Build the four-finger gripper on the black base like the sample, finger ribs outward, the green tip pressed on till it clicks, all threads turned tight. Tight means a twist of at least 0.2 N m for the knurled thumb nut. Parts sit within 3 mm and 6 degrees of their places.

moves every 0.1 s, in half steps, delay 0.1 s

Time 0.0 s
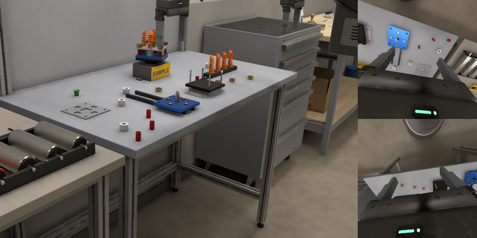C520 R602560649500600500448500415110e630439674 L497562577500600500448500415110e518476521

hold
B504500499
B516500497
B531500494
B544500492
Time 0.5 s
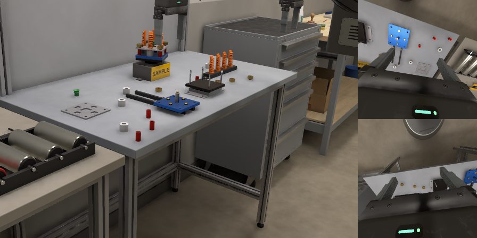C520 R600559651499600500447500415110e628439676 L495561579499600500447500415110e516476523

B553500490
B557499489
B555499489
B550499491
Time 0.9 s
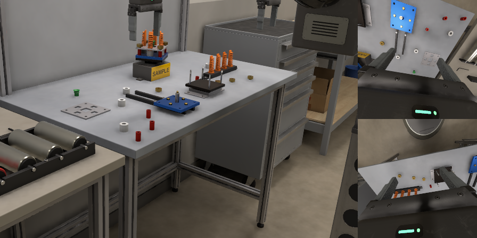C520 R582560666500600500445500417110e613439688 L474563597500600500444500417110e497476538

B540500494
B526500496
hold
hold
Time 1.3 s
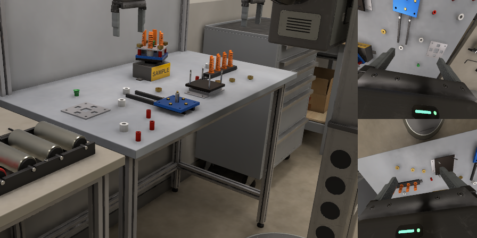C520 R571560675500600500443500418110e601439698 L462563608501600500443500418110e481476551

hold
hold
hold
hold
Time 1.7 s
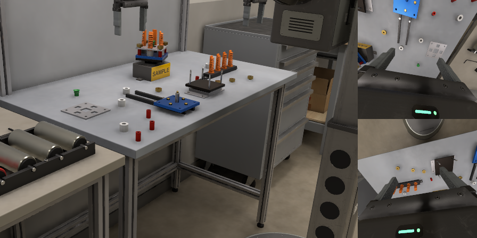C520 R573560674499600500443500418110e601439698 L464562607500600500443500418110e481476551

hold
hold
hold
hold
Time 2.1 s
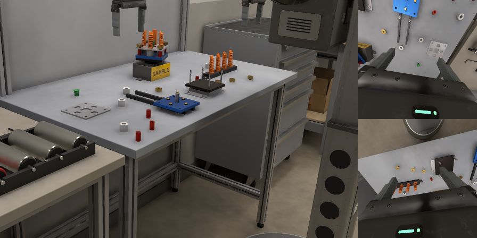C520 R572560674500600500443500418110e601439698 L463562608500600500443500418110e481476551

hold
R498486501e514498510 L498488501
R496472501500502500494e527498523 L500476500500500500492
R487472506500512500500e523506530 L508474499500502500500
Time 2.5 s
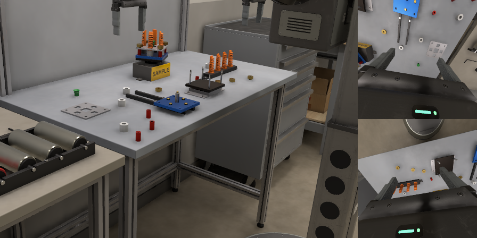C520 R571558674500600500443500418110e601439698 L463561608500600500443500418110e481476551

R475484513500522500481e507518533 L518484498500504500471
R455500524500538500500e487536542 L531502498500508500500
R439514533500552500479e473554551 L539520497500510500465
R424532545500568500500e459582565 L550544498500514500500
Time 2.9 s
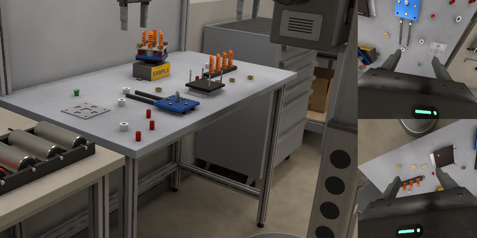C520 R565556678500600500428500431084e603442705 L468559607500600500440500420074e482474550

R421546552500578500475e452594563 L560560497499516498472
R422556562500586500500e452594552 L570572495499518498500
R424562570500592500484e460592543 L574576494500518500495
R432564574501594502500e467586534 L573578492500520500500
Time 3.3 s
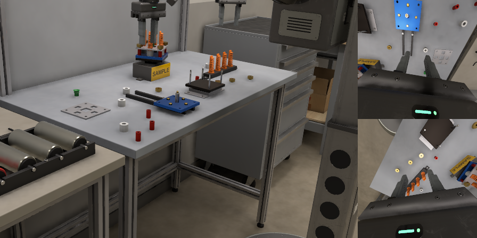C520 R550565689500600499402500479045e595459717 L480572606500600500431500427034e480478549

R438566580503598501496 L573578492500520500500
R449564587503598501500e484582533 L574578494501520497500
R459566592503598501500e491588537 L570578495501518497500
R472566598501598502500e499582534 L559574495500516500500
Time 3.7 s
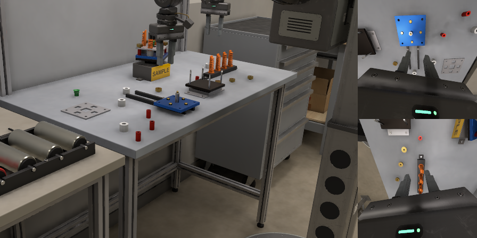C520 R538578706500600499411501546038e589477724 L495588605500600500422500438034e477488553

R481564599501596502500 L547564497500512500500
R492564602501594502500 L533550497500508500500
R501564601503592501500 L522536497500506500500
R511564600503588501500 L512524498
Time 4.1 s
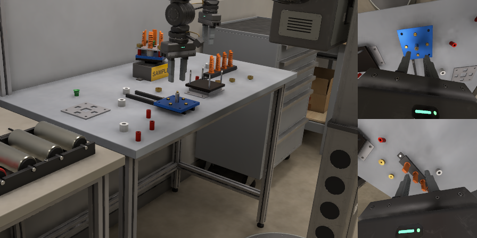C520 R535592726500600499459501591038e590492730 L503600604500600500417500444034e476498560

R516566598502582499500 L506516498
R518566585502568499500 L502508499
R516564566503552501500 L500502500
R512552549503538501500
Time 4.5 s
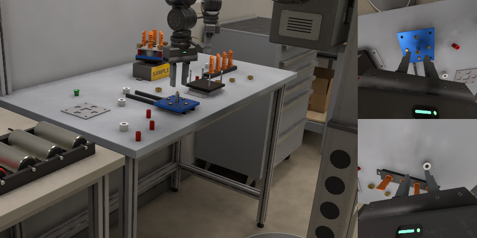C520 R538605744501600499512501599038e592505734 L505603604500600500417500445034e476501561

R509538533501526502500
R504524518501514502500
R503516508
R501508502
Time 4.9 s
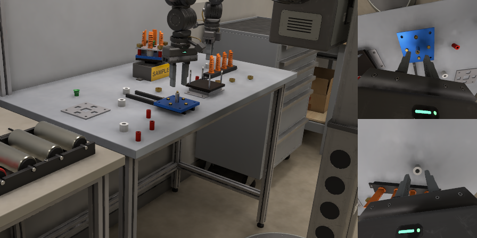C520 R540612750500600499528501596038e593513735 L504603604500600500417500445034e476501561

hold
hold
hold
L500512500
L499524498
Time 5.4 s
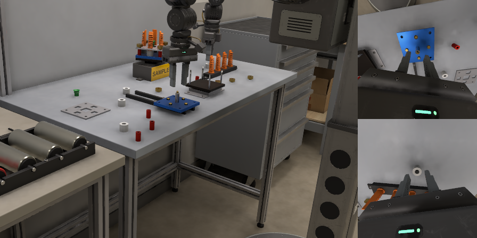C520 R540613750500600500528500596038e593514735 L504603604500600500417500445034e476501561

L499536498
L499540498
L500542500e500528506
Re497494499 L500540500
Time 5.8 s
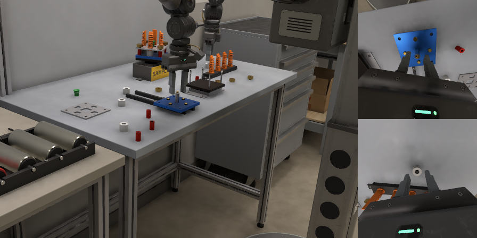C520 R540613750500600500528500596038e593514735 L504610603500600500417500445034e475507562

L500530500e499528503
L500518500e497528492
Le497520492
hold
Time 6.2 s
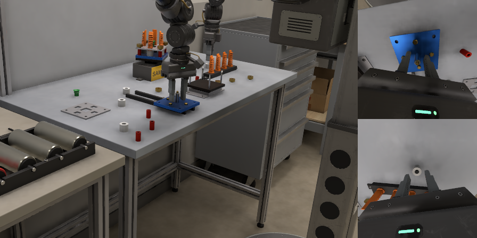C520 R540613750500600500528500596038e592513735 L504616603500600500417500445034e475512562

hold
L501500502500500500466
hold
hold
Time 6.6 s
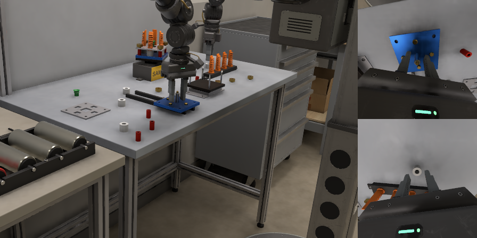C520 R540613750500600500528500596038e592513735 L504616604500600500417500445034e475513562

hold
hold
hold
hold
hold
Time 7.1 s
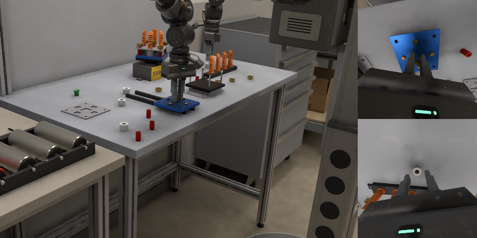C520 R540613750500600500528500596038e592513735 L504616604500600500417500445014e475513562

L502482499
L503466503
L507452521
L514448540
L519442561
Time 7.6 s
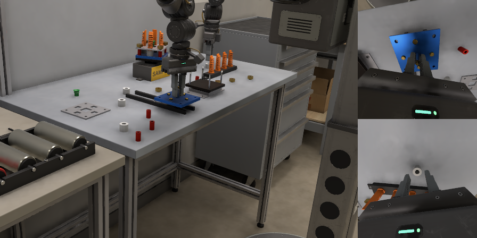C520 R540613750500600500528500596038e592513735 L505611605500600500417500445014e475509563

L524438576
L528442588e527454580
L531448597e533456586
L532454601e538468586
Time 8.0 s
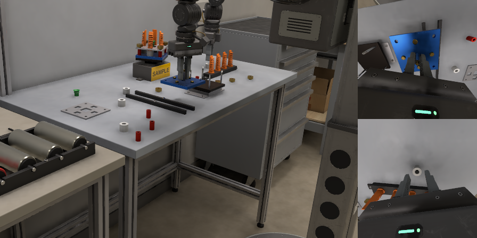C520 R540613750500600500528500596038e592513735 L509599619500600500417500445014e479500576

L534460600e540474581
L530476589e540486573
L523490573e536498562
L516498554e526506544
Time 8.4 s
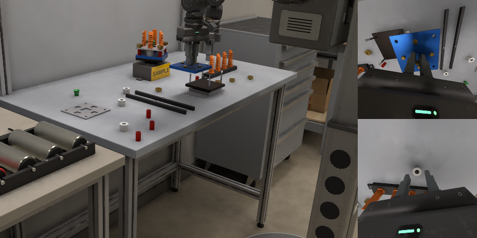C520 R540613750500600500528500596038e592513735 L516592639500600499417500445014e488495593

L512500534e519500530
L506506517
L503506508
L501504504
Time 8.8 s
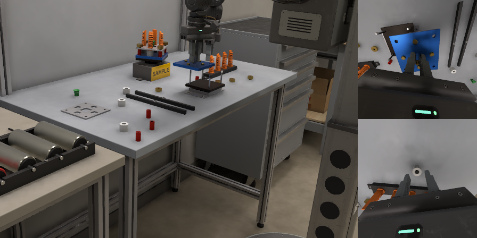C520 R540613750500600500528500596038e592513735 L519592647500600499417500445014e492496600

hold
hold
L501498497
hold
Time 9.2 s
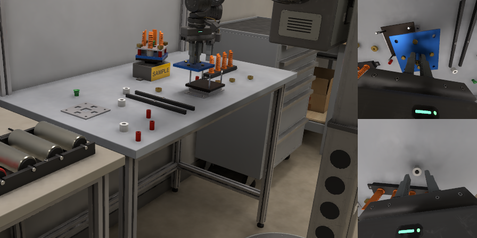C520 R540613750500600500528500596038e592513735 L519593648500600500417500445014e492496601

hold
hold
L514500510
L527504518
L541506526
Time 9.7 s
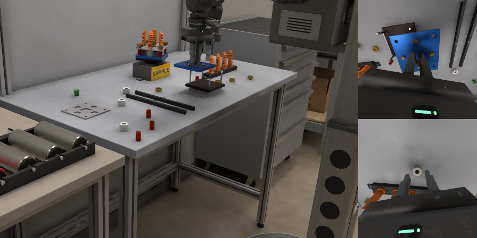C520 R540613750500600500528500596038e592513735 L520594649500600500417500445014e493497601

L541506528
L541506526
L535506522
L524504515
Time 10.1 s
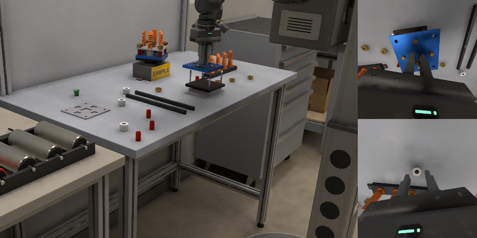C520 R540613750500600500528500596038e592513735 L528595654500600500417500445014e498499608

L516500509
hold
L503498501
hold
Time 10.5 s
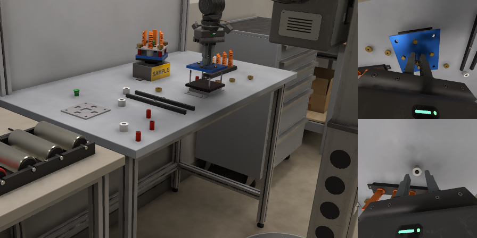C520 R540613750500600500528500596038e592513735 L531596656500600500417500445014e500500611

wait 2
L500504500
L499510498500498500500
L501512497
L499510498
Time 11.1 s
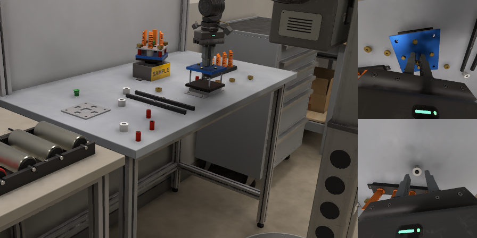C520 R540613750500600500528500596038e592513735 L531598656500600500417500444014e500501611

hold
hold
hold
L502514499
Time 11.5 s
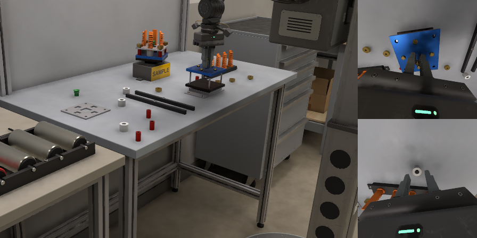C520 R540613750500600500528500596038e592513735 L531599656500600500417500444014e500503611

L502530499
L502542499e502528506
L500544500e504526507
L500540500
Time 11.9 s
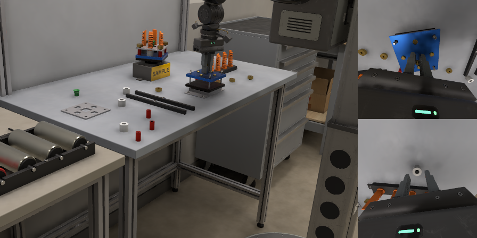C520 R540613750500600500528500596038e592513735 L531606656500600500417500444014e500506612

L502528499
L501516497
L500508500500500500512
L500504500
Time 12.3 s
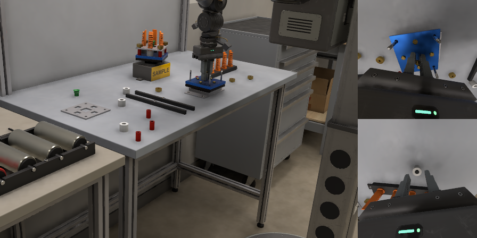C520 R540613750500600500528500596038e592513735 L531611656500600500417500444014e501511613

hold
hold
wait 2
R499512498
R497524499
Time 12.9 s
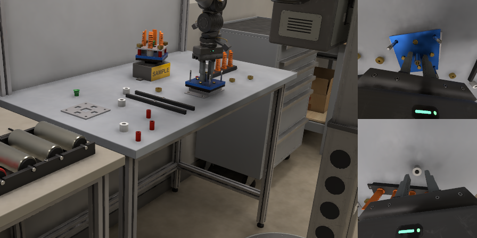C520 R540613750500600500528500596038e592513735 L531612656500600499417500444026e501512613

R497534499
R498536501
R500530500
R500520500
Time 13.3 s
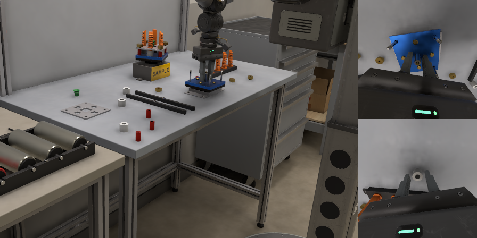C520 R540620750500600500528501596038e590518733 L531612656500600499417500444026e501512613

hold
hold
R500500500
R500500500500502500462
hold
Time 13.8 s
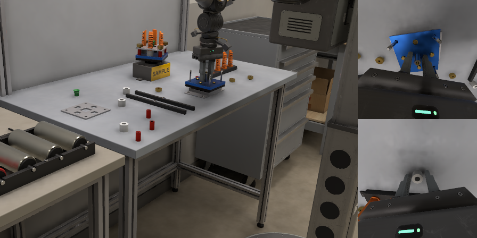C520 R540622750500600500528500596038e590520733 L531612656500600499417500444026e501512613

hold
hold
hold
hold
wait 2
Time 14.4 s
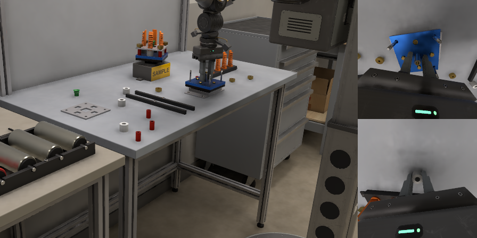C520 R540622750500600500529500596023e590520733 L531612656500600499417500444026e501512613

R500482500 L500484500
R501464496500498500500 L500466500
R501448483500496500500 L499448498
R500440468500494500500 L497440497500500500503
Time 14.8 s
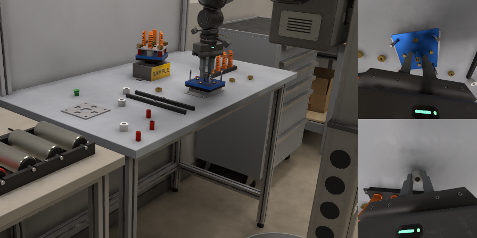C520 R540618750500600500528500596023e591517733 L531607656500600499417500444026e501509613

R498430452500490500500 L483440493
R498426437499488498500 L465448489500500500506e483456474
R498432420499484498500 L444460485e475460464
R498444406499482498500 L428474480500500500504
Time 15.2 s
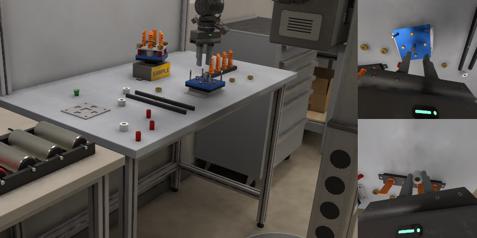C520 R539604739499600500521500598023e594507735 L527596655500600500417500444032e498501609

R496458394500478500500 L411486475
R494470390500478500500 L402496472
R495484386497476499500 L395508470
R497494385497476499500 L395516472
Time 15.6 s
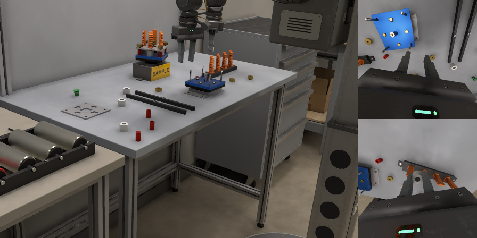C520 R538596718499600501506499600023e592500734 L508594650500600500417500444036e491497600

R495500386500478500500 L399522471e476508462
R496504383500478500500 L400528473500500500503e480510467
R496506383500476500500 L400532473
R496508383497476499500 L399536471501500502500
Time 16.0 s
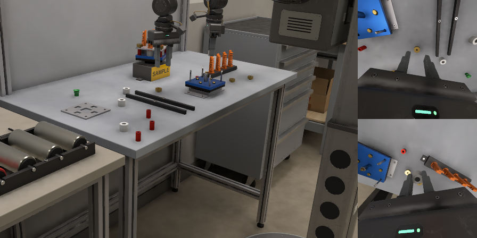C520 R537596694500600500489500599023e583499727 L487599645501600500417500444039e486499591

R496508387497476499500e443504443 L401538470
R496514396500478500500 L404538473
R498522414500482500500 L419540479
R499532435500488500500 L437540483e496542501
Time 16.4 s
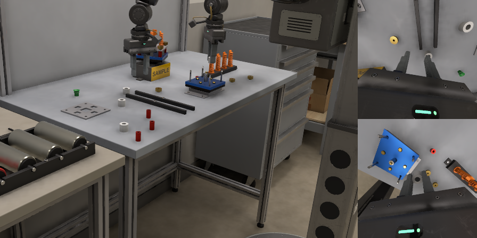C520 R536598672500600500473500596023e571501716 L467606639501600500417500444039e484505588

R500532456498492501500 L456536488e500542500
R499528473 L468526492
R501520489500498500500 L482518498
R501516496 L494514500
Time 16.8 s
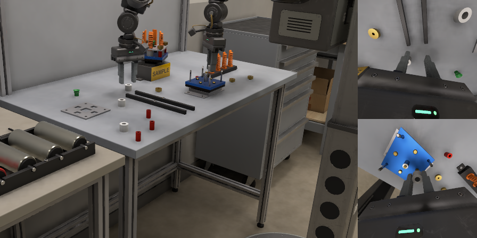C520 R536604664500600500469500595023e566506709 L458613637500600500417500444039e483513588

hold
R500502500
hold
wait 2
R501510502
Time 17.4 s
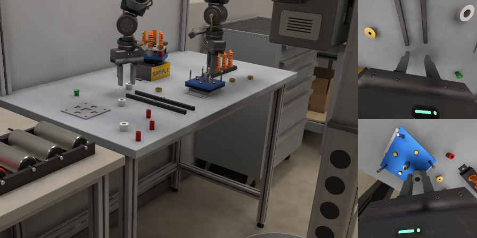C520 R536606664500600500468500595023e565507708 L458614637500600500417500444039e484515589

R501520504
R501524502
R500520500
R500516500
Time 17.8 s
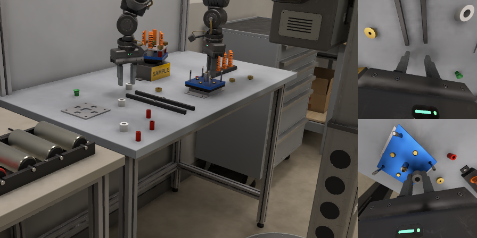C520 R536610664500600500468500595023e565510708 L458614637500600500417500444039e484515589

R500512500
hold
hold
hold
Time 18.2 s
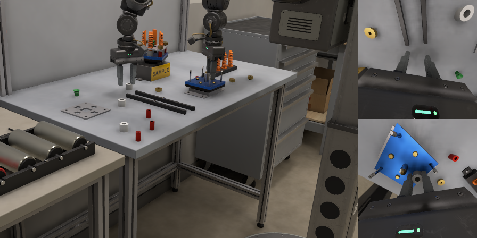C520 R536612664500600500468500595023e565512708 L458614637500600500417500444039e484515589

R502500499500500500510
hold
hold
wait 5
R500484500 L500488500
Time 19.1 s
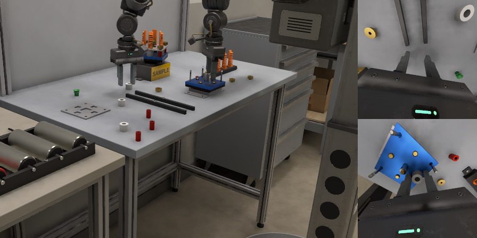C520 R536612664500600500468500595033e565512708 L458614637500600500417500444039e484515589

R500468500 L501476502500502500500
R500454506 L501470508
R499452515 L504474518500504500500
R497454535 L503482535500506500500
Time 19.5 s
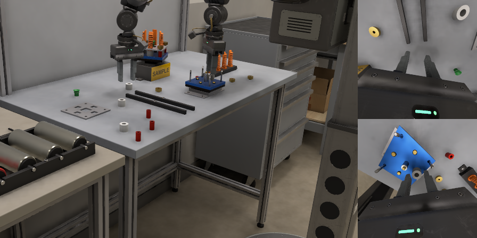C520 R536605665500600500468500595033e565508709 L458610638500600500416500445039e484512588

R493462555 L502492548500508500500
R492472577 L501508552500508500500
R491482592e540476543 L501522546500508500500
R490490603 L503528535500506500500
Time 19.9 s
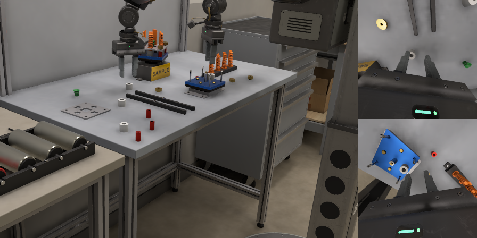C520 R535598677500600500468500595033e571501715 L459610647500600500414500450039e488513597

R489494605 L502522525500504500500
R489498609 L500516513
R489498609 L500510506
R489496609 L501506502
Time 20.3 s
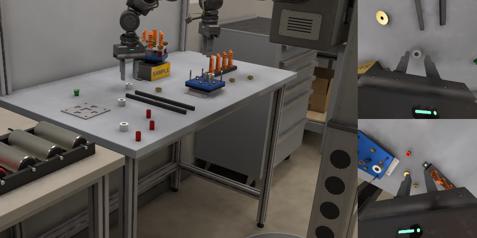C520 R533597699500600500468500595033e579499724 L459614651501600500412501452039e494519605

R488496608
R489498609
R491500604 L499500498
R492508589
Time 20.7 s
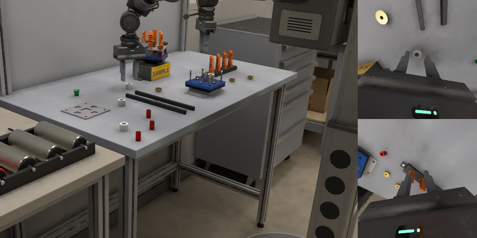C520 R531596721500600500468500595033e585499728 L459614651500600500412500452039e495520605

R493516572
R494518551 L500500500
R494514534
R498512518
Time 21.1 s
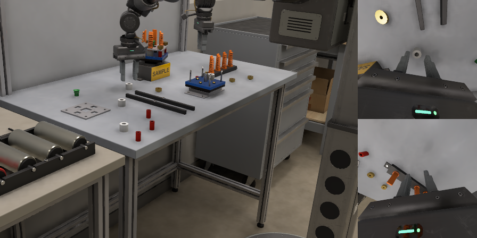C520 R529599735500600500468500595033e585502729 L459614652500600500412500452039e495520605

R501510508
R501506502
hold
hold
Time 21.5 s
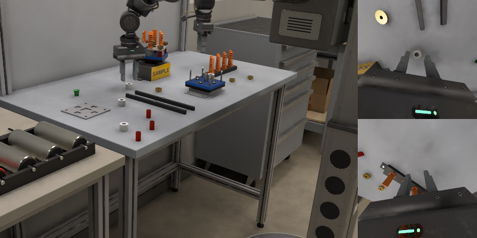C520 R529601737500600500468500595033e584504729 L459614651500600500412500452039e495520605

L501510502
L501522502
L501530502
L501532502
L501526502
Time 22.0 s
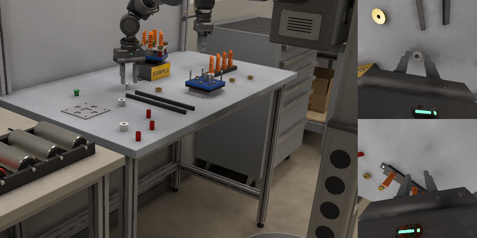C520 R529601736500600500468500595033e584504729 L459618652501600500412500452039e496524607

L500518500
hold
hold
hold
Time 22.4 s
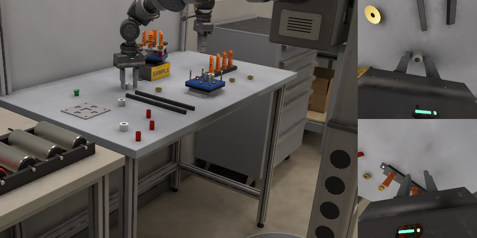C520 R529601736500600500468500595033e584504729 L459622652501600500412500452039e498528608

L500500500500500500461
hold
hold
hold
hold
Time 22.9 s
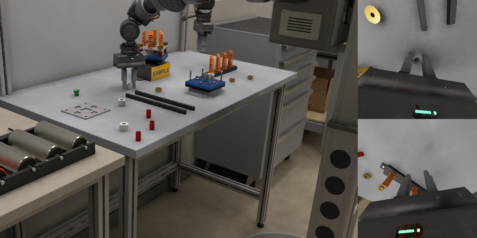C520 R529601736500600500468500595033e584504729 L459622652501600500412500452025e498528608

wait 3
L502484499
L504466499
L513454502500502500500
L531454504
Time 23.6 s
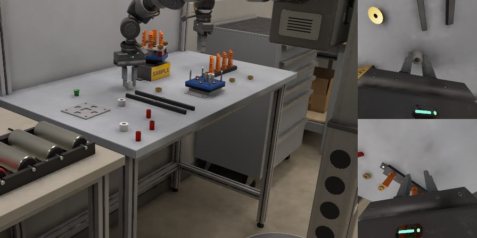C520 R529601737500600500468500595033e584504729 L459619652500600500412500452024e497524607

L553450507500504500500
L571450510500506500500
L589456512500508500500
L603464516499508498500
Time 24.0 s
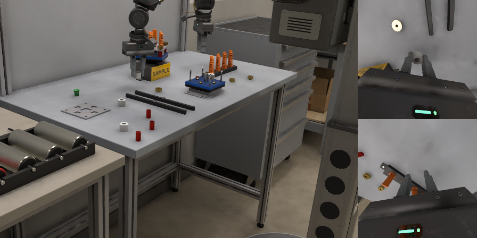C520 R529601736500600500468500595033e584504729 L468609653500600500411500454024e491514601

L610468518499508498500
L614468518499508498500
L614470518499508498500
L613474516499510498500
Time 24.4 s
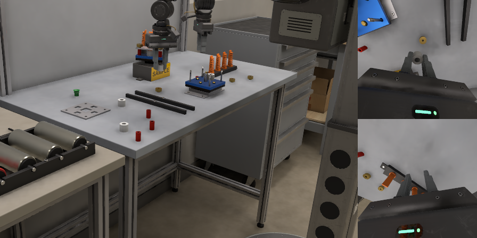C520 R529601736500600500468500595033e584504729 L490602657500600500409500460024e491508601

L611482517499510498500
L604492515500508500500e529492537
L587510515500506500500
L565524510500504500500
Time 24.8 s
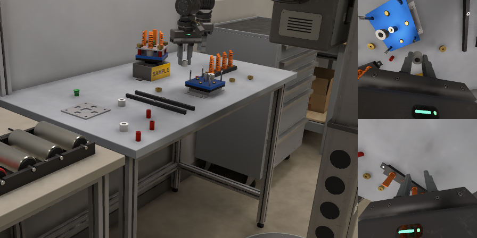C520 R529601736500600500468500595033e584504729 L513598660500600500406500465024e495506606

L544530506499504498500
L527528504
L513524502
L506516500
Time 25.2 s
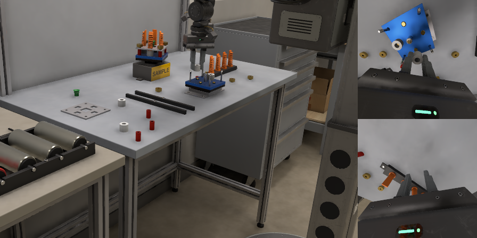C520 R529601737500600500468500595033e584504729 L523603662500600500405500468024e499510611

L502508499
hold
hold
hold
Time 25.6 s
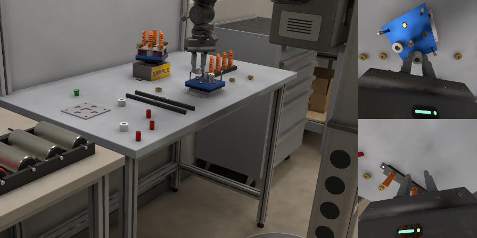C520 R529601736500600500468500595033e584504729 L523606662500600500405500468024e500511612

hold
L502510499
L502520499
L501524497
L500520500
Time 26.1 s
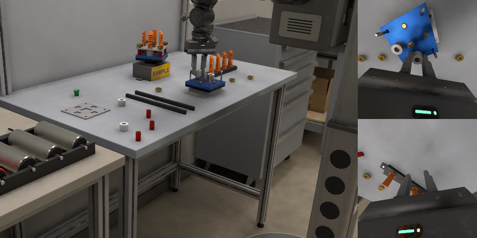C520 R529601736500600500468500595033e584504729 L524608661500600500405500468024e500513612

L500516500
L500512500
hold
hold
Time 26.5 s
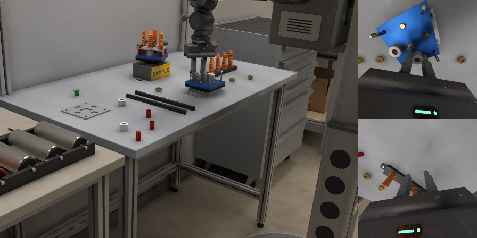C520 R529601736500600500468500595033e584504729 L524611661500600500405500468024e500516612

hold
L500500500500500500510
L500500500500500500509
hold
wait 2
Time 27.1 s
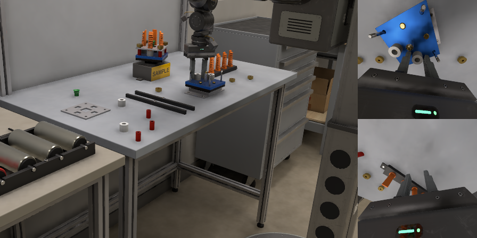C520 R529601736500600500468500595033e584504729 L524611662500600500405500468034e500516612

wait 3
L500482500
L499462498
L497446497
L494440494
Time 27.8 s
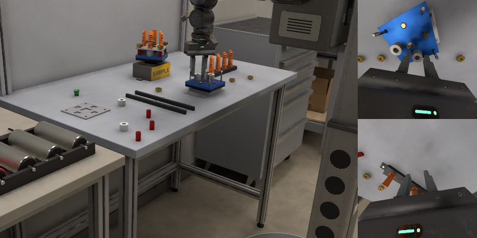C520 R529601737500600500468500595033e584504729 L524608662500600500405500468033e500513612

L481440481e482450477
L463448466500500500503e473452463
L445464451e466446448
L433480440e463458441
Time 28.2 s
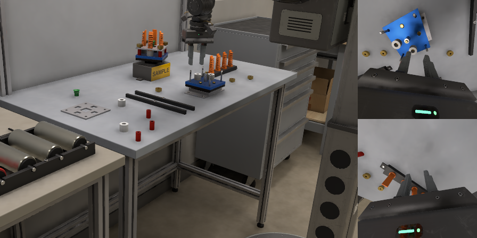C520 R529601737500600500468500595033e584504729 L520596658500600500405500468036e496504607

L421494430
L415506423
L412516420
L412520420
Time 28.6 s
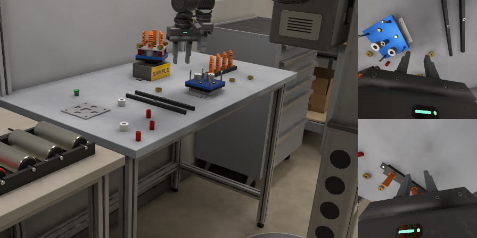C520 R529601737500600500468500595033e584504729 L504594645500600500405500468036e487499592

L414526421e467510420
L414528421e472510423
L415530423e477510427
L414530421
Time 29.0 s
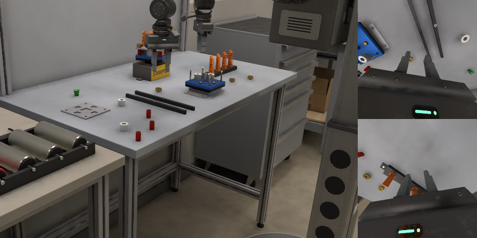C520 R529601736500600500468500595033e584504729 L486599629500600500405500468036e479501575

L412530422
L415530423
L426536432
L442538446
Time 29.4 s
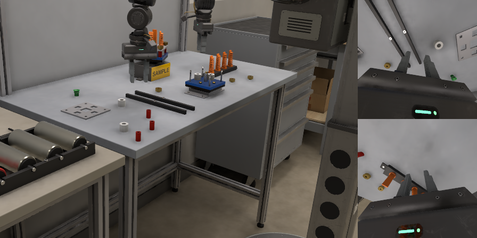C520 R529601736500600500468500595033e584504729 L469606613501600500405501468036e475505561

L457532462e499516484
L470524474
L483518487
L494514494
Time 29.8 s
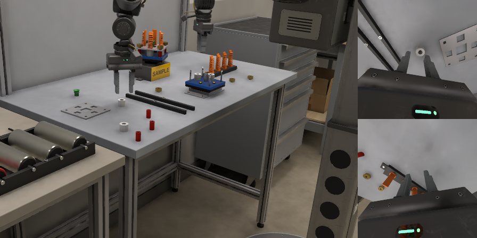C520 R529601736500600500468500595033e584504729 L459612605501600500405501468036e475508556

L497508499
hold
hold
hold
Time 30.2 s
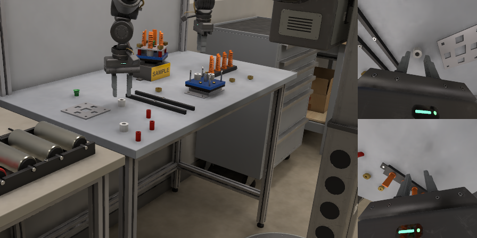C520 R529601736500600500468500595033e584504729 L458614604500600500405500468036e474510556

L502510499
L499520498
L499530498
L497530499
L500526500
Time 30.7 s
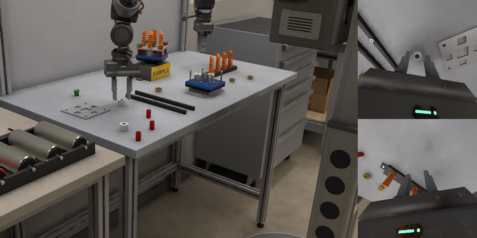C520 R529601736500600500468500595033e584504729 L458618603500600500405500468036e475512556

L500518500
hold
hold
hold
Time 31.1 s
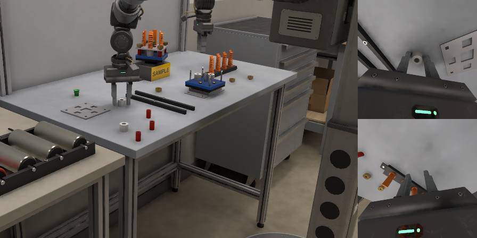C520 R529601736500600500468500595033e584504729 L458622603500600500405500468036e475515557

L500500500500500500464
hold
hold
hold
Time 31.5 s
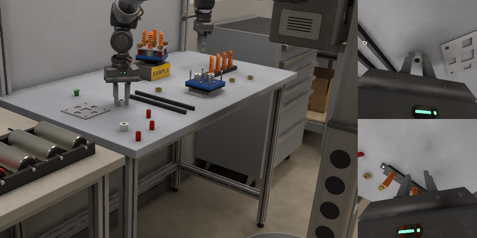C520 R529601736500600500468500595033e584504729 L458622603500600500405500468024e475515557

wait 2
L502484499
L503466501500502500500
L513456506500508500500
L526454514500516500500
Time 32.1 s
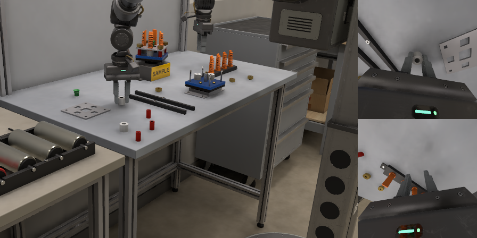C520 R529601736500600500468500595033e584504729 L458619603500600500405500468024e475513556

L544454525498528501500e503462516
L559456537500538500500e505456528
L577462546499548498500
L588468553499556498500
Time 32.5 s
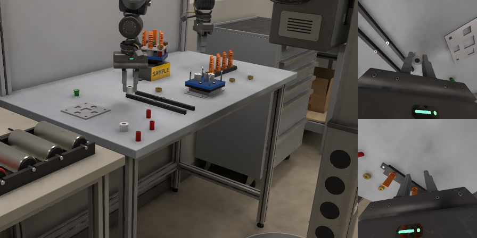C520 R529601736500600500468500595033e584504729 L466610608500600500401500486024e475506558

L595476556500562500500
L596476558500564500500
L598476558499564498500
L597476556499562498500e525474574
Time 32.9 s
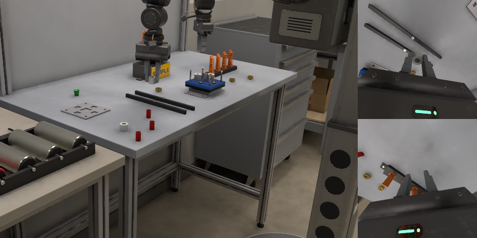C520 R529601736500600500468500595033e584504729 L485604619500600500404500528024e477500569

L598476558500562500500e531472580
L598476560500562500500e537474583
L596476558500562500500e540476581
L598476558500564500500e547478583
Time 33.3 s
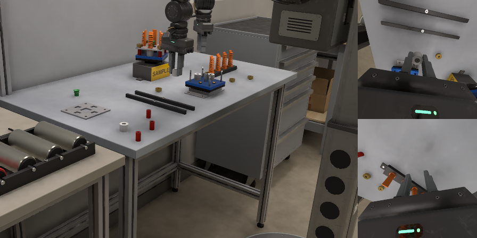C520 R529601736500600500468500595033e584504729 L504599631500600500425500567024e484495585

L600480557500564500500e551482582
L597486556499562498500e557490582
L589498552499556498500e555496574
L577510546502550499500e552504565
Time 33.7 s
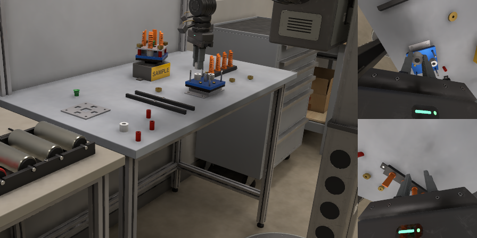C520 R529601736500600500468500595033e584504729 L524595642500600499462500593024e494492602

L558526535502538499500
L540536524502526499500
L523538513500516500500
L513534506500508500500
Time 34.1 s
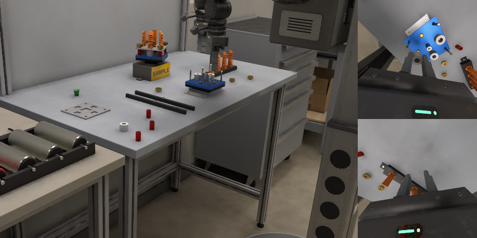C520 R529601737500600500468500595033e584504729 L537600650500600500490500599024e503495613

L505526503500504500500
L500516500
L500508500
hold
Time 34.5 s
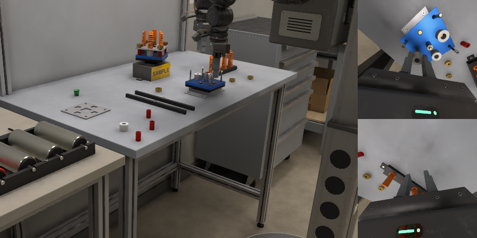C520 R529601736500600500468500595033e584504729 L539605651500600500494500600024e505499616

hold
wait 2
L497510499
L495520497
L495524497
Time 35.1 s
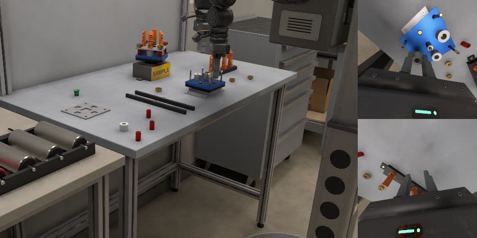C520 R529601736500600500468500595033e584504729 L539606651500600500494500600024e505500616

L498520501
L500514500
L502512499
hold
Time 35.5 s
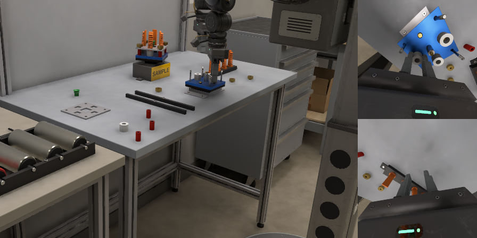C520 R529601736500600500468500595033e584504729 L538611651500600500494500600024e504504616

hold
hold
L500500500500500500510
hold
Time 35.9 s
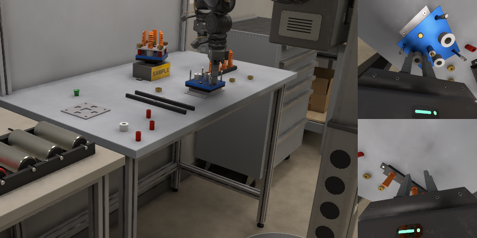C520 R529601736500600500468500595033e584504729 L538612651500600500494500600024e504504616

hold
hold
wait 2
L500482500
L500462500
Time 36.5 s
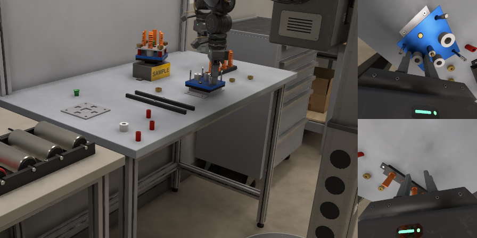C520 R529601736500600500468500595033e584504729 L538612651500600500494500600034e504504616

L499444498e496450489
L495438491e497446486
L483440476
L471450459
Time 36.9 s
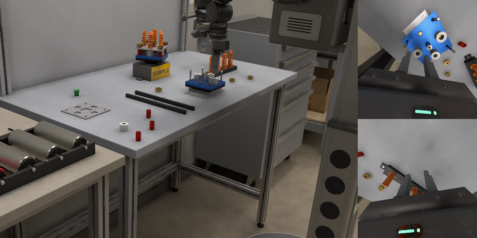C520 R529601737500600500468500595033e584504729 L538600650500600500494500600034e504496614

L459464440
L448478427500500500503
L439494415e445484419
L434504406e444494411
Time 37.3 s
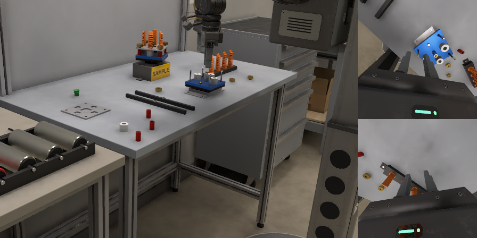C520 R529601736500600500468500595033e584504729 L529594637500600500494500600034e496489603

L435510402e443500401
L432514400e448506397
L431518401
L431518403e451530375
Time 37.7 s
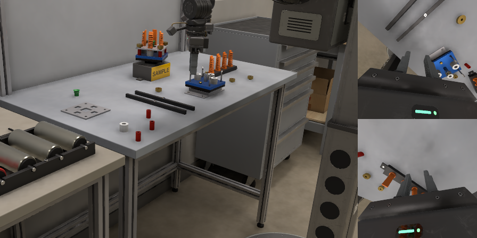C520 R529601736500600500468500595033e584504729 L515596618500600500494500600037e485489583

L433518402e460540370
L432520400e468546361
L431520401e480542361
L431520403e491546362
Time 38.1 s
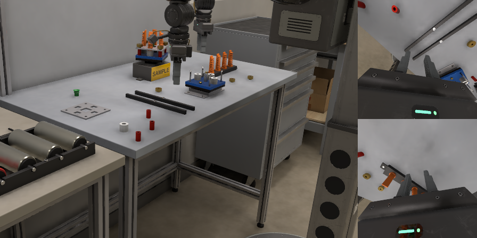C520 R529601736500600500468500595033e584504729 L501600598500600500494500600037e476496557

L434518404e504536368
L432518400e514526375
L433518402e522524385
L431518403e528530385
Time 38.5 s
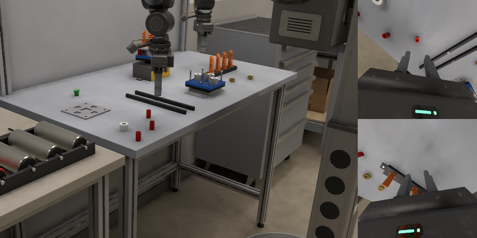C520 R529601736500600500468500595033e584504729 L487604578500600500494500600037e476503530

L434518404e532524401
L434520406
L443524418
L454530433
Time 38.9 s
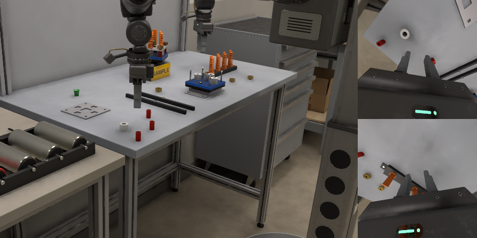C520 R529601736500600500468500595033e584504729 L473608559500600500494500600037e482508509

L465526453e514524468
L476520466
L487516481
L496512493
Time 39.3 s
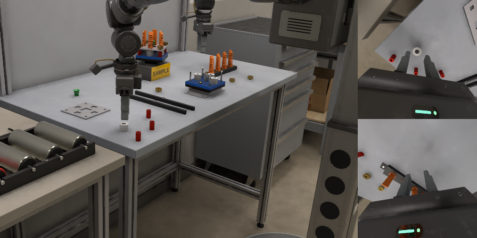C520 R529601736500600500468500595033e584504729 L466613550500600500494500600037e486512502

L499508498
hold
hold
hold
L499510503
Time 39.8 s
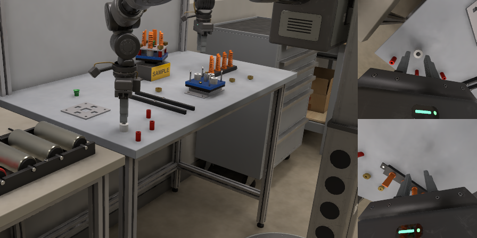C520 R529601736500600500468500595033e584504729 L466614549500600500494500600037e486513501

L497522503
L499530503
L499530503
L500526500
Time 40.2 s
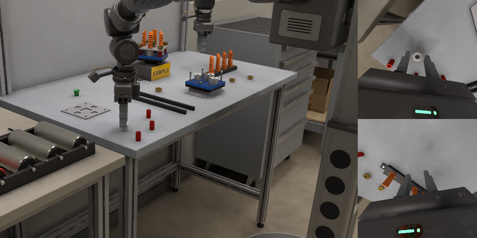C520 R529601736500600500468500595033e584504729 L466619550500600500494500600037e485515503

L499518498
hold
L500502500
hold
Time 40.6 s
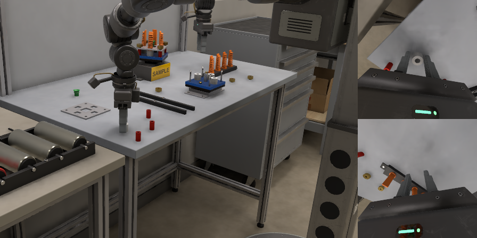C520 R529601736500600500468500595033e584504729 L465622550500600500494500600037e484517504

L501500502500500500463
hold
hold
hold
hold
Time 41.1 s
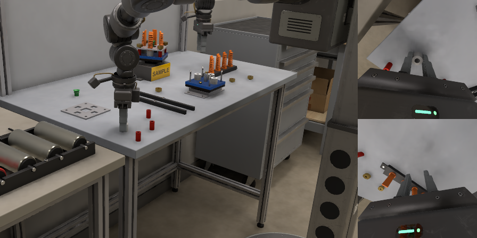C520 R529601736500600500468500595033e584504729 L465622550500600500494500600025e484517504

hold
L500482500
L503466501
L508458512500498500500
L517460526
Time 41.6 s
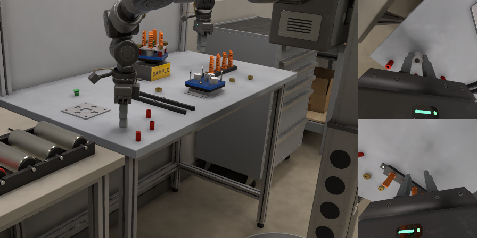C520 R529601736500600500468500595033e584504729 L466618550500600500494500600025e485515503

L526460546500496500500
L536464564500496500500
L547472581499494498500e473486558
L557480593499494498500e468486579
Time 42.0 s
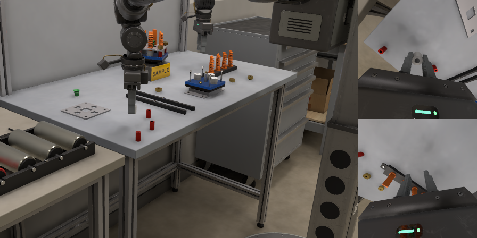C520 R529601736500600500468500595033e584504729 L472610560499600500491500600025e483512506

L561486600499492498500
L563488603500492500500
L560488602500492500500
L563488603502494499500
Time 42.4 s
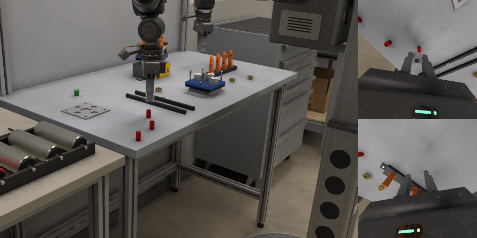C520 R529601736500600500468500595033e584504729 L484607580500600500485500599025e477511524

L562488601500494500500e487492618
L562488601500492500500e492492621
Re500500500 L560486602500492500500e501492622
L563488603501492497500e511496619
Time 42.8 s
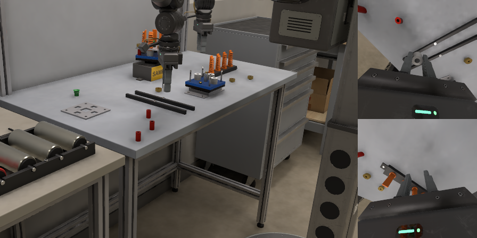C520 R529601736500600500468500595033e584504729 L496605601500600500480500598025e474510548

L562488601502492499500
L562488601500492500500e527482622
L559488600500492500500e537472622
L560488602500494500500e544480616
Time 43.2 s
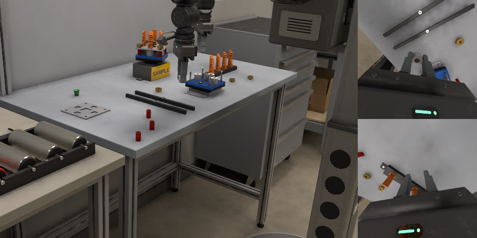C520 R529601736500600500468500595033e584504729 L509603621500600500475500597025e478508573

L559488598500494500500e545494601
Re499494498 L556492591502494499500e545500590
L545504576502494499500
L534516558502496499500
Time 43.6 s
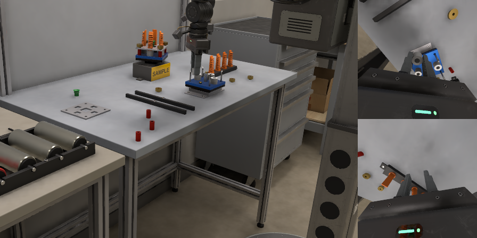C520 R529601737500600500468500595033e584504729 L521601641500600500470500596025e487506595

L524522538500496500500
L515518525
L508516512
L504512505
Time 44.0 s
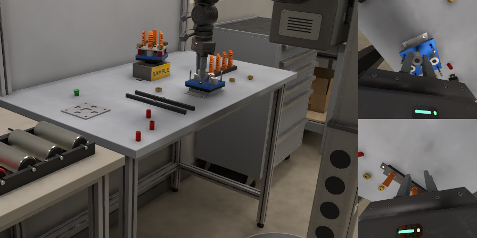C520 R529601736500600500468500595033e584503728 L525605648500600499468501595025e493509604

L500508500
hold
hold
hold
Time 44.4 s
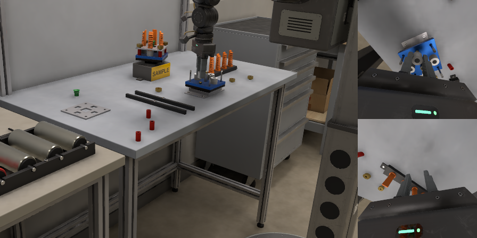C520 R529601736500600500468500595033e584503728 L526606649500600500468500595025e494511605

hold
L499510498
L497518497
L497522499
L500518500
L502516499
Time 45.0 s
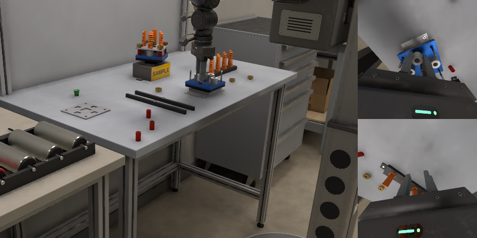C520 R529601736500600500468500595033e584503728 L525609648500600500468500595025e493513604

L500512500
L500506500
hold
hold
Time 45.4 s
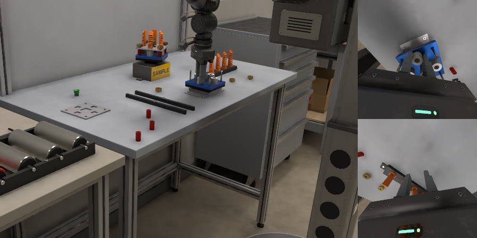C520 R529601736500600500468500595033e584503728 L525612648500600500468500595025e494515605

L500500500500500500510
L500500500500500500508
hold
hold
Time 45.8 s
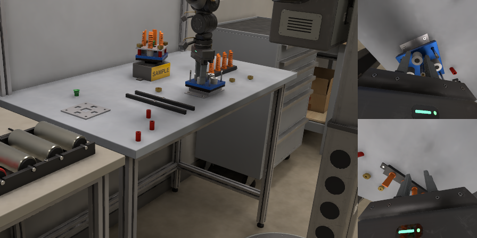C520 R529601736500600500468500595033e584503728 L525612649500600500468500595035e494515605

hold
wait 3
R500486500 L500484500
R499472498500498500500 L499468498
R500468487500492500500 L498456494
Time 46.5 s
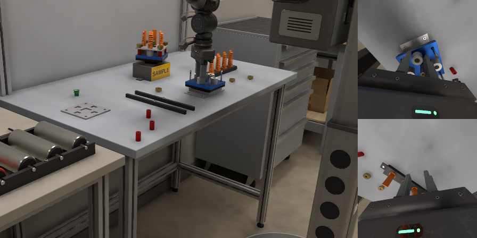C520 R529600736500600500468500595033e584503728 L525611649500600500468500595033e494514605

R499474473500486500497 L495454487
R497482453500474500500 L484458472
R495490434500464500500 L472466455500500500497
R493506416500456500500 L460482438e465476440
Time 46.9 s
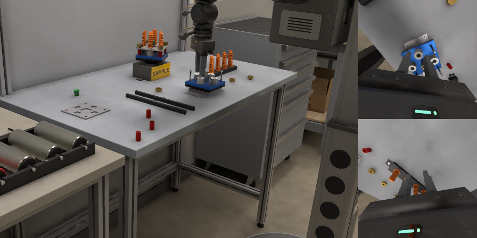C520 R529595732500600500459500591030e585498728 L524602646500600500468500595033e491508601

R491516404500450500497 L453494425500500500495
R491528399500446500500 L450506416
R491534399500444500500 L446512409
R492538401498444501500 L445514407
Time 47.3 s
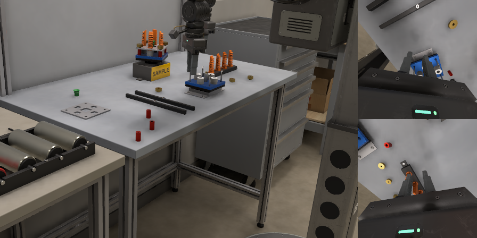C520 R527598713500600501430499572027e580497724 L515600632500600500468500595028e483505587

R493540405500446500500 L445514407
R494544415500454500500 L444514405e475504396
R496542434500464500500 L445516407e482504396
R497536453498476501500 L443514407e487502393
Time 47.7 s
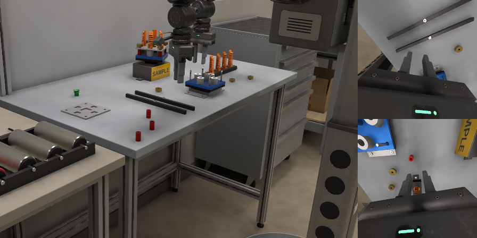C520 R525606694500600501409499542027e571501716 L503603613500600500468500595028e476507566

R498528469500484500500 L444514409e493504393
R499520485500490500500 L444514409
R500516494 L447516412
L455520422
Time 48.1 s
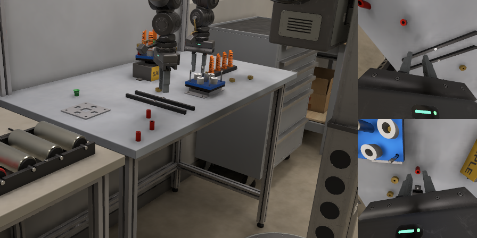C520 R525613687500600500404500528027e567505712 L491606594500600500468500595028e474508543

L464526438
L474526456
L481518470
L490514484
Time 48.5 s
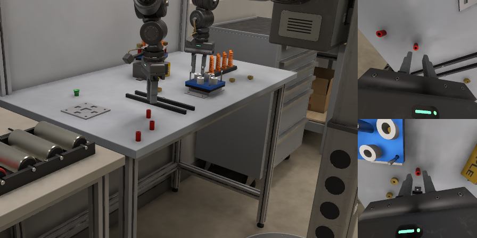C520 R525613687500600500404500528027e567506711 L483611581500600500468500595028e476511529

L496512493
hold
hold
hold
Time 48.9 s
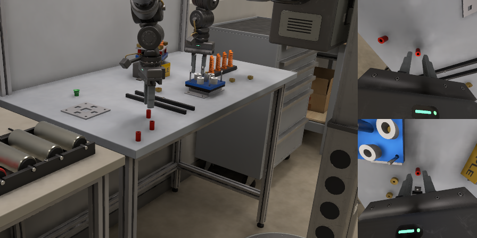C520 R525613687500600500404500528027e567506712 L482613578500600500468500595028e476512527

hold
R500510500
R501522502
R501532502
R499534503
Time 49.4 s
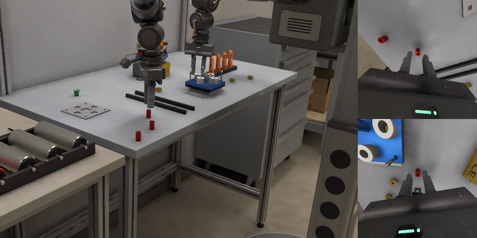C520 R525616687500600500404500528027e567508711 L482613578500600500468500595028e476512527

R500528500e498530501
R500518500e501526504
R501508502e502518506
Re499506503
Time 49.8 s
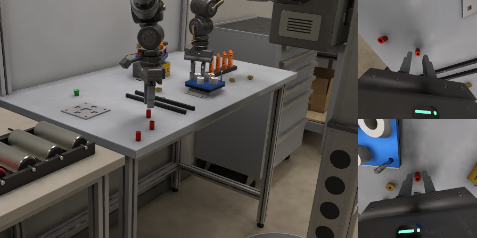C520 R524621687500600500404500528027e567513711 L482613579500600500468500595028e476512527

hold
R500500500500500500473
hold
hold
hold
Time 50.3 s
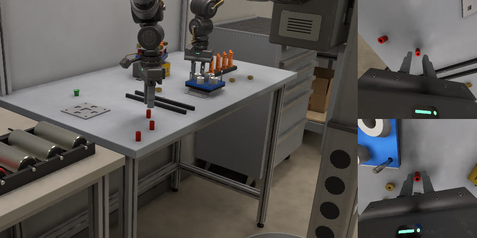C520 R524621687500600500404500528016e567514711 L482613579500600500468500595028e476512527

hold
hold
R502486499
R501472497
R502452493500498500500
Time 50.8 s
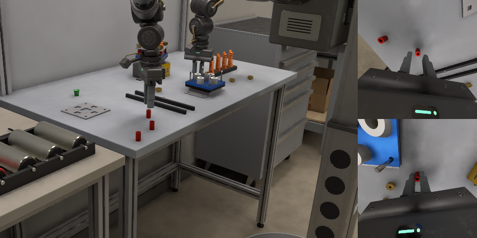C520 R525620687500600500404500528014e567513712 L482613579500600500468500595028e476512527

R504440486500496500500
R507426477500492500500
R508422468500490500500
R509424459499486498500
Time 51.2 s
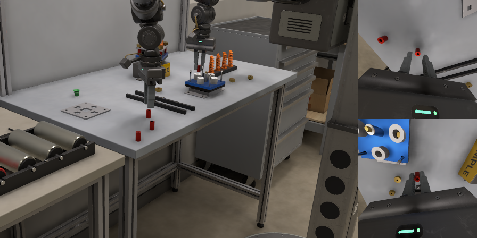C520 R525607684499600500403499524014e568505712 L482613579500600500468500595028e476512527

R512434454499486498500
R512456456500486500500
R511476463500488500500
R508490474499492498500
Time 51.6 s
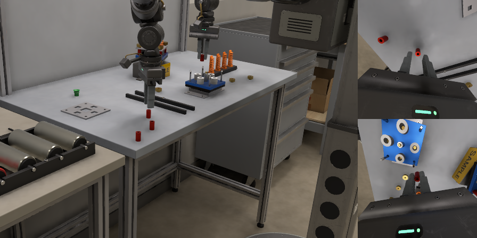C520 R528595675499600500401499515014e568495710 L482613578500600500468500595028e476512527

R505498484499494498500
R502504489
R502506493
R501504497
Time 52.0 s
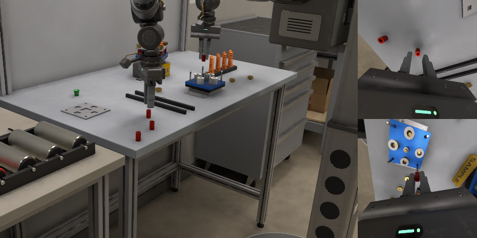C520 R528595672500600500401500511014e567494708 L482613579500600500468500595028e476512527

hold
hold
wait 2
R498514501
R499528503
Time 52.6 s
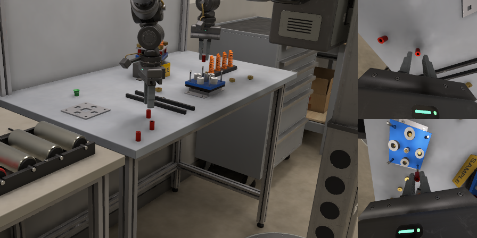C520 R528596671500600500401500511014e567494708 L482613579500600500468500595028e476512527

R499530503
R501520502
R500510500
hold
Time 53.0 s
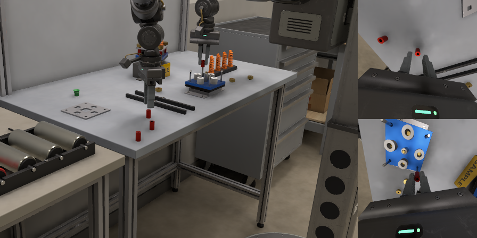C520 R528601672500600500401500511014e566498708 L482613579500600500468500595028e476512527

hold
hold
R500516500
R500534500
R500544500
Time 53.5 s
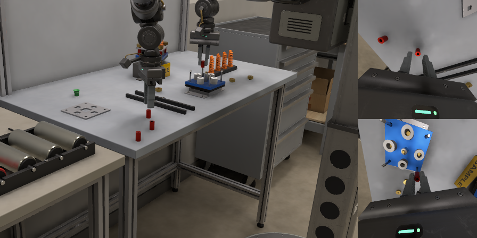C520 R528602672500600500401500511014e565499708 L482613578500600500468500595028e476512527

R500542500
R500530500
R502518499501500502510
R502506499501500502508
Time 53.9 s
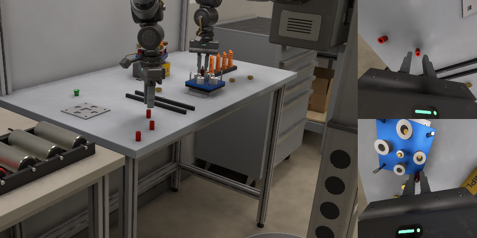C520 R528610672500600500401500511014e564506707 L482613579500600500468500595028e476512527

hold
R500500500
hold
hold
hold
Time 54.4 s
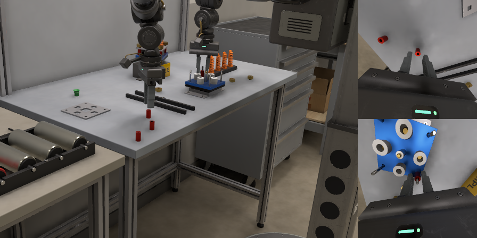C520 R528611672499600500401499512022e564506707 L482613579500600500468500595028e476512527

L501512502
L501524502
L501532502e498516513
L498532501e498512513
L500526500e499510509
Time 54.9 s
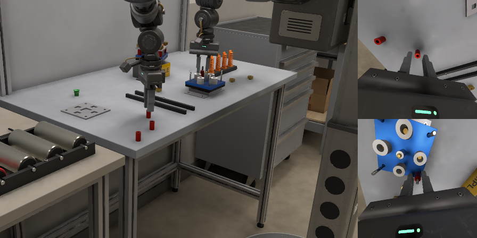C520 R528611672499600500401499512022e564506707 L482617579500600500468500595028e476515528

L500518500e500512500
L502510499
hold
hold
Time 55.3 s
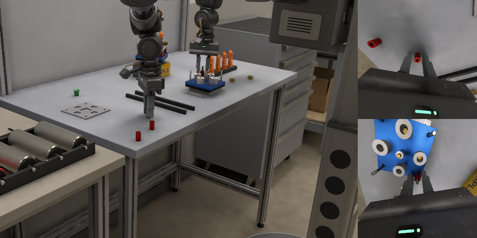C520 R528611672499600500401499511022e564506707 L482621579500600500468500595028e476517529

L501498502500500500472
hold
hold
L500500500
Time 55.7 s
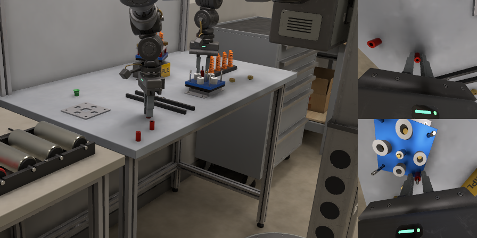C520 R528611672499600500401499511022e564506707 L482621579500600500468500595014e476517529

hold
hold
R500482500 L500484500
R501464502 L503468501
R501448504 L510456509
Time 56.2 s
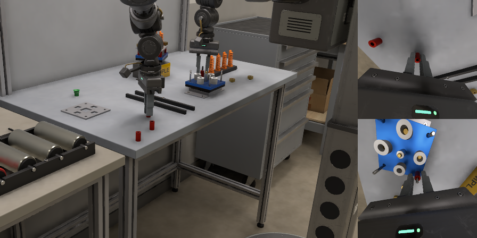C520 R528609672499600500401499511022e564505707 L482619579500600500468500595014e476516529

R505440509 L520456521
R511440526500506500500 L531454540
R518446547499512498500 L545458557499502498500
R526460569499516498500e545464546 L554464572e490476584
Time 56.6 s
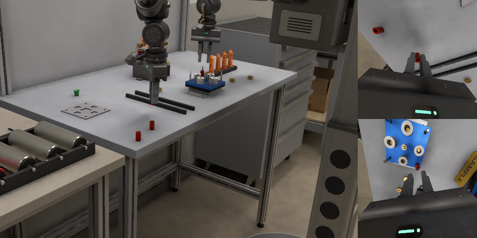C520 R529597675499600500401499514022e567497710 L486610584500600500468500595014e475511532

R529472585500518500500e554472553 L564472582498504501500
R535482598500522500500e563482561 L570476588
R538488605500524500500e567490562 L573478591500504500500
R540490611500526500500e571492560 L571478592
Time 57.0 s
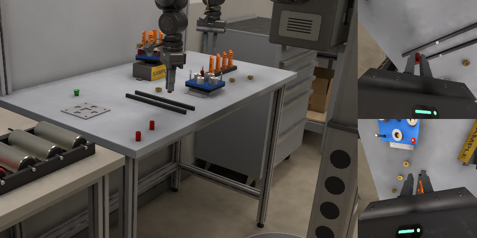C520 R536592693500600500404500528022e578491720 L500605601500600500470500596014e474507551

R539492609500526500500 L570478588
R539490607500526500500 L571478590501502497500
R537492604500524500500 L573478589501504497500
R533500590500522500500 L571478590500504500500
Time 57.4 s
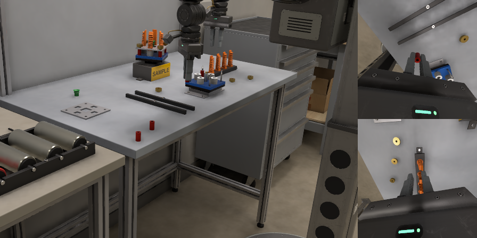C520 R544590715499600500410500545022e593490732 L514600619500600500472500596014e478505574

R527510573500516500500 L570478588e548484604
R520512552500512500500 L571480590500502500500e556482602
R512510536502508499500 L570480588502504499500e564468596
R506510519 L568480587e568464589
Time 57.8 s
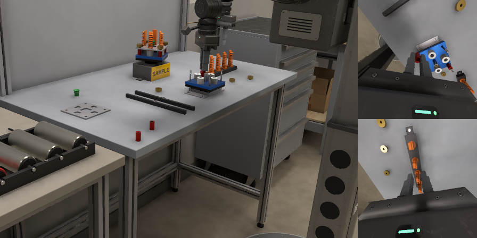C520 R549591729499600499416500554022e602492738 L529596638500600499474501597014e488502596

R503510508500502500500 L566480583502502499500e567474579
R501508502500502500500 L559490573500502500500e561494568
L548502560500502500500e552504554
L534508543e538508538
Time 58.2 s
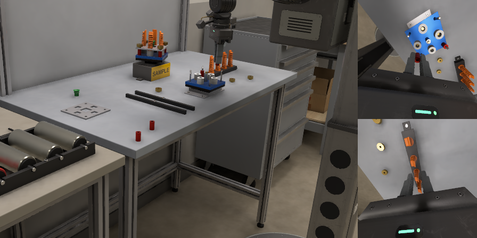C520 R550593731500600500417500556022e603493738 L542593653500600499476501597014e502498613

R499498498 L522508528
L511508513
L504510505
hold
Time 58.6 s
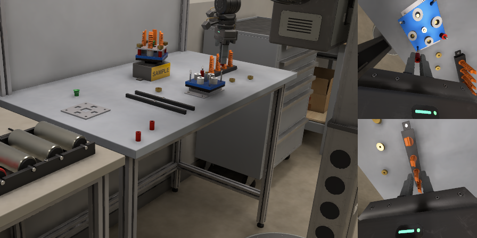C520 R550593730500600500417500556022e603493738 L546595659500600500476500597014e508499619

hold
hold
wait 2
L500512500
L503526501
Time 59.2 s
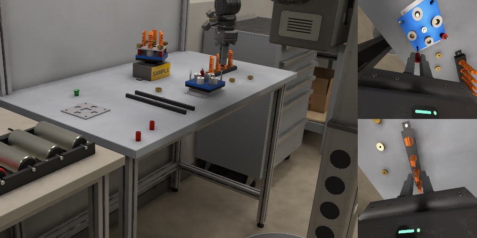C520 R550593730500600500417500556022e603493738 L546596659500600500476500597014e508500619

L503528501
L500520500
hold
hold
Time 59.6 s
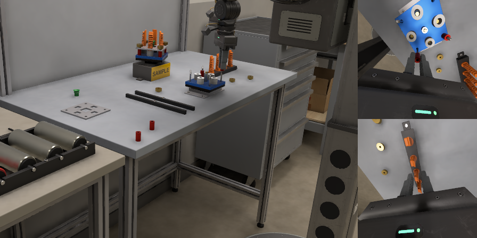C520 R550593731500600500417500556022e603493738 L546600659500600500476500597014e509504620

hold
L500516500
L500534500
L500544500
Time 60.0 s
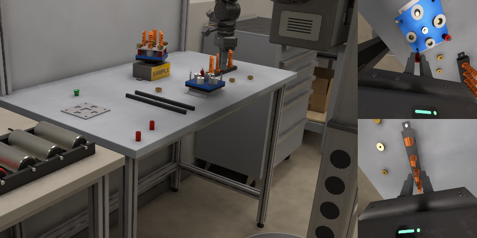C520 R550593730500600500417500556022e603493738 L546602659500600500476500597014e509505620

L499544498
L499532498
L500518500501502502510
L500506500500502500509
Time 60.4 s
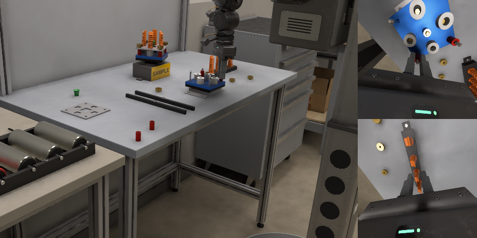C520 R550593731500600500417500556022e603493738 L546610659500600500476501597014e509511621

L500502500500500500500
hold
hold
hold
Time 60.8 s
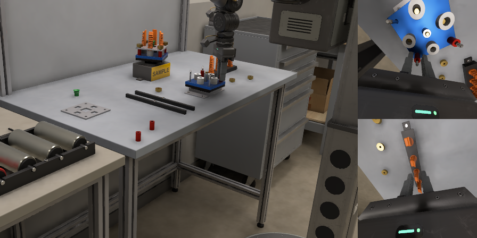C520 R550593730500600500417500556022e603493738 L546611659500600500476500597023e509512621

L502482499
L501464497
L499448496
L496442493
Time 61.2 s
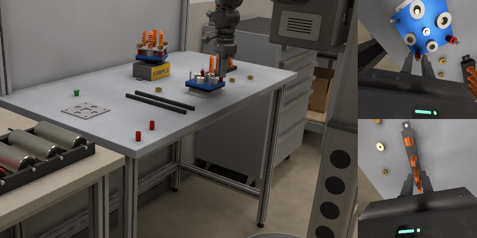C520 R550593731500600500417500556022e603493738 L546606659500600500477500597023e509509620

L488442477
L475450458e464454462
L464466438e456464452
L457478424500500500503e445474438
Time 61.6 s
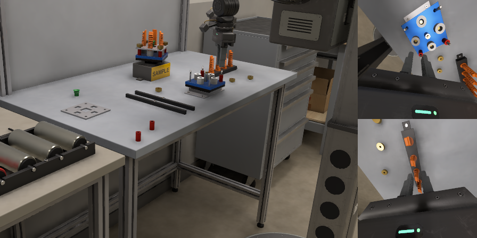C520 R550593731500600500417500556022e603493738 L543595653500600500477500597023e505501616

L451490411e440486428
L446496402e436492416
L444504398e438498411
L444508398e443504407
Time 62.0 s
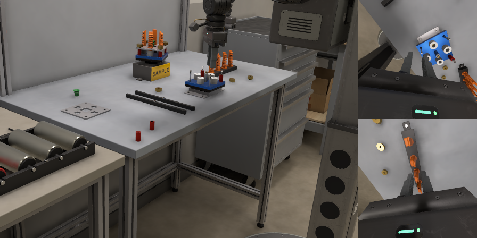C520 R550593730500600500417500556022e603493738 L532594635500600501476499597026e493497602

L443512399e448506402
L443514399e452508396
L444516398e456510388
L444518398e462512382
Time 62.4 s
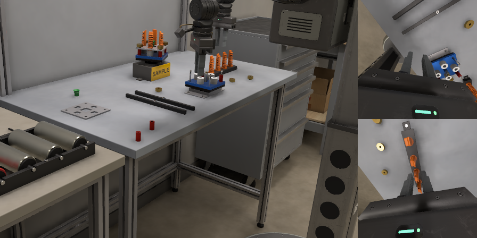C520 R550593730500600500417500556022e603493738 L520596615500600500477499597026e482498582

L444520398
L444520398
L444520398
L445520400
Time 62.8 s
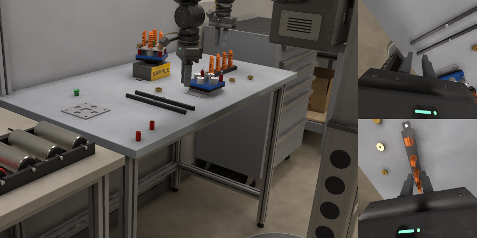C520 R550593730500600500417500556022e603493738 L509600594500600500477500597026e475501556

L444520398e509514364
L444520398e519512365
L446520402e528516372
L446522404
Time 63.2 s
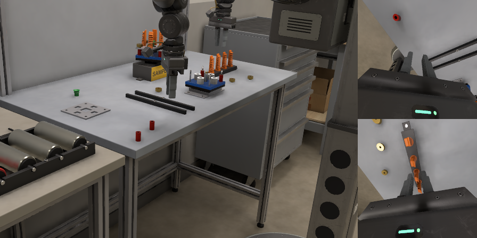C520 R550593730500600500417500556022e603493738 L497604574500600500477500597026e476505528

L453524417e537528397
L462530431e532530421
L473526450e522524448
L480522467
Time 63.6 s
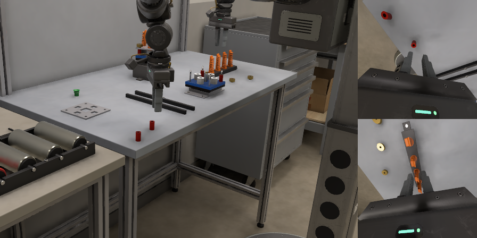C520 R550593730500600500417500556022e603493738 L488610558500600500477500597026e483510506

L487516481
L496512493
L497506499
hold
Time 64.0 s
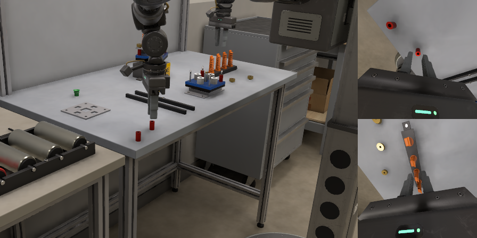C520 R550593730500600500417500556022e603493738 L486613554500600500477500597026e486513502

hold
hold
L501512502
L501524502
L501532502
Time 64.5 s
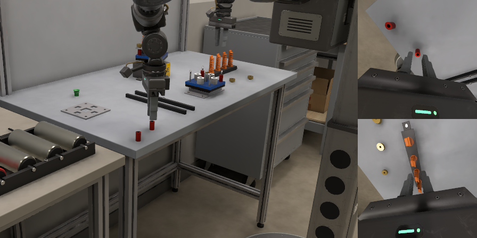C520 R550593730500600500417500556022e603493738 L486615554500600500477500597026e485513502

L499532503
L498528501
L500518500
L502508499
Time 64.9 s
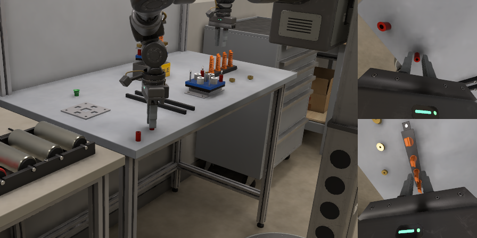C520 R550593730500600500417500556022e603493738 L486621555500600500476500597026e484516504

L500502500
hold
L500500500500500500475
hold
hold
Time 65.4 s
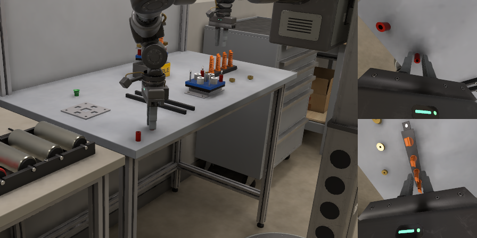C520 R550593730500600500417500556022e603493738 L486621555500600500476500597026e484517504

hold
hold
hold
L500484500
L501466502
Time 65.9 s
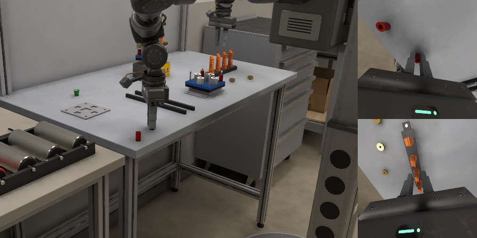C520 R550593730500600500417500556022e603493738 L486621555500600500477500597014e484517504

L505456513
L510456528
L515458550e476474548
L521458569
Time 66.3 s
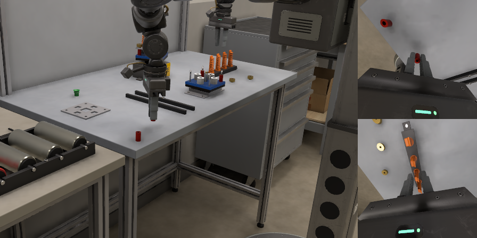C520 R550593730500600500417500556022e603493738 L487614557500600500476499597014e484514505

L526464588
L530472602
L533478609
L533480609e477484626
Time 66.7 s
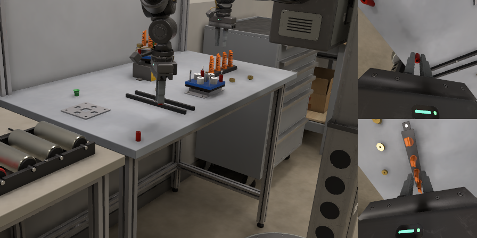C520 R550593730500600500417500556022e603493738 L492606574500600500476500597014e477509522

L534478611e486482627
L534478611e493478623
L534478611
L533480609
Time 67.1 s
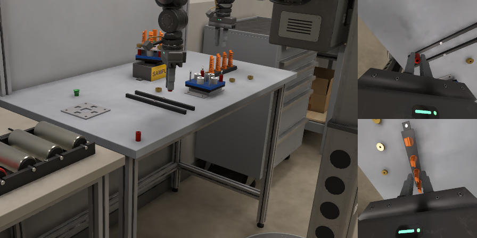C520 R550593730500600500417500556022e603493738 L498602596500600500476500597014e474506548

L535480609
L533478609
L534478611
L534478611e537484602
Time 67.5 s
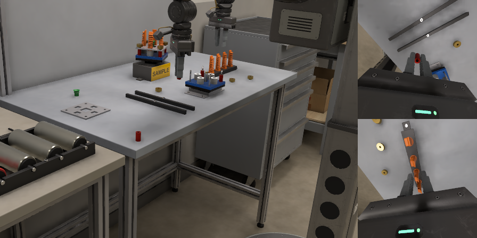C520 R550593730500600500417500556022e603493738 L505598619500600500476500597014e478503572

L532478607e541484596
L531480604e546488592
L527490592e541496577
L523502573e536506562
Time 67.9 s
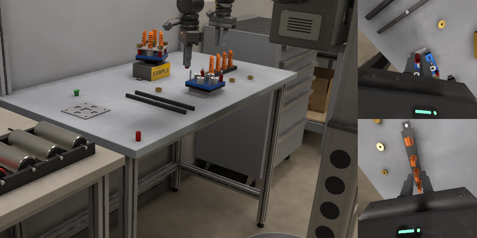C520 R550593731500600500417500556022e603493738 L512594641500600500476500597014e486501592

L515508552e528510545
L510508535e518504528
L504510518
L503510508
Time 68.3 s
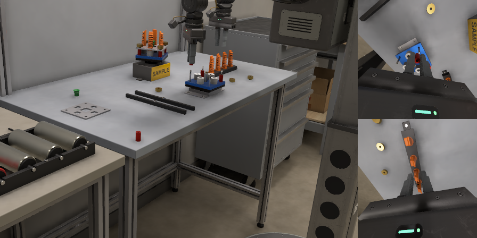C520 R550593731500600500417500556022e603493738 L516595653500600500476500597014e492502602

hold
hold
hold
L500500500
hold
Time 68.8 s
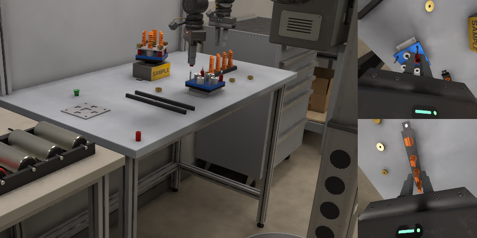C520 R550593730500600500417500556022e603493738 L516596654500600500476500597014e493503603

hold
L497512499
L495524497
L497526499
L498518501
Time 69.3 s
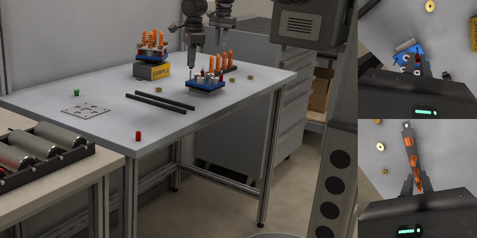C520 R550593730500600500417500556022e603493738 L516599654500600500476500597014e493504603

L500510500
hold
hold
L500516500
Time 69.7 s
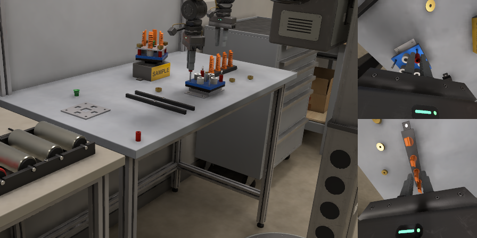C520 R550593730500600500417500556022e603493738 L516601654500600500476500597014e493506603

L500534500
L500544500
L500542500
L500530500
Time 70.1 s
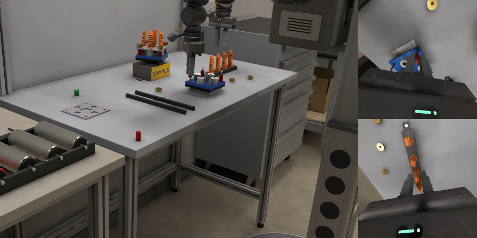C520 R550593730500600500417500556022e603493738 L516608654500600500476500597014e493510604

L501518497500500500510
L499506498500500500508
hold
hold
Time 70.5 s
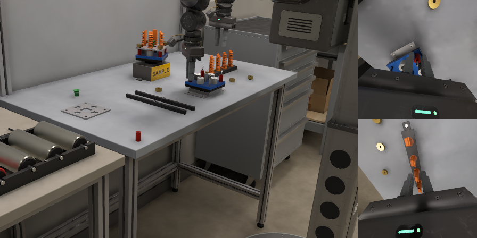C520 R550593730500600500417500556022e603493738 L516611654500600500477500597022e494514604

hold
hold
L502482499
L502462499
L499446498
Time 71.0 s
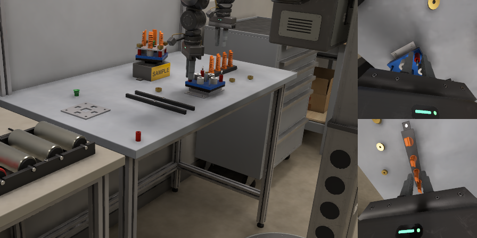C520 R550593730500600500417500556022e603493738 L516609654500600500476500597022e493513604

L497440491
L492444471
L485452448500500500503
L477470425e463468434
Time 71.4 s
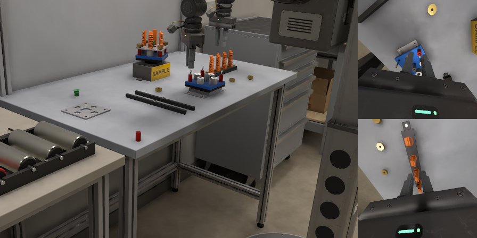C520 R550593731500600500417500556022e603493738 L515597650500600500477500597022e491505601

L472484410
L469498396
L467508391
L465514385
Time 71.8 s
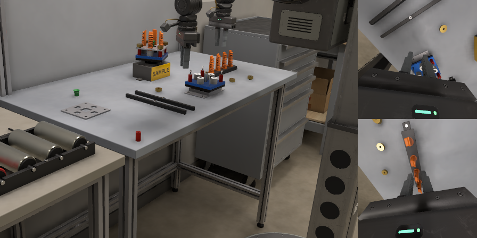C520 R550593730500600500417500556022e603493738 L509595631500600500477500597025e483501585

L468516386499500498503
L467516384e477508388
L465516385e485504387
L465514385
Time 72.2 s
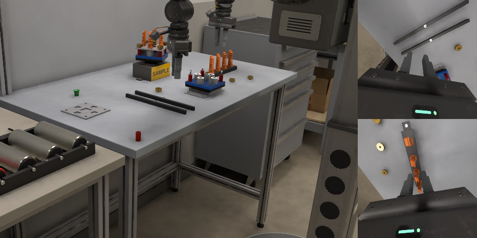C520 R550593730500600500417500556022e603493738 L501598608500600500476500597028e476503562

L465514385
L467514384
L465514385
L466516387e525512375
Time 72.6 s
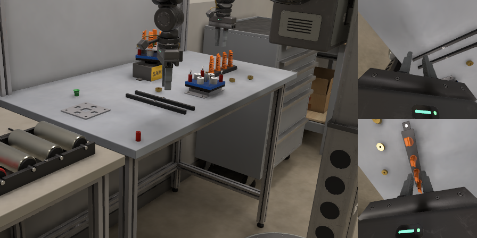C520 R550593730500600500417500556022e603493738 L494601585501600500477500597028e475505536

L465516385e535508378
L465514385
L465514385
L466516387
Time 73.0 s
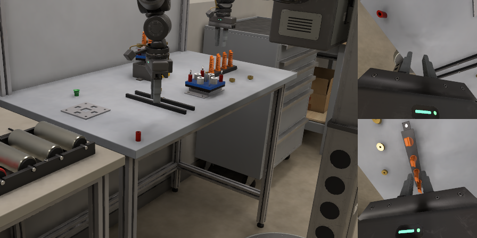C520 R550593730500600500417500556022e603493738 L487604561501600500477500597028e482507510

L466516389
L471522402
L477526419
L483524443
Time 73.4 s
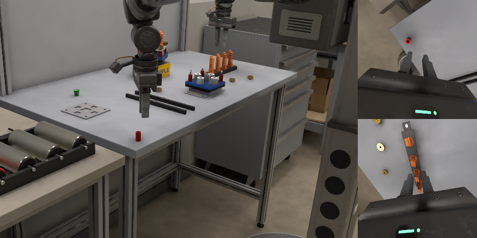C520 R550593730500600500417500556022e603493738 L480608540501600500477500597028e494511489

L486520460
L493516479
L497514491
hold
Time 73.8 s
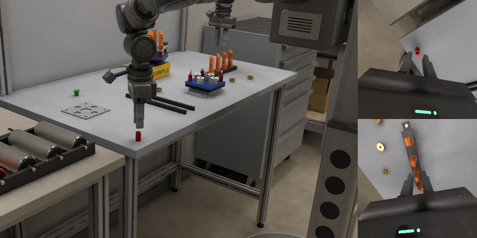C520 R550593730500600500417500556022e603493738 L478612533501600500477500597028e498513484

hold
hold
L500512500
L499524498
L499534498
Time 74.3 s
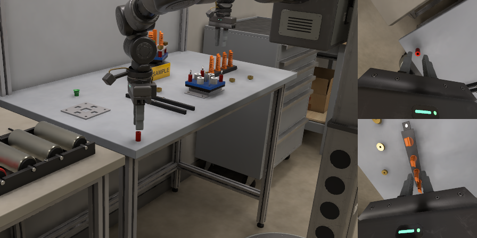C520 R550593730500600500417500556022e603493738 L478613533500600500477500597028e498513484

L498534501
L498528501
L500518500
hold
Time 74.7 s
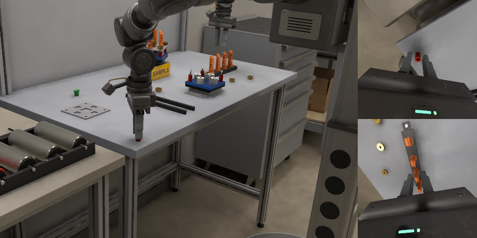C520 R550593730500600500417500556022e603493738 L477620533501600500477500597028e496515486

L502502499
hold
L500500500500500500472
L500500500
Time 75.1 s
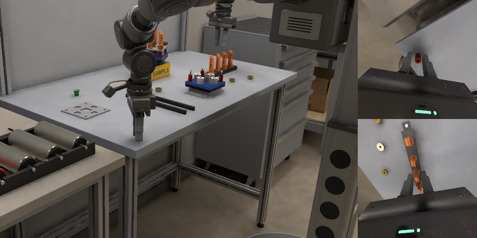C520 R550593730500600500417500556022e603493738 L478621533501600500476500597028e496516487

hold
hold
hold
hold
hold
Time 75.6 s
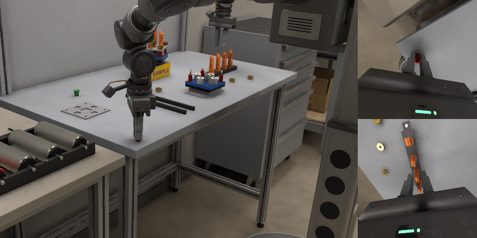C520 R550593730500600500417500556022e603493738 L478621533501600500477500597014e496516487

hold
L500484500
L501468502
L506458511
L512458523
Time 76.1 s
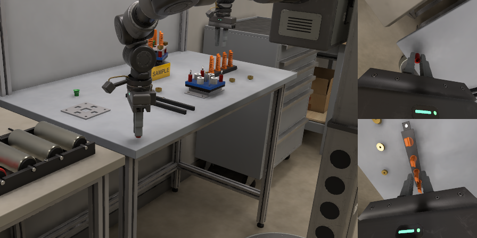C520 R550593730500600500417500556022e603493738 L478617533500600500476500597014e497515486

L523458543498502501500
L529460562
L539468578500502500500
L545476590
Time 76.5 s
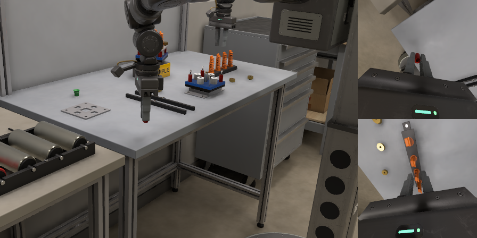C520 R550593730500600500417500556022e603493738 L483609542500600500477500597014e494513488

L550480597499502498500
Re500502500 L551482601e440486605
L551484599499504498500e446484614
Re500500500 L553482600e453484622
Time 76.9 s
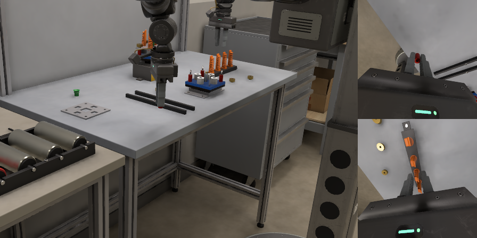C520 R550593730500600500417500556022e603493738 L493605562500600499478500598014e484511505

L553482600e460490625
L551484599502502499500e471486632
L551482599e482486633
L551482599500502500500e489484635
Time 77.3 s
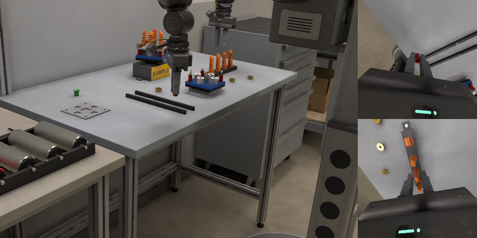C520 R550593730500600500417500556022e603493738 L503601582500600500480500598014e475508532

L552484598500502500500e499484633
L551482601500504500500e511462638
L551484601e522464634
L551480601e529468623
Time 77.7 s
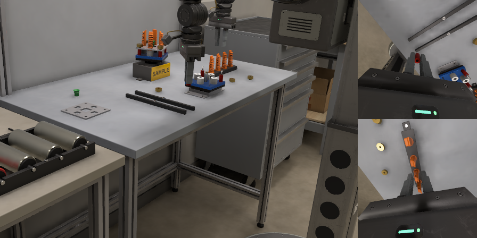C520 R550593730500600500417500556022e603493738 L514598603500600500482500598014e475504560

L551482599502502499500
L551482599
L549484595500502500500
L547486594500502500500
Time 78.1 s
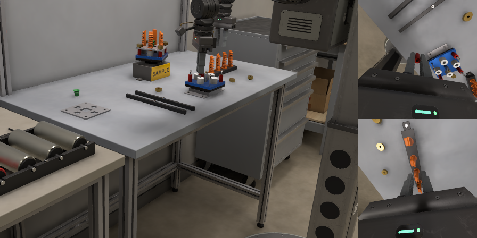C520 R550593730500600500417500556022e603493738 L524594623500600500483500599014e482499584

L540496581
L535504566502502499500e537502559
L526508544
L514508529
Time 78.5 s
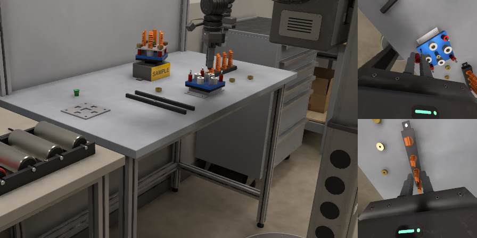C520 R550593731500600500417500556022e603493738 L533594638500600499485501599014e491499600

L508510516
L503510508
hold
L500502500
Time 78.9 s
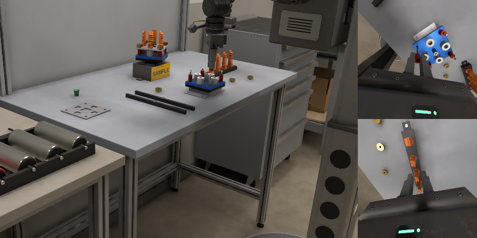C520 R550593730500600500417500556022e603493738 L534596642500600500485500599014e494500604

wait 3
L497512499
L496524499
L496526499
L498518501
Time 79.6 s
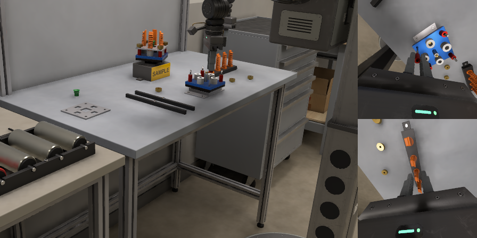C520 R550593730500600500417500556022e603493738 L534598641500600500485500599014e494503604

L500508500
hold
hold
L501518497
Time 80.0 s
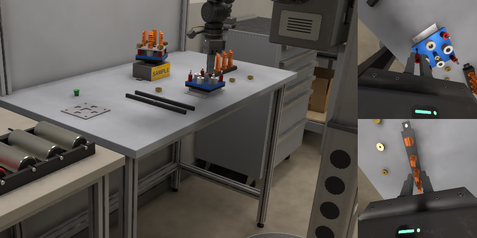C520 R550593730500600500417500556022e603493738 L533601642500600500485500599014e494505604

L499534498
L499546498
L498542501
L500530500
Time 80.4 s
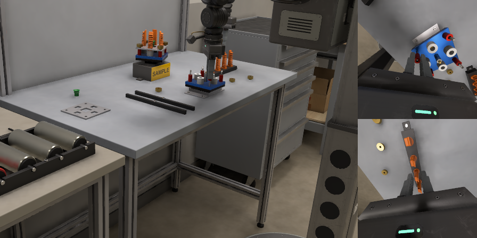C520 R550593730500600500417500556022e603493738 L533606641500600500485500599014e494509605

L500518500500500500510
L502506499500500500508
hold
hold
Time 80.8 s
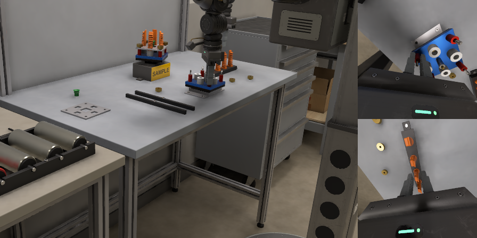C520 R550593730500600500417500556022e603493738 L533611641500600500485500599014e494513605

hold
L500500500
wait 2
R500486500 L500484500
R499474498500504500503 L500466500
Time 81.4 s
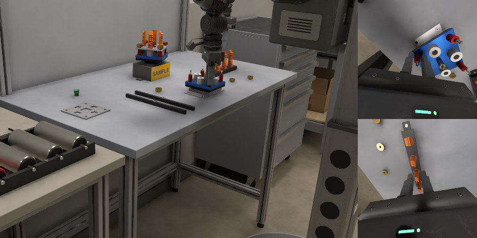C520 R550593730500600500417500556022e603493738 L533611641500600500485500599022e494513605

R495470491500520500500 L495452497500502500500
R492476484500540500503 L489450493500504500506e494454487
R488482477500558500500 L471452484500506500500
R487488473500570500500 L451462474500510500508
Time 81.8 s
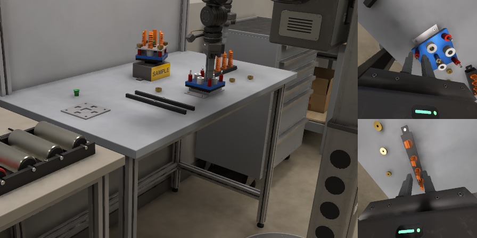C520 R549588729500600500425500567027e603491738 L532603641500600500486500599026e493506603

R484500465500584500500 L432478466500514500500
R481510462499594498500 L419494460500516500507
R480518460499600498500 L406506454500518500500
R481520462500598500503 L401512451500520500506
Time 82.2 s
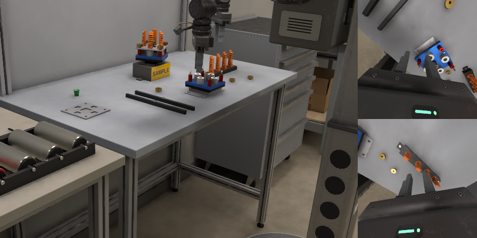C520 R546588722500600500473500596027e600494737 L520597635500600500495500600041e486501592

R483526463500590500500 L399516450500520500500e470496424
R485530467500580500500 L400516449500520500503e475496426
R488528477500562500500 L400514449501520502500
R492522484500546500500 L398516448501522502500
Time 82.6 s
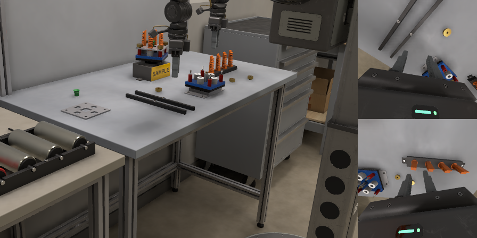C520 R542593715500600500536500593030e594500735 L499600625501600500509500600050e479500576

R497516491500528500500 L398514448500522500500
R499512496 L399516450498520501500
R499508498500504500500 L399516450499520503500
L401516451501520502500
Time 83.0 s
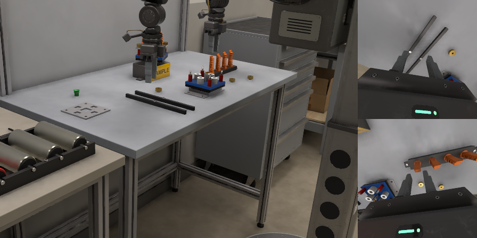C520 R541597713500600500556500583030e592504734 L478603615501600500524500597050e476502563

L399514450500522500500
L398516448500522500500e495518472
L398516448501522502500e496526476
L403516451501520502500e496530482
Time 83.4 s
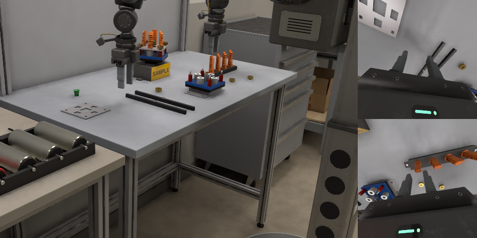C520 R541597713500600500557500582030e592504734 L458607605501600500538500592050e475504556

L416522457501516502500e501534496
L430524469501514502500e500532506
L452526476498512501500e502538512
L467520484e502530512
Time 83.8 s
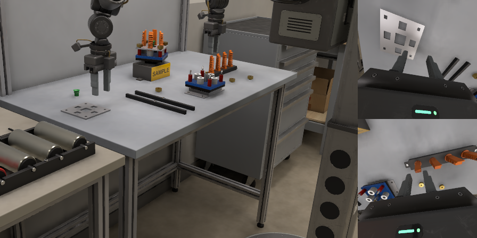C520 R541597713500600500557500582030e592505734 L440611596500600500549500587050e474511555

L482516491501504502500e499516504
L492512496501502502500
hold
hold
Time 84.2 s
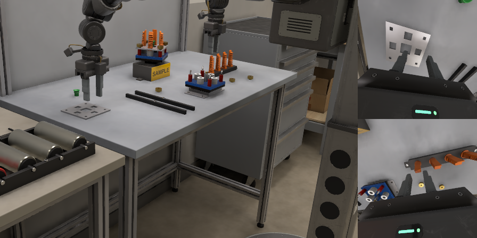C520 R541597713500600500557500582030e592504734 L435615594500600500552500585050e475515556

hold
hold
R501512504 L500500500
R500524506
R502536506
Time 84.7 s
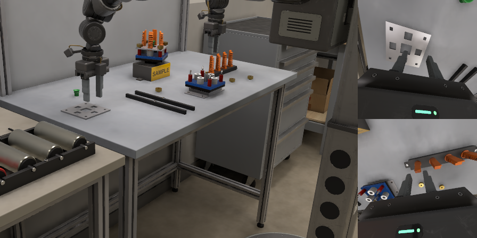C520 R541598713500600500557500582030e592505734 L435615594500600500552500585050e475515556

R501542502
R500544500
R499540498
R499530498
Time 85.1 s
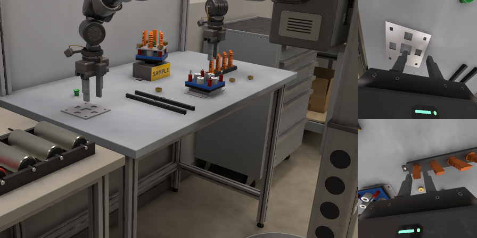C520 R541606714500600500557500582030e591510734 L435615594500600500552500585050e475515556

R500520500
hold
R500502500
hold
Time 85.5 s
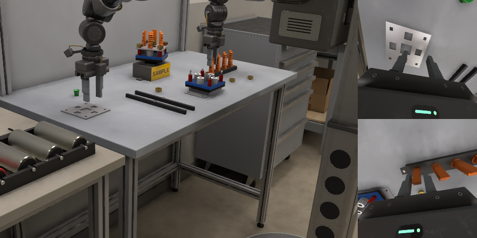C520 R541611714500600500557500582030e591514734 L435615594500600500552500585050e475515556

R500500500501500502470
hold
hold
hold
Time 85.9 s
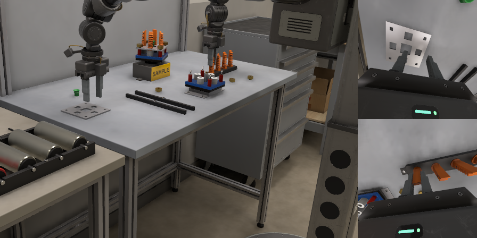C520 R541611714499600500557500582017e591514734 L435615594500600500552500585050e475515556

hold
hold
R500482500
R501466497e503472501
R498454488500508500500e497462497
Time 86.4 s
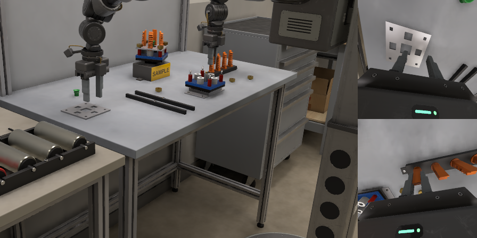C520 R540608714499600500557500582017e591513734 L435615594500600500552500585050e475515556

R495450474499518498500e492468494
R490446453499532498500e480460484
R484444436500544500500e471456476
R482450417500558500500e458456464
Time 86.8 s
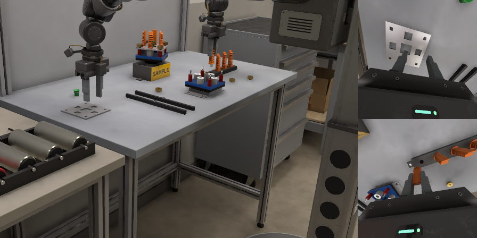C520 R539598707499600500569500572017e590506733 L435615594500600500552500585050e475515556

R477454402499568498500e449460454
R477464396499572498500e443460443
R478468391500576500500e443462439
R476474392500576500500e442478435
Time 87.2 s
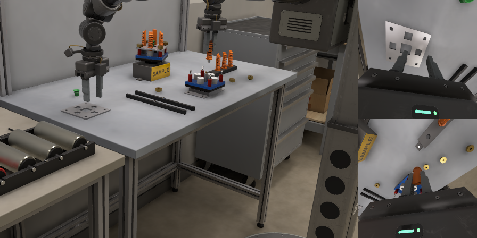C520 R535590688500600500594500533017e580497724 L435615594500600500552500585050e475515556

R477478389498578501500e442482429
R478486391497578499500e445484426
R477492394498576501500e446498423
R479504408500566500500e455512435
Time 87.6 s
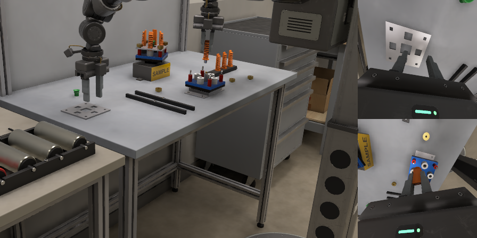C520 R530586665500600500598500479017e568492709 L435615594500600500552500585050e475515556

R483514425500554500500e464510443
R488516445498538501500e473504450
R493512462498526501500e482502466
R497510480500516500500e490506482
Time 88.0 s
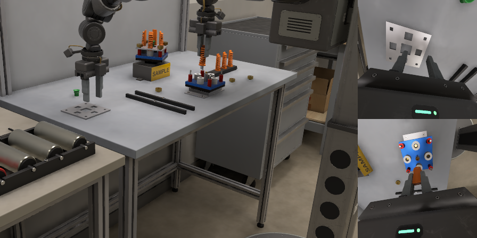C520 R526588651500600500585500447017e560494697 L435615594500600500552500585050e475515556

R499512492e495506491
R499508498500502500500
hold
hold
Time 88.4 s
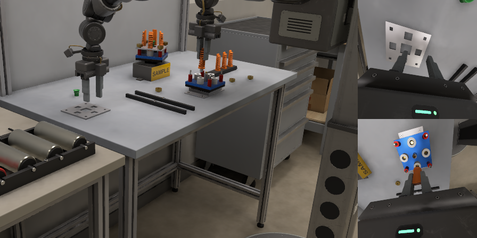C520 R526590649500600500582500443017e558495694 L435615594500600500552500585050e475515556

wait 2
R500510500
R498522501
R498526501
R500524500
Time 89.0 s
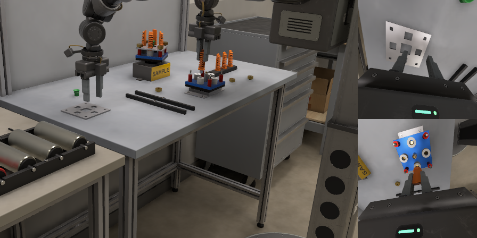C520 R526592649500600500582500443017e558496694 L435615594500600500552500585050e475515556

R499518498
R501514497
hold
hold
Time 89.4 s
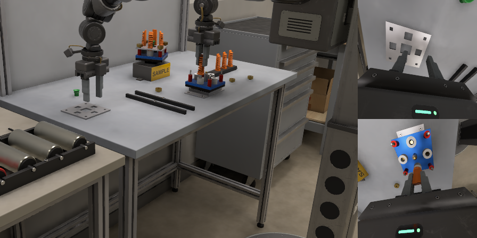C520 R525596649500600500582500443017e557500693 L435615594500600500552500585050e475515556

R501500502
hold
hold
R500506500
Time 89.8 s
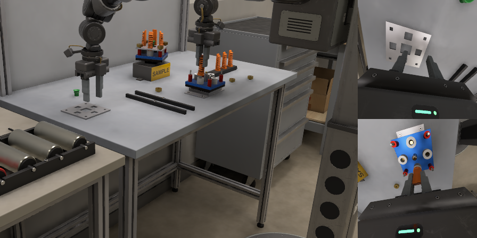C520 R526596649500600500582500443017e557500694 L435615594500600500552500585050e475515556

R500510500
R502512499
R500510500
hold
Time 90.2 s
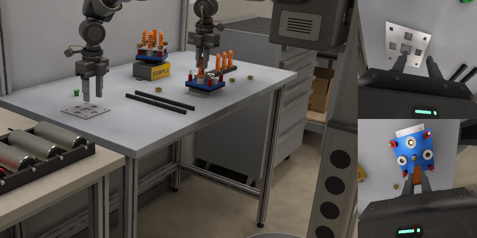C520 R526598649500600500582500443017e557501694 L435615594500600500552500585050e475515556

R500502500
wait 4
R501498497
hold
R500500500500500500510
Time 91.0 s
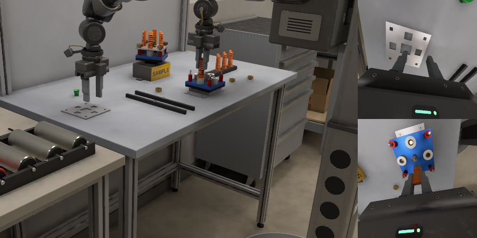C520 R526599649500600500582500443017e557502693 L435615594500600500552500585050e475515556

R500500500
hold
hold
hold
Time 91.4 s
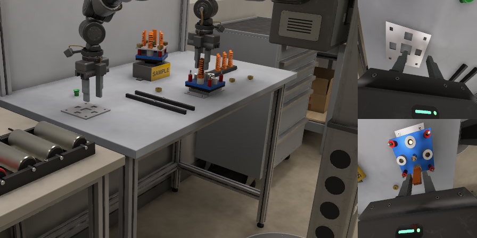C520 R526599649500600500582500443027e557502693 L435615594500600500552500585050e475515556

hold
R500484500
R501466502
R501446502
R503434501500498500500
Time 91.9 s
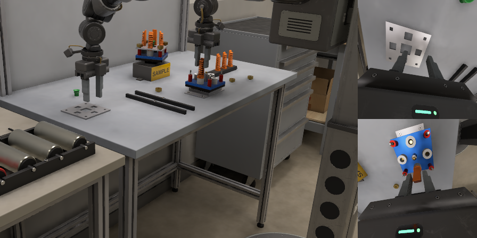C520 R525596649500600500582500443027e557500694 L435615594500600500552500585050e475515556

R505428509500494500500
R507432521500488500500e523440518
R512446540500476500500e529448530
R518462559500464500500
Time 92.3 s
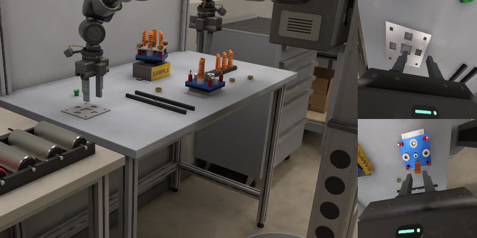C520 R526582651500600500584500446027e561489696 L435615594500600500552500585050e475515556

R524482578500454500500
R527498592500446500500
R530510602499442498500
R530514606500438500500
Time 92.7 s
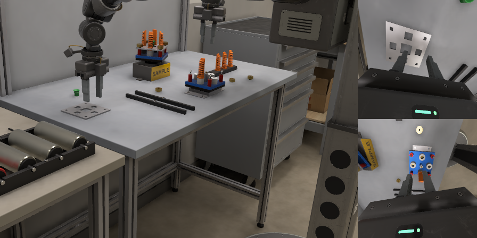C520 R531577665499600500597501474027e569484707 L435615594500600500552500585050e475515556

R531516604500438500500e557494561
R532518605502438499500
R531520604502438499500
R531520604500438500500
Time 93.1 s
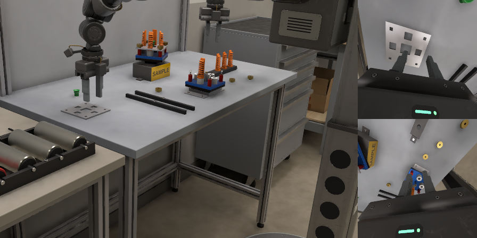C520 R537581687500600500598500518027e581483720 L435615594500600500552500585050e475515556

R529520604500438500500
R530520606501438502500
R529524598501440502500e552520541
R528526588500446500500e544528536
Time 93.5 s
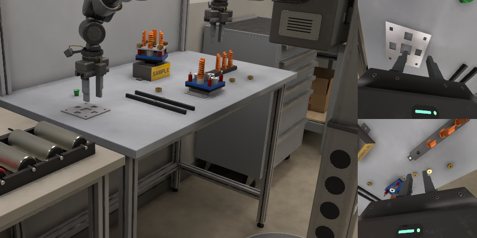C520 R543585708500600499582500557027e592485730 L435615594500600500552500585050e475515556

R521534569502458499500e531534528
R513540551503470501500e523544524
R508538529501482502500
R506532517500490500500
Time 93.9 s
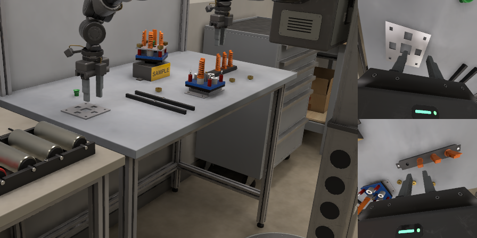C520 R548592723500600500560500580027e600492736 L435615594500600500552500585050e475515556

R503522508
R501514502
R499506498
hold
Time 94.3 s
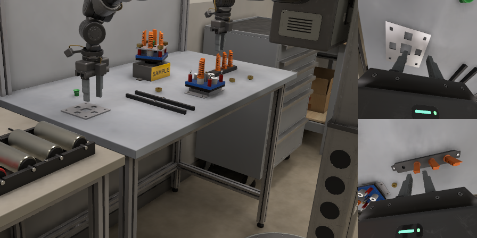C520 R549597725500600500557500582027e600496737 L435615594500600500552500585050e475515556

hold
hold
hold
R499512498
R501524497
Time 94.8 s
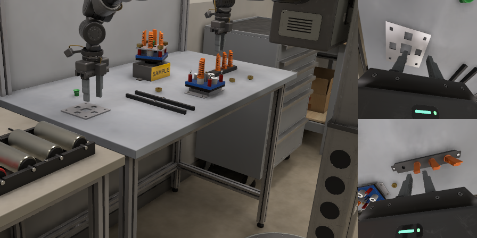C520 R548597725500600500557500582027e600496737 L435615594500600500552500585050e475515556

R501536497
R500540500
R500542500
R500540500
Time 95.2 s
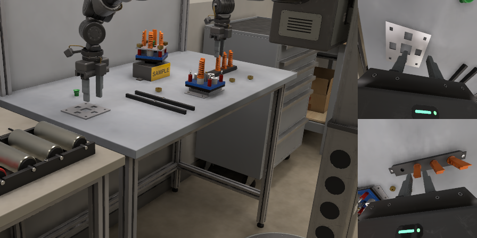C520 R548605725500600500557500582027e599501737 L435615594500600500552500585050e475515556

R502532499
R502520499
R500510500
hold
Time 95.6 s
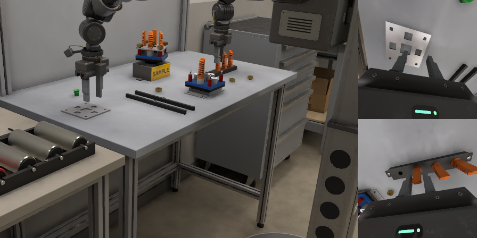C520 R549610725500600500557500582027e598505737 L435615594500600500552500585050e475515556

hold
R500498500500498500473
hold
hold
hold
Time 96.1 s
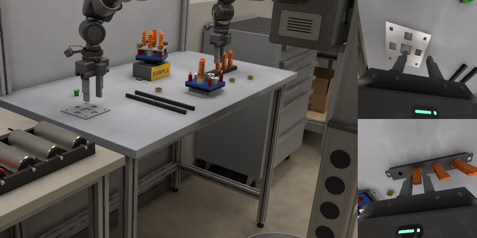C520 R548610725500600500556500583018e597505737 L435615594500600500552500585050e475515556

hold
hold
R500484500
R501468497
R501456489
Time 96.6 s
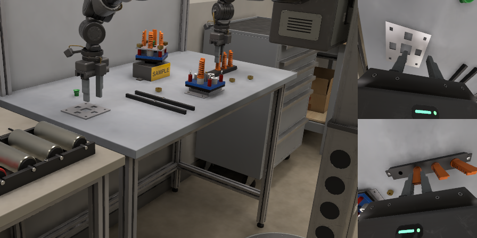C520 R548609725500600500556500583017e598505737 L435615594500600500552500585050e475515556

R499454477
R494454458e487464487
R491454437
R489460419
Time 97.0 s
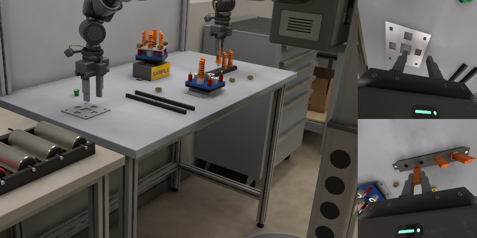C520 R548599719500600500556500583017e598499737 L435615594500600500552500585050e475515556

R489468405500502500500
R488474396
R487476393
R486476391e441482450
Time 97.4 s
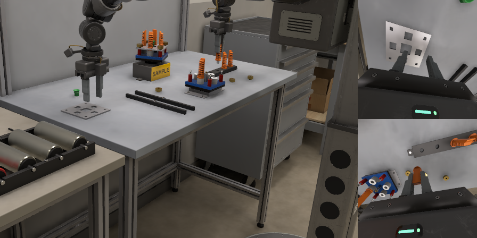C520 R545593699499600500557500582017e590494731 L435615594500600500552500585050e475515556

R486478391e438480443
R486478391
R486478391
R487480394
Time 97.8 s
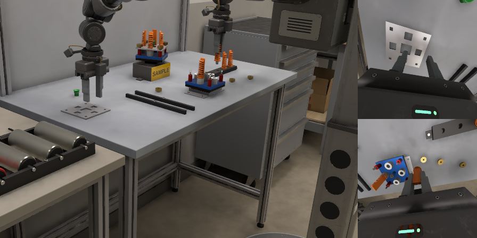C520 R542588677499600500557500582017e578491720 L435615594500600500552500585050e475515556

R489486398
R489498411
R490508427
R493512448
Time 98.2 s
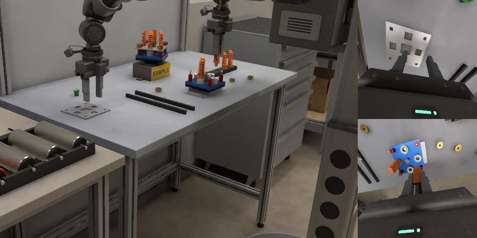C520 R540587658500600500557500582017e567490707 L435615594500600500552500585050e475515556

R497512465
R500510481
R500510494
hold
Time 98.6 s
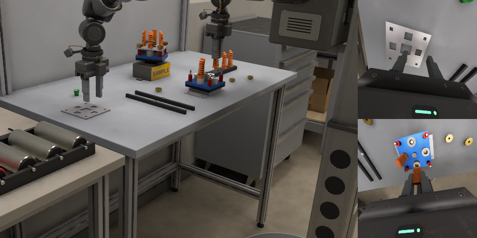C520 R539589651500600500557500582017e562492701 L435615594500600500552500585050e475515556

hold
R500500500
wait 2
R500512500500502500500
R499522498
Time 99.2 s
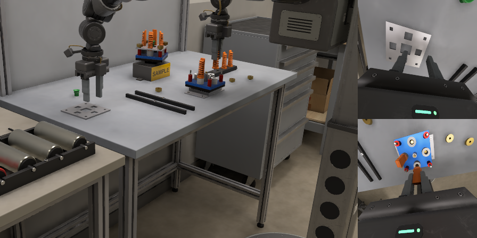C520 R539590651500600500557500582017e562493700 L435615594500600500552500585050e475515556

R499526498e494514494
R500524500
R501520502
R500514500
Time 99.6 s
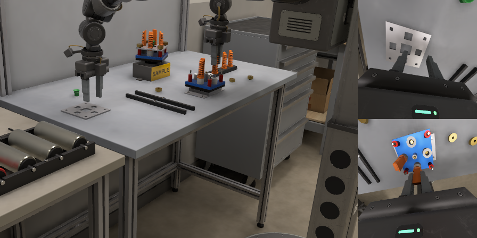C520 R538595651500600500558500582017e561496700 L435615594500600500552500585050e475515556

R500506500
hold
hold
R502504499
R502510499
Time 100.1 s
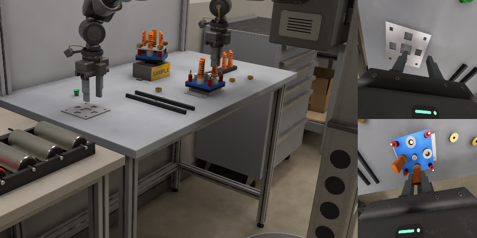C520 R538596651500600500558500582017e561498700 L435615594500600500552500585050e475515556

R503512501
R501510502
R500506500
hold
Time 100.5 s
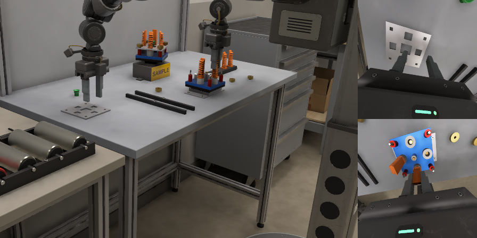C520 R539598651500600500558500582017e560499700 L435615594500600500552500585050e475515556

hold
hold
hold
R502500499500500500510
hold
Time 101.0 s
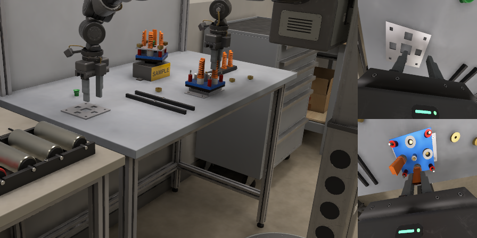C520 R539599651500600500558500582017e560500700 L435615594500600500552500585050e475515556

hold
hold
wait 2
R501484502
R501464502
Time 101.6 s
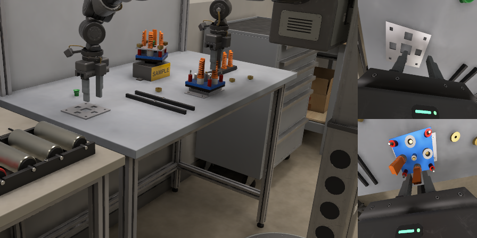C520 R539599651500600500558500582027e560500700 L435615594500600500552500585050e475515556

R500444500
R501430502500502500500
R502428512500512500500
R505434526500526500500
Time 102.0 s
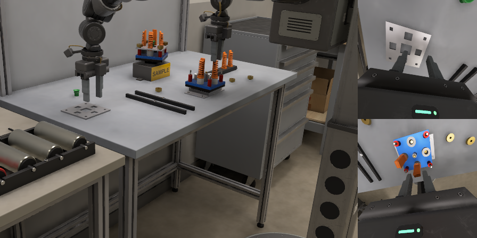C520 R539589651499600500558500581027e562492701 L435615594500600500552500585050e475515556

R509448545499546498500
R513462563499564498500e541474547
R516482579499582498500e548488560
R520496590500594500500e555502568
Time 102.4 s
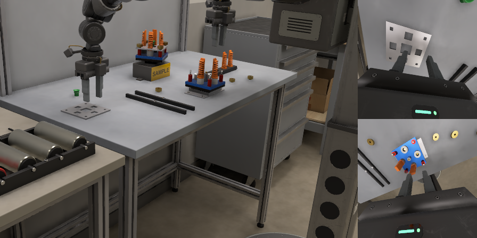C520 R540578659500600500579500561027e569485708 L435615594500600500552500585050e475515556

R522508596500600500500e557510567
R521512599500604500500e560496558
R520514601500606500500e561500555
R519514599500604500500e561512555
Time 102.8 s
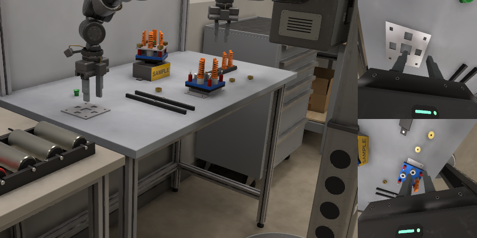C520 R544578678500600500600500496027e581485721 L435615594500600500552500585050e475515556

R520516601500606500500e564522557
R521518599500606500500e562526551
R521518599499606498500e560526545
R521516599499604498500e558524540
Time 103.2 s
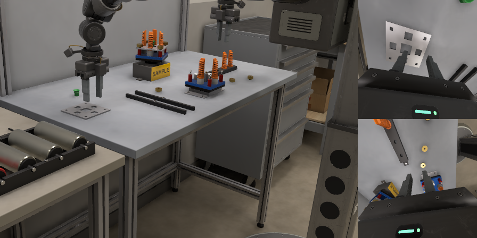C520 R548582699499600500570500429027e594488732 L435615594500600500552500585050e475515556

R520518601500604500500e556524536
R518518597502602499500
R519520595502600499500
R517524587500592500500
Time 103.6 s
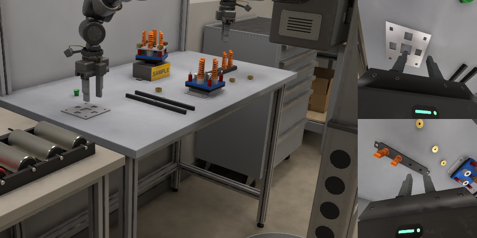C520 R553585719500600499504499400027e605493740 L435615594500600500552500585050e475515556

R516532571500574500500
R509538552500554500500
R506538530502534499500
R503532516503520501500
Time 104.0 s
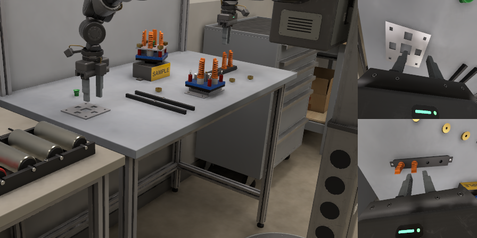C520 R556592734500600499452499412027e612500743 L435615594500600500552500585050e475515556

R501522508503510501500e500506500
R501514504e497502499
R500506500
hold
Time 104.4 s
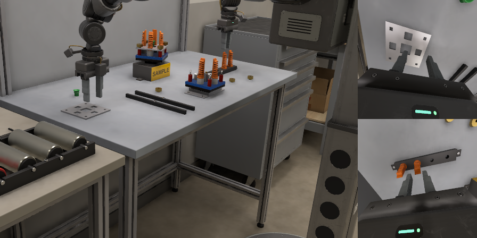C520 R556597736500600500443500418027e611503743 L435615594500600500552500585050e475516556

hold
hold
hold
R503512497
R505524496
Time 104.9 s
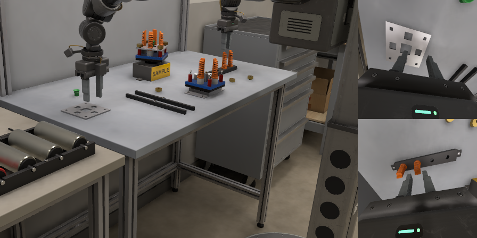C520 R556597736500600500443500418027e611503743 L435615594500600500552500585050e475515556

R505536496
R500540500
R500544500
R500540500
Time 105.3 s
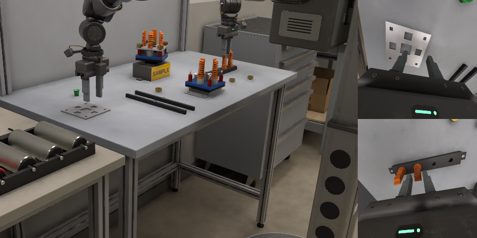C520 R557605736500600500443500418027e611507743 L435615594500600500552500585050e475515556

R499532498
R500520500
hold
hold
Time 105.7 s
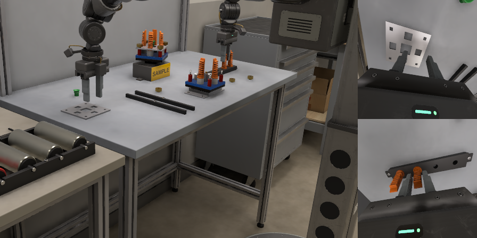C520 R557611736500600500443500418027e610512743 L435615594500600500552500585050e475515556

hold
R499500498500500500473
hold
hold
hold
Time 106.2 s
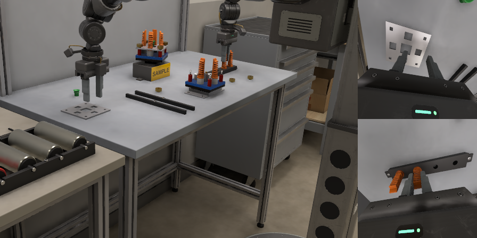C520 R557611736500600500443500418017e610512743 L435615594500600500552500585050e475515556

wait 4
R500482500
R500464500
R499448496500494500500e504460501
R496442489500486500500
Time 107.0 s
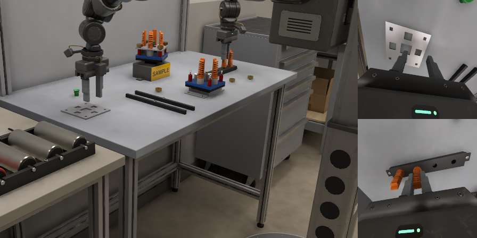C520 R557607736500600500443500418017e610510743 L435615594500600500552500585050e475515556

R488442472500468500500
R481448456499446498500
R473458439500426500500
R467466427500412500500
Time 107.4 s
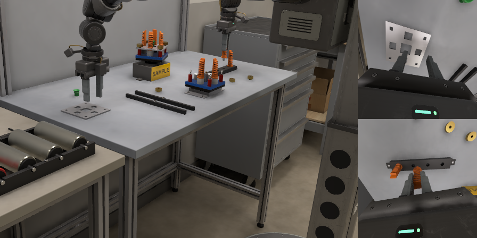C520 R555596731500600500462500407017e609502742 L435615594500600500552500585050e475515556

R466476419500404500500e448470471
R462480414499396498500e437470462
R462484412500394500500e438472460
R461484410500394500500e436472454
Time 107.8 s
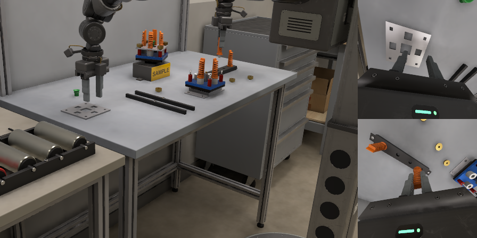C520 R547590715500600500528500404017e598496737 L435615594500600500552500585050e475515556

R462482414500394500500
R462482414500394500500
R460484412500394500500
R462484412500394500500e441474440
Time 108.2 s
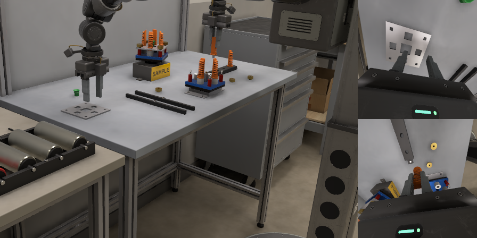C520 R539587697500600500586500449017e585490727 L435615594500600500552500585050e475515556

R462486412500394500500e444472435
R462488414500394500500e444476428
R462490414498396501500e448480427
R463496417498402501500
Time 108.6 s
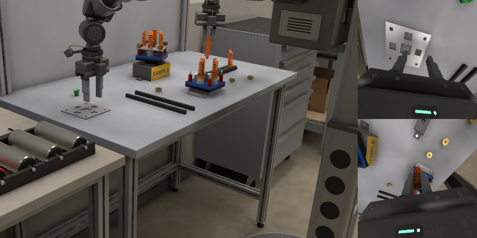C520 R531584679500600500597500522017e573486713 L435615594500600500552500585050e475515556

R471508432499418503500
R476520447501434502500
R484524465500456500500
R490522478500472500500
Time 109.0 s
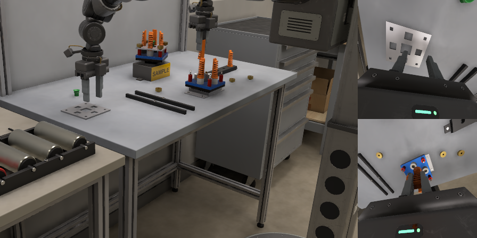C520 R525586665500600500568500573017e565485701 L435615594500600500552500585050e475515556

R496516489498486501500
R499514496
R500508500501498502500
hold
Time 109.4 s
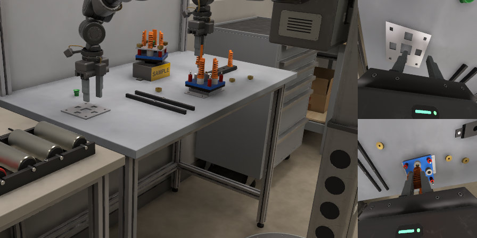C520 R523590662500600499558501582017e562487698 L435615594500600500552500585050e475515556

hold
hold
hold
R500510500
R500522500
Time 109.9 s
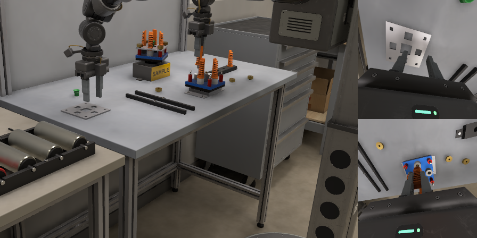C520 R523590662499600500557500582017e562487698 L435615594500600500552500585050e475515556

R502528499
R502524499
R500518500
R501514502
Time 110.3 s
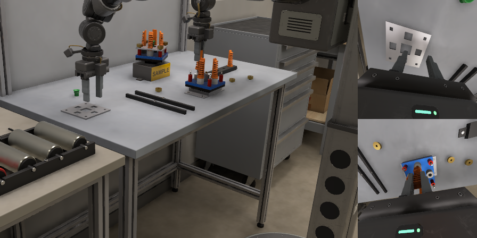C520 R523595661499600500557500582017e561491698 L435615594500600500552500585050e475515556

hold
R500502500
hold
hold
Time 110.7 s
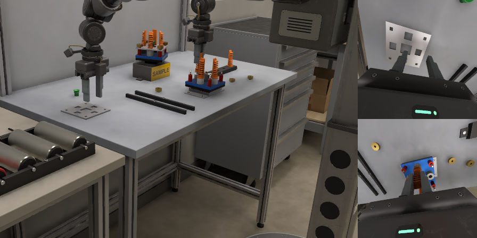C520 R523597662499600500557500582017e560492698 L435615594500600500552500585050e475515556

hold
R500504500
R501510502
R501512502
R500510500
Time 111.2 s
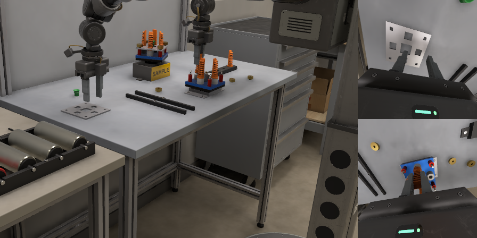C520 R523598662499600500557500582017e560493697 L435615594500600500552500585050e475515556

hold
hold
hold
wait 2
R500500500499500498510
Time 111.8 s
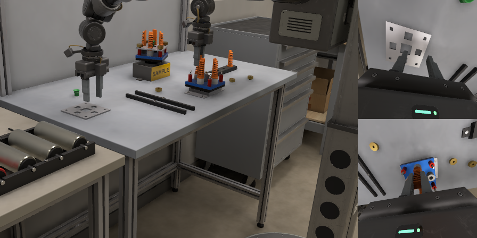C520 R523599662499600500557500582017e560494697 L435615594500600500552500585050e475515556

hold
R502500499500500500500
hold
hold
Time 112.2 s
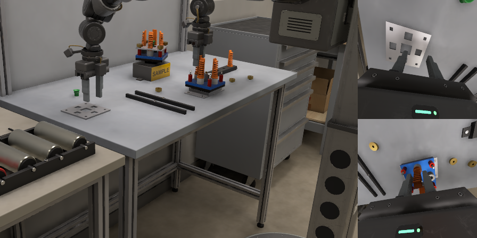C520 R523599662500600500557500582027e560494697 L435615594500600500552500585050e475515556

hold
R500484500
R500466500e505470496
R501444502e512450498
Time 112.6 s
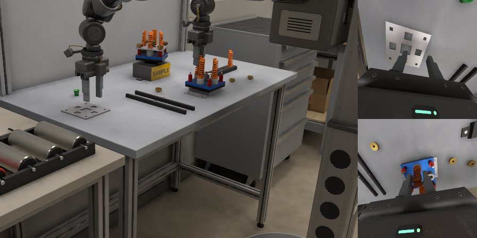C520 R523597662500600500557500582027e560494697 L435615594500600500552500585050e475515556

R503430503e518444502
R506426511
R510432522
R519446542
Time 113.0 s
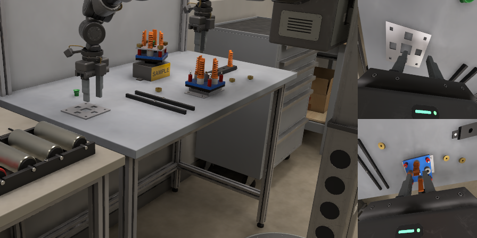C520 R524583663499600500557500582027e564483698 L435615594500600500552500585050e475515556

R529464562
R538482582
R544496593
R546506598e559496567
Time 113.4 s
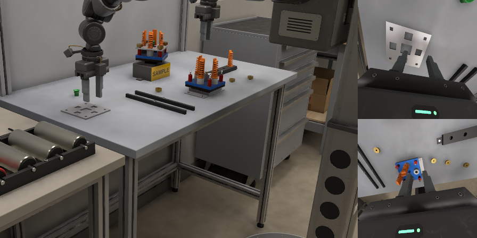C520 R530577676499600500557500582027e572477707 L435615594500600500552500585050e475515556

R547510602e562498564
R547514600e563502561
R549516602e565512562
R549518602e569528567
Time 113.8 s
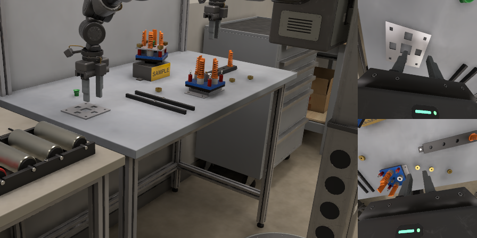C520 R540579697499600500557501582027e585477721 L435615594500600500552500585050e475515556

R550518603e571536565
R548518604e574542562
R548518604500498500500e572536551
R547518600e570536544
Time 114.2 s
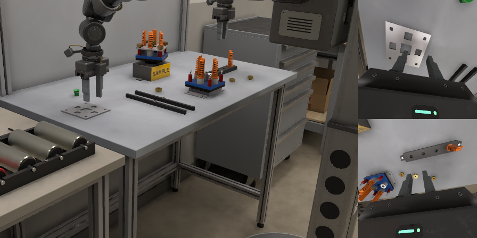C520 R550583718500600499557501582027e600483734 L435615594500600500552500585050e475515556

R547518600e565534537
R545520595e556530529
R540524586
R531532568
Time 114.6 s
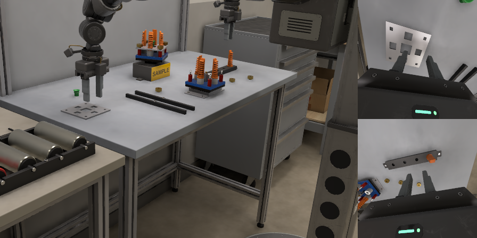C520 R559587738500600499557501582027e614490742 L435615594500600500552500585050e475515556

R523538549e524540515
R515538531e515540512
R508532518
R503522509
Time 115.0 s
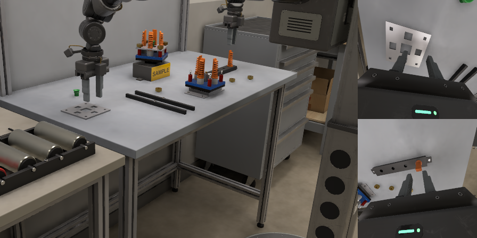C520 R564594747500600499556501583027e619497745 L435615594500600500552500585050e475515556

R501516502
hold
hold
R502500499
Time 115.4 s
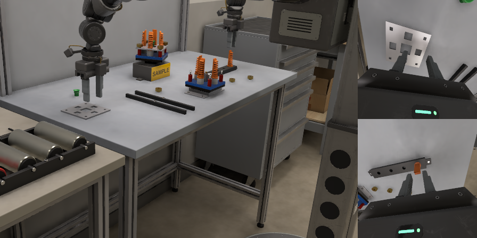C520 R564597748500600500557501582027e618499745 L435615594500600500552500585050e475515556

R502500499
hold
hold
R503512497
R505524496
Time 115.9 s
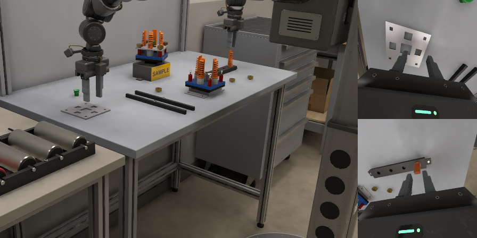C520 R564597748500600500557501582027e619499745 L435615594500600500552500585050e475515556

R506536498
R500540500
R500542500
R500540500
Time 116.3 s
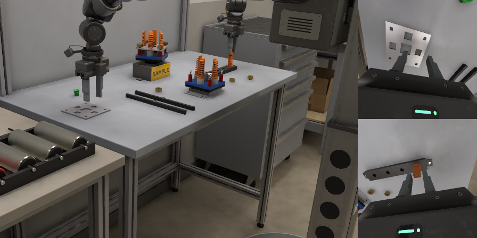C520 R565605747500600499556501583027e618503745 L435615594500600500552500585050e475515556

R500530500
R500520500
R500510500
hold
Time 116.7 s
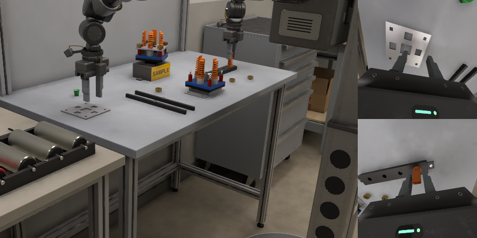C520 R565610747500600499557501582027e617507745 L435615594500600500552500585050e475515556

hold
R499500498500500500473
hold
hold
hold
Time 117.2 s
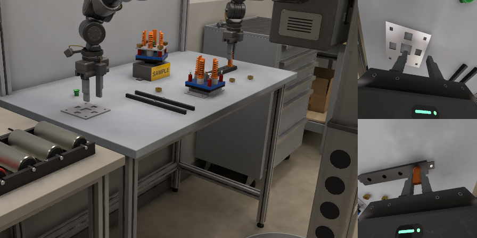C520 R565611747500600500557500582018e616508745 L435615594500600500552500585050e475515556

hold
hold
R502482499
R501466497500498500500
R496454489500494500500
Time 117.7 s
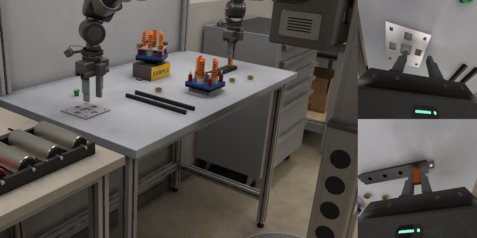C520 R565608747500600500556501583017e617507745 L435615594500600500552500585050e475515556

R494454475500486500500
R485452455500476500500
R477456434500464500500e475462487
R471464415500454500500
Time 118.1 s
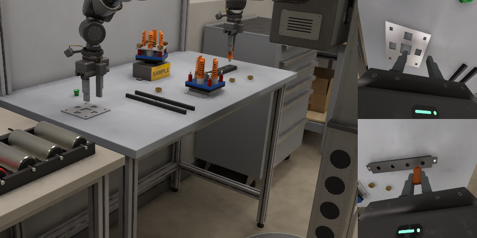C520 R562599740499600500546501589017e617501745 L435615594500600500552500585050e475515556

R467470403500448500500
R466476393500444500500
R465478390499442498500
R465480390499440498500
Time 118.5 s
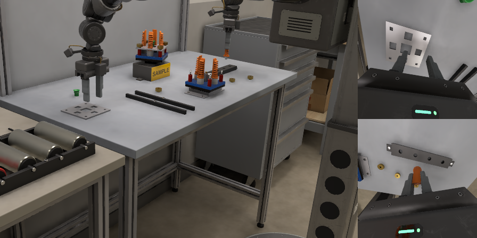C520 R556593721499600500510500599017e608495741 L435615594500600500552500585050e475515556

R463480390500442500500e428476457
R465480390500442500500e426474449
R464478388500440500500e423476442
R465478390498442501500e426480437
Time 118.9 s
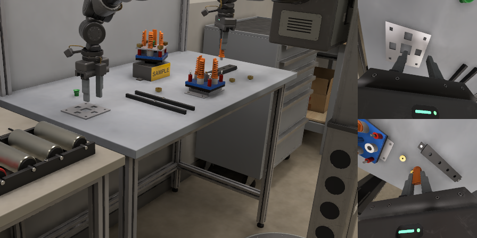C520 R548589698500600501468499595017e592491732 L435615594500600500552500585050e475515556

R465480391498442501500
R465480398500444500500
R469486403500448500500
R475500420500458500500
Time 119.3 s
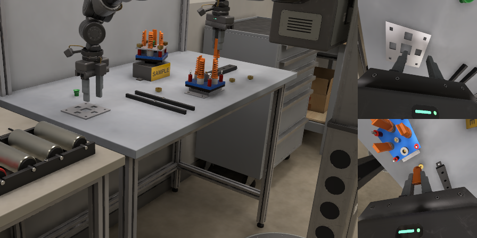C520 R541585676500600500433500574017e578487719 L435615594500600500552500585050e475515556

R479514439498468501500
R486518460498480501500
R492518475500486500500
R496516489
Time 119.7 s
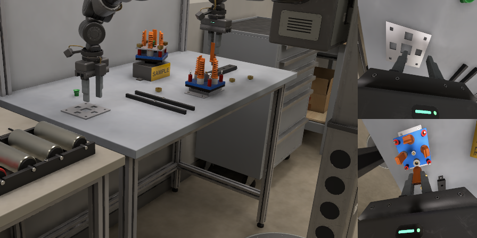C520 R537588665500600500419500559017e569488709 L435615594500600500552500585050e475515556

R499512496
R500506500
hold
hold
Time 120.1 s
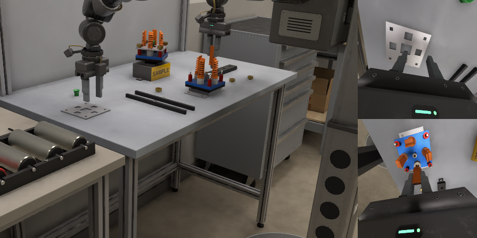C520 R536590664500600500418500557017e567490707 L435615594500600500552500585050e475515556

hold
R502500499
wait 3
R500512500
R500522500
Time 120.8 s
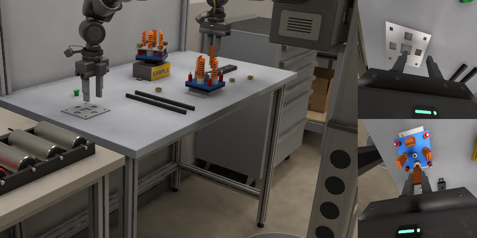C520 R536590664500600500418500558017e567490707 L435615594500600500552500585050e475515556

R500528500
R501526502
R501520502
R500514500
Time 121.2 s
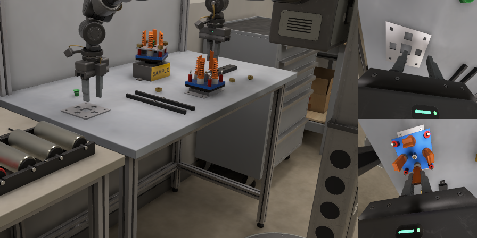C520 R536595664500600500418500558017e566494707 L435615594500600500552500585050e475515556

hold
hold
hold
R500504500
R501510502
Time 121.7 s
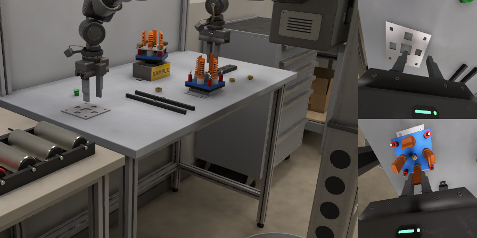C520 R536597664500600500418500558017e566495707 L435615594500600500552500585050e475515556

R501514502
R500510500
R500506500
hold
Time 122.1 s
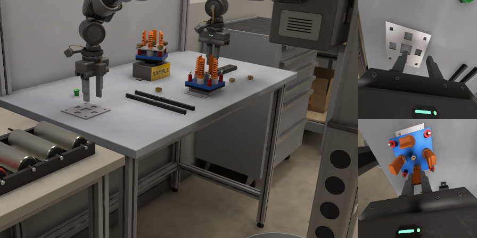C520 R536599664500600500418500558017e565497707 L435615594500600500552500585050e475515556

R502500499
hold
hold
hold
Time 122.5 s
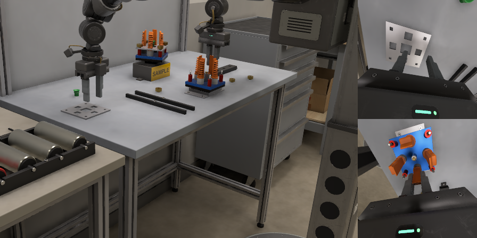C520 R536599664500600500418500558017e565497707 L435615594500600500552500585050e475515556

R500500500500498500510
hold
hold
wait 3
L503510501500504500500
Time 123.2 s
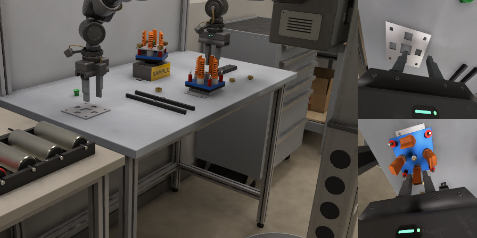C520 R536599664500600500418500557027e565497707 L435615594500600500552500585050e475515556

L504522501500508500500
L504532501500508500500
L500532500
L500526500
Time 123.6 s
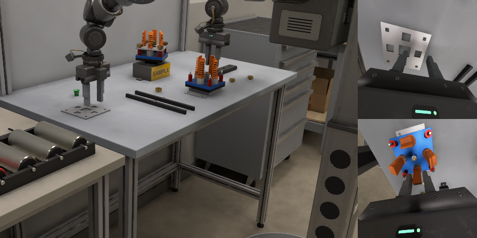C520 R536599664500600500418500557027e565497707 L436620594500600500556500583050e475518557

L500518500
L500508500
hold
hold
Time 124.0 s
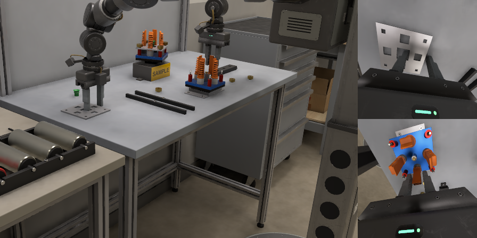C520 R536599664500600500418500557027e565497707 L436623594500600500556500583050e475521559

L502500499500500500460
L500500500500500500460
L500500500500500500460
hold
L502500499500500500490
L500500500500500500490
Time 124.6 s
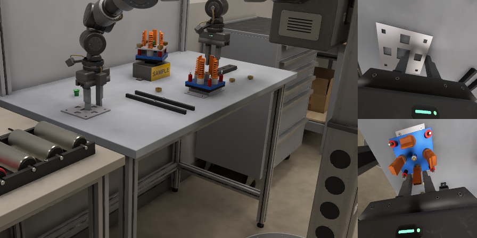C520 R536599664500600500418500557027e565497707 L436623594500600500556500583041e475521559

L500500500500500500490
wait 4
R500482500e504478501 L500484500
R500462500 L503468501
R502440499 L511454507
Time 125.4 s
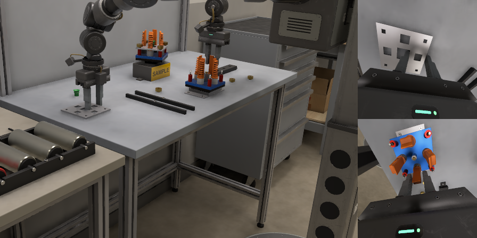C520 R536597664500600500418500557027e565496707 L436621594500600500556500583041e475520558

R503430503 L525450513
R505426515 L542446524
R508432531 L556446534
R511450551 L570450544
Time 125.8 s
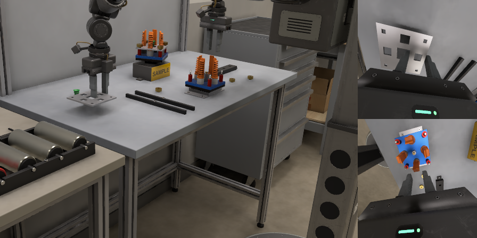C520 R537583666500600500418499557027e569486708 L442611597500600500556500583041e474513554

R514468571 L583456552
R518492591500502500500 L590462554
R520510603e556504559 L591464556
R522526609e556514559 L593464557499502498500
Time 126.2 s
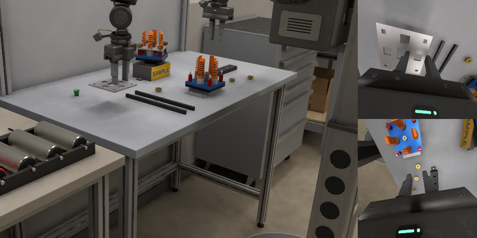C520 R540578681500600500418500557027e579481717 L458603607499600500556500583041e475507554

R522534609e552522554 L591464556
R521540607e554528553 L593464555
R520542607e550530547 L592466553
R521546607e546532541 L593464555e515472558
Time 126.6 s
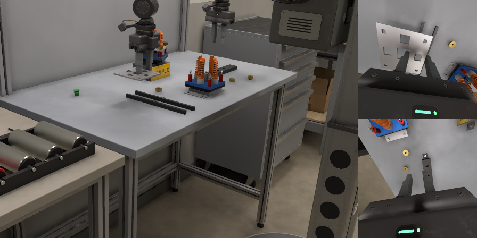C520 R544585703500600500418500557027e590485728 L477596618500600500557500582041e476503561

R521546605e541532535 L593462557e521454567
R519548593e536538530 L593464555500502500500e526454571
R516546577e531548528 L593464555e528464571
R510538554e522542520 L589464552
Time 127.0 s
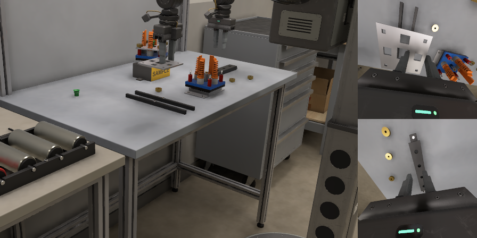C520 R548595723500600500418500557027e598492736 L496588629499600500557500582041e480495574

R506530536 L584468549
R502520518 L571480541e533472561
R503514508 L558492533e533472554
L542500524e524484538
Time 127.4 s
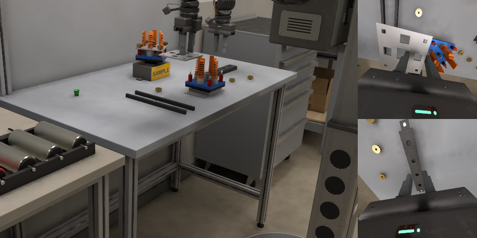C520 R549601730500600500418500557027e601498739 L512583639500600500557500582041e486490588

L529504516
L513506508
R497500499 L506508504
hold
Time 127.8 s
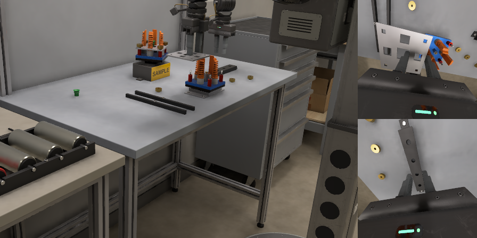C520 R550601730500600500418500557027e601499739 L517584642500600500557500582041e490489594

hold
hold
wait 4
L509500508
L519502519
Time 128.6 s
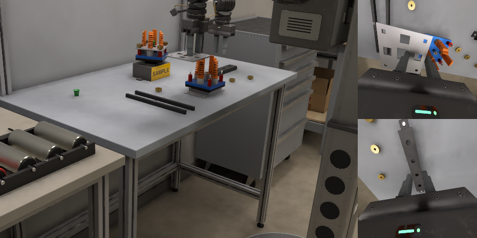C520 R549601730500600500418500557027e601499739 L517585642500600500557500582041e490490594

L530504532500502500500
L538504542
L545504552
L548506555
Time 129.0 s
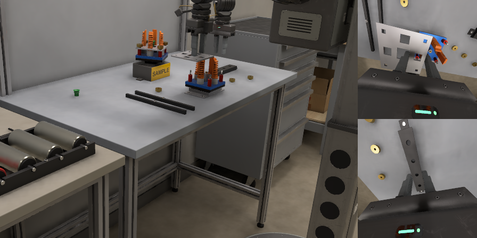C520 R549601730500600500418500557027e601499739 L523586648500600500558500582041e494491601

L548506553
L544504548
L536504538
L527502529
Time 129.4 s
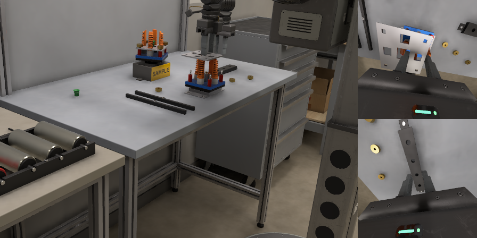C520 R550601730500600500418500557027e601499739 L532587659500600500558500582041e502493611

L517502518
L510500509
L503500503
hold
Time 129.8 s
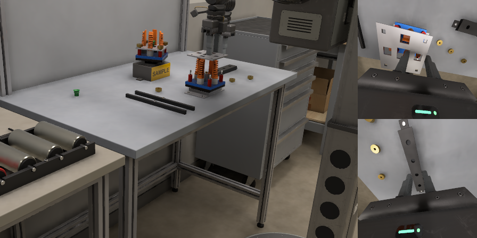C520 R550601730500600500418500557027e601499739 L536588663500600500558500582041e506494616

L500498500
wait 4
L500504500
L500508500
L499508498
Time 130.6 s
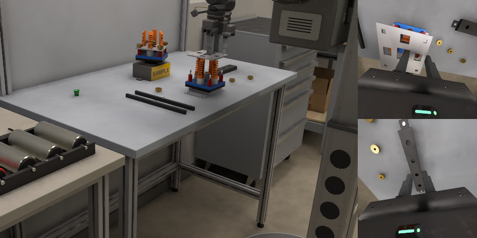C520 R550601730500600500418500557027e601499739 L536588663500600500558500582041e506494616

L499506498
hold
hold
L500504500
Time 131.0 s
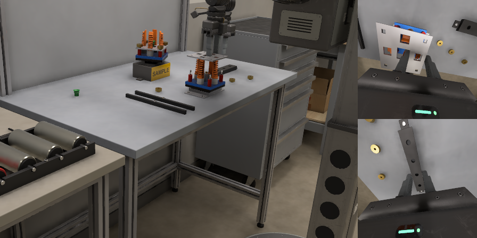C520 R550601730500600500418499557027e601499739 L536589663499600500558501582041e506495616

hold
hold
L500496500e499492496
L500492500
L497490499
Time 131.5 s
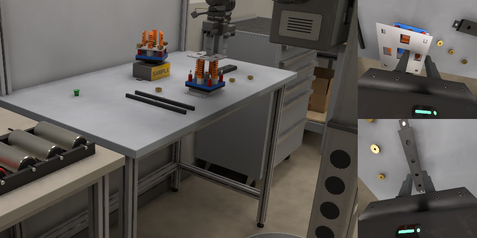C520 R550601730500600500418500557027e601499739 L536589663499600500558501582041e507494616

L499494498
hold
hold
L500506500
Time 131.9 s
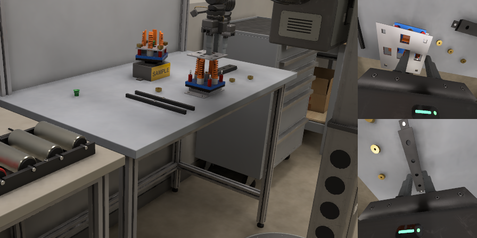C520 R550601730500600500418500557027e601499739 L536587663500600500558500582041e506493616

L500512500
L499510498
hold
hold
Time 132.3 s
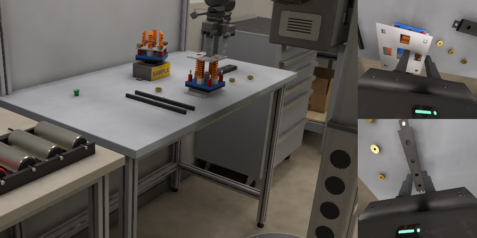C520 R549601730500600500418500557027e601499739 L536589663500600500558500582041e506495616

hold
L501512502
L501526502
L501538502
L500540500
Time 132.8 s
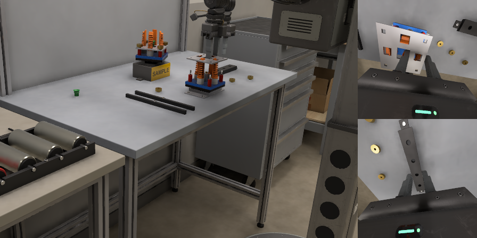C520 R550601730500600500418500557027e601499739 L536592663500600500558500582041e506497617

L500538500
L500534500
L502526499
L501518497
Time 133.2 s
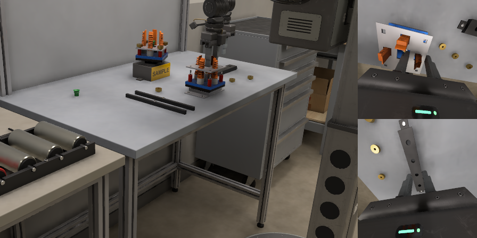C520 R550601730500600500418500557027e601499739 L536600664500600500558500582041e507502618

L499510498
hold
hold
hold
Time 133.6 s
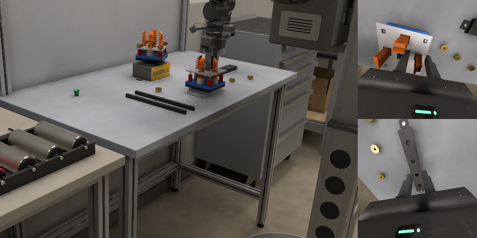C520 R550601730500600500418500557027e601499739 L536603664500600500558500582041e507505618

L500504500
L500508500
L500510500
L500510500
hold
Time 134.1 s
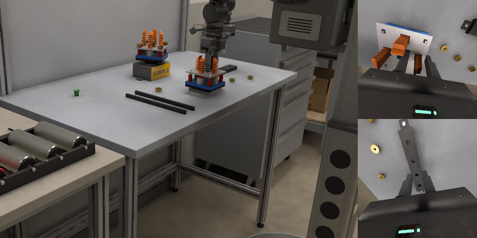C520 R550601730500600500418500557027e601499739 L536604664500600500558500582041e507506618

L501502497500500500510
L501500497500500500504
hold
hold
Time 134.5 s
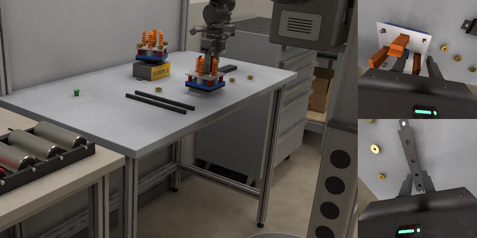C520 R550601730500600500418500557027e601499739 L536605664500600500558500582050e507506618

hold
hold
hold
hold
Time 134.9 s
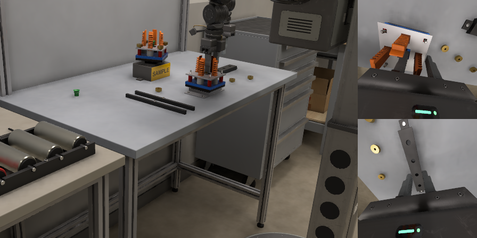C520 R550601730500600500418500557027e601499739 L536605664500600500558500582045e507506618

hold
L499482498
L500462500
L498438501
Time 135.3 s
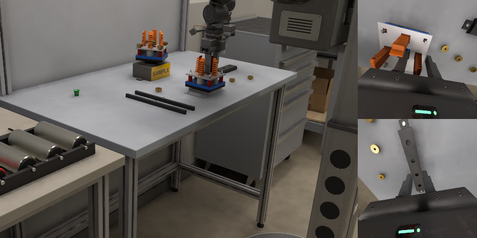C520 R550601730500600500418500557027e601499739 L536604664500600500558500582045e507506618

L500426500
L502430499e501442489
L502440499
L500458500
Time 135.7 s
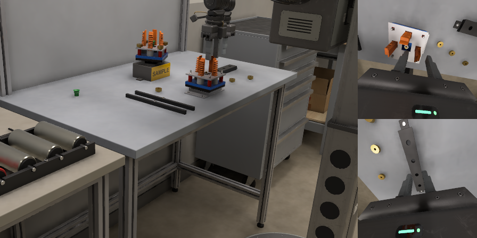C520 R550601730500600500418500557027e601499739 L536591664500600500558500582045e506496616

L500472500
hold
L500496500
hold
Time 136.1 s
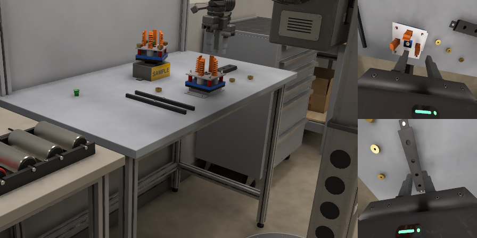C520 R550601730500600500418500557027e601499739 L536584664500600500558500582045e507491615

hold
B504500496
B516500484
B529499470
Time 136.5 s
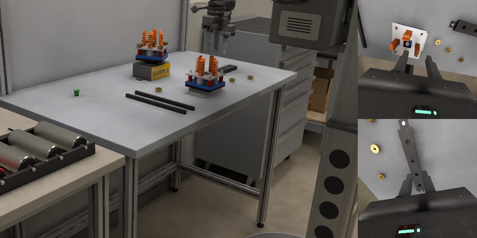C520 R550601731499600501419499558027e601499739 L536584665500600500558500581045e506491616

R498506507 B536499462
R498508511497502499500 B532499468
B518500481
R504494492
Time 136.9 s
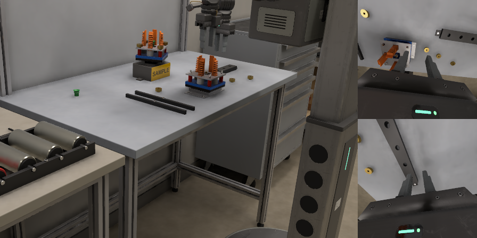C520 R552603747500600499425501566027e604499748 L531585682500600499566500575045e499491634

hold
hold
hold
hold
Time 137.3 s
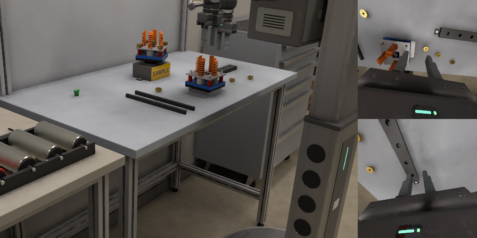C520 R554600745499600500425499566027e606499749 L533583680500600501566500575045e498490636

R489512512
hold
hold
hold
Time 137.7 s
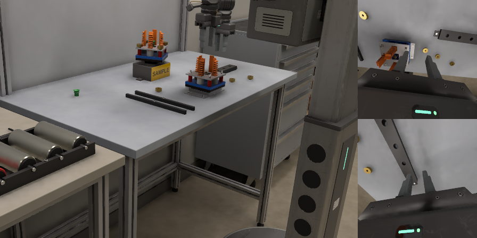C520 R552602747500600499425501566027e605499749 L531585682500600500566500575045e498491636

hold
L500484500
L492474503
L482472496
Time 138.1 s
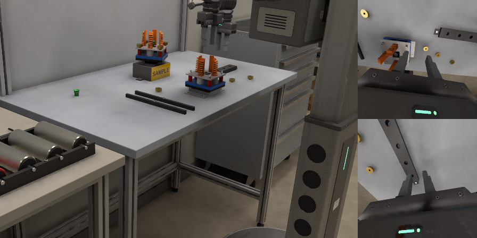C520 R553601746500600500425500566027e605499749 L532582681500600500566500575045e498490636

L469478483500500500497
L452486470
L433496464
L414512457
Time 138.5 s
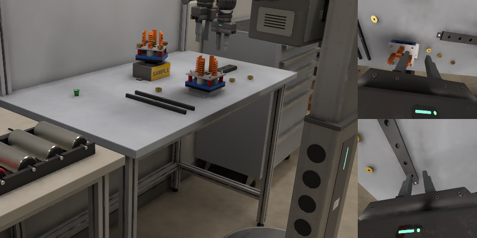C520 R553601746500600500425500566027e605499749 L525578677500600500566500575042e494487631

L402524453500500500496
L399530450
L398530448e447512436
L398530448
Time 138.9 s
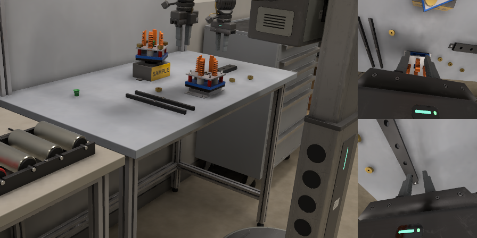C520 R552602746500600500425500566027e605499749 L505583668500600500566500575038e481489619

L398528448
L394530449
L394532449498500501497
L398532448
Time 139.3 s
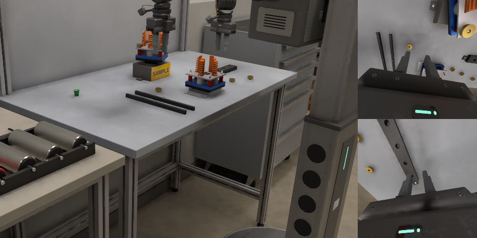C520 R553601746500600500425500566027e605499749 L484589658500600500566500575038e471492606

L398530448
L397530446e476514449
L398530448
L397530451
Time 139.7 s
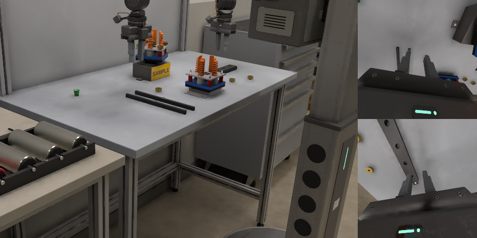C520 R553601746500600500425500566027e605499749 L463596647500600499566500575035e465496595

L396530449e483538462
L396530449
L396530449e490540476
L396530449e491540486
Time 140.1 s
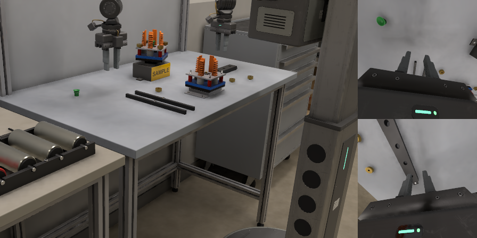C520 R553601746500600500425500566027e605499749 L441602637501600500566500575035e462502587

L400530449e495544497
L413534456e501550510
L429538465e507554521
L447532476
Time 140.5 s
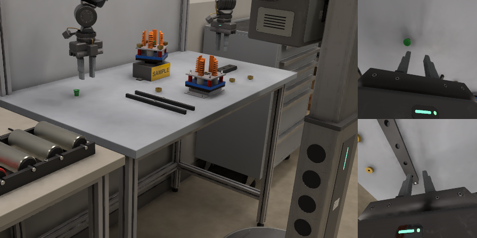C520 R553601746500600500425500566027e605499749 L422609628501600500566500575035e461512587

L463526483
L480518492
L490514495e508524510
L497508499
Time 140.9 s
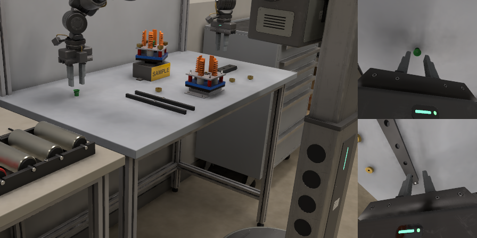C520 R553601746500600500425500566027e605499749 L415614624500600500566500575035e463519592

hold
hold
hold
hold
L500510500
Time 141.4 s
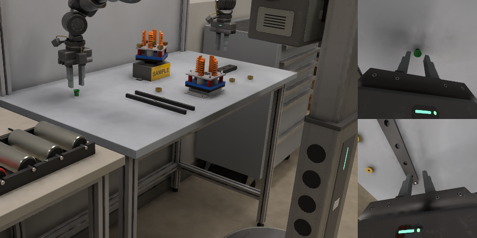C520 R553601746500600500425500566027e605499749 L415614624500600500566500575035e464521592

L501520502
L501530502
L499528503
L500524500
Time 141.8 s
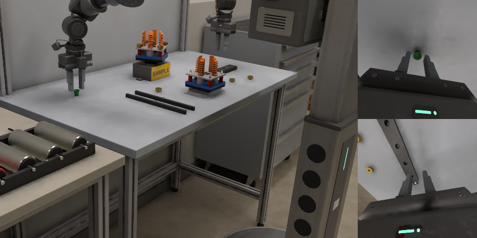C520 R553601746500600500425500566027e605499749 L415619625500600500566500575035e465524594

L500516500
hold
hold
L500500500
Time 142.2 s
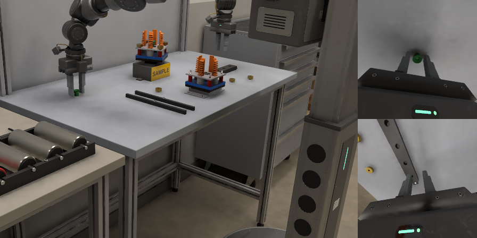C520 R553601746500600500425500566027e605499749 L415622625500600500566500575035e466528596

L500500500500500500465
hold
hold
hold
hold
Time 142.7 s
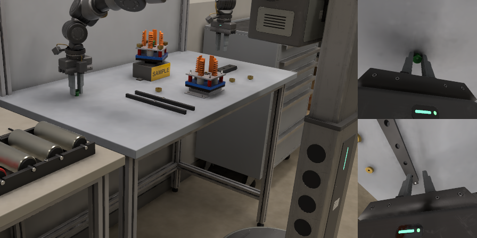C520 R553601746500600500425500566027e605499749 L415622625500600500566500575021e466528596

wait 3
L502484499
L504468501
L513454502500502500500
L528452507500506500500
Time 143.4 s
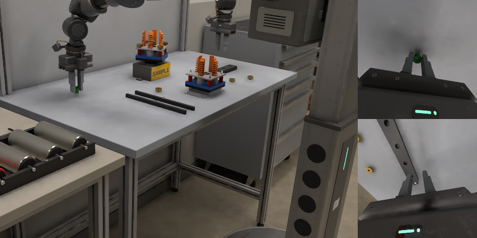C520 R553601746500600500425500566027e605499749 L416618625500600500566500575021e465525594

L548450511500508500500
L565448518502510499500
L584452522501514497500
L596460527499516498500
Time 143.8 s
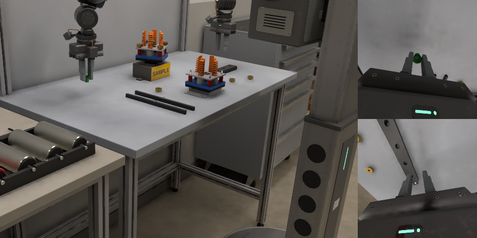C520 R553601746500600500425500566027e605499749 L426608628499600500571500571021e461514584

L603466529499516498500
L607466529499518498500
L607466529499518498500
L607466529499518498500
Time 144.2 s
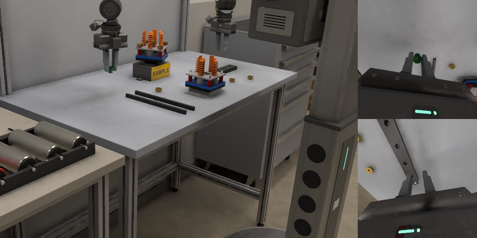C520 R553601746500600500425500566027e605499749 L447600633499600500579500561021e460508578

L608466531499518498500e510458528
L608468531499518498500e513454538
L608466531499516498500
L610466530499516498500
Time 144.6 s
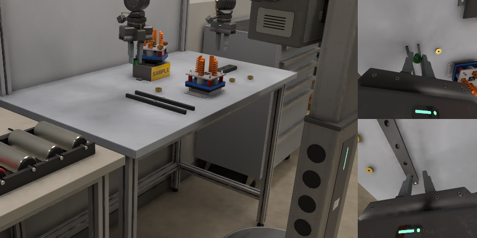C520 R553601746500600500425500566027e605499749 L468593639499600500586500551021e461501583

L607466529499518498500e524458557
L607468529499518498500e531452566
L607466529499518498500
L610468530499518498500
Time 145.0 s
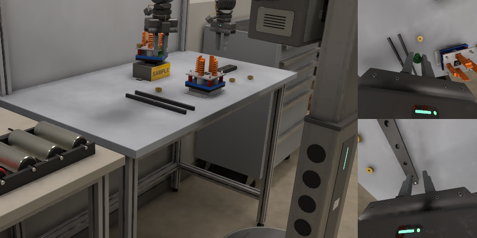C520 R552601746500600500425500566027e605499749 L490586645499600501591500540021e465493593

L607470529499518498500
L607474529499518498500
L605480530499518498500
L601490529500516500500
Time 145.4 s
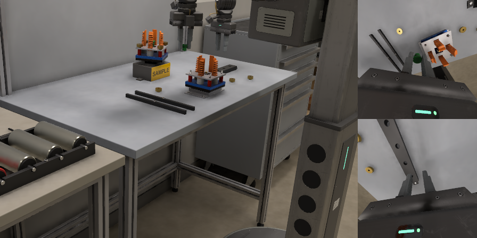C520 R553601746500600500425500566027e605499749 L512580651500600500596500528021e473488607

L587508525500514500500
L572526520500512500500e542514562
L549540513499508498500
L532546508500506500500
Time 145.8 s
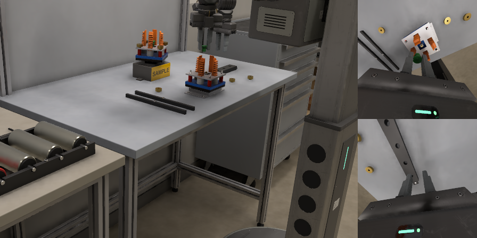C520 R553601746500600500425500566027e605499749 L528583655500600500598500519021e483489621

L516546503
L507540502
L500530500
L500518500
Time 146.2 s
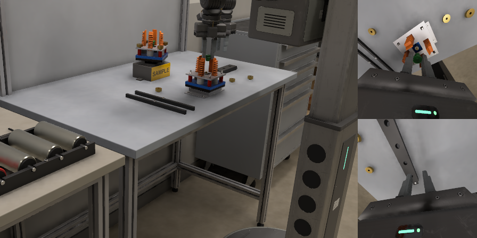C520 R553601746500600500425500566027e605499749 L531592656500600500598500517021e486495627

hold
hold
hold
L499500498
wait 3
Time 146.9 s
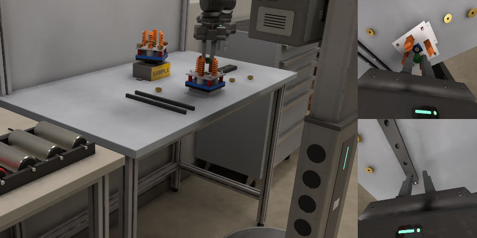C520 R553601746500600500425500566027e605499749 L531593656500600500598500517021e486497627

L500512500
L499526498
L499536498
L500534500
L500528500
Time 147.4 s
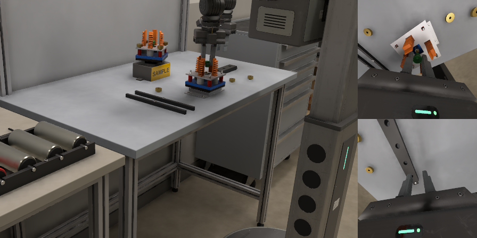C520 R553601746500600500425500566027e605499749 L531598656500600500599500517021e485501627

L500522500
L500516500
L502516499
L502520499
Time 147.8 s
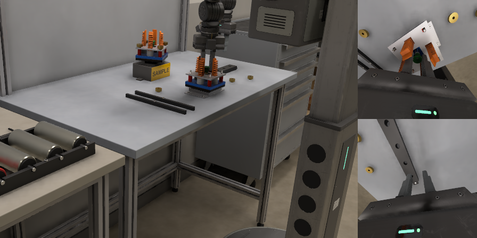C520 R553601746500600500425500566027e605499749 L531602656500600500598500517021e486505628

L502522499
hold
hold
L501510497
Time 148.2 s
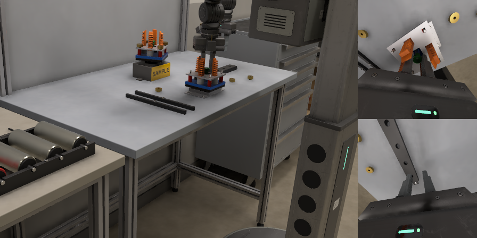C520 R553601746500600500425500566027e605499749 L531603656499600500598501517021e486506628

L501504497
L501500497
L501496497
hold
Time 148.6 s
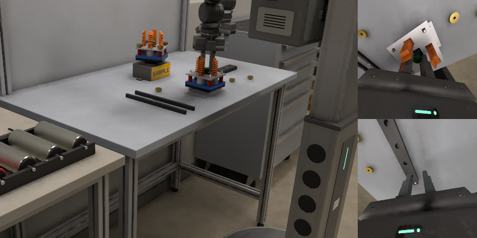C520 R553602746500600500425500566027e605499749 L531603656500600500599500517021e486506628

hold
L500498500
L500500500500500500510
L500500500500500500506
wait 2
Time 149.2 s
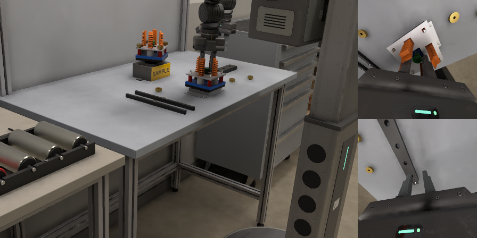C520 R553601746500600500425500566027e605499749 L531603656500600500599500517031e485506628

hold
hold
R500486500 L500482500
R499474498 L500462500
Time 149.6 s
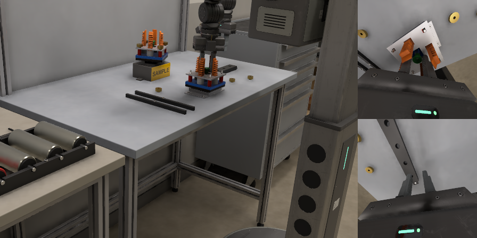C520 R553601746500600500425500566027e605499749 L531603656500600500598500517027e485506628

R500470487500502500500 L501440497e499446492
R499476473500504500504 L501426497e500434487
R495484455500506500500 L497416497e497428480
R494494439500506500508 L486418490e492432469
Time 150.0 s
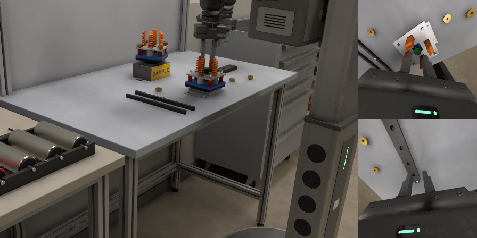C520 R552596742500600500426500568027e606496749 L531590656500600500599500517027e485496627

R492508420500508500500 L466432480
R492520408500512500500 L445452470
R489528400499512498500 L426472457
R488530396499512498500 L411486450
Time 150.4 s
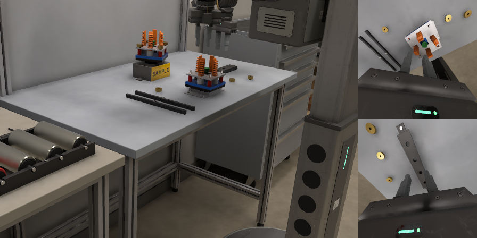C520 R551598726500600500431500573035e601497747 L523578652500600500598500517027e481485618

R489530394500512500500 L405504445
R490530396500512500500 L403516444
R491530398498512501500e431526460 L402526442e453520406
R491532399498512501500 L400532443e458524407
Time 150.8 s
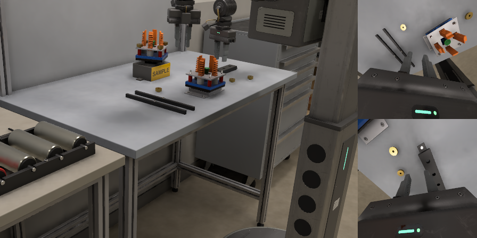C520 R548604705500600500438500578035e588503741 L504579641500600500599500517027e470486600

R494536413500512500500 L403538444e463530409
R493538430500508500500 L403544444e472532417
R496532451500506500500 L404546446
R497524467 L407546449
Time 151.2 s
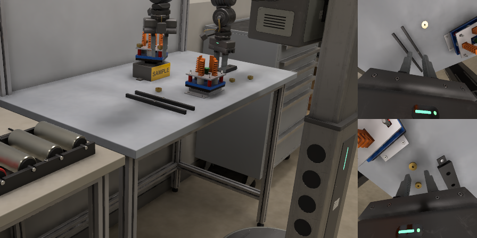C520 R547612688500600500443500582035e576509733 L484587629500600500599500517027e462492581

R499516484 L421546455
R502514493498502501500 L434548461
L453540474
L466532480
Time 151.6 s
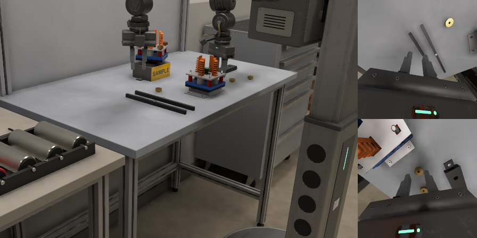C520 R547615685500600500445500583035e572513730 L468596621500600500599500517027e459499568

L482520489
R500500500 L492514496
hold
L500502500
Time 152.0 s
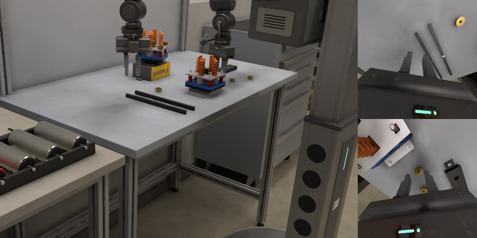C520 R546615685500600499445500583035e573514730 L465601619500600500599500517027e459502566

hold
hold
R499510503
R497520505
R497528503
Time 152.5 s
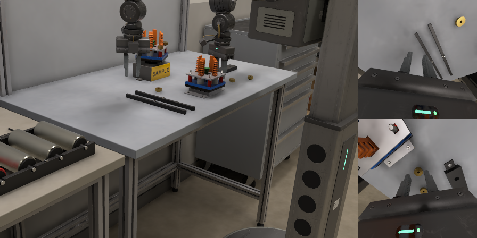C520 R546616685500600499445500583035e573514730 L465601619500600500598500517027e459502566

R499530503
R500526500
R500516500
hold
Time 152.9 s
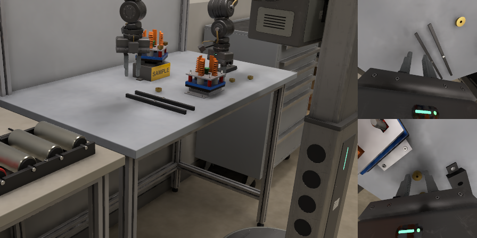C520 R546622686500600500445500583035e573519730 L465601619500600500598500517027e459502566

R500502500
hold
R500500500500500500465
hold
hold
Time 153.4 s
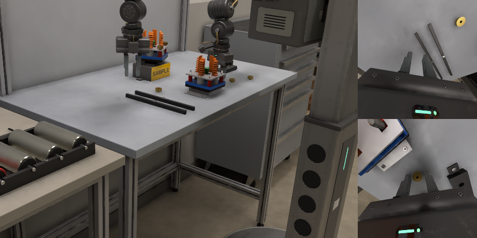C520 R546622686500600499445500583028e573520730 L465601619500600500598500517027e459502566

hold
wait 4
R500484500
R499466498500498500500
R494446496500492500500
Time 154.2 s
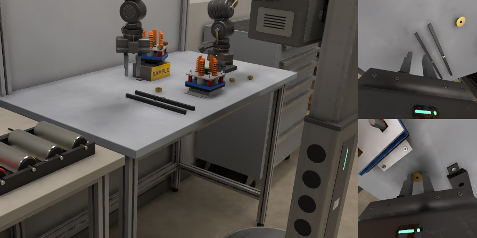C520 R546622686500600499445500583024e573519730 L465601619500600500598500517027e459502566

R489434491500484500500
R482418485502474499500
R476406479500466500500
R470402474500456500500
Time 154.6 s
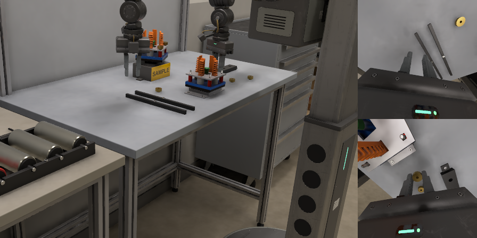C520 R544608684500600500436500577024e571508729 L465601619500600500598500517027e459502566

R466404469500448500500e484414465
R466418461502438499500
R465434453500428500500
R467454446499418498500
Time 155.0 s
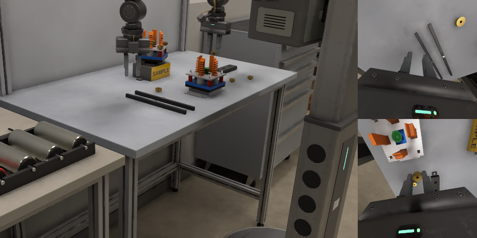C520 R537589678499600500413499550024e568492722 L465601619500600500598500517027e459502566

R469468441500414500500
R477482434500406500500
R486492429500402500500
R495498423500400500500e467482435
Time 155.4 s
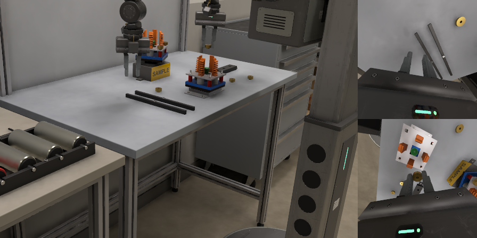C520 R531582666500600500400500491024e562485711 L465601619500600500598500517027e459502566

R503500421498400501500e471482434
R511506427498408501500
R515514434500420500500
R515524451500438500500
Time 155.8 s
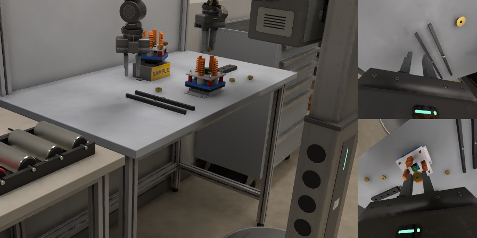C520 R531582650500600500429500430024e555482698 L465601619500600500598500517027e459502566

R513534464500456500500
R509536478498474501500
R506532487498486501500
R501522497
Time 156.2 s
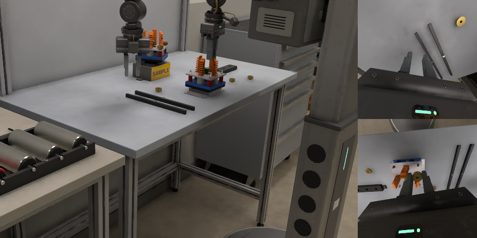C520 R533589642500600500457500410024e551485691 L465601619500600500598500517027e459502566

R502514499
R502508499
hold
hold
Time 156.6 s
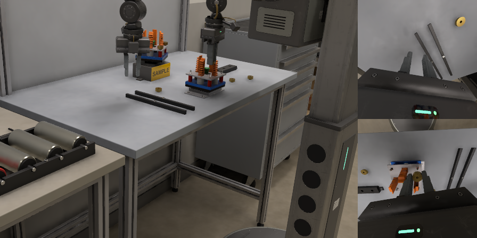C520 R534592642500600499459499409024e550488690 L465601619500600500598500517027e459502566

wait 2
R500514500
R500530500
R500540500
R500538500
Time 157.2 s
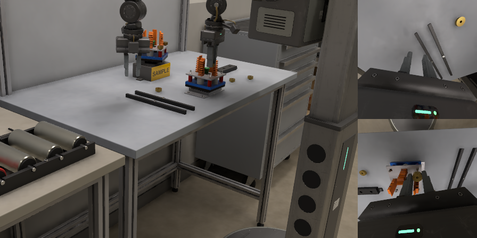C520 R534595641500600499459499409024e550491690 L465601619500600500598500517027e459502566

R500530500
R502520499
R500508500
hold
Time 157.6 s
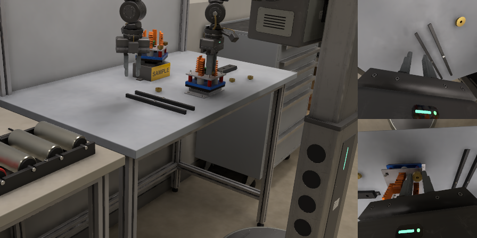C520 R534601641500600499459499409024e548496689 L465601619500600500598500517027e459502566

hold
R500504500
R500508500
R500510500
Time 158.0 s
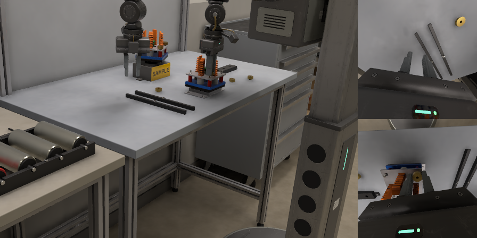C520 R533602641500600499459499409024e548496689 L465601619500600500598500517027e459502566

R502506499502506499500
R502504499502544499500
R500502500500588500500
R500502500500612500500
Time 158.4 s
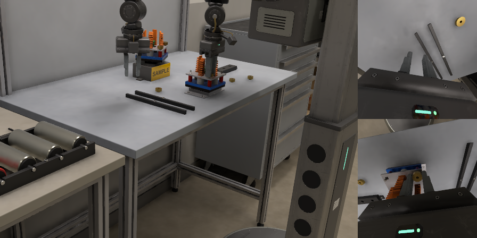C520 R534603641500600500442500419024e548498689 L465601619500600500598500517027e459502566

R500502500500618500500
R500502500500620500500
R500502500500618500500
R500502500500618500500
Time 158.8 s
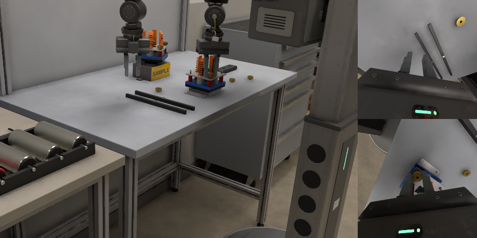C520 R533603641500600500401500487024e548503692 L465601619500600500598500517027e459502566

R500502500500618500500e501518508
R500502500500620500500
R502502499500620500500
R502502499498618501500
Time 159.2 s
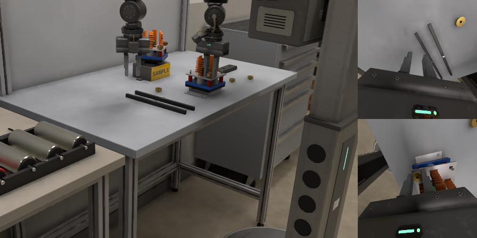C520 R533603641500600500424500565024e548507693 L465601619500600500598500517027e459502566

R502502499498618501500e502510506 Le501500502
R502502499499616498500e499496498
R502502499499618498500
R502500499499620498500e501502502
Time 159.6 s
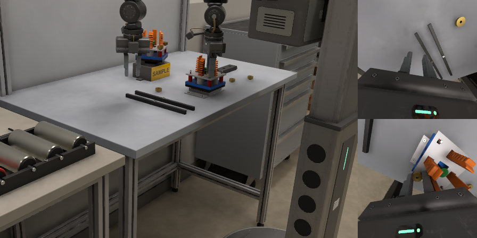C520 R533603641500600500496500600024e549510694 L465601619500600500598500517027e459502566

R502500499500618500500e500496500 Le500496500
R502500499500616500500
R502500499500616500500e501500502 Le501500502
R502500499498618501500e500494500 Le501498502
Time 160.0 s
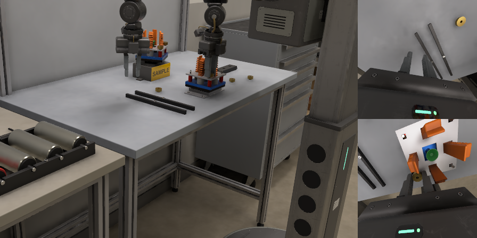C520 R533603641500600500571500571024e549510694 L465601619500600500598500517027e459502566

R502500499500618500500
R502500499500618500500e500500500
R500500500498618501500e502494499
R500500500498616501500
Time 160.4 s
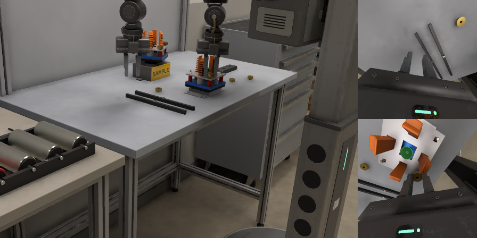C520 R534603641500600500600500495024e549510695 L465601619500600500598500517027e459502566

R500500500500616500500e501512504
R500500500500618500500e499498498 Le500498500
R500500500500618500500
R500500500500616500500e501512504
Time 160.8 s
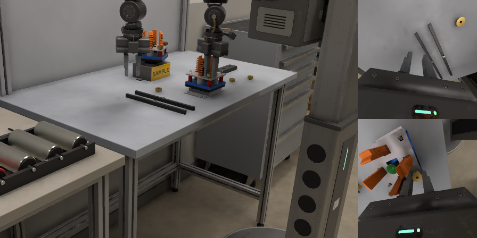C520 R534603641500600500564500423024e549510695 L465601619500600500598500517027e459501566

R500500500500612500500
R500500500500572500500
hold
hold
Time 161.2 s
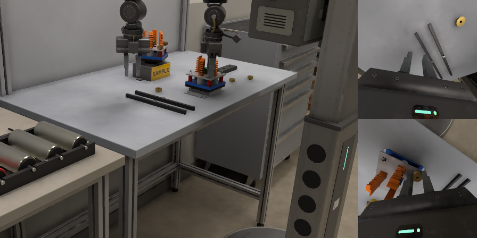C520 R534604641500600500507500400024e549513695 L465601619500600500599500517027e459501566

R500500500500500500500
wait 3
R500500500500456500510
R500500500500410500506e497480497
R500500500500386500500
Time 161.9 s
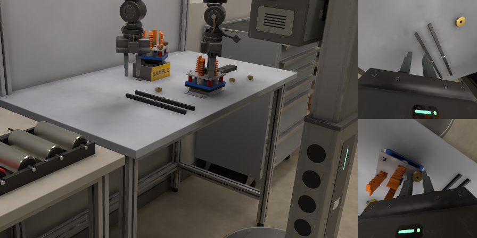C520 R534604641500600500517500401029e549513695 L465601619500600500598500517027e459501566

R500500500500384500500
R502500499500384500500e497474492
R503500501500382500500
R500498500500384500500
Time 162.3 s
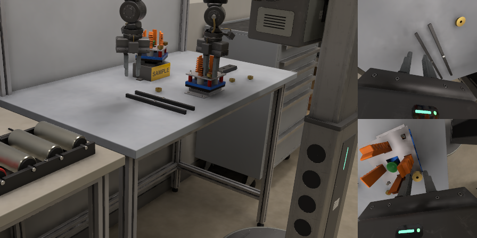C520 R533604641500600500583500444030e548508694 L465601619500600500598500517027e459501566

R500498500500384500500
R500500500500386500500e498472488
R500500500500386500500
R500500500500384500500
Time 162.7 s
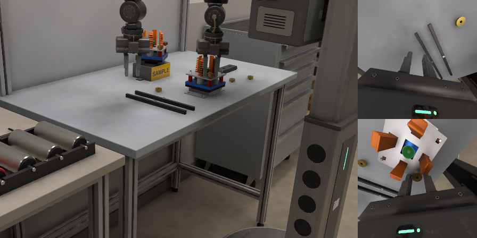C520 R534604641500600500598500522030e548503692 L465601619500600500598500517027e459501566

R500500500498384501500e501488496
R501500502498384501500e501498504
R501498502500386500500
R500498500501384502500e500504500
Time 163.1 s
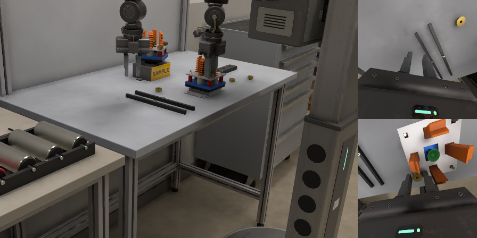C520 R534604641500600500551500586030e548500690 L465601619500600500598500517027e459501566

R499500498501384502500
R501500497500386500500
R501500502500384500500e501502502
R500500500500384500500
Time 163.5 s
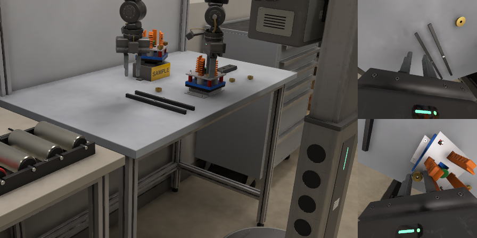C520 R533604641500600500473500596030e548499689 L465601619500600500598500517027e459501566

R501500502500386500500e500502500
R500500500500384500500e500504506
R502500499500384500500
R500500500500386500500e501502502
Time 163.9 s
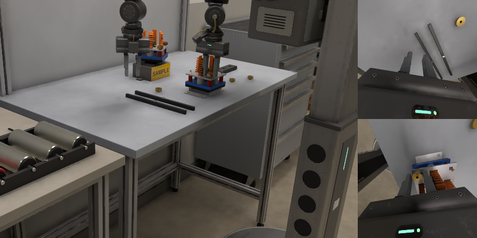C520 R534604641500600500411500545030e548500690 L465601619500600500598500517027e459501566

R500500500500384500500e501504502
R500500500500384500500
R501498502500384500500e500502500
R502500499500384500500
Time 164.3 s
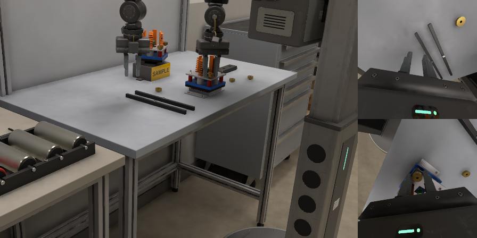C520 R533604641500600500406500467030e548500690 L465601619500600500598500517027e459501566

R502500499500398500470
R500500500500476500500
R500498500500560500500
R500500500500608500500
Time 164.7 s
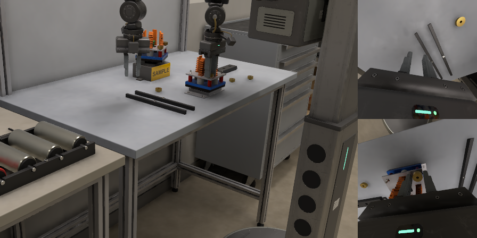C520 R534604641500600500440500420029e548499690 L465601619500600500598500517027e459501566

R500500500500616500500
R500500500500618500500
R500500500500618500500
R500500500500616500500
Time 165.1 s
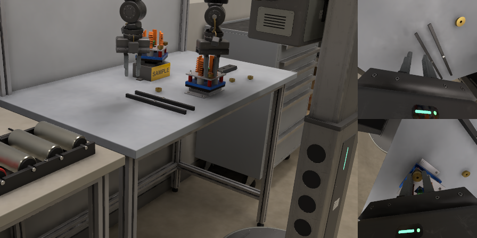C520 R533604641500600500401500486024e548504692 L465601619500600500598500517027e459501566

R500500500500616500500
R500500500500618500500
R500500500500618500500
R502500499500618500500e501500504 Le499500498
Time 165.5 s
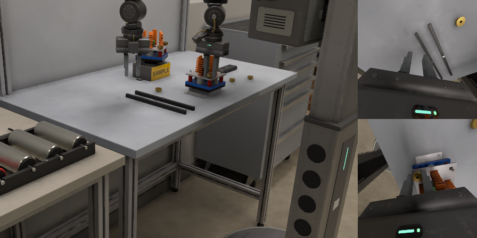C520 R533604641500600500423500563024e549509694 L465601619500600500598500517027e459501566

R502500499498620501500
R502500499500618500500e501504504 Le499500498
R502500499500616500500e500494500 Le499500498
R502500499499618498500e499492498 Le499500498
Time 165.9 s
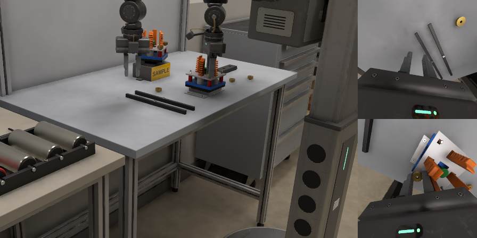C520 R533604641500600500494500600024e549511695 L464601619500600500598500517027e459501566

R502500499499620498500
R502500499500616500500e501496502 Le499500498
R502498499500618500500
R502498499500616500500e499504504
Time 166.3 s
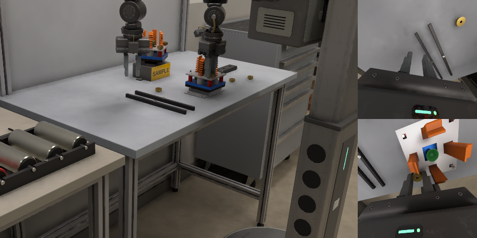C520 R533604641500600500570500571024e549510695 L464601619500600500598500517027e459502566

R500498500500618500500e499502504
R500498500500616500500e499492498
R500498500500618500500
R500498500500618500500e501500502
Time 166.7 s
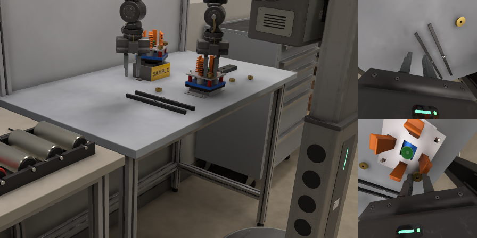C520 R534604642500600500600500497024e549510695 L465601619500600500598500517027e459501566

R500498500500618500500e500492500 Le500500500
R500498500500616500500
R500498500500618500500e502514506
R500498500500616500500e500496500 Le499500498
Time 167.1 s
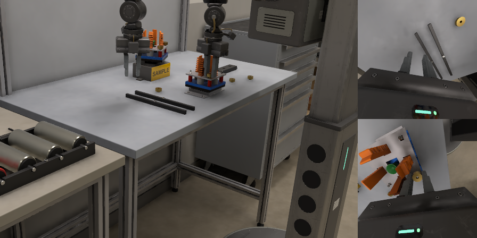C520 R534604641500600500565500424024e549511695 L465601619500600500598500517027e459501566

R500498500500610500500e499490498
R500498500500572500500
R500498500500530500500
hold
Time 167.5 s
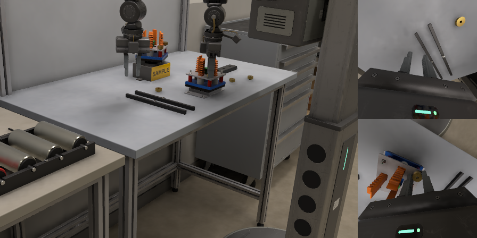C520 R534604641500600500500500400024e549511695 L465601619500600500598500517027e459501566

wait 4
R500496500
hold
hold
R500496500501454502510
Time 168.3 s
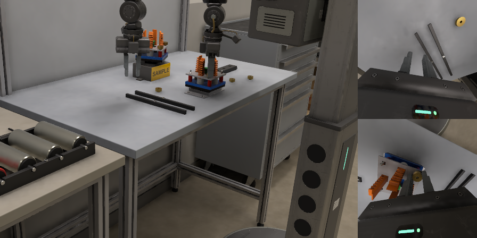C520 R534604641501600500498500400024e549511695 L464601619500600500598500517027e459501566

R500496500501408502506
R500498500501384502500e497470492
R503500501500382500500
R503500501500384500500
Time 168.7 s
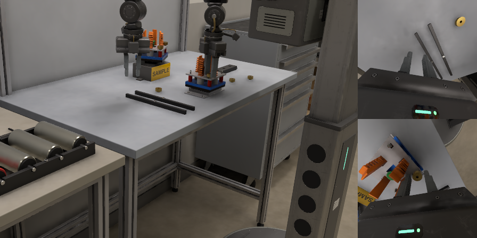C520 R533603641500600500556500417030e549508694 L465601619500600500598500517027e459501566

R500500500500384500500
R500500500500384500500e498472488
R500500500500382500500
R500500500500382500500
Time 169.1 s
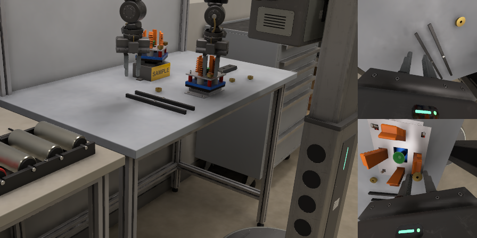C520 R533603642500600500599500485030e548503692 L465601619500600500598500517027e459501566

R500500500500382500500e499488492
R501498502501382502500e501498502
R500498500500382500500
R500500500500384500500e500500500
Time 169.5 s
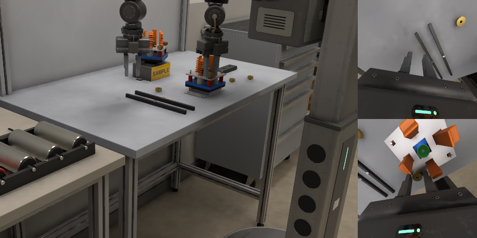C520 R533603641500600500578500563030e548500690 L465601619500600500598500517027e459501566

R500500500500382500500
R502500499498382501500
R500500500500382500500e500502506
R502500499500384500500
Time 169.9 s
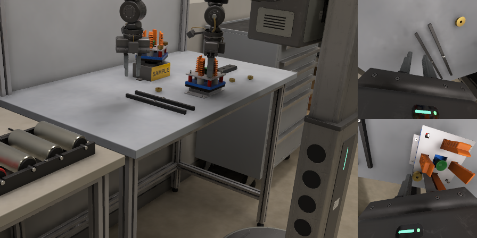C520 R533603642500600500506500600030e548498690 L465601619500600500598500517027e459501566

R500500500500382500500e499498498
R501500502501382502500e501500502
R500500500500382500500
R502500499500382500500e501502502
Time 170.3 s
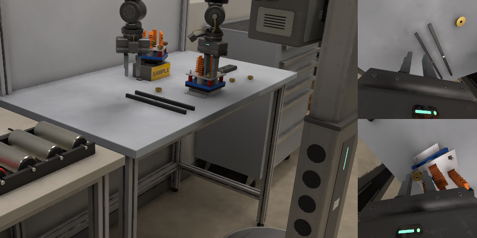C520 R534603642500600500431500572030e548499690 L465601619500600500598500517027e459501566

R500498500500382500500e501502502
R502500499500384500500
R500500500500382500500e500504506
R500500500500384500500
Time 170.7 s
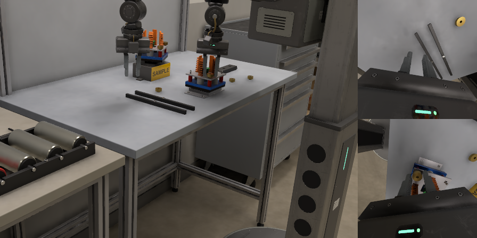C520 R534603642500600500400500497030e548499690 L465601619500600500598500517027e459501566

R500500500500382500500
R501500502500380500500
R502500499500398500470
R500498500500474500500
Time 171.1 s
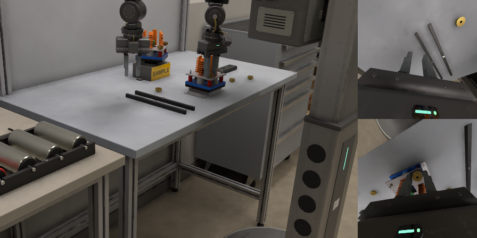C520 R534603642500600500434500425030e548497689 L465601619500600500598500517027e459501566

R500498500500560500500
R500498500500608500500
R500498500500618500500
R500498500500618500500
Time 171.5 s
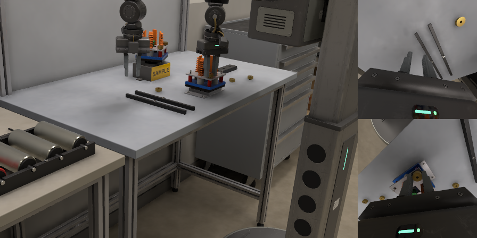C520 R533603641500600500410500455024e548499689 L465601619500600500598500517027e459501566

R500498500498618501500
R500498500498618501500
R500498500498618501500
R500500500500616500500
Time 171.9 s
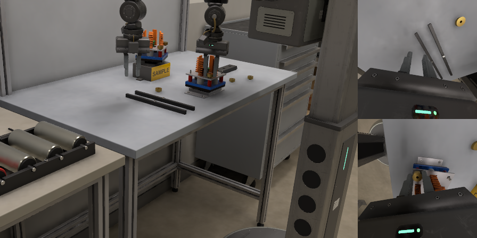C520 R533603641500600500407500536024e548504692 L465601619500600500598500517027e459501566

R500500500500618500500
R500498500500618500500
R500498500500618500500
R502498499500618500500e501500502 Le499500498
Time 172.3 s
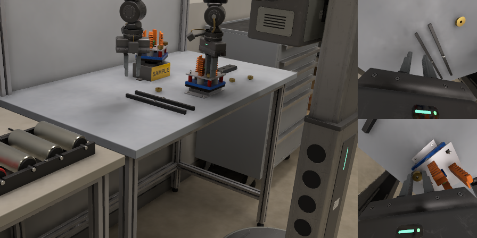C520 R533603641500600500463500593024e549510694 L465601619500600500598500517027e459501566

R502498499500620500500e500488500 Le499500498
R502498499500616500500
R502498499500616500500e500498500
R500498500498618501500e500492500 Le500498500
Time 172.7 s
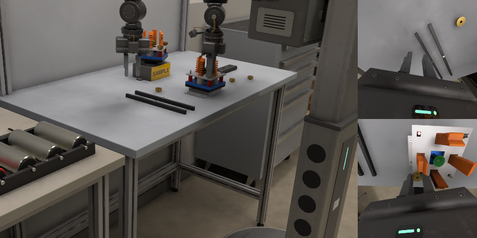C520 R533604641500600500544500590024e549510695 L464601619500600500598500517027e459501566

R500498500500616500500
R500498500500618500500e501502502
R500498500500618500500e500496500
R500498500500618500500
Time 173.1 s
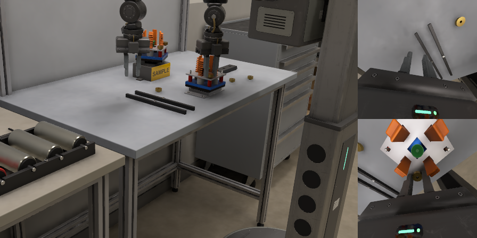C520 R533604642500600500596500528024e549510695 L465601619500600500598500517027e459501566

R500498500500618500500e501496502 Le500498500
R500498500500618500500e500490500 Le499508496
R500498500500616500500
R500498500500616500500e501506504
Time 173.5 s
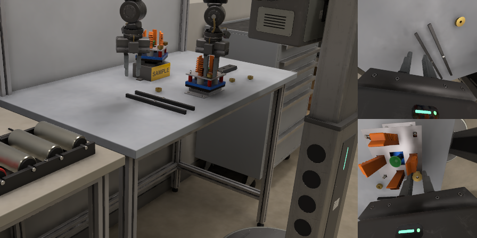C520 R534604642500600500586500448024e549510694 L465601619500600500599500517027e459501566

R500498500500618500500e500494500
R500498500500616500500
R500498500500610500500e501508504 Le501502502
R500498500500572500500
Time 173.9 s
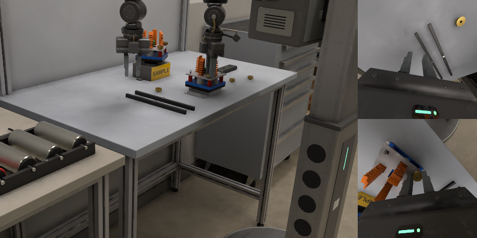C520 R534604641500600500521500402024e549510695 L465601619500600500598500517027e459502566

hold
hold
hold
hold
R500498500500454500510
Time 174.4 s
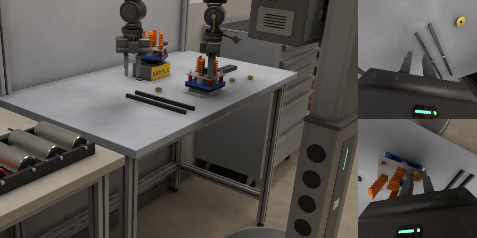C520 R534604641500600500499500400024e549511695 L465601619500600500598500517027e459502566

R500498500500408500506
R500498500500384500500
R502498499500384500500e498476494
R500500500500384500500
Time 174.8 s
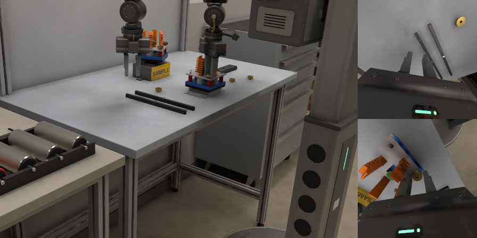C520 R533603641500600500557500418030e549509694 L465601619500600500598500517027e459502566

R501500502500384500500e498470488
R501500502500382500500
R502498499498382501500
R501500497498382501500
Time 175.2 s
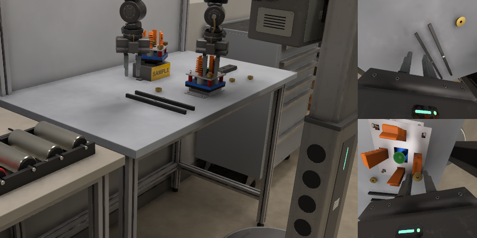C520 R533603642500600500599500486030e548503692 L465601619500600500598500517027e459502566

R500500500500384500500e498472488
R501500502501382502500e499484490
R500498500501382502500e500496500
R500500500500382500500
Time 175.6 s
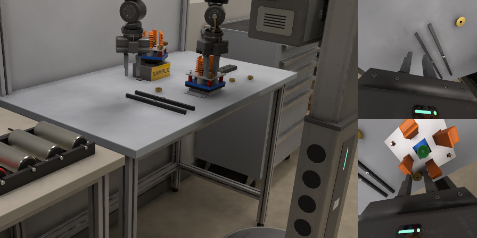C520 R534603642500600500578500563030e548499690 L465601619500600500599500517027e459502566

R500500500500382500500e500502500
R500500500500384500500
R500498500500384500500e501498502
R500498500500382500500e501504502
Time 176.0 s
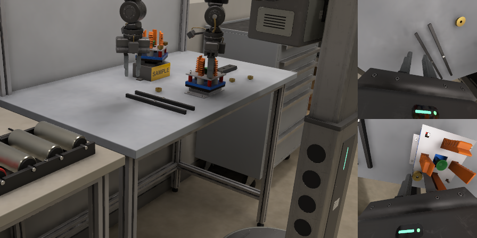C520 R533603641500600500506500600030e548499690 L465601619500600500598500517027e459502566

R502500499500382500500
R500500500500382500500e500500500
R501500502500382500500e500502506
R502500499498382501500
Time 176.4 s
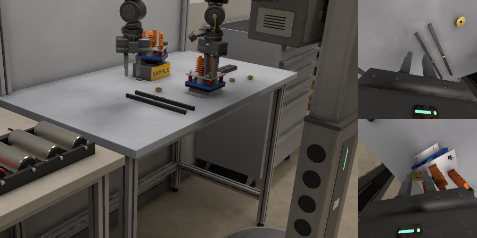C520 R533603641500600500431500572030e548499690 L465601619500600500598500517027e459502566

R500500500500382500500e500504506
R500500500500382500500
R500500500500382500500e500500500
R500500500500382500500e501502502
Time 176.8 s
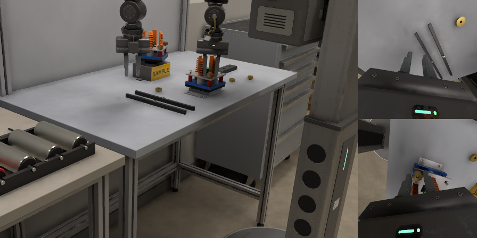C520 R534603642500600500400500497030e548500690 L465601619500600500598500517027e459502566

R500500500500384500500
R500500500500384500500
R500498500500398500470
R502500499500474500500
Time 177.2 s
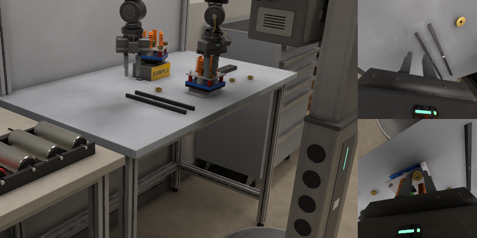C520 R533603642500600500434500425030e548498689 L465601619500600500598500517027e459502566

R503500501500560500500
R500500500500608500500
R500500500500616500500
R500500500500618500500
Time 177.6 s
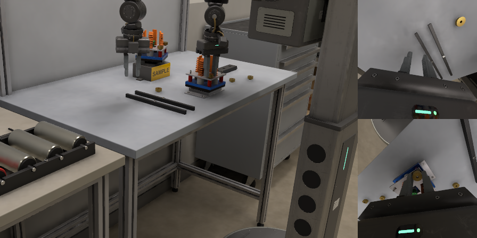C520 R533603641500600500410500456024e548500690 L464601619500600500598500517027e459502566

R500500500500618500500
R500500500498618501500
R500500500498616501500
R500500500500618500500
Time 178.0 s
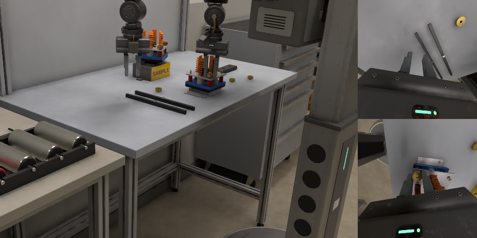C520 R533603641500600500407500536024e548505693 L465601619500600500598500517027e459502566

R500500500500618500500
R500500500500618500500
R500500500500618500500e501500502 Le499500498
R500500500500618500500e499488496
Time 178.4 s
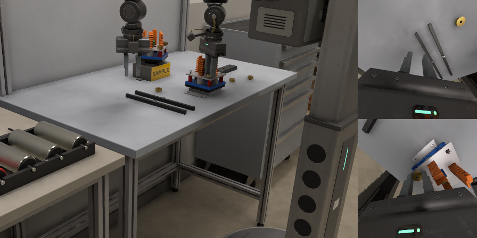C520 R533603641500600500464500593024e549511695 L465601619500600500598500517027e459502566

R500500500500618500500
R500498500500618500500e501500502 Le499500498
R500498500500616500500e499494498
R500498500500616500500
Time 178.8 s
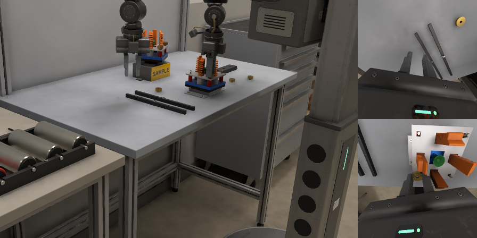C520 R533603641500600500544500590024e549510695 L465601619500600500598500517027e459502566

R500498500500618500500e499506504
R500498500500616500500e499492498
R500498500500618500500
R502498499500618500500e501502502
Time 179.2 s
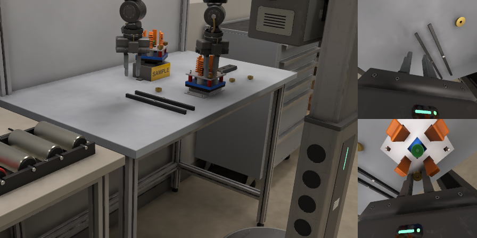C520 R533603641500600500596500528024e549510695 L465601619500600500599500517027e459502566

R500498500500618500500e500492500 Le499498498
R500498500500618500500
R500498500500618500500e501502502
R500498500500616500500e500492500 Le499500498
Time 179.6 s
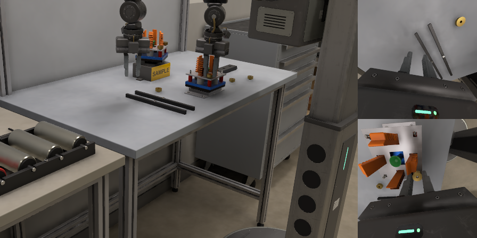C520 R533603641500600500586500449024e549510694 L465601619500600500598500517027e459502566

R500498500500618500500
R500498500500618500500e502510506 Le499500498
R500498500498612501500
R500498500500574500500
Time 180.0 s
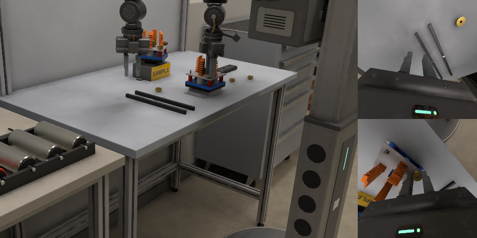C520 R533604641500600500521500402024e549511695 L465601619500600500598500517027e459502566

hold
hold
hold
hold
R500498500500454500510
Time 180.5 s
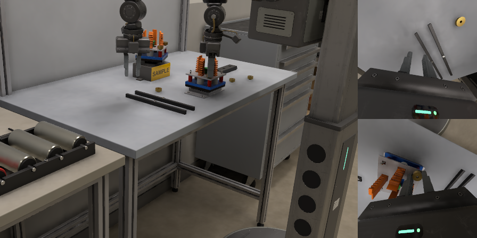C520 R533604641500600500498500400024e549513695 L465601619500600500598500517027e459502566

R500498500500408500506e497478497
R500498500500384500500
R502500499500382500500
R503500501500382500500e498472494
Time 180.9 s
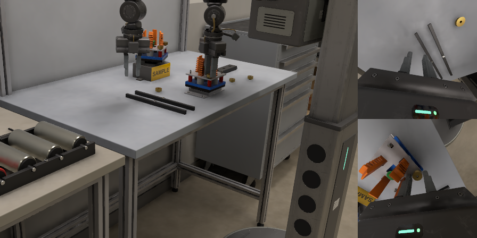C520 R533603641500600500556500417030e549510694 L465601619500600500598500517027e459502566

R501500502500382500500
R500500500500384500500
R501500497500382500500
R500498500500382500500e499472492
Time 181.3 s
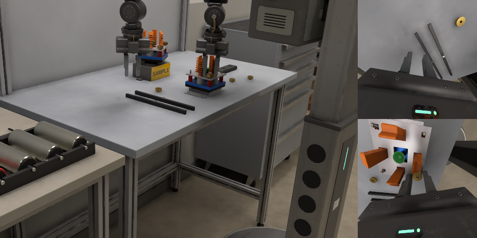C520 R533603641500600500599500485030e548505693 L465601619500600500599500517027e459502566

R500498500500384500500
R501500502500384500500
R500500500498382501500e501496502
R500500500500382500500
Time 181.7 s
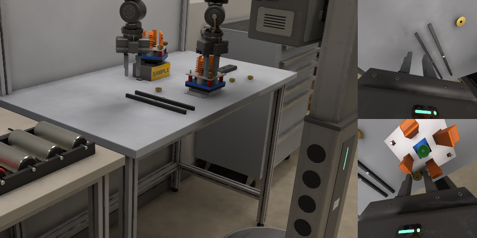C520 R533603641500600500578500563030e548500690 L465601619500600500598500517027e459502566

R500500500500382500500e500494500
R500500500500382500500e501502502
R502498499498384501500
R502498499500384500500e500502500
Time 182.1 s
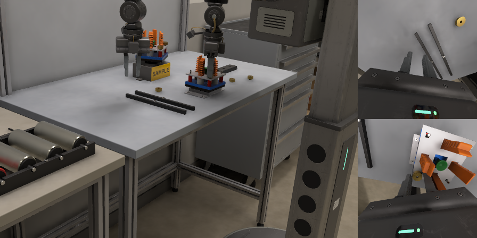C520 R533603641500600500506500600030e548500690 L465601619500600500598500517027e459502566

R501500502501382502500e500500500
R500502500500384500500
R501500502500384500500e500498500
R500498500500382500500e501502502
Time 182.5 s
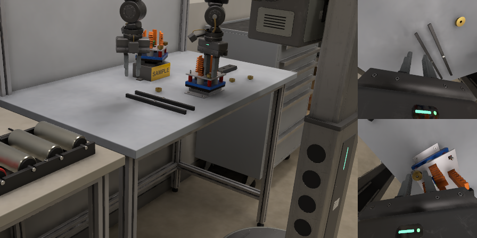C520 R533603642500600500430500572030e548499690 L465601619500600500598500517027e459502566

R502500499498382501500
R500500500500384500500e500504500
R500500500500382500500
R500500500500382500500e499498498
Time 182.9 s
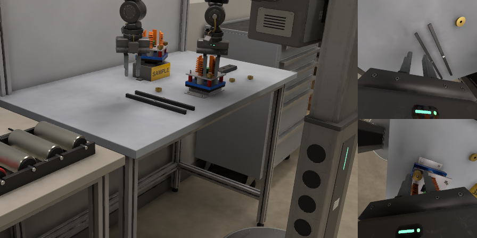C520 R534603641500600500400500497030e548499690 L465601619500600500598500517027e459503566

R500500500500382500500e500506506
R502500499500382500500
R500500500500398500470
R500498500500476500500
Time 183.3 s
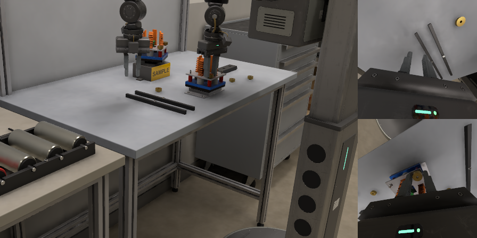C520 R534603642500600500434500425030e548500690 L465601619500600500598500517027e459502566

R500498500500560500500
R500500500500608500500
R500500500500618500500
R500500500500620500500
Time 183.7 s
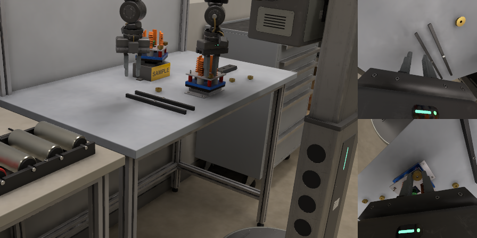C520 R533603641500600500410500456024e548501691 L465601619500600500598500517027e459502566

R500500500500620500500
R501500502500618500500
R501500502500618500500
R501500502500618500500
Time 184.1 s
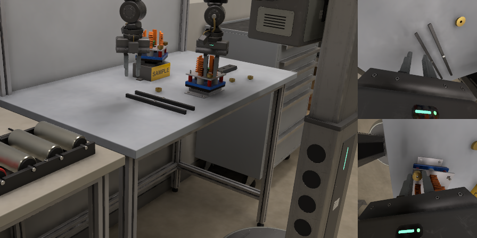C520 R533603641500600500407500536024e548506693 L465601619500600500598500517027e459502566

R501500502500618500500e501520510
R502500499500618500500e499510504
R502500499500618500500e499494498
R502500499500618500500
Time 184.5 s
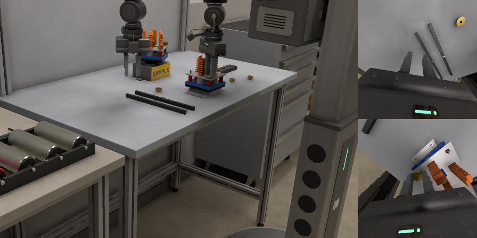C520 R533603641500600500465500594024e549510695 L464601619500600500598500517027e459502566

R502500499500618500500e501506502
R502500499500618500500e500494500 Le499498498
R502500499500618500500
R502500499500618500500e501504502
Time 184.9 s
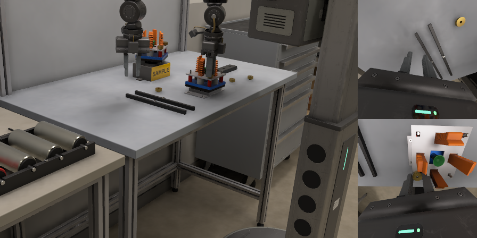C520 R533603641500600500546500589024e549510695 L465601619500600500598500517027e459502566

R502500499498618501500e501492502
R501500502500620500500
R501500502500618500500e501502502
R501500502499620498500e499496498 Le501502502
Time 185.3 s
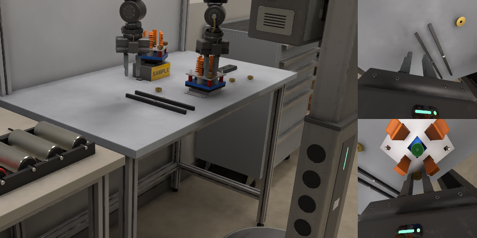C520 R533603641500600500596500528023e549510695 L464601619500600500598500517027e459502566

R503500501499622498500
R503500501499622498500e501506504
R503500501500612500500e499492498 Le501500502
R503498501500574500500
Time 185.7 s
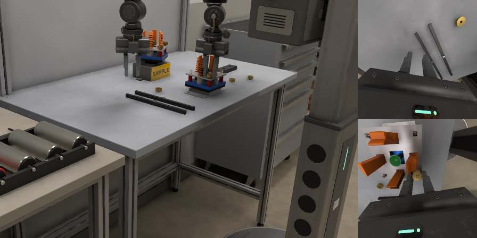C520 R533603641500600499585500448023e549510695 L464601619500600500598500517027e459502566

hold
R501498497499508498500
hold
hold
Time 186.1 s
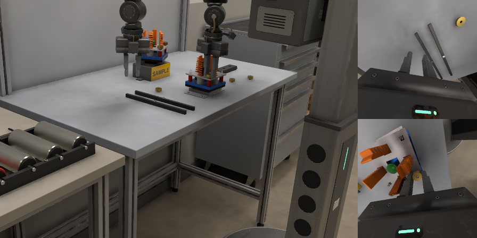C520 R533603642500600500571500430023e549509694 L464601619500600500598500517027e459502566

R502498499500530500500
R502498499500554500500
R502500499500548500500
hold
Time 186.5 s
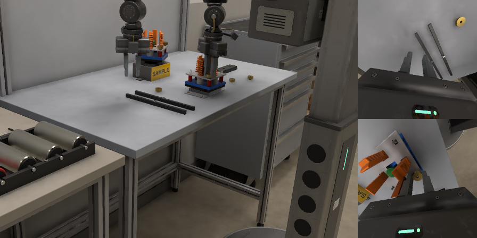C520 R533603642500600500554500416024e549510695 L464601619500600500598500517027e459502566

hold
hold
R502500499500502500510
R502500499500500500506
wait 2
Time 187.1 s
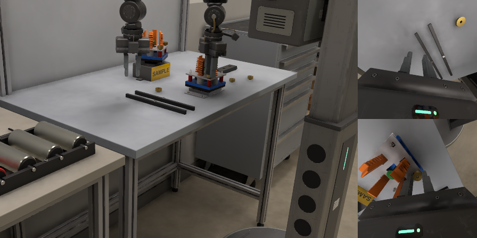C520 R533603642500600500551500414029e549511695 L464601619500600500598500517027e459502566

hold
hold
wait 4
R500484500 L501486502
R500466500e501464504 L503474501500498500503
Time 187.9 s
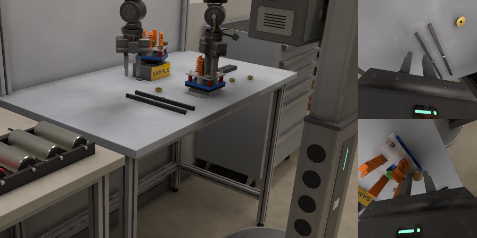C520 R533603642500600500551500414030e549511695 L465601619500600500598500517027e459502566

R500444500e503430497 L507472508500492500500
R503430501e508416497 L514480516500484500506
R507426508e514426510 L524492534500472500500
R512430521 L535504547500460500503
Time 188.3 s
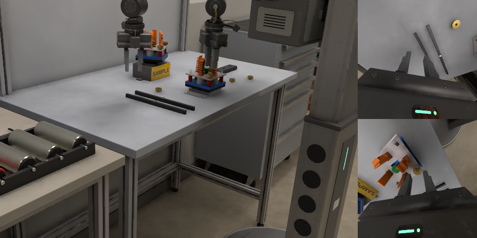C520 R533593642499600500551501414030e549499694 L466596620500600500597500523033e459499567

R523444543 L544522561500446500500
R533462561e537458559 L551536569500438500500
R541478577e545468571 L555546574500434500500
R549490589e554480583 L555548576500432500500
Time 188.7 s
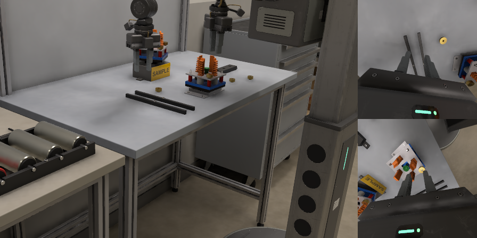C520 R538582649499600500551501414030e555489702 L474600632500600500584500555036e460503579

R556502595e561496591 L547550564500440500500
R556510597e566502589 L538548550500454500500
R557518599e573510589 L527542535500466500500
R554520596e576518586 L517530524503476501500
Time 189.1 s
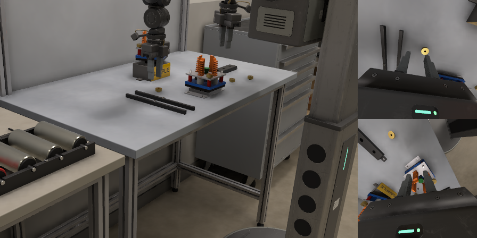C520 R548581668499600500551500414030e567487720 L484610645500600499554500584036e464513595

R554524596e581522582 L511520513
R554528596e588524578 L506514504500496500500
R556530597e594526572
R556530597e601530567 L500502500
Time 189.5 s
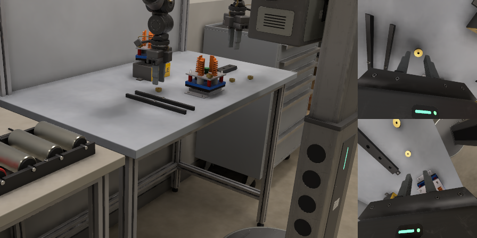C520 R559586687499600500551500414030e584491736 L487615648500600500545500589036e466517599

R554528596e604526558
R552530592e606526551
R546534579e591528539
R537536566
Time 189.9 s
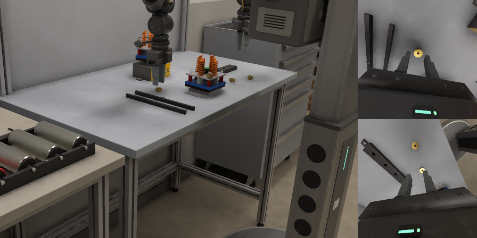C520 R571592707500600500551500414030e606497749 L487615648500600500545500589036e466517599

R527532548
R518526534500502500500
R508518516
R503512508
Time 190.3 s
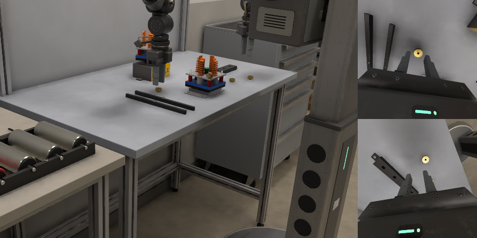C520 R577599718500600500550500414030e618503753 L487615648500600500545500589036e466517599

hold
R502502499
hold
hold
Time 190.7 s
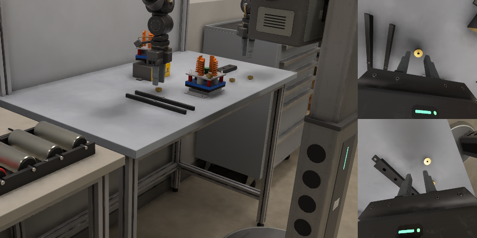C520 R577601719500600500550500413030e619504753 L486615648500600500545500589036e466517599

hold
L501510502
L503520503
L503530503
L501530502
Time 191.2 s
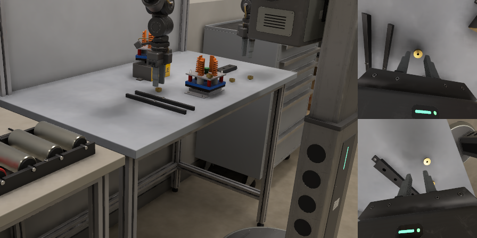C520 R578601719500600500550500413030e619504753 L487617649500600500545500589036e466519600

L500524500
L500516500
hold
R500500500
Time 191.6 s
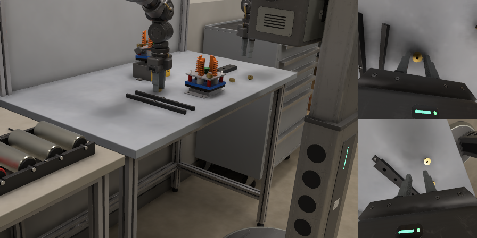C520 R578601719500600500550500413030e619504753 L487622649500600499545500589036e467522600

hold
L500500500500500500464
hold
hold
hold
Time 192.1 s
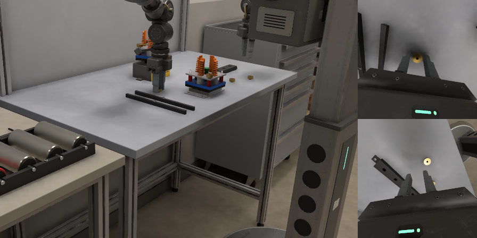C520 R578601719500600500550500413030e619504753 L487622649500600500545500589028e467523600

hold
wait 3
L500482500
L502464499500494500500
L509448501500476500500
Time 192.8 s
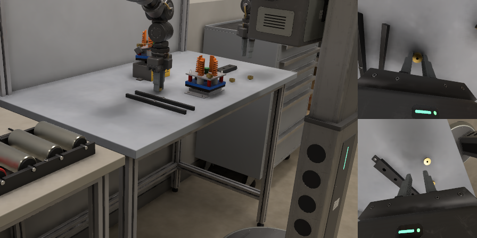C520 R577601719500600500550500413030e619504753 L487620649500600500545500590024e467522600

L520444502500456500500e497466499
L529440505500436500500e501466508
Re503502501 L534438507500422500500e505450515
L541444507500408500500e509450520
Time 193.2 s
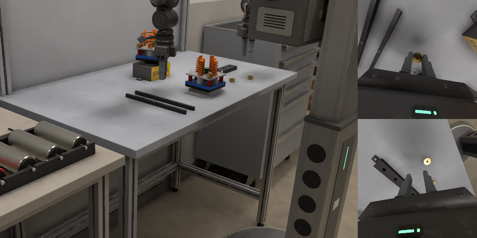C520 R578601719500600500550500413030e619504753 L491609650500600500511500599024e466515600

L546446510500396500500e513444527
L547454509499390498500e515458526
L545454508499390498500e517454526
L547456507499392498500e520460527
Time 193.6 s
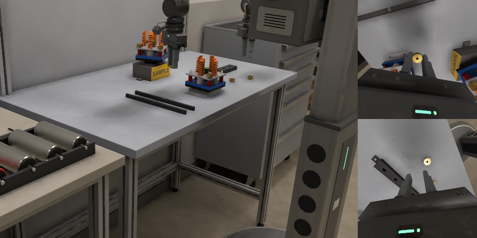C520 R578601719500600500550500413030e619504753 L500598651500600500443499582024e469505605

L547456509499390498500e522452528
L547460507499390498500e524458528
L545466508500392500500e518472523
L538484506500406500500e513496521
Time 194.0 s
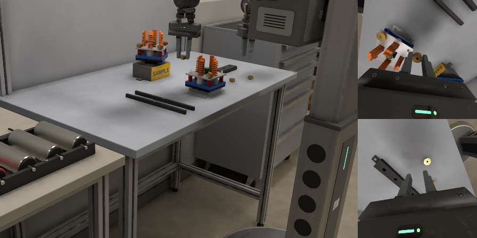C520 R578601719500600500550500413030e619504753 L509590653500600500402500520024e473496610

L532502506499424498500
L522512503499444498500
L516514503500460500500
L509514501500478500500
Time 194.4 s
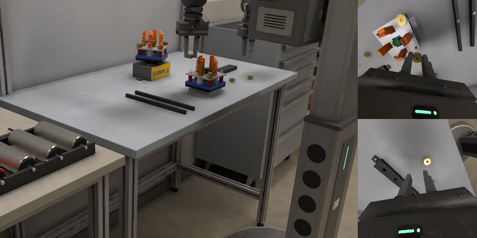C520 R577601719500600500550500413030e619504753 L515590654500600500404500470024e475497614

L504512501
L502508499500498500500
hold
hold
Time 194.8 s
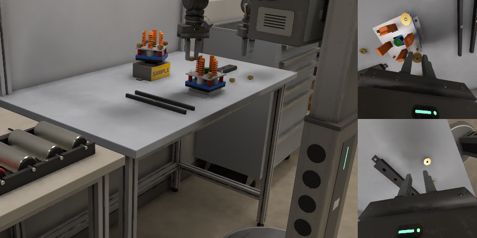C520 R578601719500600500550500413030e619504753 L516592654500600500407500464024e476500616

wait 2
L498514501
L497530499
L499540498
L500538500
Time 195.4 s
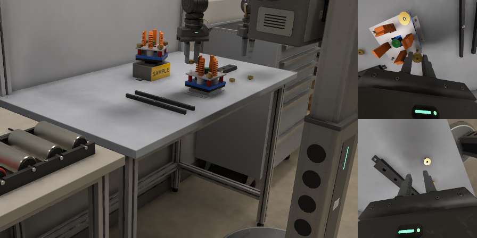C520 R578601719500600500550500413030e619504753 L516596654500600500407500464024e476502616

L500528500
L502520499
hold
hold
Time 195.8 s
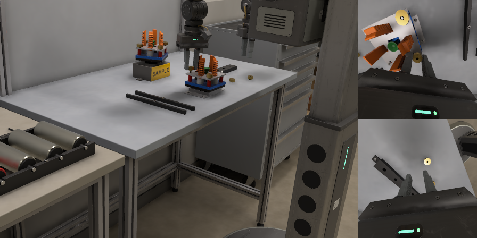C520 R578601719500600500550500413030e619504753 L516602654500600500407500464024e476507617

hold
L500504500
L500508500
L500508500
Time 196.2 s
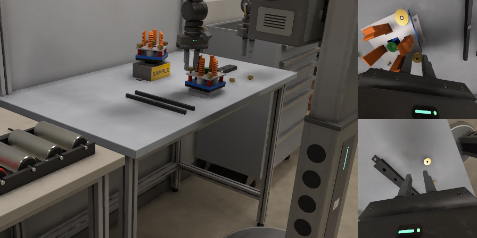C520 R578601719500600500550500413030e619504753 L516602654500600500407500464024e476508617

L499506498500506500500
L499504498500546500500e503492503
L499502498500590500500
L500502500500614500500
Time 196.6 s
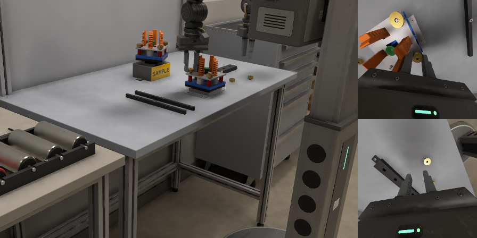C520 R578601719500600500550500413030e619504753 L516603654500600500401500484024e476508617

L500502500500618500500e504482505
L500502500500618500500
L500502500500618500500
L500502500500616500500e506482506
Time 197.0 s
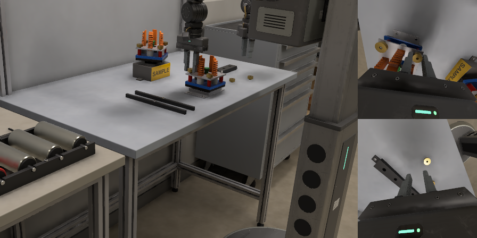C520 R578601719500600500550500413030e619504753 L516603654500600500421500562024e477504618

L499502498500618500500
L499502498500618500500
L499502498500618500500e509482508
L499502498500618500500
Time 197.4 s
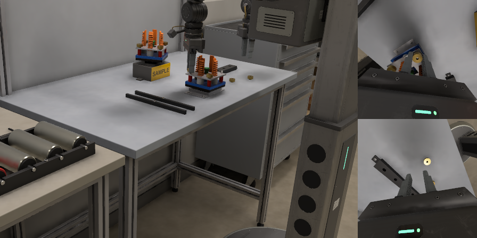C520 R578601719500600500550500413030e619504753 L516603654500600500492500600024e478501619

L499502498500620500500
L499502498500618500500e506482504
L499502498500618500500
L499502498500618500500
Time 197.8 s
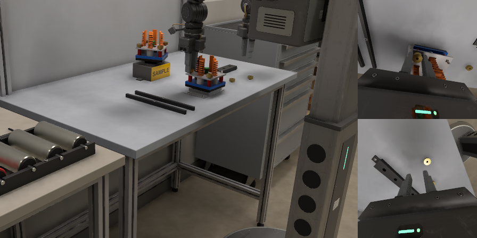C520 R578601719500600500550500413030e619504753 L516603654500600500569500573024e480497621

L499502498500618500500e508482506
L499502498500616500500
L499500498500620500500e503492501
L499500498500620500500
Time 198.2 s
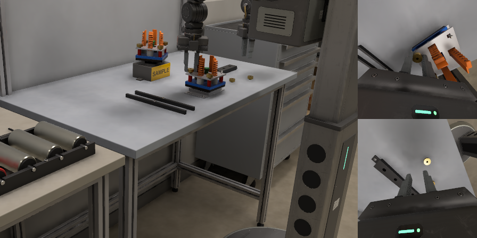C520 R578601719500600500550500413030e619504753 L516603654500600500600500498024e482494622

L499500498500618500500
L499500498500618500500e503498501
L499500498500618500500e494510496
L499500498500618500500
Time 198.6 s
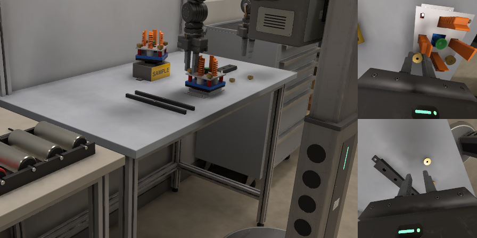C520 R578601719500600500550500413030e619504753 L516603654500600500565500424024e483493623

L497500499500616500500
L497500499500618500500e503498501
L498500501500620500500e497506499
L498500501500618500500
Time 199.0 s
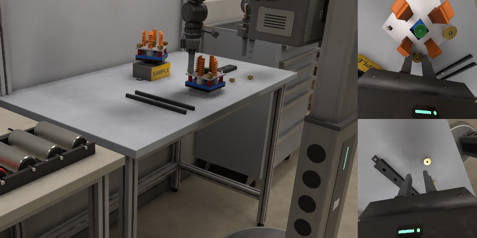C520 R578601719500600500550500413030e619504753 L516603654500600500488500401024e483493622

L498500501500610500500
L498500501500572500500
hold
hold
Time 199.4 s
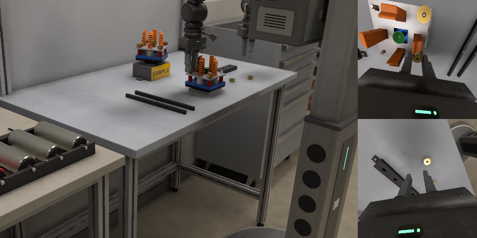C520 R578601719500600500550500413030e619504753 L516603654500600500432500427024e483492623

L498500501500500500500
hold
L498500501500476500510
L498500501500432500506
L498500501500396500500
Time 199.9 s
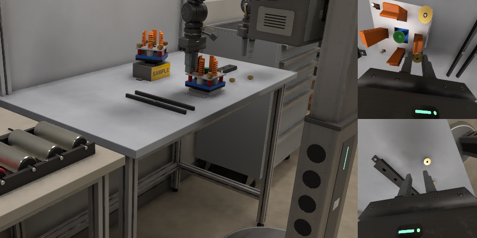C520 R578601719500600500550500413030e619504753 L516603654500600500440500420030e483492623

L499500498500384500500e494516496
L502500499500384500500
L502500499500382500500
L500500500500384500500
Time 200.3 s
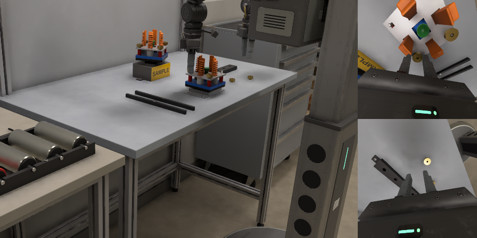C520 R577601719500600500550500413030e619504753 L516603654500600500516500401030e481495621

L500500500500384500500
L500502500500386500500e492514494
L500500500500386500500
L500500500500384500500
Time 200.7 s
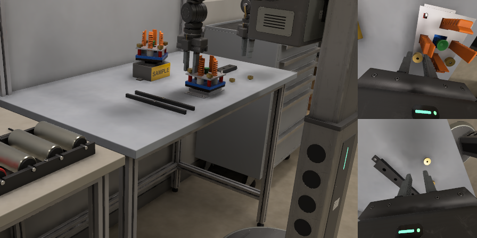C520 R577601719500600500550500413030e619504753 L516604654500600500583500444030e479499620

L502500499500384500500
L500500500500384500500e497514497
L500500500500384500500
L500500500500384500500
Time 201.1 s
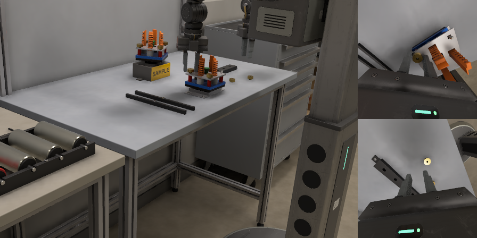C520 R578601719500600500550500413030e619504753 L516604654500600500597500523030e477503618

L499500498500384500500
L499500498498384501500
L500500500498384501500e495512497
L500500500500384500500
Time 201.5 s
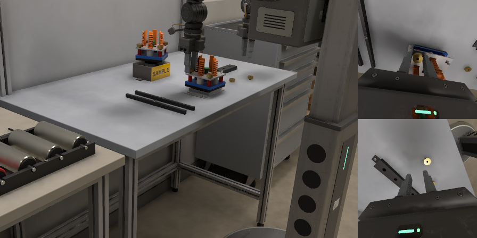C520 R578601719500600500550500413030e619504753 L516604654500600500550500586030e476507617

L502500499500384500500
Re500500500 L501500497500384500500e497512497
L500500500500384500500e503490503
L500500500500384500500
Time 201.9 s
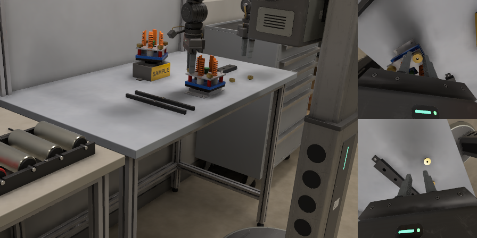C520 R578601719500600500550500413030e619504753 L516604654500600500471500596030e476510616

L503500501500384500500e501498502
L500498500500382500500
L500500500500382500500e501492502
L499502498500386500500
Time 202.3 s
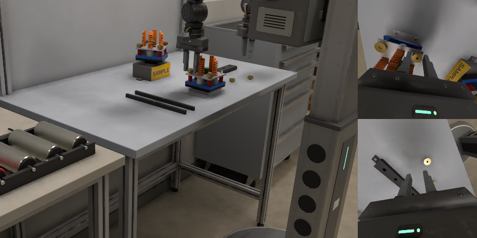C520 R578601719500600500550500413030e619504753 L516604654500600500410500544030e476509617

L500498500500384500500e503500501
L500500500499432498470
L500500500500520500500
L500500500500588500500
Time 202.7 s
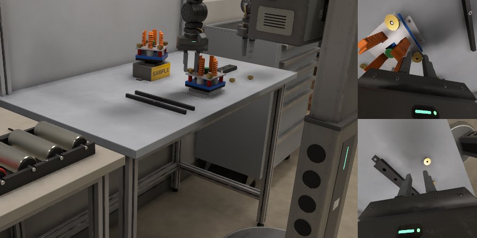C520 R578601719500600500550500413030e619504753 L516604654500600500401500488025e476509617

L499500498500614500500e503484503
L499500498500618500500
L499500498500618500500e506478506
L499500498500618500500
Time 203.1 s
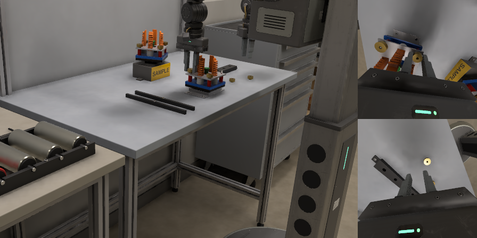C520 R578601719500600500550500413030e619504753 L516604654500600500421500561024e476506617

L500500500500618500500
L500500500500618500500
L500500500500618500500e506480506
L498500501500618500500
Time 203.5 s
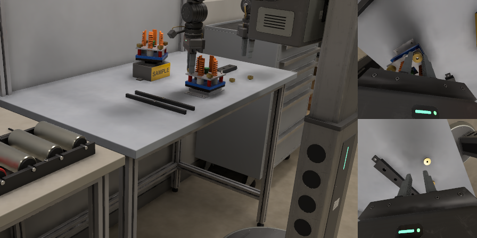C520 R578601719500600500550500413030e619504753 L516604654500600500491500600024e478503619

L498500501500618500500
L498500501500618500500e509480508
L498500501500616500500
L498500501500618500500
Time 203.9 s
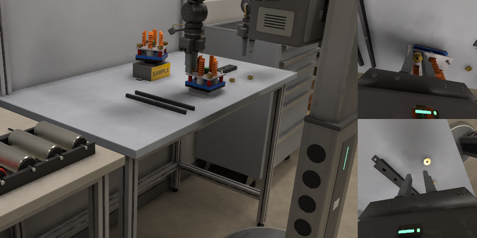C520 R578601719500600500550500413030e619504753 L516604654500600500568500574024e479499620

L500500500500616500500e506480504
L500500500502616499500
L500500500502618499500
L500500500500616500500e508480506
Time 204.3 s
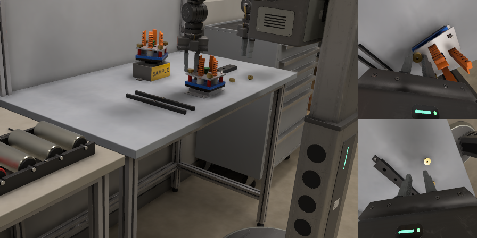C520 R578601719500600500550500413030e619504753 L516604654500600500600500500024e481496621

L500500500500616500500e503490501
L500498500500616500500e497500497
L500498500500618500500
L500498500500618500500
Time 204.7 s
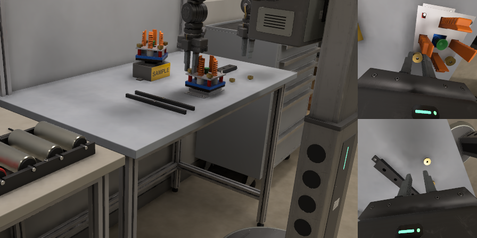C520 R578601719500600500550500413030e619504753 L516604654500600500568500427024e482494622

L500498500500618500500e500500500
L500498500500618500500
L500498500500616500500
L500498500500616500500
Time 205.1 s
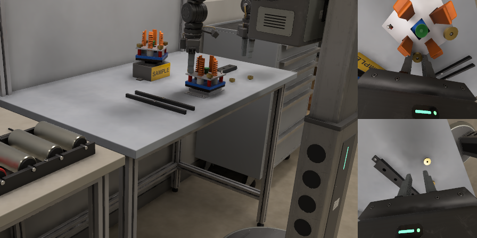C520 R578601719500600500550500413030e619504753 L516604654500600500492500400024e482494622

L500498500500616500500
L500498500500592500500
L500498500500548500500
L500498500500516500500
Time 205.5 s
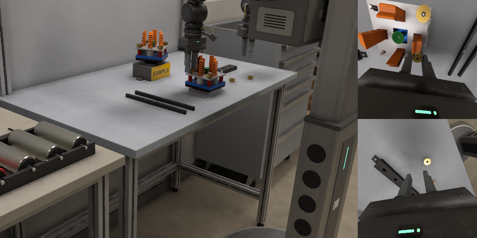C520 R578601719500600500550500413030e619504753 L516604654500600500429500429024e484491623

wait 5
L500496500
hold
hold
L500496500500454500510
L500496500500408500506e491508492
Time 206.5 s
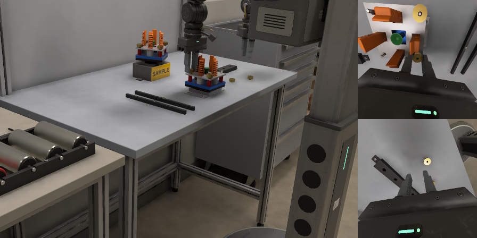C520 R577601719500600500550500413030e619504753 L516604654500600500427500431024e484491624

L497496499500384500500
L499500498500382500500
L500502500500382500500
L502502499500384500500e489518493
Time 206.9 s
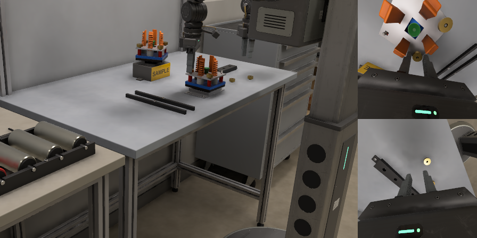C520 R578601719500600500550500413030e619504753 L516603654500600500490500400030e482493622

L500500500500384500500
L499500498500382500500
L500500500500382500500e491514492
L500500500500382500500
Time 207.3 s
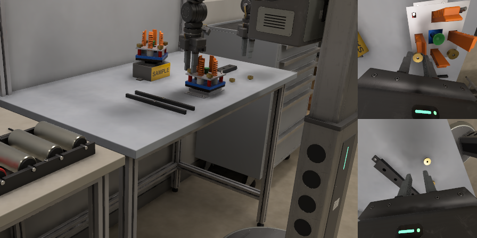C520 R578601719500600500550500413030e619504753 L516603654500600500567500425030e480497620

L500500500500384500500
L500500500500382500500
L500500500500382500500e494514496
L502500499500384500500
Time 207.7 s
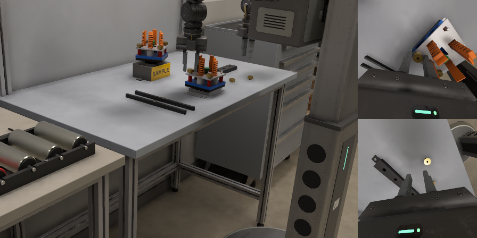C520 R578601719500600500550500413030e619504753 L516603654500600500600499499030e478501619

L502500499501384502500
L501500497498384501500
L500500500500384500500
L498500501500384500500e494512494
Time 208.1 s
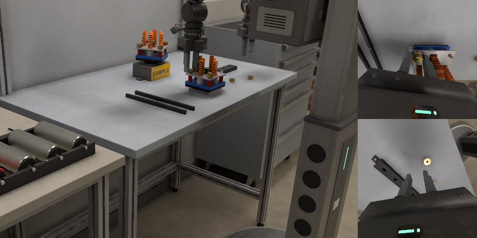C520 R578601719500600500550500413030e619504753 L516603654500600500569500573030e477505618

L500500500500382500500
L499498498498384501500
L502500499500382500500
Re500502500 L500500500500382500500e497512497
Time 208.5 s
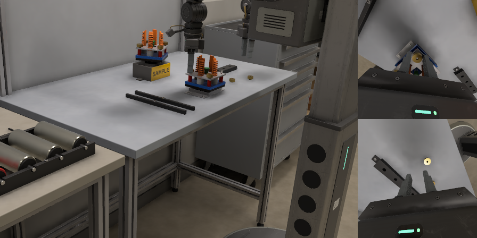C520 R578601719500600500550500413030e619504753 L516603654500600500494500600030e476508617

L502500499500382500500e501490502
Re496494499 L500500500500384500500e505486503
L502500499500384500500
L500500500500382500500
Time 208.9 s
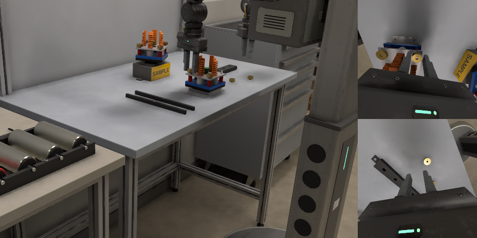C520 R578601719500600500550500413030e619504753 L516603654500600500422500563030e476508617

L499502498500382500500e500502500
L498500501500398500470e504482505
L500498500500476500500
L502498499500560500500
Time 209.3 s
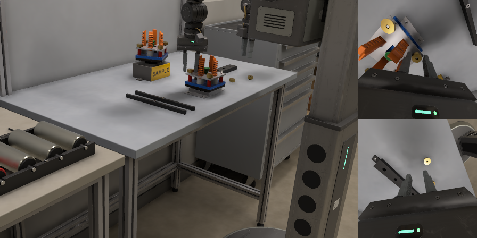C520 R577601719500600500550500413030e619504753 L516604654500600500401500488030e476508617

L502500499499606498500
L499500498500616500500e503482503
L497500499500618500500
L497500499500618500500
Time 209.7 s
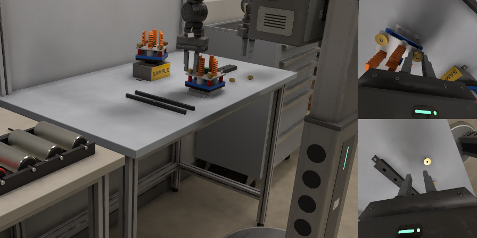C520 R578601719500600500550500413030e619504753 L516603654500600500410500544024e477505618

L497498499500618500500e506478504
L498498501500616500500
L498498501500618500500
L498498501501618502500
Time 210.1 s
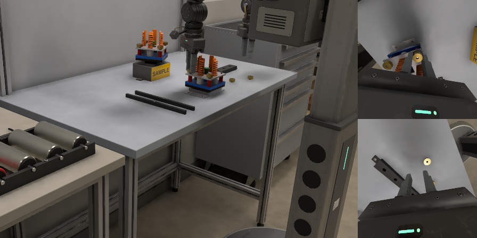C520 R578601719500600500550500413030e619504753 L516603654501600500471500596024e478502619

L498498501501616502500e509478508
L496498501500618500500
L496498501500618500500e511478509
L496498501501616502500
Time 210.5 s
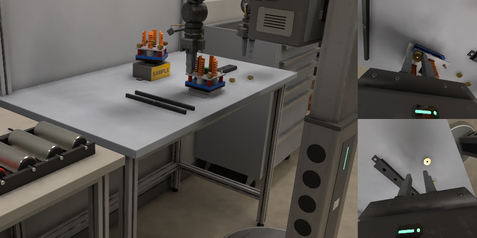C520 R578601719500600500550500413030e619504753 L516603654500600500552500586024e479498620

L499498503503616501500
L499498503502618499500e511478507
L499498503502618499500
L499498503502616499500
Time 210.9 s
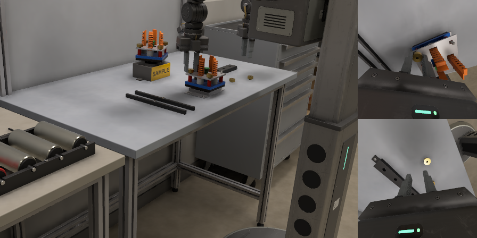C520 R577601719500600500550500413030e619504753 L516604654500600500598500520024e482494622

L499498503502618499500
L499498503500618500500e500498500
L499498503500618500500
L501498502502616499500
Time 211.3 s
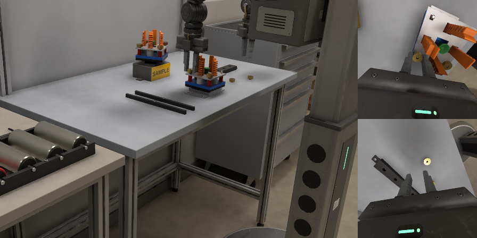C520 R578601719500600500550500413030e619504753 L516604654500600499581500441024e483492623

L501498502502618499500e499502498
L501498502500616500500
L501498502500618500500
L501498502500616500500
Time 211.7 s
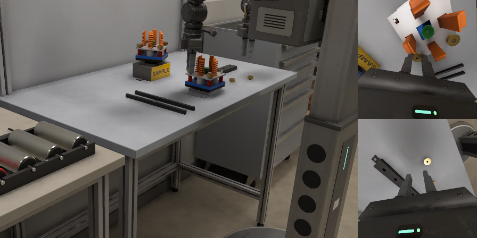C520 R578601719500600500550500413030e619504753 L516604654500600500512500401024e483492623

L501498502500618500500
L500498500500610500500
L500498500500572500500
L500498500500528500500
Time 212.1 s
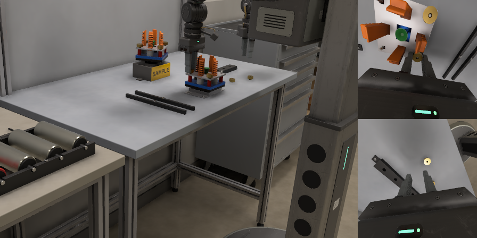C520 R578601719500600500550500413030e619504753 L516604654500600500436500423024e485490624

hold
hold
L500498500500454500510
L500498500500408500506
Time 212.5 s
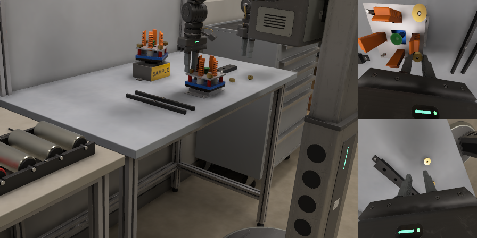C520 R577601719500600500550500413030e619504753 L516604654500600500427500432024e486489624

L500498500500386500500
L499498498500384500500e492514494
L500500500500384500500
L502500499500384500500
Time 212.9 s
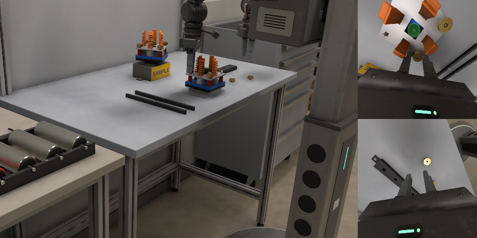C520 R577601719500600500550500413030e619504753 L516603654500600500490500401030e483492623

L502500499500382500500
L500500500500382500500e492518494
L500502500500384500500
L500500500500382500500
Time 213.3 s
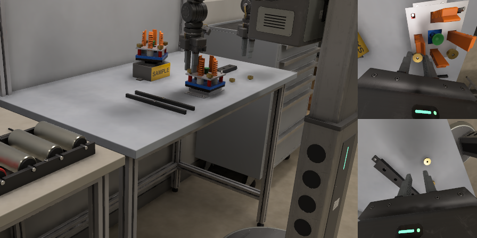C520 R578601719500600500550500413030e619504753 L516603654500600500566500425030e481496621

L500500500500384500500e491514492
L500500500500382500500
L500500500501382502500
L500500500500382500500
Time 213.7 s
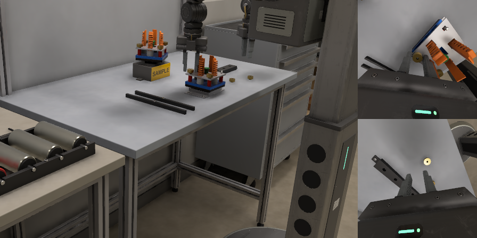C520 R578601719500600500550500413030e619504753 L516603654500600500600500497030e479499620

L499500498500384500500e497514497
L499500498500384500500
L500500500500384500500
L502500499500382500500
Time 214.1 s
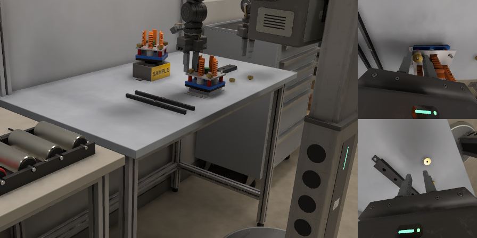C520 R577601719500600500550500413030e619504753 L516603654500600500570500571030e477503618

L500500500500384500500
L500500500500384500500e494512496
L500500500500384500500
L500498500498384501500
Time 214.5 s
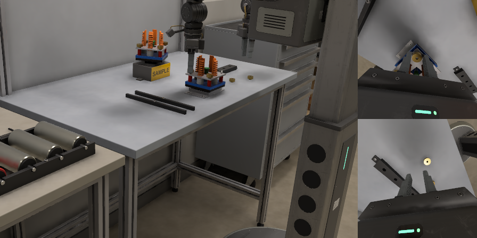C520 R578601719500600500550500413030e619504753 L516603654500600500494500600030e476507617

L502500499499384498500
L500500500500382500500e497500499
L499500498500382500500e503486503
L500500500500384500500
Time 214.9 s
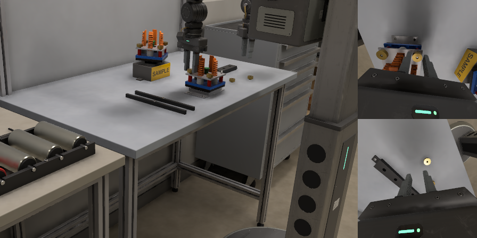C520 R578601719500600500550500413030e619504753 L516603654500600500423500563030e476509616

L502500499500384500500
L500500500500398500470e497512497
L500500500500476500500
L499500498500558500500
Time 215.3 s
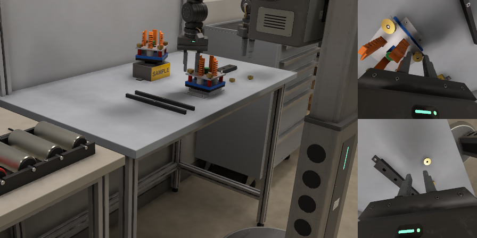C520 R578601719500600500550500413030e619504753 L516603654500600500401500490030e476510616

L499498498500606500500e503482503
L499498498500618500500
L497498499500620500500
L497498499500618500500e509480508
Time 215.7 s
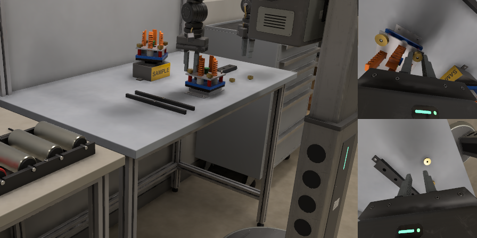C520 R578601719500600500550500413030e619503753 L516603654500600500411500545024e476507617

L498498501500616500500
L498498501500618500500
L498498501500616500500
L498498501500616500500e509478508
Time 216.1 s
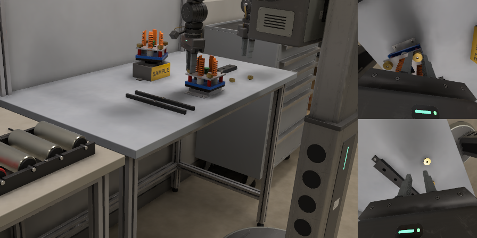C520 R578601719500600500550500413030e619504753 L516604654500600500473500596024e477504618

L498498501501618502500
L496498501501618502500
L496498501500616500500e509478508
L497498503500618500500
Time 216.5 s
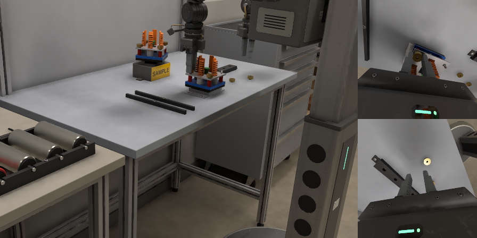C520 R578601719500600500550500413030e619504753 L516604654500600500552500585024e478501619

L499498503501618502500
L499498503503616501500
L499498503502616499500e511478507
L499498503500620500500
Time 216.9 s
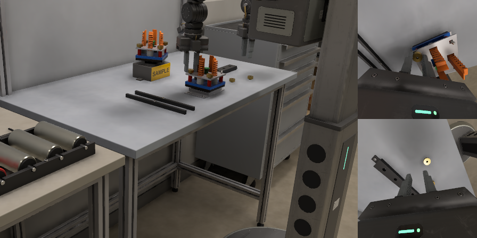C520 R578601719500600500550500413030e619504753 L516604654500600500598500520024e480497621

L499498503500618500500
L499498503502616499500
L499498503502616499500
L501498502500616500500
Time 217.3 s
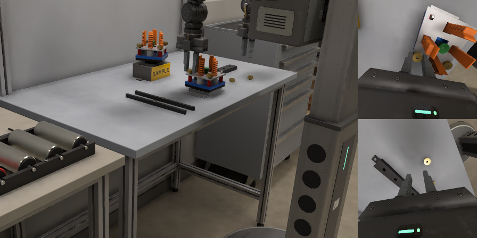C520 R578601719500600500550500413030e619504753 L516604654500600500580500440024e482493622

L501498502500618500500e503498501
L501498502500618500500
L501498502500618500500
L501498502500618500500
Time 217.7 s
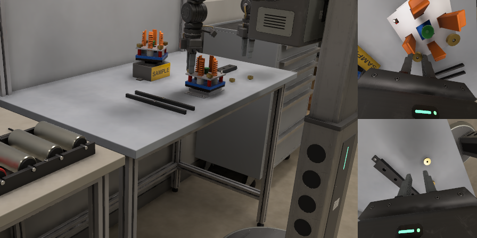C520 R578601719500600500550500413030e619504753 L516604654500600500511500401024e483492623

L501498502500616500500
L500498500500608500500e513480508
L500496500500572500500
L500496500500530500500
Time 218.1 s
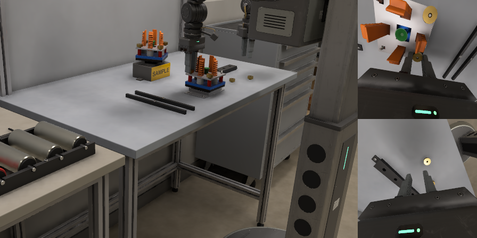C520 R578601719500600500550500413030e619504753 L516604654500600500436500423024e485489624

hold
hold
hold
hold
L500496500500454500510
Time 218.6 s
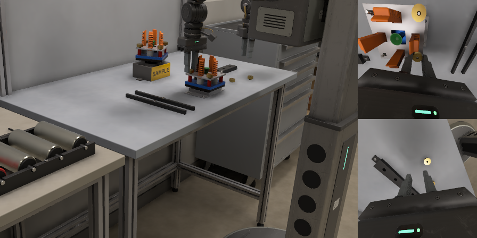C520 R577601719500600500550500413030e619504753 L516604654500600500426500432024e486488625

L500496500500408500506
L499498498500386500500
L501502497500384500500e489514493
L500502500500384500500
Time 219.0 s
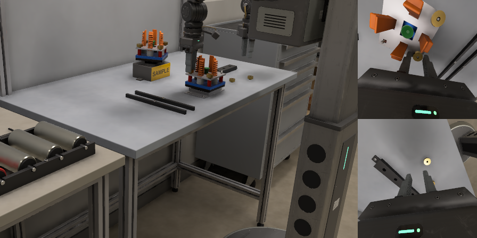C520 R578601719500600500550500413030e619504753 L516603654500600500468500405030e484491623

L500500500500382500500
L502500499500382500500
L502500499500382500500
L500500500500384500500e492514494
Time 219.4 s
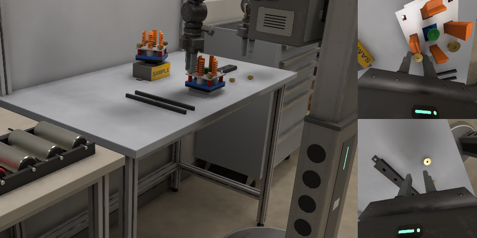C520 R578601719500600500550500413030e619504753 L516603654500600500548500413030e482494622

L499500498500384500500
L500500500500382500500
L500500500500382500500
L500500500500384500500e494514496
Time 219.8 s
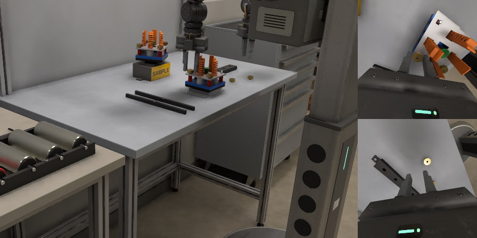C520 R578601719500600500550500413030e619504753 L516603654500600500597500476030e480498620

L500500500501384502500
L500500500500382500500
L500500500500382500500
L500500500500382500500e497516497
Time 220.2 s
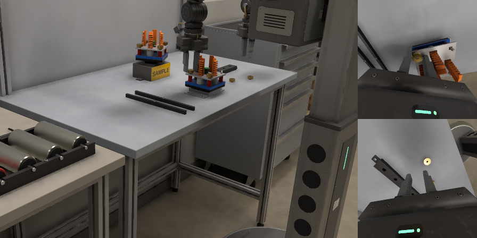C520 R578601719500600500550500413030e619504753 L516603654500600500584500555030e478501619

L502500499500384500500
L499500498500382500500
L500500500500384500500
L500500500498382501500e495512497
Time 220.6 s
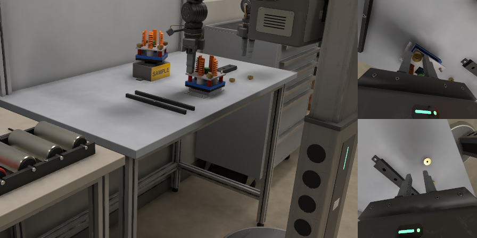C520 R578601719500600500550500413030e619504753 L516603654500600500516500599030e477505618

L500500500500382500500
L500500500500382500500
L501500497500382500500
L500500500500382500500e497498499
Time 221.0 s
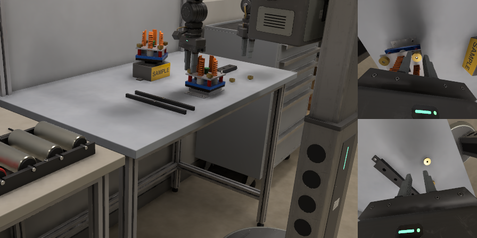C520 R578601719500600500550500413030e619504753 L516603654500600500438500579030e476508617

L500500500500384500500e504482505
L500500500500384500500
L502498499499398498470
L499500498499474498500
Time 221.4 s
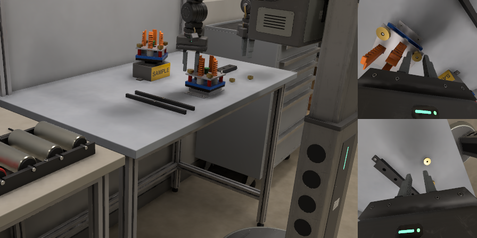C520 R577601719500600500550500413030e619504753 L516603654500600500400500508030e476508617

L500500500500560500500
L500500500500608500500e507478508
L500500500500618500500
L497500499501618502500
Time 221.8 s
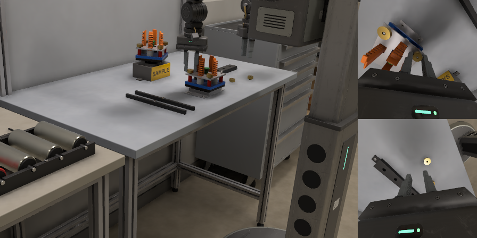C520 R578601719500600500550500413030e619504753 L516603654500600500404500526024e476508617

L497500499501618502500
L498500501500618500500e506480506
L498500501500618500500
L498500501500618500500
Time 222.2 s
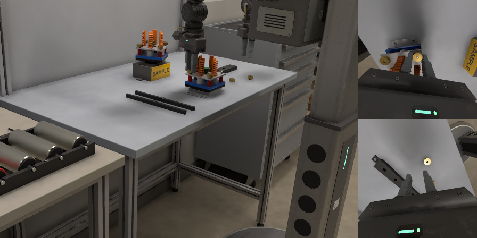C520 R578601719500600500550500413030e619504753 L516603654500600500455500589024e477504618

L498500501501618502500
L498500501500618500500e509478508
L498500501500618500500
L498500501502618499500
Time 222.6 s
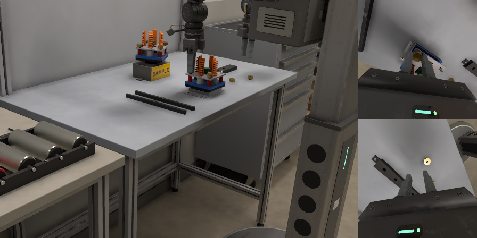C520 R578601719500600500550500413030e619504753 L516603654500600499535500594024e479501619

L497500503502618499500e508480506
L499500503502618499500
L499500503502618499500
L499498503502616499500
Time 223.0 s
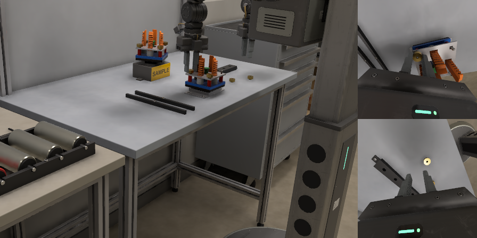C520 R578601718500600500550500413030e619504753 L516603654500600499593500536024e480497621

L499498503502618499500e511480507
L497498499500620500500
L497498499501618502500
L497500499500620500500e503494501
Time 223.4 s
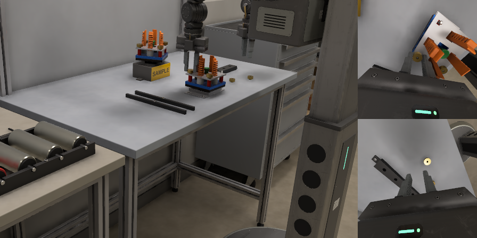C520 R578601719500600500550500413030e619504753 L516603654500600500590500457024e482493622

L497500499500620500500e500500500
L497500499500620500500
L500500500500614500500
L502500499500574500500
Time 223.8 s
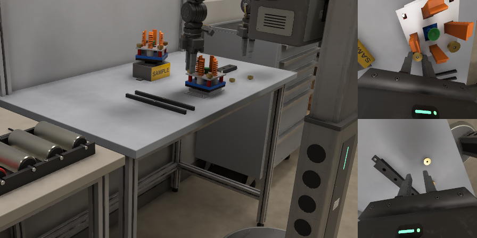C520 R577601719500600500550500413030e619504753 L516603654500600500529500404025e483492623

L502500499500532500500
hold
hold
hold
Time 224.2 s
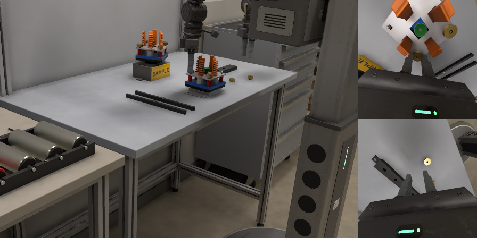C520 R578601719500600500550500413030e619504753 L516603654500600500497500400023e484491623

hold
L501500497500530500500e492516494
L501500497500554500500
L501500497500546500500
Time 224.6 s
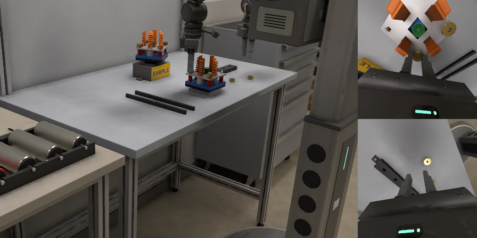C520 R578601719500600500550500413030e619504753 L516603654500600500485500401024e483492623

hold
hold
hold
L501500497500502500510
L501500497500502500506
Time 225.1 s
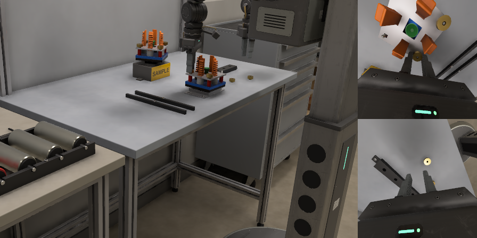C520 R578601719500600500550500413030e619504753 L516603655500600500472500404024e483492623

hold
hold
hold
hold
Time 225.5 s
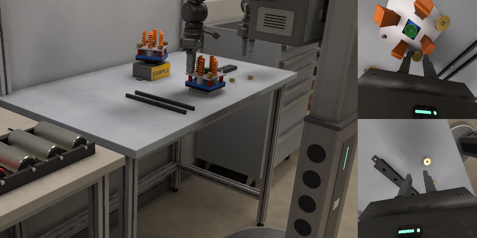C520 R578601719500600500550500413030e619504753 L516603654500600500471500404030e483492623

hold
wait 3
R500486500500498500500 L500482500
R499474498500494500500 L500464500
R495472491500480500500 L497446499
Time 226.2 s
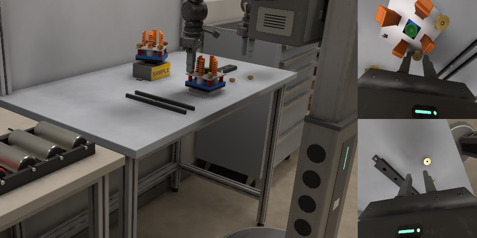C520 R577599719500600500551500414030e619503753 L516601654500600500471500404030e483492622

R488480483500464500504 L494440496500498500500
R482490477500444500500 L480442486500488500500
R480500471500428500506 L464454474499478498500
R476514466500414500500e451504487 L447474461499468498500
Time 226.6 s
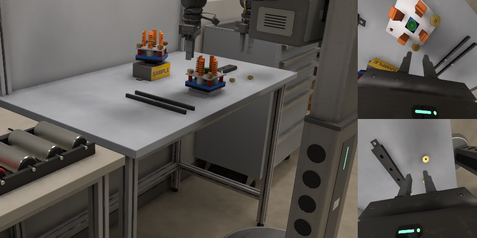C520 R575596715500600500574500433030e616500752 L513590653500600501476500403030e482482617

R472526461500402500507 L431490452498460501500
R469532460500396500500 L419506443498452501500
R471534459500396500500 L411514437500448500500e446526409
R471534459501396502500 L405520433500444500500e441540395
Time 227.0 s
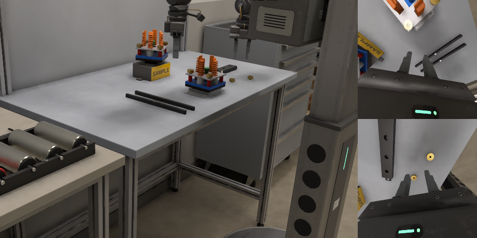C520 R569601708500600499600500495037e605503749 L499588643500600500506500400030e474480604

R471536459501396502500 L402522430500442500500e449542395
R473538463501406502500 L403522432500442500500e458546396
R478542467500418500500 L408524434500444500500e467546402
R485538475500438500500 L419526443498452501500e478536423
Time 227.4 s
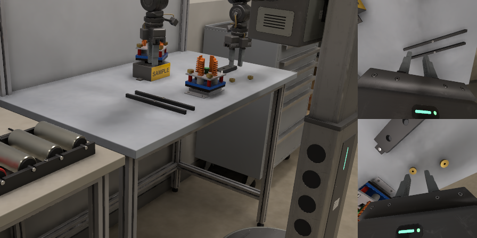C520 R564609700500600500580500560037e594509745 L479593629501600500545500411030e463489583

R490530482500456500500 L433530453499460503500e486534439
R495520491501474502500 L453528467501472502500e490542457
R497514497501488502500 L467522477501480502500e492532465
L481514487500488500500e497516484
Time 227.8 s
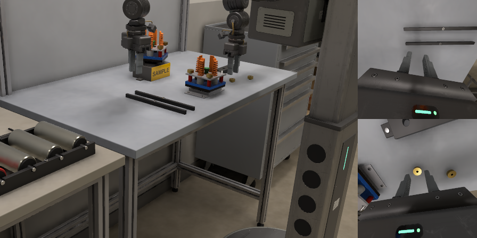C520 R562614697500600500560500580037e588514742 L466598620500600500566500425030e459497569

L492514494e498510494
Le499508503
hold
hold
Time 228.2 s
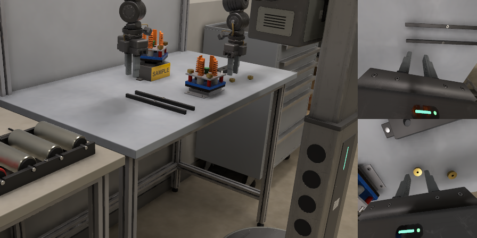C520 R561615697500600500559500580037e588515742 L465601619501600500569500428030e459500567

hold
hold
R501510502
R503522501
R503530501
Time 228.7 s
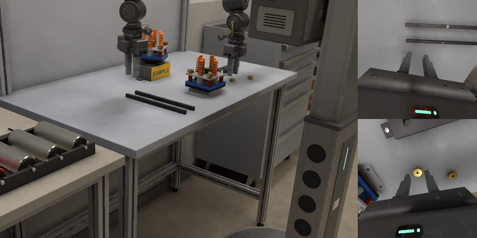C520 R562616697500600500559500580037e588515742 L465601619500600500569500428030e459500567

R500528500
R500524500
R499516498
R500508500
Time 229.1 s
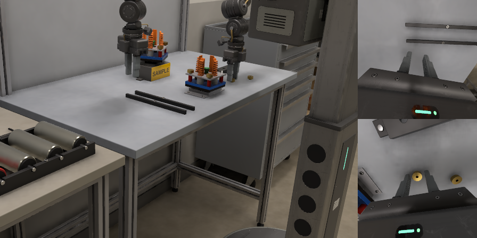C520 R562622697500600500559500580037e588520741 L465601619500600500569500428030e459500567

hold
hold
R502500499500498500463
hold
hold
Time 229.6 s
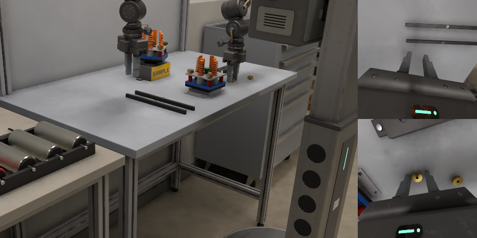C520 R562622697500600500559500581037e588521741 L465601619500600500569500428030e459500567

hold
hold
hold
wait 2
R500482500
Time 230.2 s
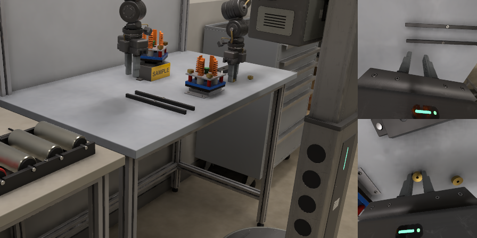C520 R562623697500600500559500581023e588521741 L465601619500600500569500428030e459500567

R497464499500496500500
R491452492500478500500e489454499
R485450486500458500500e478448491
R479448482499438498500
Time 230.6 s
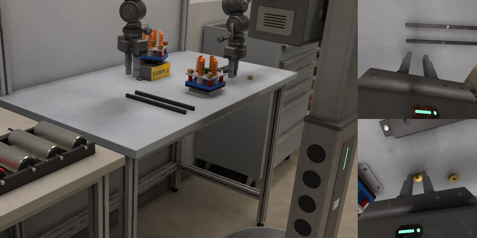C520 R561617696499600500554500584023e588516741 L465601619500600500569500428030e459500567

R471446478499424498500 L499500498
R468452473500410500500
R464460470500400500500
R462466469500396500500
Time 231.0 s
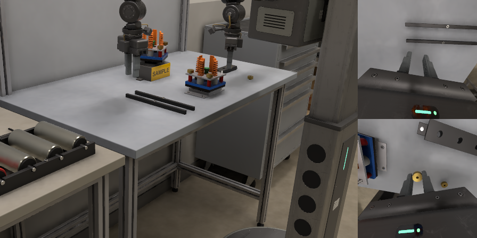C520 R556606692500600500505500600023e582506737 L465601619500600500569500428030e459500566

R463468470500396500500e466462467
R462468469498392501500e470460468
R463466470498394501500
R464466470500394500500
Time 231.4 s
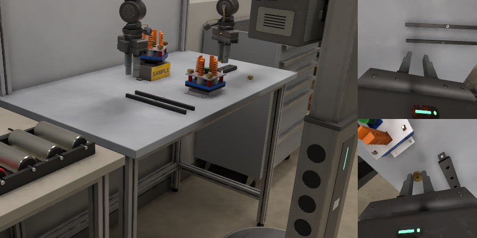C520 R548599686500600500436500577023e575499731 L465601619500600500569500428030e459500567

R462466469500394500500
R462468469500392500500
R462468469500394500500e474464460
R462468469501392502500e475460458
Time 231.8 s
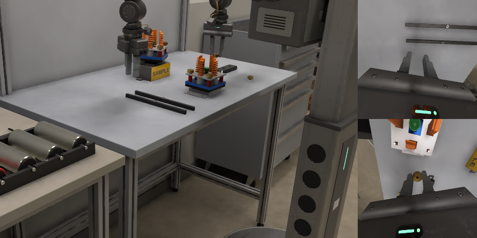C520 R540593680500600500401500513023e569492723 L465601619500600500569500428030e459500566

R464476470501396502500e478466459
R470492474498410501500e480482465
R475508481500428500500e479498469
R481514487500448500500
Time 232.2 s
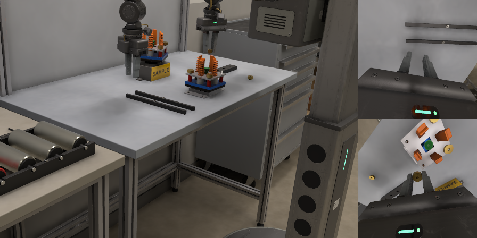C520 R533588673500600500417500444023e564486715 L465601619500600500569500428030e459500567

R488516489500462500500
R494514496500480500500
R499512498500492500500
R500506500
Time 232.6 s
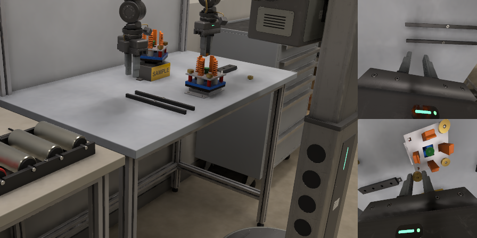C520 R530591671500600500436500423023e561487712 L465601619500600500569500428030e459500566

hold
hold
hold
hold
R500516500
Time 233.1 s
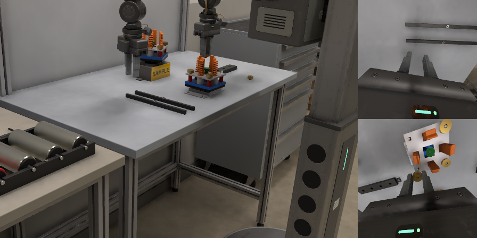C520 R530592671500600500437500423023e561488712 L465601619500600500569500428030e459500566

R497530499
R497540499
R498538501
R501532502
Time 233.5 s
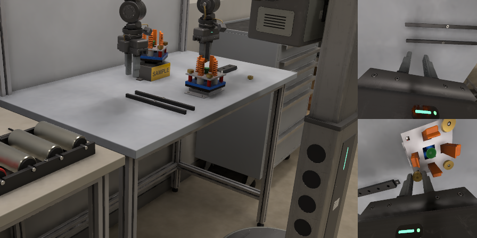C520 R529598671500600500437500423023e560492711 L465601619500600500569500428030e459500566

R501520502
R500510500
hold
hold
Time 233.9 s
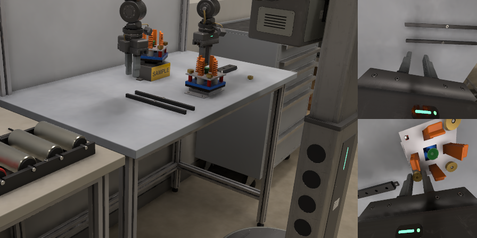C520 R529601671500600500437500423023e559495711 L465601619500600500569500428030e459500566

hold
R500500500
R500492500
hold
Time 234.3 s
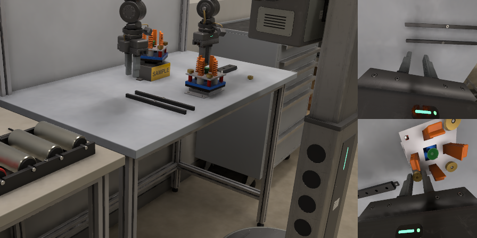C520 R529601671500600500437500423023e559495711 L465601619500600500569500428030e459500567

hold
R503498501
hold
hold
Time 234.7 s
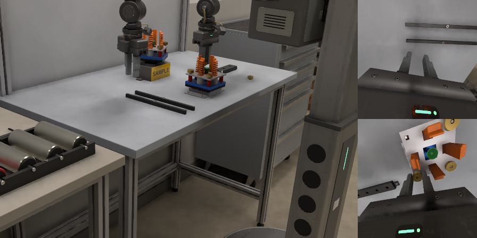C520 R529600671500600500437500423023e559495711 L465601619500600500569500428030e459500566

R500504500
R500508500
R500510500
R500508500
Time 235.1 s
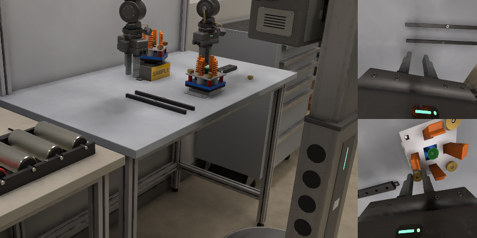C520 R529601672500600500437500423023e559495711 L465601619500600500569500428030e459500566

hold
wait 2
R500500500
R499494498
R499492498
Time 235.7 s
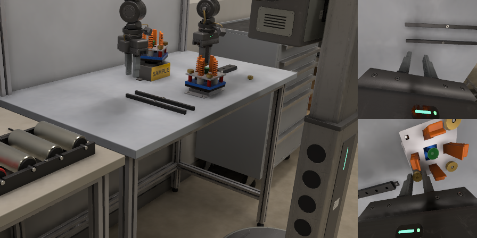C520 R529601672500600500437500423023e559495711 L465601619500600500569500428030e459500566

hold
hold
hold
hold
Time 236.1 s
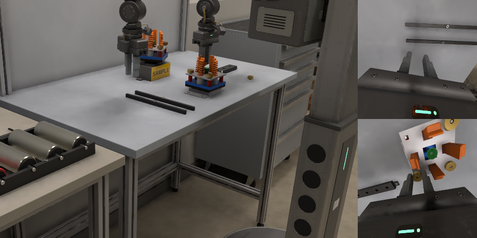C520 R529600671500600500437500423023e559495711 L465601619500600500569500428030e459500566

R500504500
R500508500
R500510500
R500508500
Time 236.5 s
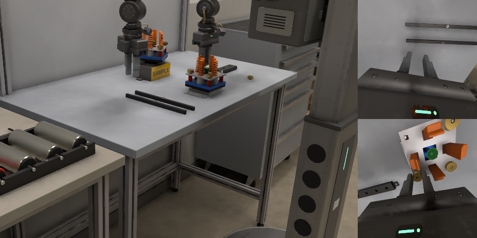C520 R529601671500600500437500423023e559495711 L465601619500600500569500428030e459500566

hold
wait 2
R501500502
R501492502
hold
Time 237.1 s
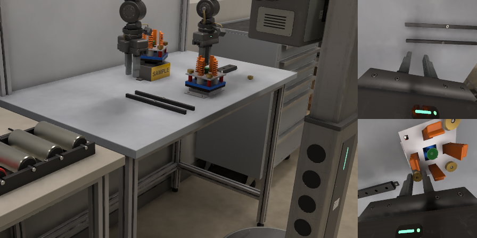C520 R529601671500600500437500423023e559495711 L465601619500600500569500428030e459500566

hold
hold
R500504500
R500508500
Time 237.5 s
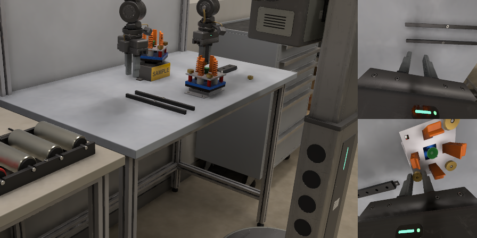C520 R529600672500600500437500423023e559495711 L465601619500600500569500428030e459500566

R500510500
R500508500
hold
hold
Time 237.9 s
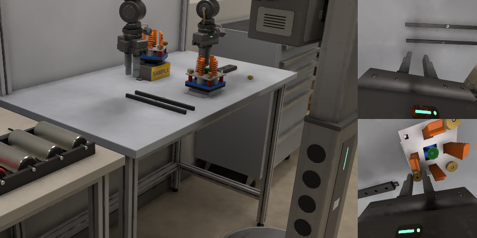C520 R529602672500600500437500423023e559496711 L465601619500600500569500428030e459500566

hold
R502504499
R502506499
R502508499
R502508499500506500500
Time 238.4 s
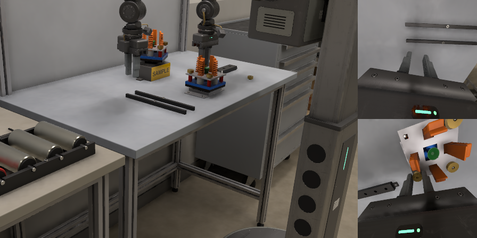C520 R529603672500600500437500423023e559497711 L465601619500600500569500428030e459500566

R501506497500546500500
R501504497500588500500
R501504497500614500500
R501504497498620501500
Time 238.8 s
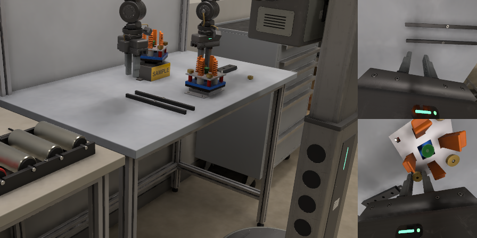C520 R529603672500600500417500444023e559499712 L465601619500600500569500428030e459500567

R501504497498620501500e507524515
R502504499497618499500
R502502499499618498500
R504502499500622500500
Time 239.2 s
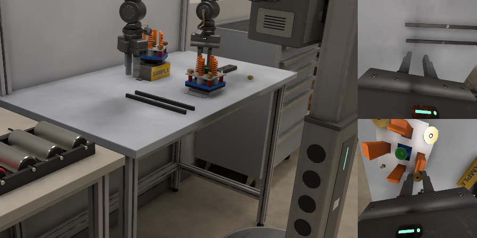C520 R529603672500600500403500524023e560504715 L465601619500600500569500428030e459501566

R504502499500620500500
R504502499498620501500
R503502497500618500500e499508504
R503502497499620498500e497498499
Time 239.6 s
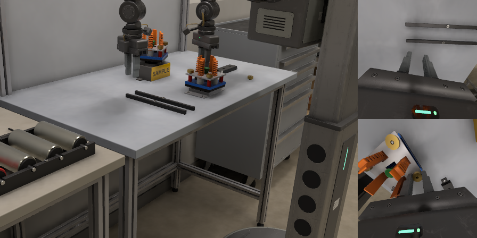C520 R529603672499600500453500588023e561509717 L464601619500600500569500428030e459501566

R503502497499620498500
R503502497499620498500e500506500
R503502497497620499500e500498500 Le501498502
R503502497500620500500
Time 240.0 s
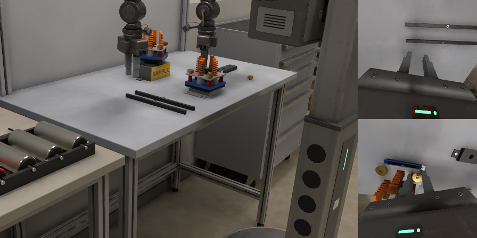C520 R529603672500600500534500594023e561509717 L465601619500600500569500428030e459500567

R501502497500620500500e499496498 Le500502500
R502502499500620500500
R502502499499620498500e501506502
R502502499499620498500e500498500 Le500496500
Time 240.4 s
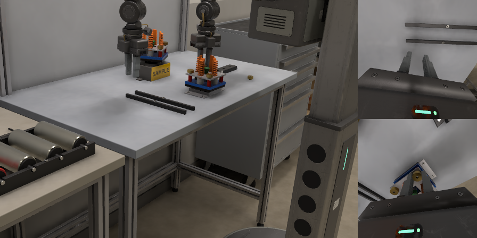C520 R529604671500600500593500538022e561509716 L465601619500600500569500428030e459500567

R502502499500618500500e498496501
R502502499500618500500e500502500
R502502499499620498500e499500498
R504502499500620500500
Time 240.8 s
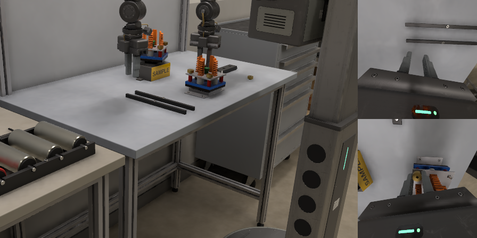C520 R529604671500600500590500457022e561509716 L465601619500600500569500428030e459500567

R504502499500618500500e501508504
R504502499497618499500e500496500 Le499500498
R504502499497618499500
R504502499500610500500
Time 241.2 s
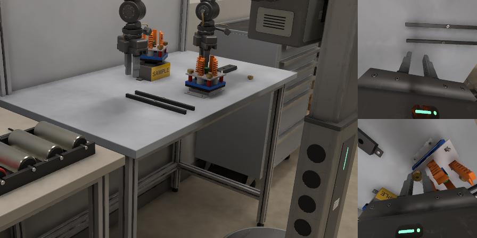C520 R529604672500600500528500404022e561509716 L464601619500600500569500428030e459500567

R504502499500572500500
Re499502504
hold
hold
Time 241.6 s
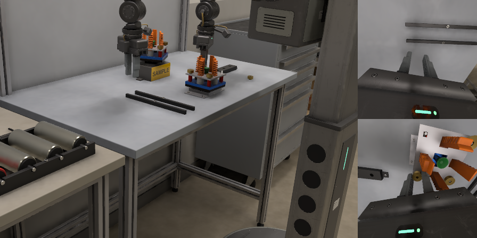C520 R529604672500600500475500403022e561511717 L464601619500600500569500428030e459500567

hold
R503502497500454500510
R503502497500408500508
R504500499500386500500e496476495
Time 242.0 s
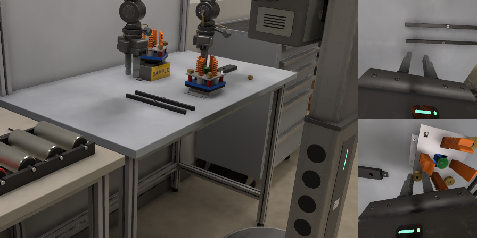C520 R529604672500600500485500401025e561510717 L464601619500600500569500428030e459500567

R500498500500384500500
R500500500500386500500
R500502500500386500500
R500498500500386500500e497472491
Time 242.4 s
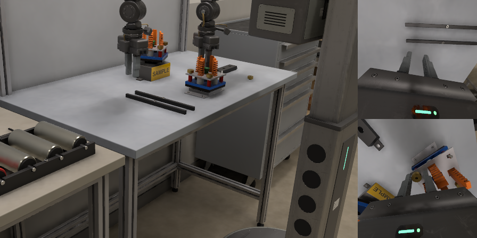C520 R529604671500600500562500421030e560506715 L465601619500600500569500428030e459500567

R500498500500384500500
R502498499500386500500
R500498500500384500500e496472489
R501502502500382500500
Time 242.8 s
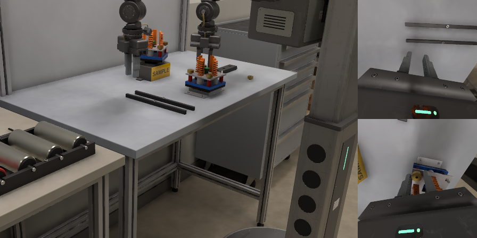C520 R529604671500600500599500490030e559501713 L465601619500600500569500428030e459500566

R501500502500384500500
R500498500500384500500e495474485
R501500497500384500500
R500500500501386502500
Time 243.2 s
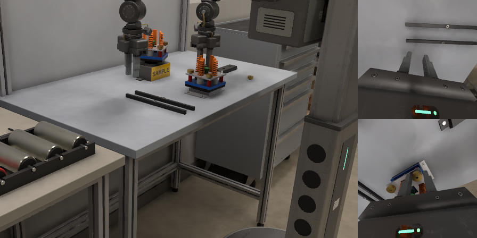C520 R529604671500600500575500567030e558496710 L465601619500600500569500428030e459500567

R500500500498386501500e497476486
R500498500498384501500e501488497
R500500500500384500500
R500500500500386500500e501500504
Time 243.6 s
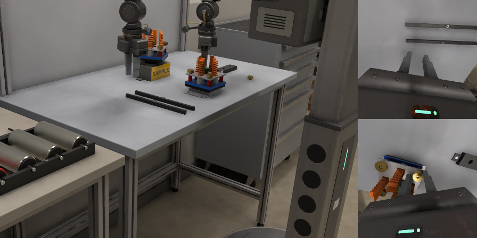C520 R529604671500600500503500600030e557492707 L465601619500600500569500428030e459500567

R500500500500386500500e501500504
R500500500500386500500
R501500502500384500500e500500500
R500498500500384500500
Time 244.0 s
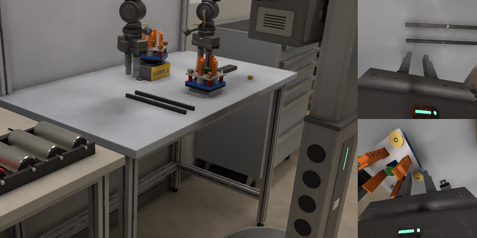C520 R529604671500600500430500571030e557492707 L465601619500600500569500428030e459500567

R500500500498384501500e501502504
R500500500500384500500e501502504
R503500501500386500500
R502500499500386500500e501502502
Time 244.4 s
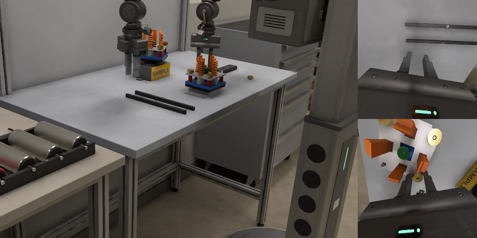C520 R529604671500600500400500497030e557492707 L465601619500600500569500428030e459500567

R500500500500400500470
R500500500500476500500
R500500500500558500500
R500500500500606500500
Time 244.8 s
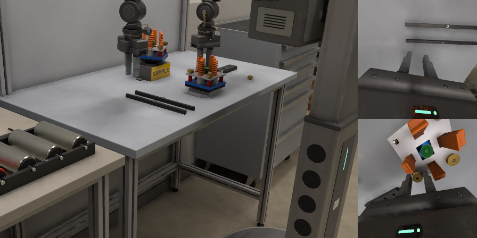C520 R529604671500600500418500443023e557492707 L465601619500600500569500428030e459500567

R500500500500616500500
R503500501500620500500
R503500501500618500500
R503500501500616500500
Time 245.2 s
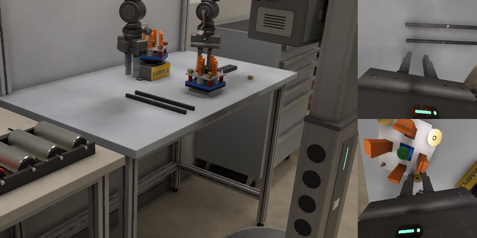C520 R529604671500600500402500518022e558497711 L464601619500600500569500428030e459500567

R504500501500618500500e504522511
R504500501500618500500
R504500501500618500500
R504500501500618500500
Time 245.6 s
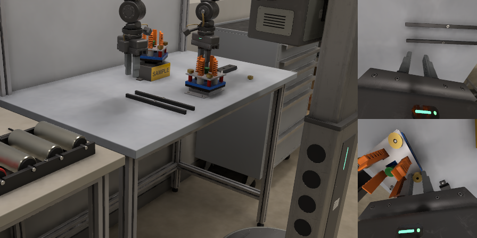C520 R529604671500600500446500584022e559502714 L464601619500600500569500428030e459500567

R506500498499618498500
R506500498499616498500e503518509
R506500498499616498500
R505500496499616498500
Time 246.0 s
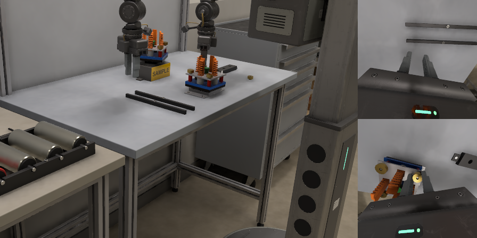C520 R528604672499600500526500597022e560507716 L464601619500600500569500428030e459500567

R505500496499618498500e501510504
R505500496497616499500e499496498 Le501502497
R504500494499618498500
R504498494500618500500e499500498
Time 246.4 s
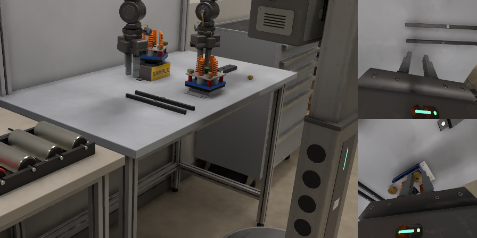C520 R529604672500600500588500547022e561509717 L465601619500600500569500428030e459500567

R504498494498618501500e499498498 Le501496502
R503500495497616499500
R503500495497616499500e500496500
R501498496498616501500
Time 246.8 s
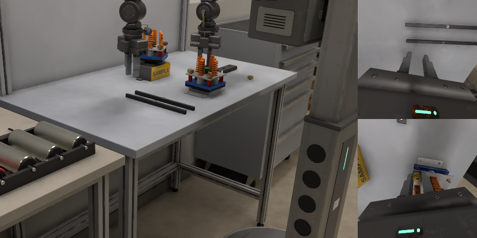C520 R529604672500600500594500466022e561510717 L465601619500600500569500428030e459500567

R501498496500616500500e500506500
R501498496498618501500e500494500
R501498496498618501500 Le499504498
R499498496500618500500e500506500 Le499506498
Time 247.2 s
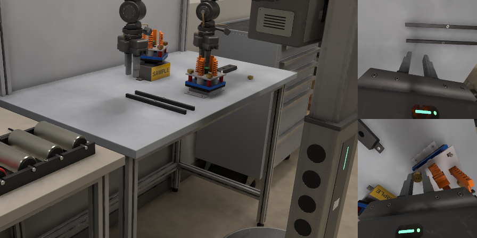C520 R529604672500600500540500408022e561510717 L465601619500600500569500428030e459499567

R501498497497608499500
R499498498500572500500
hold
hold
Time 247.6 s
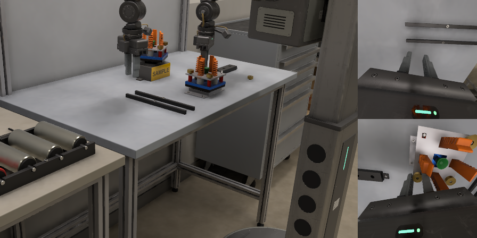C520 R529604671500600500470500405022e561512717 L464601619500600500569500428030e459500567

hold
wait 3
R501496497
hold
hold
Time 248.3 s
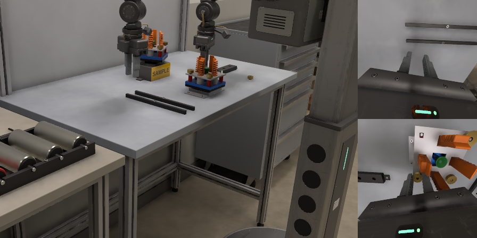C520 R529604671500600500468500405022e561512717 L465601619500600500569500428030e459500567

hold
R501496497498454501510
R501496497498408501508e499480498
R501496497500386500500
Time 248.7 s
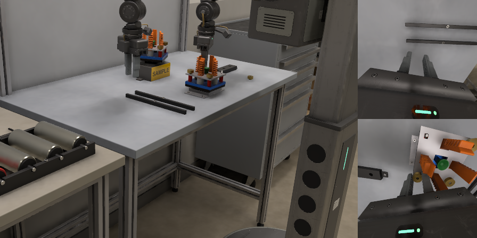C520 R529604671500600500488500401022e561511717 L465601619500600500569500428030e459500567

R502498499500384500500e496470493
R500500500500382500500
R500500500500382500500
R501502502500384500500
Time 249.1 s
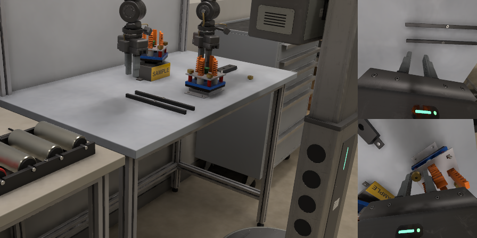C520 R529604671500600500565500424030e560506715 L465601619500600500569500428030e459499567

R501500502500384500500e496474489
R500500500500382500500
R502498499500382500500
R502498499500384500500
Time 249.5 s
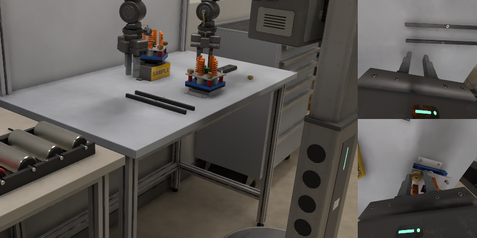C520 R529604671500600500600500496030e559501713 L465601619500600500569500428030e459500567

R500500500500384500500e495472487
R501500502500384500500
R500498500500382500500
R500500500500382500500e494476481
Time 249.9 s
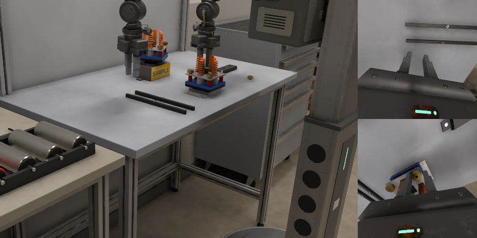C520 R529604671500600500571500570030e558496711 L465601619500600500569500428030e459500567

R500500500501382502500
R500500500501382502500
R500498500498384501500e501492497
R500498500500384500500
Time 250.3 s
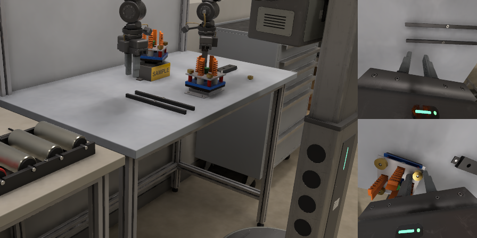C520 R529604671500600500496500600030e557492707 L465601619500600500569500428030e459500567

R501500502500384500500e502506506
R500500500500382500500
R502500499500382500500e503504508
R500498500500382500500e501500502
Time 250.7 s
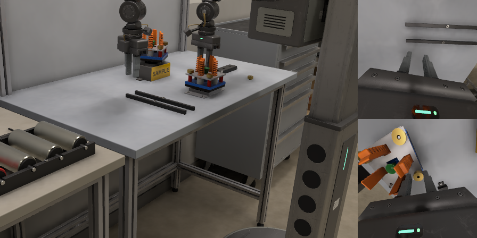C520 R529604671500600500424500565030e557492707 L465601619500600500569500428030e459500567

R502500499500384500500
R500500500500384500500e500502500
R500500500500384500500
R500500500500384500500
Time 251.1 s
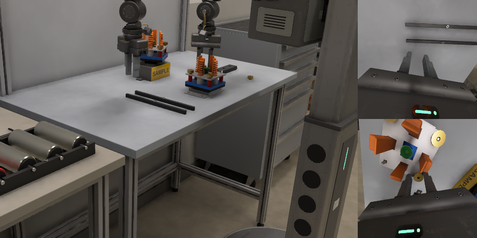C520 R529604671500600500401500488030e557491707 L465601619500600500569500428030e459500567

R500500500500398500470
R502500499500474500500
R502500499500558500500
R501500502500606500500
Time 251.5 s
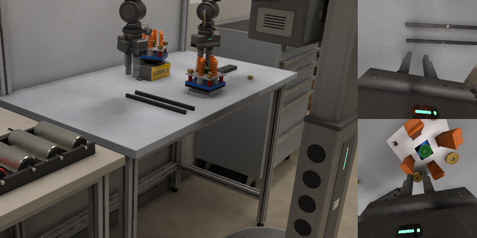C520 R529604671500600500414500449024e557490705 L465601619500600500569500428030e459500567

R501500502500618500500
R501500502500618500500e506518519
R503500501500618500500
R503500501500618500500
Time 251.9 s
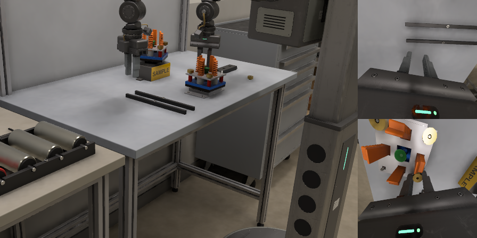C520 R529604671500600500404500527023e558494709 L464601619500600500569500428030e459500567

R504500501500618500500
R504500501499618498500
R506500500499616498500
R506500500497618499500e507520515
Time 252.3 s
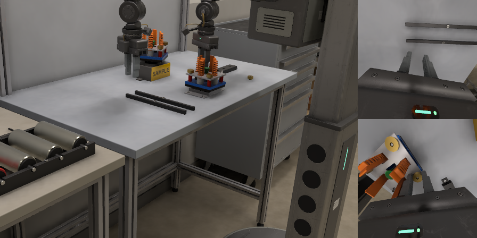C520 R528604671500600500455500589023e559500712 L464601619500600500569500428030e459500567

R506500498497618499500
R508500497499618498500
R508500497499616498500
R507500496499618498500
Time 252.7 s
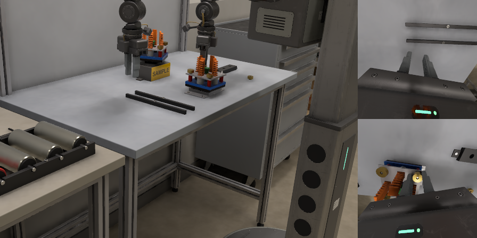C520 R528604672499600500536500593023e560504715 L464601619500600500569500428030e459500567

R505500496497616499500
R504500494497618499500e502522506 Le499500498
R504500494497618499500e501504502
R504500494497618499500e499496498
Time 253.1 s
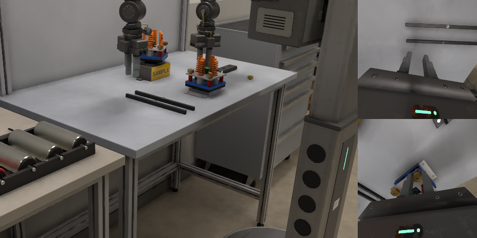C520 R529604672499600500593501537023e561509717 L465601619500600500569500428030e459500567

R504500492499616498500
R502500493499618498500e497502499
R502500493497616499500e499500498
R502500493497616499500
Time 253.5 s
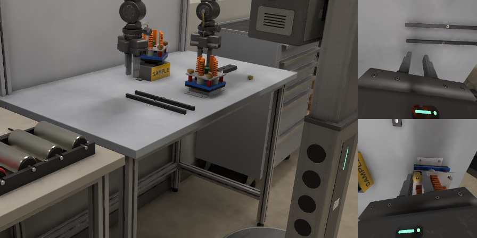C520 R529604672500600501590500456023e561509717 L465601619500600500569500428030e459500567

R500498494498616501500e499500498 Le501498502
R500498494498618501500e499492498
R500498494498616501500
R501498496500616500500
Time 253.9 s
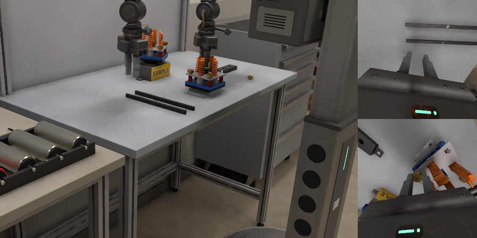C520 R529604672500600500529500404023e561509716 L465601619500600500569500428030e459500567

R499498496498610501500
R499498498498572501500e504508505
hold
hold
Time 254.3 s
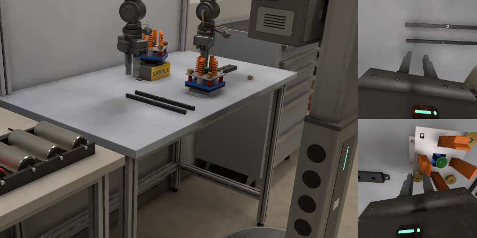C520 R529604671500600500468500405023e561513717 L465601619500600500569500428030e459500567

hold
R499498498500454500510
R499498498500408500507
R501498497500386500500
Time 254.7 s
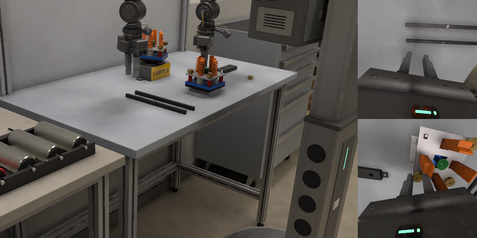C520 R529604671500600500487500401030e561512717 L465601619500600500569500428030e459500567

R502500499500382500500e496474495
R500500500500384500500
R500500500500382500500
R503500501500382500500
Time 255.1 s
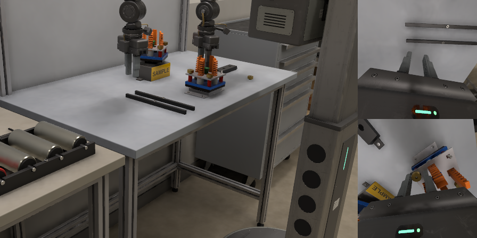C520 R529604671500600500564500423030e560507715 L465601619500600500569500428030e459500567

R501498502498382501500e497472491
R500498500500384500500
R499500498500382500500
R501500497500384500500
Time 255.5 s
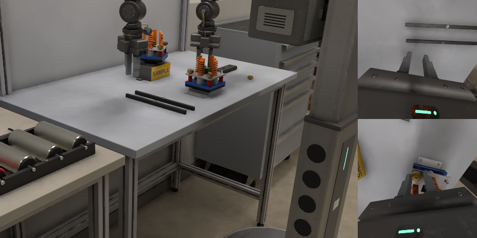C520 R529604671500600500600500494030e559502714 L465601619500600500569500428030e459500567

R501500502500382500500e495474487
R501498502501382502500
R501498502500382500500
R502500499500382500500
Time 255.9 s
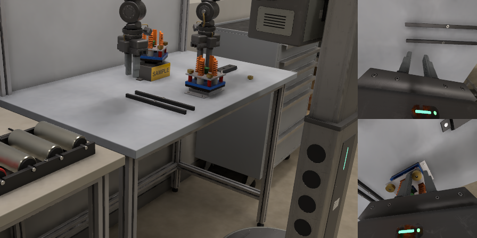C520 R529604671500600500572500570030e558497711 L465601619500600500569500428030e459500567

R500500500500382500500e497472484
R500500500498384501500
R500498500500382500500e499484492
R502500499500382500500
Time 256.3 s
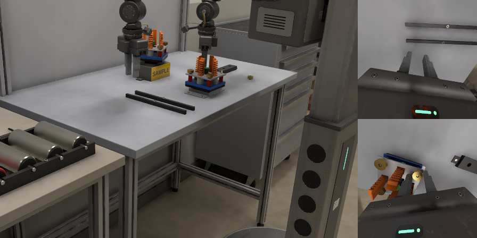C520 R529604671500600500497500600030e557493708 L465601619500600500569500428030e459500567

R500500500500384500500e499496498
R500500500500384500500e503502508
R502500499500382500500
R500500500500384500500e502502506
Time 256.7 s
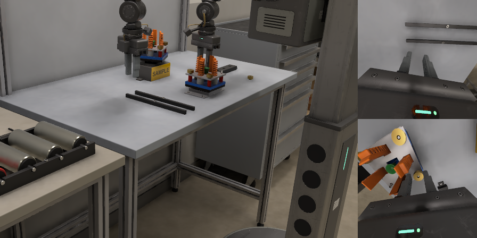C520 R529604671500600500424500565030e557492707 L465601619500600500569500428030e459500567

R500498500500384500500
R500500500500384500500e501502504
R500500500500384500500e501502502
R500500500500382500500
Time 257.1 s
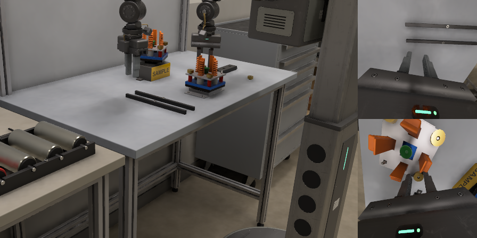C520 R529604671500600500401500489030e557492707 L465601619500600500569500428030e459500567

R500500500500398500470
R502500499500474500500
R502500499500558500500
R502500499500606500500
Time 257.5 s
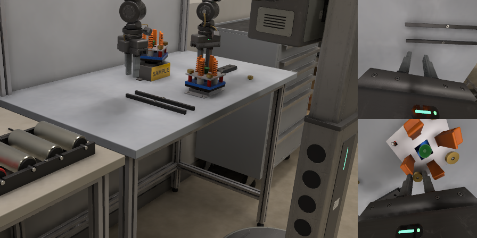C520 R529604671500600500414500450024e557491706 L465601619500600500569500428030e459500567

R501500502500618500500
R501500502500618500500e506520519
R503500501500620500500
R503500501500618500500
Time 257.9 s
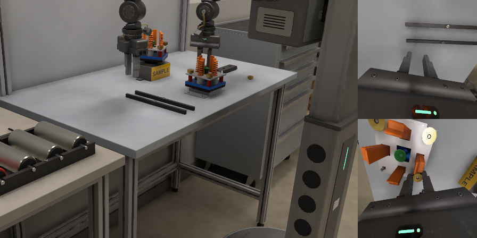C520 R529604671500600500404500528024e558495710 L464601619500600500569500428030e459500567

R504500501498616501500
R504500501498618501500e505524513
R506500500499618498500
R506500500499618498500
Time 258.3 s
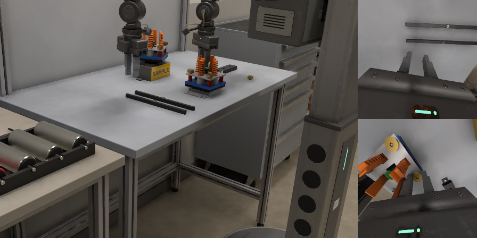C520 R528604671499600500456499590024e559500713 L464601619501600500569500428030e459500567

R506500498499616498500
R508500497497618499500
R507500496497618499500e505522509
R507500496497618499500e505520509
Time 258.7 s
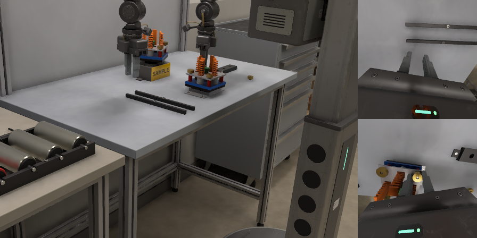C520 R528604672499600500537500593024e560506715 L464601619500600500569500428030e459500567

R507500496497616499500e504522507 Le501502502
R504500494497616499500e504518505
R504500494497618499500e500502500
R504500492497616499500
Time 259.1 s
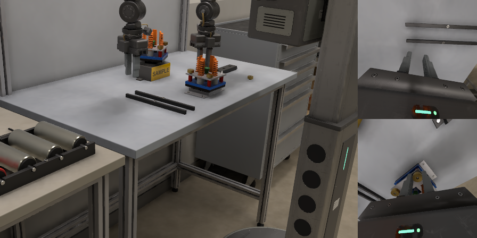C520 R529604672499600501593501537024e561509717 L464601619500600500569500428030e459500567

R504500492497618499500e499498498 Le501500502
R502500493497616499500e499496498
R502500493497618499500
R502498493498618501500e499502498
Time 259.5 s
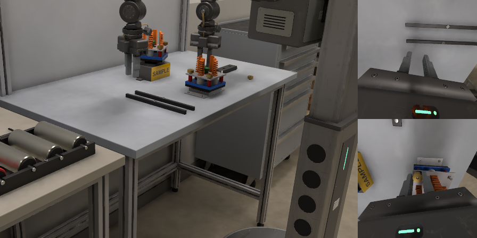C520 R529604672500600500590500456024e561509716 L465601619500600500569500428030e459500567

R500498494498616501500e499492498
R500498494498616501500
R501500496497618499500
R501498496497618499500e501506502 Le502500499
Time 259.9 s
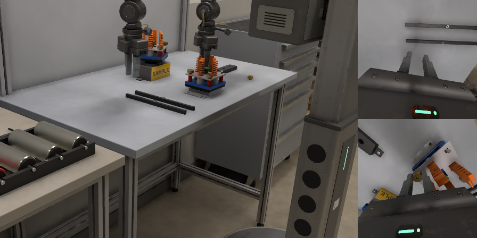C520 R529604672500600500529501404024e561509717 L465601619500600500569500428030e459500567

R499498496498608501500e499492498 Le501500497
R499498498500570500500
R499498498500530500500
hold
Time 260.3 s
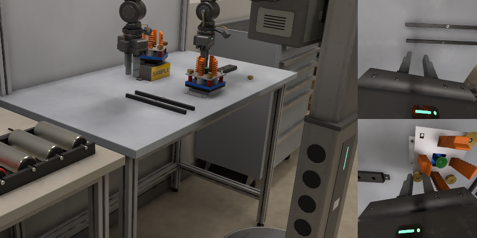C520 R529604671500600500468500405024e561510717 L464601619500600500569500428030e459500567

hold
R502498499500454500510
R502498499500408500506e497476497
R501498497500384500500
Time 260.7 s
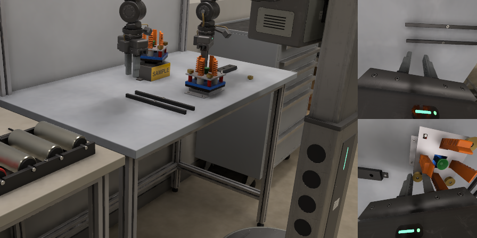C520 R529604671500600500486500401024e561510717 L465601619500600500569500428030e459500567

R501498497500382500500
R502502499500382500500
R499498503500382500500e497474491
R501500502500382500500
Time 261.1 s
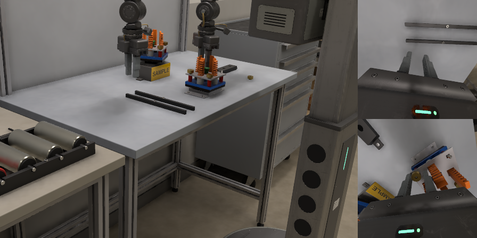C520 R529604671500600500563500423030e560505715 L465601619500600500569500428030e459499567

R500498500500382500500e496470489
R501498497500382500500
R502500499501382502500
R501500502500384500500e495476487
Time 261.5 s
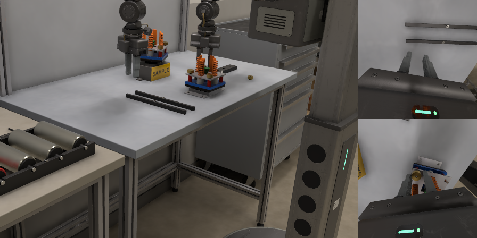C520 R529604671500600500600500495030e559500712 L465601619500600500569500428030e459500567

R501498502500382500500
R500500500500382500500
R502500499500382500500e497472484
R500500500500382500500
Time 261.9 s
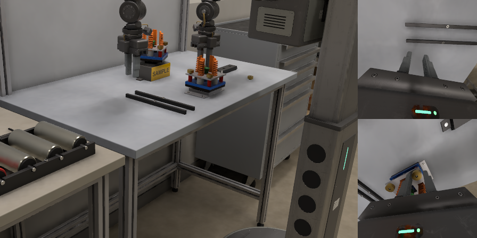C520 R529604671500600500571500571030e558495710 L465601619500600500569500428030e459500567

R500498500500384500500e496488489
R500500500498382501500
R500500500498382501500e499498498
R501500502501380502500e501504502
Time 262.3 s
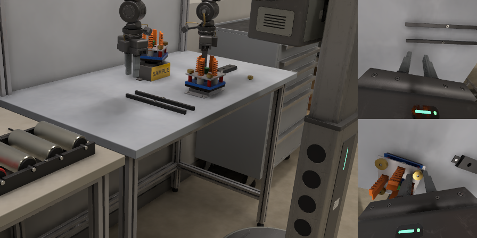C520 R529604671500600500497500600030e557492707 L465601619500600500569500428030e459500567

R500498500501382502500
R500500500500384500500e501502504
R500500500500384500500
R500500500500384500500e501502502
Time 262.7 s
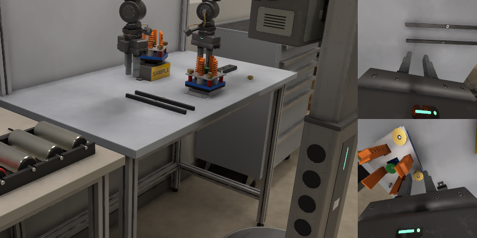C520 R529604671500600500424500565030e557492707 L465601619500600500569500428030e459500567

R500500500500382500500e501500502
R502500499500380500500e502506506
R500500500500382500500e501502504
R500500500500384500500
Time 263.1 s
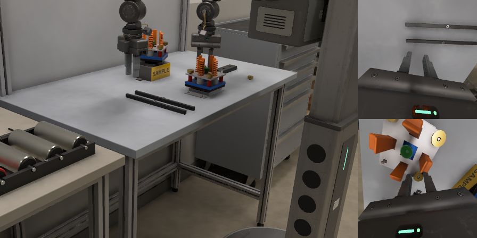C520 R529604671500600500401500487030e557492707 L465601619500600500569500428030e459500567

R500500500500398500470
R502498499500476500500
R502498499500558500500
R500500500500608500500
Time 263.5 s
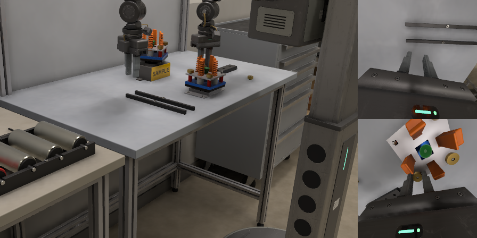C520 R529604671500600500414500448023e557491706 L465601619500600500569500428030e459500567

R500500500500618500500
R503500501500620500500
R503500501500618500500e506520517
R503500501500618500500
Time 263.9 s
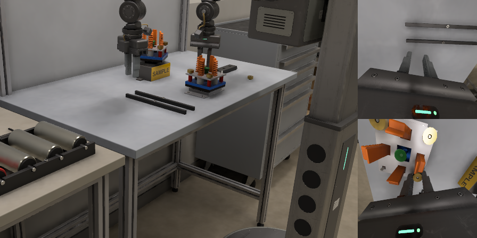C520 R529604671500600500404500527022e558496710 L464601619500600500569500428030e459500567

R504500501500618500500
R504500501498618501500
R504500501497616499500
R506500498497616499500e506522513
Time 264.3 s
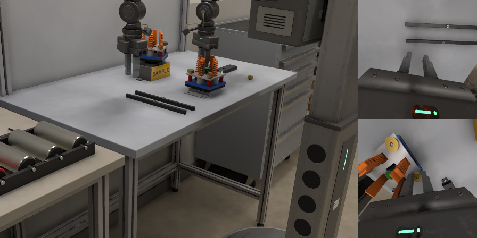C520 R528604671499600500455500589022e559501713 L464601619500600500569500428030e459500567

R506500498499618498500
R506500498499618498500
R507500496499616498500
R507500496497618499500
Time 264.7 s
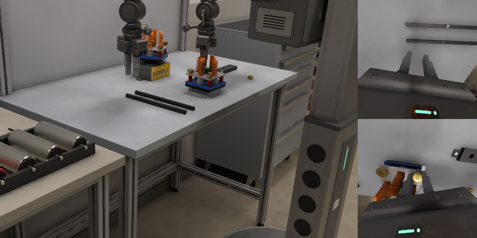C520 R528604672499600501536500593022e560505715 L464601619500600500569500428030e459500567

R505500496497618499500e504520507
R504500494497616499500e500504500
R504500494497616499500e499498498
R504500492497616499500
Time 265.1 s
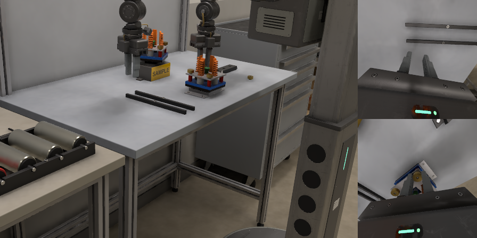C520 R529604672499600501593501537022e561509716 L464601619500600500569500428030e459500567

R504500492497618499500e501504502
R502500493497618499500e499496496
R502500493497618499500
R502498493498616501500e501498502
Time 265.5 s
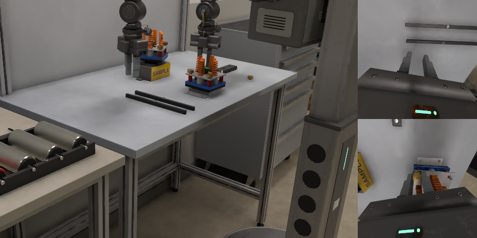C520 R529604672500600500590500456022e561509716 L465601619500600500569500428030e459500567

R500498494498612501500e499492496
R500498494498574501500
hold
hold
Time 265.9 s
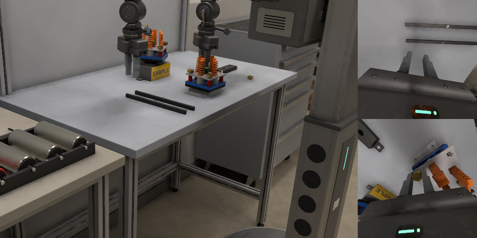C520 R529604672499600500548500412024e561508716 L464601619500600500569500428030e459500567

R503498497499502498500
hold
hold
R503498497500530500500
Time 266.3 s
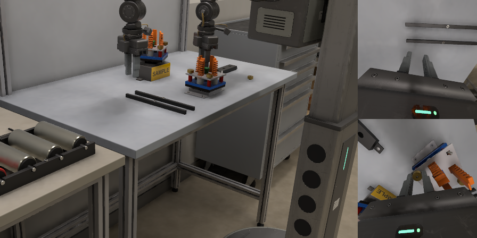C520 R529604672500600500547500412024e560509716 L464601619500600500569500428030e459500567

R503498497500554500500
R503498497500544500500
hold
hold
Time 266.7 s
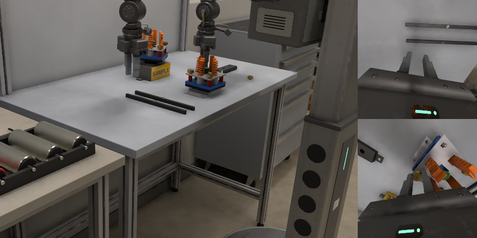C520 R529604672500600501522501403024e561510717 L465601619500600500569500428030e459500567

hold
R501500497498528501500
R501500497498554501500e500498500 Le499500498
R501500497497544499500
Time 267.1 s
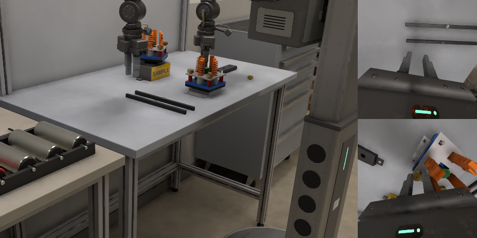C520 R529604672499600500510500400023e561511717 L465601619500600500569500428030e459500567

R501498497499518498500
hold
hold
hold
R501498497500530500500
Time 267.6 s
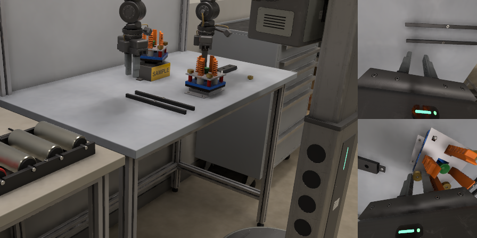C520 R529604672500600500497500400022e561510717 L465601619500600500569500428030e459500567

R501498497500554500500
R501500497500546500500
hold
R501500497498506501500
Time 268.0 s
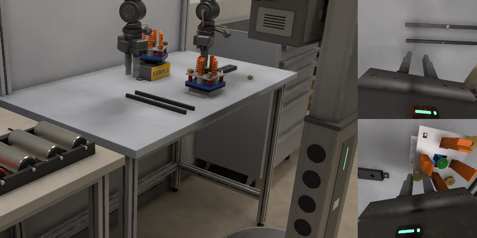C520 R529604672500600500473500404024e561512717 L465601619500600500569500428030e459500567

hold
hold
R501500497500502500510
R501500497500502500506
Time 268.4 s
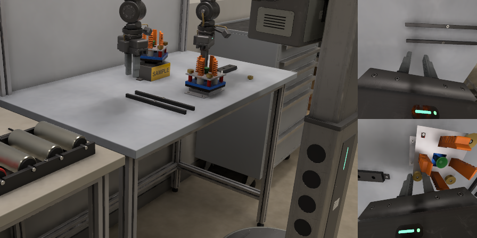C520 R529604672500600500471500404024e561512717 L465601619500600500569500428030e459500567

hold
hold
hold
hold
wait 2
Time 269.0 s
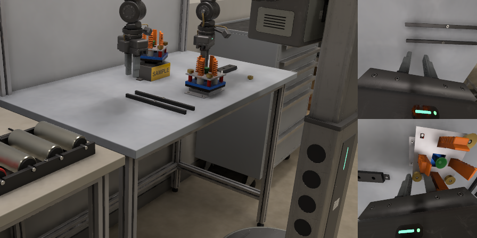C520 R529604671500600500470500405030e561512717 L465601619500600500569500428030e459500567

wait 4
R500484500
R500466500e501468504
R501448502500498500500e501436497
R503440503500494500500e506426500
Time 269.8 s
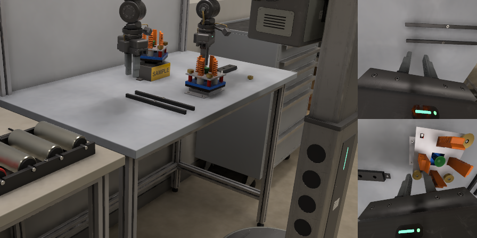C520 R529601671500600500470500405030e561509717 L465601619500600500569500428030e459500567

R510442516500482500500e516440509
R515448531500466500503e531448528
R525470549500448500500 L501498502
R535492560500432500505
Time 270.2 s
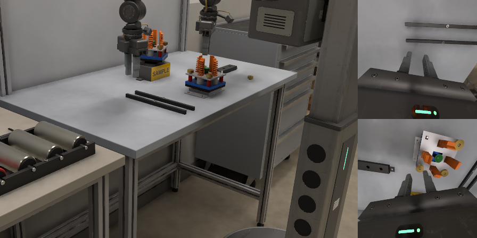C520 R531589674500600500482500402030e564496719 L464601619500600500569500428030e459500567

R547512569499416498500
R555526574500406500500
R561534574500400500500e562508557
R567538568500398500500e562508553
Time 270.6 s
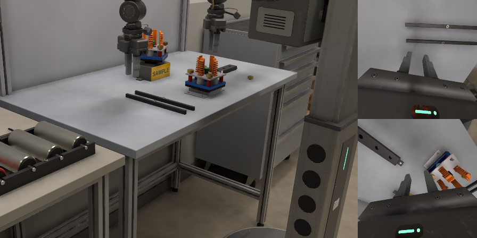C520 R539590688500600500537500407035e575495730 L465601619500600500569500428030e459500567

R571538560500398500500
R576538555500398500503
R580538549500398500500
R584538543502398499500e567522541
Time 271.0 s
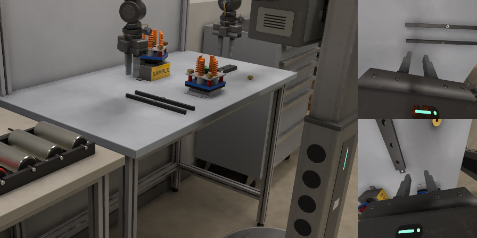C520 R554598701500600499589500455035e588498741 L465601619500600500569500428030e459500567

R590540535502398499500e568522538
R590538529500402500500e571522535
R579540522500414500500e570544531
R566542515500432500500e564558527
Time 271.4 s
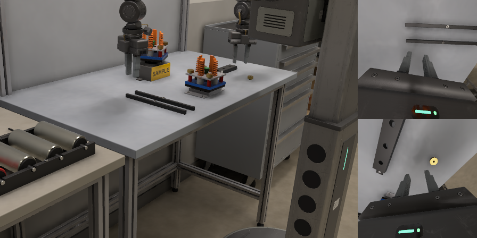C520 R572606708500600500597500524038e603503748 L465601619500600500569500428030e459500567

R550538510500450500500
R534528506500466500500
R518520502500480500500
R506512500
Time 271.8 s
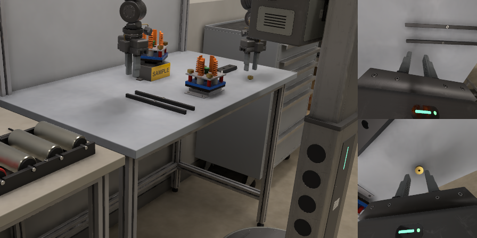C520 R583614710500600499581500559038e613512752 L465601619500600500569500428030e459500567

R502506499500498500500
hold
hold
R500500500
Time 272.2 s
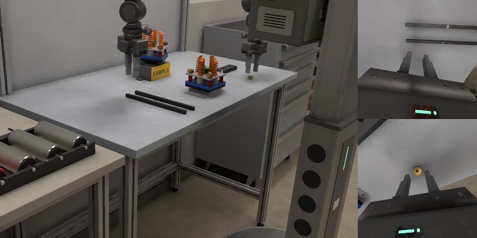C520 R584615710500600499578500562038e614514753 L465601619500600500569500428030e459500567

hold
hold
R499516503
R497532505
R497536505
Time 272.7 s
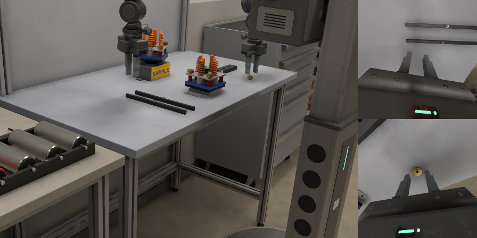C520 R583618711500600499578500562038e614514753 L465601619500600500569500428030e459500567

R499528503
R500516500
hold
hold
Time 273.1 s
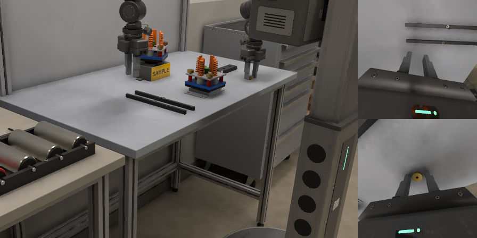C520 R583623711500600499579500562038e614519752 L465601619500600500569500428030e459500567

R500498500501500502462
hold
hold
R500500500
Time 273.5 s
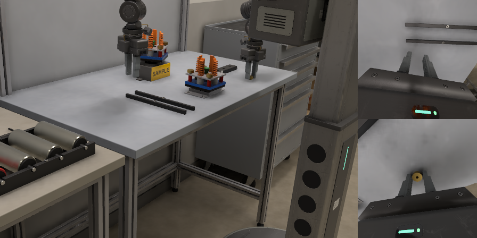C520 R583622711499600500579501562023e614519752 L465601619500600500569500428030e459500567

hold
hold
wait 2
R500484500
R499468498500496500500
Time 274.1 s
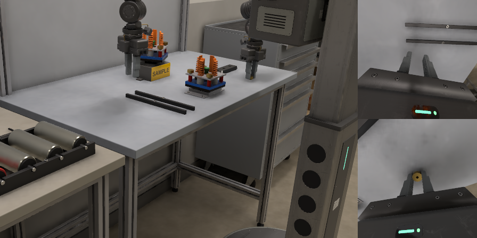C520 R583622711500600500579501562022e615519752 L465601619500600500569500428030e459500567

R493456492500482500500
R487452481501464497500
R480450471501446497500e454460488
R476452466500432500500e450458483 Le500502500
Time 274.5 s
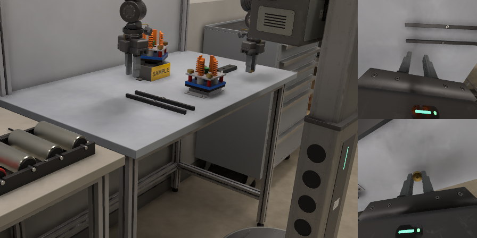C520 R581613709500600500567500575022e612513752 L465601619500600500569500428030e459500567

R471460457500416500500e445464481
R469468451500404500500e436474473
R463468447500398500500e430472469
R463472447500396500500
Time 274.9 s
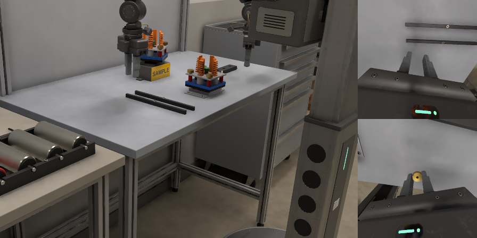C520 R575605700500600500512500599022e601506748 L465601619500600500569500428030e459500567

R465474446500396500500
R463474447500396500500
R463474447500396500500e439478457
R464474449498398501500e448474459
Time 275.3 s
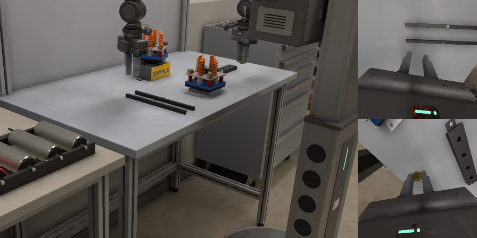C520 R568600689500600500442500581022e587502740 L465601619500600500569500428030e459500567

R466474448498398501500
R465474446500398500500
R463474447500396500500
R463472447500396500500
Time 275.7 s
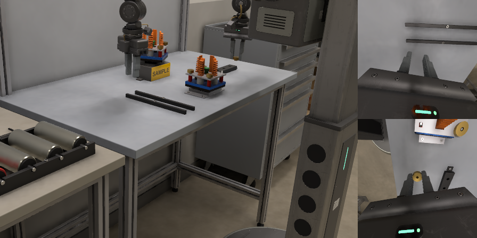C520 R560595679500600500403500522022e576497732 L465601619500600500569500428030e459500567

R466472448500396500500e460472450
R466474448500396500500e461468448
R465476446500396500500
R466480448498400501500
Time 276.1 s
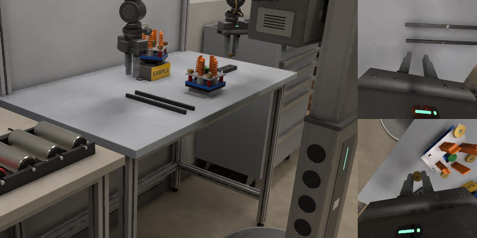C520 R553589668500600500413500451022e567492721 L465601619500600500569500428030e459500567

R471496457498416501500
R476510468500434500500
R485518480501454502500
R491516486501468502500
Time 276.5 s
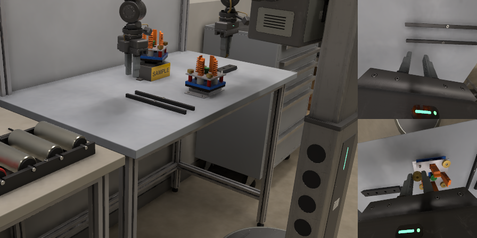C520 R547589660500600500452500412022e561491713 L465601619500600500569500428030e459500567

R495514491500484500500
R499512496500494500500
hold
hold
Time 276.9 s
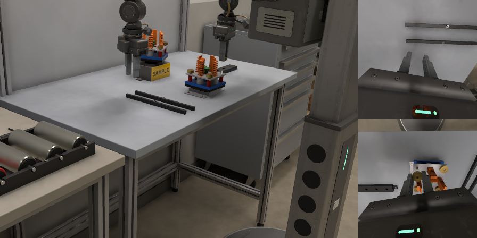C520 R546592658500600500462500408022e559494711 L465601619500600500569500428030e459500567

hold
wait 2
R500516500
R500530500
R500540500
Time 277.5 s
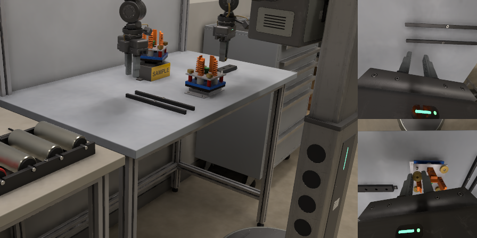C520 R546593658500600500461500408022e559495711 L465601619500600500569500428030e459500567

R500538500
R500530500
R500520500
R500510500
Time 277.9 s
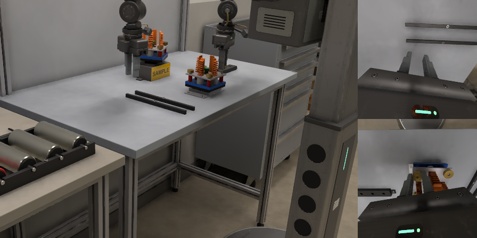C520 R546601658500600500461500408022e557502710 L465601619500600500569500428030e459500567

hold
hold
hold
R499504498
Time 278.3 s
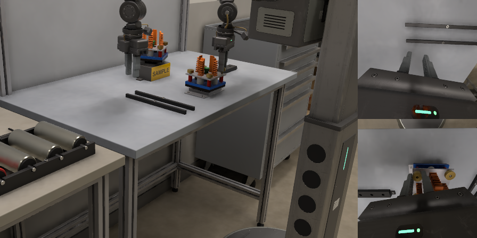C520 R546602659500600500461500408022e557503710 L465601619500600500569500428030e459500567

R500506500
R500508500
R500508500500508500500
R500504500500546500500
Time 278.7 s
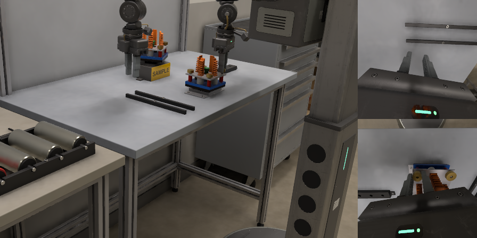C520 R546603659500600500461500408022e557504710 L465601619500600500569500428030e459500567

R499502498500588500500e501510502
R499502498500614500500
R499502498498620501500
R499502498498620501500
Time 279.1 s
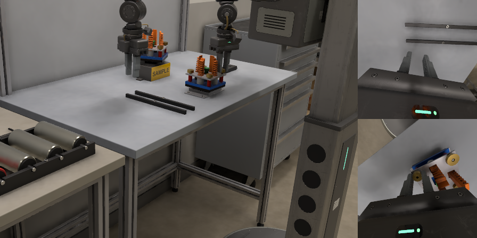C520 R546603659500600500415500447022e557506711 L465601619500600500569500428030e459500567

R499502498500618500500e500512500
R499502498500620500500
R499502498500620500500
R499502498500620500500e499498496
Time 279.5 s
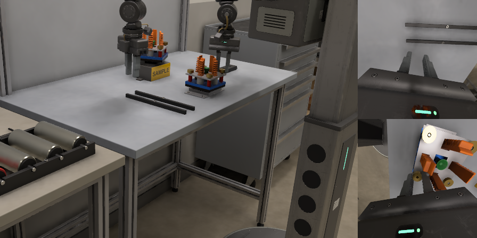C520 R546603659500600500404500527022e557508712 L465601619500600500569500428030e459500567

R499502498498620501500e498484494
R499502498500620500500
R499502498500620500500
R499502498500618500500
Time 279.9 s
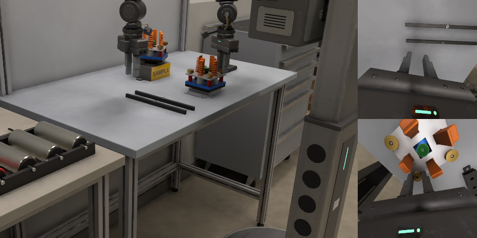C520 R546603659500600500456500590022e557507711 L465601619500600500569500428030e459500567

R499502498500620500500e501510502
R499502498500618500500e497488499
R499502498500620500500e498484494
R499502498500620500500
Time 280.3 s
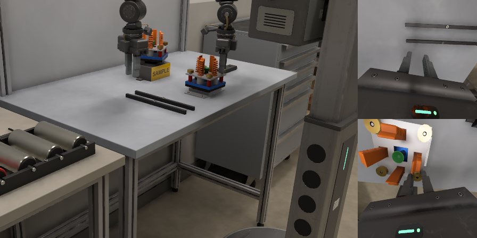C520 R546603659500600500537500593022e557508712 L465600619500600500569500428030e459500567

R499502498500618500500
R499502498500618500500
R499502498500620500500e501510502 Le498500501
R499502498500620500500e497486497
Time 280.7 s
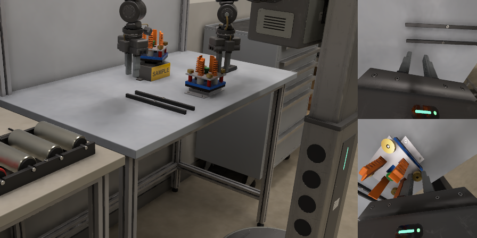C520 R546603659500600500594500534022e558509712 L465601619500600500569500428030e459500566

R499502498500618500500e497484497
R499502498500618500500
R499502498500618500500
R499502498498620501500e501512504 Le501500502
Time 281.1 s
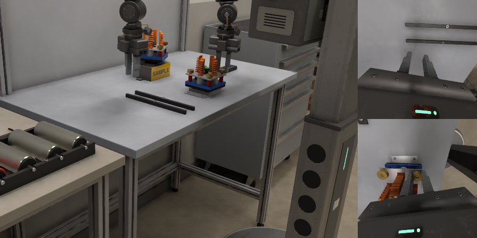C520 R546603659500600500589500454022e557507712 L465601619500600500569500428030e459500567

R499502498498620501500
R499502498500620500500e501504502
R499502498500612500500e497488499
R499500498498574501500
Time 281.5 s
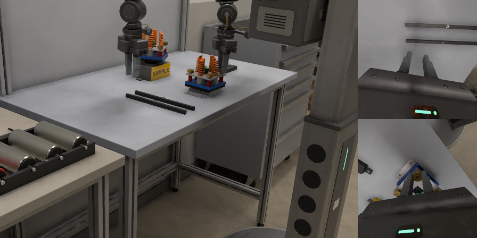C520 R546603659500600500525500403022e558509712 L465601619500600500569500428030e459500567

hold
hold
hold
R499502498500454500510e498494494
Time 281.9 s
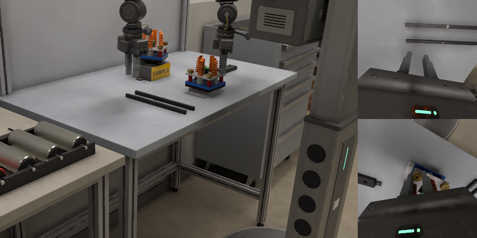C520 R546603659500600500503500400022e557507712 L465601619500600500569500428030e459500567

R499502498500408500508
R499502498500384500500
R500500500500382500500e497488492
R501500502500382500500
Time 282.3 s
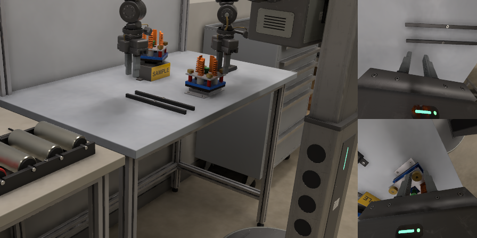C520 R546604658500600500560500420030e557506711 L465601619500600500569500428030e459501566

R501498502500384500500e497484492
R501500502500382500500
R500498500500382500500e497486492
R502500499500382500500
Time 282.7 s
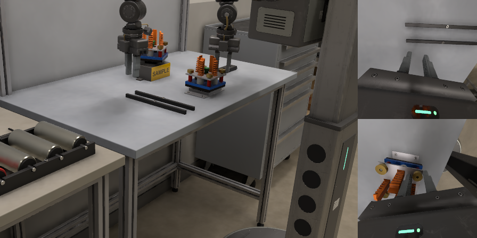C520 R546604659500600500599500489030e557503710 L465601619500600500569500428030e459501566

R500500500500382500500e497484491
R500500500500384500500
R500500500500384500500
R502500499498384501500e499486492
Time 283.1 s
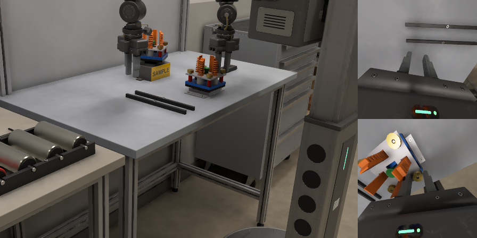C520 R546604659500600500575500566030e556500708 L465601619500600500569500428030e459501566

R500500500498382501500
R500498500500382500500
R500500500500384500500
R500500500500386500500e497486492
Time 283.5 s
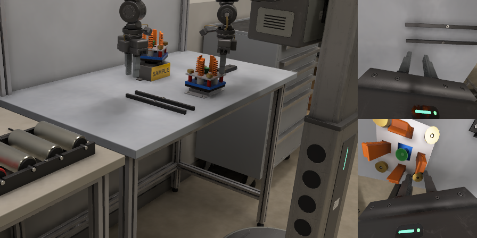C520 R546604659500600500503500600030e556498707 L465601619500600500569500428030e459501566

R500500500500384500500
R500498500501382502500
R502500499498382501500e499486490
R500500500500384500500
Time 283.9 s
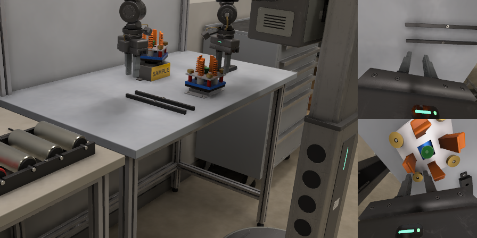C520 R546604658500600500429500570030e555495705 L465601619500600500569500428030e459501566

R500500500500384500500
R500500500500384500500e501502502
R502500499500382500500e503510514
R502500499500384500500
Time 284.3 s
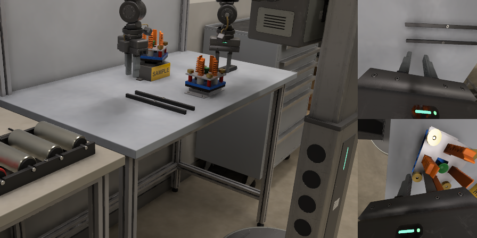C520 R546604658500600500400500495030e555493703 L465601619500600500569500428030e459501566

R501500502500384500500
R501500502500384500500
R500498500500400500470e499486492
R499498498500474500500
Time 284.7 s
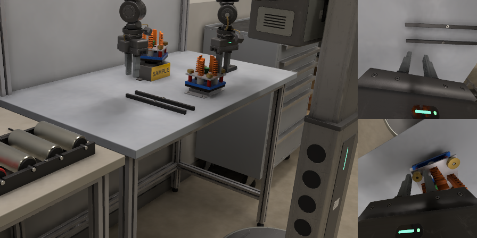C520 R546604659500600500435500424030e555493704 L465601619500600500569500428030e459500566

R500500500500558500500
R499500498500608500500
R499500498500618500500e501512508
R500500500500620500500
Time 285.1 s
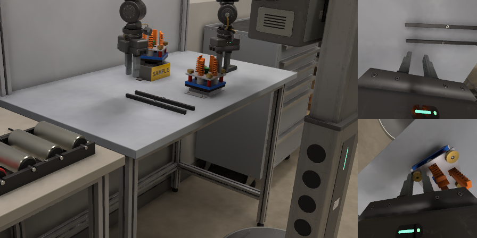C520 R546603659500600500411500454022e555494704 L465601619500600500569500428030e459501566

R500500500500618500500
R500500500500618500500e503512509
R500500500498618501500
R500500500500618500500
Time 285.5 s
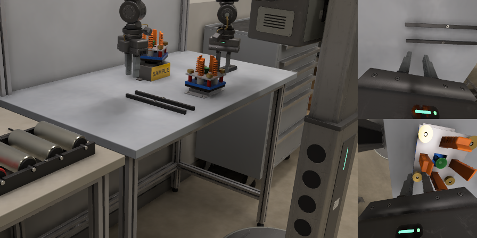C520 R546604659500600500406500535022e555496706 L465601619500600500569500428030e459501566

R500500500500618500500e501512504
R500500500500618500500
R500500500500618500500
R499500498500616500500
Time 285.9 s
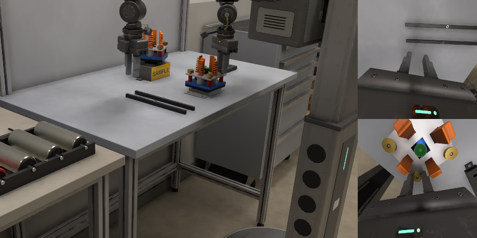C520 R546604659500600500463500593022e556499707 L465601619500600500569500428030e459501566

R501500497500616500500e501510508
R501500497500616500500
R501500497500616500500
R501500497498616501500e504514505
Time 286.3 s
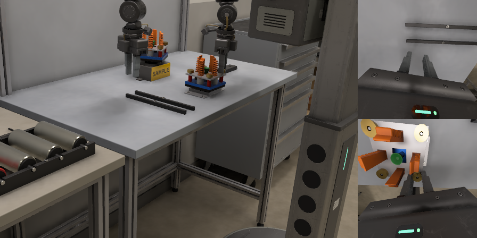C520 R546604659500600500543500590022e556502709 L465601619500600500569500428030e459500567

R501500497500616500500
R501500497500616500500
R499500498498618501500
R499500498498618501500e503508508
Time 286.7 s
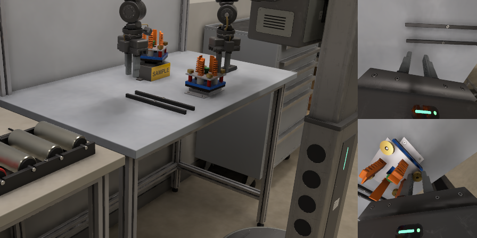C520 R546604659500600500595500530022e557504710 L465601619500600500569500428030e459501566

R499500498500616500500
R499500498500618500500
R499500498500616500500
R499498498500616500500
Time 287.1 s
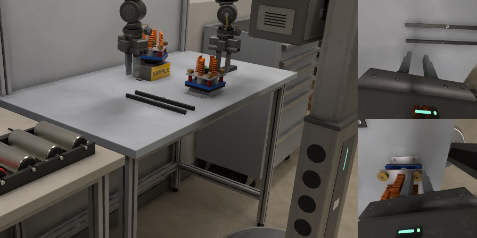C520 R546604659500600500587500450022e557507711 L465601619500600500569500428030e459500567

R499498498500618500500e503508503
R499500498500616500500
R499498498500608500500
R499498498500572500500
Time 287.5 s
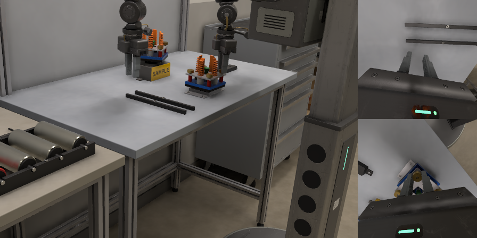C520 R546604659500600500523500403022e558509712 L465601619500600500569500428030e459501566

hold
hold
hold
R499500498498454501510
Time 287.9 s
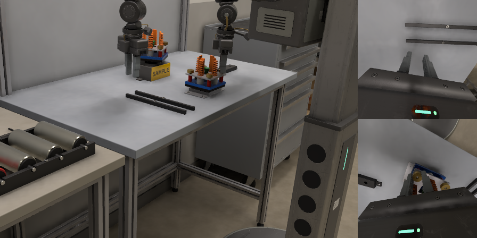C520 R546604659500600500501500400022e558511712 L465601619500600500569500428030e459501566

R499500498498410501508e499488498
R500498500500384500500
R501498502501384502500
R500500500500382500500
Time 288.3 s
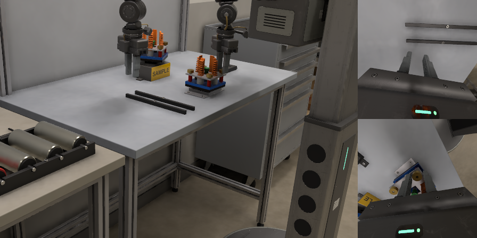C520 R546603659500600500558500418030e558509712 L465601619500600500569500428030e459500566

R500500500500382500500e497486491
R500500500500382500500 Le501496502
R502500499500384500500
R500498500500384500500
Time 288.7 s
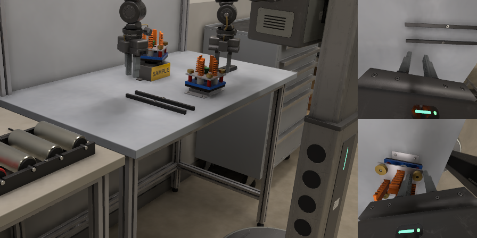C520 R546603659500600500599500488030e557506711 L465601619500600500569500428030e459501566

R502502499501384502500
R501500502501382502500e497486492
R501500502500384500500
R500498500500384500500
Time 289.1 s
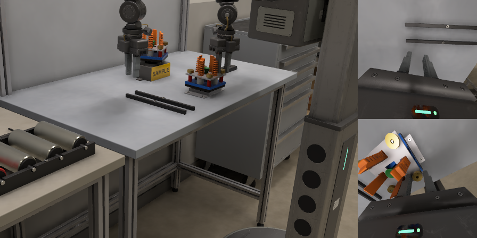C520 R546604659500600500577500564030e557504710 L465601619500600500569500428030e459500567

R500500500500382500500e498484494
R500500500500382500500
R500498500500384500500
R502498499500382500500
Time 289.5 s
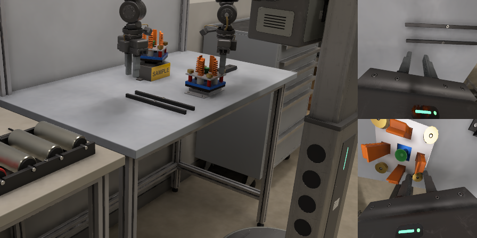C520 R546604659500600500505500600030e556501708 L465601619500600500569500428030e459500567

R502500499500384500500e498486494
R500500500500384500500
R500500500500382500500
R500500500500384500500e498486494
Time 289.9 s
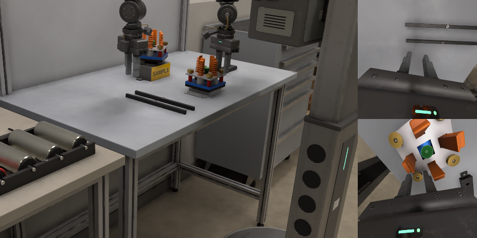C520 R546603658500600500430500571030e556498707 L465601619500600500569500428030e459500567

R500500500500384500500
R500500500500382500500
R502500499500384500500e499484490
R502500499500384500500
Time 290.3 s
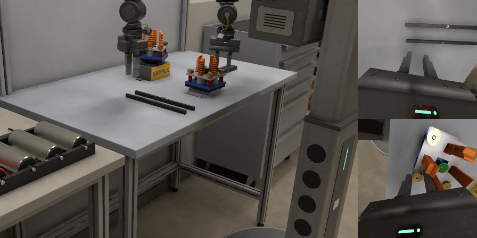C520 R546604659500600500400500496030e555496705 L465601619500600500569500428030e459500567

R500498500500384500500
R500498500500382500500
R501500502500398500470e498486494
R500500500500474500500
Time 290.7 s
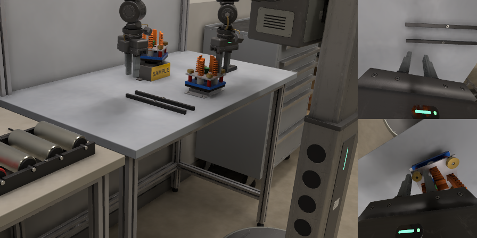C520 R546604658500600500434500425030e555493704 L465601619500600500569500428030e459500567

R500500500500560500500
R499500498500606500500
R499500498499618498500e503512508
R499500498498618501500
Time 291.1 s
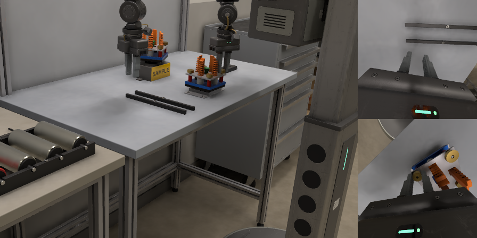C520 R546603659500600500411500455022e555494704 L465601619500600500569500428030e459500567

R499500498498620501500
R499500498500618500500
R499500498500618500500e501512510
R499500498500616500500
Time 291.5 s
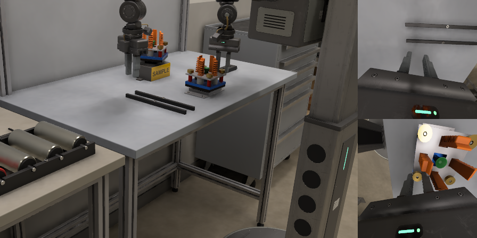C520 R546604659500600500407500535022e555497706 L465601619500600500569500428030e459500567

R499500498500618500500
R499500498500618500500e503512508
R499500498500616500500
R499500498500618500500
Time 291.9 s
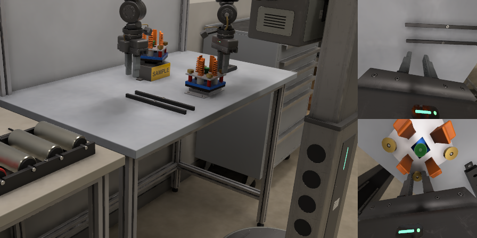C520 R546604659500600500462500593022e556499708 L465601619500600500569500428030e459500567

R499500498500618500500e502512506
R499500498500618500500
R499500498500618500500
R499500498500616500500
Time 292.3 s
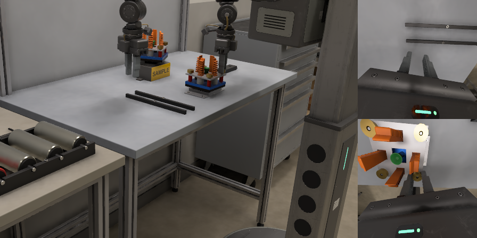C520 R546604659500600500543500590022e556502709 L465601619500600500569500428030e459500567

R499500498500618500500e501510504
R499500498500618500500
R499500498500618500500
R499500498500616500500
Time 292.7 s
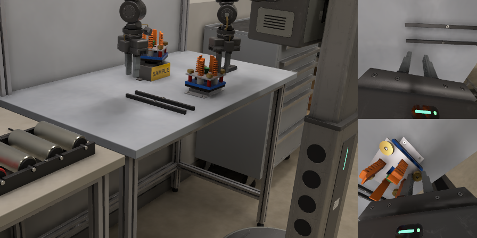C520 R546604659500600500596500529022e557504710 L465601619500600500569500428030e459500567

R499500498500616500500e501512504
R499498498500616500500
R499498498500618500500
R499498498500618500500e501508504
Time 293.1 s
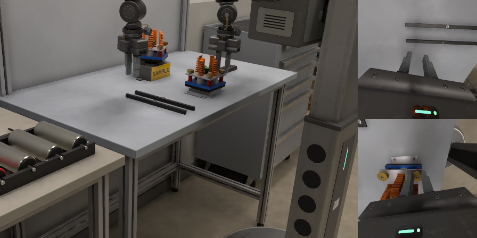C520 R546604659500600500587500450022e557507711 L465601619500600500569500428030e459500567

R499500498498618501500
R499500498498618501500
R499498498500610500500
R499498498500572500500
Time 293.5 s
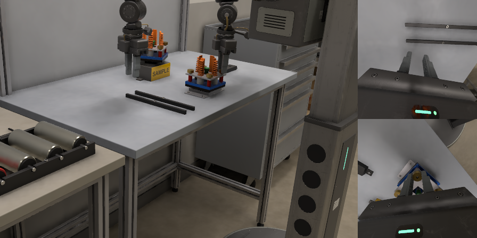C520 R546604659500600500522500403022e558510712 L465601619500600500569500428030e459500567

R499498498500530500500
hold
hold
R499498498498452501510e500486500
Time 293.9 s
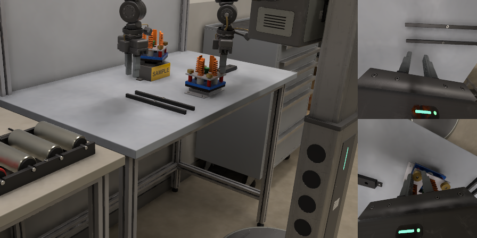C520 R546604659500600500500500400022e558511712 L465601619500600500569500428030e459500567

R499498498498406501508
R499498498500382500500
R503500501500384500500
R501500502500382500500
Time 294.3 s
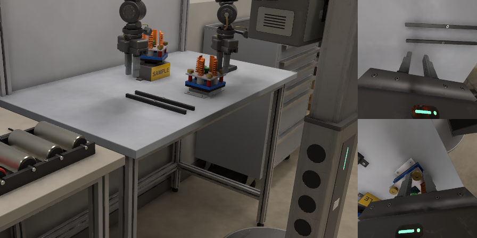C520 R546603658500600500558500419030e558509712 L465601619500600500569500428030e459500567

R501500502500384500500e497486492
R500500500500382500500
R502500499500382500500
R500500500500382500500e497486492
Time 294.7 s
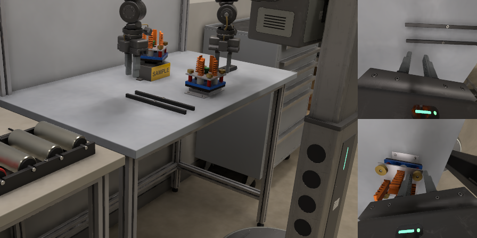C520 R546604659500600500599500487030e557506711 L465601619500600500569500428030e459500567

R500500500501382502500
R500498500501384502500
R502498499500384500500e497486492
R502500499500382500500
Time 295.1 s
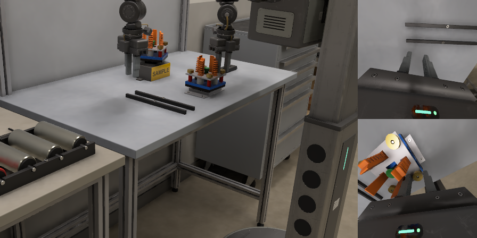C520 R546603659500600500577500564030e557504710 L465601619500600500569500428030e459500566

R500500500500384500500
R500500500500384500500e497486492
R500500500500384500500
R500500500500380500500
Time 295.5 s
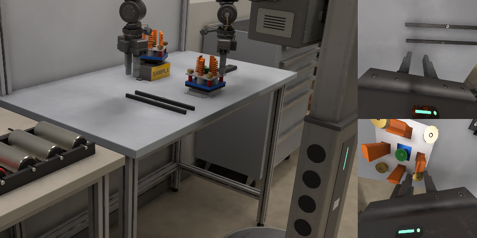C520 R546604659500600500505500600030e556501709 L465601619500600500569500428030e459500566

R500500500500384500500e497488492
R501500502500384500500
R500498500500384500500
R500500500500382500500e497484492
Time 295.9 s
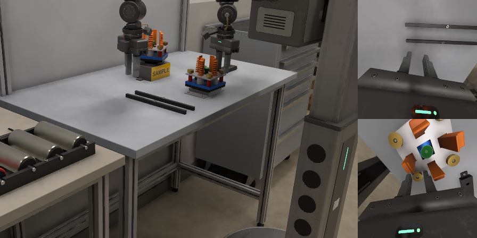C520 R546604659500600500430500571030e556499707 L465601619500600500569500428030e459500567

R500500500500382500500
R500500500500382500500
R502500499500382500500
R502500499500382500500e499484490
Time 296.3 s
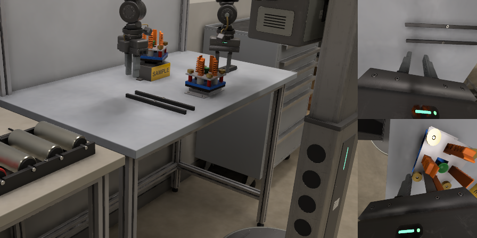C520 R546604658500600500400500496030e555496705 L465601619500600500569500428030e459500567

R500500500500384500500
R500498500500382500500
R501498502500398500470
R502500499499474498500e499494496
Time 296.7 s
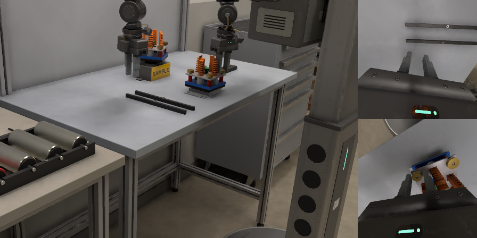C520 R546603659500600500435500424030e555493704 L465601619500600500569500428030e459500567

R500500500499560498500
R500500500500606500500
R499500498501618502500
R499500498500618500500e502512512
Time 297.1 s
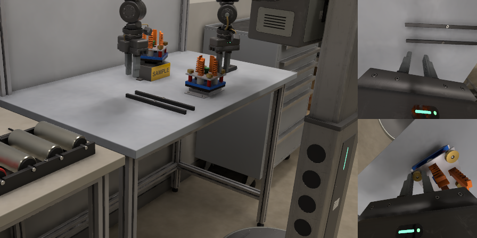C520 R546604659500600500411500455022e555494704 L465601619500600500569500428030e459500567

R500500500498616501500
R500500500500618500500
R500500500500618500500e503510508
R500500500500616500500
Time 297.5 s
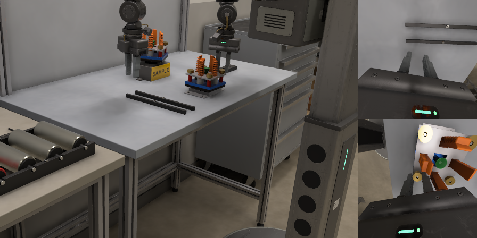C520 R546604659500600500407500536022e555497706 L465601619500600500569500428030e459500567

R500500500500616500500
R500500500500618500500
R500500500500618500500e502510506
R502500499500618500500
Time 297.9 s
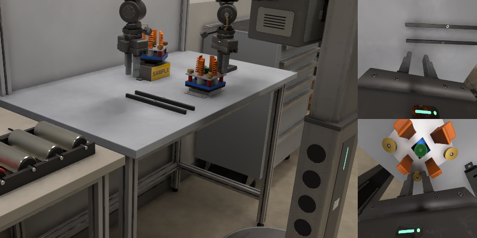C520 R546604659500600500462500593022e556499708 L465601619500600500569500428030e459500567

R501500497500618500500
R501500497500616500500
R501500497500618500500
R501500497500616500500e501508502
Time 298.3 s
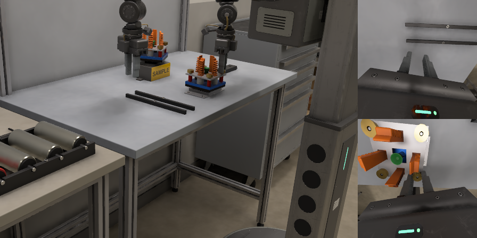C520 R546604659500600500543500591022e556502709 L465601619500600500569500428030e459500567

R501498497500616500500
R501498497500616500500
R501498497500616500500
R501500497498618501500
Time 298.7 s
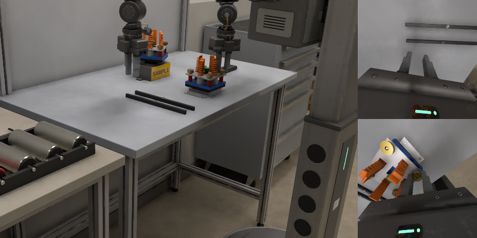C520 R546604659500600500595500530022e557504710 L464601619500600500569500428030e459500567

R499498498498618501500e503508508
R499498498500618500500
R499498498500616500500
R499498498498616501500
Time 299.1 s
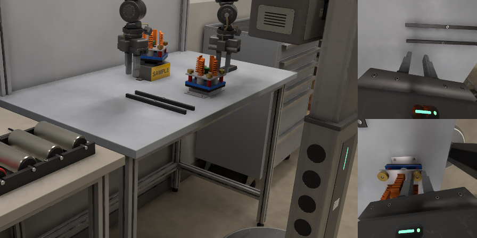C520 R546604659500600500587500451022e557507711 L465601619500600500569500428030e459499567

R499498498498618501500e504510505 Le502500499
R499498498498618501500
R499498498498610501500
R499498498498572501500
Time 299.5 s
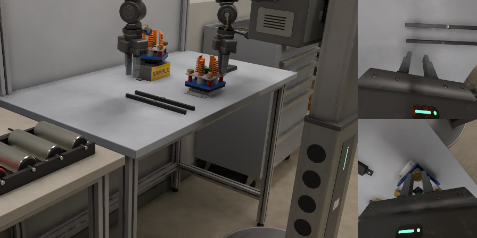C520 R546604659500600500523500403022e558509712 L465601619500600500569500428030e459500567

hold
hold
hold
R499498498500454500510
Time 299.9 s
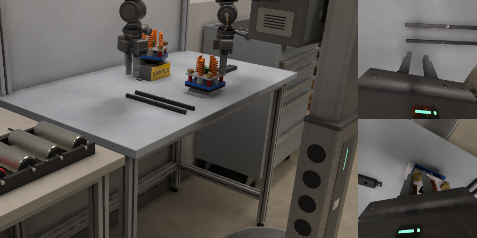C520 R546604659500600500501500400022e558511712 L465601619500600500569500428030e459500567

R499498498500408500508e497486499
R499498498498386501500
R499498498498382501500
R500500500500384500500e498488494
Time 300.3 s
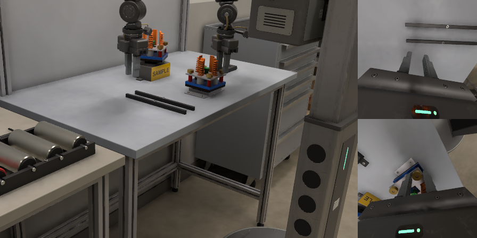C520 R546604658500600500558500419030e558509712 L465601619500600500569500428030e459499567

R501500502500382500500
R501500502500382500500
R500500500500384500500e497484497
R500500500501382502500 Le499502498
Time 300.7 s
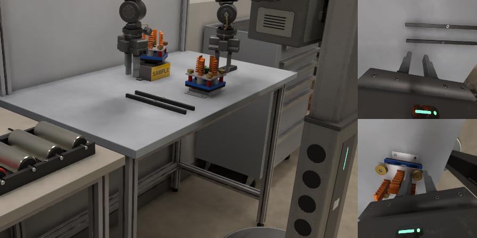C520 R546604659500600499599500487030e557507712 L465601619500600500569500428030e459500567

R500500500501382502500
R503500501500384500500
R500498500500384500500e497484491
R502500499500382500500
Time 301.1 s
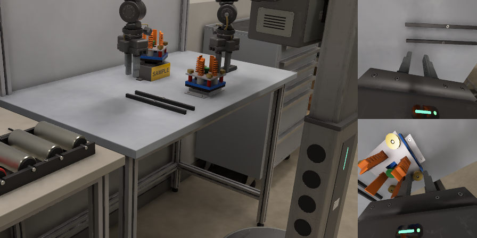C520 R546603659500600500577500564030e557504710 L465601619500600500569500428030e459500567

R502500499500382500500
R500500500500382500500e497484492
R500500500500384500500
R500498500500384500500
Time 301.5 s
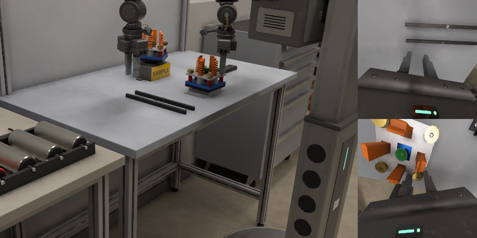C520 R546604659500600500504500600030e556501709 L465601619500600500569500428030e459500567

R502500499500384500500
R501500502498382501500e499486492
R500500500498382501500
R500498500500382500500
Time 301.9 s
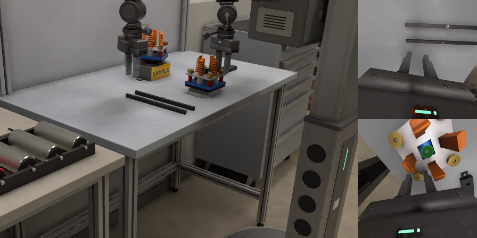C520 R546604659500600500430500571030e556499707 L465601619500600500569500428030e459500567

R500500500500382500500
R500500500500382500500
R500500500498382501500e499484490
R500498500498382501500
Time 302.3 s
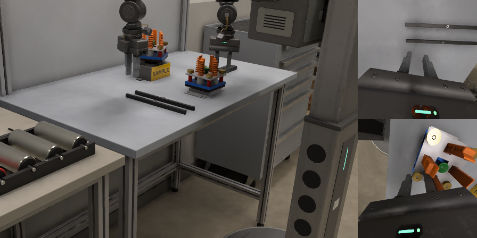C520 R546604658500600500400500496030e555496706 L465601619500600500569500428030e459500567

R501498502500384500500
R503500501501382502500
R502500499500400500470
R500500500500474500500
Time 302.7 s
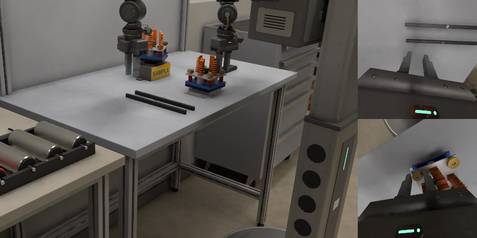C520 R546604659500600500434500425030e555493704 L465601619500600500569500428030e459500567

R498500501500560500500e499502504
R499500498500608500500
R499500498500618500500
R499500498500620500500
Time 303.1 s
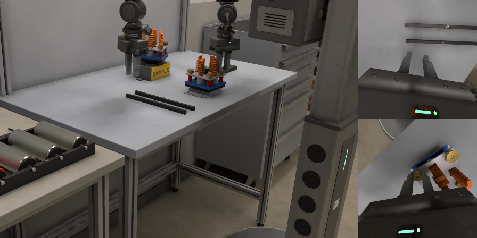C520 R546604659500600500411500455023e555494704 L465601619500600500569500428030e459499567

R499500498500618500500e503512508
R500500500500618500500
R500500500500618500500
R500500500500618500500
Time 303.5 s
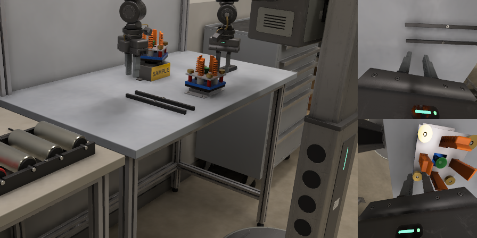C520 R546604659500600500407500536023e555496706 L465601619500600500569500428030e459500567

R500500500500618500500e503512508
R500500500500618500500
R499500498500620500500
R499500498500620500500e501508504
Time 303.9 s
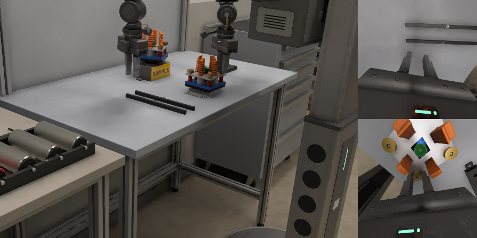C520 R546604659500600500464500593023e556499708 L465601619500600500569500428030e459500567

R499500498500616500500
R499500498500616500500
R499500498500620500500
R501500497500618500500
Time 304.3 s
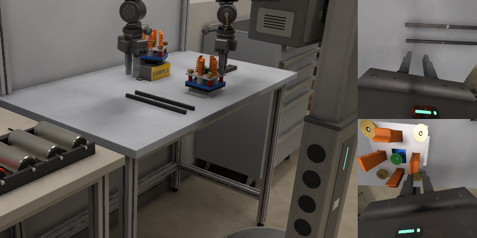C520 R546604659500600500544500590023e556502709 L465601619500600500569500428030e459500567

R501500497500618500500e501512502
R499500498500618500500
R499500498500620500500
R499500498500620500500
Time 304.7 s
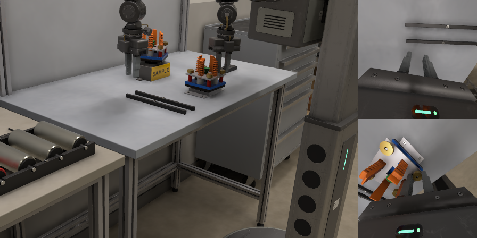C520 R546604659500600500596500529024e557504710 L465601619500600500569500428030e459500567

R500500500500618500500e502510506
R500500500500620500500
R500500500500612500500
R500500500500574500500
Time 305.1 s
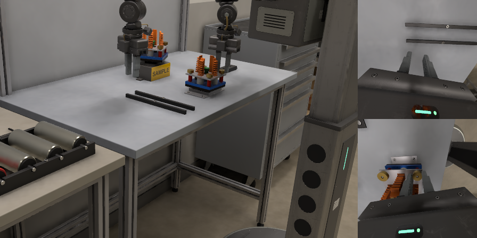C520 R546604659500600500586500449024e557507711 L465601619500600500569500428030e459500567

hold
hold
hold
R500500500500530500500
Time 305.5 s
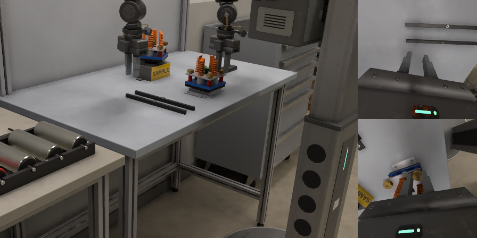C520 R546604659500600500573500431024e557508712 L465601619500600500569500428030e459500567

R500500500500554500500e500500500
R500500500500546500500
hold
hold
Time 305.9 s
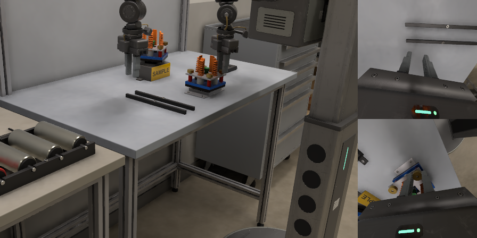C520 R546604659500600500552500415023e558508712 L465601619500600500569500428030e459500567

hold
R502500499500530500500
R502500499500554500500
R502500499500544500500
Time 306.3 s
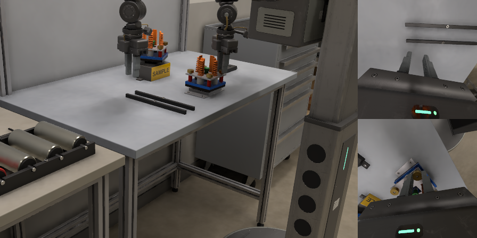C520 R546604659500600500541500409023e558509712 L465601619500600500569500428030e459500567

hold
hold
hold
R502500499498532501500
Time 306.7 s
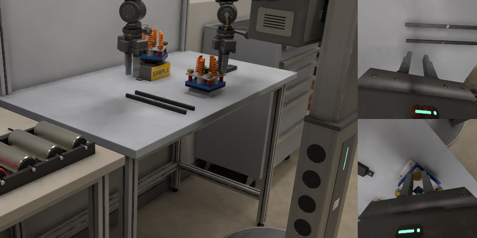C520 R546604659500600500529500404023e558510712 L465601619500600500569500428030e459500567

R502500499498556501500
R502500499500546500500
R499500498499520498500
hold
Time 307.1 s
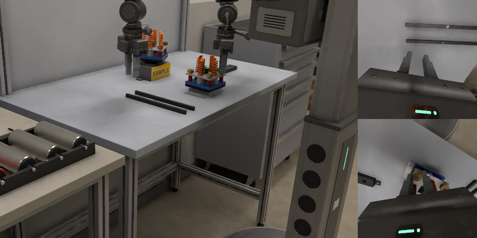C520 R546604659500600500504500400024e558511713 L465601619500600500569500428030e459500567

R499500498500502500500
hold
hold
R499500498500500500510
R499500498500500500506
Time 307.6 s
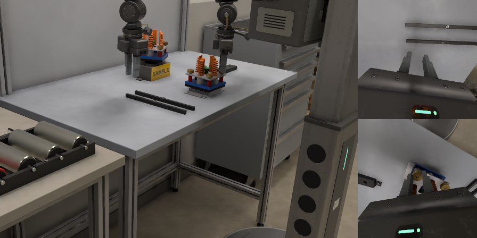C520 R546604659500600500502500400024e558511713 L465601619500600500569500428030e459500567

hold
hold
hold
hold
R501484502e499466496
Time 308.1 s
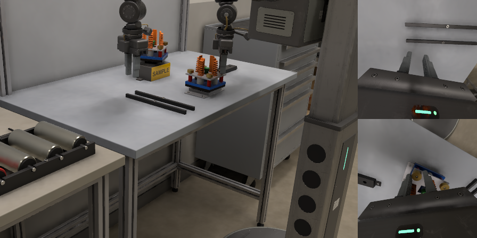C520 R546604658500600500502500400030e558511712 L465601619500600500569500428030e459500567

R501466502e499442492
R501444502500498500500e504428494
R501432504500492500500
R499424515500472500500
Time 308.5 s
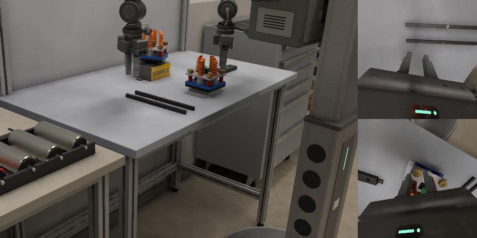C520 R546598659500600500503500400030e558502712 L465601619500600500569500428030e459500567

R500428530500450500500
R497434541500430500500
R495442548500420500500
R495462548500420500500e539462533
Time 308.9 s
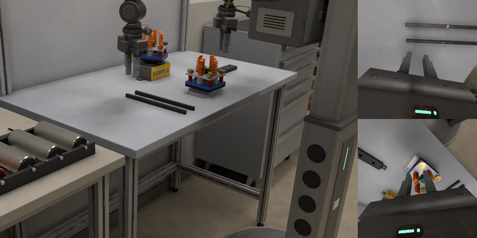C520 R546583664500600500534500406030e564488716 L465601619500600500569500428030e459500567

R496480544500426500500e532474527
R498494532500444500500
R498498524500458500500
R499502515500476500500
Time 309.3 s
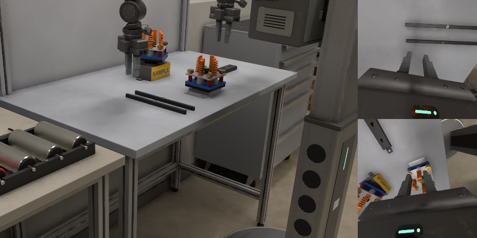C520 R545577672500600500575500434030e571483722 L465601619500600500569500428030e459500567

R500506506502488499500
R501506502
R500504500
hold
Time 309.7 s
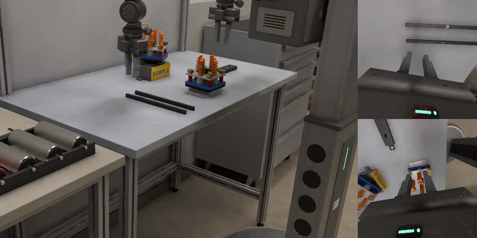C520 R545578674500600500582500443030e572483723 L465601619500600500569500428030e459500567

hold
hold
hold
hold
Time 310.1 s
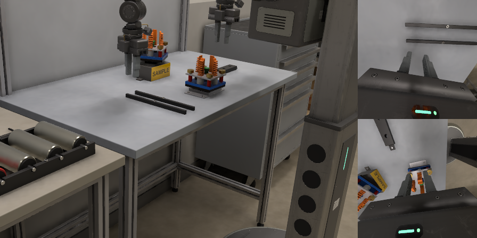C520 R545578674500600500582500443030e571484723 L465601619500600500569500428030e459500567

hold
hold
hold
hold
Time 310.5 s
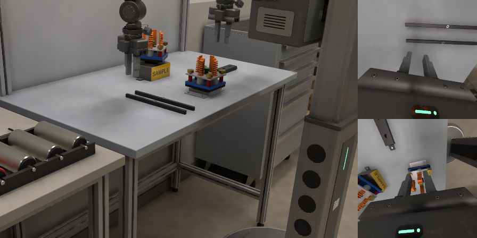C520 R545578674500600500582500443030e571484723 L465601619500600500569500428030e459500567

done
